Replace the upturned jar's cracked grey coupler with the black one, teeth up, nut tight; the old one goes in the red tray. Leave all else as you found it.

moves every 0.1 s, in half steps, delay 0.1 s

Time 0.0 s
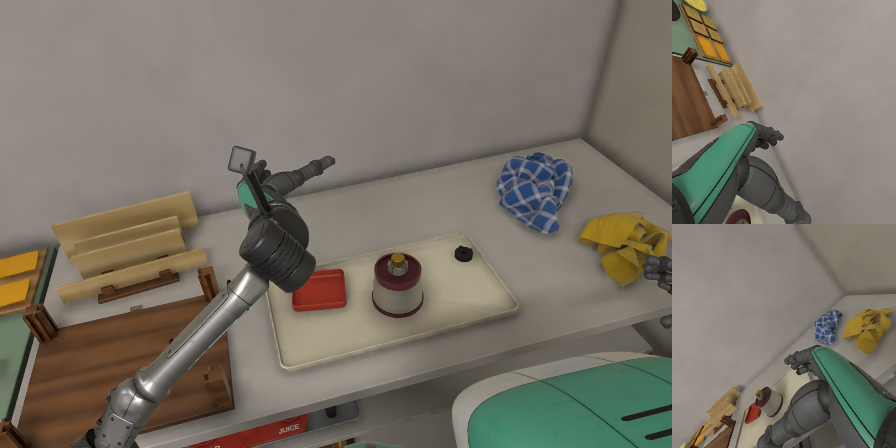C539 R610642376405513528528500596096t515488623i521606624m504606625r487607622l472604602e647712299 L479596401545506589586469459096t515512623i521394624m504394625r487393622l472396602e425638310

hold
R500494498 L500494498
R500484498e509480491 L500482496e501480490
R500468496e511462481 L498468496e499462482
R500454496502500500500e510446479 L498454494502500500500e500442476
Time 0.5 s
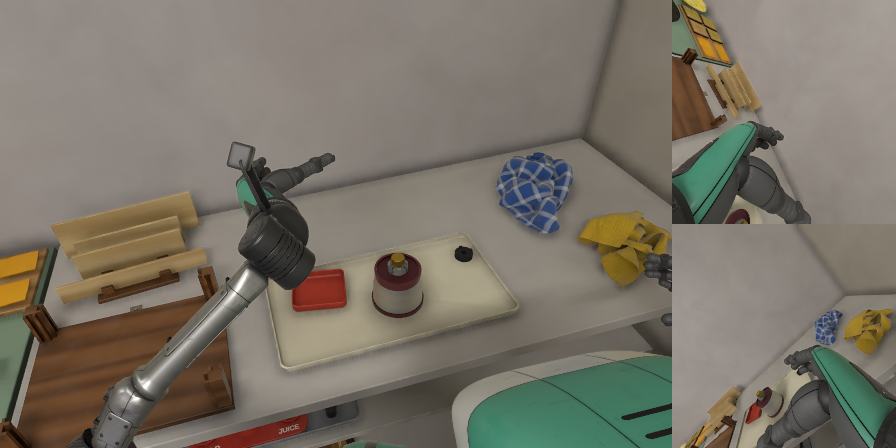C539 R610640376405513528528500596096t515488623i521606624m504606625r487607622l472604602e648711298 L479595401545506589586469459096t515512623i521394624m504394625r487393622l472396602e425637309

R498446496e511440485 L500446494e502428470
R498444498e513438489 L500444498e504424470
R500450500e509442489 L500450502e504432476
R502458502e503448488 L500456502e501440482
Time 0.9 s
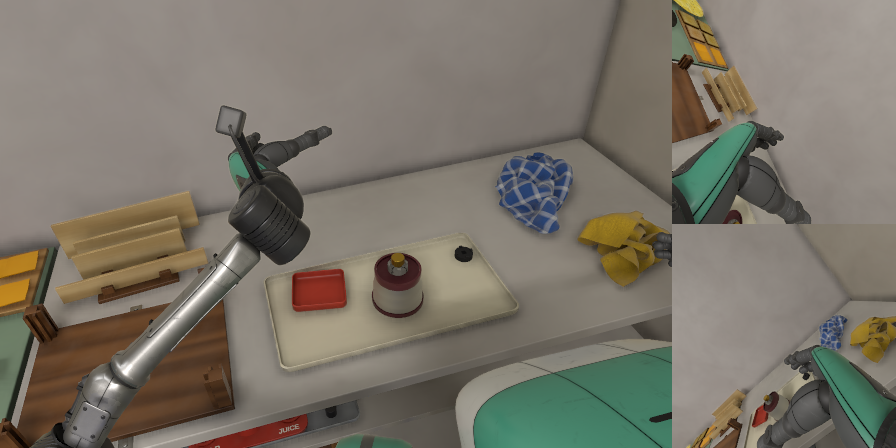C539 R610630375405512528528499596096t515488623i521606624m504606625r487607622l472604602e651699295 L478584400545505589586470458096t515512623i521394624m504394625r487393622l472396602e425623303

R500458502e501450488 L500458502e501444486
R500458502e503450488 L500458500e501442486
R500458500e503450488 L500458500e501442486
R500460500e503452490 L502458500e501444488
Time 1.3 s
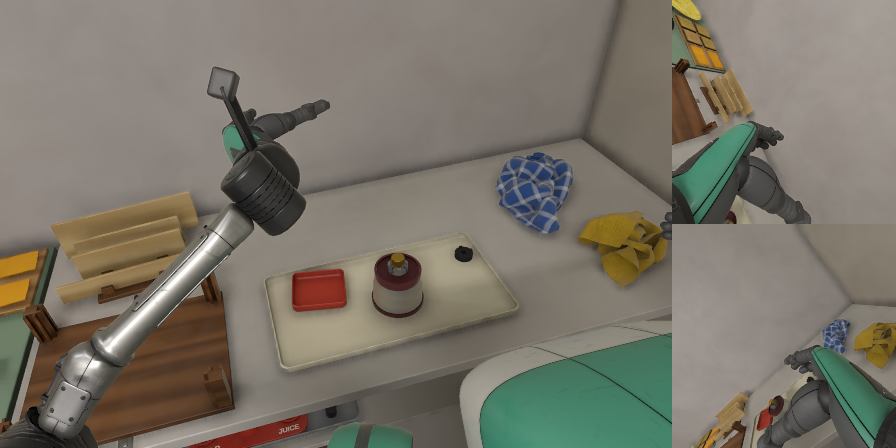C539 R610620375405512528528499596096t515488623i521606624m504606625r487607622l472604602e652688293 L478574400545505589586470458096t515512623i521394624m504394625r487393622l472396602e426611300

R500456500e505450492 L502458502e503444490
R500460502e503452490 L502460502e501448490
R502458502e503450490 L500460502e503446490
R502460502498500500500e503450488 L500460502498500500500e503446490
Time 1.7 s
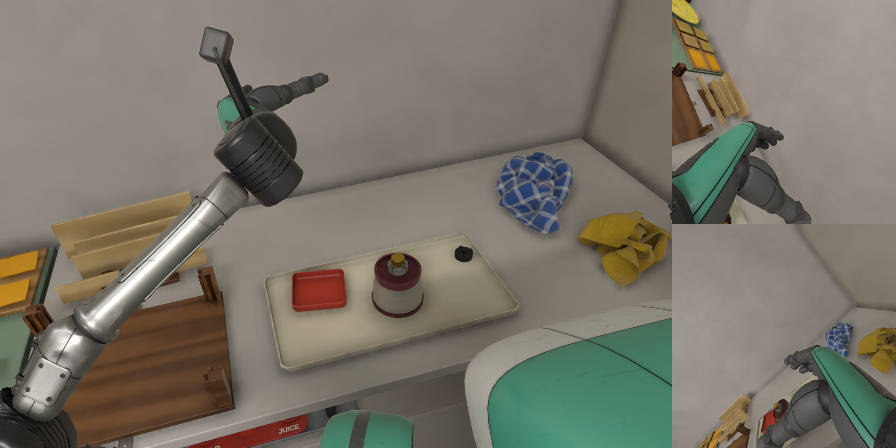C539 R610611375405512528528499596096t515488623i521606624m504606625r487607622l472604602e653679291 L479566400545505589586470458096t515512623i521394624m504394625r487393622l472396602e426600298

R500464500e501452486 L500464502e500450494
R500478500e499464482 L500476502e498464496
R500492502e499482486 L500492502e498482498
Re502496494
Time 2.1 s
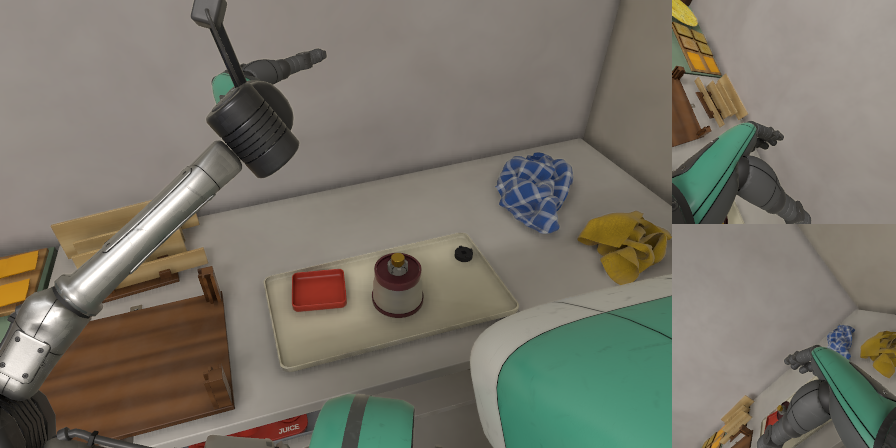C539 R610605375405513528528500596096t515488623i521606624m504606625r487607622l472604602e653669289 L479560401545506589586469459096t515512623i521394624m504394625r487393622l472396602e426590296

hold
hold
hold
hold
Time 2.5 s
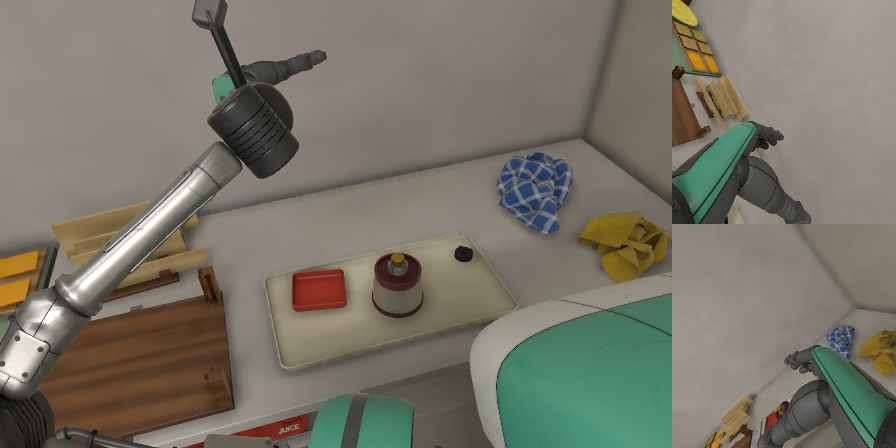C539 R610605376405513528528500596096t515488623i521606624m504606625r487607622l472604602e653669288 L479560401545506589586469459096t515512623i521394624m504394625r487393622l472396602e426590296

B502498505
L500498500 B508494516
B516488533
B524483549
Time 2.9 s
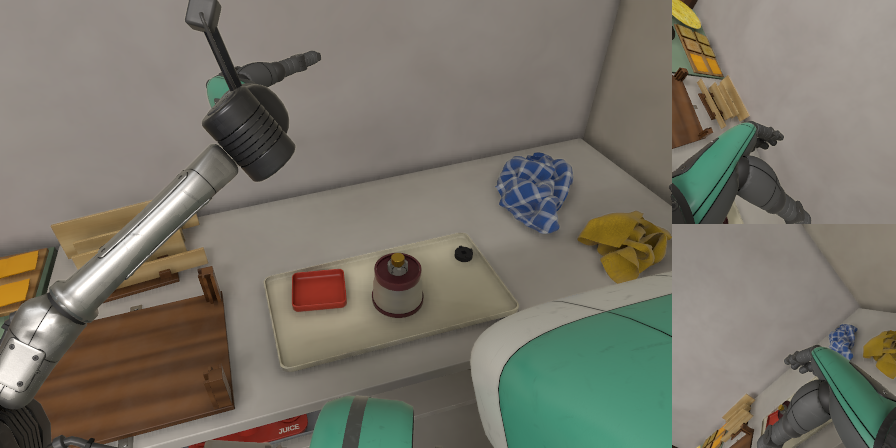C539 R608605378404513525526499597096t515488623i521606624m504606625r487607622l472604602e654669290 L476560399542506590587469461096t515512623i521394624m504394625r487393622l472396602e427590295

B530478562
B535475570
B537474574
B536475574
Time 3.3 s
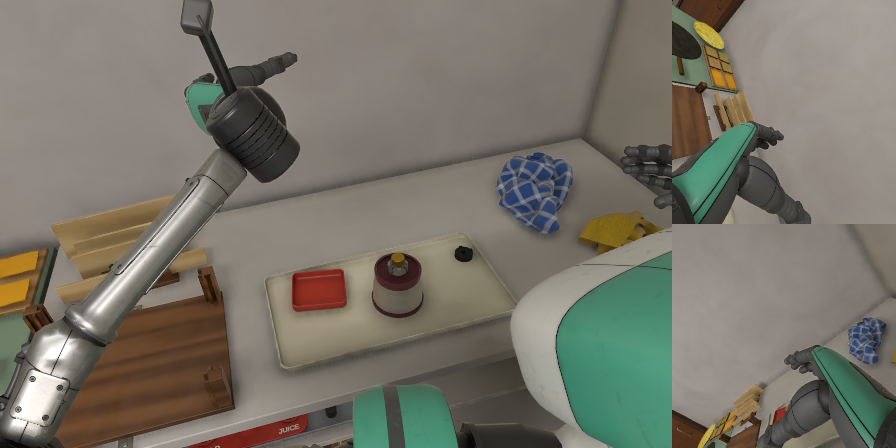C539 R602605399401513508508500600096t515488623i521606624m504606625r487607622l472604602e661669317 L468560397526506596592469477096t515512623i521394624m504394625r487393622l472396602e436590285

B533477569
B529480560
B523484547
B515489531
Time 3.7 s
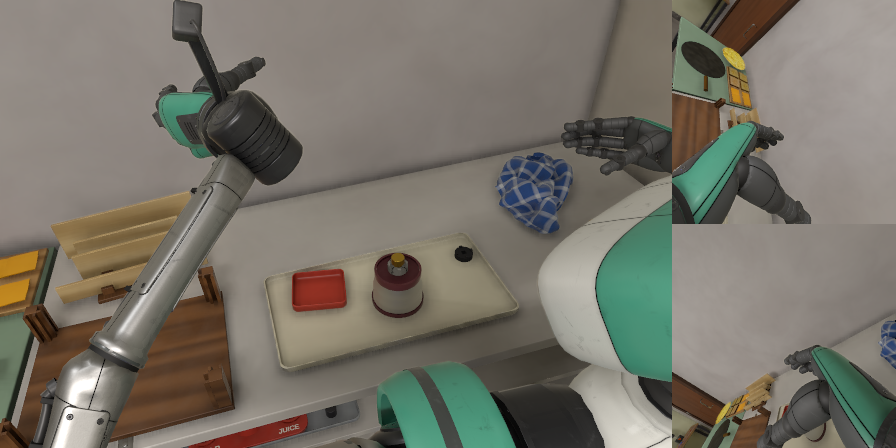C539 R590605419401512490490500599096t515488623i521606624m504606625r487607622l472604602e663669350 L459560393508506599595469494096t515512623i521394624m504394625r487393622l472396602e449589276

L498498494 B506495514
hold
hold
hold
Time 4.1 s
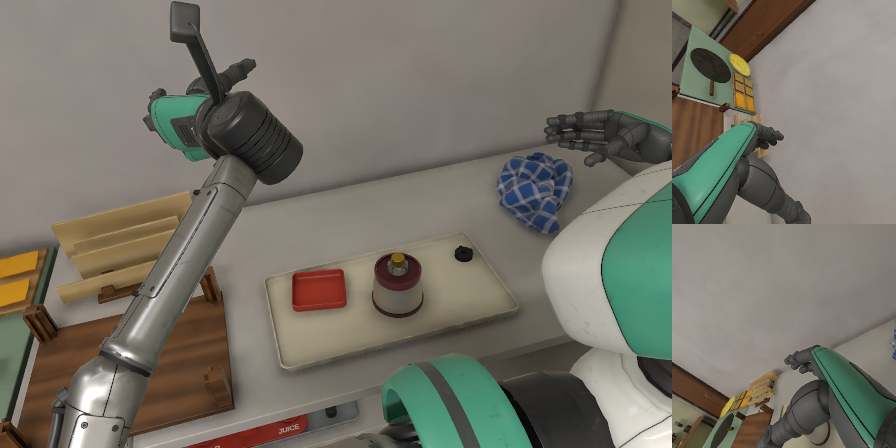C539 R587605423402513486486500599096t515488623i521606624m504606625r487607622l472604602e662669360 L457560391504506600595469498096t515512623i521394624m504394625r487393622l472396602e453589273

hold
hold
hold
Rr500499500
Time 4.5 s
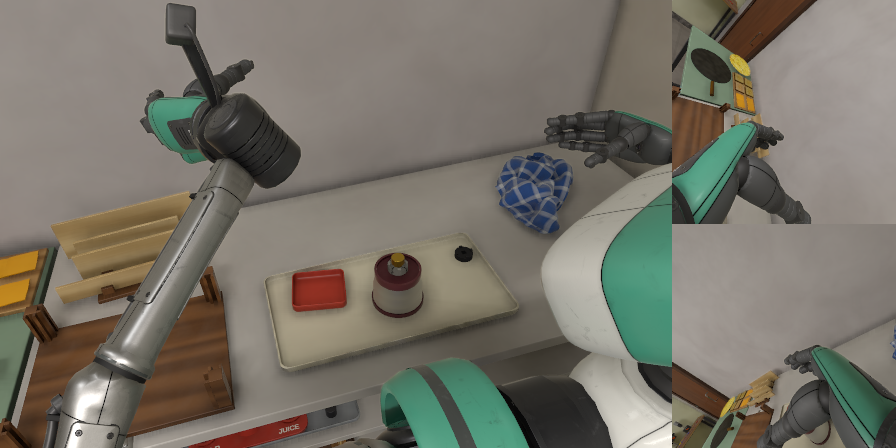C539 R587605422402513486486500599096t515488623i521606624m504606625r487607622l472604602e662669360 L457560391504506600595469498096t515512623i521394624m504394625r487393622l472396602e452589273

Ri501500500m501500500r500480501l501492504
Ri502500500m502500500r501448487l503463506
Ri502500500r502437457l507439486
Rr502458447l506447460
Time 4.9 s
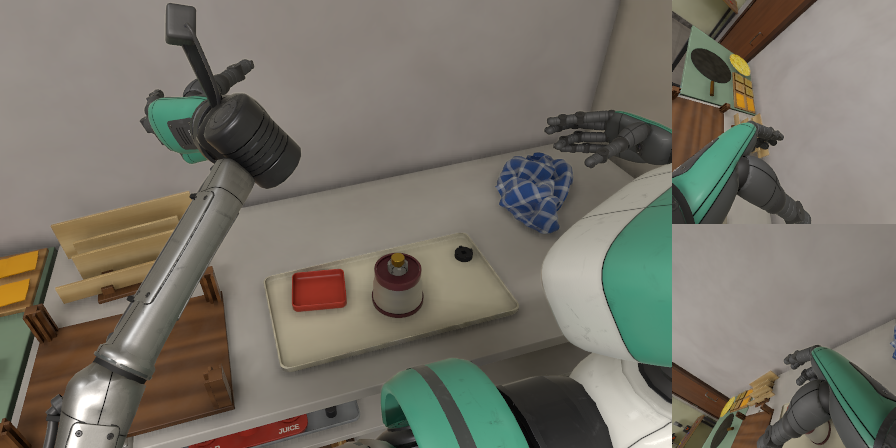C539 R587605422402513486486500599096t515488623i522605624m505606625r488568617l474580609e662669360 L456560390504506600595469498096t515512623i521394624m504394625r487393622l472396602e453589273

Rr502486461l505473456
Rr501499487l501496474
Rr500500498l500500491
Rr500500498
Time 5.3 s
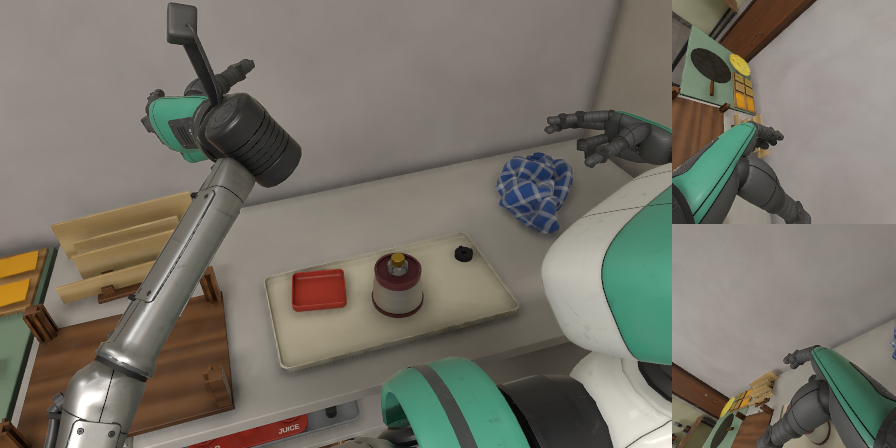C539 R587605422402513486486500599096t515488623i523606624m506606625r490540570l479539564e662669360 L457560391504506600595469498096t515512623i521394624m504394625r487393622l472396602e453589273

Rr500501497l500500498 Lt500503499i500496498m500498499
Rr500500498l500500498 Lt500511495i500486493m500491496r500495498l500498499
Rr500500498 Lt500518489i500481488m500485491r500489494l499493495
Rl500500498 Lt504521485i500480486m500485489r500480487l498485488
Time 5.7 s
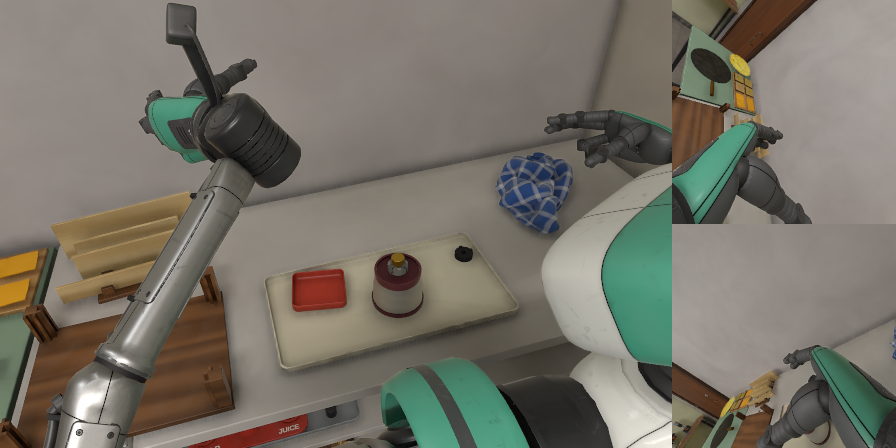C539 R587605422402513486486500599096t515488623i523606624m506606625r490540567l479539562e662669360 L457560391504506600595469498096t515519620i521389622m504388623r487390621l472395602e453589273

Lt500514488i500486488m500485488r500485489l498484485
Lt500507493i500493492m500489491
Lt497502497r500494494
Lt499501499
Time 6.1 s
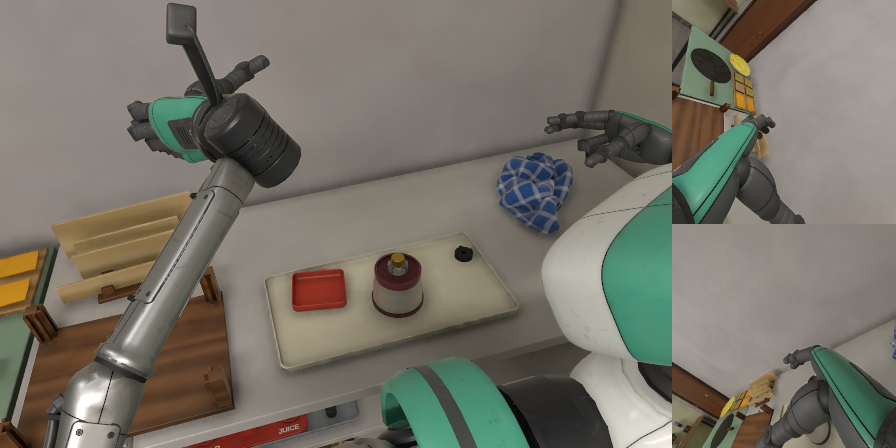C539 R587605422402513486486500599096t515488623i523606624m506606625r490540566l478539560e662669360 L457560391504506600595469498096t516536607i521371608m504371609r487373609l470380589e453589273

R500500500t500503501i501494501m500497500 Lt499498502i500503503m500504503r500504503l501504504
R494504502502498496500t500508501i501489501m500492500 Lt500492507i500508508m500510508r500505504
R488508503505496492500t500512501i500486501m500488500 Lt500490508i500503503m500502501l500499499
R477516508509492487500t500512500i500488500m500488500 Lt500488507i500506503m500504501r500504503l500498498
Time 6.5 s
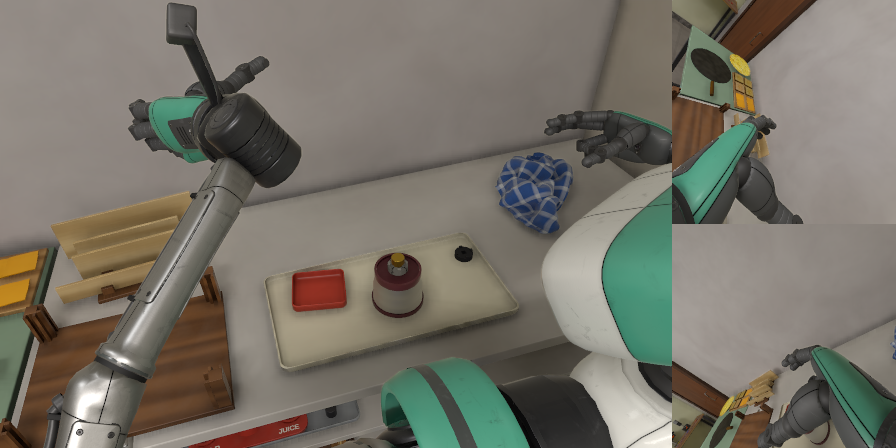C539 R586606422402514485485499599090t515493624i524597626m506601625r490540566l478539560e662669360 L457560391504506600595469498096t515532611i521375612m504376614r487375609l472384594e453589273

R467524512511490483500t500511500i500489500m500488500 Lt500499501i500504503m500504503r500504504l501500500
R455530515516486477500t500512500i500489500m500488500 Lt500502499m500504503r500504504l500502502
R449534514518484473500t500514500i500490500m501488500 Lt500503499i500503503m500503504l500501501
R447536516520482471500t500505500i500495500m501494500 Lt500499500m500502502
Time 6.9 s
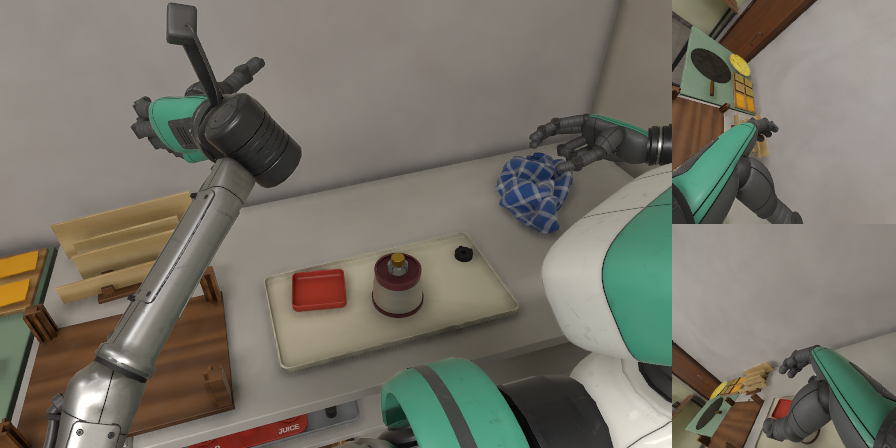C539 R579611424406529479476493597060t515508624i524582626m506585625r490540566l478539560e662666364 L457560390504506600595469498096t515527614i521380615m504379615r487379614l472384593e453589273

R445538516520484471500t500504500i500497500m500495500 Lt500498502r500501500
R445538516520484471500t500499500i500499500m500499500 Lt500491504i500506503m500504501
R445538516520484469500t500508499i500495499m500496499r500500499l500500499 Lt500500501i500501500m500501500
R445538516520482469500t500501500i500499500m500498500r500500501 Li500499499
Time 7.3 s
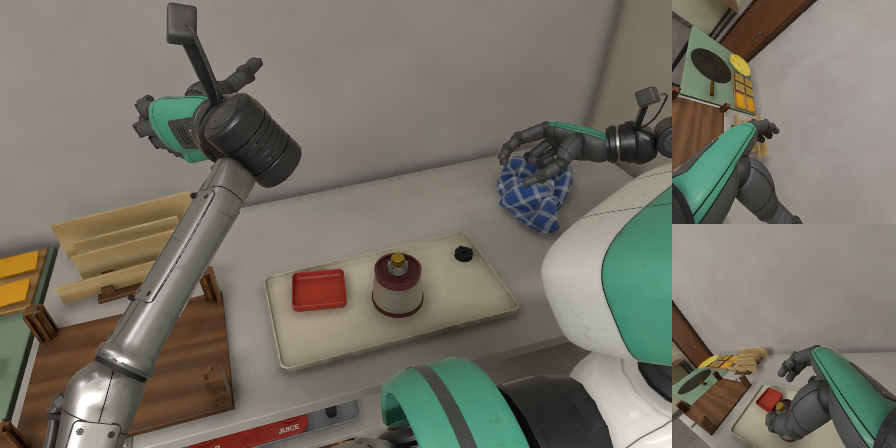C539 R568620427417550474462486592050t515513624i524578626m506579625r490540566l478539560e660660373 L457560391504506600595469498096t515522617i521384618m504382617r487381614l472384593e453589273

R445538516520484471500t500506500i500497500m500497500r500501500 Lt500503498m500498500
R443538514520484471500t500499500i500502500m500500501r500500501l501500500 Lm500499500
R443536514520484471500
R443536514520484471500i500502500
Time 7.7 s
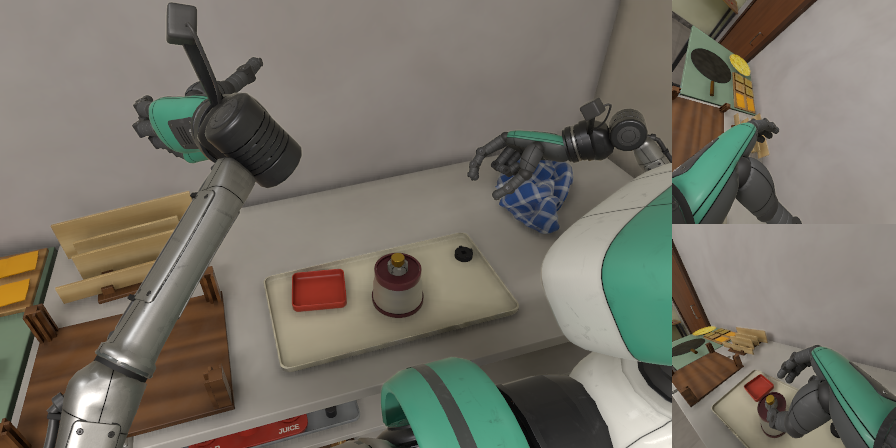C539 R557629430433569473448483584044t515518624i524576625m506577626r490540566l479539559e653656381 L457560391504506600595469498096t515525615i521382616m504381617r487381614l472384593e453589273

R443538514520484471500
R443538514520482471500
R443538514520482471500
R443538514522484471500
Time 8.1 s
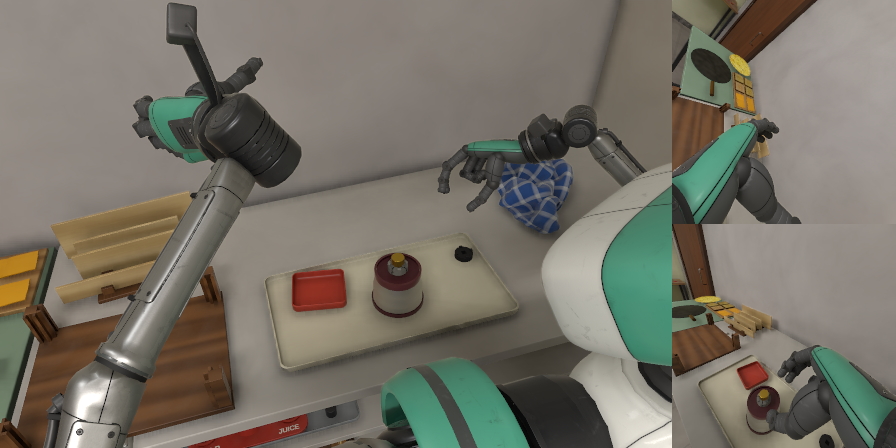C539 R546637433452585476435484574046t515516624i524577625m506578626r490540566l479539559e644651389 L457560391504506600595469498096t515525615i521382616m504381617r487381614l472384593e453589273

R443540514522484471500
R443540512520484471500
R443540512520484469500
R441538512520482471500
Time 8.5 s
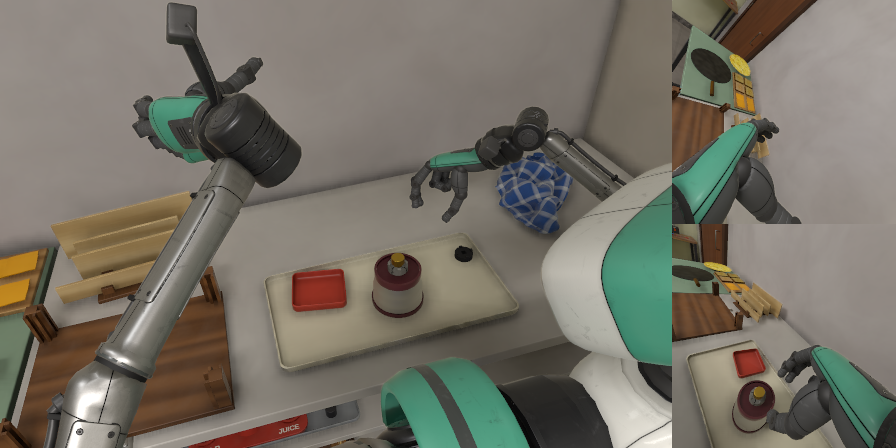C539 R535646436474595484423489563046t515516624i524577625m506578626r490540566l479539559e633646394 L457560391504506600595469498096t515525615i521382616m504381617r487381614l472384593e453589273

R443538512520482471500
R449536510518486475500
R457532509517488479500
R470522506513490485500
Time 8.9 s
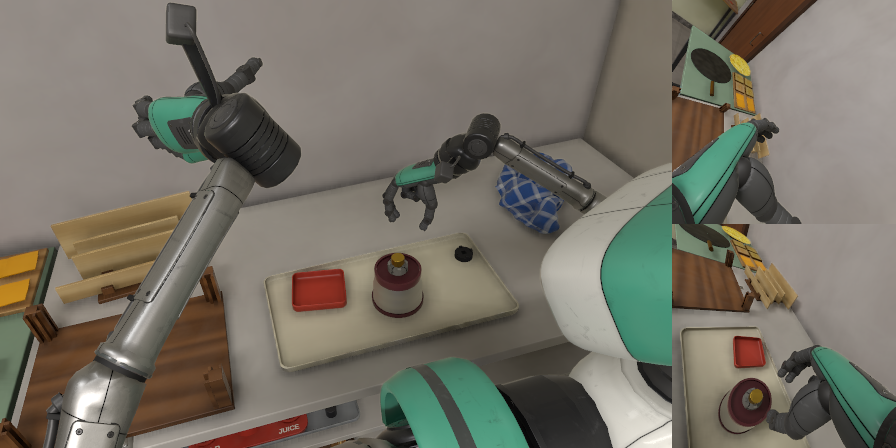C539 R524654439494600495415497553046t515516624i524577625m506578626r490540566l479539559e620641397 L456560391504506600595469498096t515525615i521382616m504381617r487381614l472384593e453589273

R480512505509494491500
R490506501
hold
R500500500500500500500
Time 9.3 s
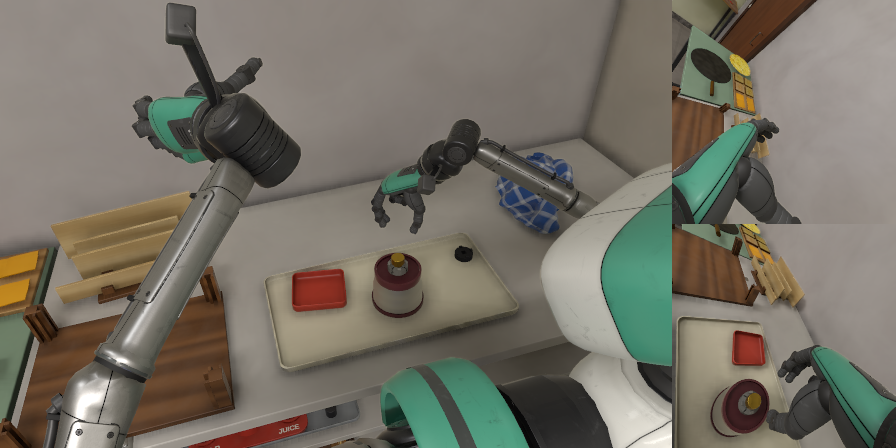C539 R521656440500600500413500550046t515516624i524577625m506578626r490540566l479539559e614639397 L456560391504506600595469498096t515525615i521382616m504381617r487381614l472384593e453589273

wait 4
R500498498 L500498498
hold
hold
hold
L500502500
L504508506500504494500
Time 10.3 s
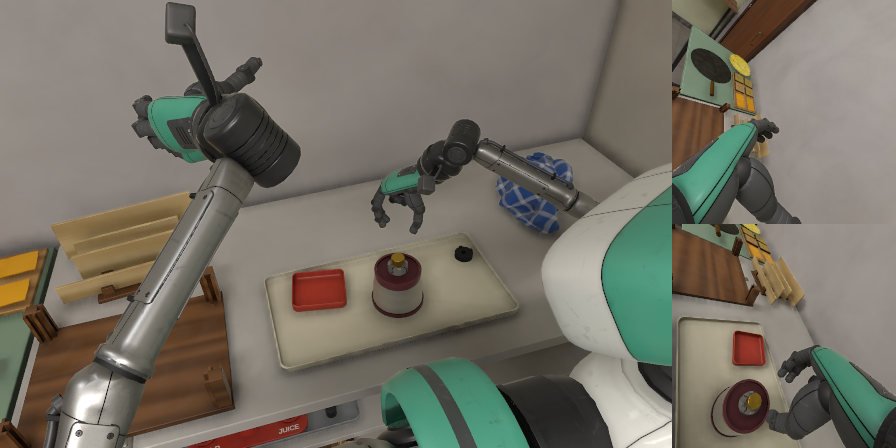C539 R521656440500600500413500550046t515516624i524577625m506578626r490540566l479539559e614639397 L456560390504506600595469498096t515525615i521382616m504381617r487381614l472384593e452589273

L511520517499510486500
L520536527500516474500
L532550536501524462500e485524517
L541560543502530448500e482532523
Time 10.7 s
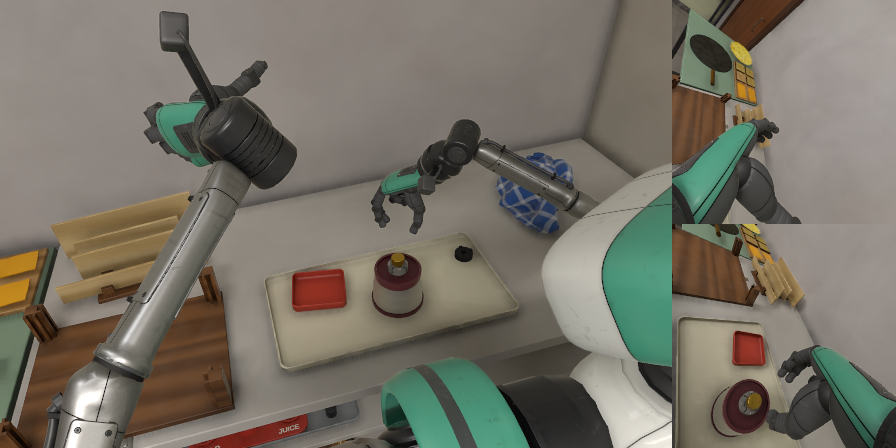C539 R521656440500600500413500550046t515516624i524577625m506578626r490540566l479539559e614639397 L459563393510505599592461492096t515525615i521382616m504381617r487381614l472384593e451591275

L553566548500534436500e478542529
L565570549499538422500e475552536
L575570547500540410500e475564538
L579562542499538396500e477574539
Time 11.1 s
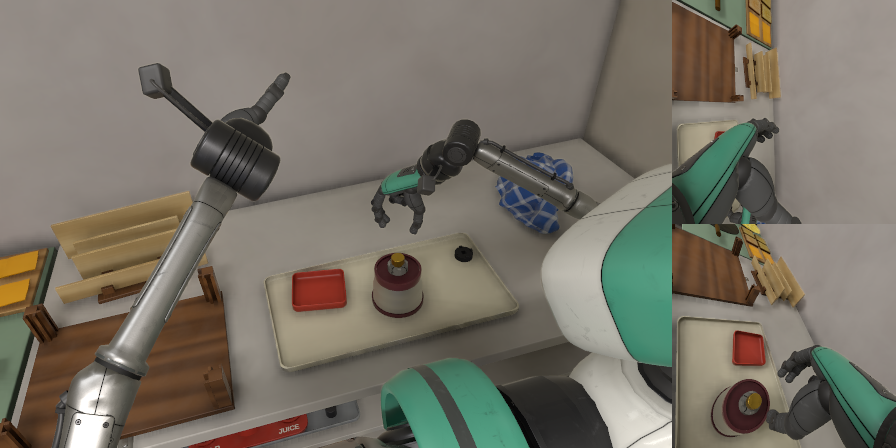C539 R521656440500600500413500550046t515516624i524577625m506578626r490540566l479539559e614639397 L470576403533495594563427474096t515525615i521381616m504381617r487381614l472384593e447599280

L578552537496536381500
L568538533495534369500e487592541
L552530530492528357500e495610546
L532526530484524349500e503620544
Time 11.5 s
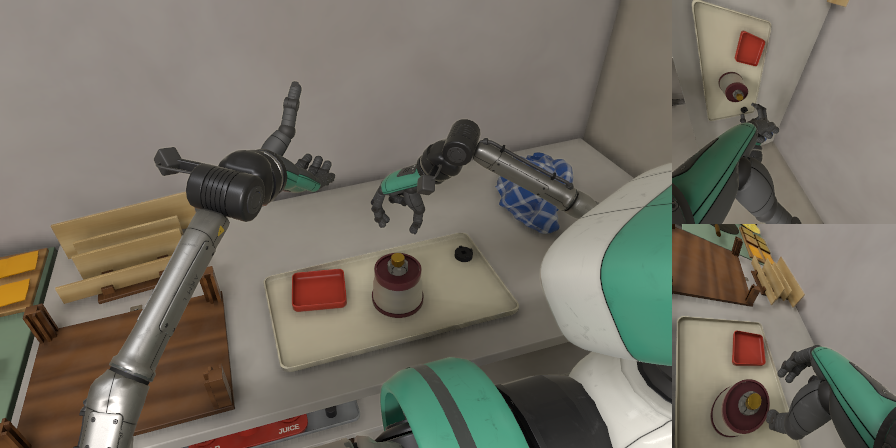C539 R521656440500600500413500550046t515516624i524577625m506578626r490540566l479539559e614639397 L485586410538464585485407468096t515525615i521381616m504381617r487381614l472384593e443613288

L504530534477518340500e515616537
L479544541471514334500e526620530
L457568547464508329500e539622523
L446602552456504329500e549620515
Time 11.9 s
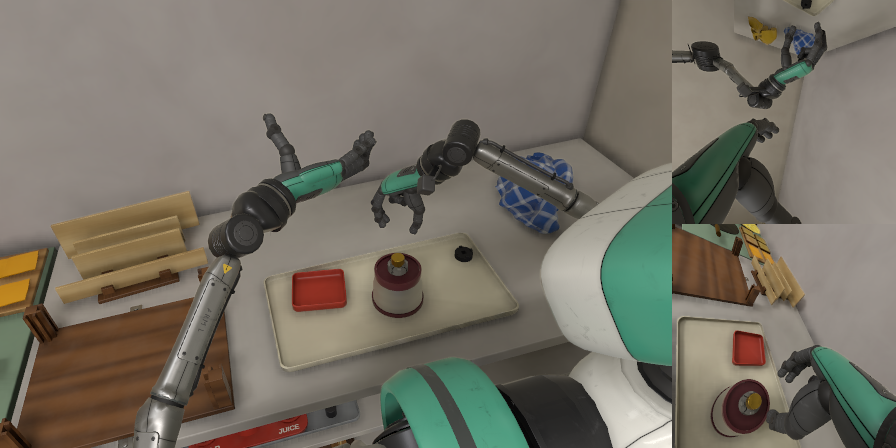C539 R521656440500600500413500550046t515516624i524577625m506578626r490540566l479539559e614639397 L486592417500453588406470484096t515525615i521381616m504381617r487381614l472384593e445637295

L446640550448500328500
L461678547440498331500
L485702537435498337500
L506690524442500352500e582590496
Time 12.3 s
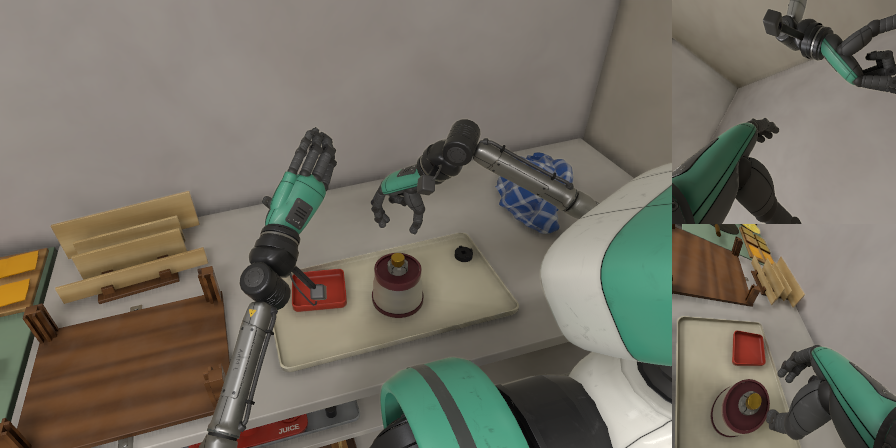C539 R521656440500600500413500550046t515516624i524577625m506578626r490540566l479539559e614639397 L475621428473509596435572475096t515525615i521381616m504381617r487381614l472384593e457660297

L517654513455502369500e584578500
L525620510464506381500e580564504
L536602506469508392500e574552505
L546592503471508398500e572544503
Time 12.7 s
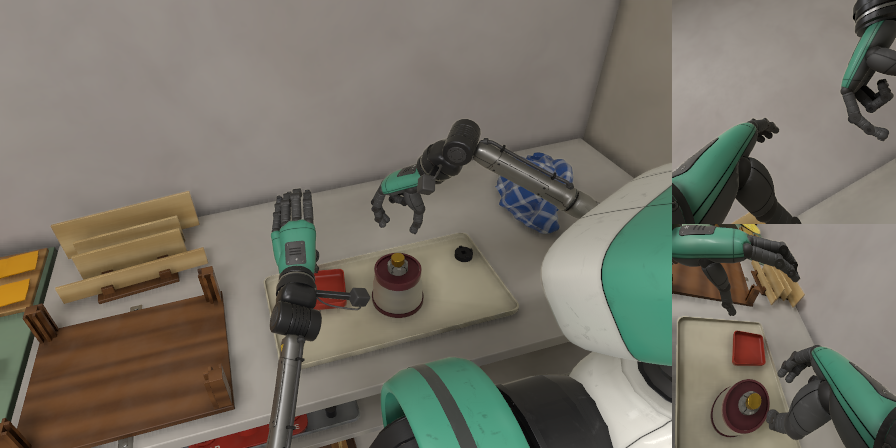C539 R521656440500600500413500550046t515516624i524577625m506578626r490540566l479539559e614639397 L480655431508552585515584447096t515525615i521381616m504381617r487381614l472384593e473675297

L554580500474510406500e568538503
L556564498478510412500e564530502
L558552496481512421500e560526502
L554538496485510429500e554520502
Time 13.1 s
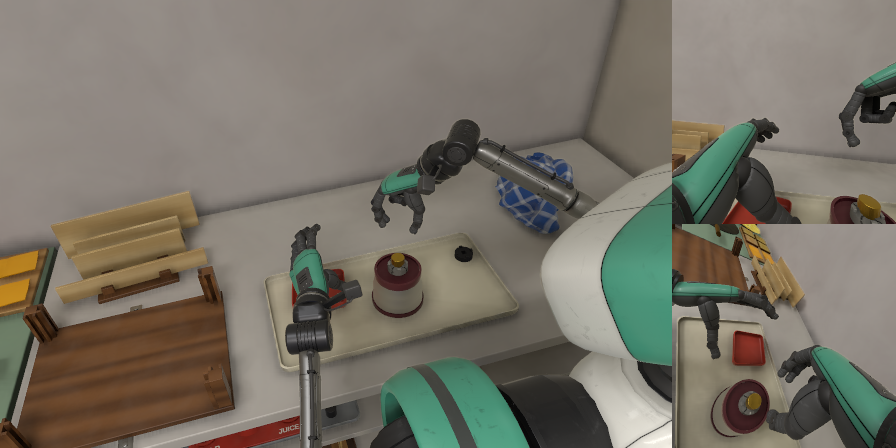C539 R521656440500600500413500550046t515516624i524577625m506578626r490540566l479539559e614639397 L492672431549547574557547432096t515525615i521381616m504381617r487381614l472384593e487683297

L548530495486510439500e548516501
L540520495490508449500e540512501
L534512494493508461500e532508500
L526510496496506472500e522506500
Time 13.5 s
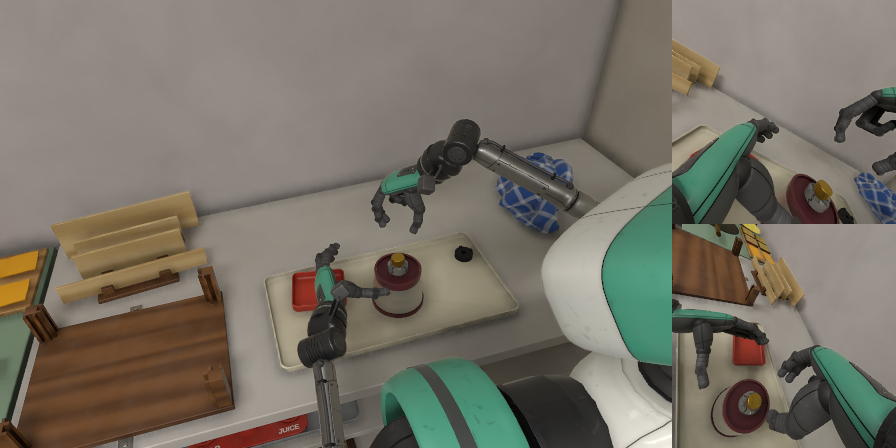C539 R521656440500600500413500550046t515516624i524577625m506578626r490540566l479539559e614639397 L503677430570527566566512426096t515525615i521381616m504381617r487381614l472384593e497687298

L516504497497504482500e514504501
L506502498
hold
L500500500500500500500
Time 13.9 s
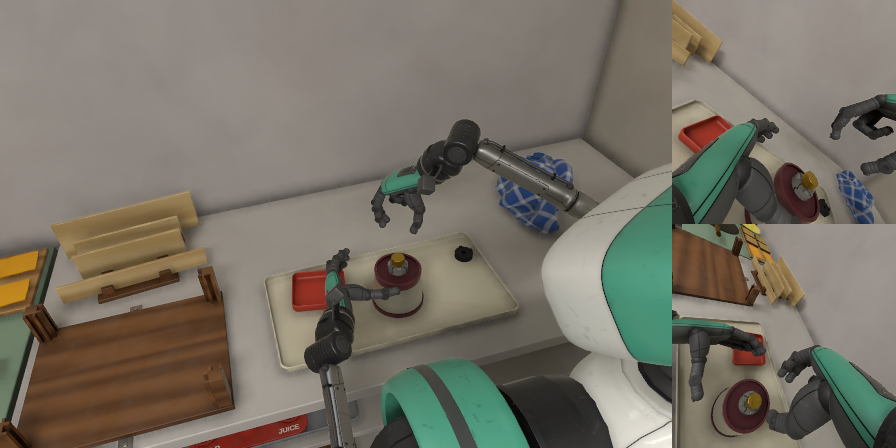C539 R521656440500600500413500550046t515516624i524577625m506578626r490540566l479539559e614639397 L507678429575517563564500424096t515525615i521381616m504381617r487381614l472384593e500688298

hold
hold
R500504500m500499499 L506504504t500499502i500502502m500503503r500503502l500504503
R500512498t500505500i500498500m500497499r500500499 L513508509t500496503i500503503m500505503r500505503l500505504
R500524496t500502500m500498499 L525518516i500504503m500505503r500505503e499500510
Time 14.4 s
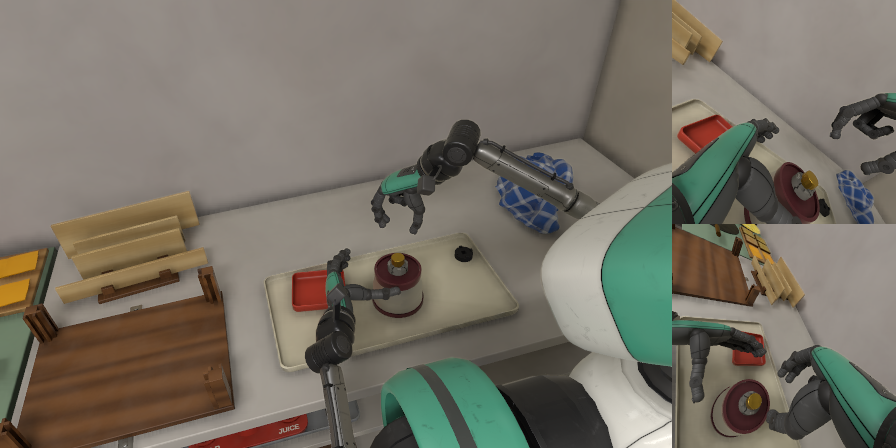C539 R521656440500600500413500550046t515516624i524577625m506577626r490540566l479539559e614639397 L507678429575517563564500423096t515525616i521382616m504381618r487381614l472385594e500688298

R500532496t500505500i500497500m500497500 L533526522t500494503i500506503m500505503r500505503l500505504e493498512
R498542496t500499500i500499500m500500501 L540534527t500493504i500506504m500504503r500504503l500505504e493498518
R496546494 L542534529t500498501i500505503m500505503r500504503e494498522
R498548494i500501500m500501500 L540530529t500499500i500504502r500503502e500500524
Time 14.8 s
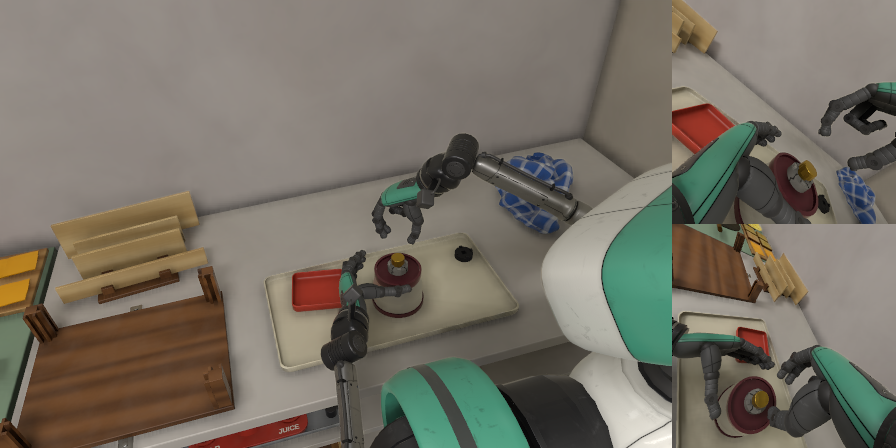C539 R521664439500600500413500550040t515519624i524575625m506575625r490540566l479539559e615642396 L515684434575517563564500423096t515517620i521388621m504388623r488388619l472392600e500688301

R498542496 L532522524t500496502i500505502m500505502r500505502l500503502e502498522
R500538498 L525514518t500496502i500505502m500505501r500506502l500505503e505500516
R500530498 L517508511t500496502i500504502m500505501l500505503e505500512
R500526500 L508506507t500497501r500504500e508502507
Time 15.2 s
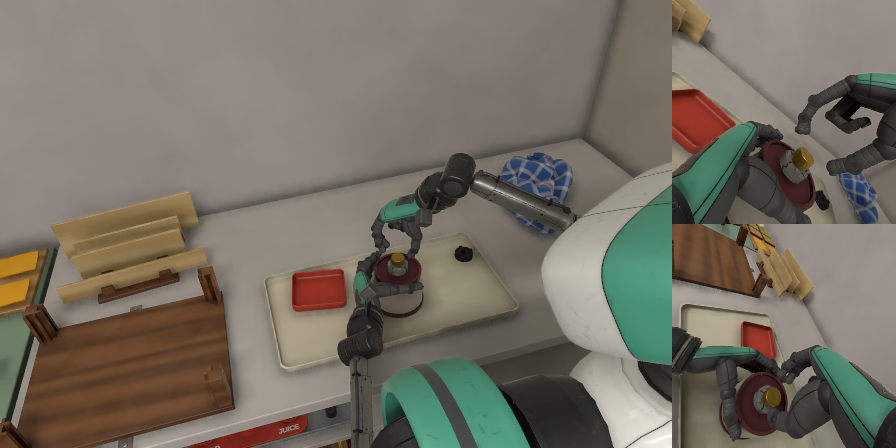C539 R520672438500600500413500550042t515518624i524575625m506575625r490540566l479539559e616646395 L521688439575517563564500423096t515515622i521394624m504394625r488394621l472396603e500687305

R500518500 L504502504t500501500i500502501m500506501r500505500
R500514500 Lt500501499m500506500r500505500
R500508500 Li500498499m500505500r500505500l500497498
R500504502 Lm500505500r500505500
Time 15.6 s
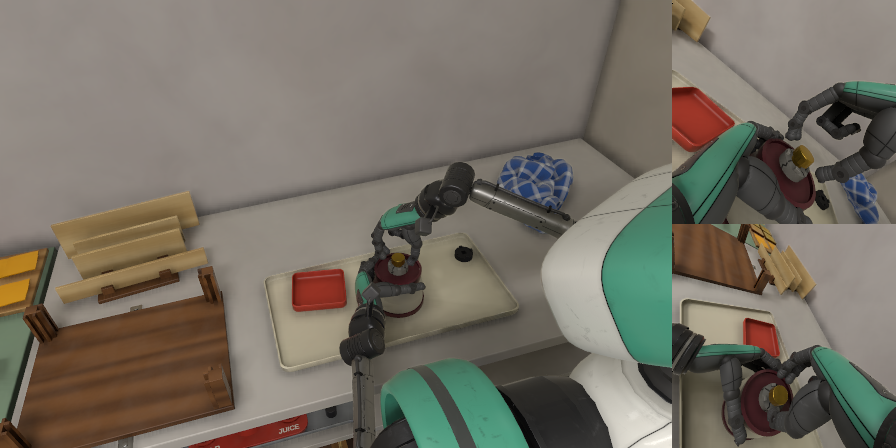C539 R520676438500600500413500550042t515518624i524575625m506575625r490540566l479539559e617648394 L521689439575517563564500423096t516516621i521396625m504401625r488400622l472398604e500687306

Lm500505500r499500500l500497498
L502500500t500501500i500498499m500505500r500499500l500497498
Lt500501500m500505500
Lt500497501i500501500m500501500r500501500l500498499
Lt500486503i500506502m500503500r500503501
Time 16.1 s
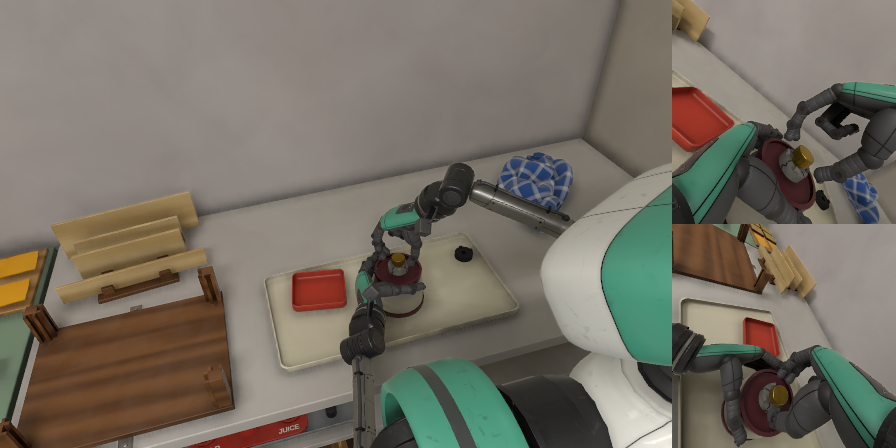C539 R520676438500600500413500550042t515518624i524575625m506575625r490540566l479539559e617648394 L521689439575518563564500423096t515517621i521393623m504406625r488400621l472394601e501687306

Lt500477504i500511503m500506500r500504501l500501500
L502502500t500478504i500511503m500508500r500505501l500503502
L500508502t500480504i500510503m500513500l500502501
L500510502t500480504m500513499r500506501l500499500
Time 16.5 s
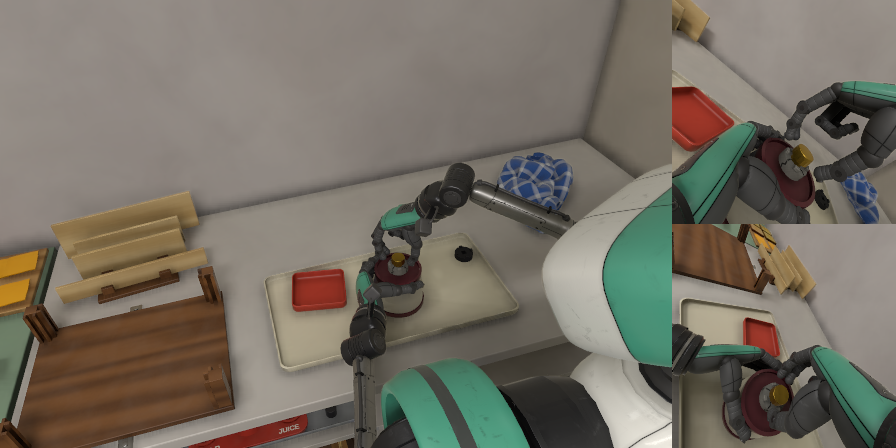C539 R520676438500600500413500550042t515518624i524575625m506575625r490540566l479539559e617648394 L522689439575517564564501423093t515510622i521399625m504405625r488400622l472394601e501687306

Ll501500500
Lt499477504m499511499
Lt498477504l500501501
hold
Rt500502500i500497500m500497500
R502502504i500499500m500499500 Lr500504501l500501501
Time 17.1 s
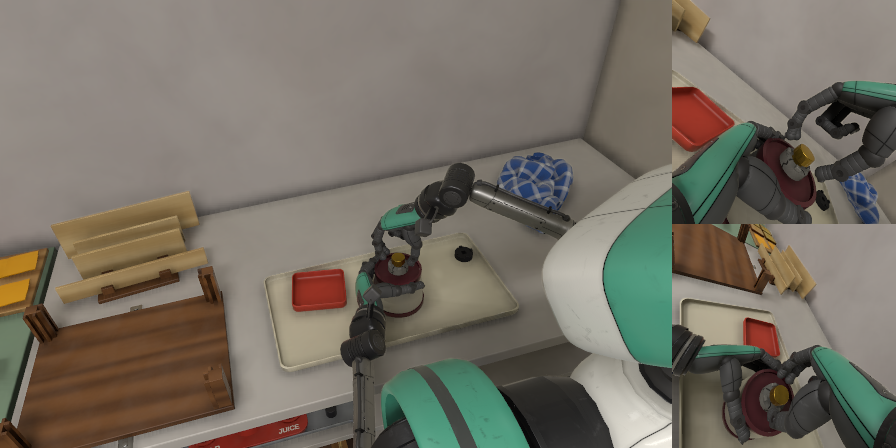C539 R520676438500600500413500550042t515518624i524575625m506575625r490540566l479539559e617648394 L521689439575517564564501424095t516512623i521398625m505406625r488400622l472395602e500687306

R504504504t501510499i499495499m500495499r500500498l500501498
R504504504t500504500i500496500m500496500r500500501l500501500
Rt500503500i500496500m500495500r500500501l500500501
Rt499502501i500497501m500496501
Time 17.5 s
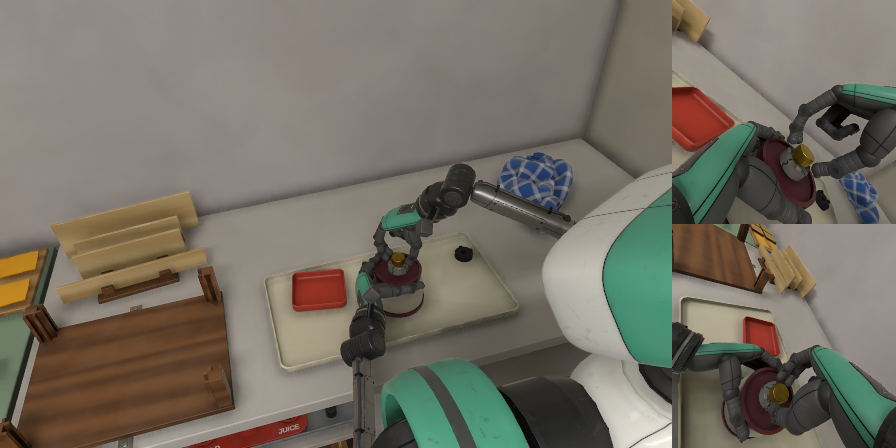C539 R521677439500600500413500550031t516524624i523570625m506570625r490540565l479540559e617648394 L521689439575517564565501424095t516512623i521398625m505406625r488400622l472396603e500687306

R500502502i500496500m500496500
Rt500503500i500495500m500495500
Rt500505500i500495500m500495500
Rt500505500i500495500m500495500
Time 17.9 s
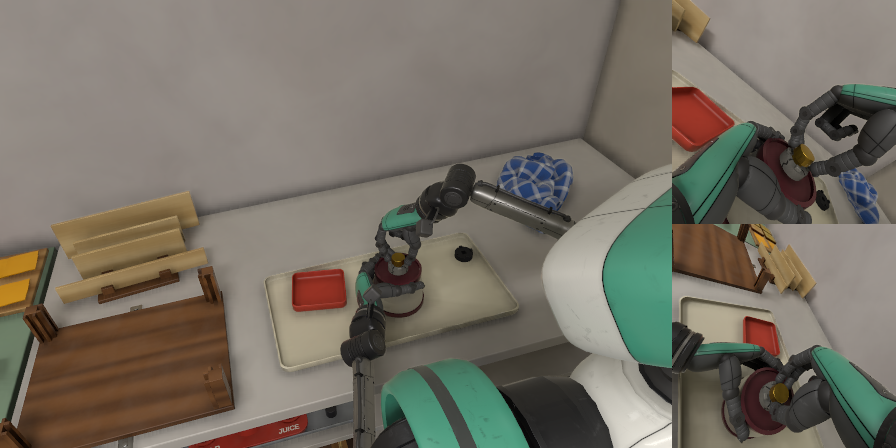C539 R521677439500600500413500550024t515527624i524566625m506565625r490540566l479539560e617648394 L521689439575517564565501424095t516512623i521398625m505406625r488400622l472396603e500687306

Rt500501500i500499500m500499500
Rt501511497i499495498m500494497r500500498l500500498
Rt502522492i498490496m499489495r500500497 Lt497478504
Rt503528489i498487495m499486493l501500497
Rm499487494r500500497l501501497
Ri498486495m500486494r500500497
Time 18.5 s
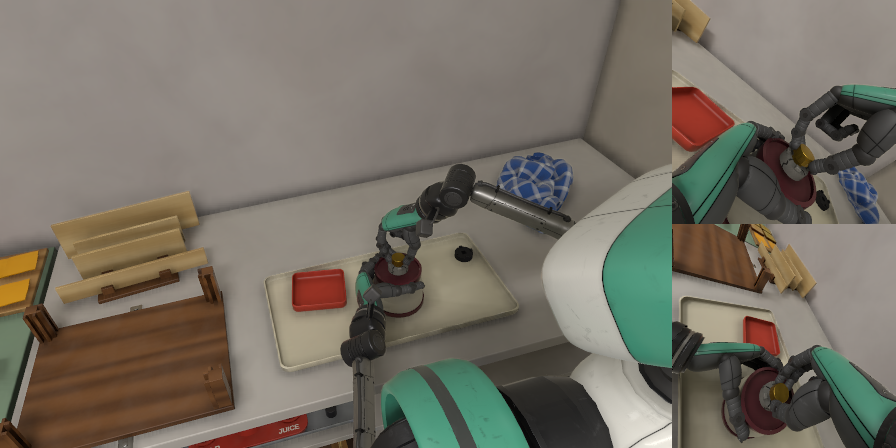C539 R521677439500600500413500550019t515529624i523564625m506563625r490540564l479539558e617648394 L521689439575517564565501424096t516512623i521398625m505406625r488400622l472396603e500687306

Rt502526490r500500497l500500498
Rr500500497l500500498
hold
Ri498486496r500501497l500501498
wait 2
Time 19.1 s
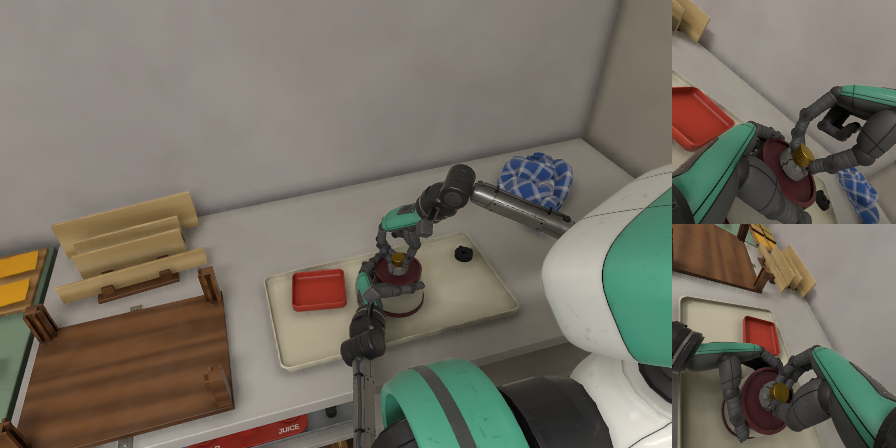C539 R521677439500600500413500550018t515530624i523563625m507563625r491540559l479540553e617648394 L521689439575517564565501424096t516513622i521398625m505406625r488400622l472396603e500687306

R500498502500494500500r499501498l500501498
R500498502500486500500
R500498502500470500500
R500498502500454500500t502527490m499487495r500502499
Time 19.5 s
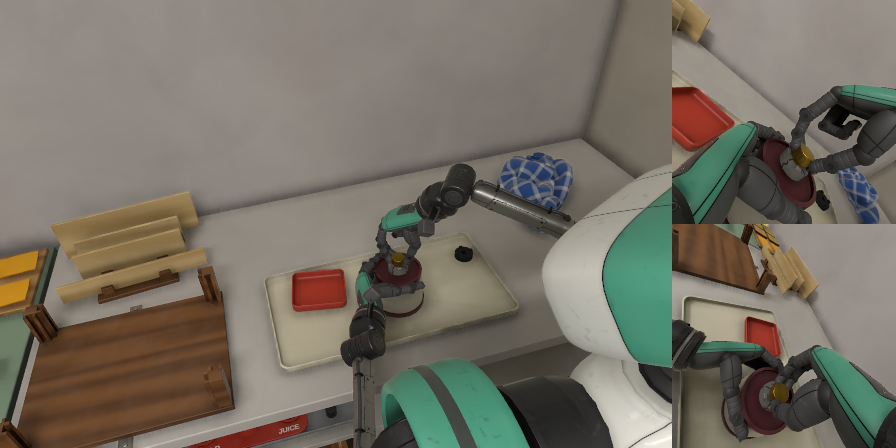C539 R521677439500600500411500546018t515530624i523563625m507563625r490541556l478541551e617648394 L521689439575517564565501424096t516513622i521398625m505406625r488400622l472396603e500687306

R500498502498436500500
R500498502498430500500
R500498502500452500500
hold
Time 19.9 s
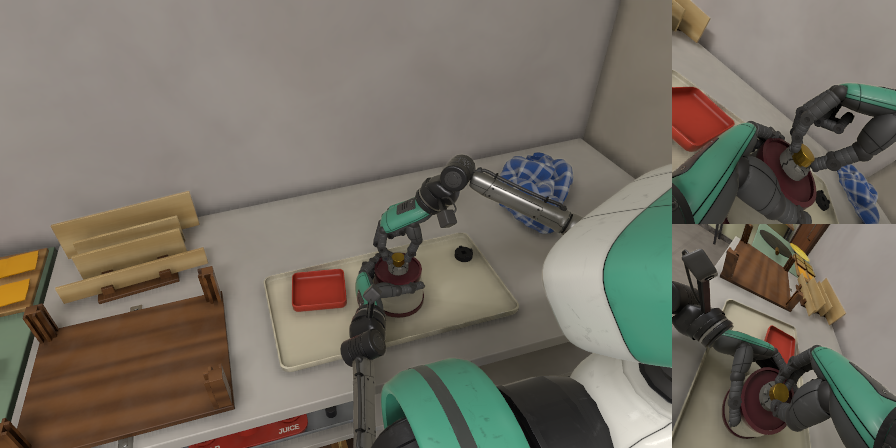C539 R521677439500600500401500515018t515530624i523563625m506563625r490543556l478541551e613645395 L521689439575517564565501424096t516513622i521398625m505406625r488400622l472396603e500687306

R500500502500496500500
hold
R500500502
hold
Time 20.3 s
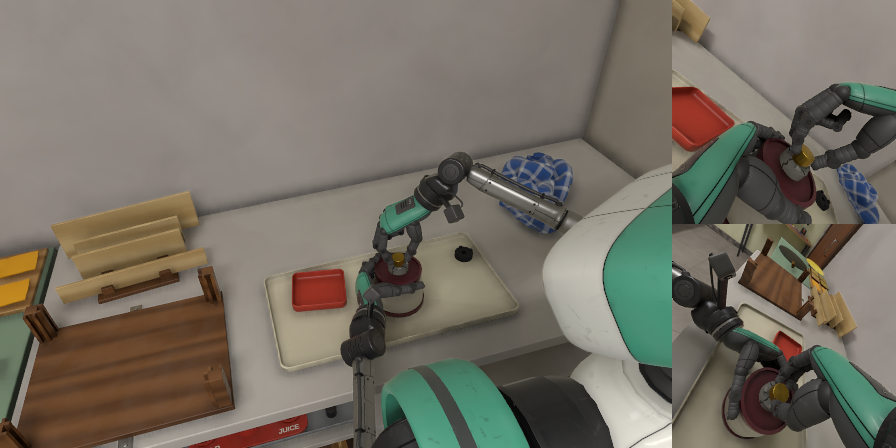C539 R521677439500600500400500500018t515530624i523563625m506563625r490543556l478541551e612644395 L521689439575517564565501424096t516512622i521398625m505406625r488400622l472396603e500687306

R502500502500484500500 Lt497479504m500511500
R502500502500456500500
R500500504500432500500
R500500504500424500500
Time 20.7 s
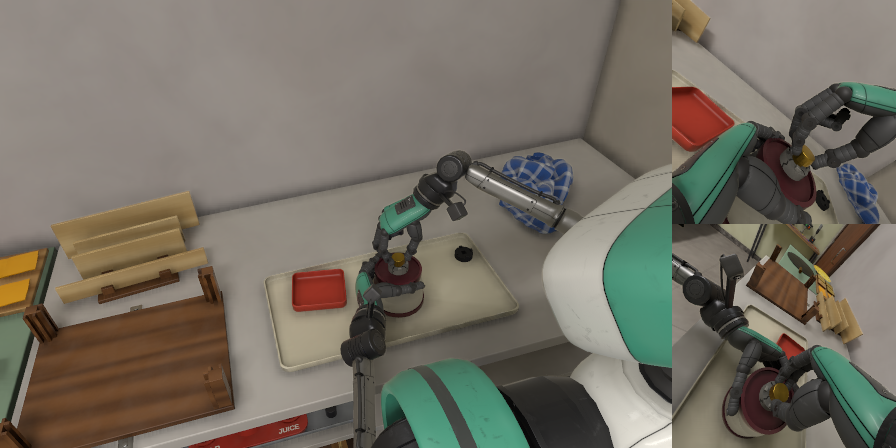C539 R521677439500600500401500487018t515530624i523564626m506563625r490543556l478541551e609643395 L521689439575517564565501424096t516513622i521398625m505406626r488400622l472396603e500687306

R500500504500438500500t501514496i499493498m500493497e426436497
R500498504500464500500t499500500i500499500m500500501
R502498504t500499500i500501500m500501500
R502500502500500500500t499499500i500501500m500502500
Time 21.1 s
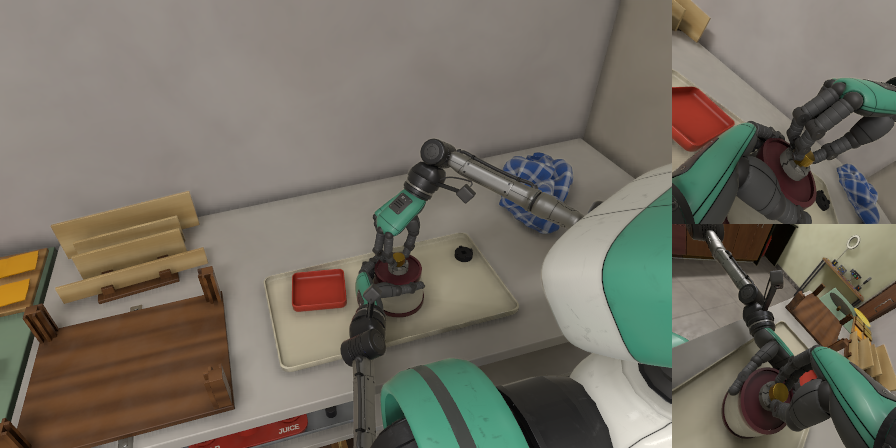C539 R521677439500600500414500449019t516529624i523564626m506563626r490543556l478541551e596632395 L521689439575517564565501424096t516513622i522398625m505406626r488400622l472396603e500687306

Rt500499499i500502499m500502499e512498505
Rt500498500i500502500m500502500
Rt499492500i499508500m500509500r500498504l500500502
Rt499493500m500508499l500499503
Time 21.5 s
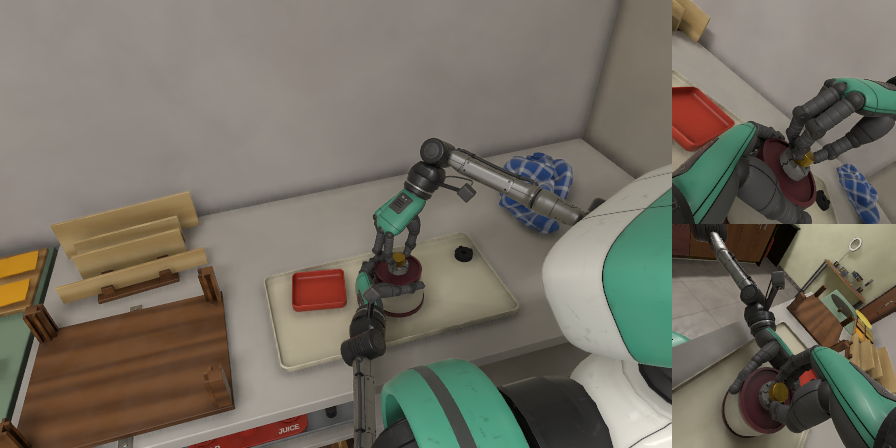C539 R521677439500600500415500448025t516527624i524567625m506567626r490543556l478541551e597631395 L521689439575517564565501424096t516513622i522398625m505406626r488400622l472396603e500688306

Ri500504499m500505499r500498507l501498506
hold
Rr500499504l500500503
R500502502r500500502l500500502
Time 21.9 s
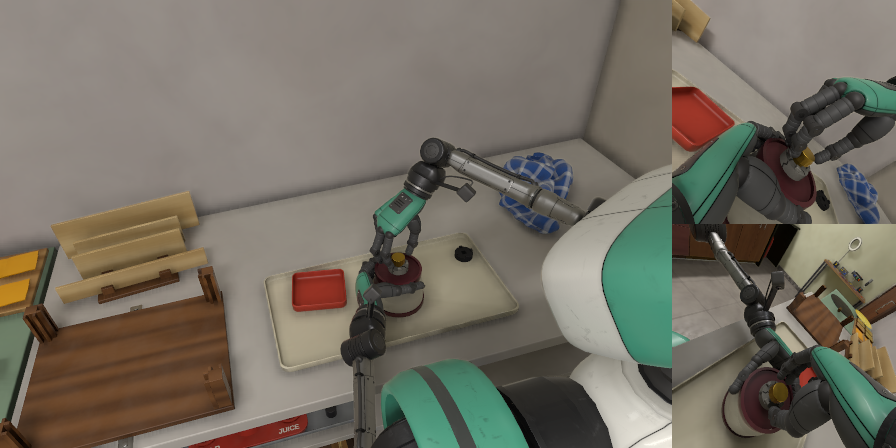C539 R521677439500600500415500448038t515520624i523573625m506574625r490541561l479540555e597631395 L521689439575517564565501424096t516513622i522398625m505406626r488400622l472396603e500688306

R502504504r500500502l500500502
Rr500500502
R500500502
hold
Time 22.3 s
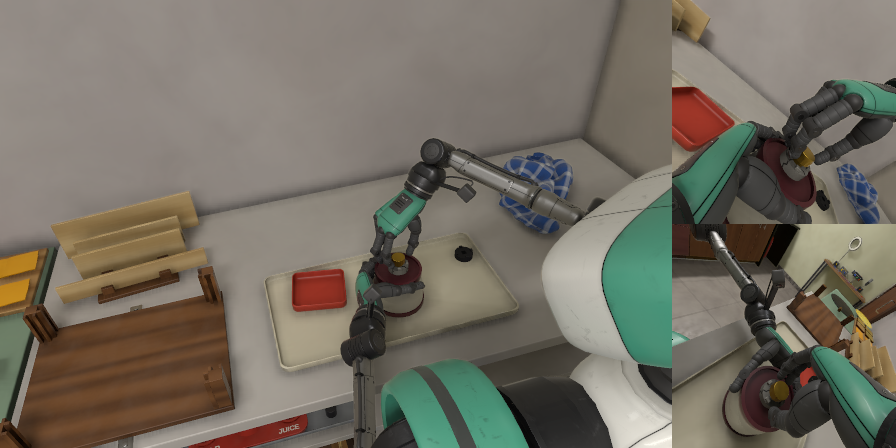C539 R521677439500600500415500448038t515520624i523573625m506574625r490540565l478540559e597631395 L521689439575517564565501424096t516513622i522398625m505406626r488400622l472396603e500688306

hold
R500500500500532498500t500502500i500499500m500498500 Lt498480504i498511503
R498500498500562500500t501503500
R502502496500580500500t501512498i500495500m500495499r500500498l501500499
R500500496500590502500t500502500i500500501m500499500r500500501l500500501
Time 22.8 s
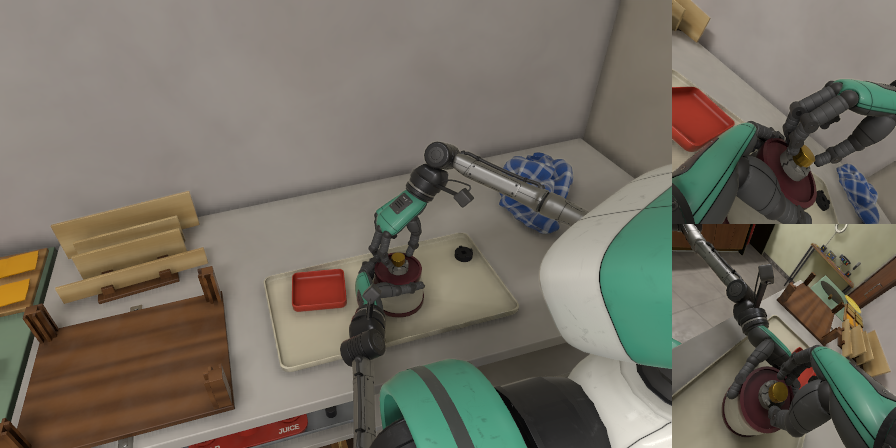C539 R521677439501600500406501466036t515522624i523572625m506572625r490540566l478540559e605636396 L521689439575517564565501424096t516513622i521397625m505406626r488401622l472396603e500688306

R498500496500602500500t501510499i500495500m500495499r500500499l500500499
R496500496500608502500t500495501i500501500m500501501r500500501l500500501
R496500496500608502500
R496500498500610502500t500493501
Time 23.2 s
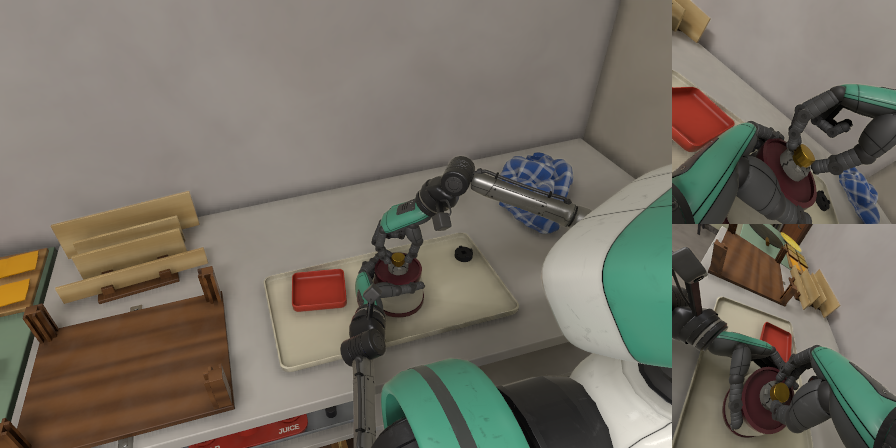C539 R521677439501600500403501523025t515528623i524569625m506569624r490540565l478540559e619642397 L521689439575517564565501424096t516513622i521396625m505406626r488401622l472396603e500688306

R498500500500612500500t500497500
R498498502502614500500t500499500e444498494
R498498502502616500500
R498498504500616498500
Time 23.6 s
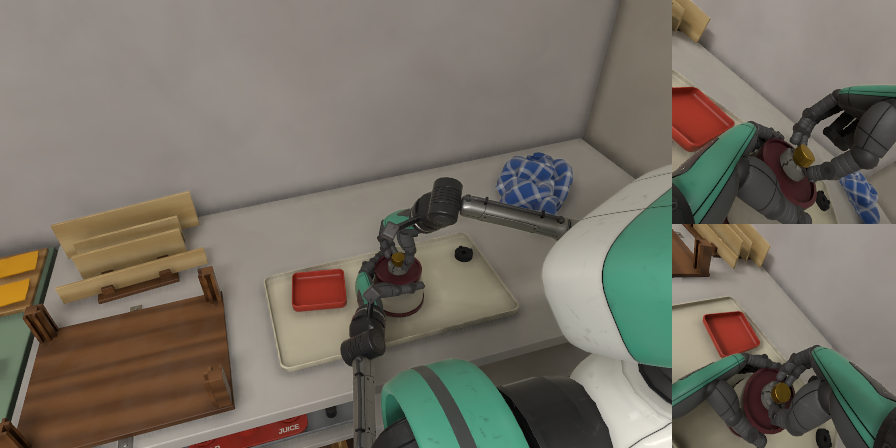C539 R520677438500600500454500589034t515522624i524571625m506571625r490540566l479539559e614643396 L521689439575517564565501424096t516513622i521396625m505406626r488401622l472396603e500688306

R498500502500610498500
R500498502500576498500e425484483
R500500500500534498500
hold
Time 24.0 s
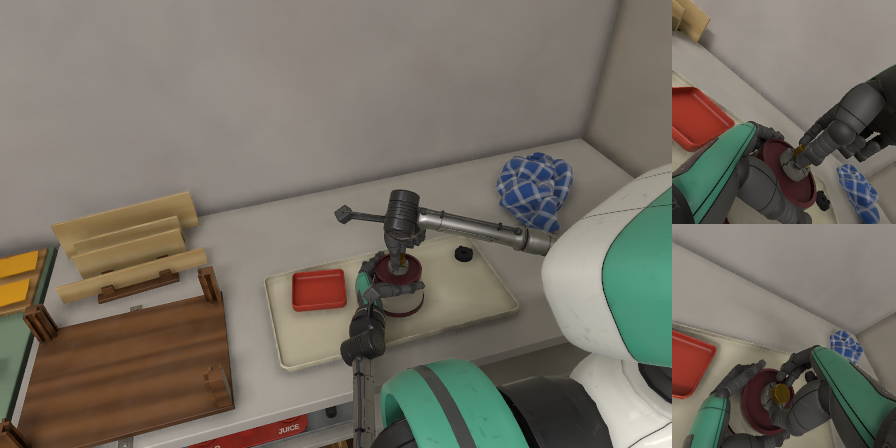C539 R520677438499600500522500597034t515522624i524571625m506571625r490540566l479539559e597641392 L521689439575517564565501424096t516513622i521397625m505406626r488401622l472396603e500687306

hold
hold
R502500502500496500500t500504500i500496500m500495500
R504500502500494500500
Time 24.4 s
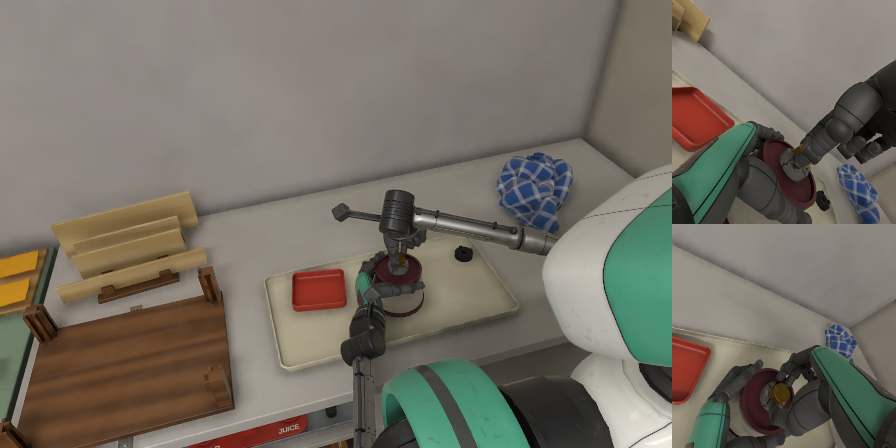C539 R520677438500600500525500597034t515522624i524571625m506571625r490540566l479539559e596641392 L521689439575517564565501424096t516513622i521397625m505406626r488401622l472396603e500687306

R506500502t500504500i500496500m500495500
R504500502498502500500t500503500i500496500m500495500
Rt500503500i500496500m500495500
R498500502500498500500t500501500i500496500m500495500
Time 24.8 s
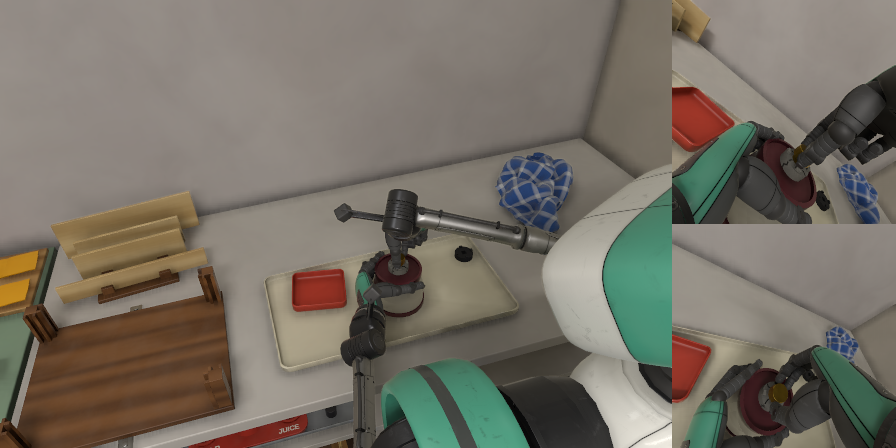C539 R521677438500600500524500597024t515526624i524566625m506565626r490540566l479539559e597641392 L521689439575517564565501424096t516513622i521397625m505406626r488401622l472396603e500687306

R500502500500460500500t500501500i500499500m500498499
R500502500500418500500t501508498i500498499m500496498r500500499l500500499 Lt498480504i500513503m499510500r500503500
R502502498498392500500t501514496i499495498m500493496r500500497l500500497e595508521
R500502498498386500500t501515496i499493498l501500497
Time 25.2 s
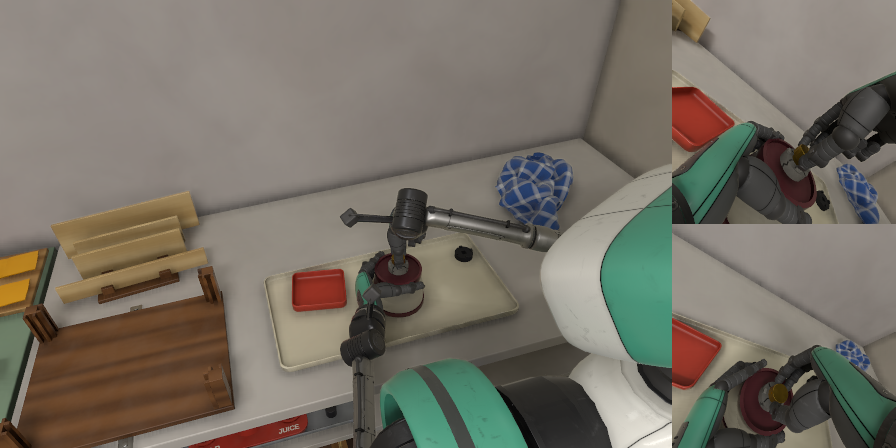C539 R521677439500600500498500600022t515527624i524565625m506563626r490540566l479539559e604642394 L521689439575517564565501424096t516513622i521397625m505406626r488401622l472396603e500687306

R498500498498386500500i499492498m500492497r500500497
R498500498498386500500m500491497r500500497l501501498 Li499510502r499504501
R498500498498388502500l500500498
R500500498498390502500r500500497l500500498
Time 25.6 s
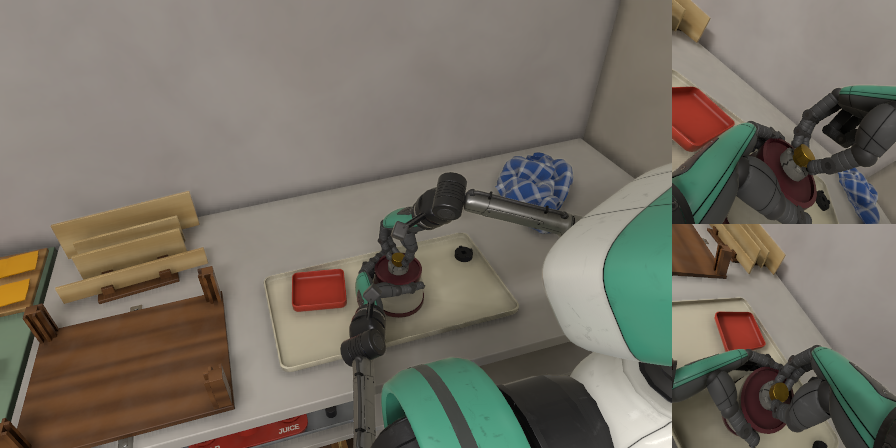C539 R521677439501600500428501569019t515530624i524565625m506564625r490540562l479540556e618642396 L521689439575517564565501424096t516513622i522399626m505406626r489401622l472396603e500687306

R500500498498390502500r500500497l500500498
R498500500498392500500
R498500500498398500500r500501498l500501498
R498500500498406500500
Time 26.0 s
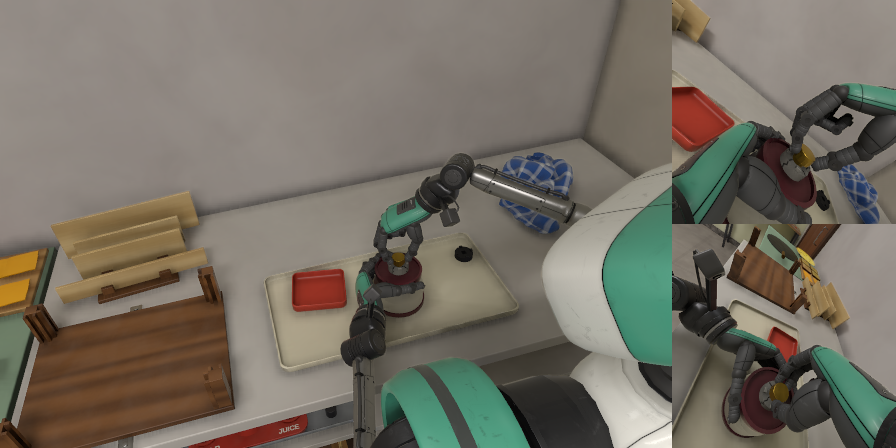C539 R521677439501600501400501510019t515530624i524564625m506563626r490540559l479540554e615640397 L521689439575517564565501424095t516513622i521400626m505406626r488401622l472396603e500687306

R500498500498420500500t501509498i499495499m500494498
R500498498500448500500t500503500i500499500m500498500r500499500l500500501
Rt500499500i500501500m500501500r500499501l500499501
R502500500i500502500m500502500
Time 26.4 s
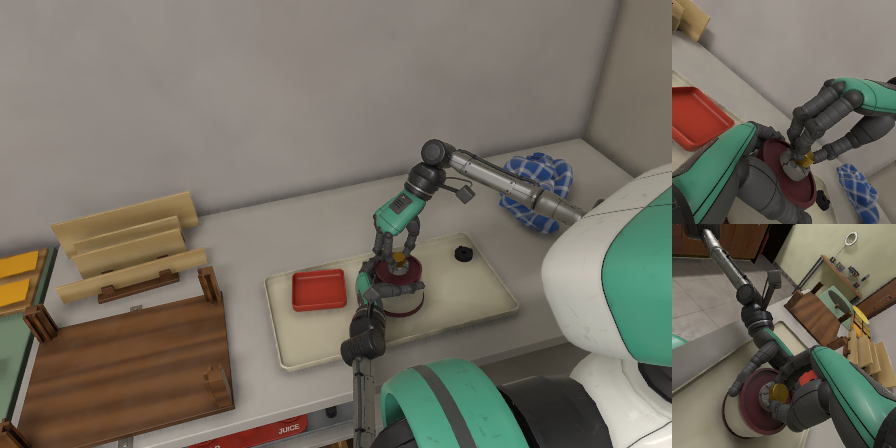C539 R520677438500600500414500449020t515528624i524564625m506563626r490541558l478541552e598632395 L521689439575517564564501424095t516513622i521400626m505406626r488401622l472396603e500687306

R502500502500510500500t500500499i500503500m500503500
R502502502500538500500t500499500i500503500m500503500
R500502500500566500500t501496500i500505500m500507500r500500502l500500501e589540514
R502502498500584500500t501495500r500500503l500500503
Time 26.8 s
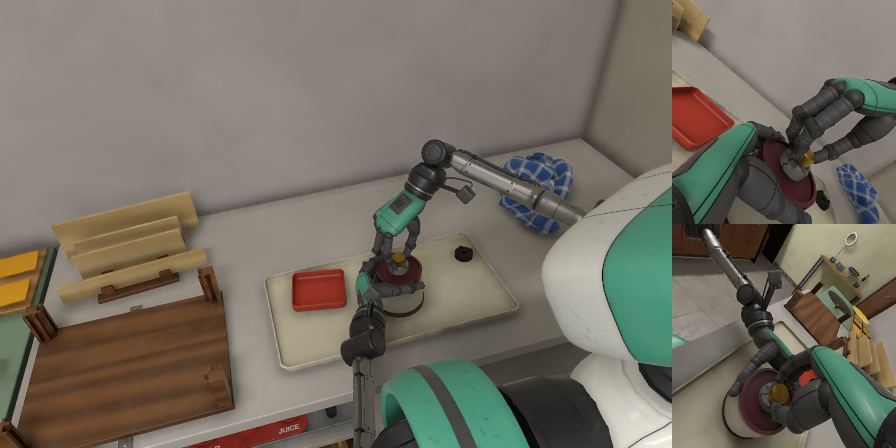C539 R521677438500600500413500451025t514526624i524566625m506565626r491540559l478540553e601634396 L521689439575517564564501424095t516513622i521400626m505406626r488401622l472396603e500687306

R502502498500596500500t501497500m500504499r500500503
R500500500500604502500l500500503
R498500498500606502500r500500502
R498500498500606502500r500500502l500500502
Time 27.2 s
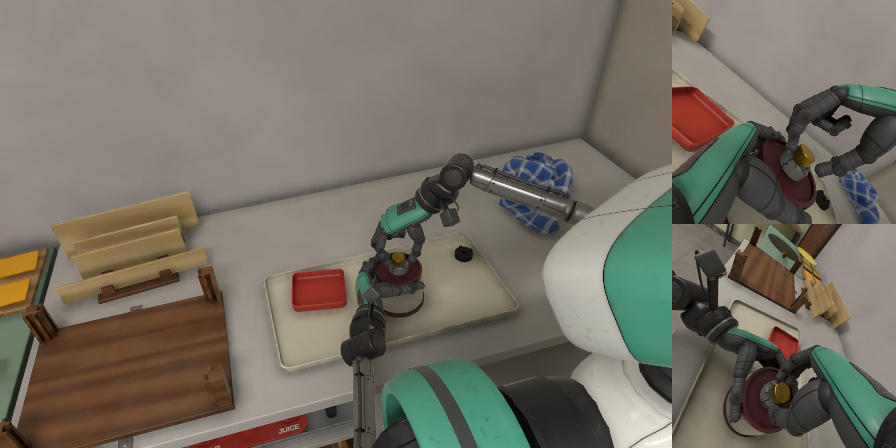C539 R521677439501600500402501519034t515522624i524571625m506572625r491540562l478540556e618640397 L521689439575517564564501424095t516513622i521400626m505406626r488401622l472396603e500687306

R498500500500610502500r500500502
R498500502502612500500r499501503l501499502
R498500504500614500500
R498498504500614500500t500503500i500496500m500497500
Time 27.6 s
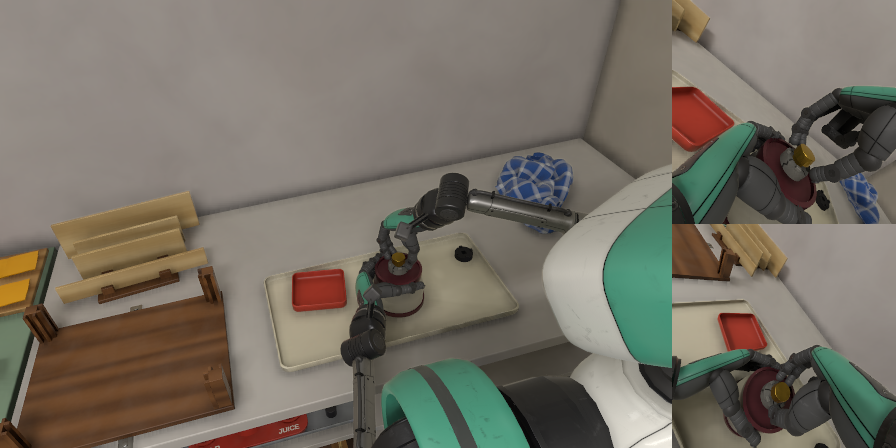C539 R521677438500600500433500574034t515522624i524571625m506572625r491540564l478540558e618641397 L521689439575517564564501424095t516513622i521400626m505406626r488401622l472396603e500687306

R500500504500614500500t500504500i500495500m500496500e405492483
R500500502500602498500t500504500m500496500
R500500502500564496500t500504500i500495500m500496500
R500500500500528498500i500495500m500496500
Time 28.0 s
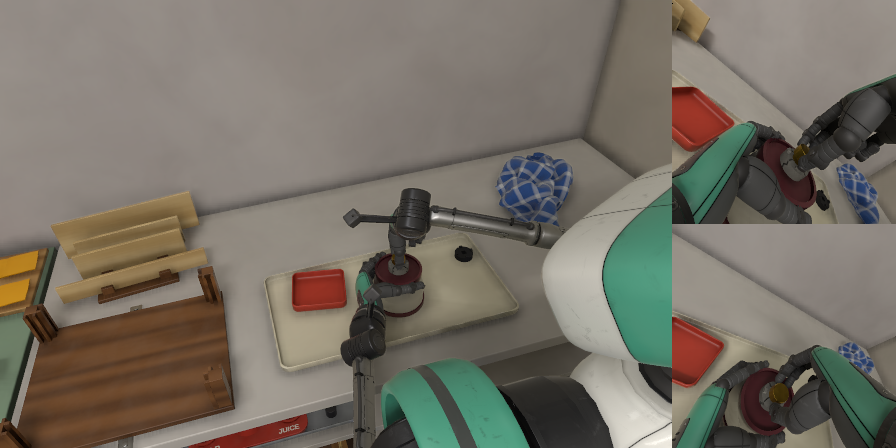C539 R521677438499600500504500600028t515525624i524567625m506569625r490540566l479539559e601640394 L521689439575517564564501424095t516513622i521400626m505406626r488401622l472396603e500687306

R502500502500510498500t500503500i500495500m500496500
R502500500500492500500t500499500i499500500m500496500
R500500500498450498500m500495500
R500502500498410498500t500505499i499496499m500499499e583504524
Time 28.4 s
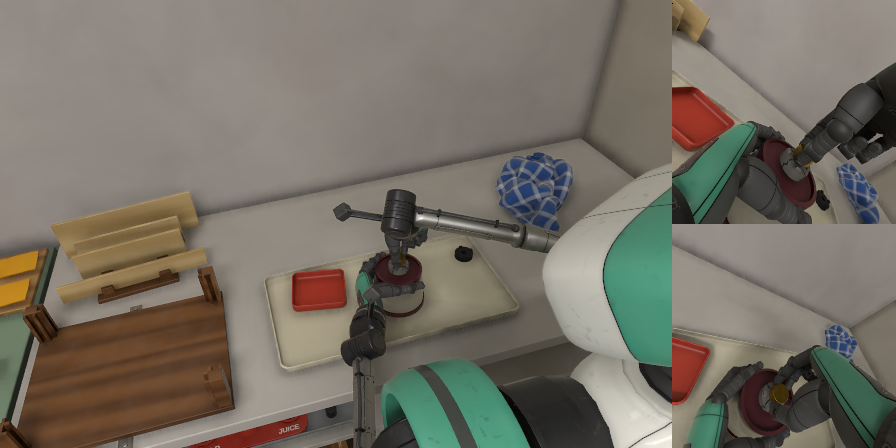C539 R521677438500600501523499597022t515527624i524564626m506564625r490540566l479539559e598640393 L521689439575517564564501424095t516513622i521400626m505406626r488401622l472396603e500687306

R500502498498388500500t500511498i499492498m500496498r500500497l500500498
R500502498498386500500t500513497i499491498m500496498l501500497
R500502498498386500500t501513497m500494498
R500502498498386500500t501513496i499490497m500493497r500500497l501501497
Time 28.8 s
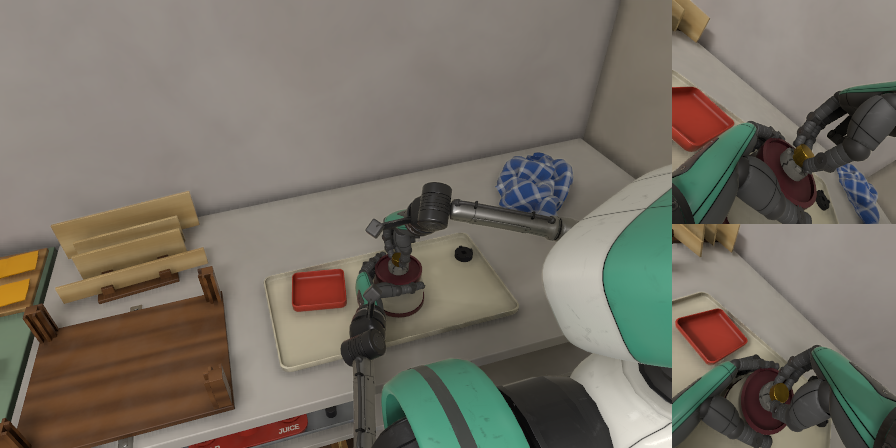C539 R521677438501600500456500590020t515529624i524564626m506564625r490540564l479539558e614641397 L521689439575517564564501424095t516513622i521400626m505406626r488401622l472396603e500688306

R500502498498388502500m500492497
R500500500498390502500r500500497l500500498
R500500500498392502500r500501497l500500498
R500500500498392500500
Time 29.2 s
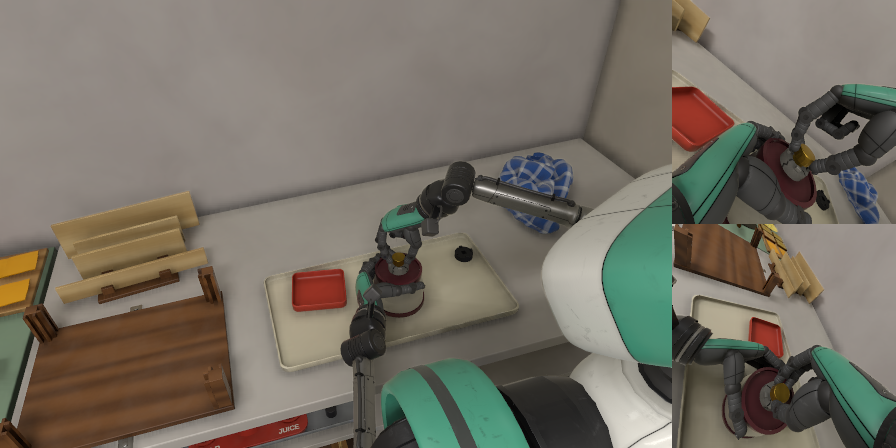C539 R521677439501600501406501534019t515529624i524563626m506564625r490540561l479540555e620640397 L521689439575517564564501424095t516513622i521400626m505406626r488401622l472396603e500688306

R500500500498400500500t503513496r500501497l500501498
R500498502498408500500
R500498502498426500500t502508498i499495498m500496498r500500499
R500498500500454500500t499502500i500499500m500499500r500500501l500499501
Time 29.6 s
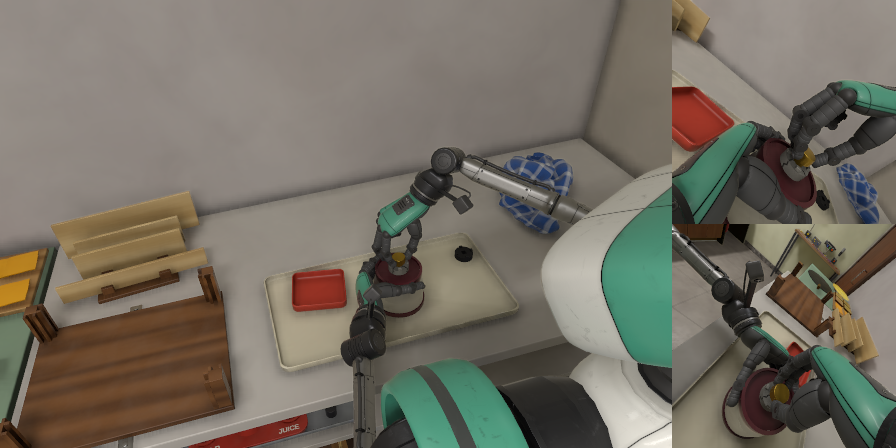C539 R521677438500600500406500466019t515529624i524563625m506563625r490541558l478540552e605635397 L521689439575517564564501424095t516513622i521400626m505406626r488401622l472396603e500688306

Rt499500500i500501500m500501500
R502500502500498500500t499499500i500502500m500502500
R500500502500516500500i500502500m500503500
R500500502500544500500t500498500i500503500m500503500
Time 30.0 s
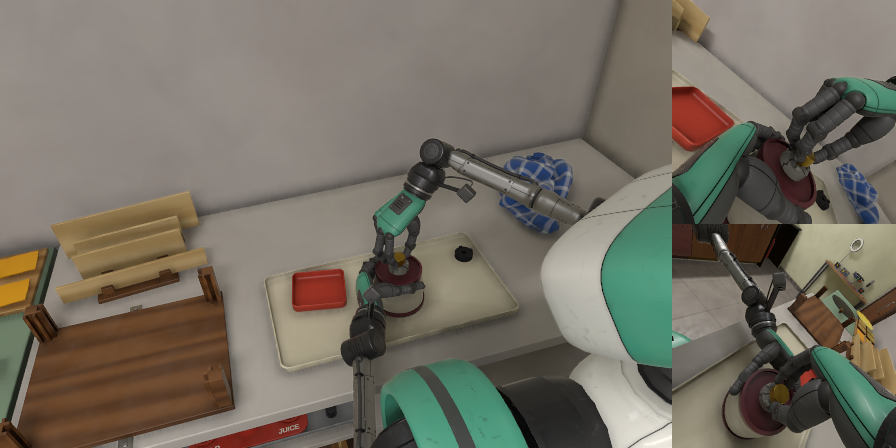C539 R521677438500600500415500447023t515527624i524564626m506565625r490541559l478539553e597631395 L521689439575517564564501424095t516513622i521400626m505406626r488401622l472396603e500688306

R502502500500570500500t500495500i500507500m500505500r500500502l501500502e591536514
R502502498500586500500t500495500r500498503
R502502498500598500500t500498500i499504500m500503500r500498503
R500502498500604502500r500498503l500500502
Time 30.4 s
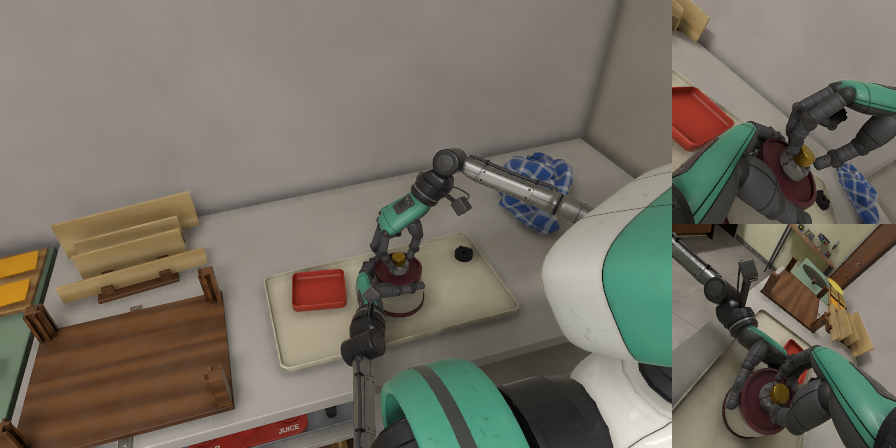C539 R521677439501600500401501486032t514522624i524570625m506570625r490541560l479539555e612637397 L521689439575517564564501424095t516513622i521400626m505406626r488401622l472396603e500687306

R498500500500606502500r500500502
R496500498500608502500r500500502l500500502
R498500500500610500500l500500502
R498500502500612500500r500500502
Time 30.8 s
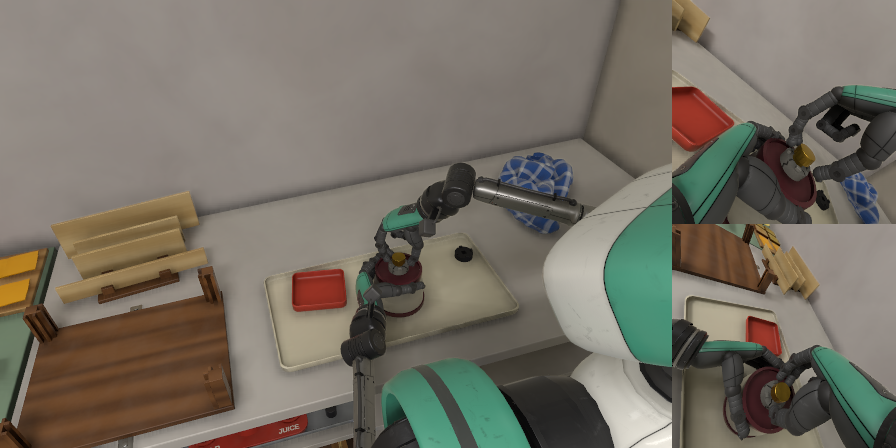C539 R521677438500600500417500556034t514522624i523571626m506571625r490539563l478539557e621639398 L521689439575517564564501424095t516513622i521400626m505406626r488401622l472396603e500687306

R498500504500614500500l500500502e434498495
R498500504502614500500t501505500i500495500m500495500r500501502
R500498504502614498500l501500501
R500498502500596498500i500494500m500495500
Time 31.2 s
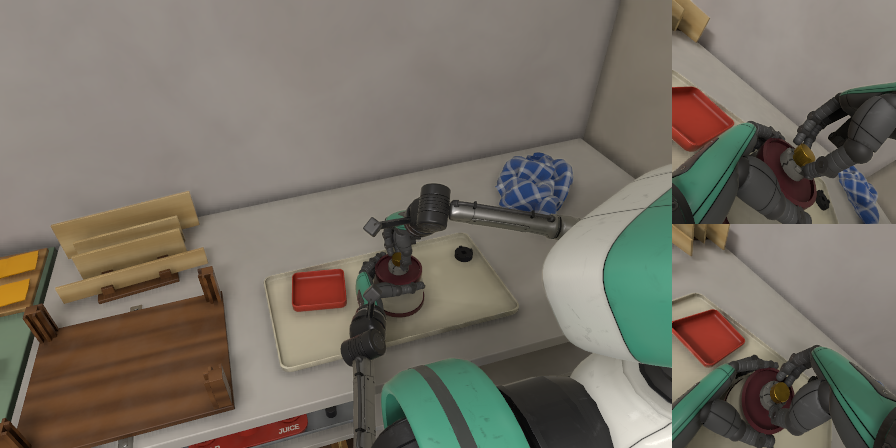C539 R521677438499600500480500598032t515523624i523570626m506570625r490539565l478539559e610639396 L521689439575517564564501424095t516513622i521400626m505406626r488401622l472396603e500687306

R500498502500556498500t500504500i500494500m500495500
R500500502500522498500t500504500i500494500m500495500
R502500502498508498500t500499500i500499500m500499500
Rt501506499i500498499m500499499r500500499
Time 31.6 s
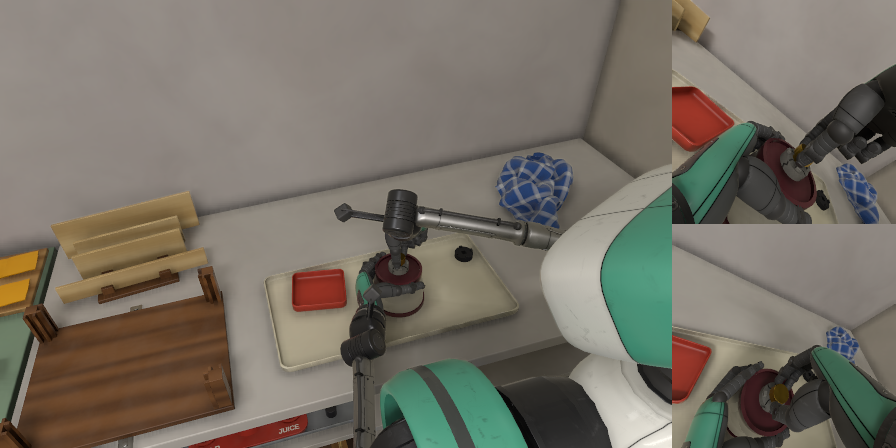C539 R521677439500600501524499597022t515527625i524564626m506564626r490540566l479539560e598639393 L521689439575517564564501423095t516513622i521400626m505406626r488401622l472396603e500687306

Rt502513497i499495498m500496498r500500497l500500497
Rt502514496i499493498m500495498
Rt501510497i499495498r500500497
Rr500500497l501501498
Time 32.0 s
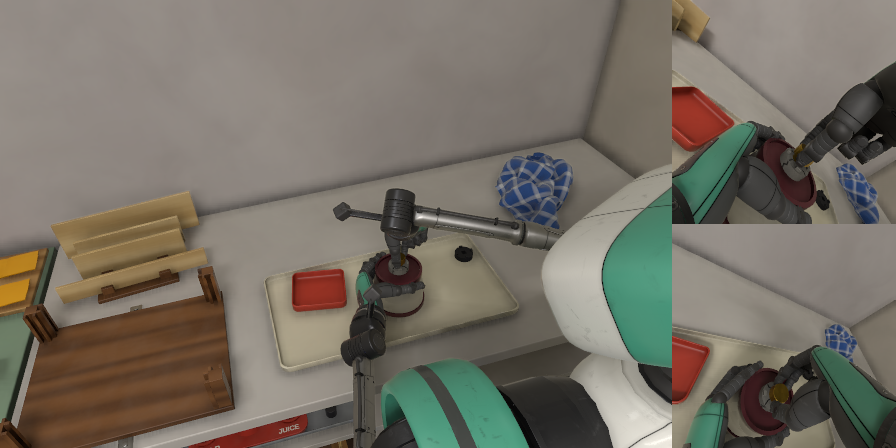C539 R521677438500600500525500597020t515528624i524564626m506564625r490540564l479539558e597639393 L521689439575517564564501424095t516513622i521400626m505406626r488401622l472396603e500687306

R500500502r500500497l501501498
Rr500500497l501501498
Rt501510497r500500497l500500498
R500498502
Rt501511497i499494499r500501497l500500498 Li500508502m499511499r501505501
Rl500500498
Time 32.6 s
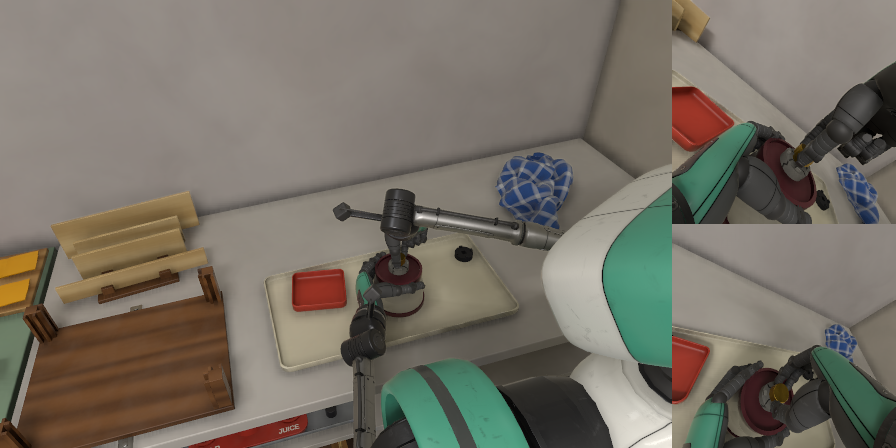C539 R521677438500600500525500597020t515528624i524563625m506564625r491540559l479540553e597639393 L521689439575517564564501424095t516513622i521400626m505406626r488401622l472396603e500687306

Rl500501498
Rt502512497i499494498m500495498r499501499
R500498500500496500500 Lr500504501
R498500500500462500500t502513497r499502499e541498513
R498500500500420500500i499493498
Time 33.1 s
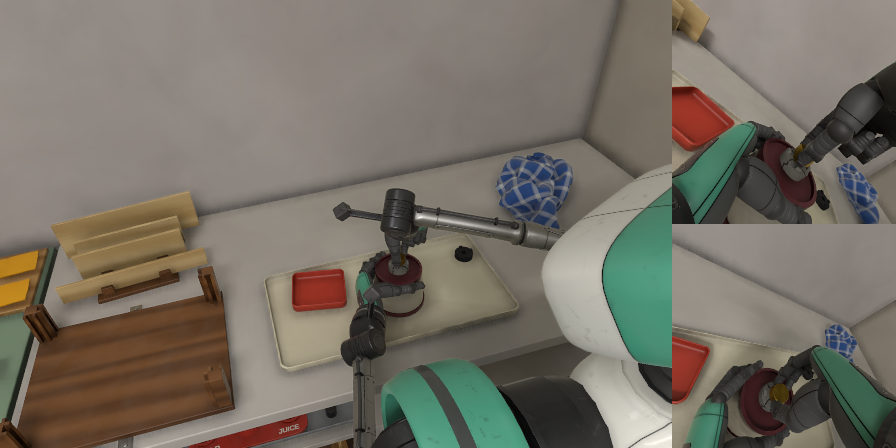C539 R521677438500600500525500597020t515528624i524563625m506564625r490541557l478541551e597639393 L521689439575517564564501424095t516513622i522399626m505406626r489401622l472396603e500687306

R500500498498392500500m500494498
R500500498498386500500t502513496 Lr499503500
R498500498498386502500t502514496m500494497e576500509
R498500498498386502500i498492497
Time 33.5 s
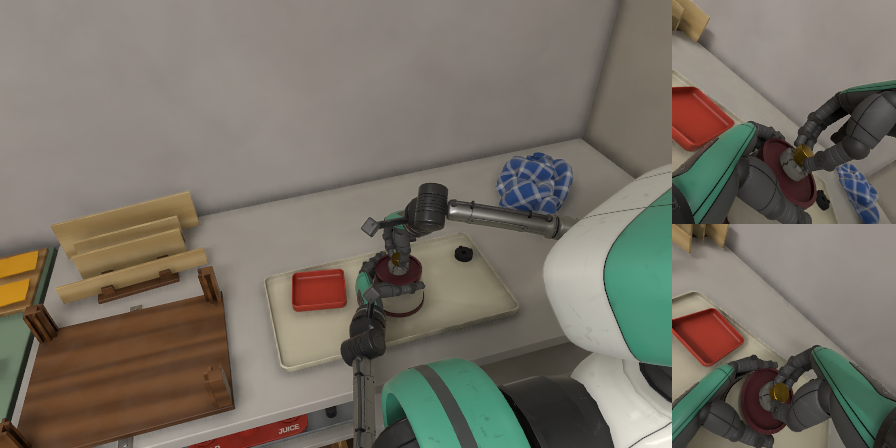C539 R521677439501600500461500592020t515529624i524564625m506564625r490542556l478541551e613639397 L521689439575517564564501424095t516513622i522399626m505406626r489401623l472396603e500687306

R498500498498388502500
R498500498498390500500 Lr500504501
R498500498498392500500
R498498500500392502500
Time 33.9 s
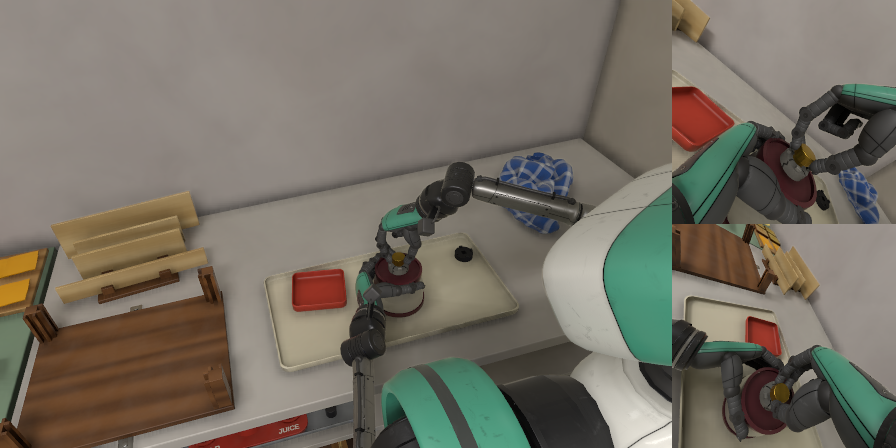C539 R521677439501600500408501539020t515529624i523564625m506564625r490542556l478541551e620638398 L521689439575517564564501424095t516513622i522399626m505406626r489400622l472396603e500687306

R498498500500396502500
R498498500500406500500
R498498500500418500500t501510498i500494499m500495499
R498498500498444500500t500504499i500498499m500499499
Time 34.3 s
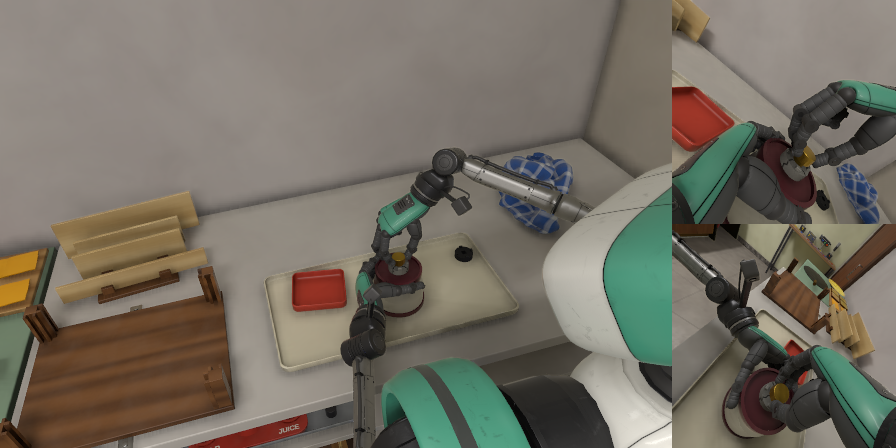C539 R521677439500600500405501470020t515529624i523563625m506564624r490542556l478541551e607635397 L521689439575517564564501424095t516513622i522399626m505406626r489401623l472396603e500687306

R500498500500474500500t499500500i500501500m500501500
Rt500500499i499502500m500502500
R502498500500508498500t500500499i500503500m500503500
R500500500500536498500t500499500i500503500m500503500
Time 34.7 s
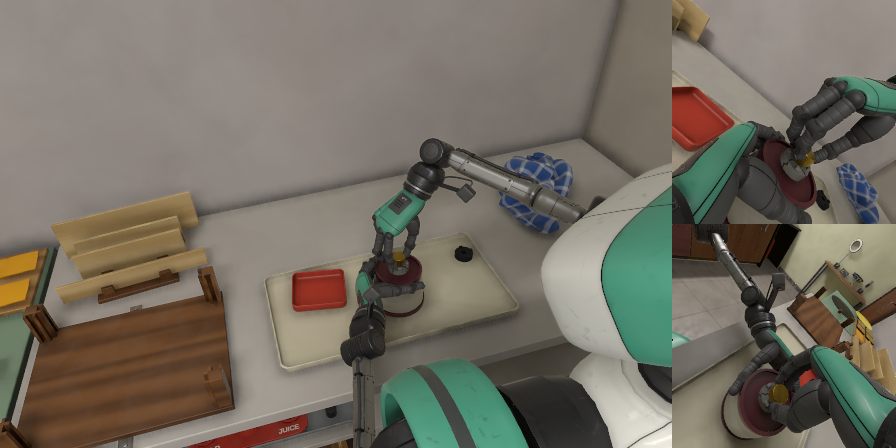C539 R520676438499600500415500447023t515526624i523564625m506564624r490542556l478541551e598631395 L521689439575517564564501424095t516513622i522399626m505406626r489401623l472396603e500687306

R500502500500564500500t500497500i500504500m500504500e587534516
R502502500500582500500
R504502498500594500500
R500502498500602502500i500501500m500501500r500498503l500499503e566528499
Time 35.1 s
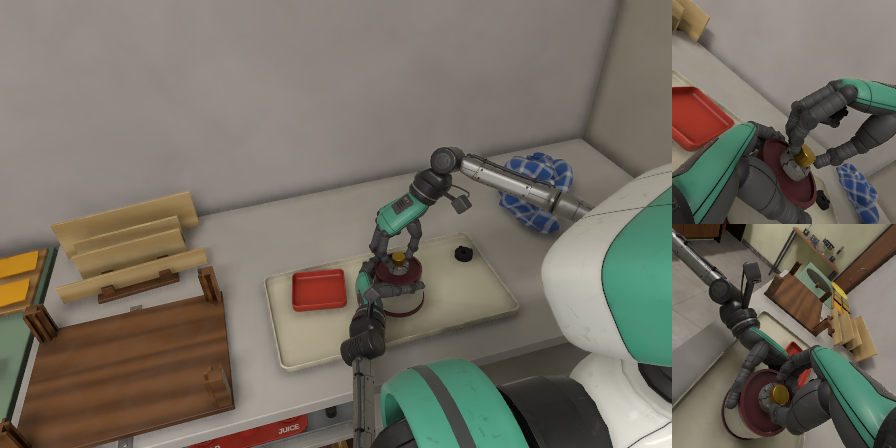C539 R520676438501600500402501482030t515524624i523569625m506569624r490542556l478541551e611636398 L521689439575517564564501424095t516513622i522399626m505406626r489401623l472396603e500687306

R498502498500606502500i500502500m500502500r500498506
R496498500500608502500r500498506l501497504
R498498502500610500500r500500503l501499505
R498500502500612500500m500500501r500500502 Lt499481504i498510503m499511500
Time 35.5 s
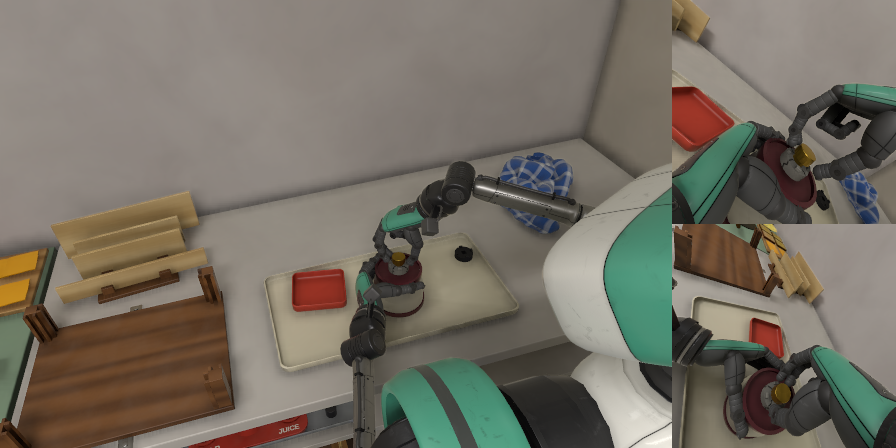C539 R521677438501600500410501543032t515523624i523570625m506570625r490540560l478540554e620639397 L521689439575517564564501424095t516513622i522399626m505406626r489401623l472396603e500687306

R498500502502614500500m500500501r500500502
R498500502502614500500t500502500i501498500m500498500r500500504l500500502e424494493
R500498504502614498500t500504500i501496500m500495500r500500503
R502498504500604498500m500495500
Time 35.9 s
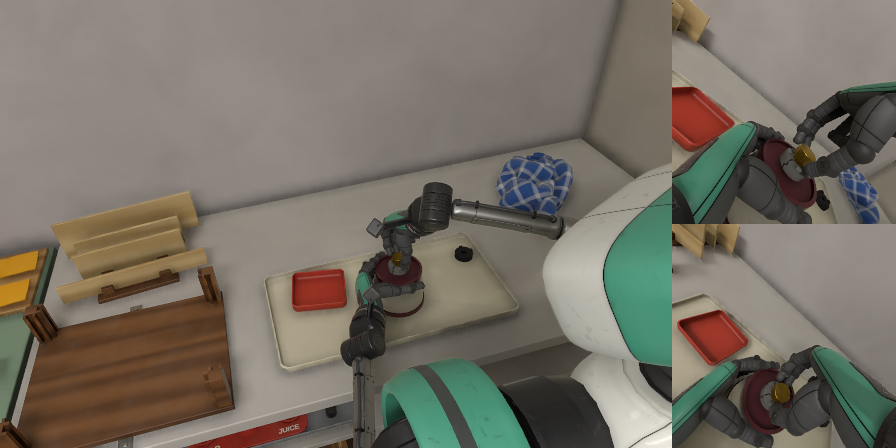C539 R520677438499600500474500597032t515523624i523571625m506571625r490540564l479539559e611640396 L521689439575517564564501424096t516513622i521398625m505406626r489401623l472396603e500687306

R500498502500568498500t500503500i500496500m500495500
R500500502500530498500t500503500i500496500m500495500
R502500502500510498500i500496501m500499500
R502502500498496498500t500498500i500496500
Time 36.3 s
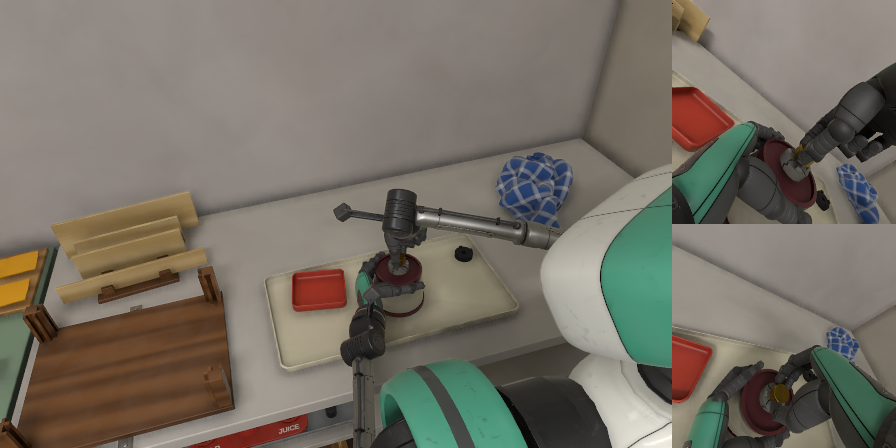C539 R520676439500600501524499597023t515527624i524565625m507565626r490540566l478539559e598639393 L521689439575517564564501424096t516513622i521398625m505406626r489401623l472396603e500687306

R500502500498454500500i500495500
R500502498498412500500t500503500i499498499m500497499e583502524
R502502498498390500500t501510498i499495498m500494498r500500498l501500498
R502502496498386500500t501516496i498493497m499491497r500500497l501500497
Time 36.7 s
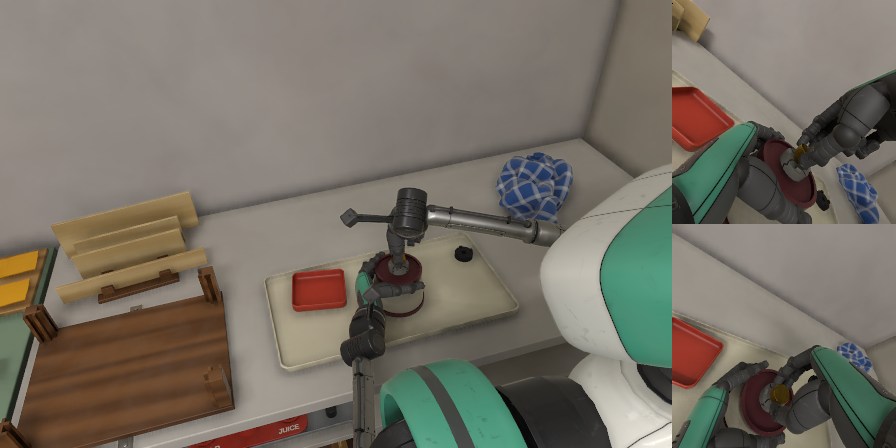C539 R520676439500600500496500600023t515526624i524563626m507565626r490540566l478539559e605639395 L521689439575517564564501424096t516513622i521398625m505406627r489401623l472396603e500687306

R500502498498386500500t501515496i499491498
R500500498498386500500r500500497l501500497
R500500500498388502500t501513497r500500497 Li500511503r499503500
R500500500498390502500l501500498
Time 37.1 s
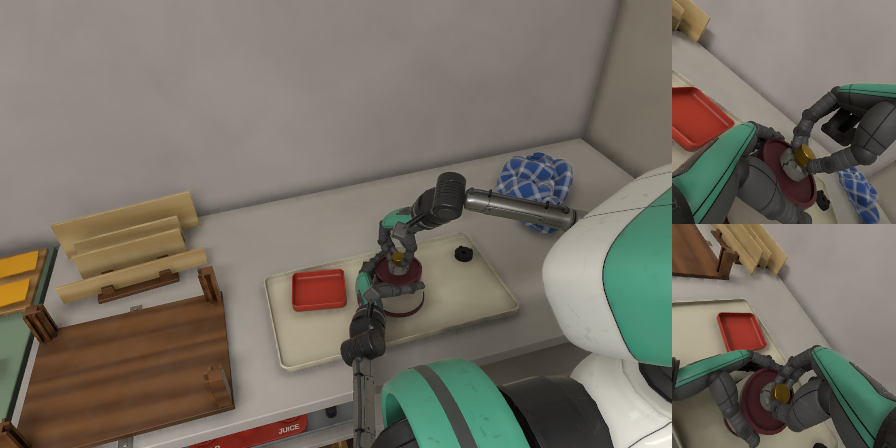C539 R521676438501600500427501568019t515529624i524562626m506564625r490540563l479539556e619639398 L521689439575517564564501424096t516513622i521398625m505406627r489401623l472396603e500687306

R500500500498390502500r500500497l500500498
R500500502498392502500
R500500502500398502500t501514496r500501497l500500498
R498500504500408500500
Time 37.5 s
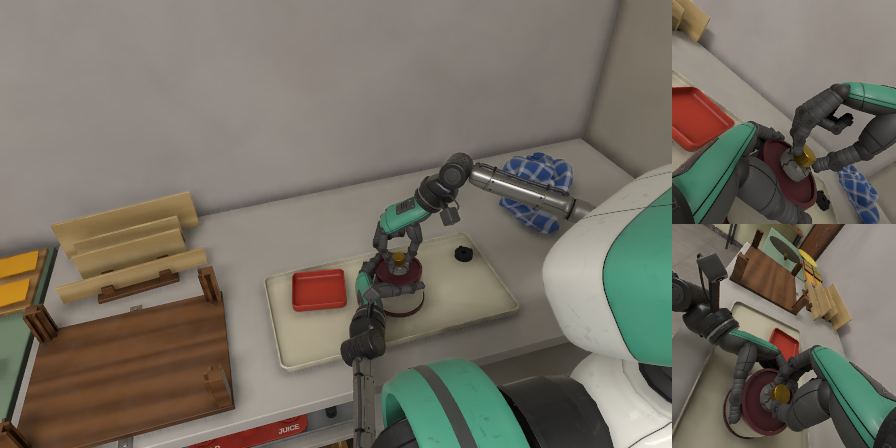C539 R521676438501600500400501499019t515529624i524561626m506564625r490540559l479539554e615638398 L521689439575517564565501424096t516514622i522397625m505406627r488401622l472396603e500687306

R498498504500422500500t500509497i499496498m500495498
R498498502500452500500t500502500i500499500m500499500r500499501l500500501
R500498502502480500500t499500500i500501500m500501500
R500500502502498500500t499500500i500502500m500502500
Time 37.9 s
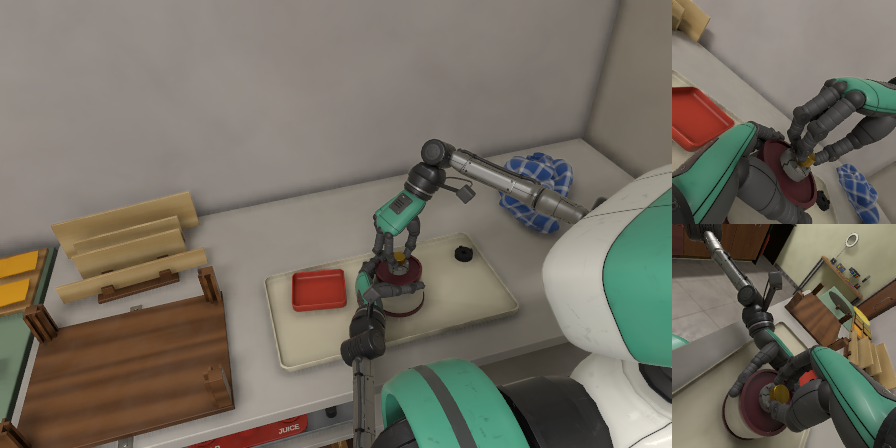C539 R520677438500600499414500449020t516527624i524562625m506563625r490540558l479539553e598631395 L521689439575517564565501424096t516514622i522397625m505407627r488401622l472396603e500687306

R502500502500512500500t499499500i500502500m500503500
R500502502500540500500t499498500i500503500m500503500
R500502500500568500500t499495499i500508500m500506500r500500502l500500502e589536514 Li499513503m499510499
R502502500500586500500t499495499r500500504
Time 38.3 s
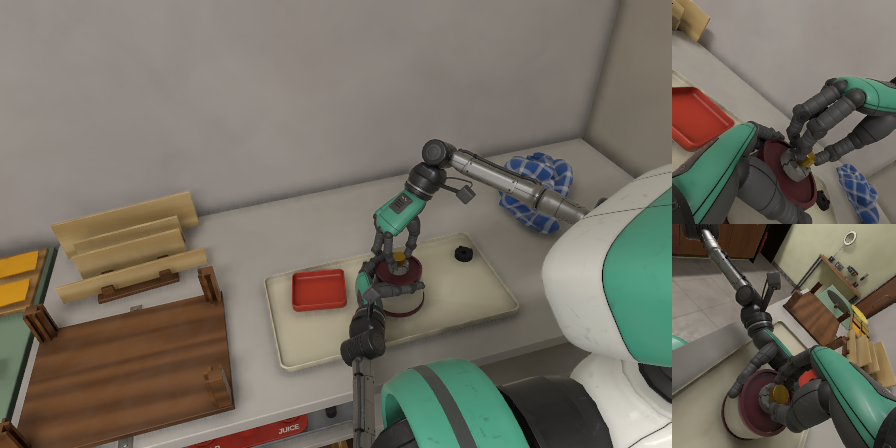C539 R520676438500600500410500457025t516525625i525564626m506566625r490539559l479539554e602633396 L521689439575517564564501424096t516514622i522397625m505407627r488401622l472396603e500687306

R502502498500596500500t500497500i499505500r500500503
R500502498500604500500t500501500r500500502l500500502e566520499
R498500498500610502500r500500502e538520497
R498498500500612502500m501500500
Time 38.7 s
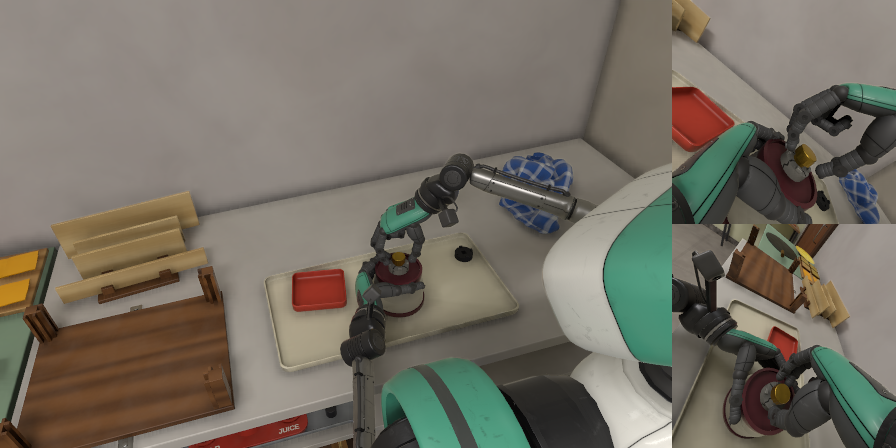C539 R521677438501600500402501520035t515521624i524571626m506571625r490539562l478539556e618638398 L521689439575517564565501424096t516514622i522397625m505407626r488401622l472396603e500687306

R498498502502612502500r500500502l501500502
R498498502502614500500
R498500502500614500500r500501501e436492496
R500500502500614500500t500504500i500494500m500495500r500501501l500500502
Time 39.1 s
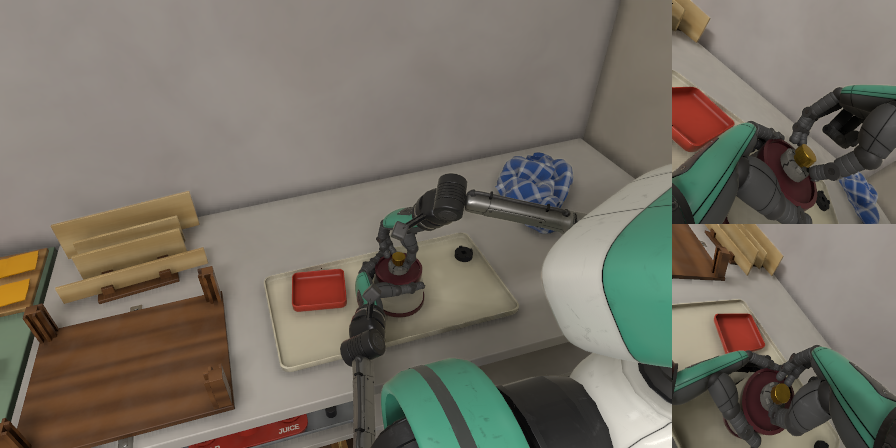C539 R521676438500600500444500583033t515523624i524571626m507571625r490539565l479539558e617641397 L521689439575517564565501424096t516514622i522397625m505407626r488401622l472396603e500687306

R500498504500614498500l500500501
R500500502500596498500t500504500i500494500m500495500
R500498500500556498500t500503500i500494500m500495500
R502500500500522498500t500503500i500494500m500499500
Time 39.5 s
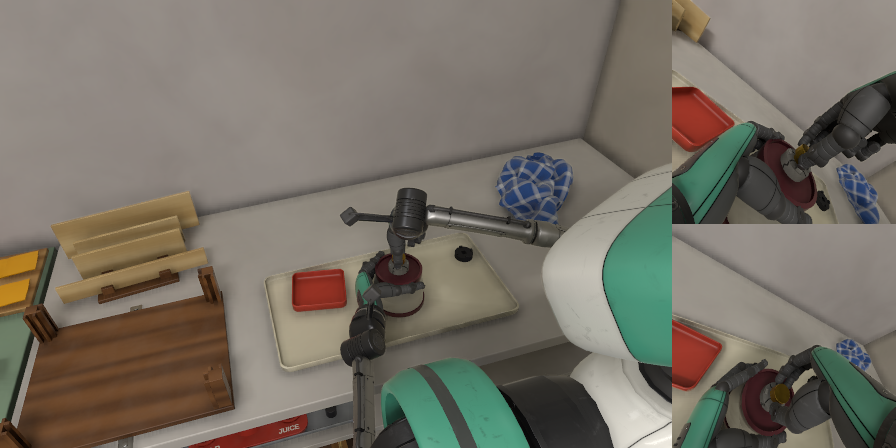C539 R520676438499600500515500599025t515526624i524566626m507566625r491540566l479539559e600639394 L521689439575517564565501424096t516514622i522397625m505407626r488401622l472396603e500687306

R502500500500508498500t500503501i500494500
Rt500504500i499497499m499497499
Rt501509498i499495498m499493498r500500498l500500498
Rt501515495i498492496m499490496r500500497l501500497
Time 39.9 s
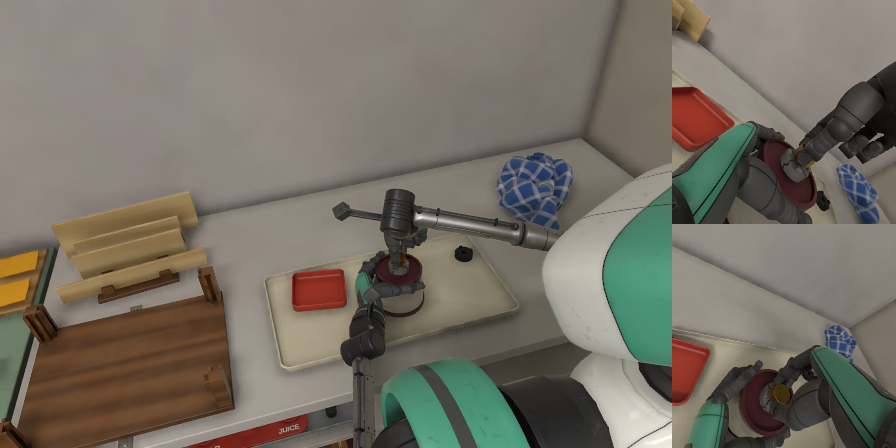C539 R520676438500600501526499597021t515528625i524563626m507566626r491540566l479539559e597639393 L521689439575517564565501424096t516514622i522397625m505407626r488401622l472396603e500687306

Rt501512496i499493497m500493497
Rt500508497i499494498m500494498r500500497l501501497
R502500500498496500500t500510497i499493498m500493498r500500497
R502500500498460500500t500512496m500493497l500500498e541498515
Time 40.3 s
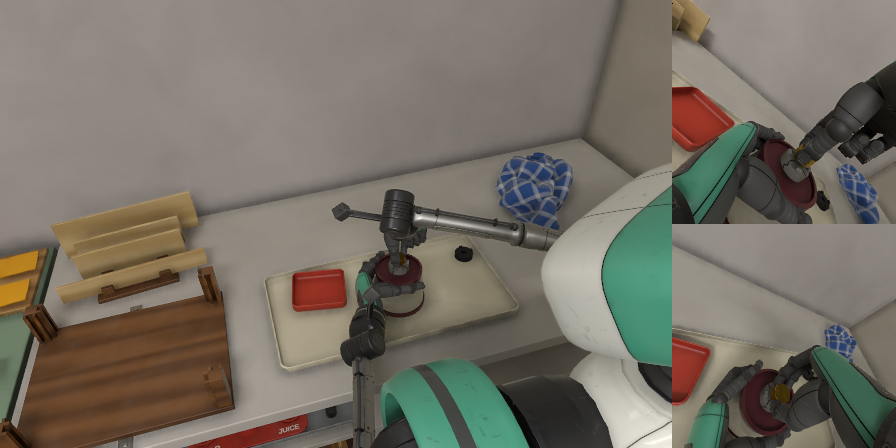C539 R520677438500600500526500597019t516529624i524562625m506565625r491540562l479539556e597639393 L521689439575517564565501424096t516514622i522397625m505407626r488401622l472396603e500687306

R502500498498418500500t500513496i499492498m500492497r499500497l500500498
R504500498500392500500l500500498
R502500498500386500500r500501497l500501498
R502500498498386500500e577496511
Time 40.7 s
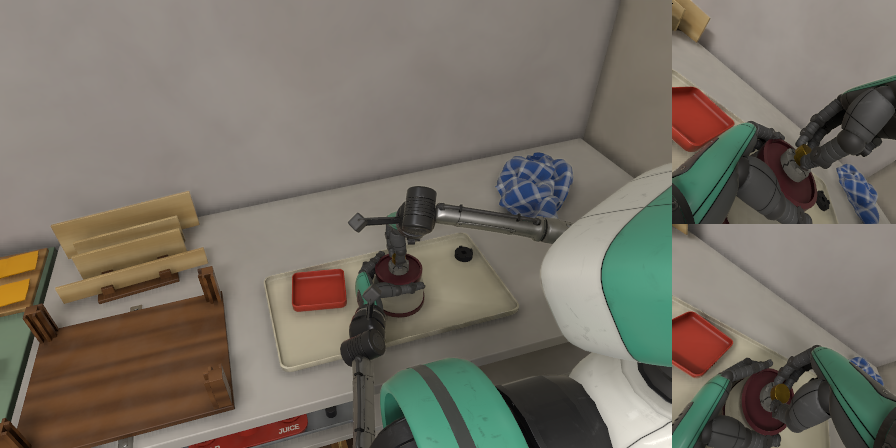C539 R521676438500600500480500598019t516529624i524562625m506564625r490540559l479540553e609639396 L521689439575517564565501424096t516514622i522397625m505407626r488401622l472396603e500687306

R502502498498386500500 Li498514503m499509499r500503500
R502500498498388502500r499501499l500501499
R502500500498388502500
R500500502498390502500
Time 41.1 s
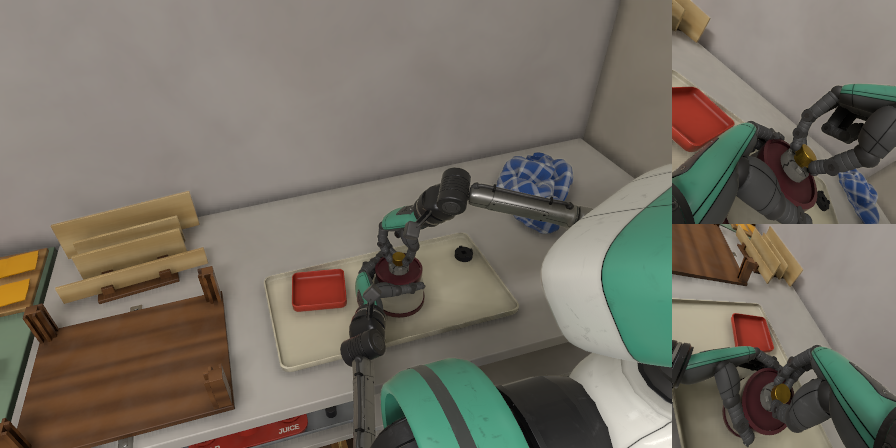C539 R521676438501600500417501556019t515529624i524562625m506565625r490541557l479541552e620639398 L521689439575517564565501424096t516514622i521397625m505407626r488402622l472396603e500687306

R500500502498390502500r500501499
R500500502500398502500
R500498504500406500500
R498498504500418500500t500510497i499495498m500495498
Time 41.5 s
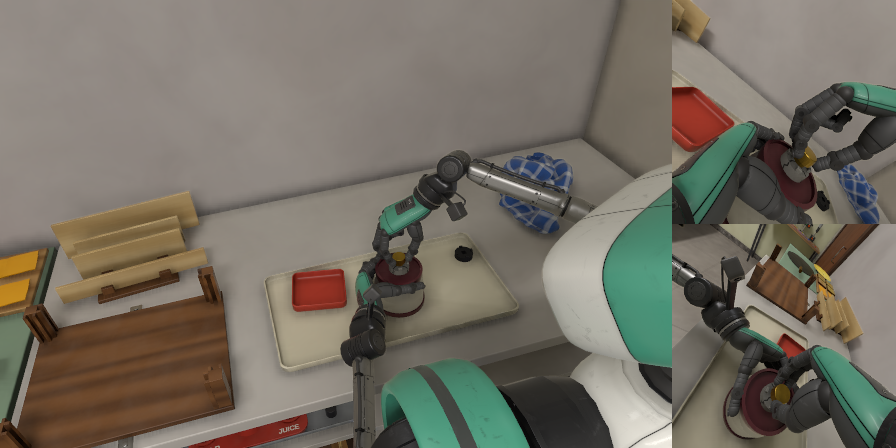C539 R521676438500600500401500485019t515529624i524561625m506564625r490542556l478542551e612637398 L521689439575517564565501424096t516515622i521397625m505407626r488402622l472396603e500687306

R498498502500446500500t500504499i499498499m500498499
R498498502500476500500t499500500i500501500m500501500
Rt499500500m500502500
R500500502500508500500t499499500i500502500m500503500
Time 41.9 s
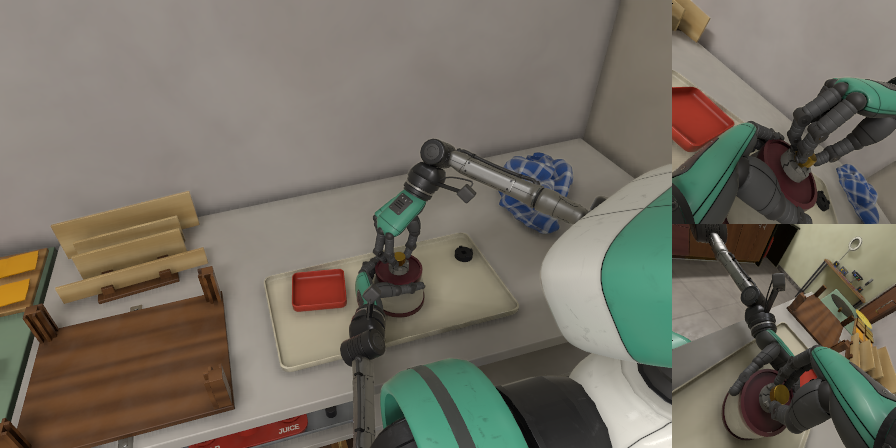C539 R521677438500600500415500448021t517527624i524562625m506564625r490542556l478542551e598631396 L521689439575517564564501424096t516515622i521397625m505407626r488402622l472396603e500687306

R500500502500536500500t499498500i500503500m500503500
R500502500500566500500t499496500i500507500m500506500r500499502l500499501
R502502498500586500500t498495500i500507500r500497503l500498504e599532513
R502502498500598500500t499497500r500499506l500499503
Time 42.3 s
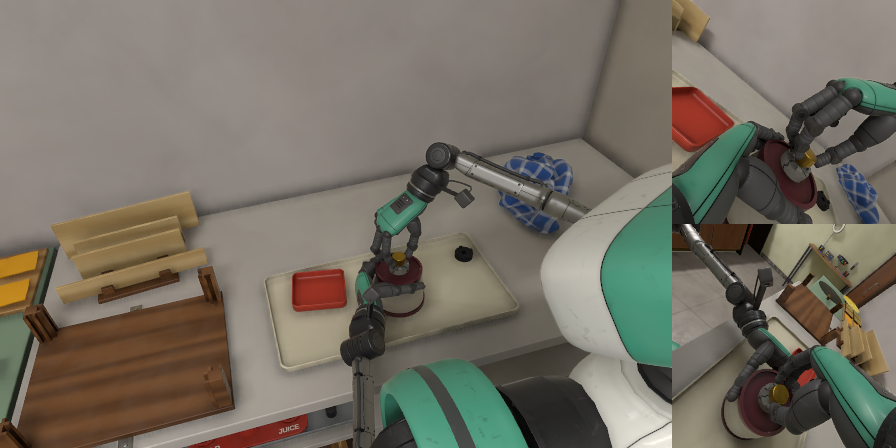C539 R520676438500600500405500468028t516524624i524566625m506568625r490542556l478541552e606635397 L521689440575517564564501424096t516515622i521397625m505407626r488402622l472396603e500687306

R500502498500604500500t499500500r500499504l501498503e566518501
R498500498500608502500i499501500r500500503l501499504e538524495
R498498498500612502500r500500502l501499504
R498498500502614500500r500500502l500501503
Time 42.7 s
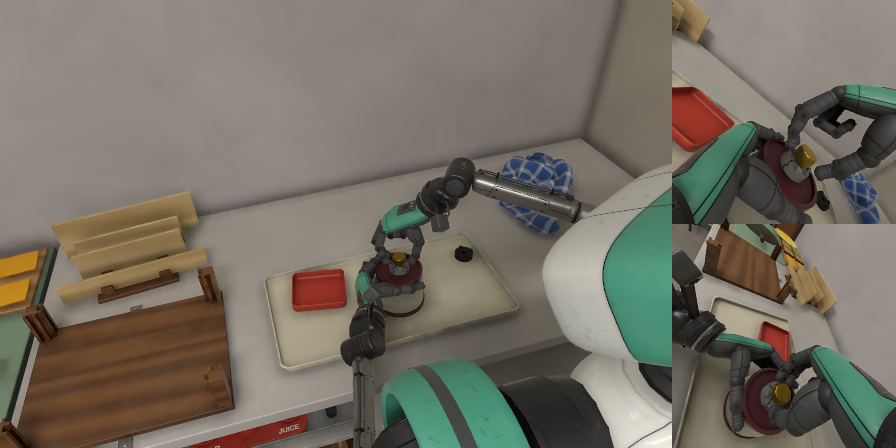C539 R521677438501600500407501536034t515522624i524571625m506571625r490540562l479539556e620639398 L521689439575517564564501424096t516515622i521397625m505407626r488402622l472396603e500687306

R498500502502612500500r500500502l500500502
R498498504502612500500r500500502e438494496
R500500504500614500500t500504500i500496500m500496500r500500502
R500498504500614498500e405486485
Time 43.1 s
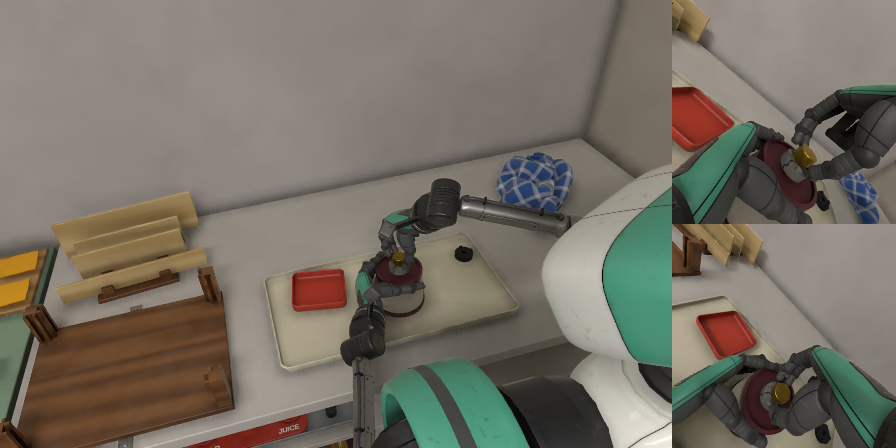C539 R521677438500600500459500591034t515522624i523571625m506571625r490540565l478539559e614641397 L521689439575517564565501424096t516515622i521397625m505407626r488402622l472396603e500687306

R500500502500598498500t500504500i500495500m500496500
R500498500500560498500t500503500i500495500m500495500 Lt498479504i500514503r500503500
R502498500500526498500t500503500i500495500
R502500502500508498500t500503500i500495500m500501500
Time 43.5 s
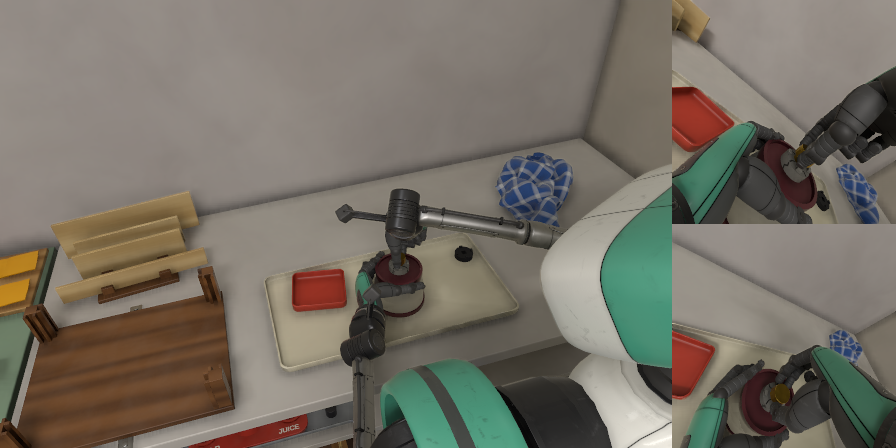C539 R520676438499600500521500598024t515527624i523566625m506567625r490540566l479539560e599639394 L521689439575517564564501424096t516514622i521397625m505407626r488402622l472396603e500688306

R502502500500488498500t500501500i500499500m500499500
R500502498498446498500t501507499i500498499m500496499r500501499l500500499
R502502498498408500500t501511497i499496498m500494498r500500497l501500497e587504522
R502502498498388500500t501508497
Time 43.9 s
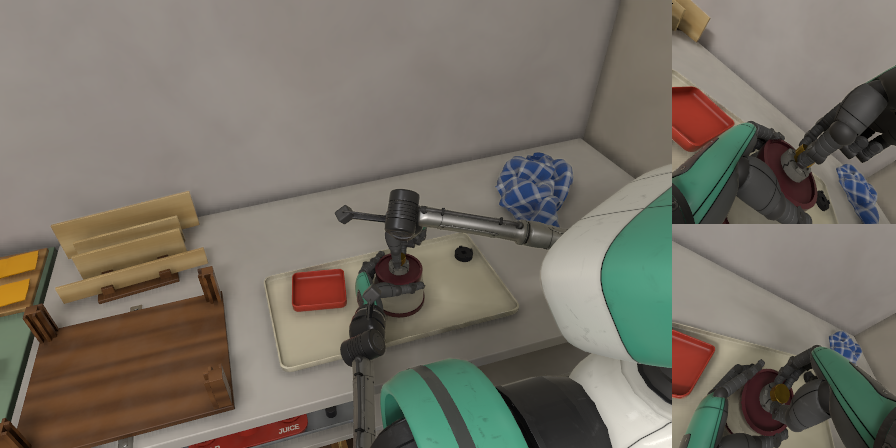C539 R520676438500600500511500599022t515528624i524564626m506566626r490540566l478539559e601639394 L521689439575517564564501424096t516514622i522397625m505407626r489402622l472396603e500688306

R502502498498386500500t500509497r500500497l501501497
R500502498498386500500t500510497i499494498m499494498r500500497l501501497
R500500498498386502500t500512497i499493498
R500500500498388502500t500513496m500493497r500500497l500500498
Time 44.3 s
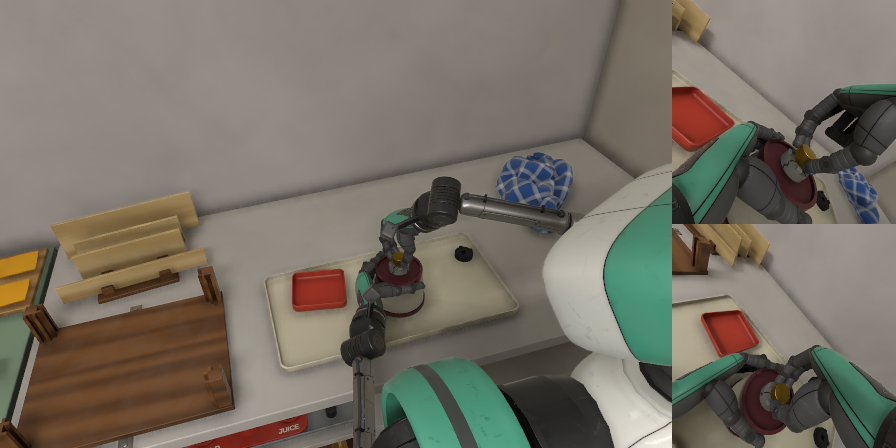C539 R521676438501600500446500584020t516529624i523564625m507565625r490540562l479539556e618639397 L521689439575517564565501424096t516514622i522397625m505407626r489402622l472396603e500687306

R500500500498390502500l500500498
R500500502498390500500t501513497r500501497l500500498
R498500502498394500500l500501498
R498498502498402502500
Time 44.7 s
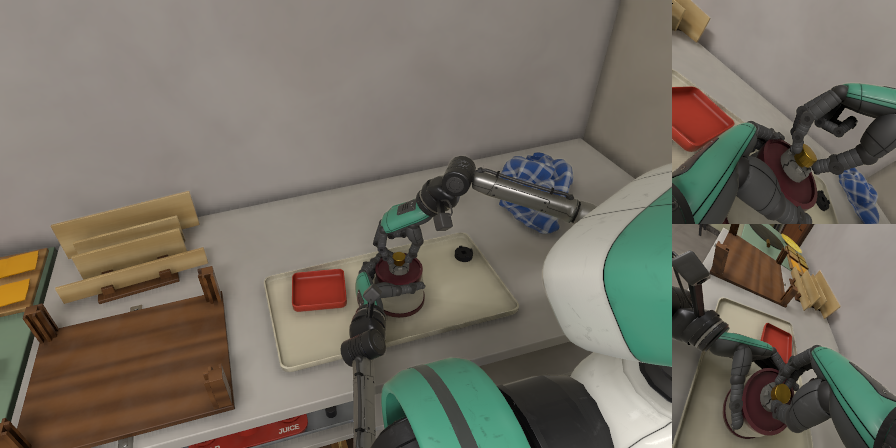C539 R521676438501600500401501513020t515529624i523563625m506565625r490540559l479540553e618638398 L521689439575517564565501424096t516514622i522397625m505407626r489402622l472396603e500687306

R498498504500410502500m499494498r499501499
R498498504500428500500t500508498i500497499m500497499r500501499 Li499515503r499504501
R498498502500456500500t499501500i500499500m501500500r500500501
Rt499499500i500501500m500502500r500499501
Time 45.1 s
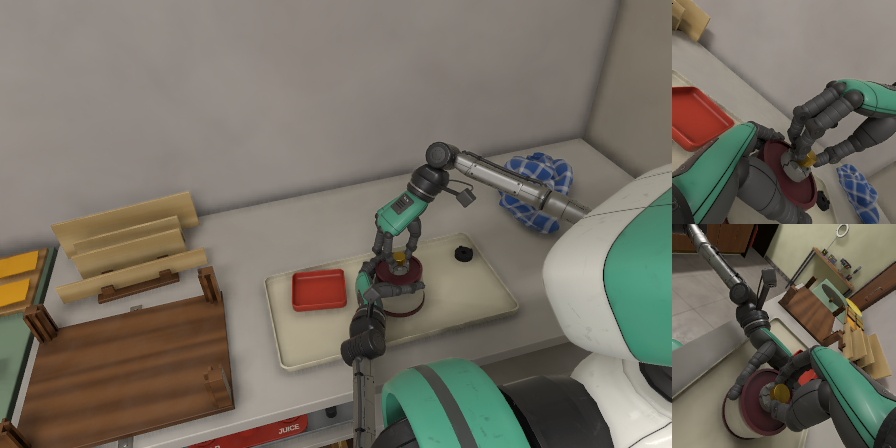C539 R521677438500600500409500458020t516528624i523563625m506564624r490541557l479541552e601632396 L521689439575517564565501424096t516514622i522397625m505407626r489402622l472396603e500687306

Rt499499500i500502500m500502500l500499501
R500500502502518498500t499499499i500503500m500503500
R500500502502550498500t499499499i500503500m500503500
R502502500500576500500t499498499i500503500m500503500e599538515
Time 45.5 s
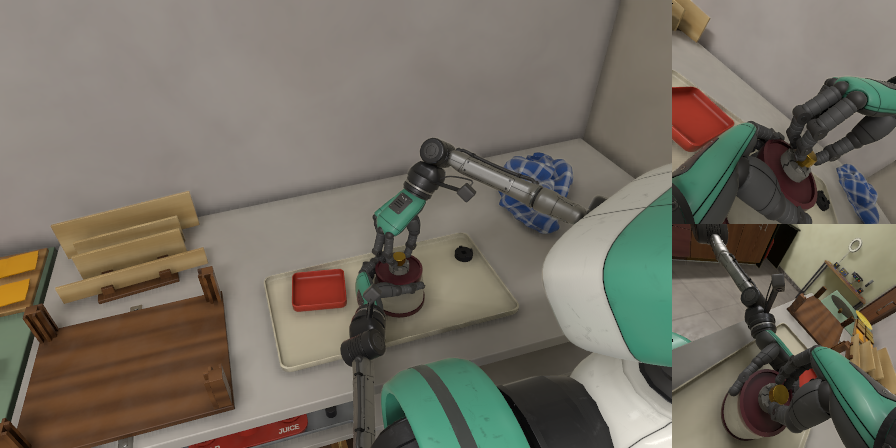C539 R520676438500600500413500450025t516525624i524565625m507566624r490540558l478540552e599631396 L521689439575517564564501424096t516514622i522397625m505407626r488402622l472396603e500687306

R502502498500592502500t499498500
R502502498500600500500i500502500r500500501l501500501
R500502496500606500500i500503500m500501500r500500502e554524498
R498498498500610502500m500502501r500501504l500501504
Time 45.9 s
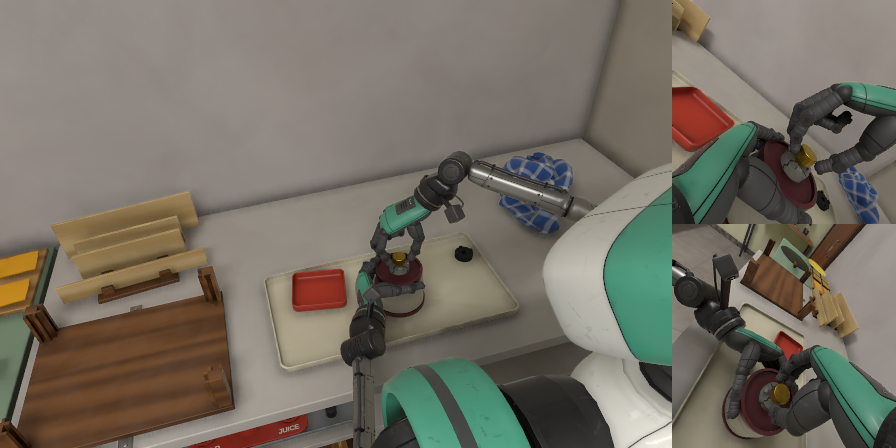C539 R521677438501600500400501508030t515523624i524568625m507569624r490540558l478540553e617638398 L521689439575517564565501424096t516514622i522397625m505407626r488402622l472396603e500687306

R496498500500612502500r500500504l500500504
R498498502502614502500r500500504
R498500502502614500500l500500502
R498500502500614500500m500499500r500500503l500499503e430494495
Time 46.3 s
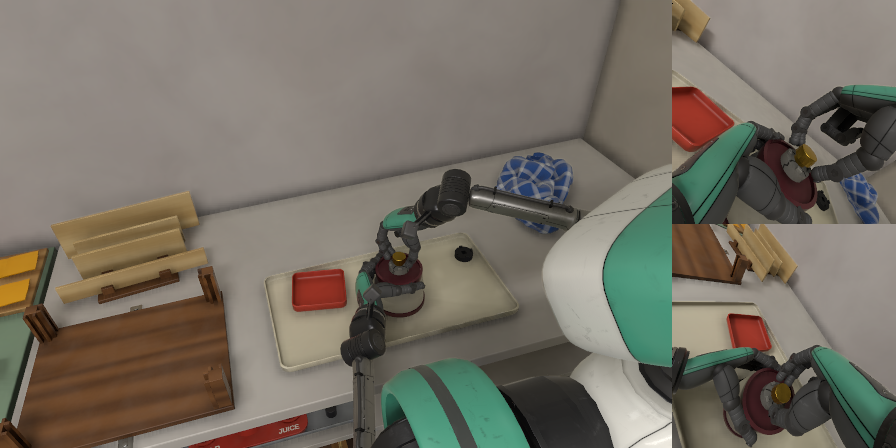C539 R521676438500600500433500574033t515522624i524570625m507571625r490540563l478540557e619640397 L521689439575517564565501424096t516514622i521397625m505407626r488402622l472396603e500687306

R498500504500614498500t500504500i500497500m500495500
R500498504500612498500
R500498502500584498500t500504500i500497500m500495500
R502498500500544498500t500503501i500497501m500495500
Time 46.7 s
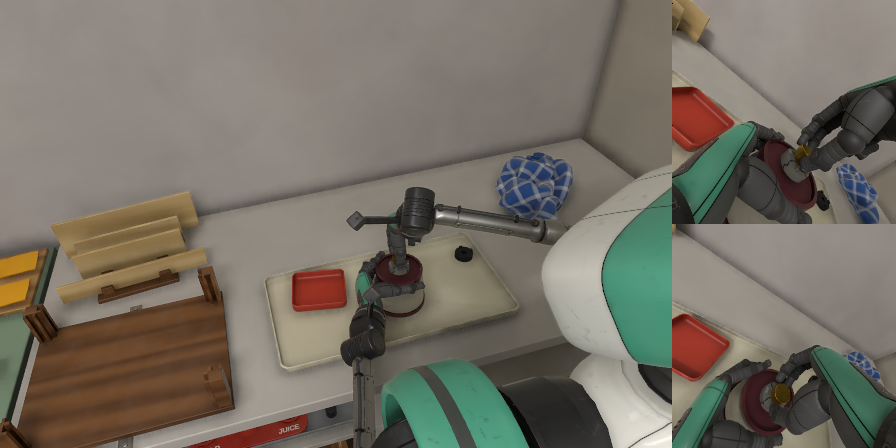C539 R521676438499600500505500600027t515525624i524568625m507567625r490540566l478539560e603640395 L521689439575517564564501424096t516514622i521397625m505407626r488402622l472396603e500688306

R502500500500516498500t500503501i500497501m500499500
Rt500504500i500496500
R500502500498472498500t500500499i500494499e525496510
R500502500498428498500i500494499
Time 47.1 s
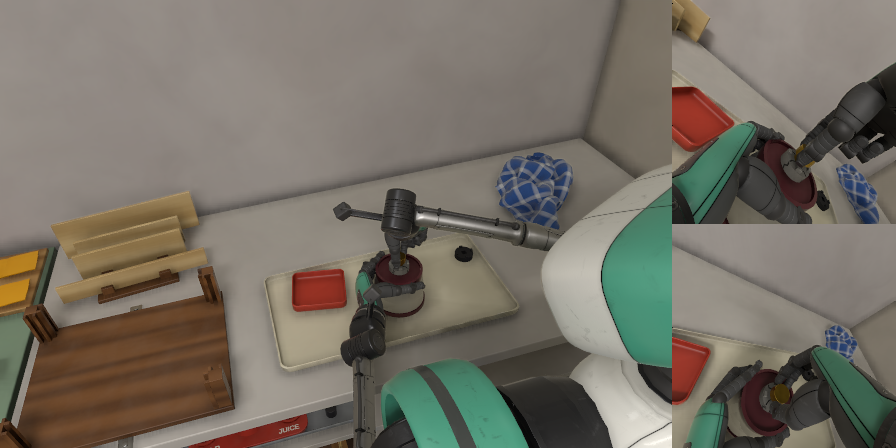C539 R521676438500600500525500597023t515527625i524565626m507566626r490540566l478539560e597639393 L521689439575517564565501424096t516514622i521397625m505407626r488402622l472396603e500688306

R502502498498396500500t500506499i500498500m500496499l501500499
R502502498498386500500t501514497i499497499m499494498r500500498l501501498 Lt497480504m500509499r500503500
R502502498498386500500t501519495i498494498m499492497r500500497l501500497e582500510
R500502498498386500500i498492497l501500497
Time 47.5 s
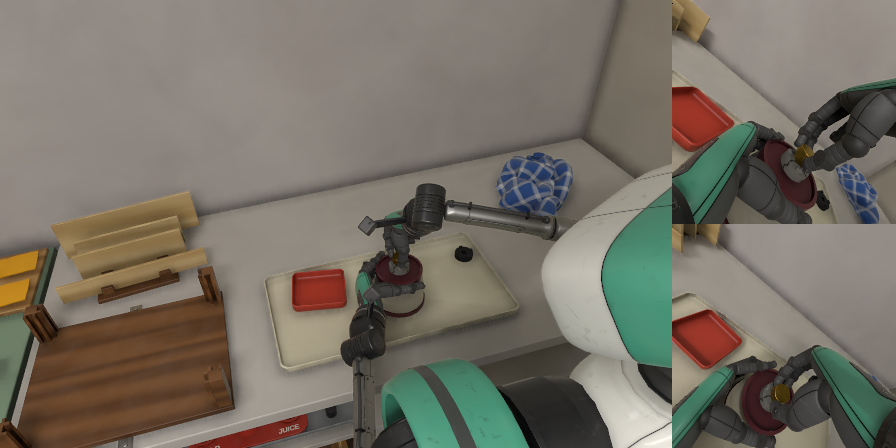C539 R521676438501600500465500594020t515529624i524563626m506565626r490540565l479539559e612640397 L521689439575517564565501424096t516514622i521397625m505407626r488402622l472396603e500688306

R500500500498386502500m500492497r500500497l501500497
R500500502498388502500t501515496r500500497
R500500502500416504500l500500498
R498500502500458504500i499493498r500500497l500500498
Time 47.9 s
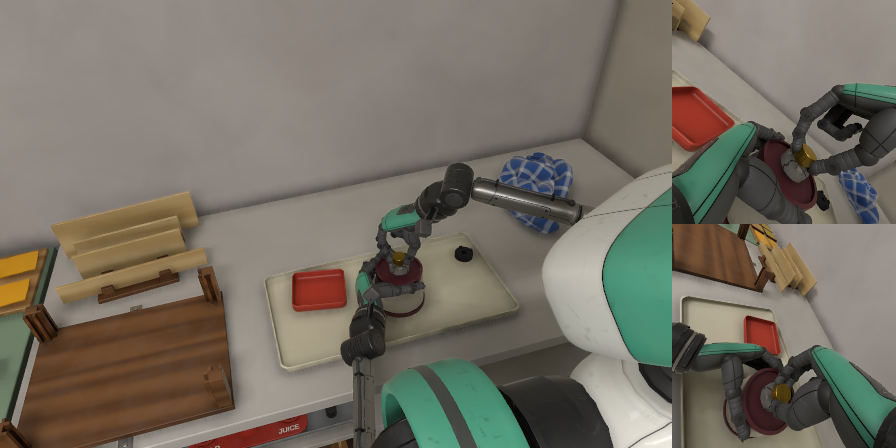C539 R521676438501600500409501542019t515530624i523562625m506565625r490540562l479539555e620639398 L521689439575517564565501424096t516514622i522397625m505407626r488402622l472396603e500687306

hold
Rt501517495r500501497l500501498
hold
R500500502500490500500
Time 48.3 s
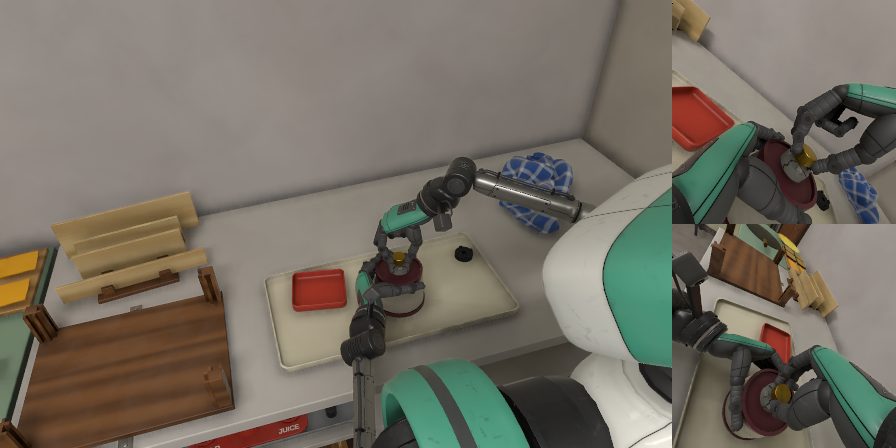C539 R521676438500600500403500525019t515529624i523562625m506564625r491540559l479540553e620639398 L521689439575517564564501424096t516514622i522397625m505407626r488402622l472396603e500687306

R500500502498454498500r499501498l500501499
R500500502498418498500
R498498502500406500500
R498498504500410500500
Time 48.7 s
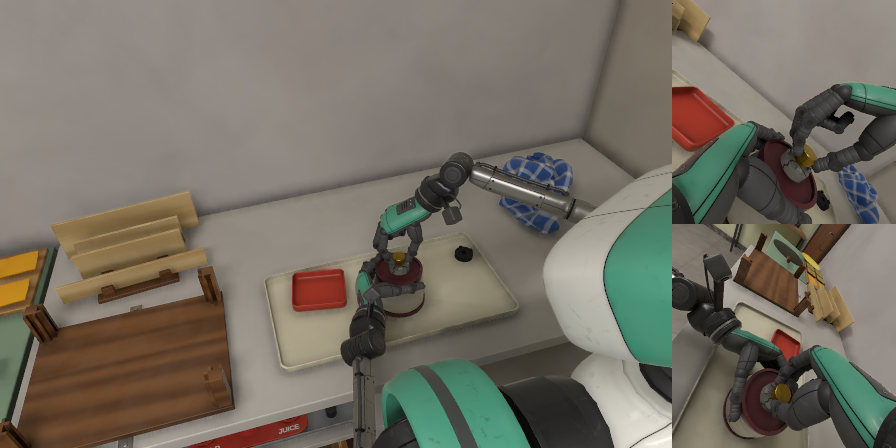C539 R521676438501600500400501496019t515529624i523562625m506564625r490542556l478541552e614638398 L521689439575517564565501424096t516514622i522397625m505407626r488402622l472396603e500687306

R498496504500426500500r500502499l500501499
R498494502500456500500
R498492500 Lt499479504i498516503
hold
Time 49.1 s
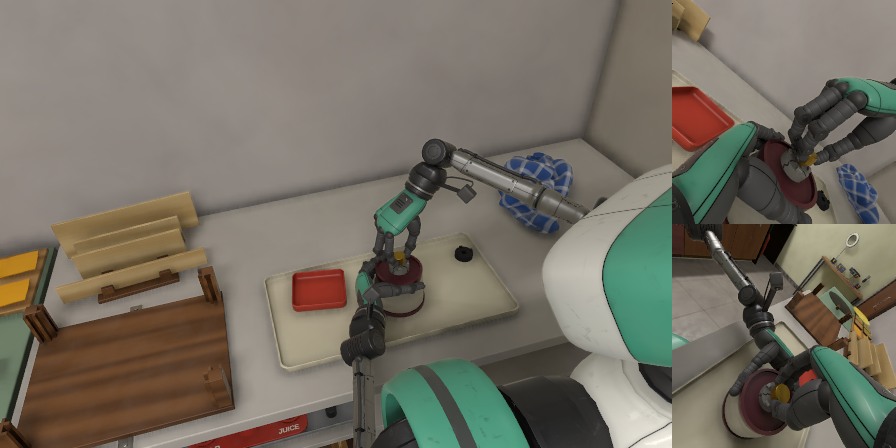C539 R521676438500600500414500449019t516529624i523562625m506564625r490543556l478542551e599631396 L521689439575517564564501424096t516514622i522397625m505407626r489402622l472396603e500687306

hold
R498498502
hold
hold
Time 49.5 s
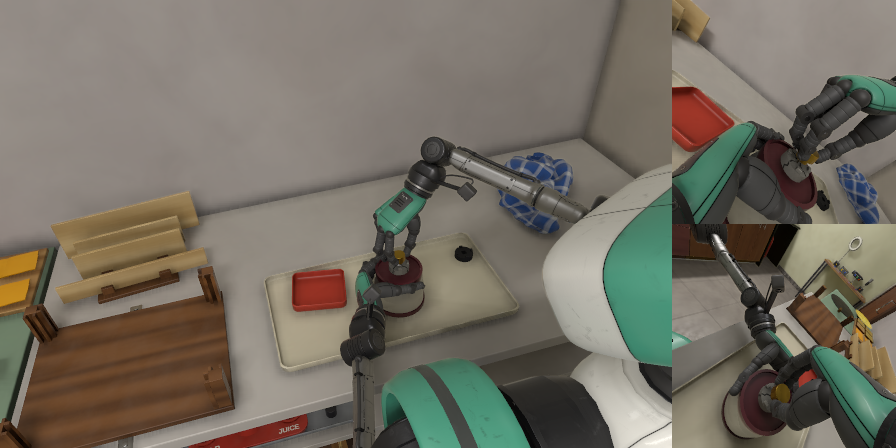C539 R521676438500600500414500448019t516529624i523562625m506564625r490543555l478542551e598631396 L521689439575517564564501424096t516514622i521397625m505407626r489402622l472396603e500687306

L500500500500500500500
hold
Rt499517495
hold
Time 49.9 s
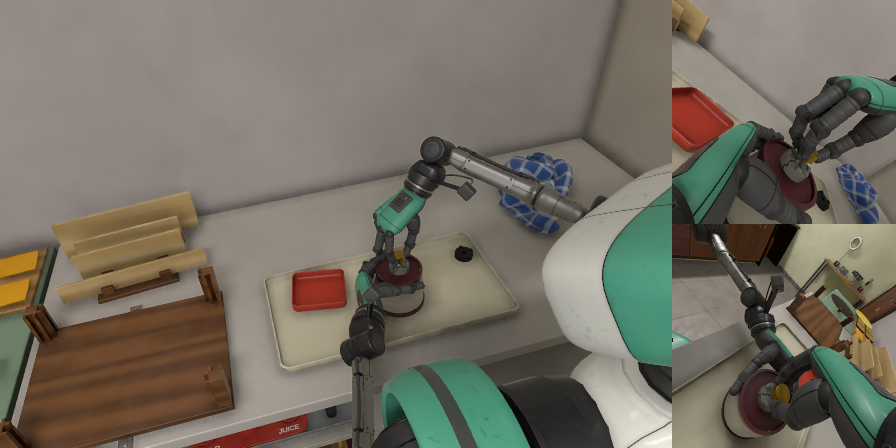C539 R521676438500600500414500448019t516529624i523562625m506564625r490543555l478542551e598631396 L521689439575517564564502423096t516514622i520397625m505407626r488402622l472396603e499687306

L500500500500500500500
hold
hold
hold
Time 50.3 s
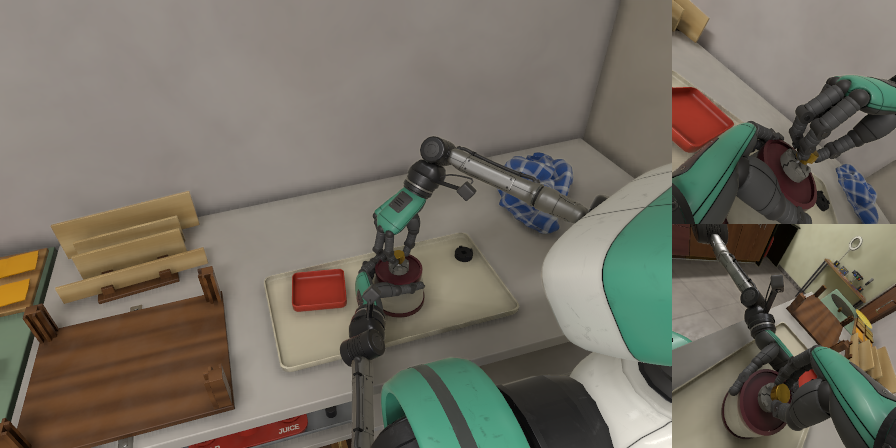C539 R521675438500600500414500448019t515529624i523562625m506565625r490543555l478542551e598631396 L521689439575516564564502423096t516514622i520397625m505407626r488402622l472396603e499687306

hold
R498496500 L500504500498500500500t499489503i500509503m500505500r500502500
R498492500 L502506498496500500500t500499500i500501500m500501500r500501500
R498486500 Lt500501500i500499500m500499500r500499500l500499499
R502482500 Lt500501499i499498499m500498500r500498500l500498499
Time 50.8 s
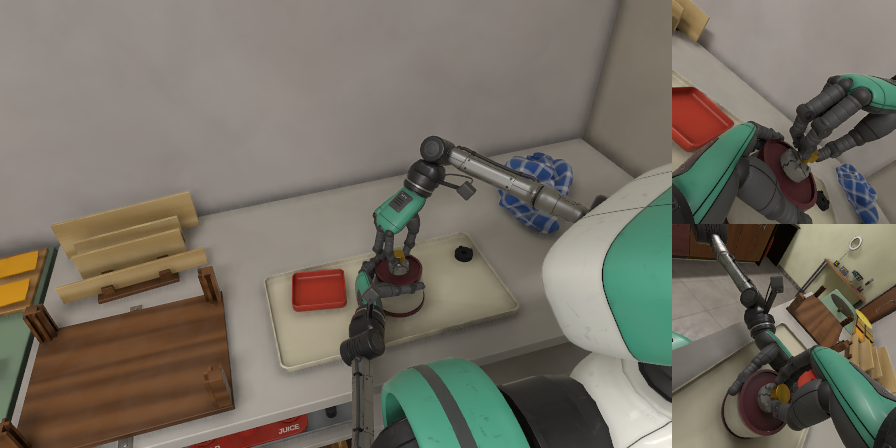C539 R521675438500600500414500448019t515529624i523562625m506565625r490543555l478542551e598630396 L521689439575517564564501423096t516515622i521397625m505407626r488401622l472396603e499687306

R514478503500502500500 L500500498t500501499i499498499m500498500r500498500l500497498
R532480508500504500500 L498496498t499501499i499497499m500498500r500497500l500497498
R555484514500506500500 L496484496t499506497i499489495m499488499r500488497l500493495e496500496
R577488519500508500500 L495472492t498512493i500483488m499483494r500487495l499487489e488498495
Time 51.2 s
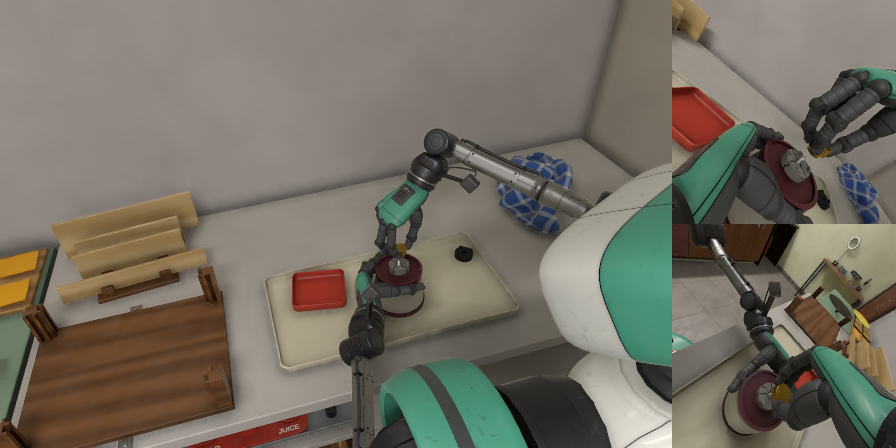C539 R523671439500600500414500449019t513530624i523562625m506565625r490543555l478542551e601630397 L521689439575517563564500423096t516517620i521395625m505404626r488399622l472395602e500687306

R595492523498510500500 L489456489i501489493m499480491r500489495l499489491e490498493
R604496525498510500500 L485450487498500502500t497504497i501494496r499491494l500496496
R608498528500510500500t502516495m500491496 L485450487493502508500t501498500i501499499
R608496530500510500500 L489458489491504513500t501497502
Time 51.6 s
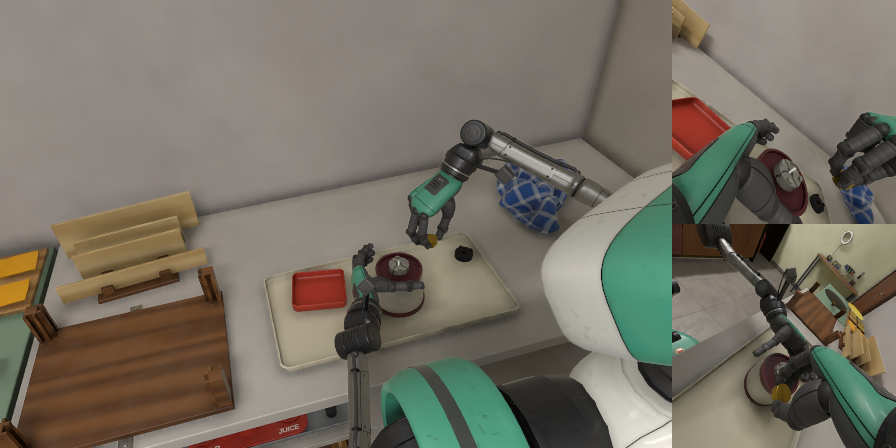C539 R538669443500600500411500454019t513530624i523562625m506565625r490543555l478542551e618634399 L519683438575518563564500423096t514528614i521382616m504385620r488386617l472385594e499687304

R608496530498512500500 L492468495487508521500i500501500m500499500l499497498
R606496527498512500500e573500491 L496480498482508527500
R606498527500512500500e573494489 L498486500480510531500
R606498527500510498500 L500488500480510531500
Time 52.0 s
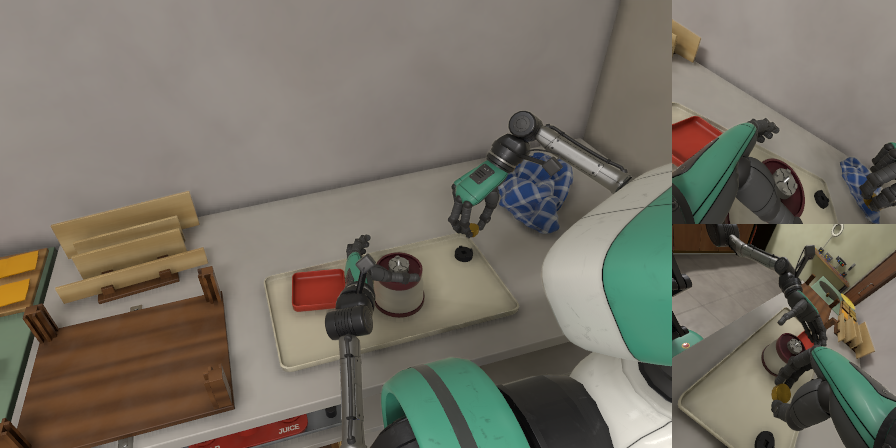C539 R562669449500600500407500462019t514530624i523562625m506565625r490543555l478542551e634635398 L517676436574534558561501421096t515525616i521382616m504381618r487381614l472385594e497686307

R608496528500510498500 L500488502480510533500
R606496527498510500500 L500490502480508533500
R596496527498510500500 L500490502480508533500
R581496522500508500500 L502490502478510533500
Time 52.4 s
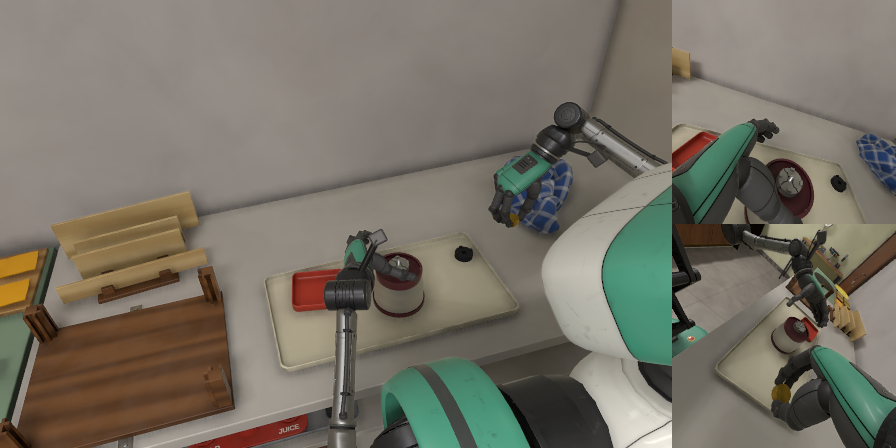C539 R584668455500600500405500469019t514530624i523562625m506565625r490543555l478542551e646634395 L517675436568557547555503417096t515525616i521382616m504381618r487381614l472384593e491683315

R557496516500506498500t503516496 L502488502478510533500
R537498511500504498500 L500490502480510531500
R518500505 L500492502482508529500
L500492502484508525500
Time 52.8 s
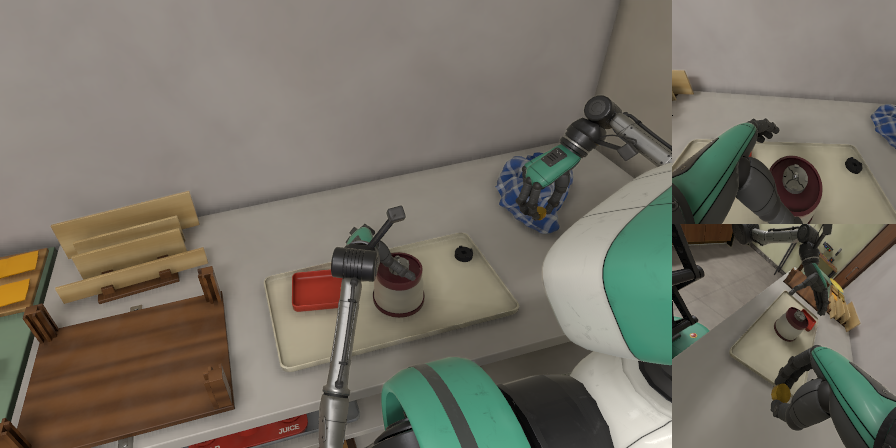C539 R597668459500600500404500474019t515530625i523562625m506565625r490543555l478542551e650633394 L517674436555577533549502413096t515525616i521382616m504381618r487381614l472384593e486678324

L502494500489506517500
L502496500491504511500
hold
hold
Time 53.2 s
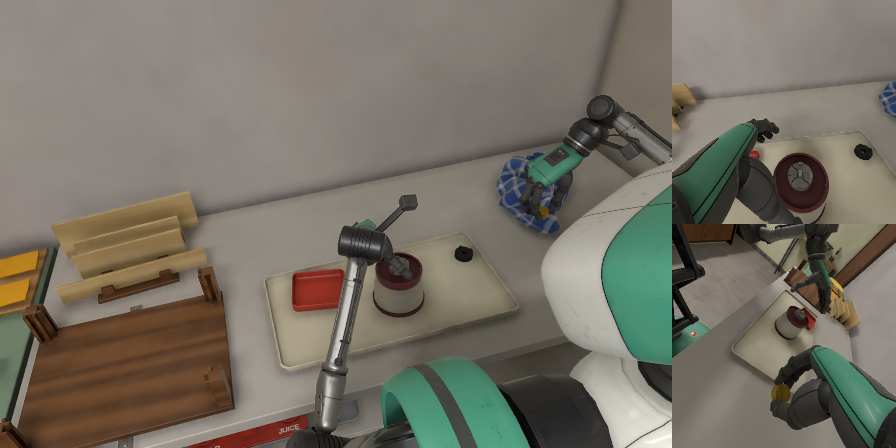C539 R598668459500600500404500474019t515530625i523562625m506565625r490543555l478542551e651633393 L516673435546585524546500411096t515525616i521382616m504381618r487381614l472384593e484674331

hold
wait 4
L502500500
Rt500516495m500492497
hold
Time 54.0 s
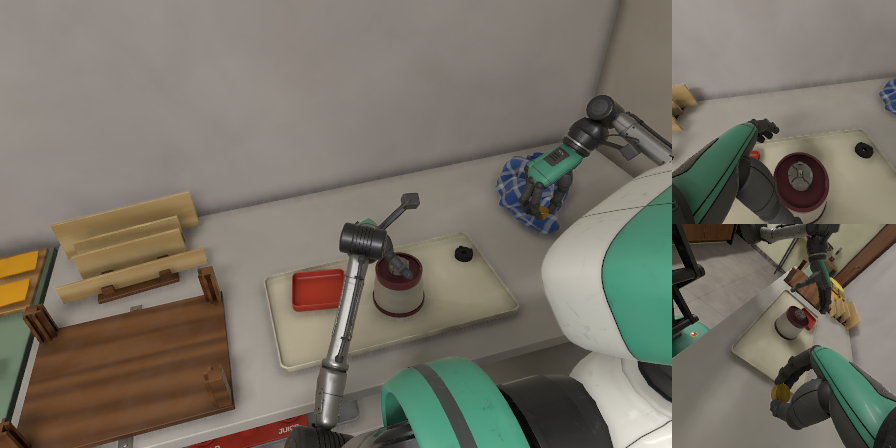C539 R598668459500600500404500474019t515530625i523562625m506565625r490543555l478542551e651633393 L516673436545587522545500411096t515525616i521382616m504381618r487381614l472384593e484674331

hold
Lt500499500m500501500
Lt500497502i498503503m500517503r500509503l500502501
Lt500493504i496508505m500553492r500542503l500518510
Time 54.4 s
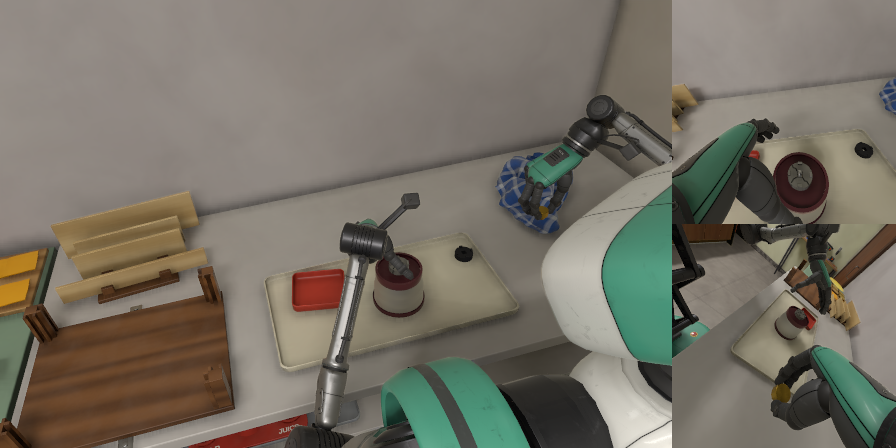C539 R598668459500600500404500474019t515530625i523562625m507565625r490543555l478542551e651633393 L516673436545587522545500411096t515525616i521382616m504381618r487381614l472384593e484674331

Lt501490506i495511506m501568470r502572478l505557508
Lt503490505i496510505m502553457r502565453l507572481
Lt501493503m502524470r504534456l506554457
Lt499496501m501506487l504522462
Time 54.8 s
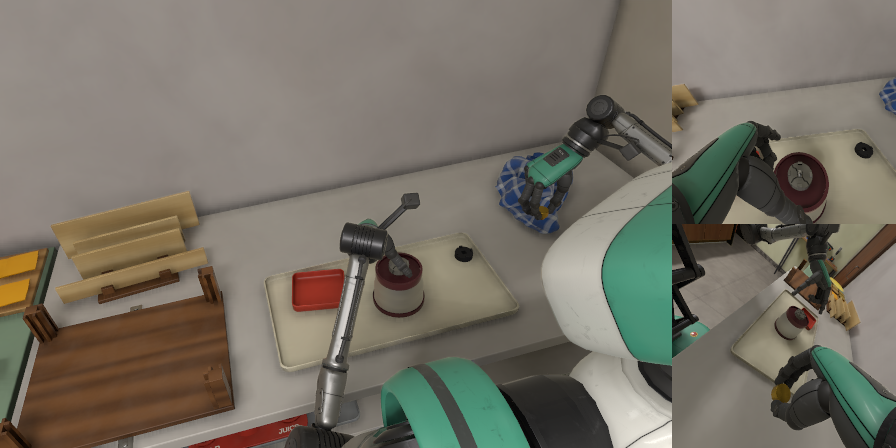C539 R598668459500600500404500474019t515530625i523562625m507565625r490543555l478542551e651633393 L516673436545587523545500411076t517514622i516393623m505453585r490458583l476453591e484674331

Lm501501493
Lt499500500r500500494l501499494
Lr500500495
Lr500500498l501500498
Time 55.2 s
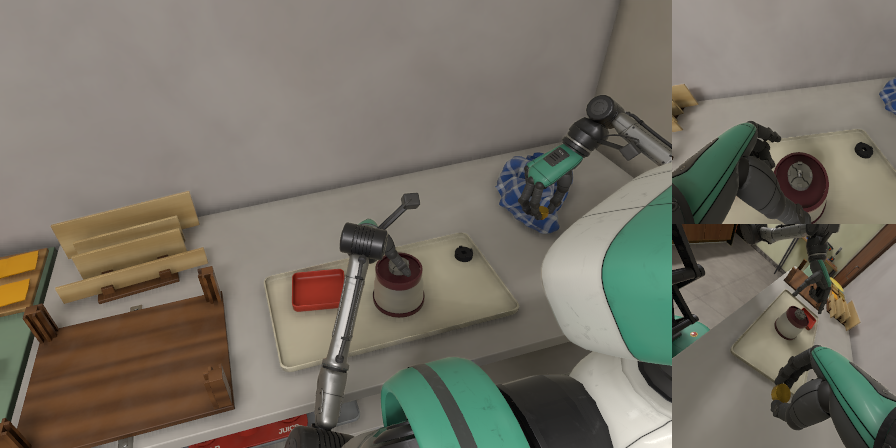C539 R598668459500600500404500474019t515530625i523562625m507565625r490543555l478542551e651633393 L516673436545587523545500411072t515512623i515394624m507456575r490460568l479461562e484674331

Lt500495501i500501500r500500499l500500499
L500500500t500488502i500506502
L500502502t500483501i500511501
L504506502t500486500i500515501
L506508504t500489500i500512500
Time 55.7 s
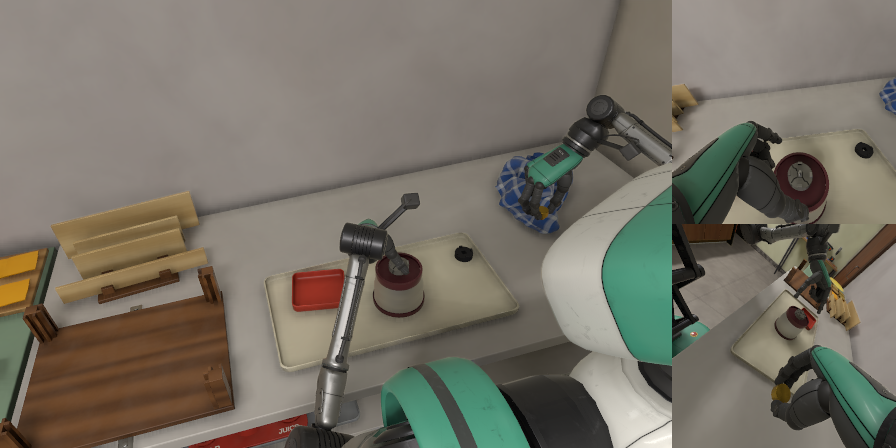C539 R598668459500600500404500474019t515530625i523562625m507565625r490543555l478542551e651633393 L516673436545587522545500411058t515501625i515400625m507456574r490460566l479461560e484674331

L508512505t500493500i500511500
L508512505t500493500i500502500
L508512503t500489499i500506500m500500499r500500499l500500499
L508512505t500498500i500503500m500501500r500501500l501500500
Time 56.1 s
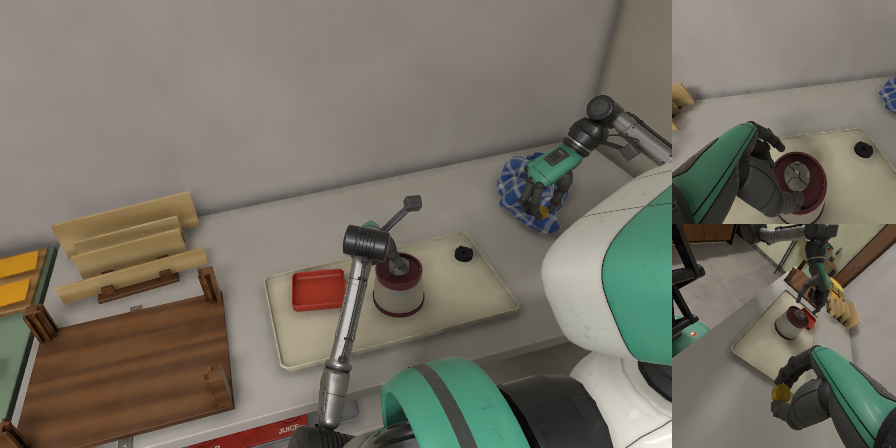C539 R598668459500600500404500474019t515530625i523562625m507565625r490543555l478542551e651633393 L518675437545587522545500411039t515489624i515415626m507456574r490460566l479461560e485675331

L508512505i500505500r500501500
Rt502516495 L508512505t500497500i500506500r500500499l501500500
L506514504t500501500i499500500r500499500
L506518504i500501500
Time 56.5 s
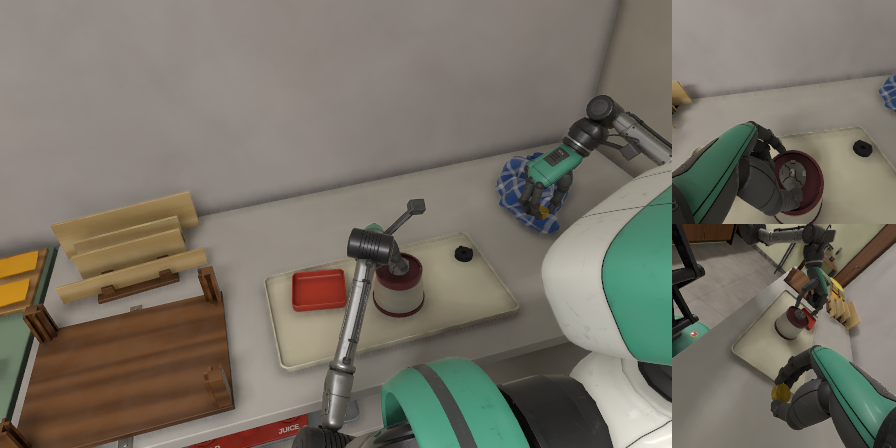C539 R598668459500600500404500474019t515530624i523562625m507565625r490543555l478542551e651633393 L519678438545587522545500411032t515486624i515420626m507457574r490460566l479461560e486675331

L504520502t500497500i500505500
L504520500i500505500
L502516500i500505500
L500508500t500501500i500506500
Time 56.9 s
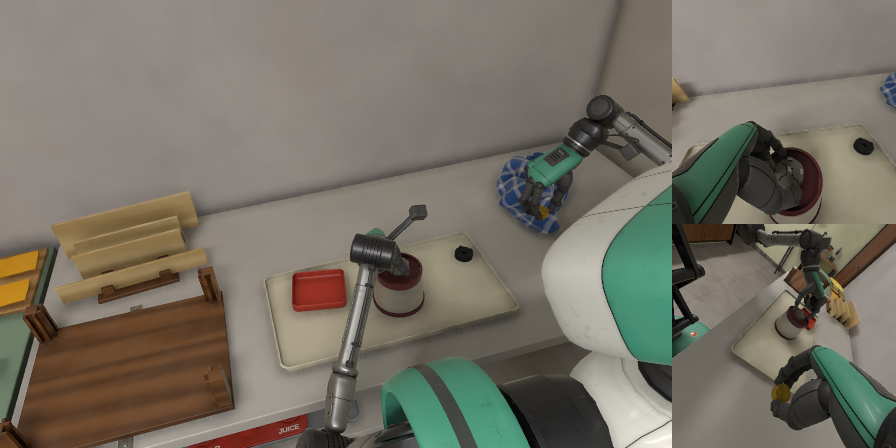C539 R598668459500600500404500474019t515530624i523562625m507565625r490543555l478542551e651633393 L520682438545587522545500411027t515483624i515424626m507457574r490460566l479461559e487676330

hold
Li500506500
L500500500t500496500
Lt500487498i501510497m500500498r500500498l500500498
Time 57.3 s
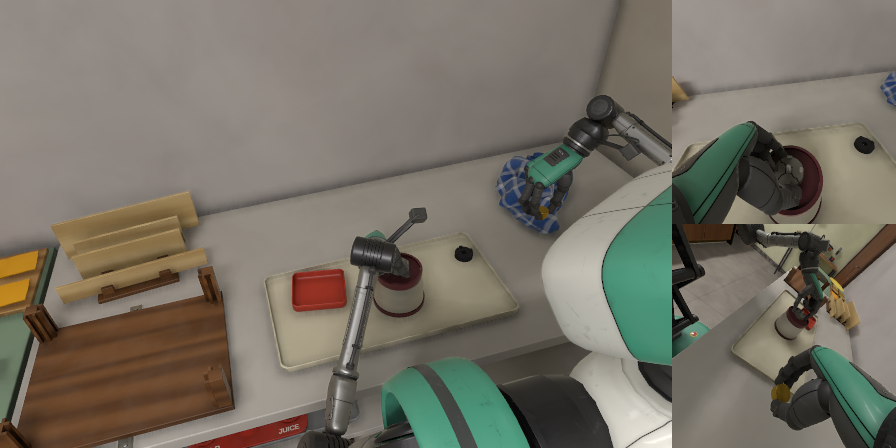C539 R598668459500600500404500474019t515530624i523562625m507565625r490543555l478542551e651633393 L520683438545587522545500411026t516484624i515429626m507457574r490460566l479461559e487676330

Lt501480496i502516495m500500497r500500497
Lt501480496i502517495m500500497l500500497
L500500500t501480496i502518495m500500497r500500497
L500498500m500500497r500500497l501500498
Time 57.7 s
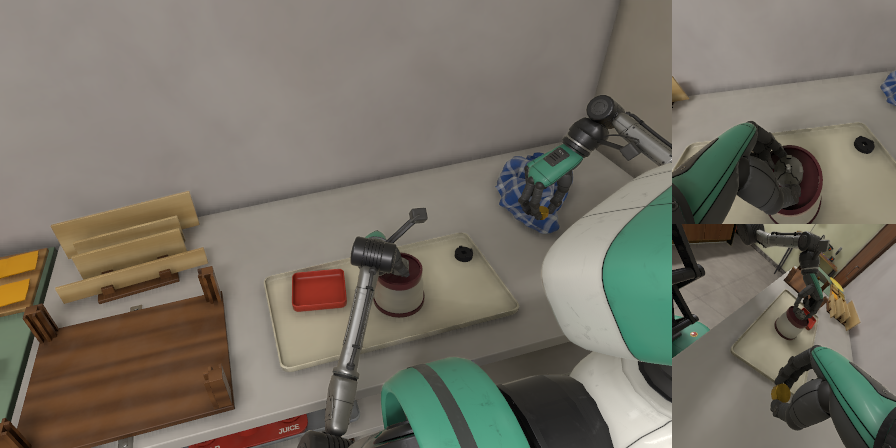C539 R598668459500600500404500474019t515530624i523562625m507565625r490543555l478542551e651633393 L520683438545587522545500411023t516482624i515430625m507457571r490460563l479461557e487676330

L500496500m500500497r500500497l501499498
L500490500m500500497r500500497l500499498
L500482498
L498476498m500500497r500499497l500500498
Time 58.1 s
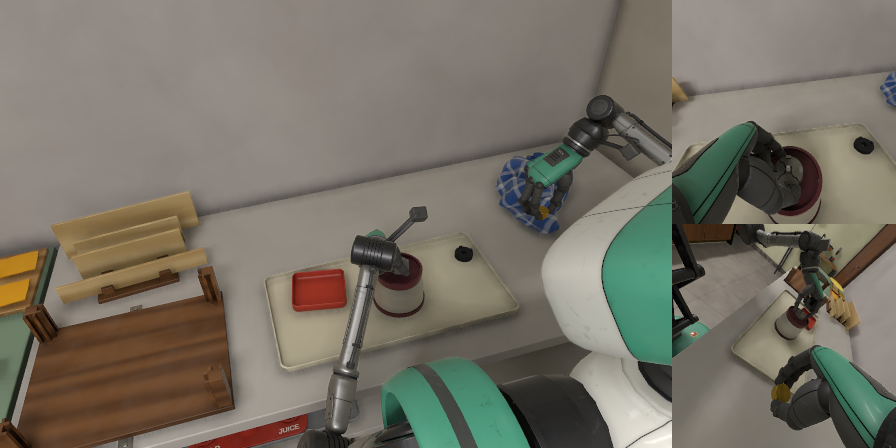C539 R598668459500600500404500474019t515530624i523562625m507565625r490543555l478542551e651633393 L520682438545587522545500411023t516482624i514431625m507457567r490460560l479460554e487676330

L498470500
L492468501500498500500m500500497l500499498
L480468503500494500500
L462474505500488500500m500499498r499499499l500499499
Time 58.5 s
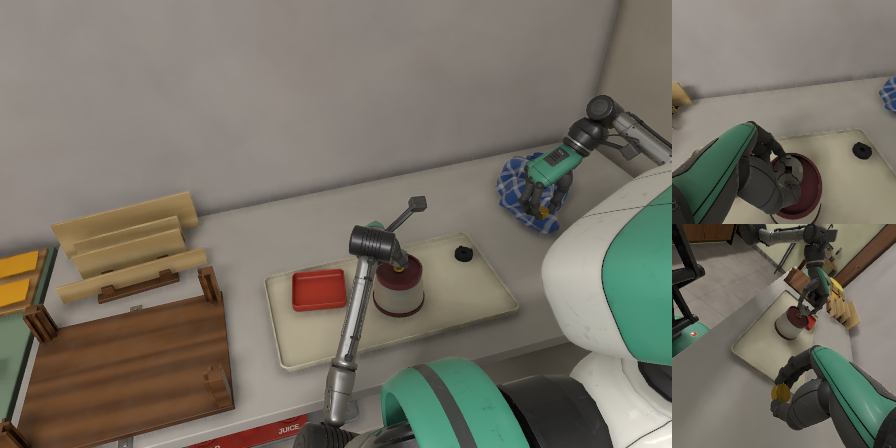C539 R598668459500600500404500474019t515530624i523562625m507565625r490543555l478542551e651633393 L519676439544587523546500411023t515481624i514431625m507457564r490459557l479459552e487675332

L439482508500482500500
L423496511500476500500
L415512512500470500500t500481496m500499500r500499499l500500499
L417526512500466500500
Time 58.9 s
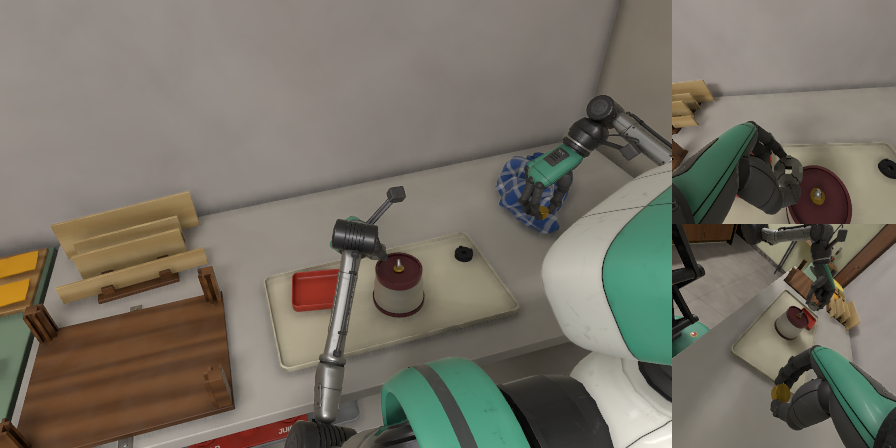C539 R598668459500600500404500474019t515530624i523562625m507565625r490543555l478542551e651633393 L507674441541587529558500418023t515481624i514431625m507456563r490458557l478458552e485673333

L425536511500462500500
L431542509500460500500e501508488
L435546508500460500500
L435548508500462502500
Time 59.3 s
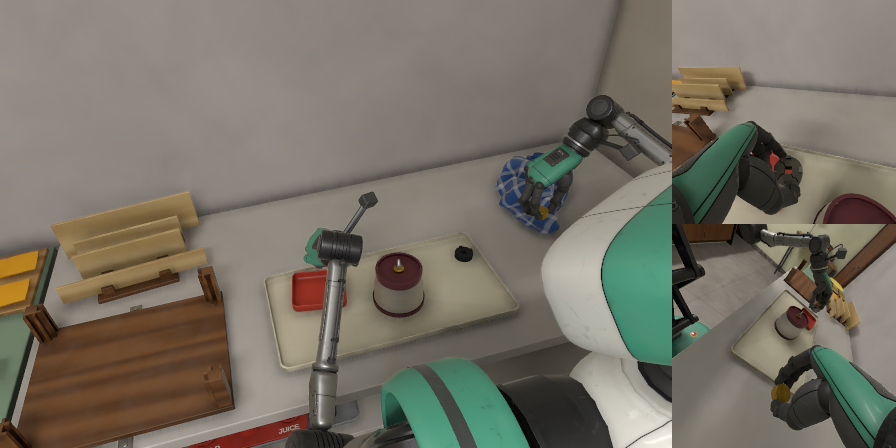C539 R598668459500600500404500474019t515530624i523562625m507565625r490543555l478542551e651633393 L493680443534586537575499433023t515481624i514430625m507455563r490457556l478458551e484674331

L443552508500466502500
L455554507500472500500
L470554504500480500500
L482546503500488500500
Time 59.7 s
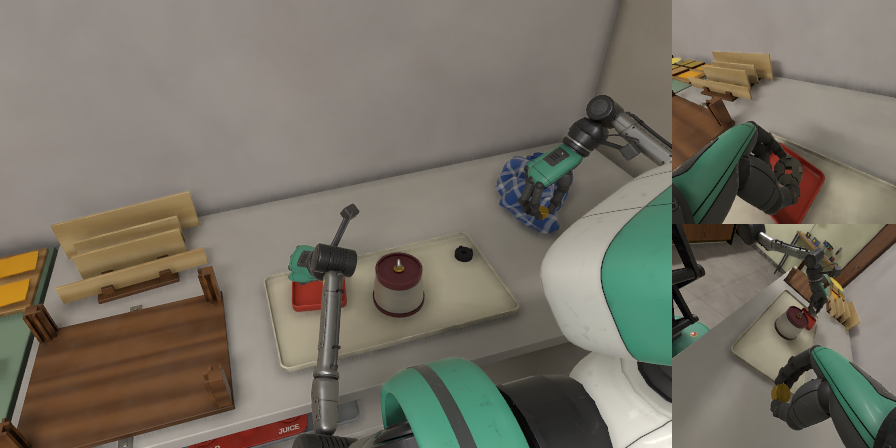C539 R598668459500600500404500474019t515530624i523562625m507565625r490543555l478542551e651633393 L480692445523587544589499454023t515481624i514430625m507455563r490457556l478458551e486676330

L492534501
L498522500
hold
hold
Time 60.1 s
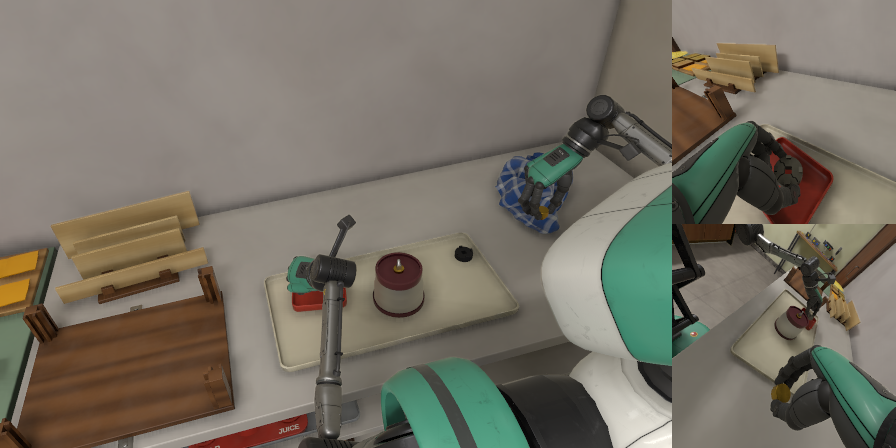C539 R598668459500600500404500474019t515530624i523562625m507565625r490543555l478542551e651633393 L478699445522587545590499457023t515481624i514430625m507455563r490457556l478458551e488677329

L500498500
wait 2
L500502500
L500508500
L500512500
L500512498
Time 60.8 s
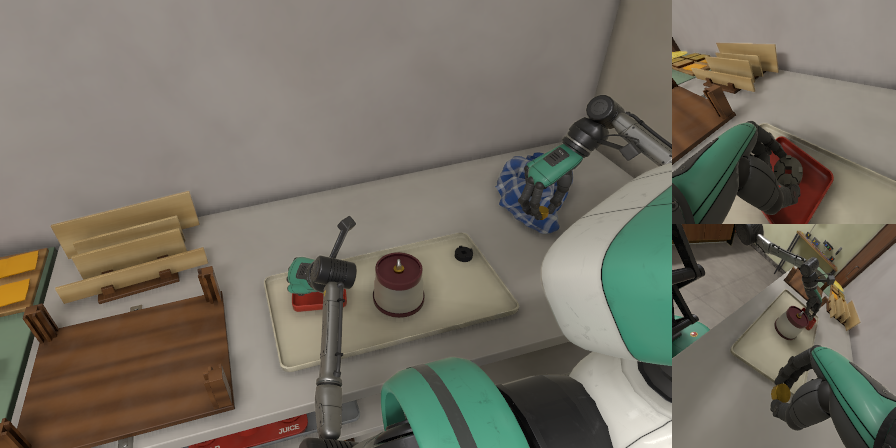C539 R598668459500600500404500474019t515530624i523562625m507565625r490543555l478542551e651633393 L478699445522587545590500457023t515481624i514430625m507455563r490457556l478458551e488677329

L500510498
L500510500
L500510500
L500512500
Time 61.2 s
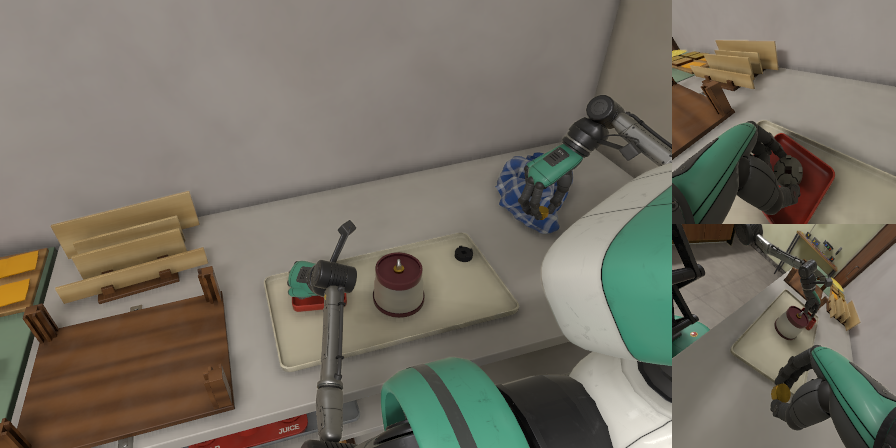C539 R598668459500600500404500474019t515530624i523562625m507565625r490543555l478542551e651633393 L478702445522587545590499457023t515481624i514430625m507455563r490457556l478458551e488678328

L500512500
L500510500
L500510500
L500512498
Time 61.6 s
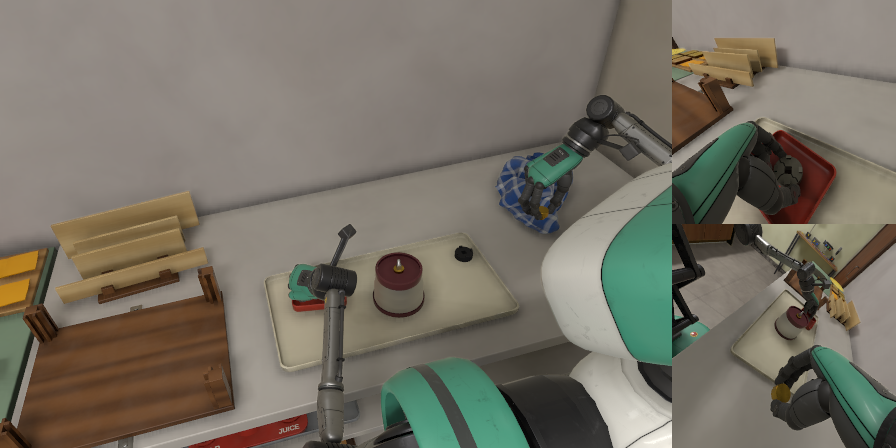C539 R598668459500600500404500474019t515530624i523562625m507565625r490543555l478542551e651633393 L478704445522587545590500457023t515481624i514430625m507455563r490457556l478458551e489678328

L500500500
hold
hold
L500500500
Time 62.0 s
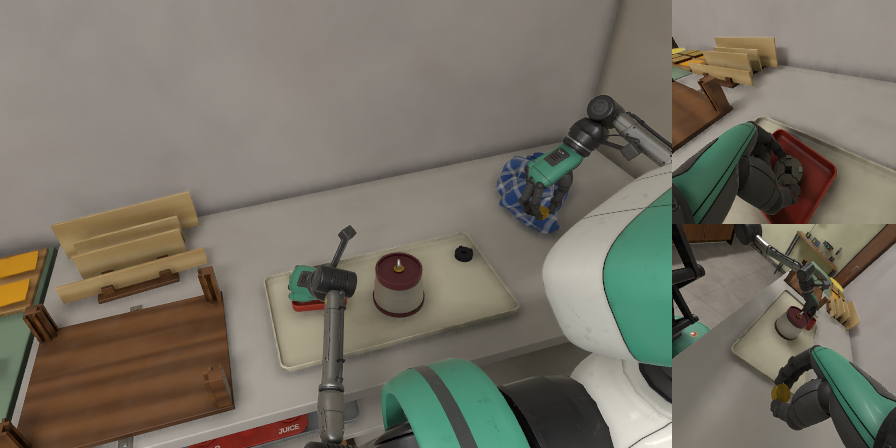C539 R598668459500600500404500474019t515530624i523562625m507565625r490543555l478542551e651633393 L478705445522587545590500457023t515481624i514430625m507455563r490457556l478458551e489678328

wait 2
Lt501482497i503517496r500499500
L500500498t501491499i502508499
Lt500501500i499500500r500501500
Li499499500r500501500
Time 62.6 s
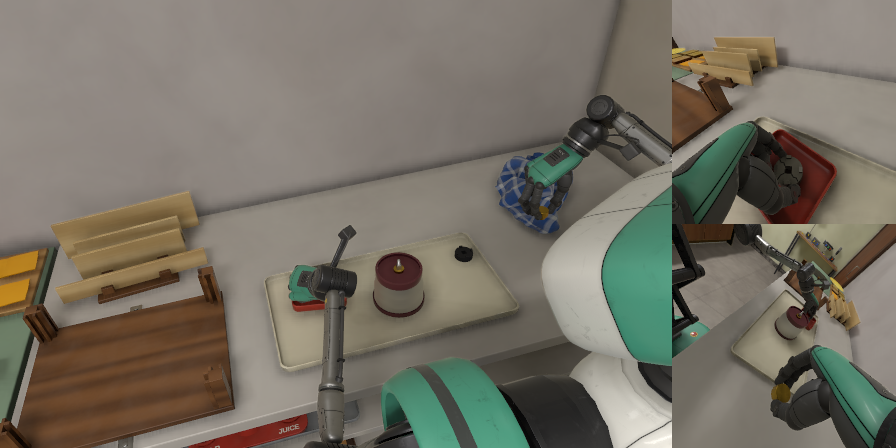C539 R598668459500600500404500474019t515530624i523562625m507565625r490543555l478542551e651633393 L478705445522587545590500457024t515481624i515430625m507455563r490457556l478458551e489678328

Lt500502500
Lt500501500i500498500
Lt500503500i500496500
Lt500507500i500488500m500501505r500501502l500501501
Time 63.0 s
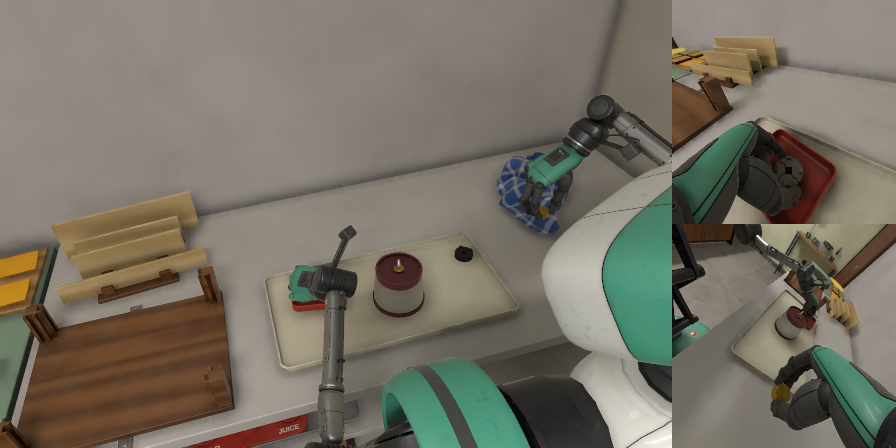C539 R598668459500600500404500474019t515530624i523562625m507565625r490543555l478542551e651633393 L478704445522587545590500457027t515484624i514429625m507455563r490458556l478458551e489678328

Lt500507500i501487500m500501506r500502506l501502505
Lt500504500i501488499m500500506r500500505l501501504
Lt500499500i501493499m499500506r500501504l500500505
Li500500501m499500505r500500502l500501504
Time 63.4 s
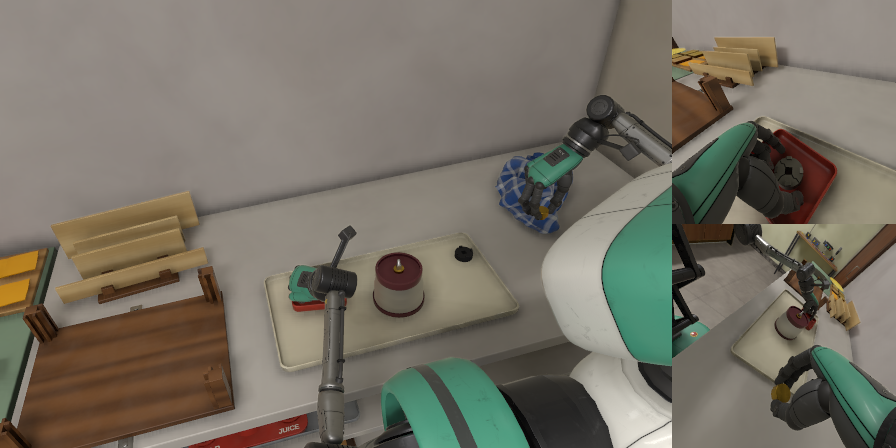C539 R598668459500600500404500474019t515530624i523562625m507565625r490543555l478542551e651633393 L478705445522587545590500457039t515490624i515416625m507456569r490459561l478460554e489678328

L500498500i500504501r500500502l501501504
Lm500500502r500500502
L500496500r500500502
L500490500t500499500r500500503l500500501
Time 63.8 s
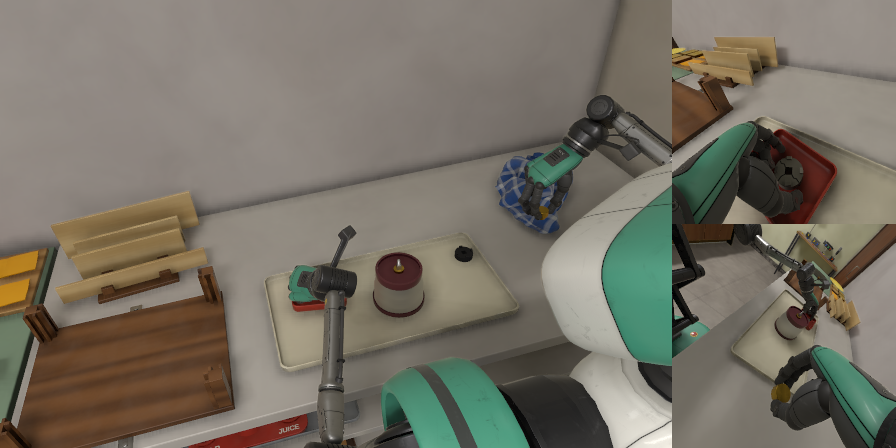C539 R598668459500600500404500474019t515530624i523562625m507565625r490543555l478542551e651633393 L478705445522587545590499457037t515489624i515417626m506456574r490459564l479461559e489678328

L500478500t500492500i500507500m500500499r500500501l500500499
L504464500t501500500i500501500m500500501r500500501l500500501
L512450503500502500500t500502500l500500501
L526440508500506500500t500504500m500500501l500500501
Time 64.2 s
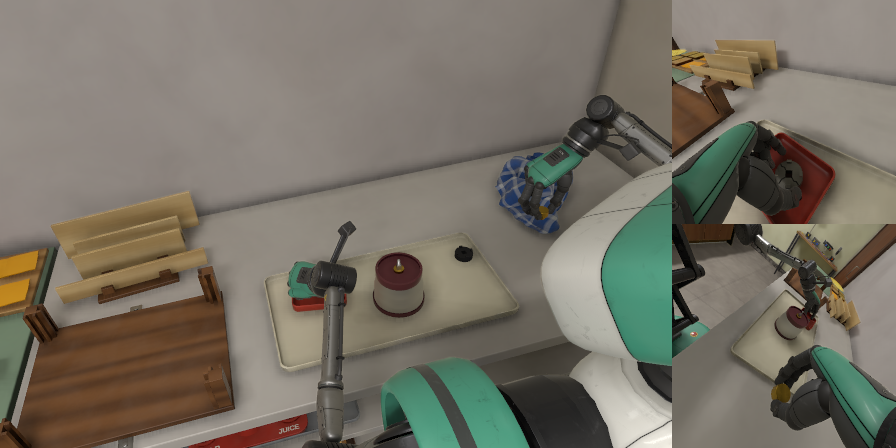C539 R598668459500600500404500474019t515530624i523562625m507565625r490543555l478542551e651633393 L479701445522587545590500457031t515485624i515421626m506456574r490460566l479461559e489678329

L541436511500510500500i500498500
L557436516500514500500
L571434521500518500500
L581438524500522500500
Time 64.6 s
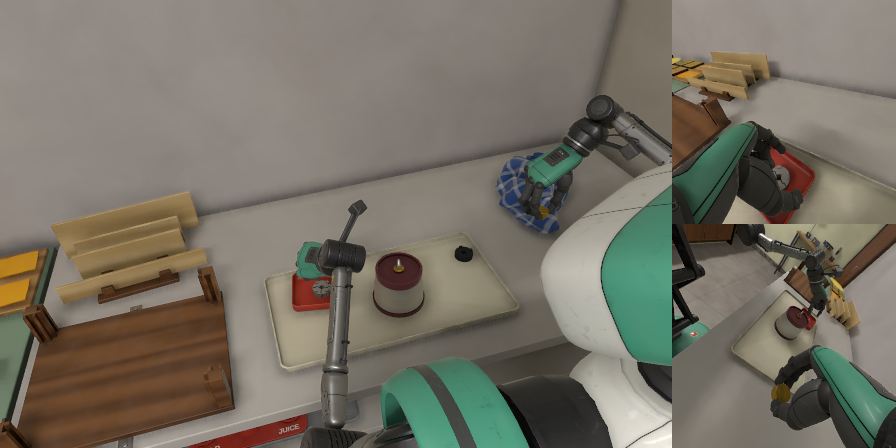C539 R598668459500600500404500474019t515530624i523562625m507565625r490543555l478542551e651633393 L486689447524587544588500452036t515488624i515418626m506456575r490460566l479461560e490676333

L587446524500522500500e509478539
L590460526500524500500e495472538
L592472528500524500500e496470536
L596486529500526500500e497470536
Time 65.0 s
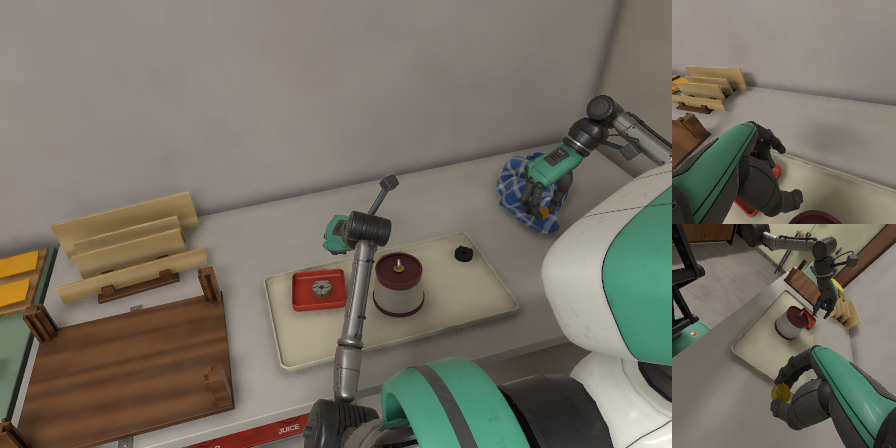C539 R598668459500600500404500474019t515530624i523562625m507565625r490543555l478542551e651633393 L503678452530587539579500439036t515488624i515418626m506456575r490460566l479461560e491671341

L600494529502526500500e499466536
L600502529502526500500e501466536
L600504531500526498500e505464538
L596516529500526498500e520474535
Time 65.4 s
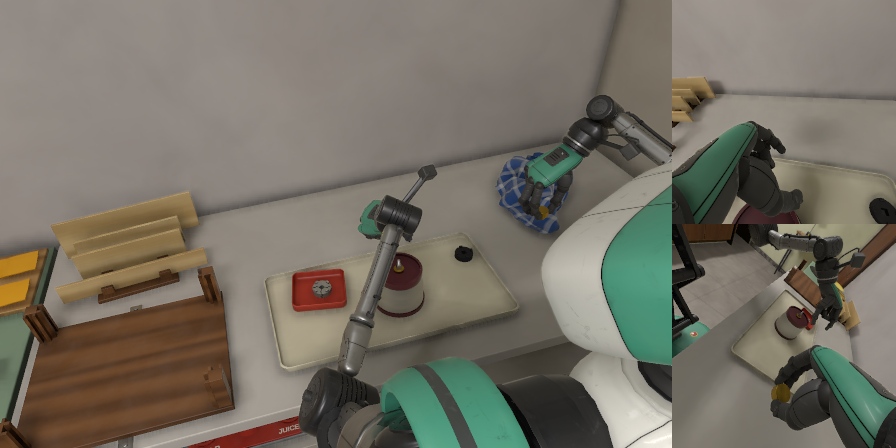C539 R598668459500600500404500474019t515530624i523562625m507565625r490543555l478542551e651633393 L521676457535587535569501428036t515488624i515418626m506456575r490460566l479461560e491665349

L590530528500524500500e534484528
L586546526500522500500
L581558524500520498500
L573562521502518498500
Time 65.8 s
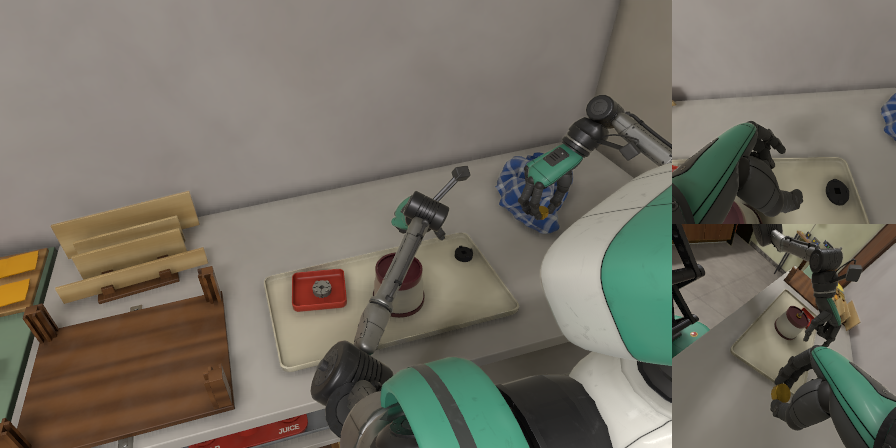C539 R598668459500600500404500474019t515530624i523562625m507565625r490543555l478542551e651633393 L542681464541587527554500416036t515488624i515418626m506456575r490460566l479461560e498661355

L561558518502516500500
L547546513502512500500
L532530508500508500500
Rt500516495i500494498m499493498 L516516503
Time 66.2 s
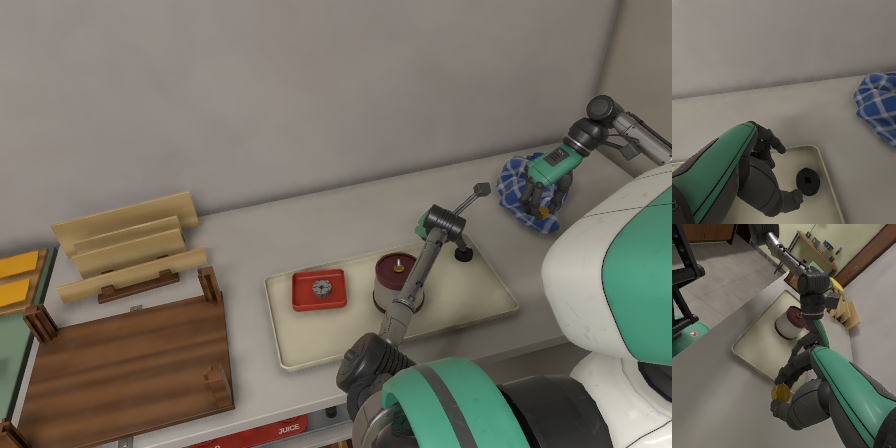C539 R598668459500600500404500474019t515530624i523562625m507565625r490543555l478542551e651633393 L555693467544587522544501410036t515488624i515418626m506456575r490460566l479461560e506660358

L506506502
hold
hold
hold
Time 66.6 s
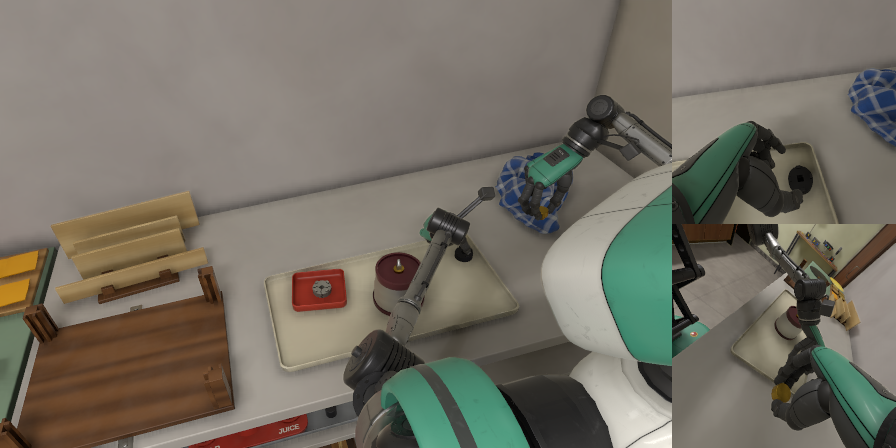C539 R598668459500600500404500474019t514530624i524562625m506566626r490543555l478542551e651633393 L557695468545587521543500410036t515488624i515418626m506456575r490460566l479461560e508660358

L504506500t500499500e496496502
L508514501t500494500i500505500m500500499l500500499e498492506
Rt502515496i498493498m500491497 L514524505t500499500i500502500e503488508
L518532505t500495500i500505500e509486511
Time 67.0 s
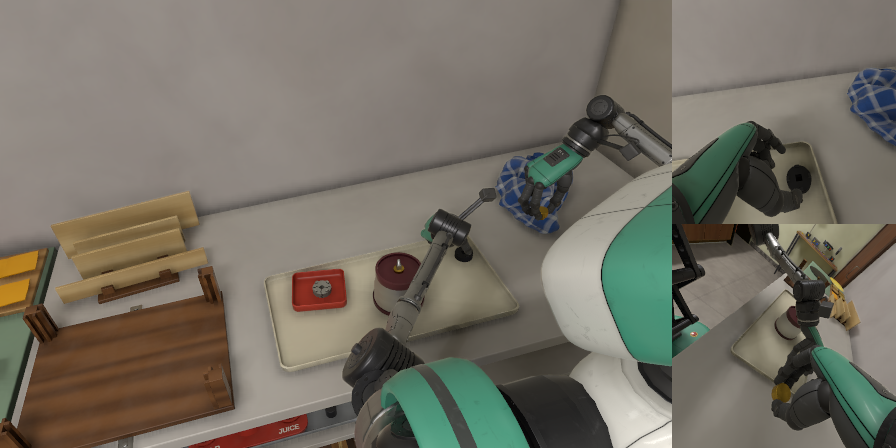C539 R598668459500600500404500474018t514530624i525562625m506566626r490543555l478542551e651633393 L558696468545587522543500410036t515488624i515418626m506456575r490460566l479461560e508659359

L518536505t500502500i500499500e509486511
L512536503t500498500i500503500e505488508
L506528502t500496500i500505500e502490506
L502518500e500494504
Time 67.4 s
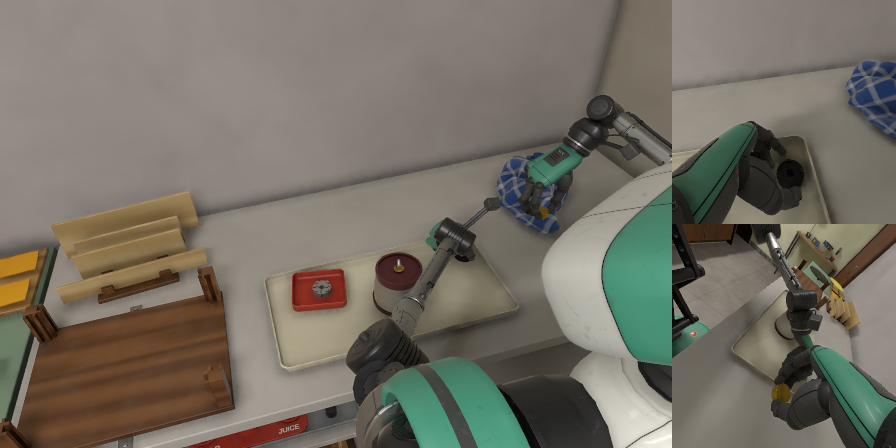C539 R598668459500600500404500474019t515530624i524563625m506565626r490543555l478542551e651633393 L561703469544587522543501410031t515485624i515422626m506456574r490460566l478461559e510656361

L500508500t500495500i500506500e498494504
Lt500496500i500506500e496494502
L498506500500500500500t499499500i499501500
Lt499493499i500507498
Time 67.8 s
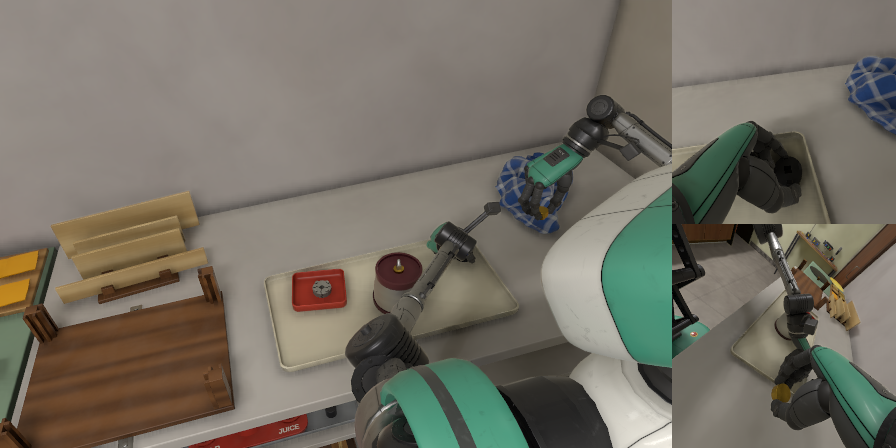C539 R598668459500600500404500474019t515530624i524563625m506565626r490543555l478542551e651633393 L561705469545587522543501410025t516482625i515427626m506456574r490460566l478461559e509655362

Lt500486497i501514496m500500497r500500497l501499498
Lt500480496i502519495
Li502517496m500500497r500500497l501499497
L500504500t500480496m500500497r500500497
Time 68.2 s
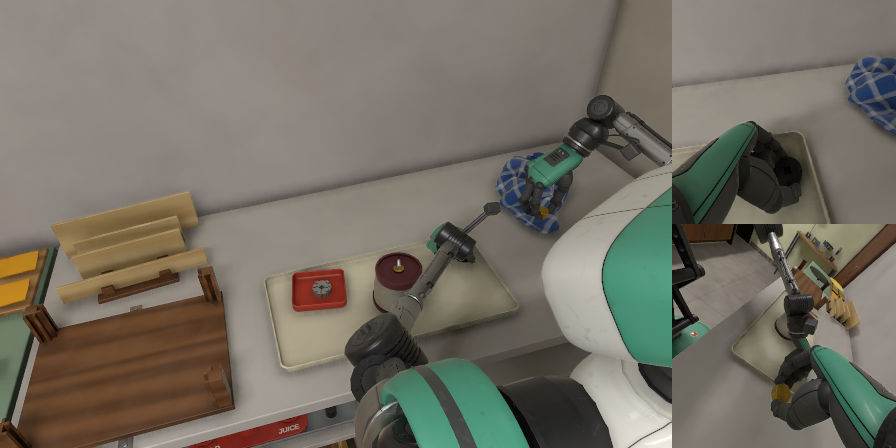C539 R598668459500600500404500474019t515530624i524563625m506565626r490543555l478542551e651633393 L561705469545587522543500410023t516481624i515430625m506456571r490459564l479460558e509655362

Lm500500497l500500498
L500500500m500500497r500500497l500500498
L500494500e492494503
L498482500i503518496m500500497r500500497l500499498e482486505
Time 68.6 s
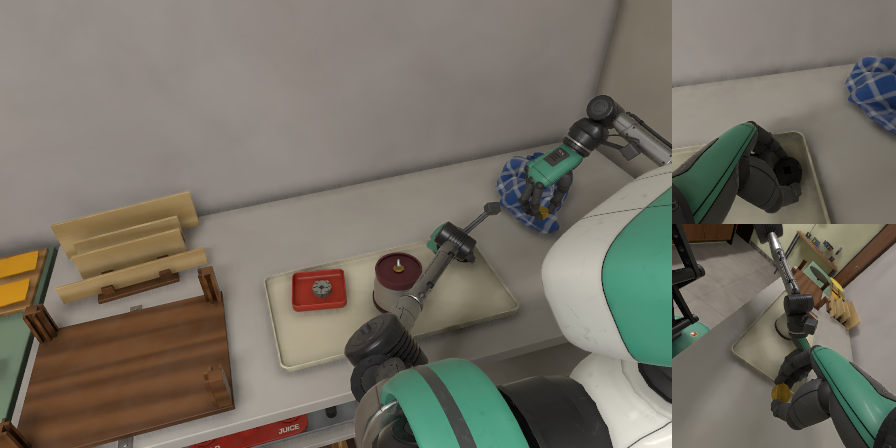C539 R598668459500600500404500474019t515530624i524563625m506565626r490543555l478542551e651633393 L561705469545587522543500410023t516481624i515430625m506456568r490460560l479460555e509655362

L494464496500502500500t500486497i502512497m500500497l500499498e474484506
L487450489t500491499i501508499m500500497r500499497l500499498e462488499
L473440480500504500500m500499498l500499498e446492492
L460434469500506500500e431494485
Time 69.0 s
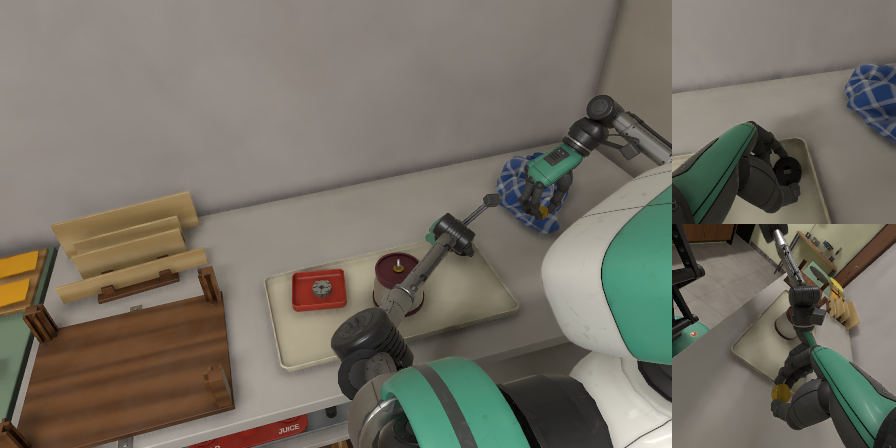C539 R598668459500600500404500474019t515530624i524563625m506565626r490543555l478542551e651633394 L560698468545587521542501409023t515480624i515429626m506456564r490459557l478459552e504652362

L447432460500508500500t501489498i501511497m500499499r499499499e421498476
L437436454500510500500t501487498i502513497r499498499e420502468
L433436449500510500500t501485497i502515496
L432438447500512500500t501483496i502516496
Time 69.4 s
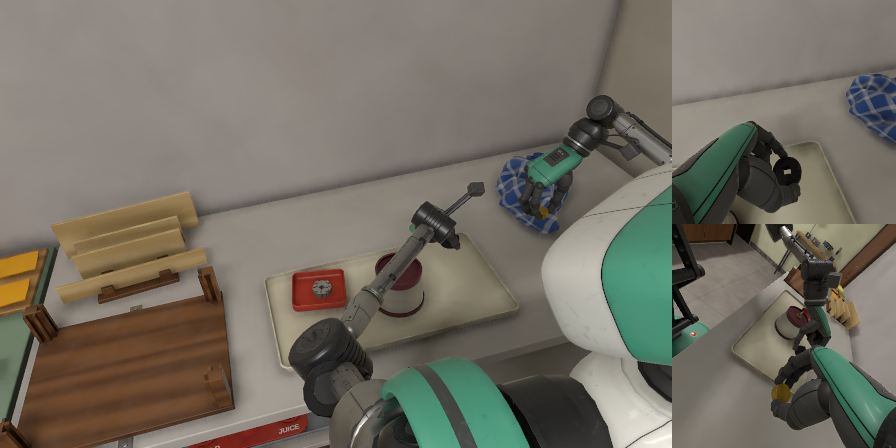C539 R598668459500600500404500474019t515530624i524563625m506565626r490543555l478542551e651633393 L549685460546587519537501407023t515480625i516429625m506455563r490458556l478458551e489652358

L430446447500512500500t502481496i502518496
L424460445498514500500i502518495
L422474442498514500500
L424488445498514500500i502519495
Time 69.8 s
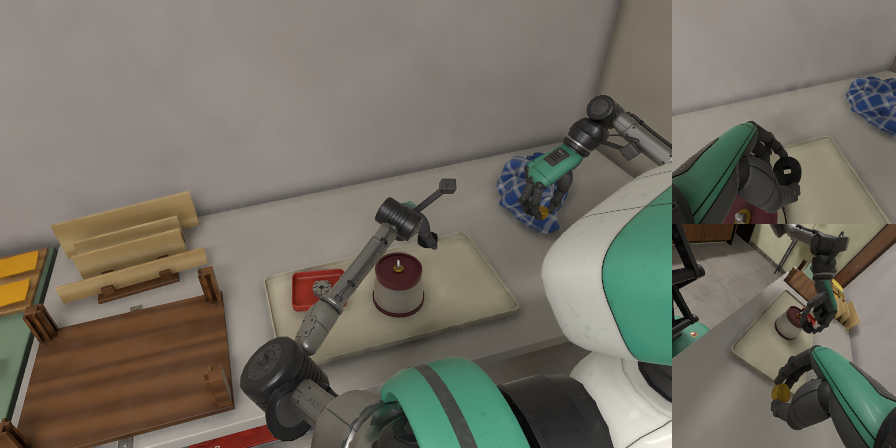C539 R598668459500600500404500474019t515530624i524563625m506565626r490543555l478542551e651633393 L535675449547587516530501405023t515480624i516429625m506455563r490457556l478458551e474650349

L433498449500512500500e440488442
L447502460500510500500
L464502471500508500500t501484496i502515496
L479500485t501490498i501510498
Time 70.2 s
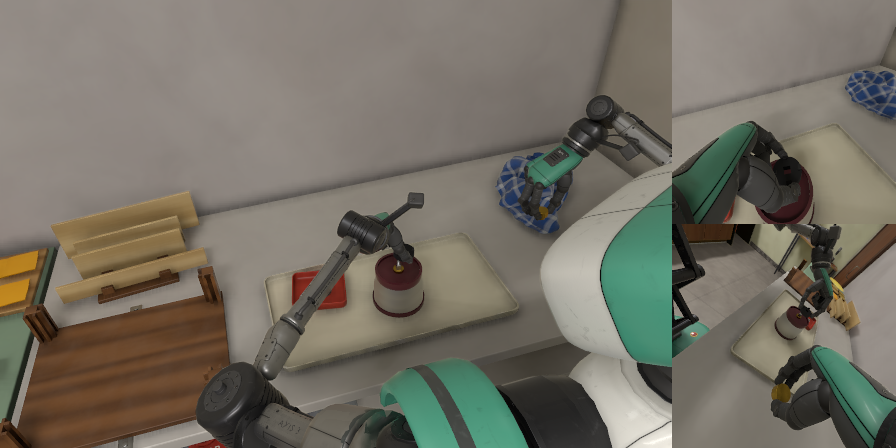C539 R598668459500600500404500474019t515530624i524563625m506565626r490543555l478542551e651633393 L522675440548587512523501403023t515480624i515429625m506455563r490457556l478458551e462648338

Lt501491499i501508499
hold
hold
L498502500
L498506500
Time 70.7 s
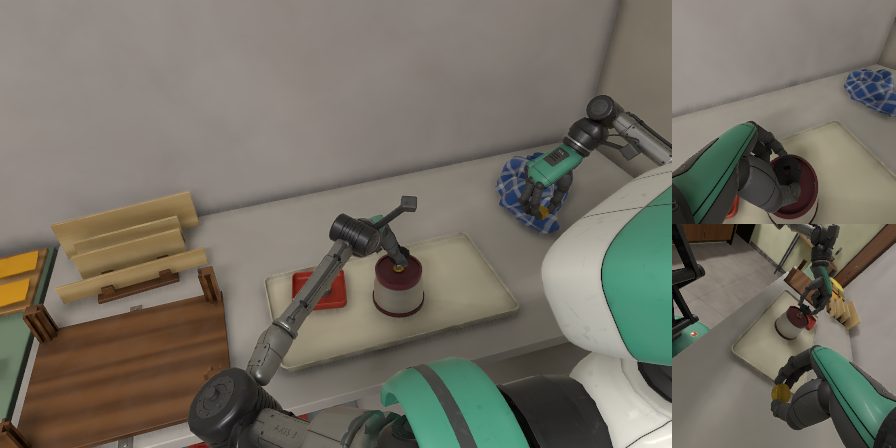C539 R598668459500600500404500474019t515530624i524563625m506565626r490543555l478542551e651633393 L521675438548587512521501402024t515480625i515428626m506455563r490457556l478458551e460648335

L498510500
L500512500
L500512500
L500510500
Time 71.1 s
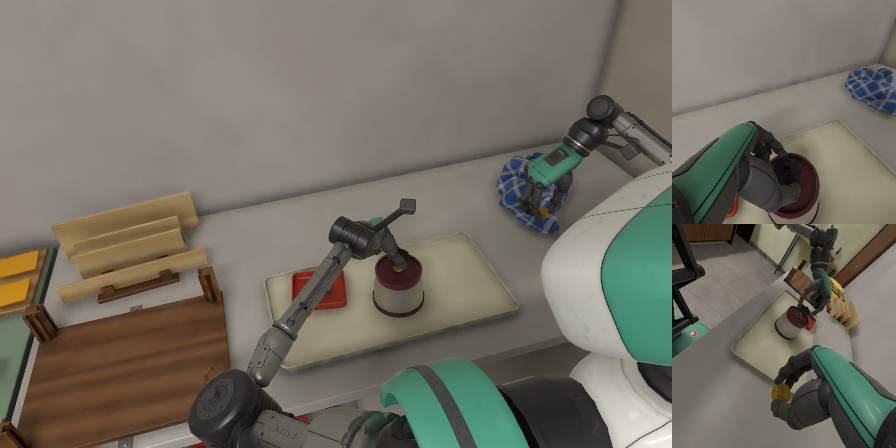C539 R598668459500600500404500474019t515530624i524563625m506565626r490543555l478542551e651633393 L520677439548587512521501402023t515480625i515428626m506455563r490457556l478458551e460648335

L500510500
L500510500
L500512500
Rm500491496 L500510500
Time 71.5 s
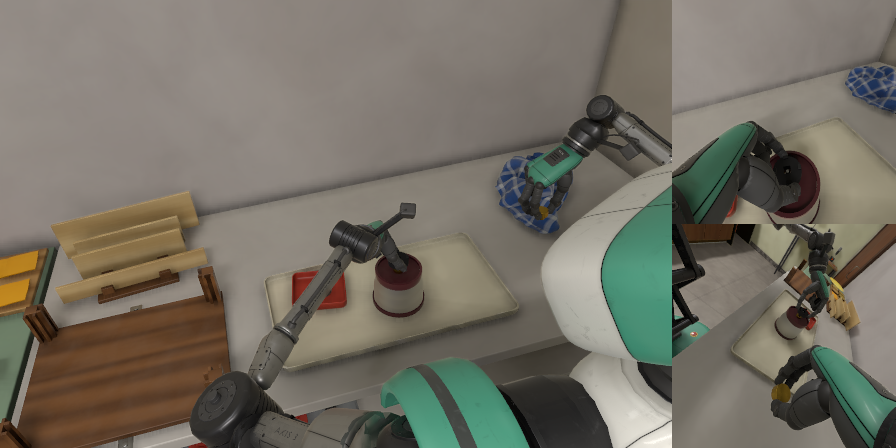C539 R598668459500600500404500474019t515530624i524563625m506565626r490543555l478542551e651633393 L520679439548587511521501402023t515480625i515428626m506455563r490457556l478458551e460649335

L500510498
L500510498
L500512500t500490498i501510498
L500512502t500491498i501509498
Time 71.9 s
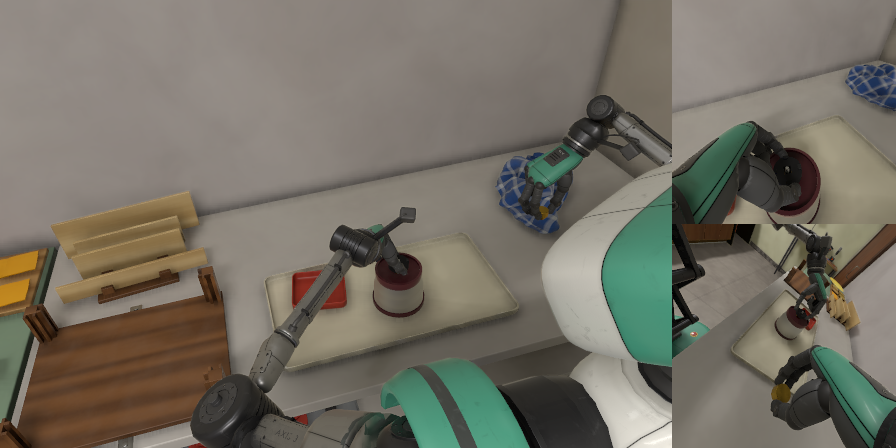C539 R598668459500600500404500474019t515530624i524562625m506565625r490543555l478542551e651633393 L520681438548587511521501402024t516481625i515429626m506455563r490457556l478458551e460650334

L500508500
hold
Lt500488498i501510498
Lt500487498i501512498
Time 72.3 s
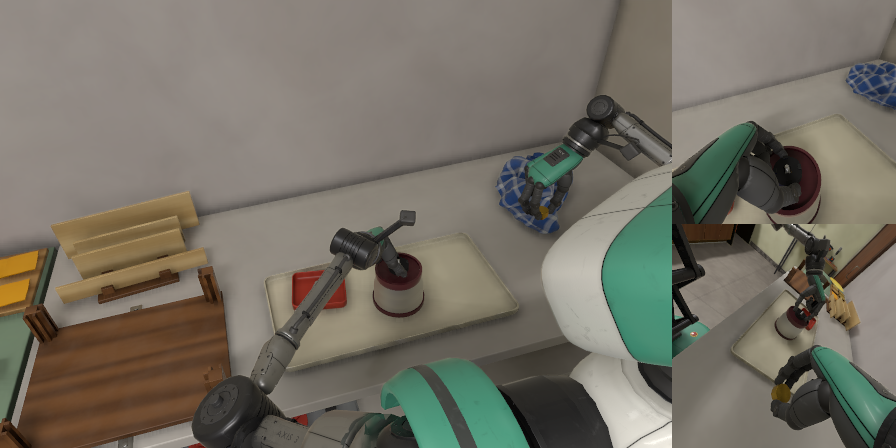C539 R598668459500600500404500474019t515530624i524562625m506565625r490543555l478542551e651633393 L520683439548587512521501402023t516480624i515429625m506455563r490457556l478458551e461651334

Lt500485497i501514497
Lt500488498i501511498
Lt500496499i501504499
Lt500501500i500499500
Lt500502500i500499500
L500502500t500502500i500498500
Lt500502500i500498500
Lt500505500i500493500m500501502r500501501l500501501
Lt499504500m500501505r500501502l500500503
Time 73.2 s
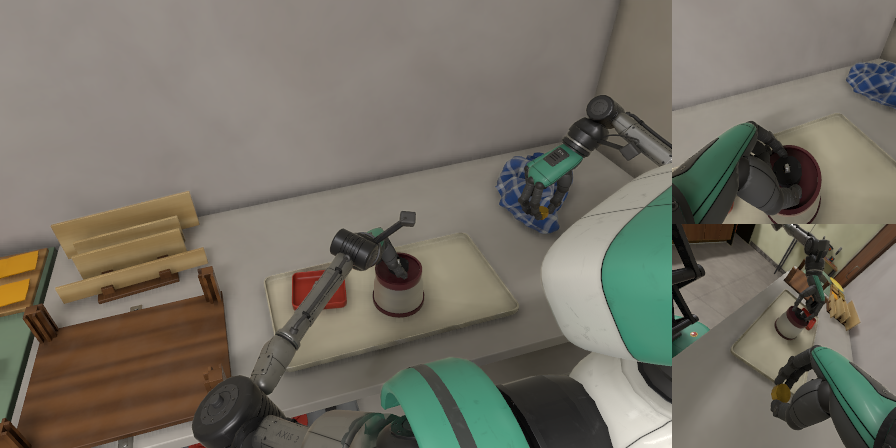C539 R598668459500600500404500474019t515530624i524562625m506565625r490543555l478542551e651633393 L520683439548587511521501402028t516483624i515426626m506455563r490457556l478458551e461651334

Lt499502500m500502507r500502506l501502505
Lm500501507r500501504l500501503
Lm500500506l501502505
Lr500502503
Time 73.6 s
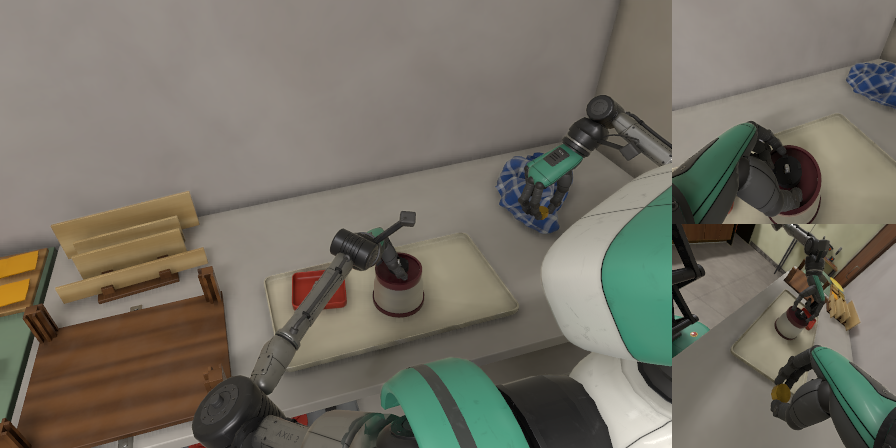C539 R598668459500600500404500474019t515530624i524562625m506565625r490543555l478542551e651633393 L520683439548587511521501402033t515486624i515420626m506457571r490459561l478460555e461651334

Lr500502503l501501503
L500498500m500500501r500501503
L500496500l500500501
L500488500
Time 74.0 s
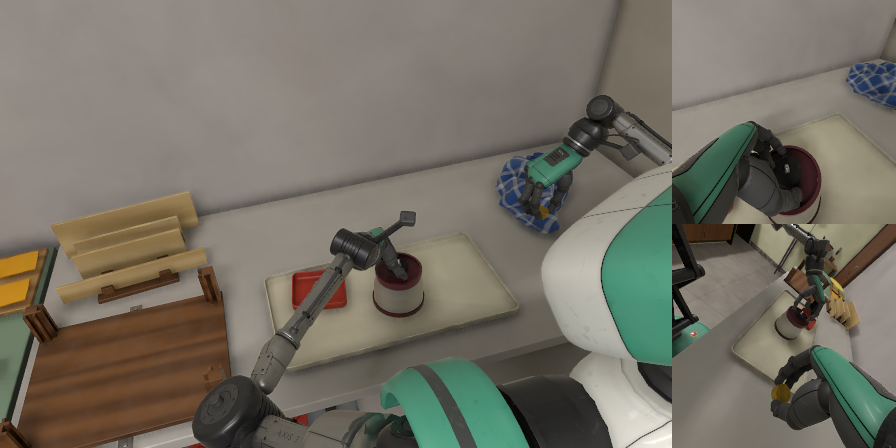C539 R598668459500600500404500474019t515530624i524562625m506565625r490543555l478542551e651633393 L520683439548587511521501402033t515486624i515420626m506457574r490461564l479461559e461651334

L498480498500500498500t500503500i500497500r500499501
L494474496502498494500t500508500i500492500r500499501
L489474491505494490500t500514500i500487500r500499501
L483480485507490482500t500517500i500484500
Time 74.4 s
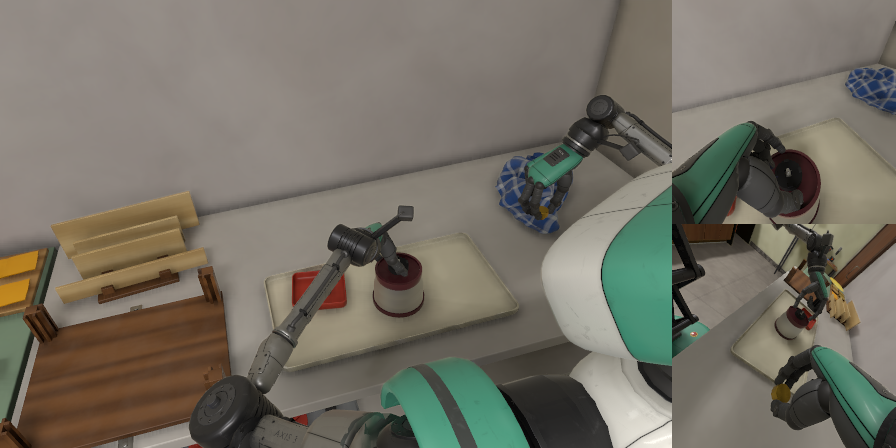C539 R598668459500600500404500474019t515530624i524562625m506565625r490543555l478542551e651633393 L520679438550585513522501403040t515491624i515415626m506457574r490460565l478461560e460650334

L479486483510488477500t500517499i500484499
L475494478512484471500t500513499i500488498
L473498478514482469500
L472502476516482469500
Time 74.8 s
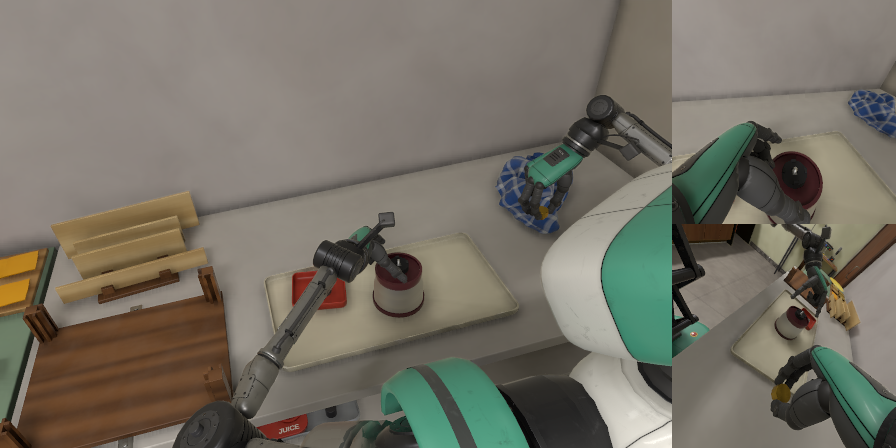C539 R598668459500600500404500474019t515530624i524562625m506565625r490543555l478542551e651633393 L516676436560577522530504405068t515510624i515397624m506457574r490460566l478461560e456651325

L473500478516484469500
L475502478514484469500
L475504478514482467500
L479508481514482467500
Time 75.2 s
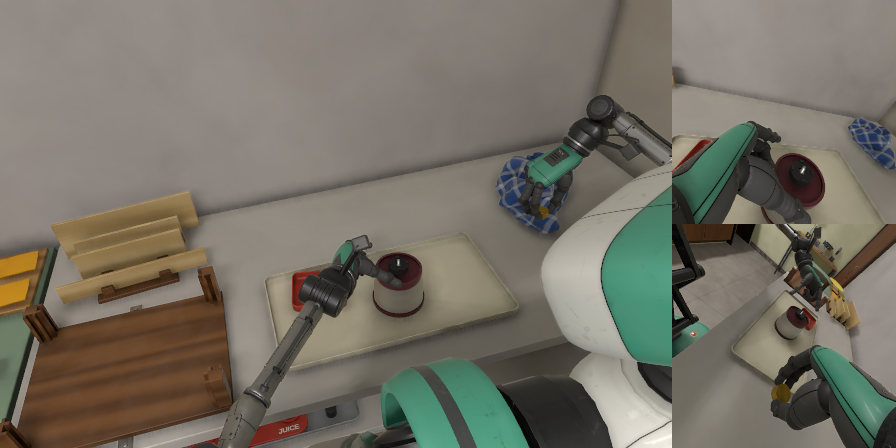C539 R598668459500600500404500474019t515530624i524562625m506565625r490543555l478542551e651633393 L511676431572557539544505411072t515512623i515395624m506457574r490460566l478461560e454654313

L483510483516482467500
L487514487516482469500
L489518487514482469500
L491520489512484473500
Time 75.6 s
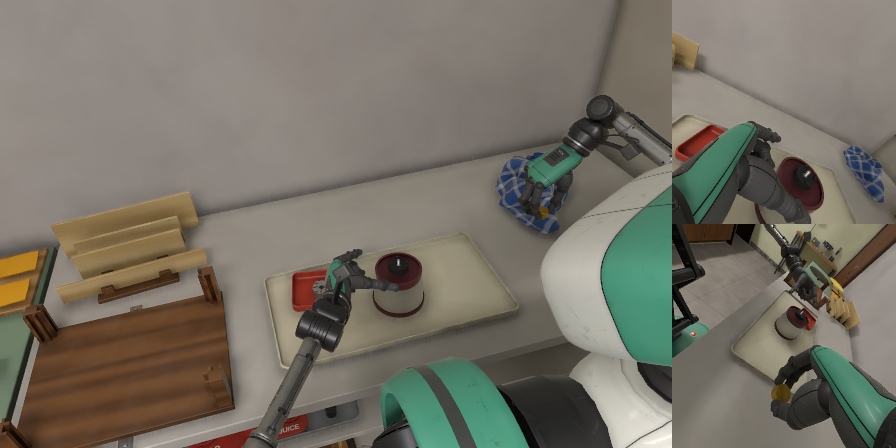C539 R598668459500600500404500474019t515530625i524562625m506565625r490543555l478542551e651633393 L508677429577535554556504417072t515512623i515395624m506457574r490460566l478461560e458661303

L493518491512486477500
L494512496509490483500
L496508498505494488500
L498504498
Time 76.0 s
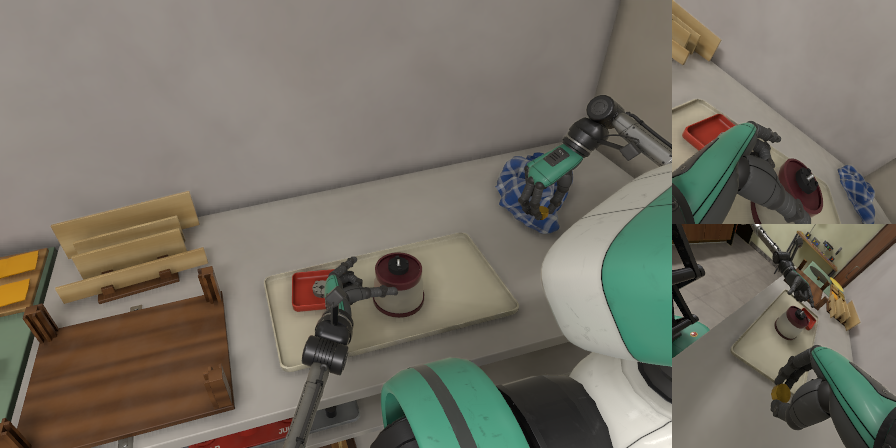C539 R598668459500600500404500474019t515530624i524562625m506565625r490543555l478542551e651633393 L506680427576519562563500423072t515512623i515395624m506457574r490460566l478461560e467671296

hold
L500500500
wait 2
Lt500501500i500498499m500500501
Lt500506498i502492497m499496513r500501505l501500501
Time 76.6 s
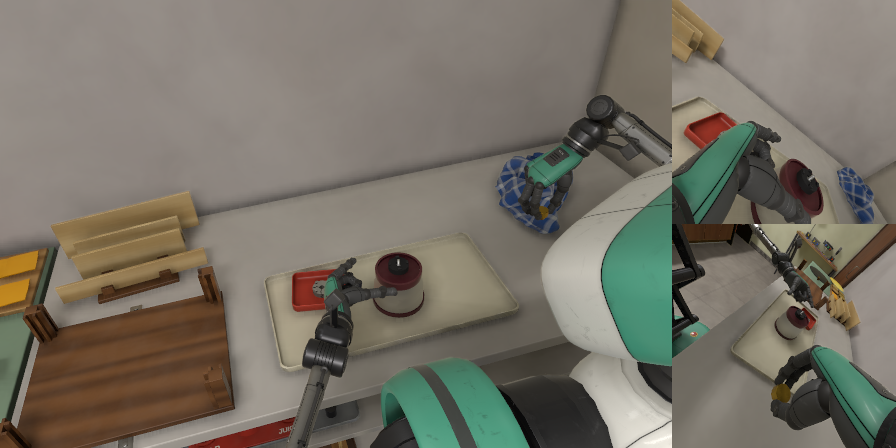C539 R598668459500600500404500474019t515530625i524562625m506565625r490543555l478542551e651633393 L506680427576518563564499423072t515512623i515395624m506457574r490460566l478461560e468672296

Lt499514493i503487494m498473535r498491529l501500515
Lt500520487i505480487m498435538r496456548l497480540
Lt503518486i504482486m499422519r493419535l492438539
Lt502511490m500443501r496426512l489417508
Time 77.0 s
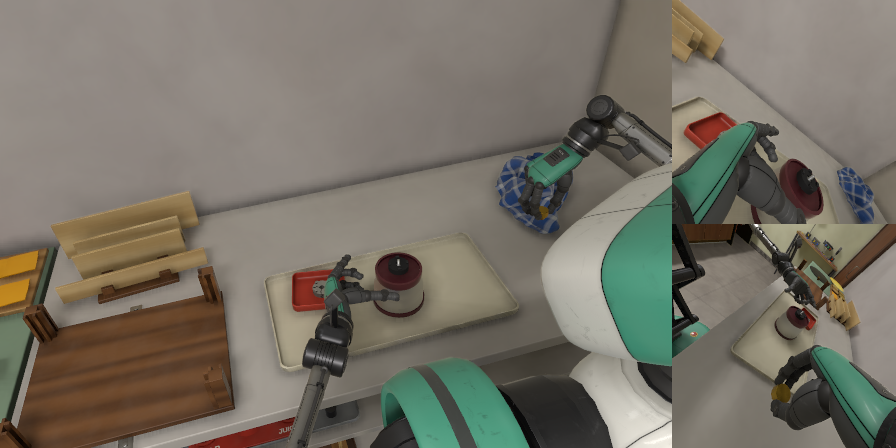C539 R598668459500600500404500474019t515530624i524562625m506565625r490543555l478542551e651633393 L506680427576518563564499423096t515529614i519379616m504415616r486438608l478454590e468672296

Lt500505495m500474494r502451491l494438488
Lt497501498i501498498m500489496r504480491l499473483
Lt499500499r503491495l501492492
R494498498 L502500500t499495505i500507506m500505505r501506505l503506506
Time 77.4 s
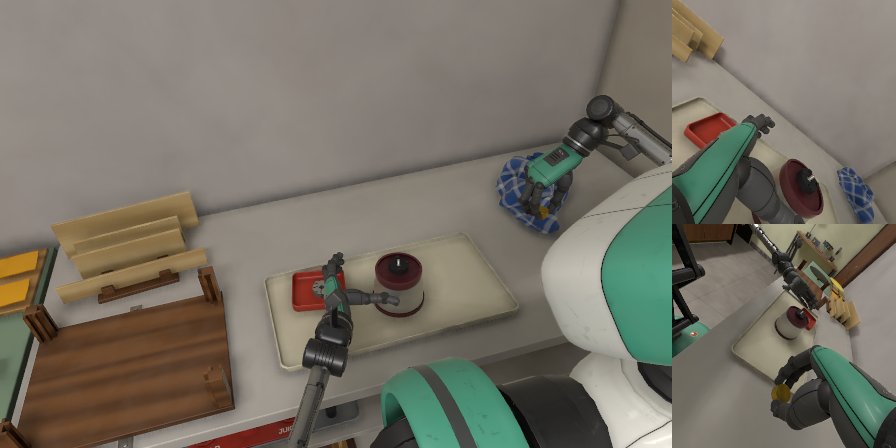C539 R598668459500600500404500474019t515530624i524562625m506565625r490543555l478542551e651633393 L506680427576518563564499423096t515536606i521371608m504371610r487371606l470379588e468672296

R486500495500498500500 L506502504t500489509i500512510m500513510r500512510l502511510
R468500492500496500500 L513506509t500489509i500513510m500513510r500512510
R451502487500494500500 L521512515t500490507i500507505m500506504r500507505l500505504
R431500481500494500500 L527516522t500494504i500506504m500506503r500506503
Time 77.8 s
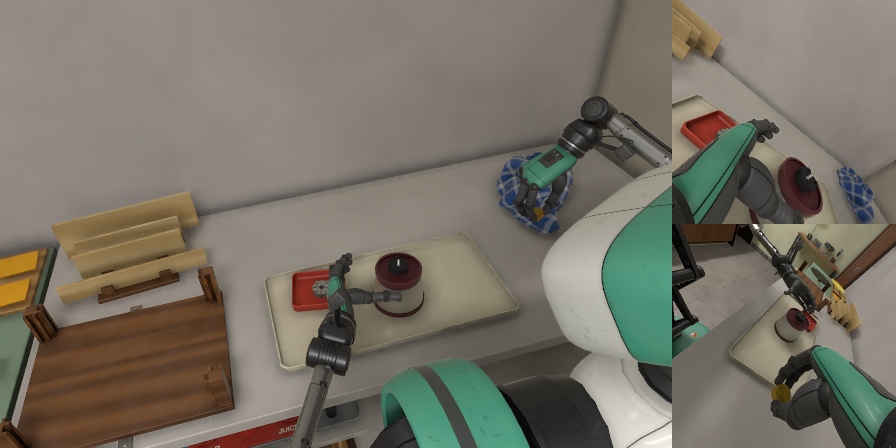C539 R595668458500600500404500473019t515530625i524562625m506565625r490543555l478542551e650634394 L507681428576518563564499423096t515527614i521381616m504381618r487381614l472388597e470673296

R417502478500492500500 L530520526t500495502m500504502r500504502
R409502476500490500500 L534522528t500496502i500506504m500505503r500505503l500504503
R406502473500490500500 L534522528t500494503i500506503m500504503r500504503
R406500473500490502500 L532520526500498500500t500499501m500504503r500504503
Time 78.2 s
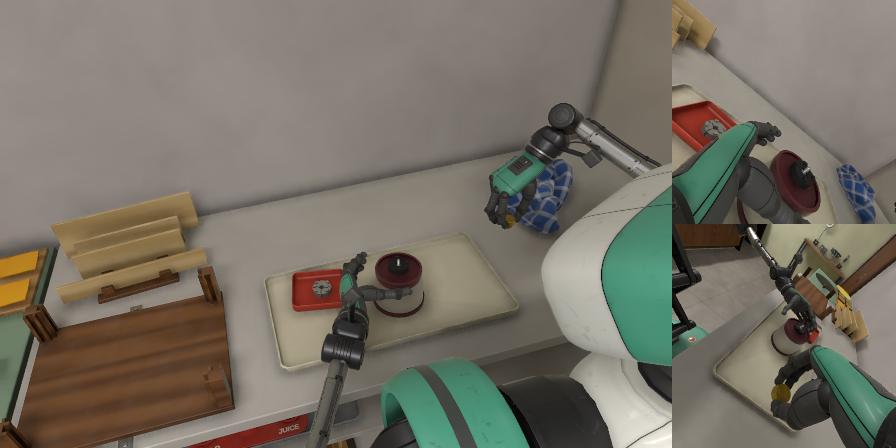C539 R579669454501600500406501467019t515530625i524562625m506565625r490543555l478542551e643635396 L513685433576518562564500423096t515520619i521387621m504387621r488387618l472390598e475677301

R405500475500490502500e449496510 L528516524t500499500m500503502
R407500476500492500500 L525512518t500496502i500505502m500506502r500506502l500504503
R407500476502492500500 L517510513m500506501r500507501
R408502474502490500500 L511506509m500505501
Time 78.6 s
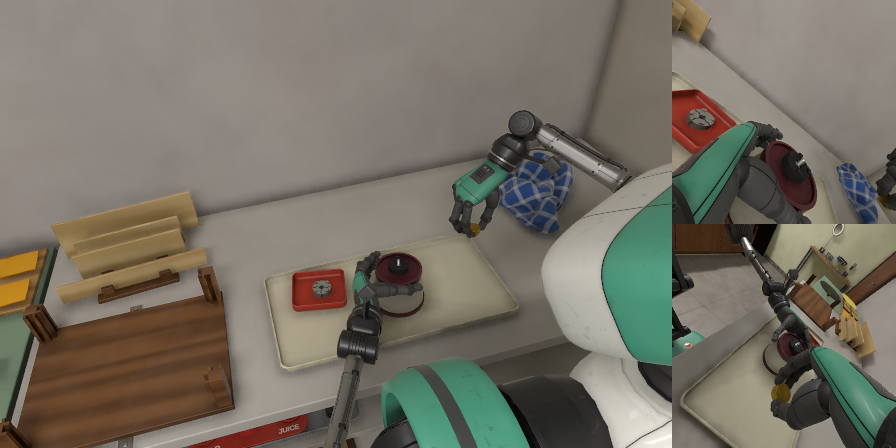C539 R558669448501600500408500460019t515530625i524562625m506565625r490543555l478542551e632635398 L520689438576518563564500423096t515516621i521394624m504393625r488393621l472395602e482681306

R408502474500490502500 L506502504t500498501m500506500r500505500l500502501
R405502475500490502500 Lt500501499i500503501m500505500r500505500
R405502477500490502500 L500502502i500508501m500505500r500505500
R409502478502492500500 Lm500505500r500501500
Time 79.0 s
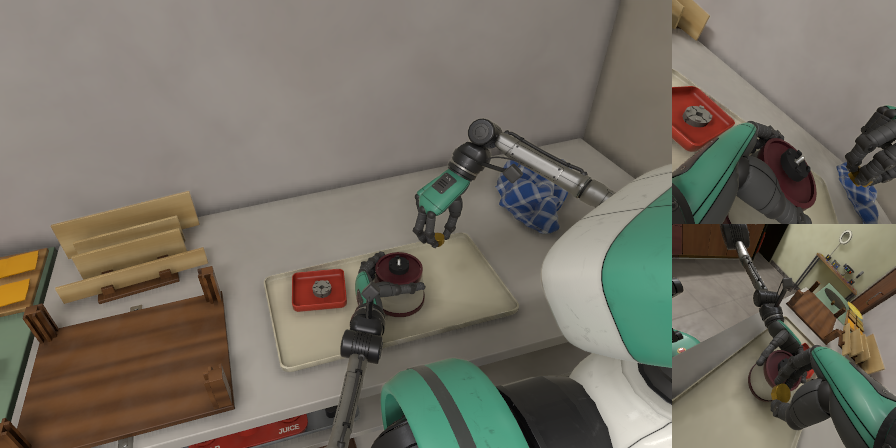C539 R539670443500600500411500454019t515530625i524562625m506565625r490543555l478542551e618634399 L521689439576518563564500423096t515515621i521398625m504400625r488400621l472398603e484682307

R419504478502492500500 Li500505500m500505500r500499500
R435506481500494500500 Lt500501500i500499500m500505500
R453508487500494500500 Lm500505500l500496498
R472510492 Li500501500m500501500r500501500
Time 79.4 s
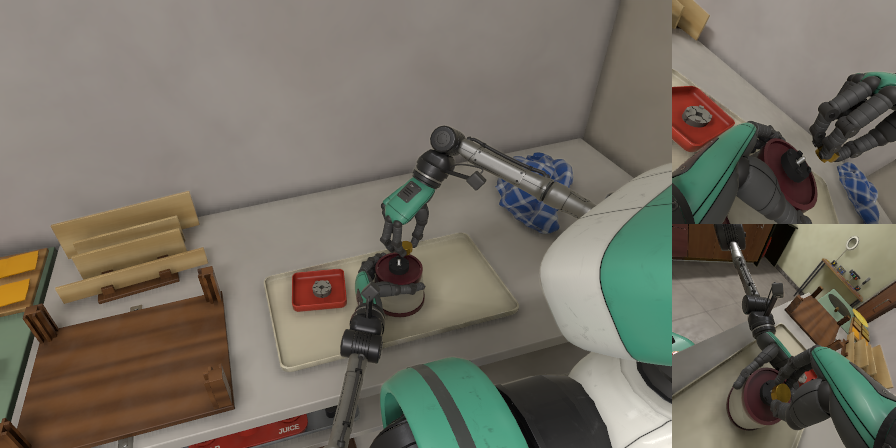C539 R524671439500600499414500449019t515530625i524562625m506565625r490543555l478542551e603631397 L521689439576518563564500423096t515517621i521402625m504405625r488399621l472398603e484682307

R488508497 Lt500491502i500507501m500503500r500502500
R498504500 L502498500t500481504i500512501m500505500r500503501l500501501
Lt499475504i500514501m500508500r500504501
R500500500 Lt499479503i500514501m500509500r500505501
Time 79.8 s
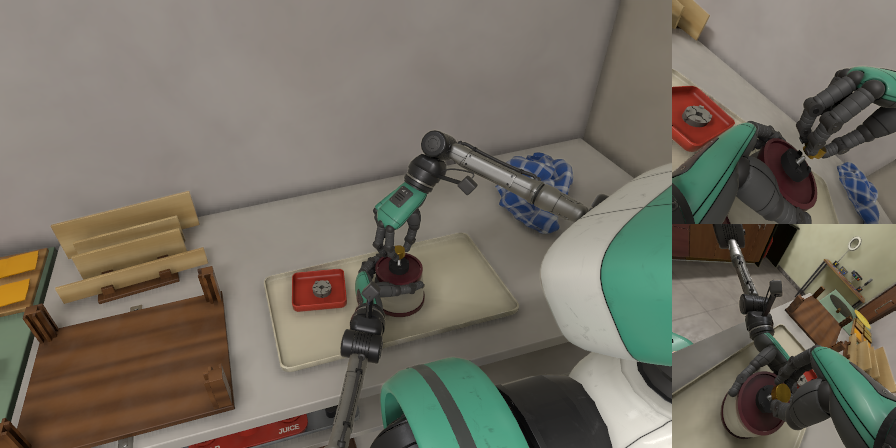C539 R521672438500600500414500448019t515530625i524562625m506565625r490543555l478542551e598631396 L521689439576518563564500423093t516513622i521404625m504405625r488400621l472394602e484682307

Lt500481503
Li499515502m500510500
L500500502
L500504500
L500508500
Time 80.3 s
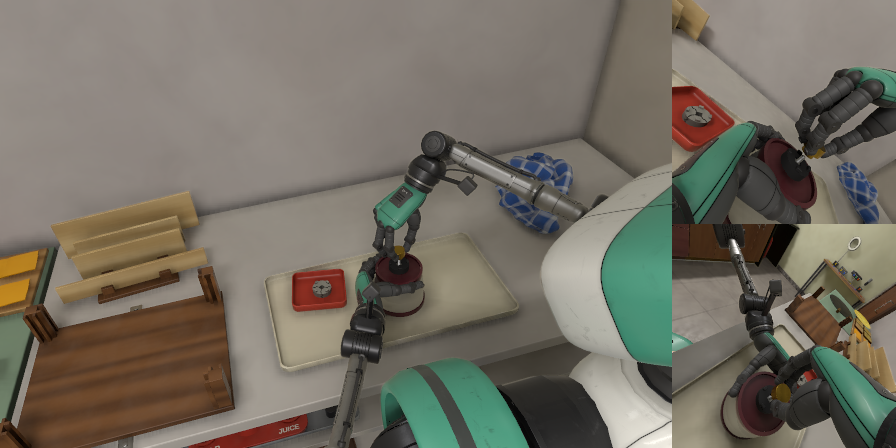C539 R521673438500600500414500448019t515530625i524562625m506565625r490543555l478542551e598631396 L521689439576518563564500423091t516511623i521404625m504405625r488400622l472396602e484682307

L500508500
Lt498482502i500516501
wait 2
Lt496483502
R502500502
hold
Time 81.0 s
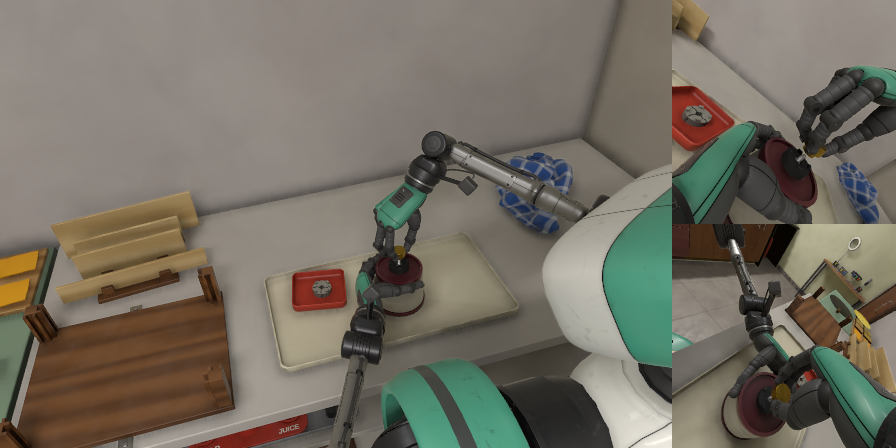C539 R521673438500600500414500448019t515530625i524562625m506565625r490543555l478542551e598631396 L521690439576518563564501423091t517510623i522403625m505404625r488400621l472396602e484682307

R502500502
R502500502
R502504502
R500508502 Lt495484502
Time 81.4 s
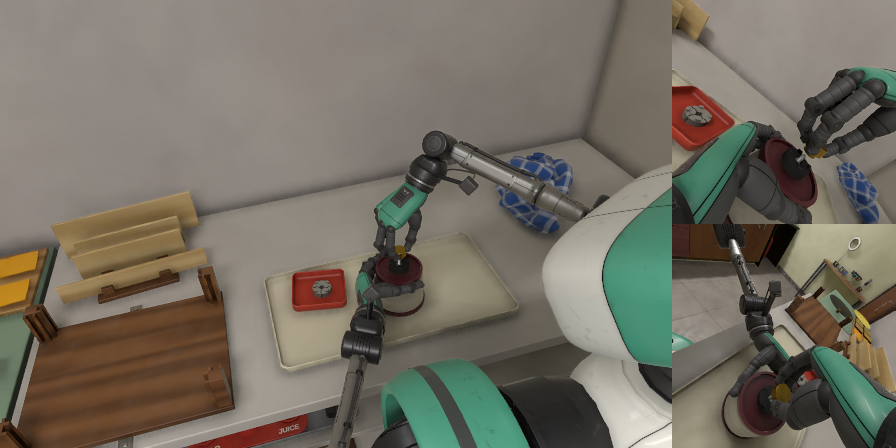C539 R521673438500600500414500448019t515530625i524562625m506565625r490543555l478542551e599631396 L521690439576518563564501423091t517510623i522403625m505405625r488400621l472396602e484682307

R500510502
R500512502
R500512502
R500512500
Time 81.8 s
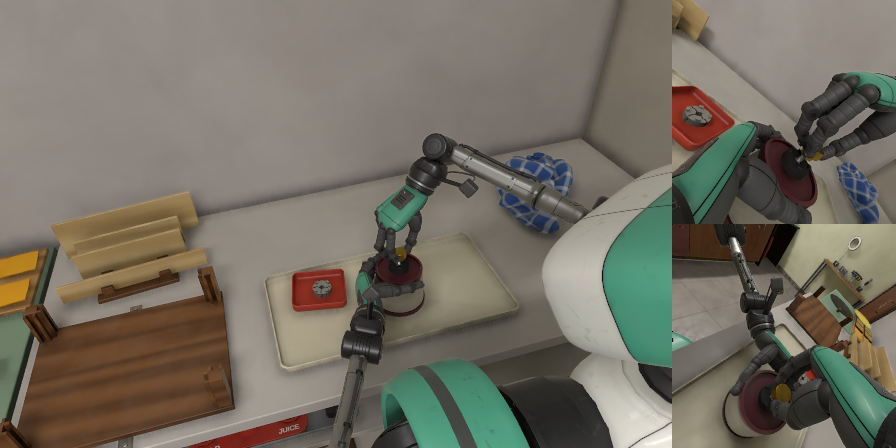C539 R522674438500600500414500448019t515530625i524562625m506565625r490543555l478542551e598631396 L521690439576518563564501423091t517510623i522403625m505405625r488400621l472396602e484682307

R500512500
hold
R500504502 Lt494484502i499517502r500506501
hold
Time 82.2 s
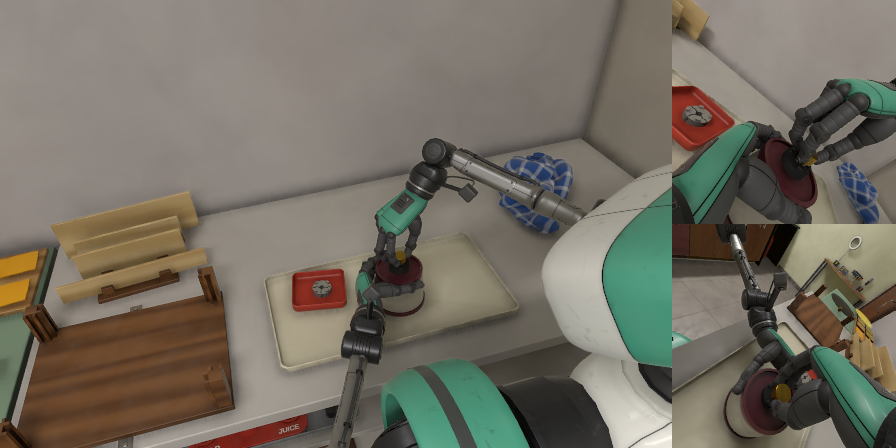C539 R522677438500600500414500448019t515530624i524562625m506565625r490543555l478542551e598632395 L521690439576518563564500423091t517511623i522404625m505405625r488400621l472396602e484682307

hold
R500500500500534500500e551520510
R500498498500568500500
R500498498500590502500
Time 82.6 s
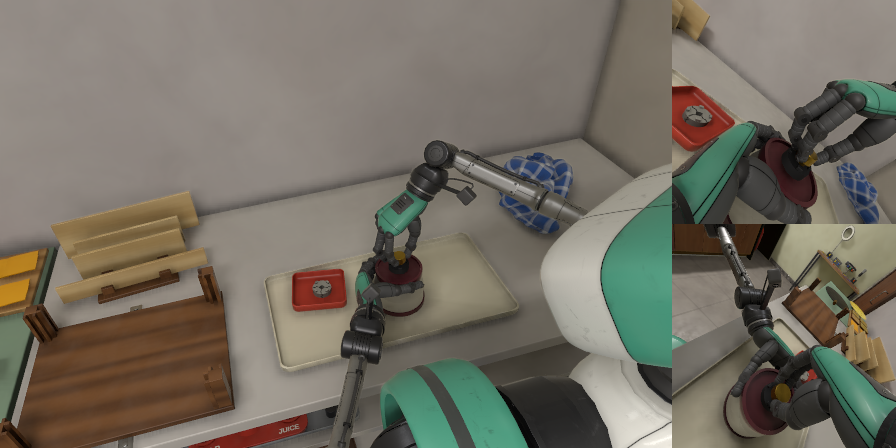C539 R521677439501600500408501461019t515530625i524562625m506565625r490543555l478542551e601634396 L521690439576517563564500423092t516511623i521404625m505405626r488400622l472396602e484682307

R500500498500598502500
R498500498500606502500
R498500498500608500500 Lt494485502
R498500498500610500500
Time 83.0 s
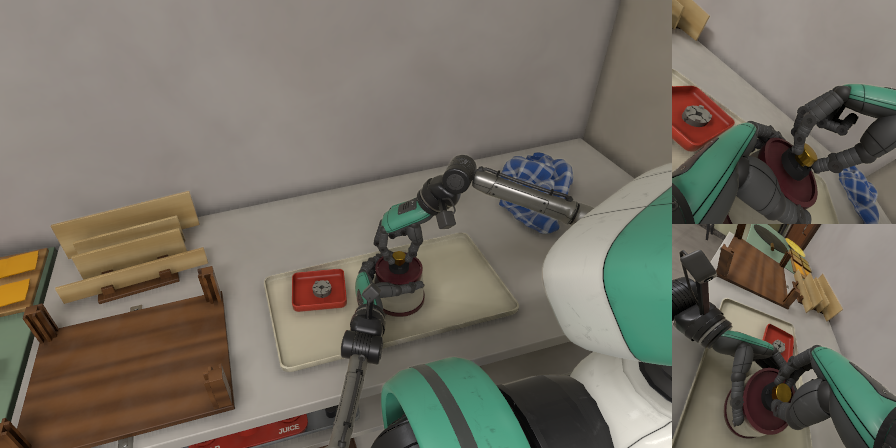C539 R521677438500600500404500528019t514530624i524563625m506566625r490543555l478542551e618640397 L521690439576517563564500423092t516511623i521404625m505405626r488400622l472396602e484682307

R498500500502612500500
R496500502502614500500i498492497m501490496e460498499
R498498502502616500500
R498498504502616500500
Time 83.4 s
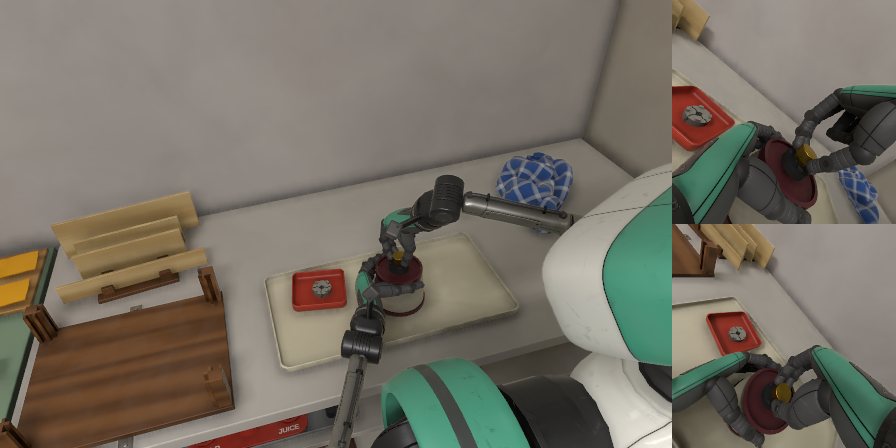C539 R521677438500600499451500587019t514530624i523563625m507566625r490543555l478542551e617641397 L521690439576518563564500423092t516511623i521404626m505405626r488400622l472396602e484682307

R498498506502616500500
R500496504502602498500t501510497i499495499m499494498
R502496502502566498500t500503499i500499500m500499500e439486484
R504498502500528498500t500500499i500501500m500501500
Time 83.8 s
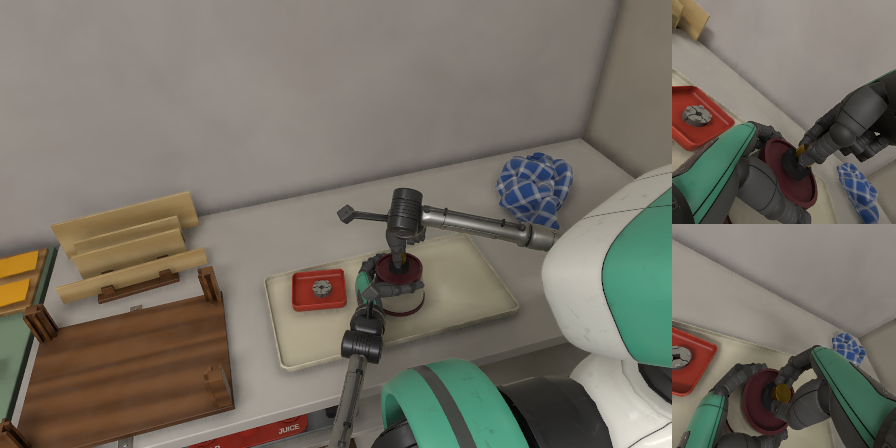C539 R521677439499600500521500598020t514530625i523563625m507566625r490543555l478542551e600641393 L521690439576517563564500423092t516511623i521404626m505405626r488400622l472396602e484682308

R506498502t500499500i500502500m500502500
R504498502500484500500t500499500i500503500m500502500
R502498500500446500500t500499500i500503500m500503500
R502502500500408500500t500495500i500505500m500505500r500499502l500499501
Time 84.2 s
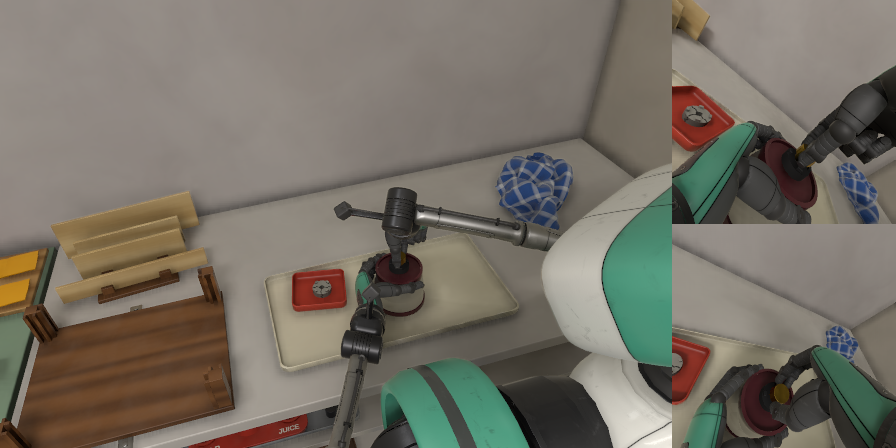C539 R521676439500600500520500598025t515527625i524566625m507568625r490543555l478542550e598639393 L521690439576517563564500423092t516511623i521404626m505405626r488400622l472396602e484682308

R502502498498390500500t500494500m500503500r500496504l501498505e595504521
R502500498498386500500t500496500i500503500m499501500r500499505l500499504
R500500498500386500500t500499500r500499503l501498506
R498500500500388502500i500501500r500500506 L500508500
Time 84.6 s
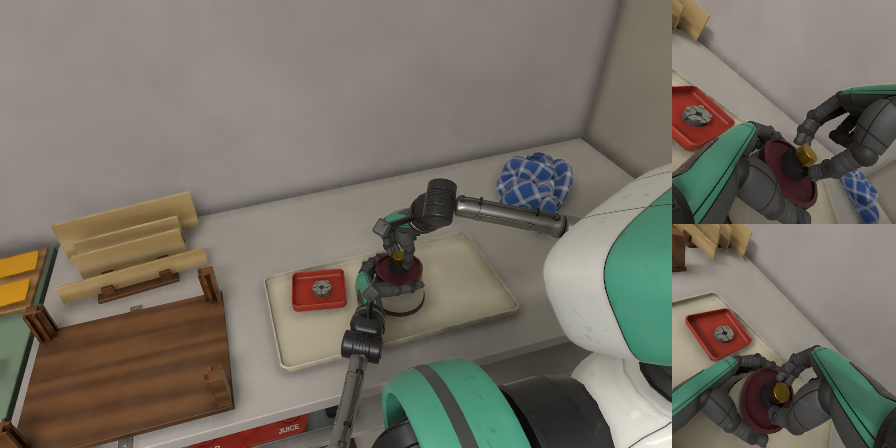C539 R521676439501600500449501586034t515522625i524570625m507571625r490541560l478540555e614640397 L521690439575518563564500423092t516511623i521404626m505405626r488400622l472396602e484682308

R498500500498390502500r500499505l501499504
R500498502498390502500
R500498502500392502500r500500502
R498498502500394502500t500504500i500498500m500497500
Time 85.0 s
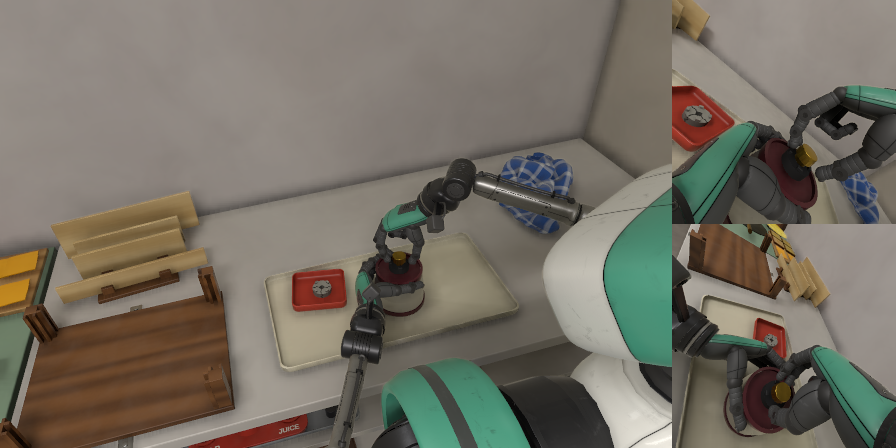C539 R521677439501600500404501527034t515522625i524571625m506571625r490540565l479539559e620640397 L521690439576518563564500423092t516511623i521404626m505405626r488400622l472396602e484682308

R498498502498400502500t500506500i500496500m500495500
R498498504498404500500t500506500i500496500m500495500
R498498504500426502500t500505500i500495500m500495500
R498498502500458502500t500505500i500495500m500495500
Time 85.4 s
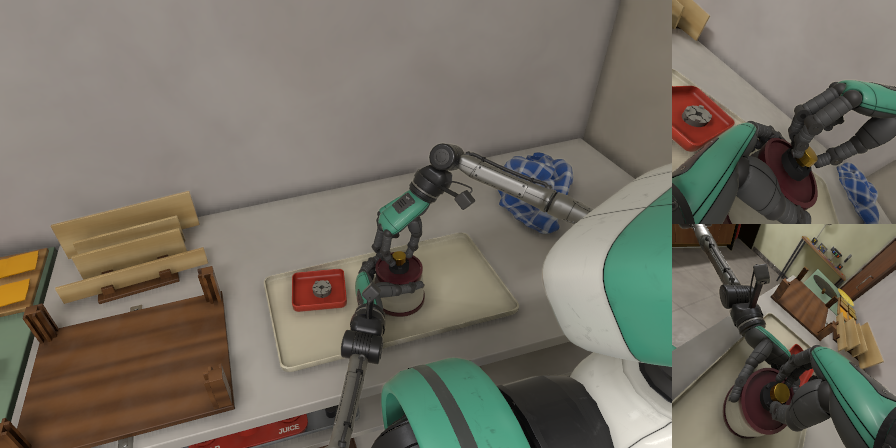C539 R521676439500600499408500460024t515527625i524567625m506566625r490540566l479539559e606635397 L521690439576518563564500423092t516511623i521404626m505405626r488400622l472396602e484682308

R500500502502484500500t500501499i500495500m500495500
R502500502502494498500i500495500m500500499
R502502502500514498500t500507499i500499500m500498499
R500502502500546500500t500514497i499497499m500495498r500500498l500500498
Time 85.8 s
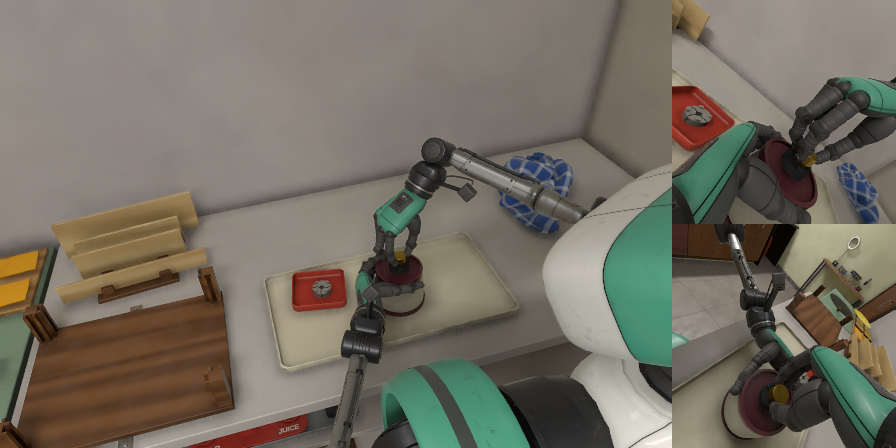C539 R521676439500600500414500449022t515526625i524563626m506564626r490540566l479539559e598631395 L521690439576517563564500423092t516511623i521404626m505405626r488400622l472396602e484682308

R502502500500572500500t501517496i499495498m500493498r500500497e593540513
R502502498500588500500t501514496i499495498l501500497
R500502498500598500500t501514496i499494498r500500497
R498502498500606502500t502515496i499493498m499491497r500500497l501501497e556530496 Lt495485502i500517501
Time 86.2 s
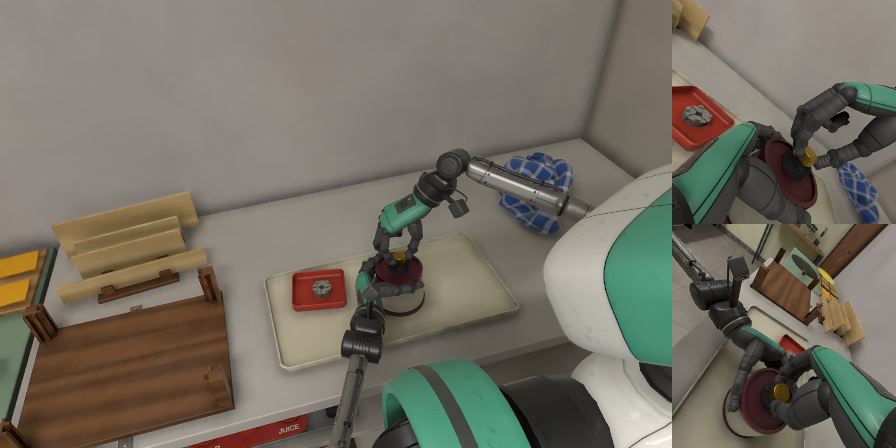C539 R521676439501600500401501489020t515529625i524564625m506564626r490540563l479539557e612637398 L521690439576518563564500423092t516511623i521404626m505405626r488400622l472396602e484682308

R498502498500608502500t502517495m499490496
R498502500500610502500r500500497l500500498
R500500500500612500500l500500498
R498500500500614498500i498492497r500501497l500500498
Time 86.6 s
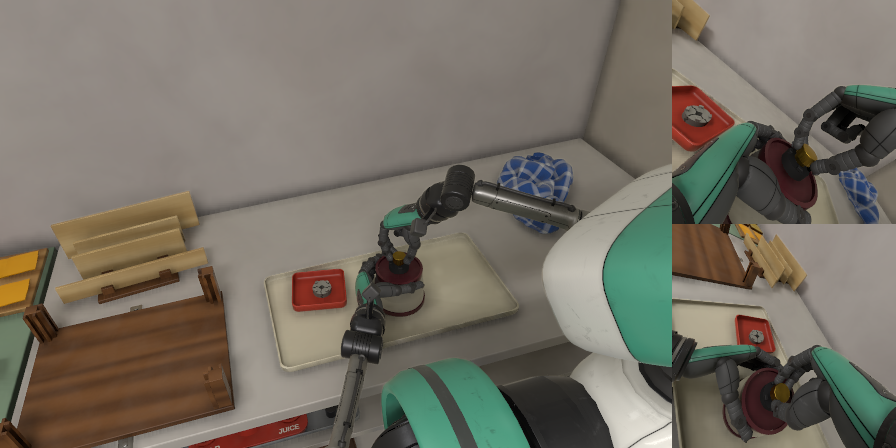C539 R521676439499600499425500566019t514530624i524563625m505564626r490540560l479540554e620642397 L521690439576518563564500423091t516511623i522404625m505405626r488400622l472396602e484682308

R498500502502616498500e432492495
R500500504502616498500
R500498504502616498500i499492498r499501499l500501499
R500498504500592498500t501508498i499496499m500496498r500500499
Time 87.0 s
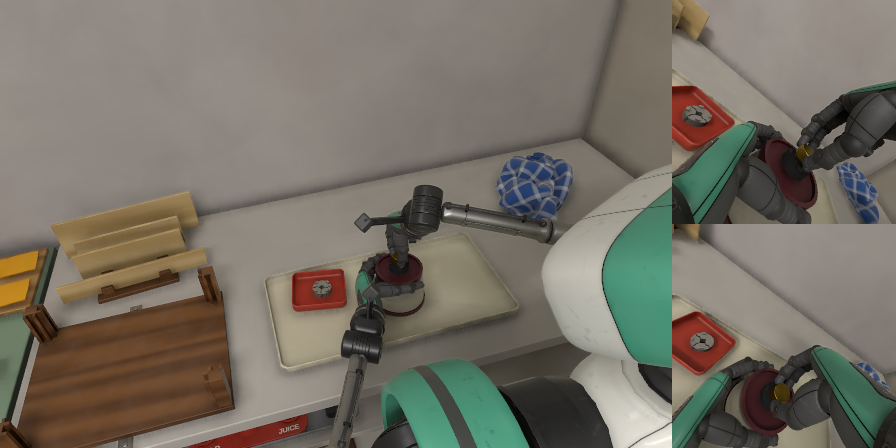C539 R521677439499600500484500599019t515530624i524563625m505564625r490541557l479540552e609641396 L521690439576518563564500423091t516511623i522404625m505405626r488400622l472396602e484682308

R500498502500552498500t499500500i500501500m500501500r500500501l500500501
R502498502500518498500m500501500r500500501l500499501
Rt500499500i500502500m500502500
R502500502500476498500t500499500i500502500m500502500e523496510
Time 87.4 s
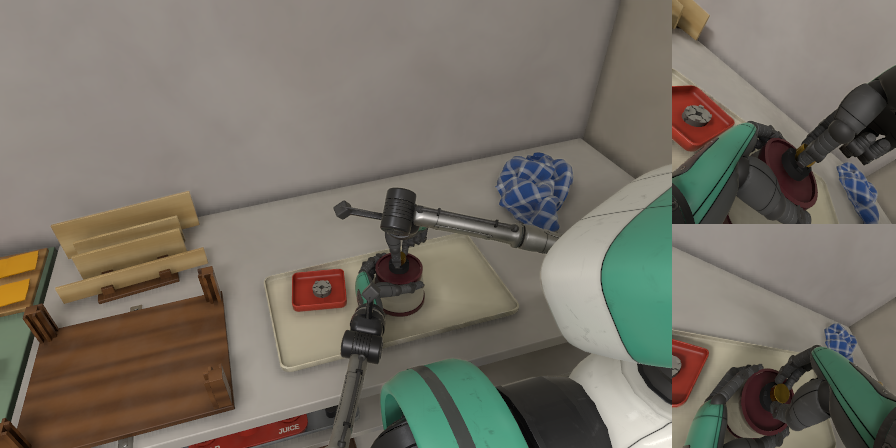C539 R521676439499600500527500596022t514528625i524565625m505565626r490541558l478540553e597640392 L521690439576518563564500423091t516511623i522404625m505405626r488400622l472396602e484682308

R500500500500434498500t500498500i500503500m500503500
R502502500498400498500t500495499i500505500m500505500r500500502l501500502 Lt496485502r500506501
R504502498498388500500t500494499r500499504
R502500498498386500500t501497500m501503500l501499505e583500512
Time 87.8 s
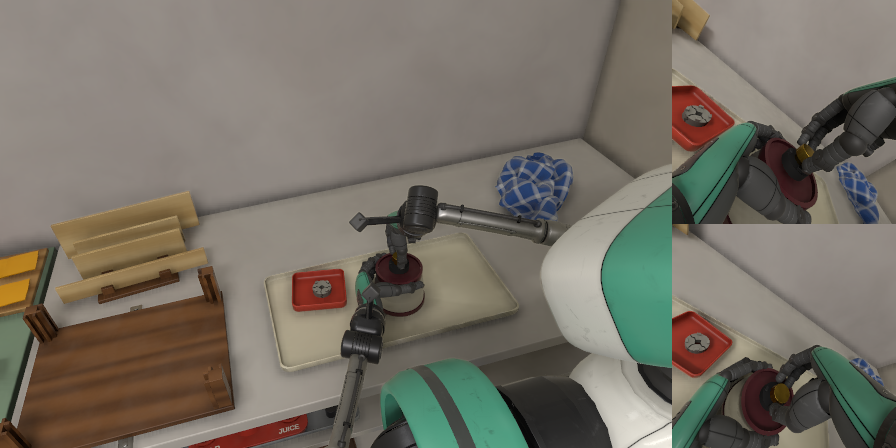C539 R521677439501600500480500598030t514524624i524569625m505570625r490541559l479540554e607641395 L521690439576518563564500423091t516511623i522404625m505405626r489400622l472396602e484682308

R500500498498386500500m501501500
R498500500498388502500r500500502l500500504
R500500502498390502500t500501500r500500502l500500502
R500500502500392502500r500500502
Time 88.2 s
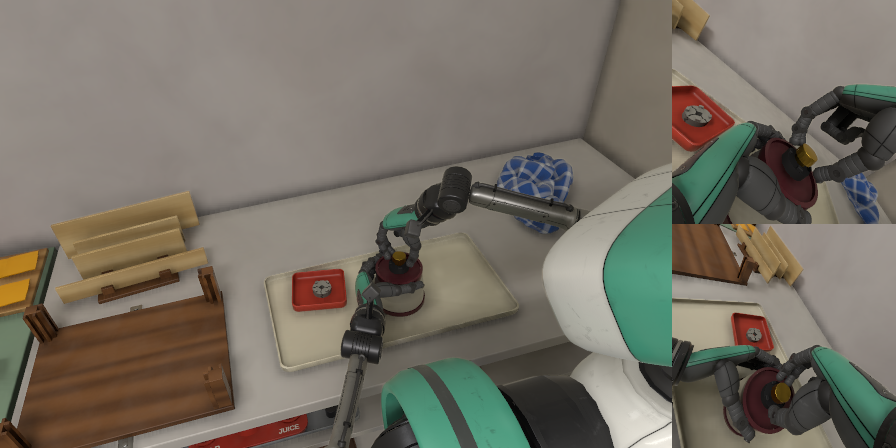C539 R521676439501600500417501556034t515522625i524571625m506571625r490540563l479539558e620640397 L521690439576518563564500423091t516511623i522404625m505405626r489400622l472396602e484682308

R500498504500392502500r500500502l500500501
R498498504498394502500t500505500i500496500m500495500r500500502
R498498504498400502500
R498500502500408502500t500505500i500496500m500495500
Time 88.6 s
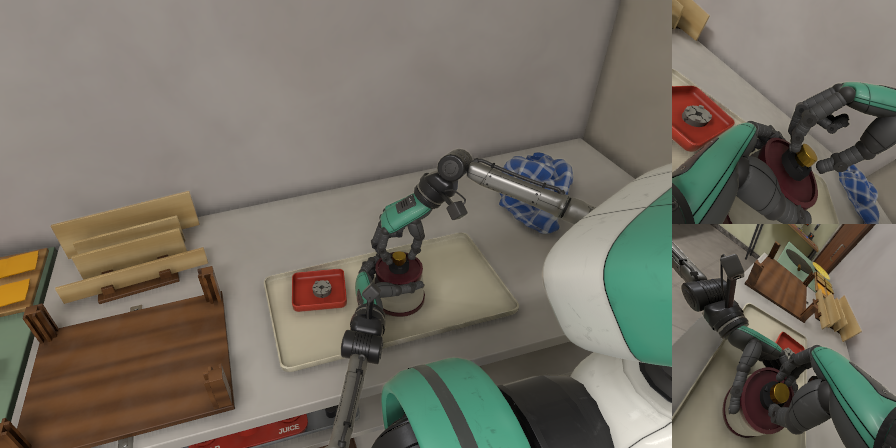C539 R521676439501600500401500485029t515525625i524569625m506569626r490540565l478539560e614638397 L521690439576518563564500423091t516511623i522404625m505405626r489400622l472396602e484682308

R500498502500436502500t500505500i500496500m500494500
R500498500500468500500t500505500i500496500m500495500
R500500502500490498500t499500499i500496500m500494499
R500502502502496498500t499500499i500495500m500500499
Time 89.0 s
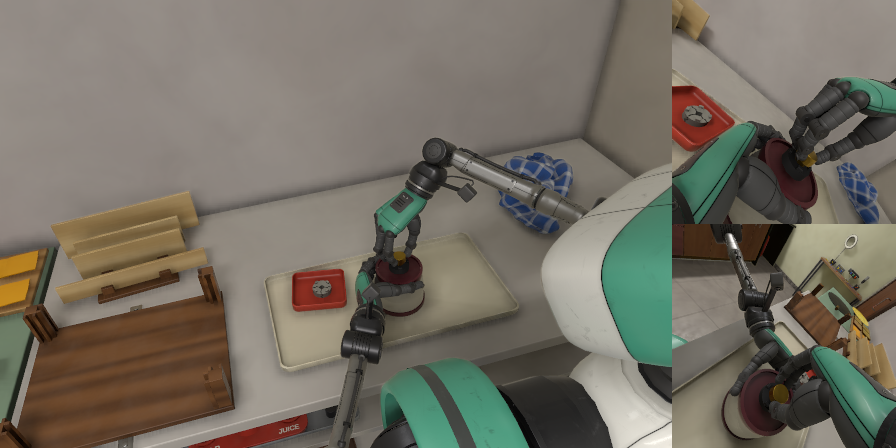C539 R521676439500600500413499450022t516527625i524564625m506564626r490540566l478539560e599632396 L521690439576518563564500423091t516511623i522404625m505405626r489400622l472396602e484682308

R500502502500498500500t500506499i500499500m500497499
R502500502t500514497i499498499m500495498r500500499l501500498
R502500502500500500500t501516497i499497499m500493498r500500497
Ri499495498l501500497
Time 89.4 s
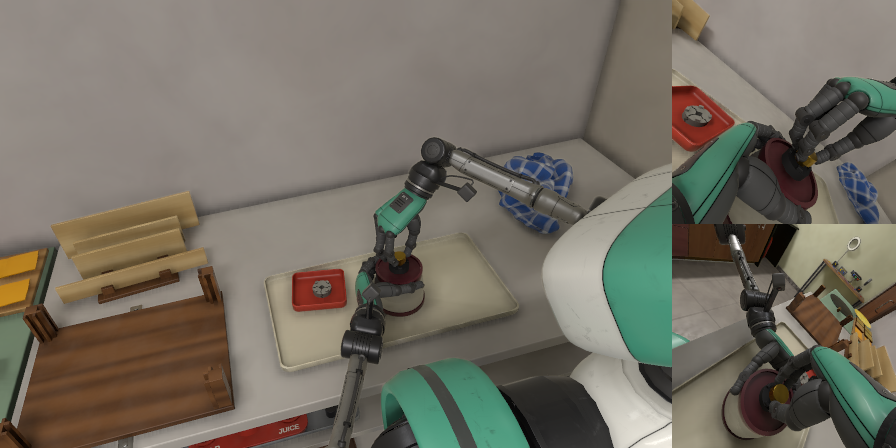C539 R521676439500600500414500449021t516528625i524564626m507564626r490540565l479539559e597631395 L521690439576518563564500423091t516511623i522404625m505405626r489400622l472396602e484682308

Rt500513497r500500497
R498500502500512500500m499492497r500500497l501500497
R500502500500540500500r500500497
R502502500500566500500r500500497l500500498e589538514
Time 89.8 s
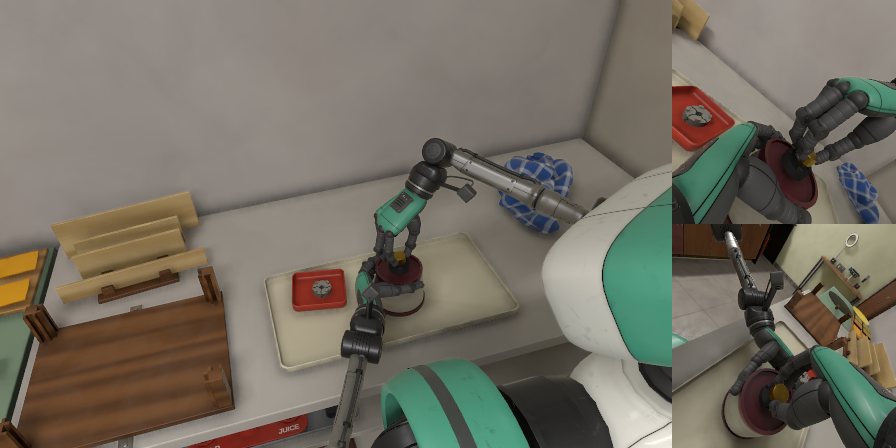C539 R521676439500600500413500451020t516529625i524564625m507564626r490540562l479539556e599632396 L521690439576518563564500423091t516511623i522404625m505405626r489400622l472396602e484682308

R502502498500584500500t500515496i499494499m500492497r500500497l500500498
R502502498500598500500t500517495i499493498m500491496l500500498
R500504498500606500500m500490496r500501498l500501498e562528496
R500502500500610502500t501517495e535528492
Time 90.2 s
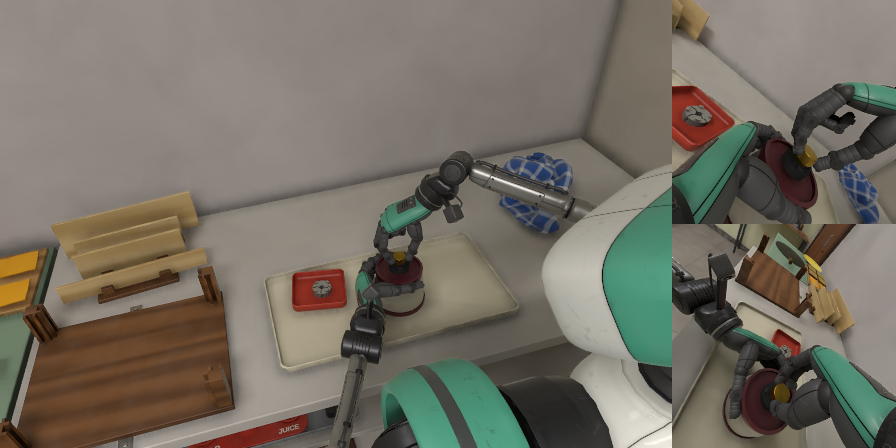C539 R521676439501600500401501512019t515529625i524563625m506564626r491540558l479539553e616638398 L521690440576518563564500423091t516511623i522404625m505405626r489400622l472396602e484682308

R500502500500614502500t502516495
R500502500500616500500r499501499l500501499
R500502502500616498500
R500502502502614498500e436490498
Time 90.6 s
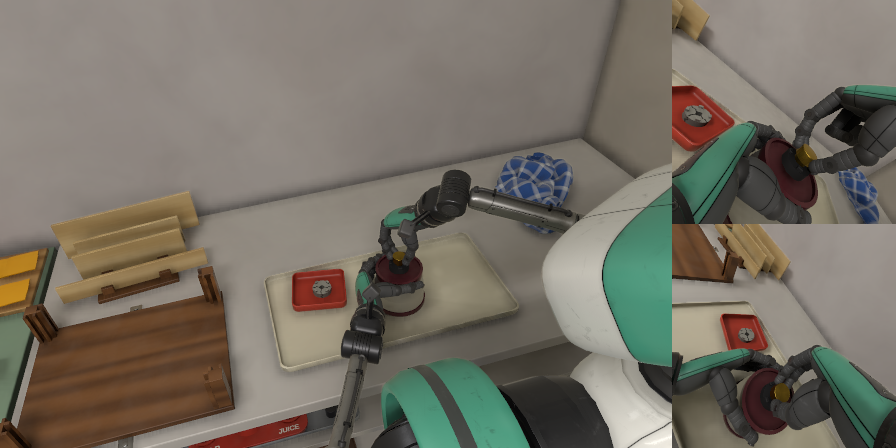C539 R521676439499600499438500578019t515530624i524563625m507565626r490541557l479541552e619642396 L521690439576518563564500423091t516511623i522404625m505405626r489400622l472396602e484682308

R500500504502616498500r500502499l500501499
R502500504502616498500
R502500502500596498500t500509498i499496499m500494498r500501500
R502498502500556498500t500501500i500499500m500499500r500499501l500499501
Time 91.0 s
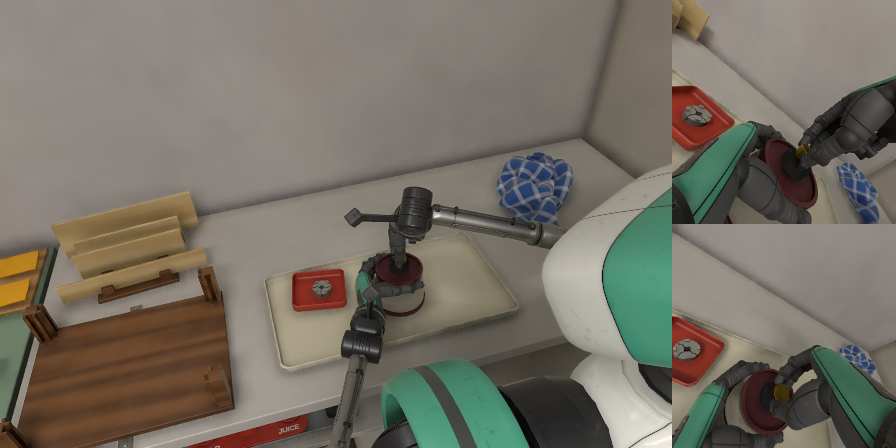C539 R521677439499600500511500599019t516529625i524563625m507564626r490543556l478542551e604641394 L521690439576518563564500423091t516511623i522404625m505405626r489400622l472396602e484682308

R502500502500522498500t499500500i500501500m500501500
R502500502500502498500t500499500i500502500m500502500
R502500500500478498500t500499500i500503500m500503500
R500500500500436500500t500498500i500503500m500503500e565504519
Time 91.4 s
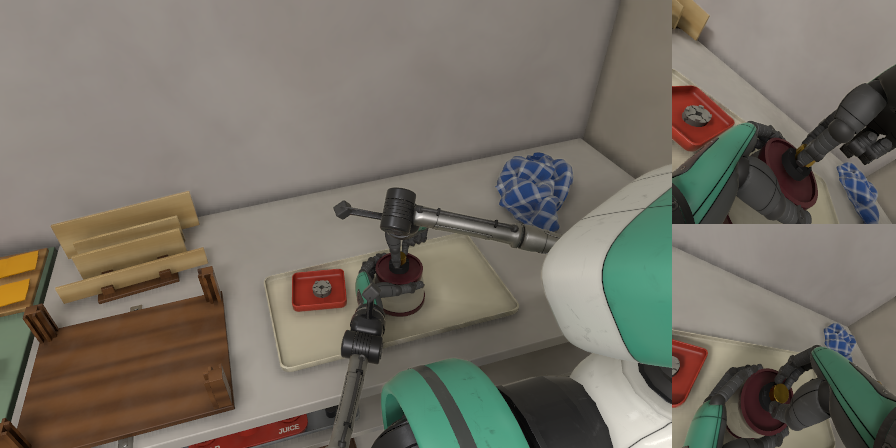C539 R521676439500600500526500597023t516527625i524565625m507566626r490542557l478541552e597640392 L521690439576518563564500423091t516511623i522404625m505405626r489400622l472396602e484682308

R502502500498404500500t499495499i500506500m500506499r500499502l501500502
R502502500498390500500i500504500m500504499
R500502498498386500500r500499506l501499505e583500512
R498500498500386500500t499499500l500499503
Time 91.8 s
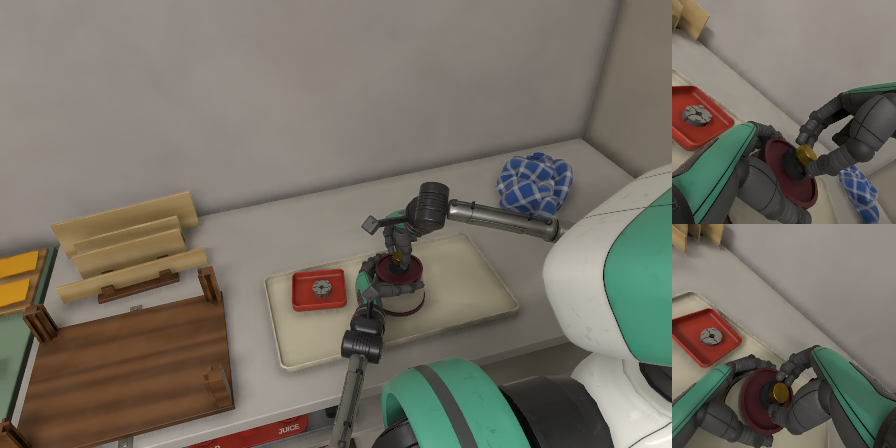C539 R521677439501600500463501593033t516523624i524570625m507571625r490541559l478540553e611641396 L521690439576518563564500423091t516511623i522404625m505405626r489400622l472396602e484682308

R500498500500388502500r500500503
R500500500498390502500r500500502l500500502
R500500502498392502500r500500502
R498498502498392502500
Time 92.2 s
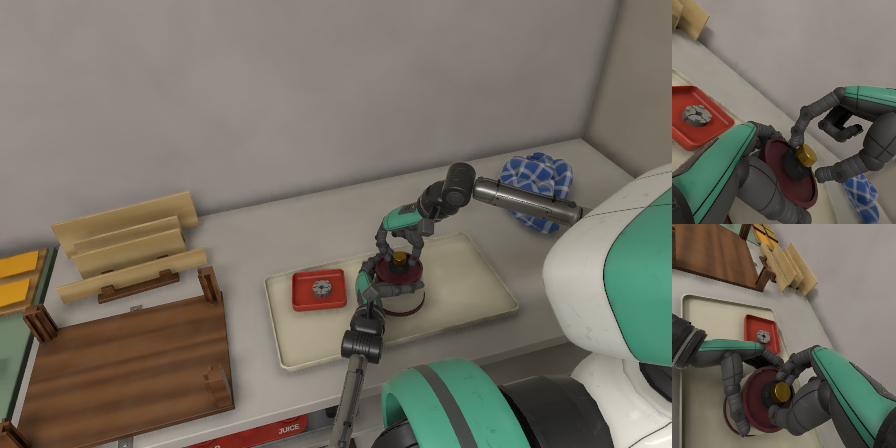C539 R522677439501600500409501541034t515522624i524571625m507571625r490540564l478539557e620640397 L521690439576518563564500423091t516511623i522404625m505405626r489400622l472396602e484682308

R498498502500394502500t500504500i499496500m500496500r500500502l501500502
R498496502500400502500t500505500i499495500m500495500
R498498504500406502500t500505500i500495500m500495500
R498498502500432500500t500504500i500495500m500495500
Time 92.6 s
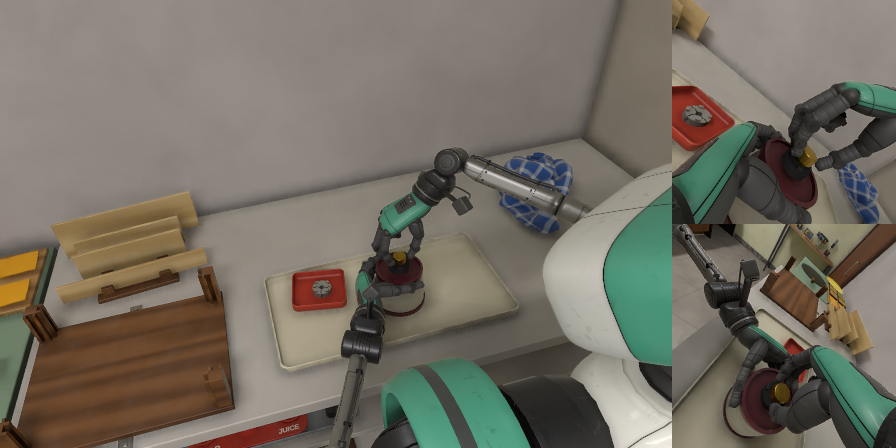C539 R521676439500600500404500472026t515526624i523567625m507568625r490540566l479539559e610637397 L521690439576518563564500423091t516511623i522404625m505405626r489400622l472396602e484682308

R498500500500464500500t500504500i500495500m500495500
R502500502500488500500t500499500i500495500m500495500
Rt500502500i500499500m500499500
R502502504500522498500t500509498i499497499m499497498r500500499l500500499
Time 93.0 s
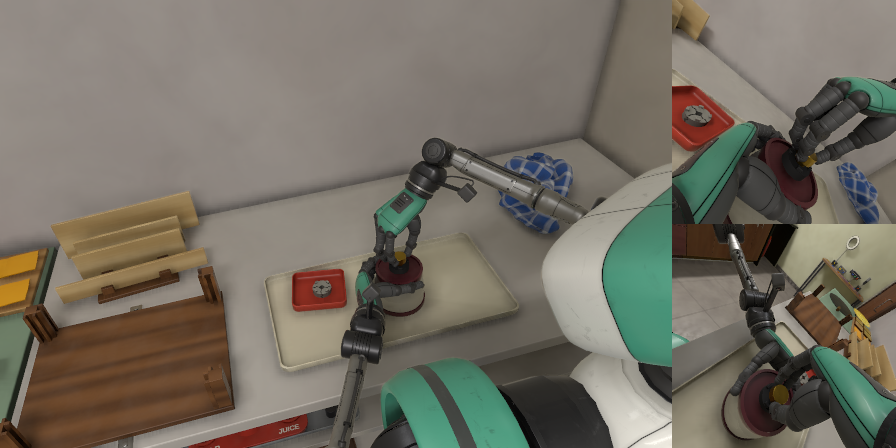C539 R521676439499600500414499449022t515526625i524563626m507564626r490540566l479539559e598631396 L521690439576518563564500423091t516511623i522404625m505405626r489400622l472396602e484682308

R502502502500554498500t501515496i499495498m499494497r500500497l500500497
R502502500500578500500t501517495i499492497m499492497
R502502498500592502500r500500497e594530509
R500502498500602502500i498491498m500491497r500500497l501501498
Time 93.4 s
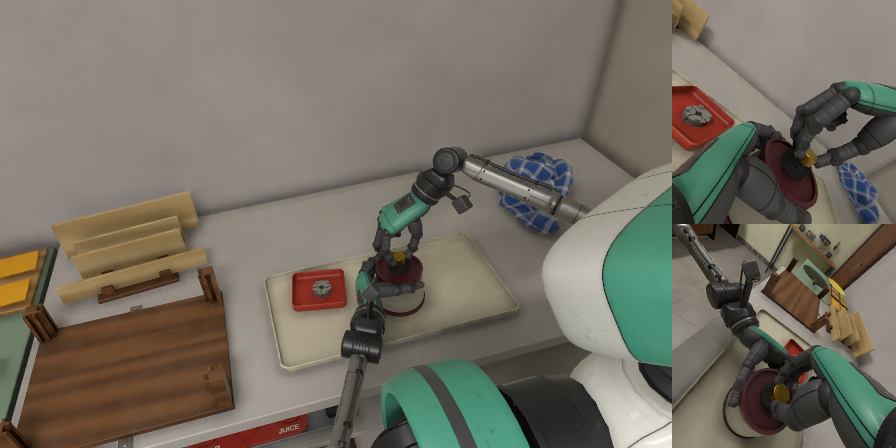C539 R521676439501600500401501485019t515529624i524563625m506564625r490540563l479540557e609637397 L521690440576518563564500423091t516511623i522404625m505405626r489400622l472396602e484682308

R500502498500608500500l501501498e550526495
R498502500500612500500i498491497r500500497l500501498
R500502500500616500500
R500500502502616500500m500490496r500500497l500500498
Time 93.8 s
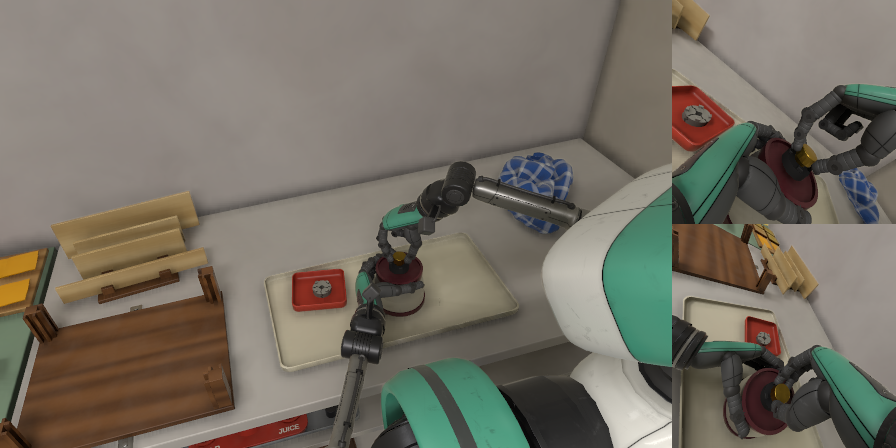C539 R521676439500600499418500557019t514529624i523563625m506564626r490540560l479541554e620642397 L521690439576518563564500423091t516511623i522404625m505405626r489400622l472396602e484682308

R500500502502616500500e446496496
R500500502502614498500r500501498l500501498
R500500502500616498500 Lt497485502i499516501m500509500r500505501
R502498502500612498500t502512497i499493498m500493497e399486481
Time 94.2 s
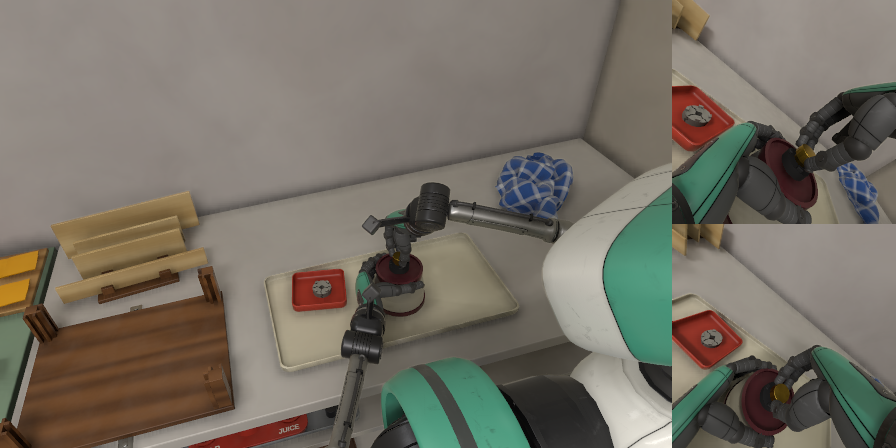C539 R521677439499600500482500598019t515529624i524563625m506564625r490541558l479541552e611642396 L521690439576518563564500423091t516511623i522404625m505405626r489400622l472396602e484682308

R502498502500578498500t500505499i500497499m500497499l500499500
R502498502502536498500t499500500i500501500m500501500r500499501l500499501
Rt500499500i500502500m500501500
R502500500500494498500t500499500i499502500m500502500
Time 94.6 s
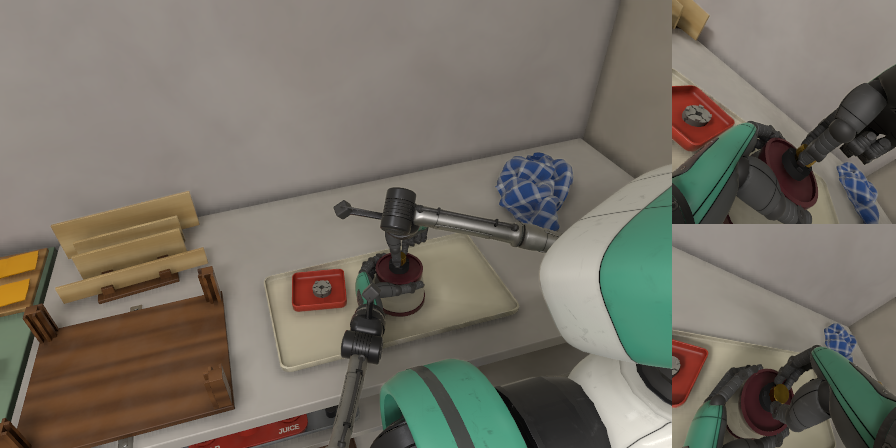C539 R521676439499600500527500596022t514527624i524564625m507565626r491540558l478541552e597640393 L521690439576518563564500423091t517511623i522404625m506405626r489400622l472396602e484682308

R500500500498458498500t500499500i500502500m500502500
R500502500498418498500t500496500i500506500m500506500
R502502500498394500500t500495500r500500503l501499502e597508521
R502502498498386502500t500497500r500499504l501498503
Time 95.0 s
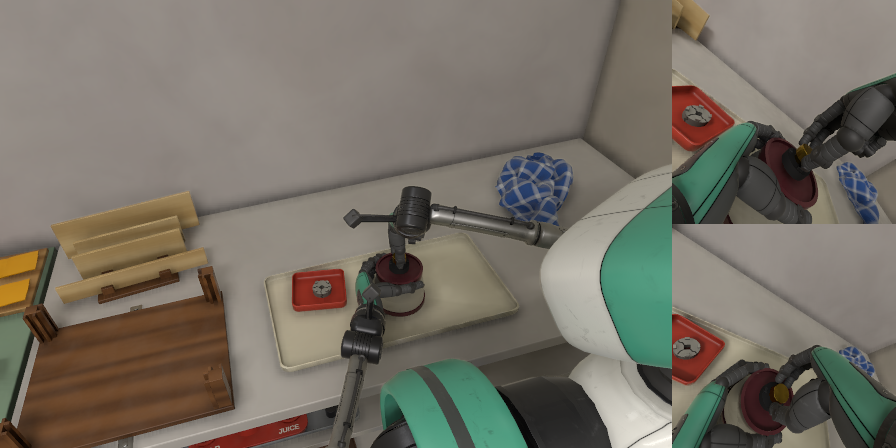C539 R521677439501600500491500600029t515525624i524568625m507569626r491540558l478541553e604641394 L521690439576518563564500423091t517511623i522404625m506405626r489400622l472396602e484682308

R500500498500386502500l501498503
R498500498500386502500l500499503
R498498500500388502500r500500502
R500500502498390502500l500500502
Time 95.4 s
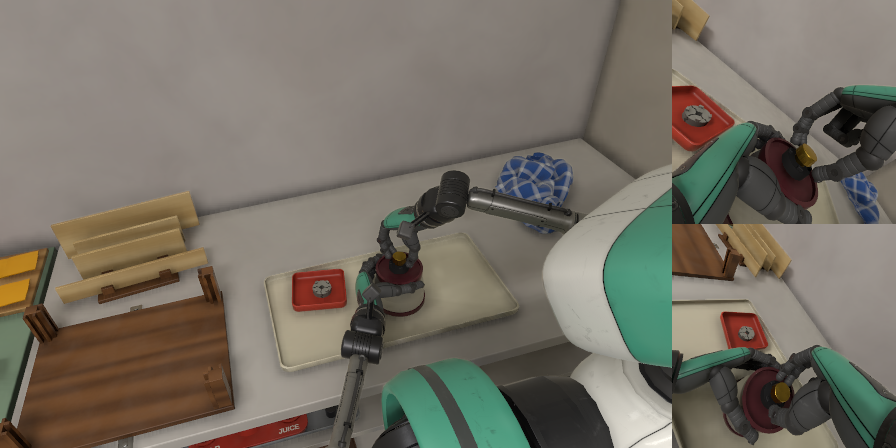C539 R521677439501600500424501565034t515522624i524571625m507572626r491539562l479538557e619641397 L521690439576518563564500423091t517511623i522404625m506405626r489400622l472396602e484682308

R500498502498392502500r500500502
R498498502500392502500t500501500i500499500m500498500r499501503l500501502
R498496504500398502500t500505500i500495500m500494500
R498498504500404502500t500505500
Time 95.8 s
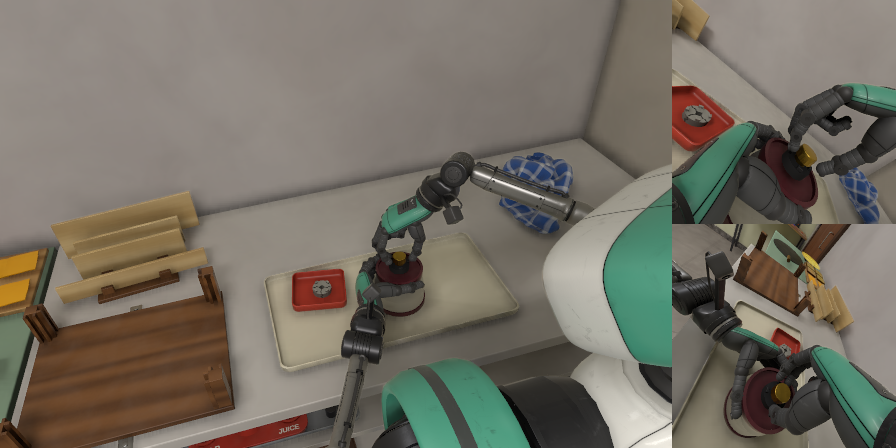C539 R521677439501600500400501496032t515523624i524570625m507571626r490540565l479539559e616640397 L521690439576518563564500423091t517511623i522404625m506405626r489400622l472396602e484682308

R498498502500418500500t500505500i500495500m500494500
R498500502500448500500t500505500i500495500m500494500
R500500502500478500500t500499500i500495500m500499500
R502500502500492500500i500495500
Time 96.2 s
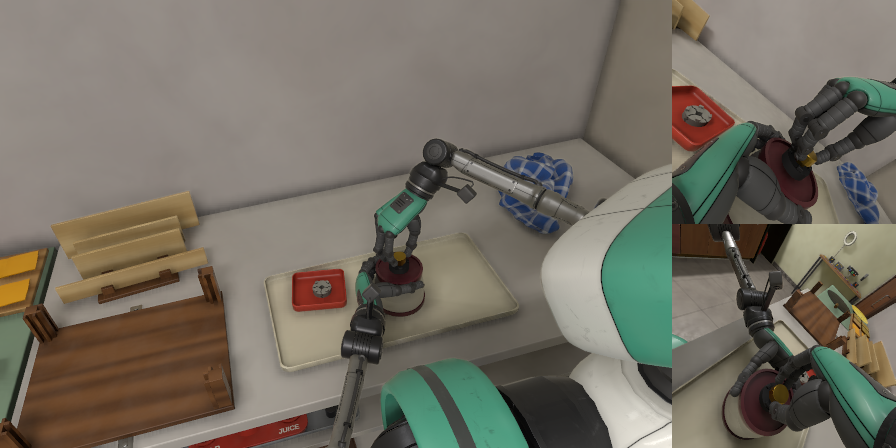C539 R521676439500600500413500451022t515527625i524564626m507564626r490540566l478539560e600633396 L521690439576518563564500423091t517511623i522404625m506405626r489400622l472396602e484682308

Rt500506498i499498499m500496498
Rt501512497i499496498m499493497r500500498l501500498
Rt501514497i499495498m499492497r500500497
R500500502t500512497i499494498l501500497
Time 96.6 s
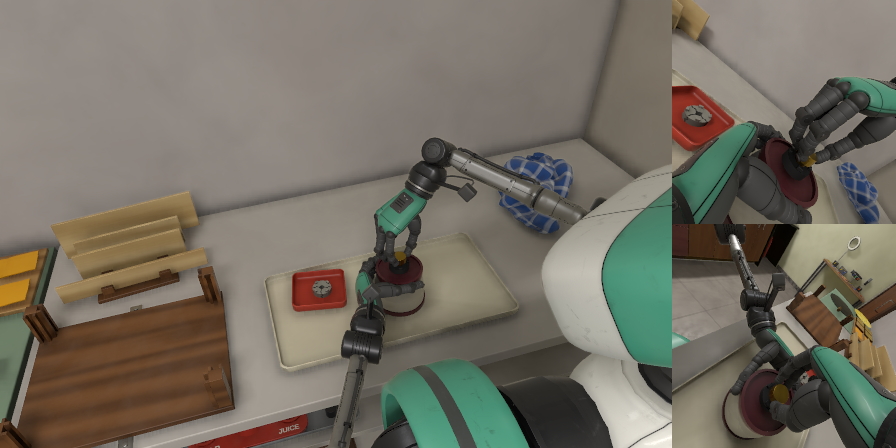C539 R521676439500600500414500449020t515528624i524563625m506564626r490540565l479539559e598632395 L521690439576518563564500423091t517511623i522404625m506405626r489400622l472396602e484682308

Rr500500497
Rr500500497l501500497
R500500502500522500500
R500502500500554500500r500500497l500500498e575534513
R502502500500578500500t500512497l500500498
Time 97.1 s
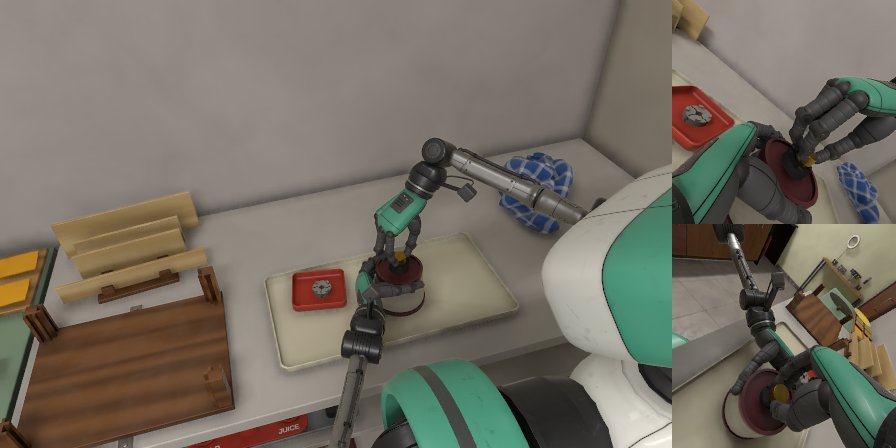C539 R521676439500600500414500449020t515528624i524563625m506564625r490540561l479539555e600633396 L521690439576518563564500423091t517511623i522404625m506405626r489400622l472396602e484682308

R502502498500594500500t500514496i499493498m500492497r500501497l500500498
R500502498500602500500t501516496i499492498m500490497l500501498
R500502498500608502500r500501498e553530494
R500502500502612502500m500489496r500501498l500501499
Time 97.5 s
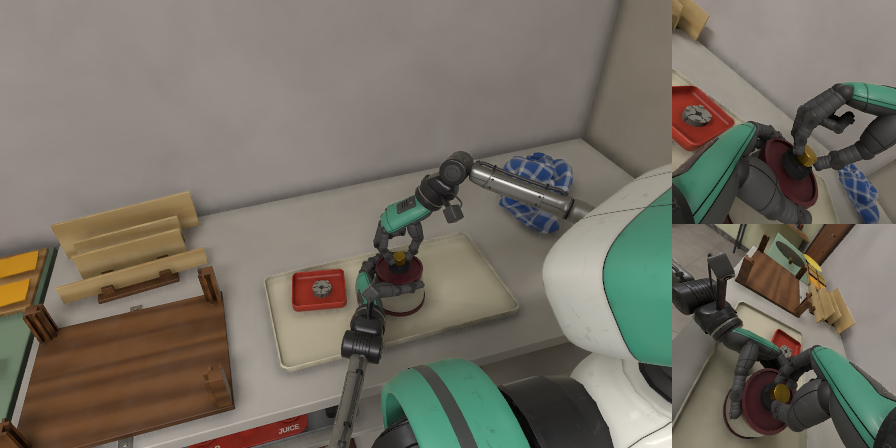C539 R521676439501600500401501512019t514529624i524563625m506564626r490540558l479540553e617639398 L521690439576518563564500423091t517511623i522404625m506405626r489400622l472396602e484682308

R500502500502616500500r500501499l500501499
R500502500500616500500 Lt495485502m499509500
R500502502500616500500t503514496r500502499l500501499e446496496
R500500502500616498500
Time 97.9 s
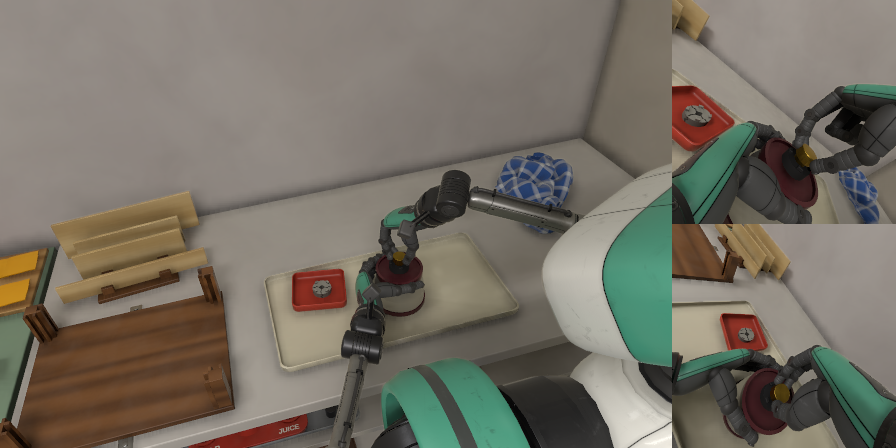C539 R521676439499600500438500578019t514530624i524563625m507565626r490541557l478541551e618643396 L521690439576518563564500423091t517511623i522404625m505405626r489400622l472396602e484682308

R502500502500616498500
R502500502502610498500t502512497i498493498m499491496
R502500502502578498500t500505499i499497499m500497499e427486483
R502500500500538496500t499500500i500501500m500501500
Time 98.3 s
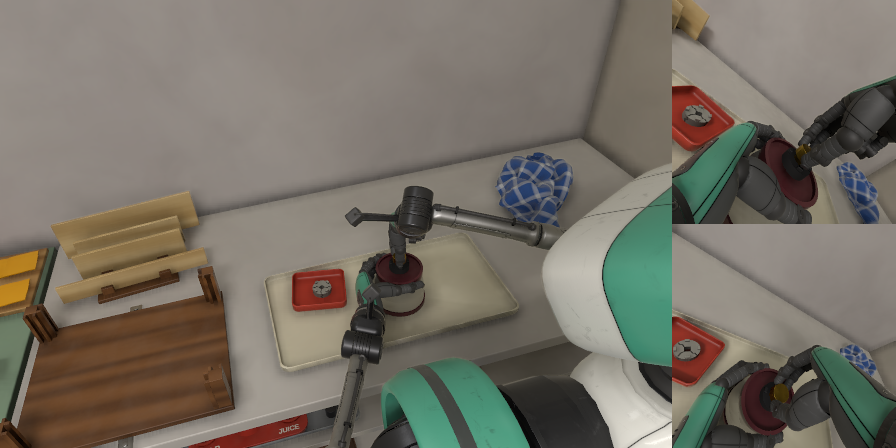C539 R521677439498600500511500599019t515529624i524563625m506564626r490543556l478542551e602642393 L521690439576518563564500423091t517511623i522404625m505405626r489400622l472396602e484682308

R502500500500508498500t499499500m500502500
R502500500500494498500t499499500i500502500m500502500
R502500500500458498500t499498500i500502500m500502500
R500502500498418498500t500495500i500506500m500506500r500499501l500499501
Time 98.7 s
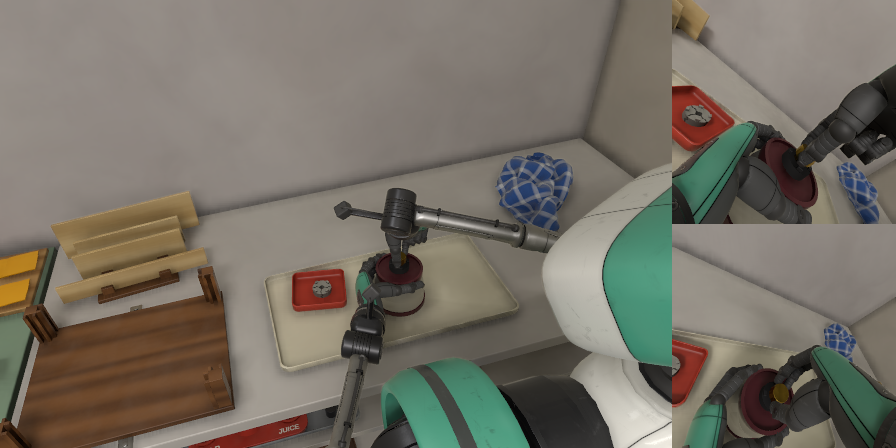C539 R521676439500600500526500597023t515527625i524565626m506566626r490543556l478542551e597640393 L521690439576518563564500423091t517511623i522404625m505405626r489400622l472396602e484682308

R502502500498392500500t500494500i500506500r500500503l500500503
R502500498498386500500t500497500r500499505l501498504e591502516
R500500498498386502500m500500499r500499503l501498506
R498500500498388502500i499500500r500498506l500499503
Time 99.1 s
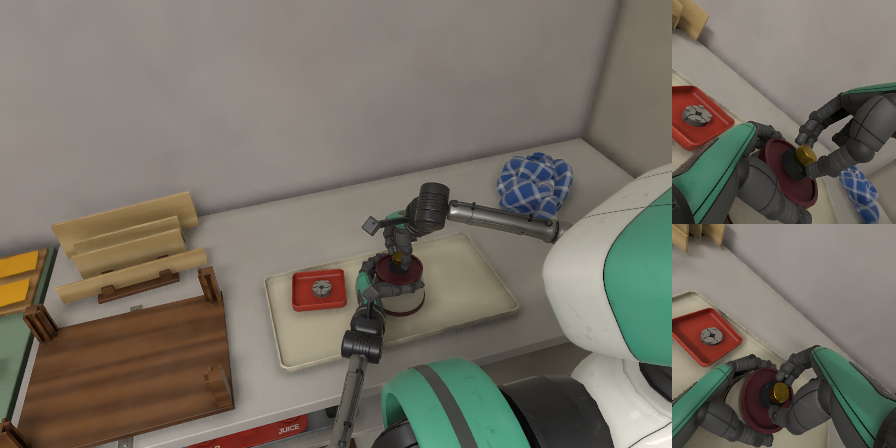C539 R522677439501600500463501593034t515522625i524571626m506572626r490542559l478541553e613642396 L521690439576518563564500423091t517511623i522404625m505405626r489400622l472396602e484682308

R498500500500390502500l500500503
R500498502500390502500r500499505
R500496504500392502500
R498498504498392502500t500502500i500498500m500499500l501499502
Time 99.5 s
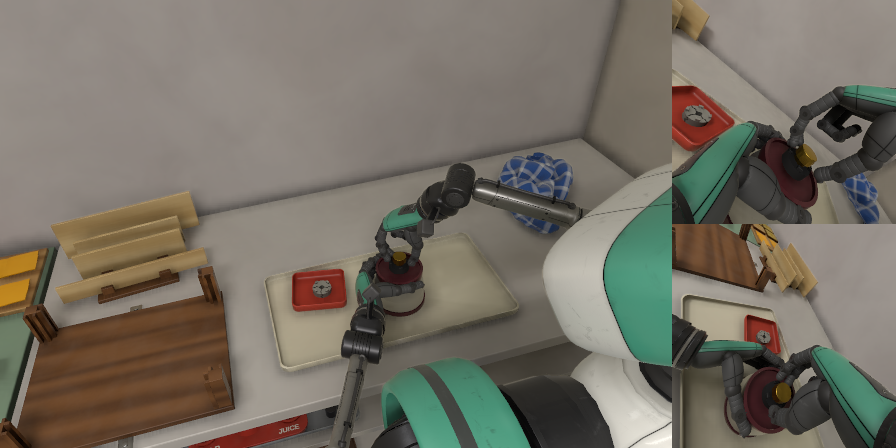C539 R521677438501600500413501550034t515522625i524571626m506571625r490540564l478540557e620641397 L521690439576518563564500423091t517511623i522404625m505405626r489400622l472396602e484682308

R496498502498396502500t500506500i500494500m500495500
R498498504500404502500
R498498502500418502500t500505500i500494500m500495500
R500498502500448500500t500505500i500494500m500495500
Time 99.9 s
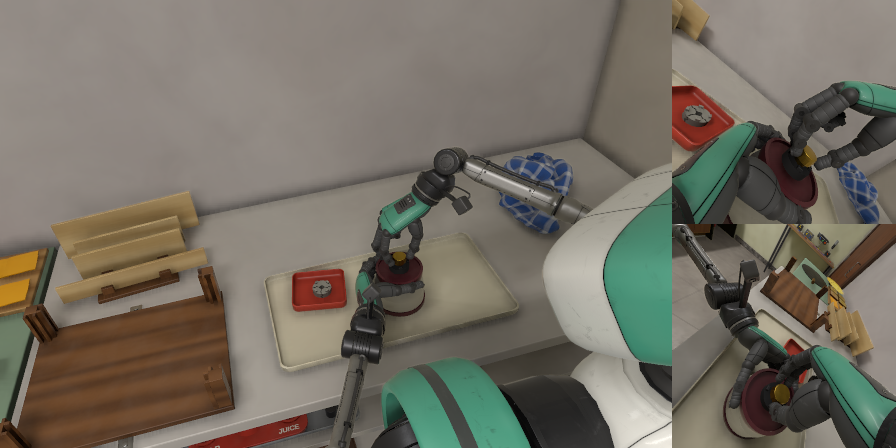C539 R521677439500600500404500471025t515527625i524566626m506567625r491540566l479539560e607636397 L521690439576518563564500423091t517511623i522404625m505405626r489400622l472396602e484682308

R500498502500478500500t500500499i500494500m500495500
R500500502502494500500t500502499i500498499m500499499
R500500502500496500500t500509497i499496498m500497498r500500499l500500499
Rt501516496i499494497m500495497r500500497l500500498
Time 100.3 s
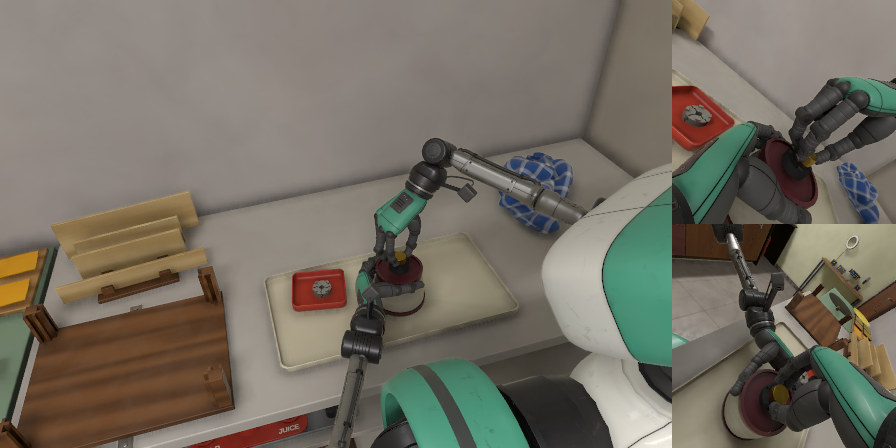C539 R521676439500600500414500449022t515526625i524562626m506564626r491540566l479539560e598632395 L521690439576518563564500423091t517511623i522404625m505405626r489400622l472396602e484682308

R500500502t501519495i499492497m499493497l501500497
Rr500500497
Rt501517496r500500497l501501497
Rt501517495i498491497m500492497
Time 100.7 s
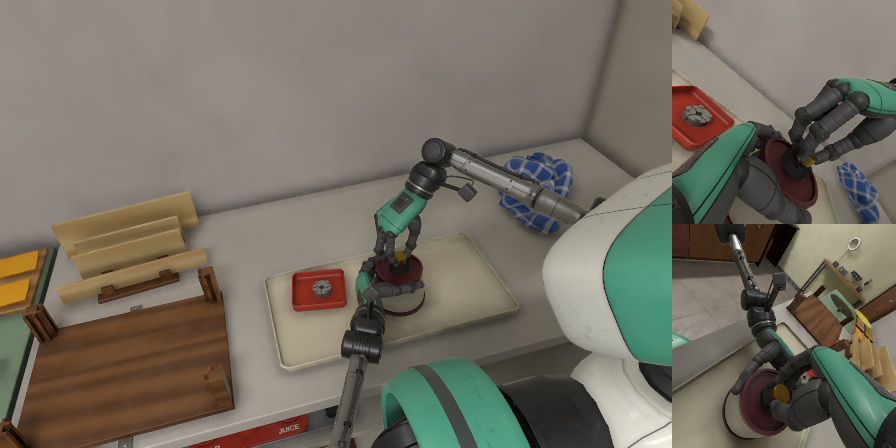C539 R521677439500600500414500448019t516529624i524562625m506564625r491540563l479539557e598631395 L521690439576518563564500423091t517511623i522404625m505405626r489400622l472396602e484682308

R498500502500504500500t501525491i498487496m500488495r499500497l500500498
R500500502500510500500t502528489i497485495m500487494r499500497l500500498
R500500502500524500500m500487495l500500498
R500500500500538500500r500501497l500501498
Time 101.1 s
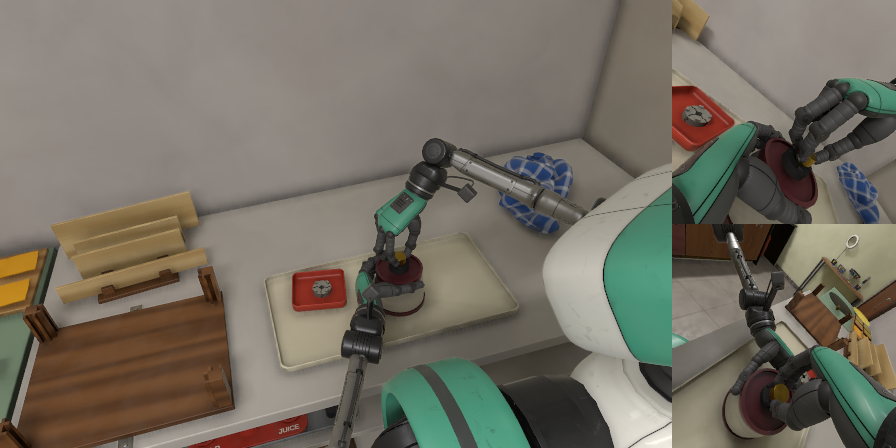C539 R521677439500600500413500451018t516529624i524562625m506564625r490540560l479539554e599632396 L521690439576518563564500423091t517511623i522404625m505405626r489400622l472396602e484682308

R500500500500552500500e570528509
R500500500500562500500
R500502500500566500500r500501499l500501499
R500500500500566500500
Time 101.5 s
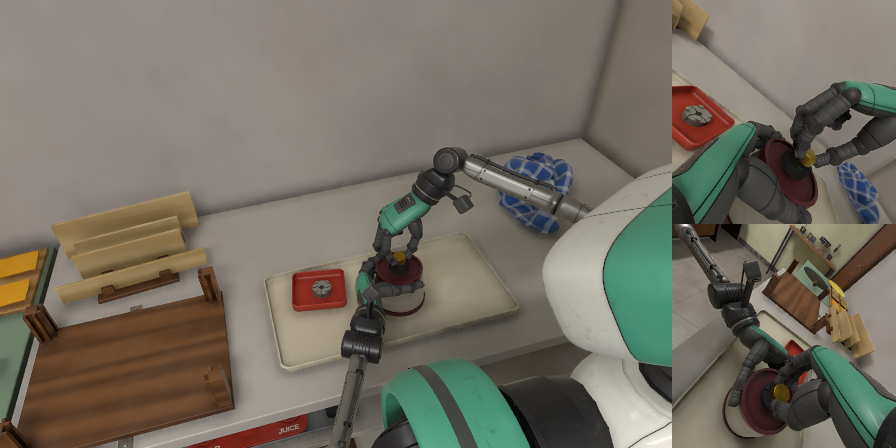C539 R521676439500600500402500482018t515530624i524562625m506564625r490541557l479540552e611637397 L521690440576518563564500423091t517511623i522404625m505405626r489400622l472396602e484682308

R500500500500548502500
R500500500500524502500m499486494r500501499
hold
hold
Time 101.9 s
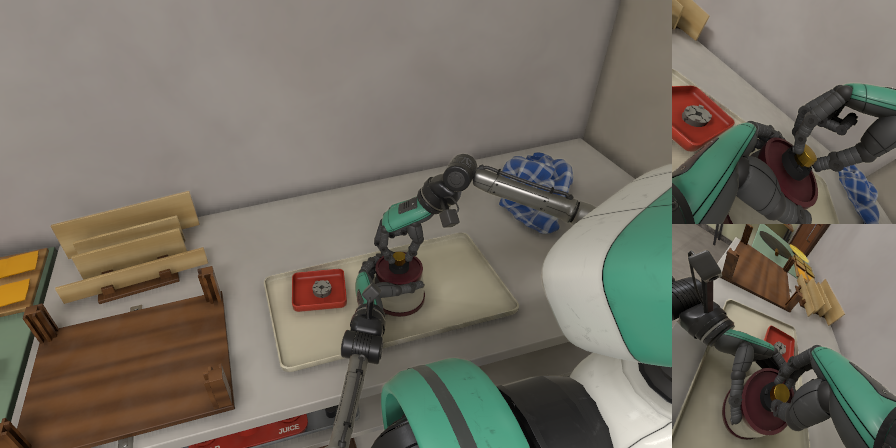C539 R521676439499600500401499515018t514530624i524562625m506564625r490541557l478541551e618640397 L521690439576518563564500423091t517511623i522404625m505405626r489400622l472396602e484682308

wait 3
R502502502
hold
hold
R502502502500530498500
R502502502500562498500
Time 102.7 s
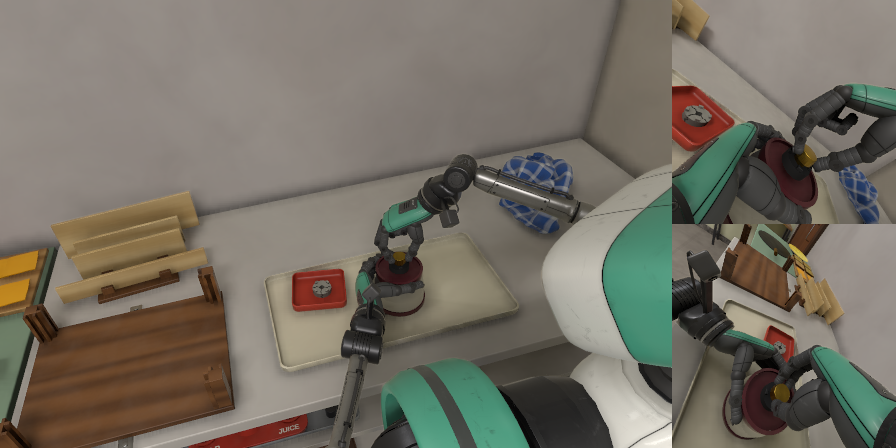C539 R521676439499600500401499515018t514530624i524562625m506564625r490542556l478541551e619640397 L521690439576518563564500423091t517511623i522404625m505405626r489400622l472396602e484682308

R502502500500578500500
R502502502500578500500
R502502502500578500500e490498501
R502502502500574500500
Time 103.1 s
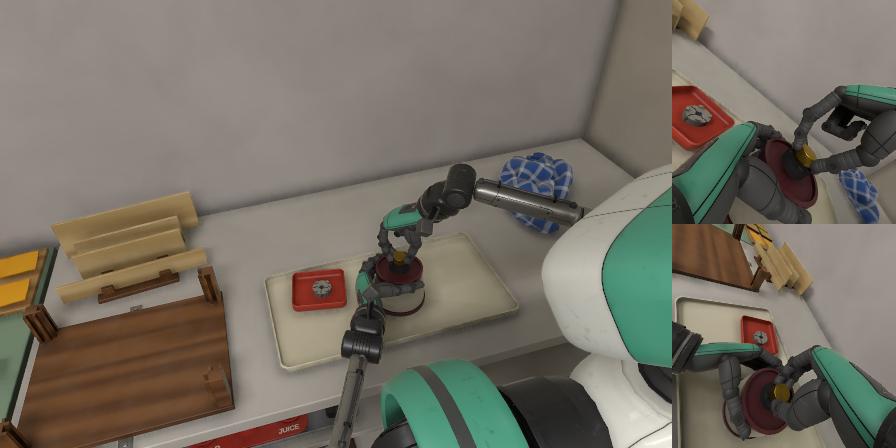C539 R521676439500600500419500558018t515531624i524563626m506564625r490542556l478541551e621640397 L521690439576518563564500423091t517511623i522404625m505405626r489400622l472396602e484682308

R504500502500550500500
hold
R504500502500504498500
hold
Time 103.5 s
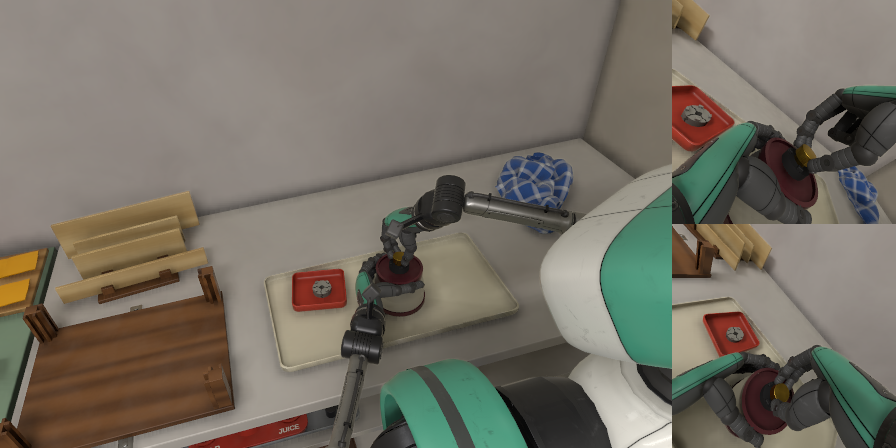C539 R521676439499600500444499583018t515530624i524563626m506564625r490542556l478541551e618640397 L521690440576518563564500423091t517511623i522404625m505405626r489400622l472396602e484682308

hold
R502502502500532500500
R502502502500562500500
R502500502500580500500
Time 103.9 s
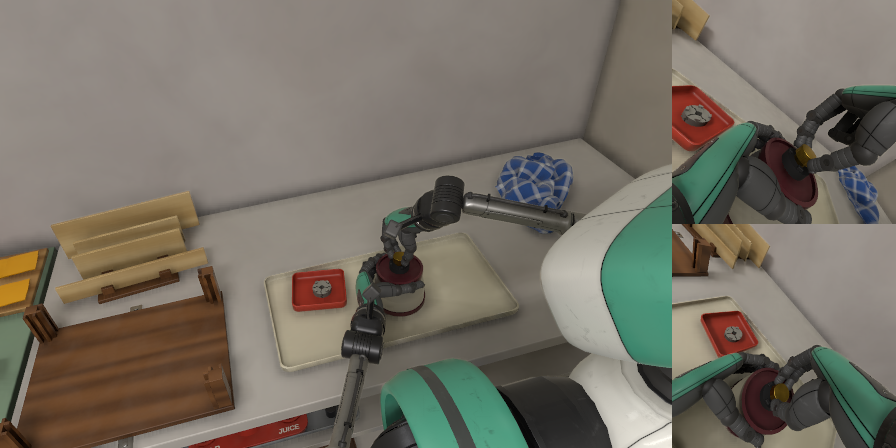C539 R521676439500600500450500586018t516530624i524563626m506564625r490542556l478541551e617640397 L521690440576518563564500423091t517511623i522404625m505405626r489400622l472396602e484682308

R502500502500582498500e435492489
R504500502500584498500
R504500502500578500500
R504500502500550500500t501526490i497483494r499501500
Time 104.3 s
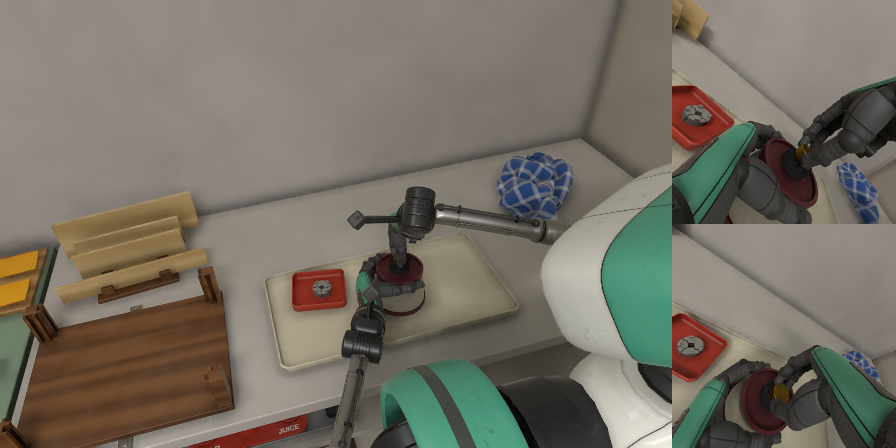C539 R521677439500600500496500600018t516530624i524563626m506564625r490542556l478541551e604640395 L521690440576518563564500423091t517511623i522404625m505405626r489400622l472396602e485682308

hold
hold
hold
R502500500500500500500
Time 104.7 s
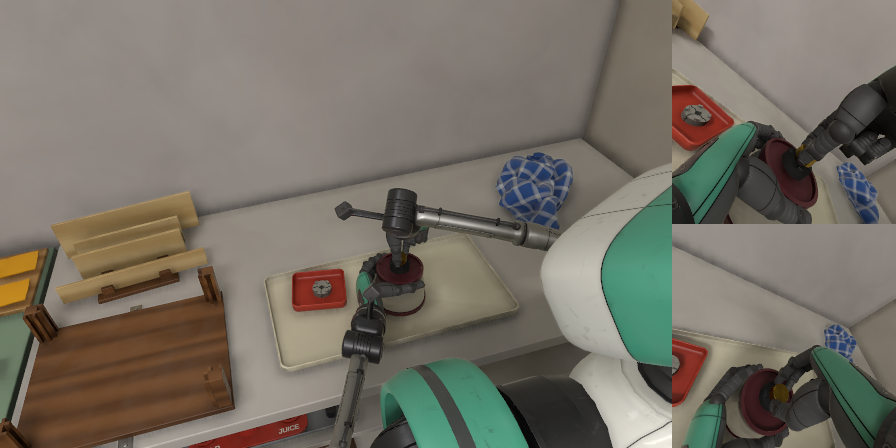C539 R521677439500600500526500597018t516529624i523563626m506563625r490543556l478541551e598639393 L521690440576518563564500423091t517511623i522404625m505405626r489400622l472396602e485682308

hold
Rt500527490i498484494m500488495
hold
Rt499517495i499490497m500493497
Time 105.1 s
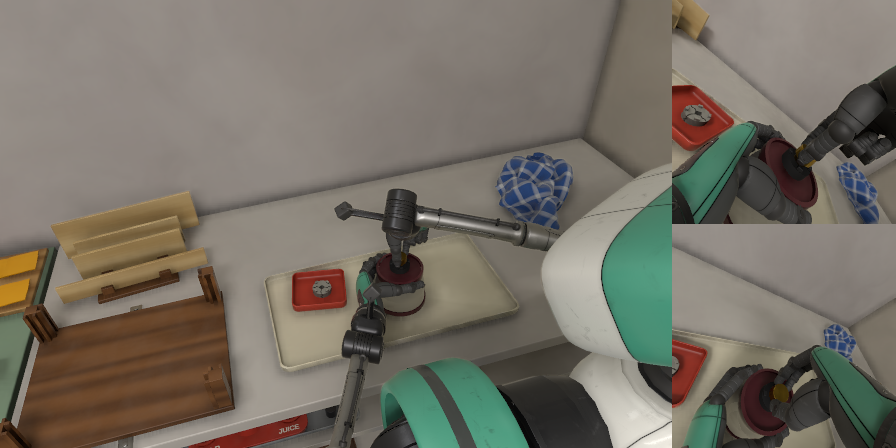C539 R521677439500600501526499596018t516529624i524562626m506563625r490543556l478541551e598639393 L521690440576518563564500423091t517511623i522404625m505405626r489400622l472396602e485682308

R500500502498494500500t500503500i499499500m500499500
R500500502498492500500t500499500i499501500m500501500
R500500500498496500500t500499500i499502500m500502500
Rt500499499i499502500m500502500
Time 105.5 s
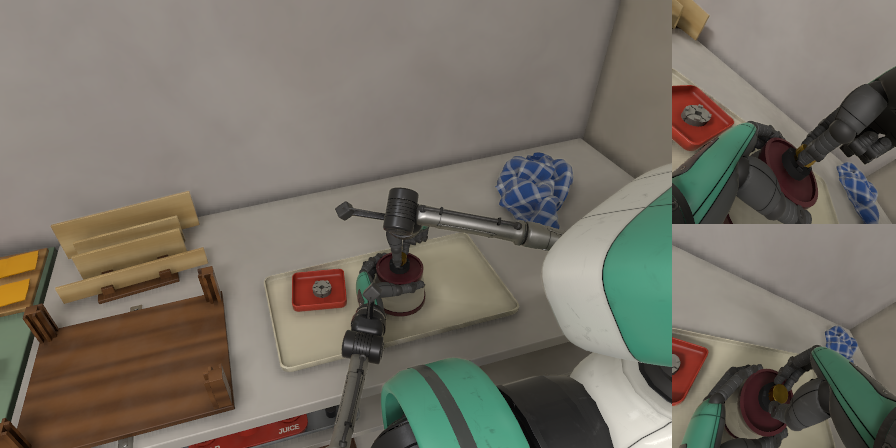C539 R522676439500600500524500597022t517527625i524564626m506564625r490543556l478541551e598639393 L521690440576518563564500423091t517511623i522404625m505405626r489400622l472396602e485682308

R498502500500498500500t500499499i499503500m500503500
R498502500500482500500t499495499i500507499m500506500r500499502l500499502
R500502500498446500500r501497503l501497503
R500502500498414500500t499497501r500498506l501498505
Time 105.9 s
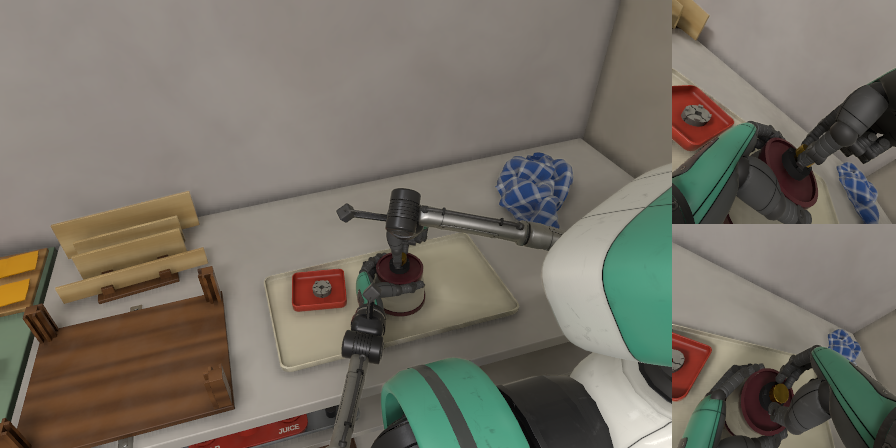C539 R521677439500600500516500599030t516524624i523569625m506569625r490542557l478541552e599640393 L521690440576518563564500423091t517511623i522404625m505405626r489400622l472396602e485682308

R500500500500394500500i500501500r500499504e591504518
R500498498500388500500t499501500r500500503
R500498498498386500500r500500502l500500502
R498498500498388502500r500500502
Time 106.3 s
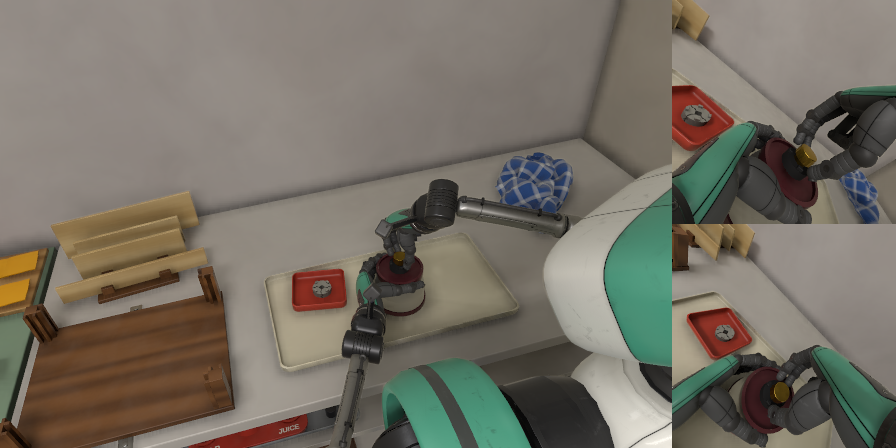C539 R522677439501600500447501585034t515522624i523571625m506571625r490540562l479539557e615641397 L521690440575518563564500423091t517511623i522404625m505405626r489400622l472396602e484682308

R498500502498390502500r500500502l500500502
R498498502500392502500r500500502
R498498502500392502500r500500502l500500502
R496496504500394502500t500502500i500498500m500498500
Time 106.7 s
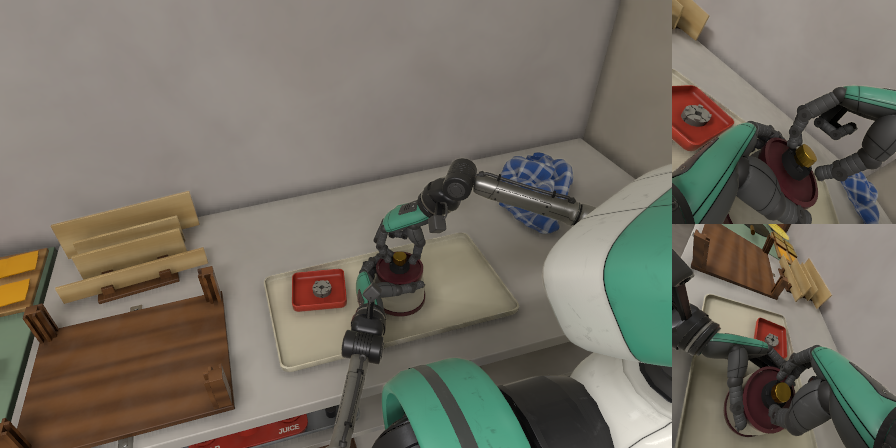C539 R522677439501600500403501525033t515523624i523571625m506571625r490540565l478539559e620640397 L521690440575518563564500423091t517511623i522404625m505405626r489400622l472396602e484682308

R496498504498400502500t500504500i500496500m500496500
R496498504498408502500
R498498502500430502500t500504500i500496500m500496500l501500500
R500498500502460500500t500503500i500496500m500496500
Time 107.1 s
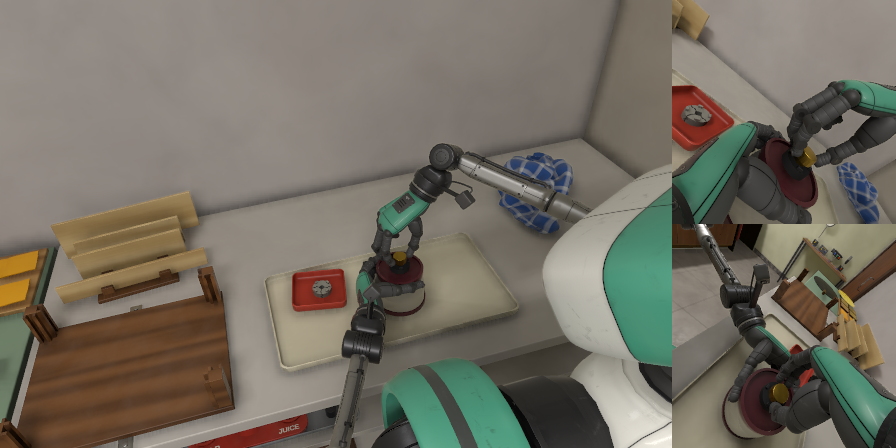C539 R521677439500600499408499460026t515526624i523568625m506567625r490540566l478539560e605635397 L521690440575518563564500423091t517511623i522404625m505405626r489400622l472396602e484682308

R500500502502484498500t500499500i500496500m500496500
R500500502500494500500i500496500m500496500
R500502502500514500500i500496500m500501500
R500502502500544498500t500507499i500498499m500498499
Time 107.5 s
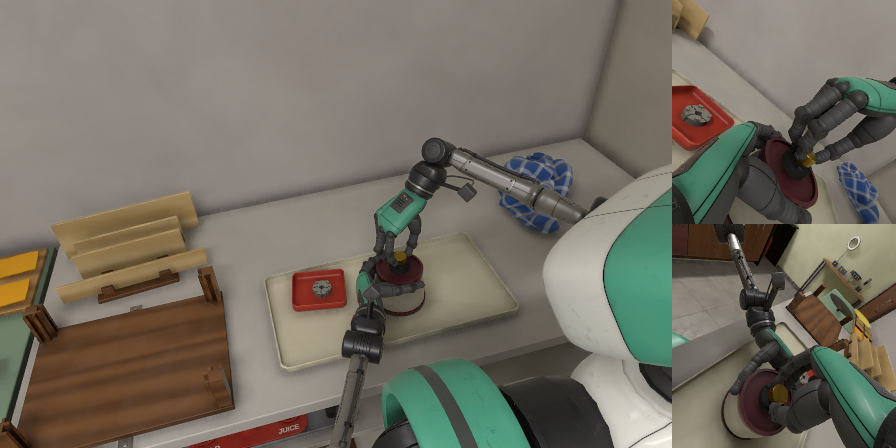C539 R521676439499600500414499449023t516525624i524564625m506564625r490540566l479539560e598631395 L521690440576518563564500423091t517511623i522404625m505405626r489400622l472396602e484682308

R502502500500568498500t501518496i499494498m500494497r500500497l500500498e589534512
R502502498500578502500t502526492i498490496m500489496
R502502498500578502500t502521493m500490496r500500497l501500497
R500502498500578502500t503522492i498488496m499489495r500500497l501501497
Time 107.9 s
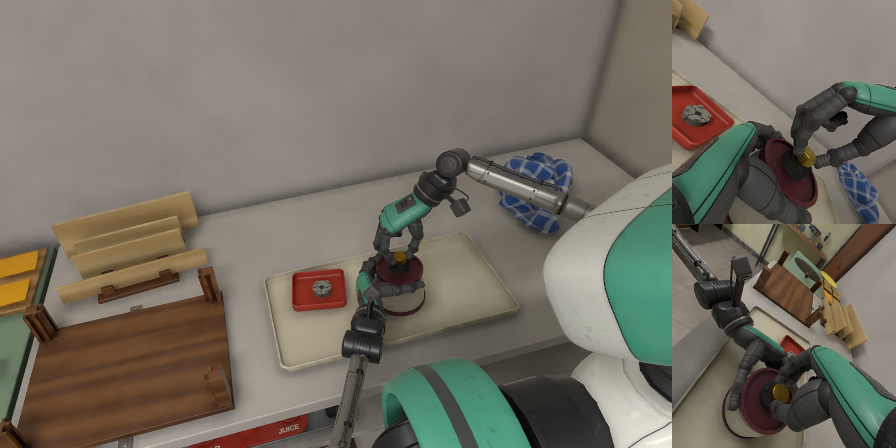C539 R521677439500600500401500486019t515529624i524563625m506563625r490540564l479539558e612637398 L521690440576518563564500423091t517511623i522404625m505405626r489400622l472396602e484682308

R498502498500562500500t504524491i498487495m499487494r500500497
R498500498500534500500r500500497l500500498
Rr500500497l500500498
Ri498487496l500500498
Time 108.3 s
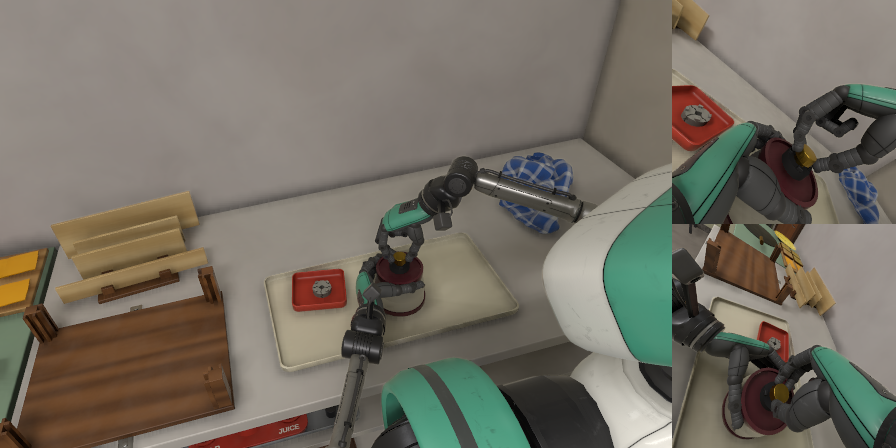C539 R521676439500600500404500527018t515530624i524563625m505563624r490540560l479539555e620639398 L521690440576518563564500423091t517511623i522404625m505405626r489400622l472396602e484682308

Rr500501497l500501498
R498500500500504500500
R500502500500530500500
R500502500500558500500r499501499l500501499
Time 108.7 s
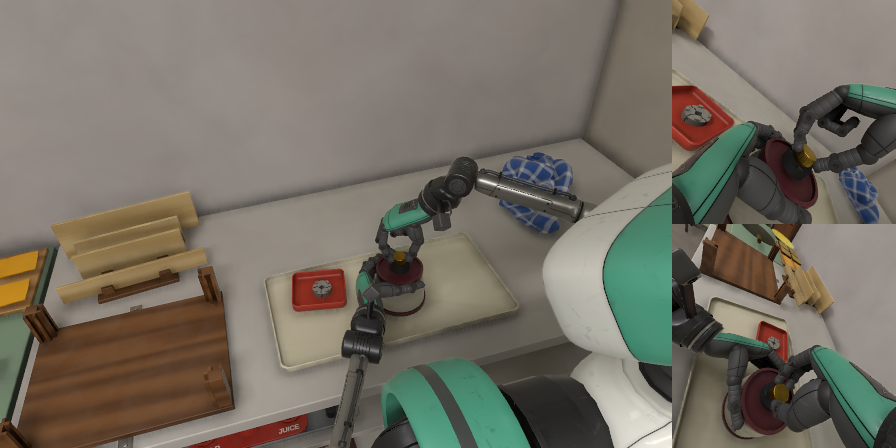C539 R521676439500600500404499529018t515530624i524563625m505563624r490541557l479540553e620639398 L521690440576518563564500423091t517511623i522404625m505405626r489400622l472396602e484682308

R500502498500574500500
R500502500498578498500e488496501
R498502500498580498500r500502499l500501499
R498500500500576498500
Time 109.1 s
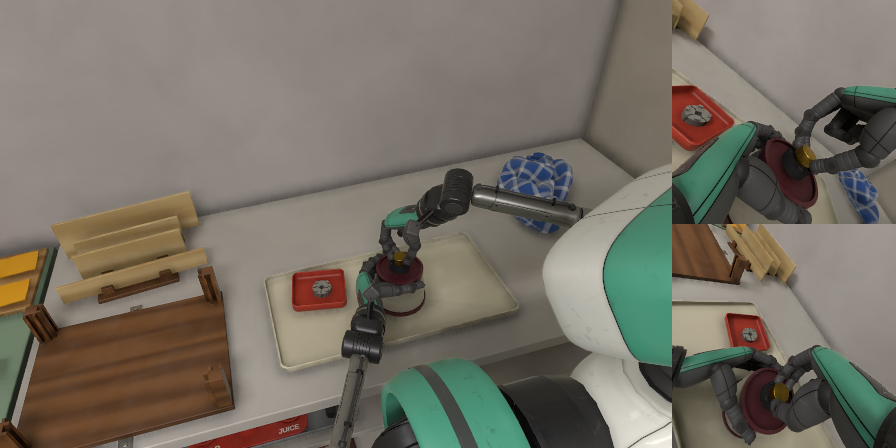C539 R522677439499600500431500572018t516530624i524563625m505563624r490542557l478541552e621639398 L521690439576518563564500423091t517511623i522404625m505405626r489400622l472396602e484682308

R500500500502550500500
hold
R500502500500504498500
Rt501516495i498490497m500491497
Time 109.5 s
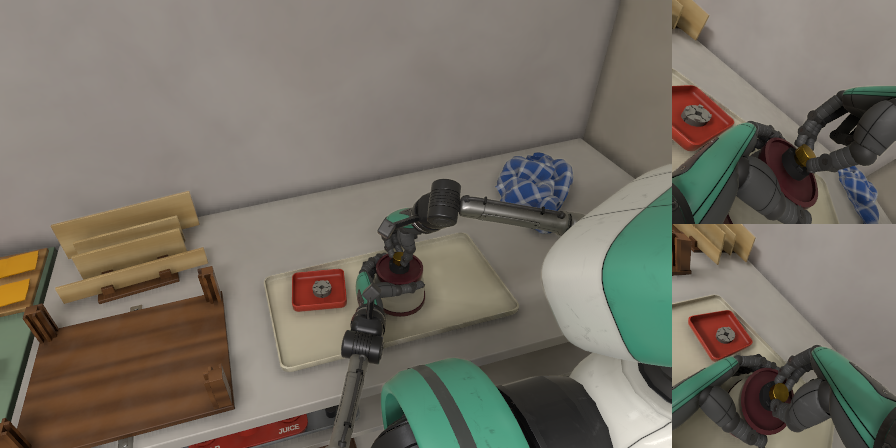C539 R522677439499600501454499589018t516530624i524563625m505563624r490543556l478542551e617639397 L521690439576518563564500423091t517511623i522404625m505405626r489400622l472396602e484682308

Rt501515496
R500500500498514500500t501519494i497488496m500489496
R500500500498540500500t501522492i497486495m500488495
R500502500500562500500t502524491
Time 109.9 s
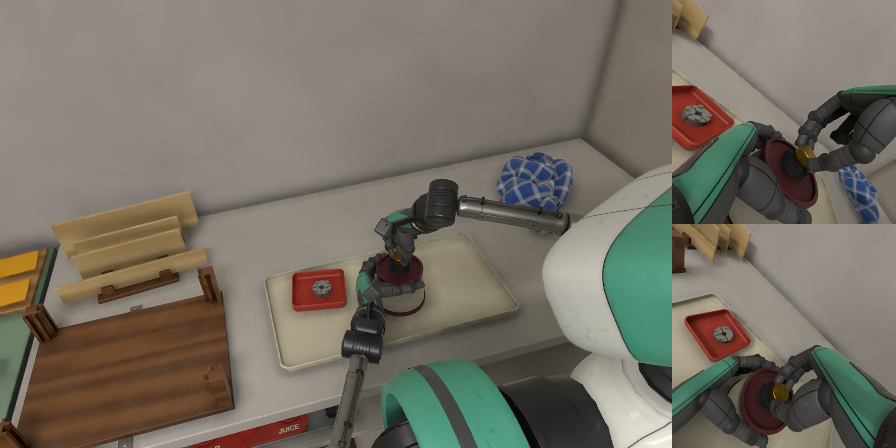C539 R521676439499600500460500592019t516529624i523564625m505563625r490543556l478542551e616639397 L521690439576518563564500423091t517511623i522404625m505405626r489400622l472396602e484682308

R500500500500570498500e442492492
R500500502500572498500
R500500502500570500500
R500500502502556500500t501521493i498487496m500490496
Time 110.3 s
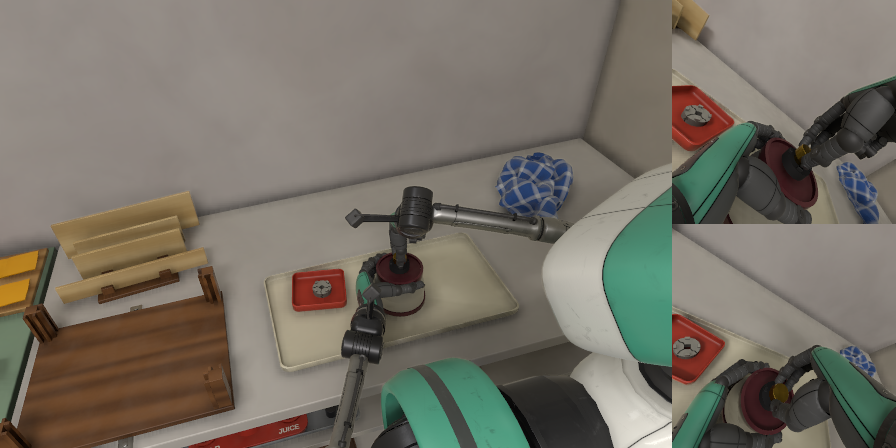C539 R521677439500600500507500600018t516529624i523563625m505563624r490543556l478542551e605638396 L521690439576518563564500423091t517511623i522404625m505405626r489400622l472396602e484682308

R500500502500530498500t501516495i499490497m501492497
R502500502500510498500t501516495
Rt502519494i499489496m500490496
Rt502518495i498491497m500492497
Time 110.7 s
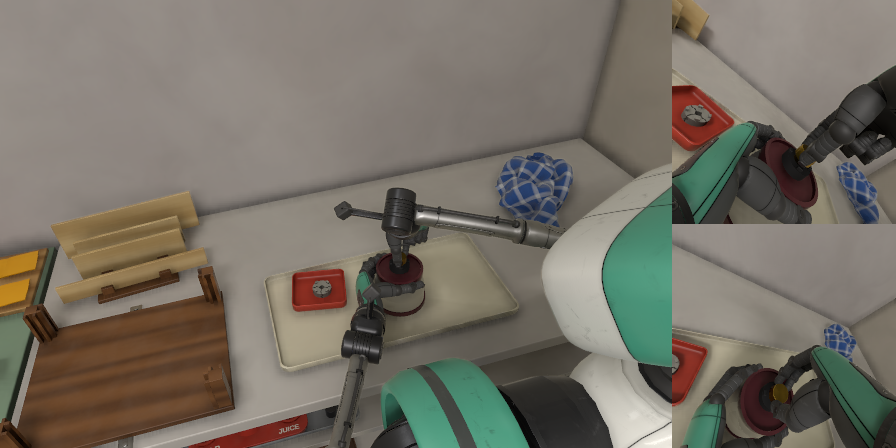C539 R521677439500600500526500597019t515529624i524563625m506563625r490543556l478542551e598638393 L521690439576518563564500423091t517511623i522404625m505405626r489400622l472396602e484682308

R500500500500498500500t501513497i498493498m500494498
R500500500500496500500t500504499i499498499m500498499
R500500500500494500500t500499500i500501500m500501500
Ri500501500m500501500
Rt500498500i500502500m500502500
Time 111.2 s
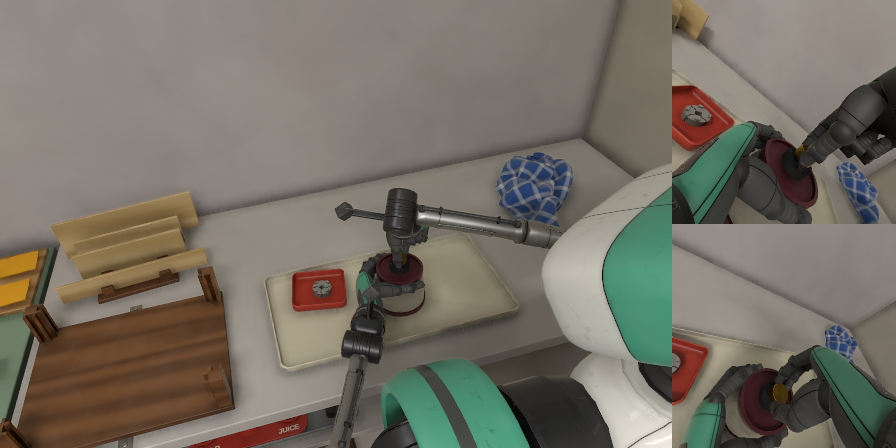C539 R522677439500600500524500597021t515527624i524564625m506564625r490543556l478542551e598638394 L521690439576518563564500423091t517511623i522404625m505405626r489400622l472396602e484682308

Rt500498500i500502500m500502500
R500500502500492500500t500495500i500505500m500506500r500499501l500499501
R500502502498458500500t500496500i500505500r500499502l500500503
R500502500498422500500r500498506l500499504e573502519
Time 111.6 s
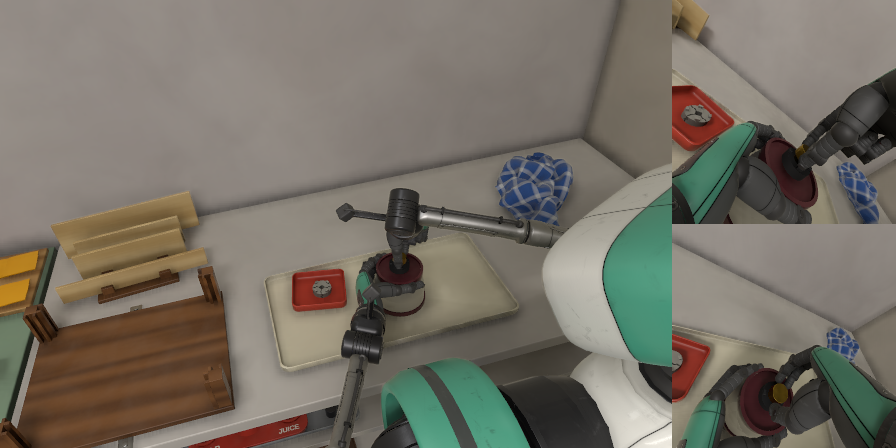C539 R522677439500600500519500598029t515524624i524568625m506568625r490543556l478542551e599638394 L521690439576518563564500423091t517511623i522404625m505405626r489400622l472396602e484682308

R500502498498398500500r500499504l501498506
R500500498500390500500r500499507
R500500500500388502500r500499505l501500502
R498498500498388502500r500499503l500500502
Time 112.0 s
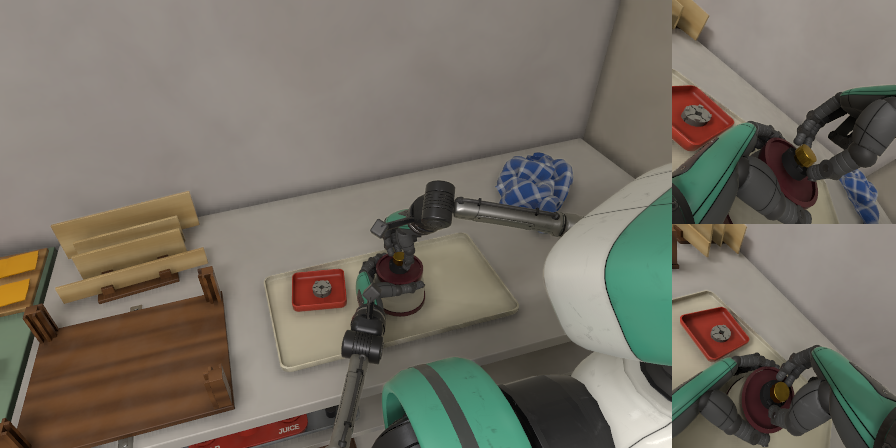C539 R522677439501600500452500588034t515522624i524571625m506571625r490541563l478540558e614639397 L521690439576518563564500423091t517511623i522404625m505405626r489400622l472396602e484681308

R498500500498388502500r500500502
R498498502500390502500r500500501
R498498504500392502500t500501500l501499501
R498496504498392502500i500499500m500499500
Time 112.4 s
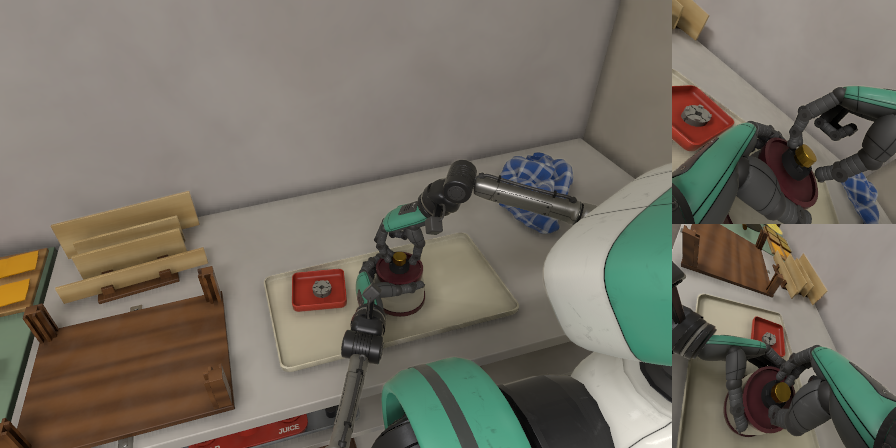C539 R522677439501600500408501539034t515522624i524571625m506571625r490540566l478540559e621639398 L521690439576518563564500423091t517511623i522404625m505405626r489400622l472396602e484682308

R498498502498398502500t500505500i500496500m500496500
R498498502500404502500
R498500502500420502500t500504500i500496500m500496500
R498500502500452500500t500504500i500496500m500496500
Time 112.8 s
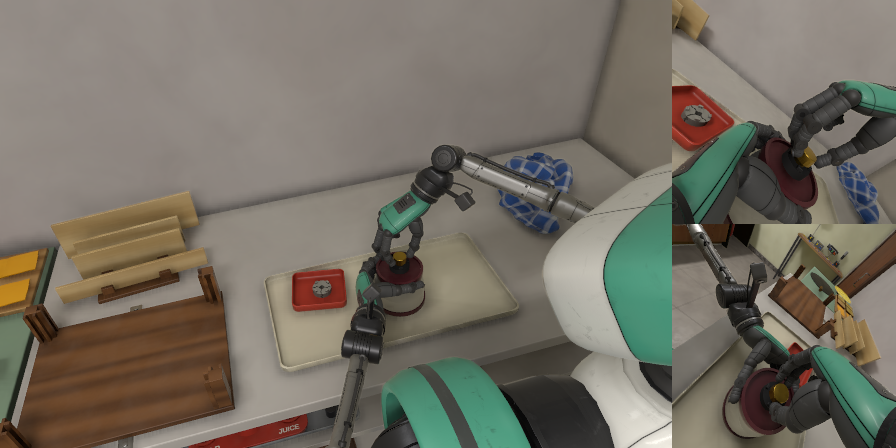C539 R521677439500600500407500463026t515526624i524567625m506567625r490540566l479539560e607635397 L521690439576518563564500423091t517511623i522404625m505405626r489400622l472396602e484682308

R500500502502480500500t500499500i500496500m500496500
R500500502502494500500i500496500m500496500
R500502502500508498500i500496500m500500501
R500502502500538498500i500498500m500501500
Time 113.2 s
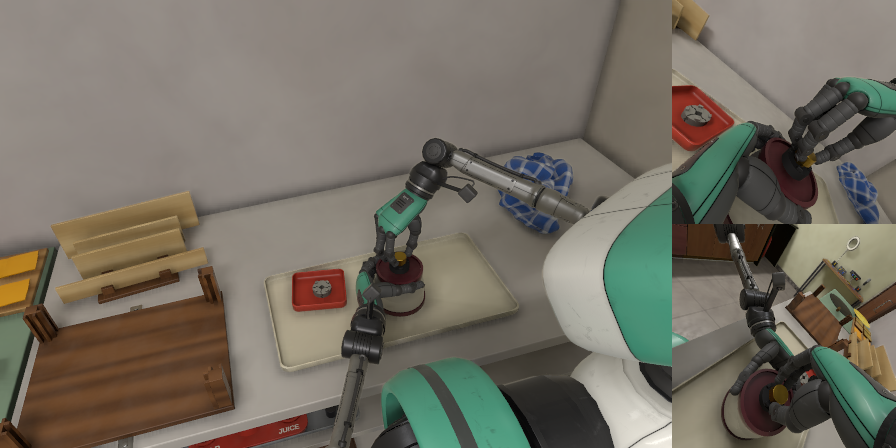C539 R521677439499600500414499449023t515525624i524563625m506564625r490540566l479539560e599631396 L521690439576518563564500423091t517511623i522404625m505405626r489400622l472396602e484682308

R502502502500564500500t500510498i499497499m500496498r500500499l500500499e589532516
R504502500500576502500t501520495i498493497m499491496r500500497l500500497
R502502500500578502500t503528491i497487495m499486494l501500497
R500502500500580500500r500500497
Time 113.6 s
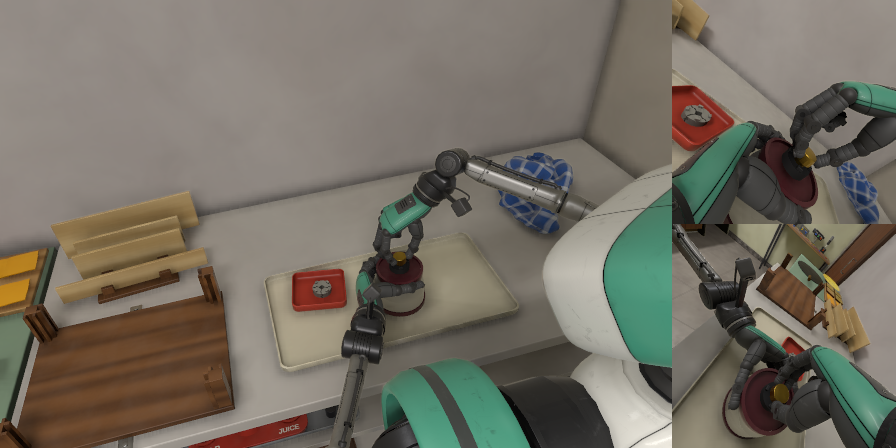C539 R521677439500600500402500483020t514528624i524562625m506564625r490540565l479539558e612636398 L521690439576518563564500423091t517511623i522404625m505405626r489400622l472396602e484682308

R498502500500568500500t506525491m500485494r500500497l501501497
R500500502500540502500
Rr500500497l500500498
Rt508525491m499484493r500500497l500500498
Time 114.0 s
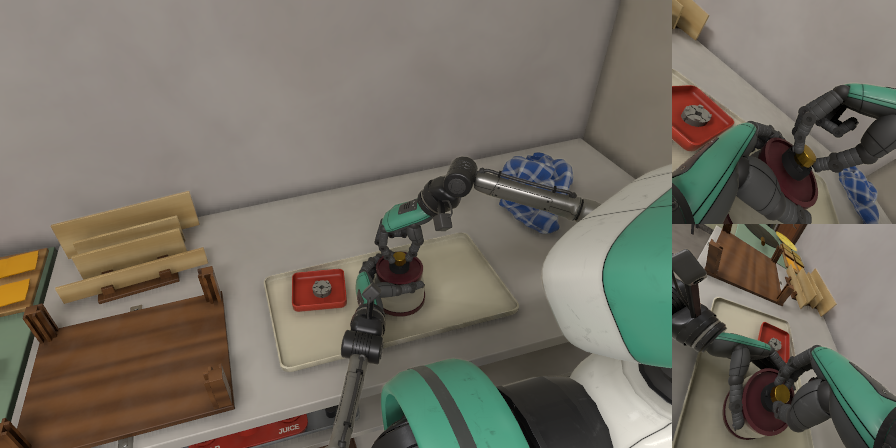C539 R521676439499600500404499527018t512530624i524561625m507565626r490540561l479540555e620637398 L521690440576518563564500423091t516511623i522404625m505405626r489400622l472396602e484682308

hold
R500502502500502500500
R500502502498520498500t509525491r500501498l500501498
R502502502498544498500
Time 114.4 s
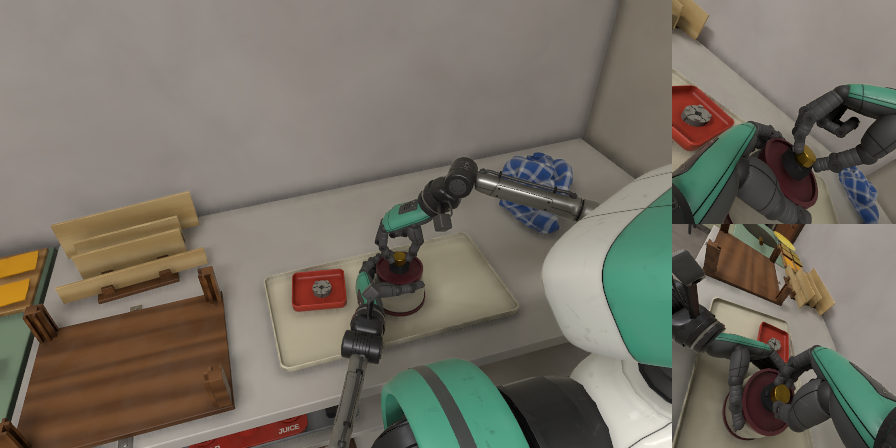C539 R521677439499600500404499528018t512530624i524561625m507564626r490540559l479540553e621638398 L521690440576518563564500423091t516511623i522404625m505405626r489400622l472396602e484682308

R502502502500560500500
R502502502500562500500t510525491r499501499l500501499
R502502502500544500500
hold
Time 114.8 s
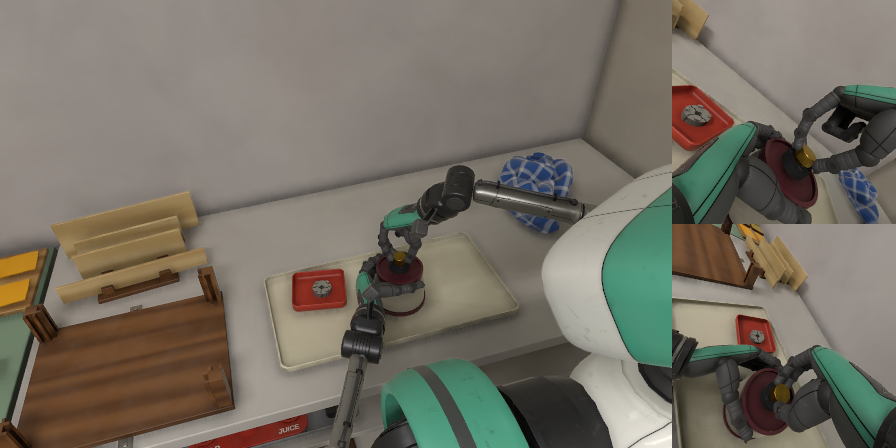C539 R521676439500600500421500561018t510530624i524562625m507565626r490541557l478541551e622638398 L521690440576518563564500423091t516511623i522404625m505405626r489400622l472396602e484682308

Rt512525491r500502499 Lt496485502r498505501
hold
Rt513525490m498483492
Rt508515496i498492498m499490496
Rt501503500i500499500m500498500r500499500
Rt500499500i500501500m501501500
Rt500499500i500501500m500501500
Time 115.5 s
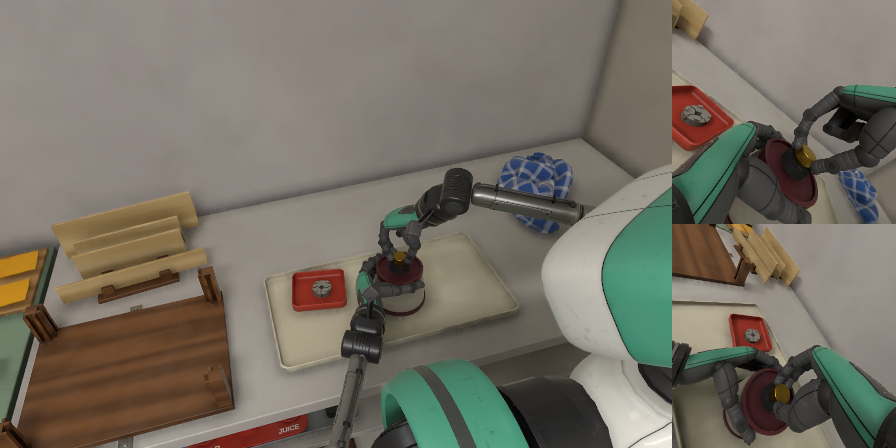C539 R521677439499600500424499564019t511529624i524562625m507565626r490543556l478542551e621638398 L521690440576518563564500423091t516511623i522404625m505405626r488400622l472396602e484682308

R502502502t501498500i500502500m500501500
R502502502500502500500t501497500i499502500m500502500
Rt502493500i499508500m500507499r500499502l500499502
Rt503491500i500513499m499509499r500499506l500498505
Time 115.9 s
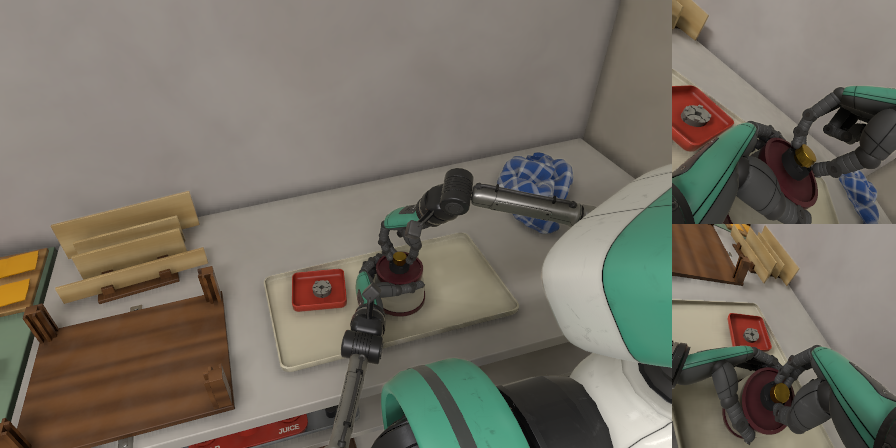C539 R521677439500600500424499565024t510527624i525565625m507568626r490542556l478542551e621638398 L521690440576518563564500423091t516511623i522404625m505405626r488400622l472396602e484682308

Rt504493500i499512499r500499506l500499504
R498498500t503496501i500506500r500499503l501499506
Ri500500501r500500502
Rr500500502l501499504
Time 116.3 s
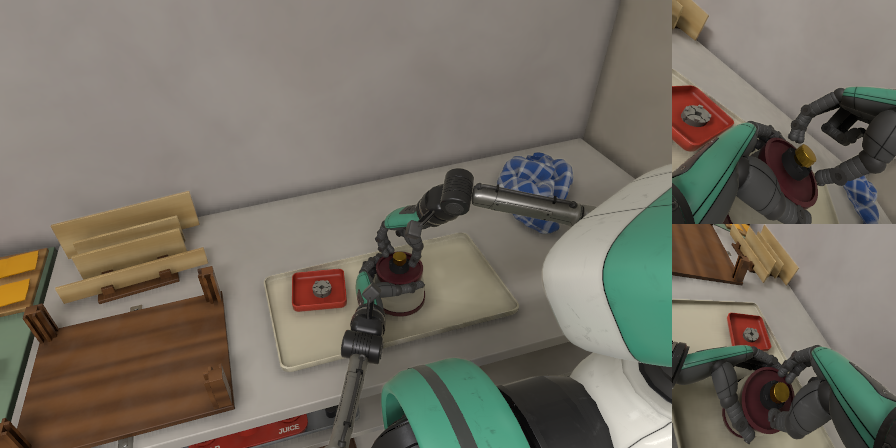C539 R522677439500600500424499565044t514518624i524578625m506576625r490540562l478539557e621638398 L521690440576518563564500423091t516511623i522404625m505405626r488400622l472396602e484682308

Rt501500500r500500502
Rr500500502 Lr500505501
Rr500500502
Rr500500502
hold
L500500500500500500500
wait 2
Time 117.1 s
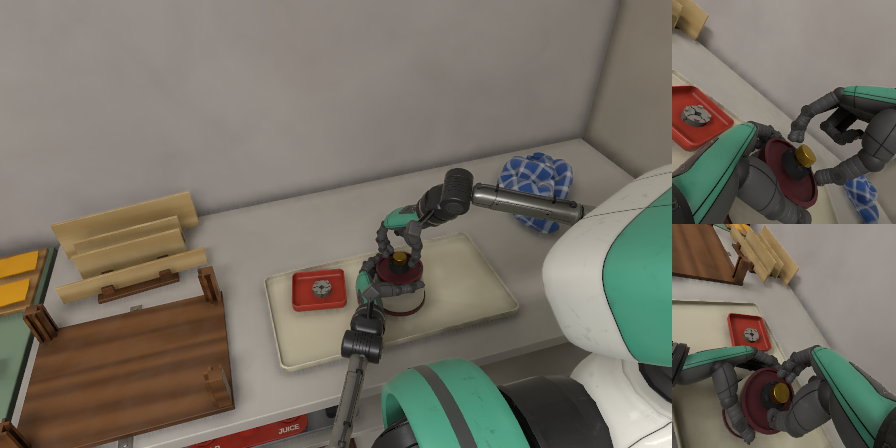C539 R521677439500600500424499565043t515518624i524576626m506577625r490540566l479539560e621638398 L521690440576518563564501423091t516511623i521404625m505405626r488400622l472396602e484682308

R500500500
L500500500
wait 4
R500494500t500495500i500505500m500504500 L500504500t498492501i500509501m500505500r500503501
R500488500t500489500i500511500m500510500 L498506500498500498500t500499500i500501500m500501500r500501500
R502476500t500485500i500515500m500515500 Lt500501500i500499500m500499500r500499500l500499499
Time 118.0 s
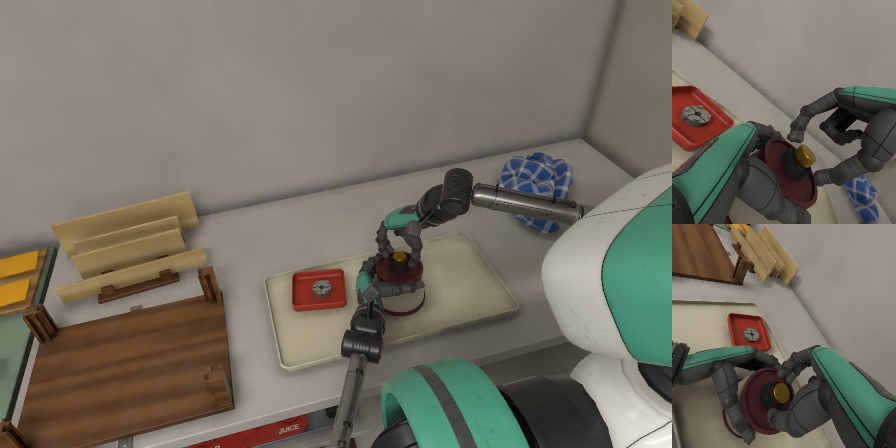C539 R521676439500600500424500565045t515517624i524577626m506577625r490540566l479539560e621638398 L521690440576518563564501423092t516511623i521404625m505405626r488400622l472396602e484682308

R504468498t500486500i500514500m500514500 L498502500t499502500i500499500m500499500r500499500l500498499
R516458497504500502500 L498500500t499502500i499499500m500498500r500498500l500497498
R529452492508500505500 L498494498t499501500i499498500m500497500r500497500l500497498
R549446485514500507500 L494484496t499502499i499492499m499491500r499492498l500493495
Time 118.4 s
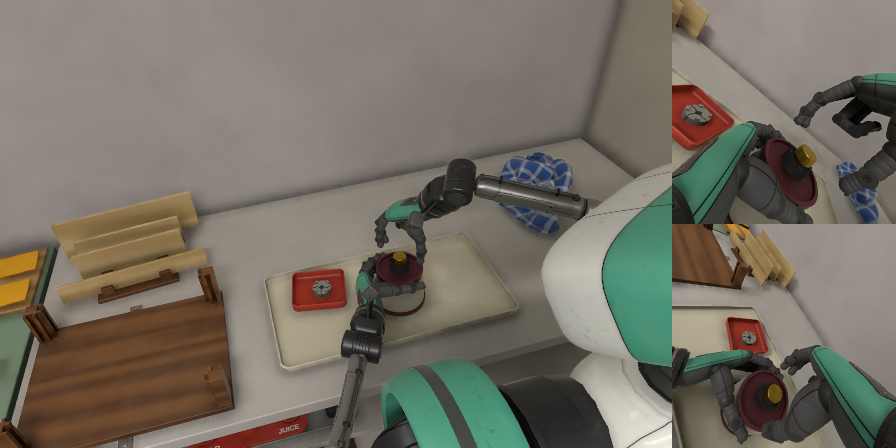C539 R523670439499600501424498565078t515501625i524594626m506594625r490540566l479539560e623636399 L521690439576518563564500423096t517516622i522401625m505403626r489398622l471393601e484682308

R566444481519500509500 L492470493t499505496i500488496m499486496r499488495l499487490
R578444477523500514500 L487456489500500502500t499512492i500485492m499484493r499484490l498484486
R584446476523500516500 L483446483498500504500t498508494i500490493m500487492r500488492
R588448474523500514500 L477436478495500508500t500503497i500492494m500492495r500494496l499494494
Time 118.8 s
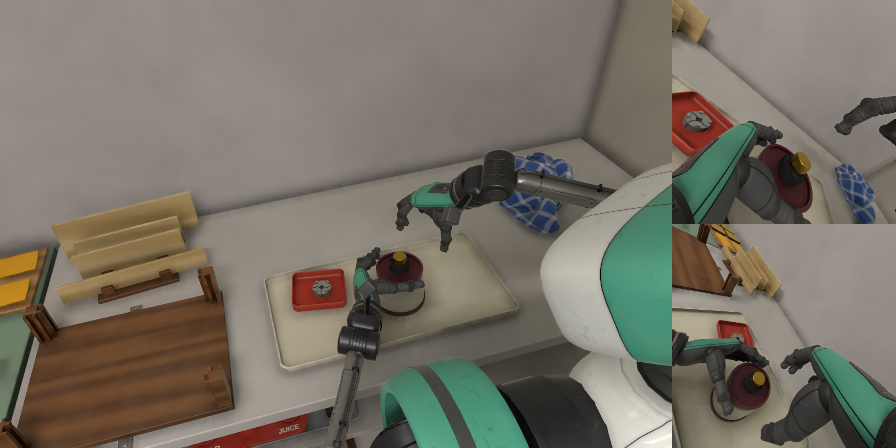C539 R534659436492599514425485564080t515499625i524595626m506595625r490540566l479539560e638635397 L520685438576518563564499423096t515522618i521389622m504389622r488385617l471383593e482681306

R586448476523500514500e605484459 L474434474491500511500i500496497r500500501l500499499
R576454477521498512500 L468432470485500519500r500501501l501501501
R561462482517498509500 L464430465478502525500l501503503e428448497
R543472487514500507500 L462430463476502528500l501503504e421436505
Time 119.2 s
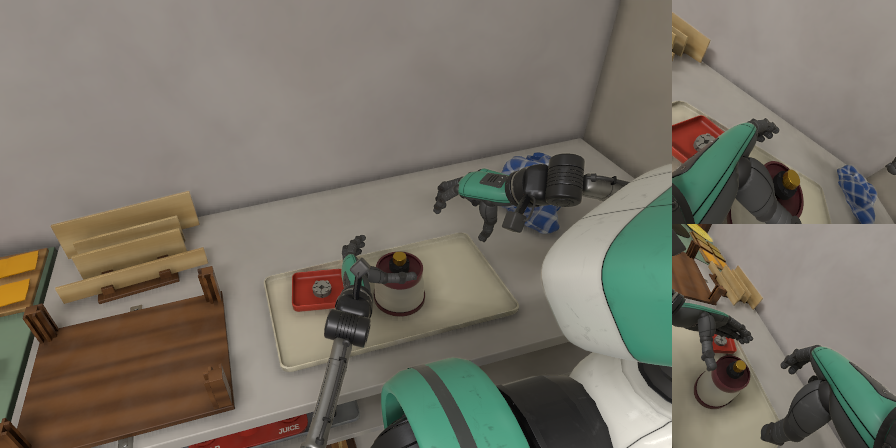C539 R551649432482594530427467560080t515499625i524595626m506595625r490540566l479539560e659632389 L514672433573528562564500424096t515525615i521381616m504381617r488380614l470379588e475677304

R527482492508500505500 L460430463476502530500l501504504e425430509
R512494497504500502500 L462432463476500530500e435430512
R504496500 L464432463476500530500e443430516
L466440468478502527500
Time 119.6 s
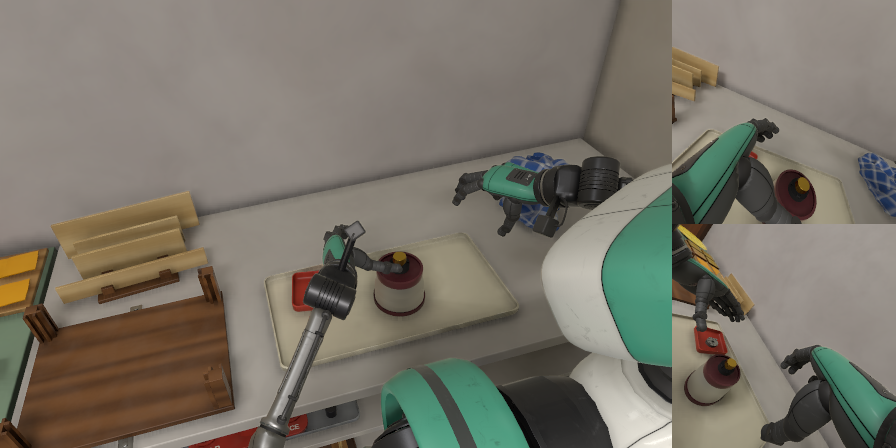C539 R557644430479591537429460558080t515499625i524595626m506595625r490540566l479539560e667631384 L506659425566552555564500423096t515525615i521381616m504381617r488380614l472384594e460664305

L472450472480502523500
R500500500 L479462479485502517500
L487476485491500511500
L494490494496500506500
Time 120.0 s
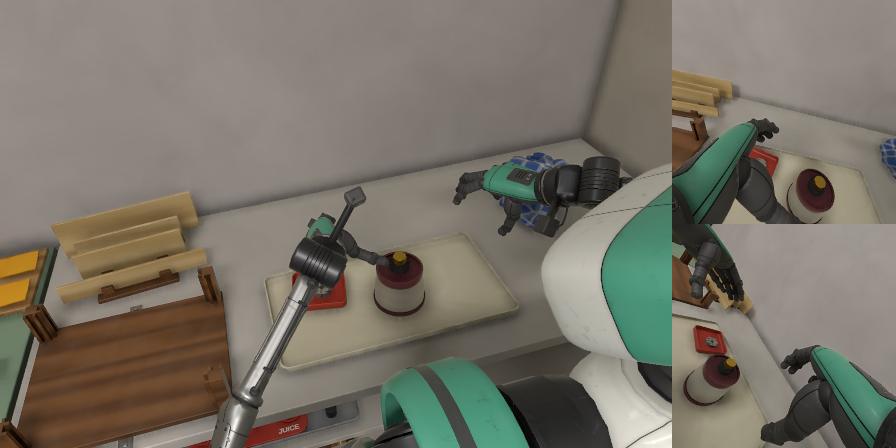C539 R557644430479591537429460558080t515499625i524595626m506595625r490540566l479539560e667630384 L500650420557567547564500423096t515525615i521381616m504381617r488380614l472385594e453653308

L498496498
hold
hold
hold
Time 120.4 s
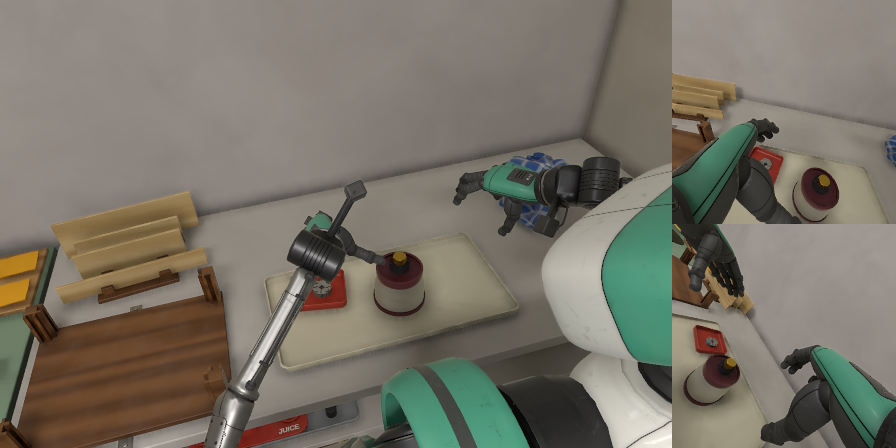C539 R557644430479591537429460558080t515499625i524595626m506595625r490540566l479539560e667631384 L499648418554571545564500423096t515525615i521381616m504381617r488380614l472385594e452652309

hold
hold
hold
hold
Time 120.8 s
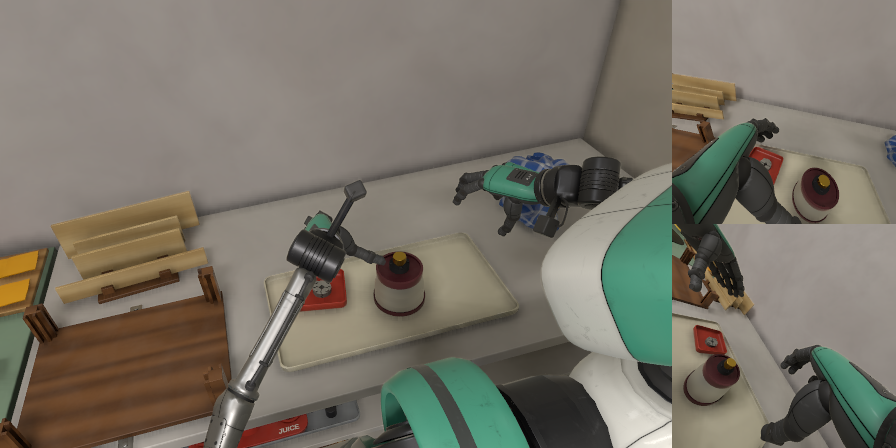C539 R557644430479591537429460558080t515499625i524595626m506595625r490540566l479539560e667631384 L499648418554571545564500423096t515525615i521381616m504381617r488380614l472385594e452652309

hold
hold
hold
hold
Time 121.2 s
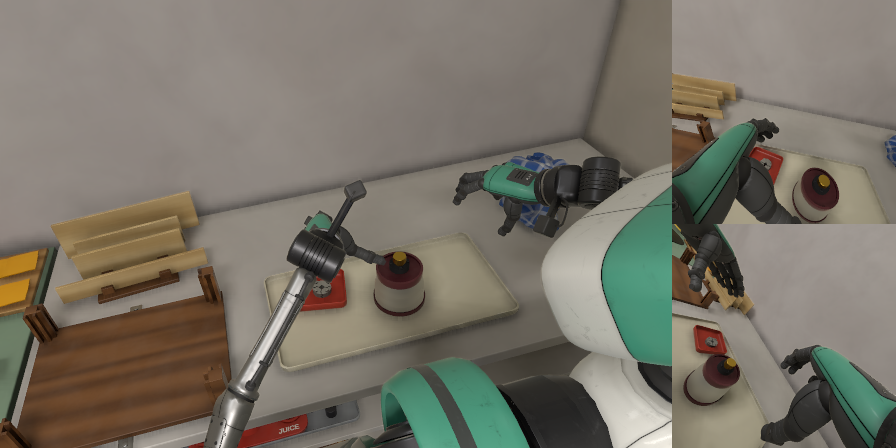C539 R557644430479591537429460558080t515499625i524595626m506595625r490540566l479539560e667631384 L499648418554571545564500423096t515525615i521381616m504381617r488380614l472385594e452652309

done
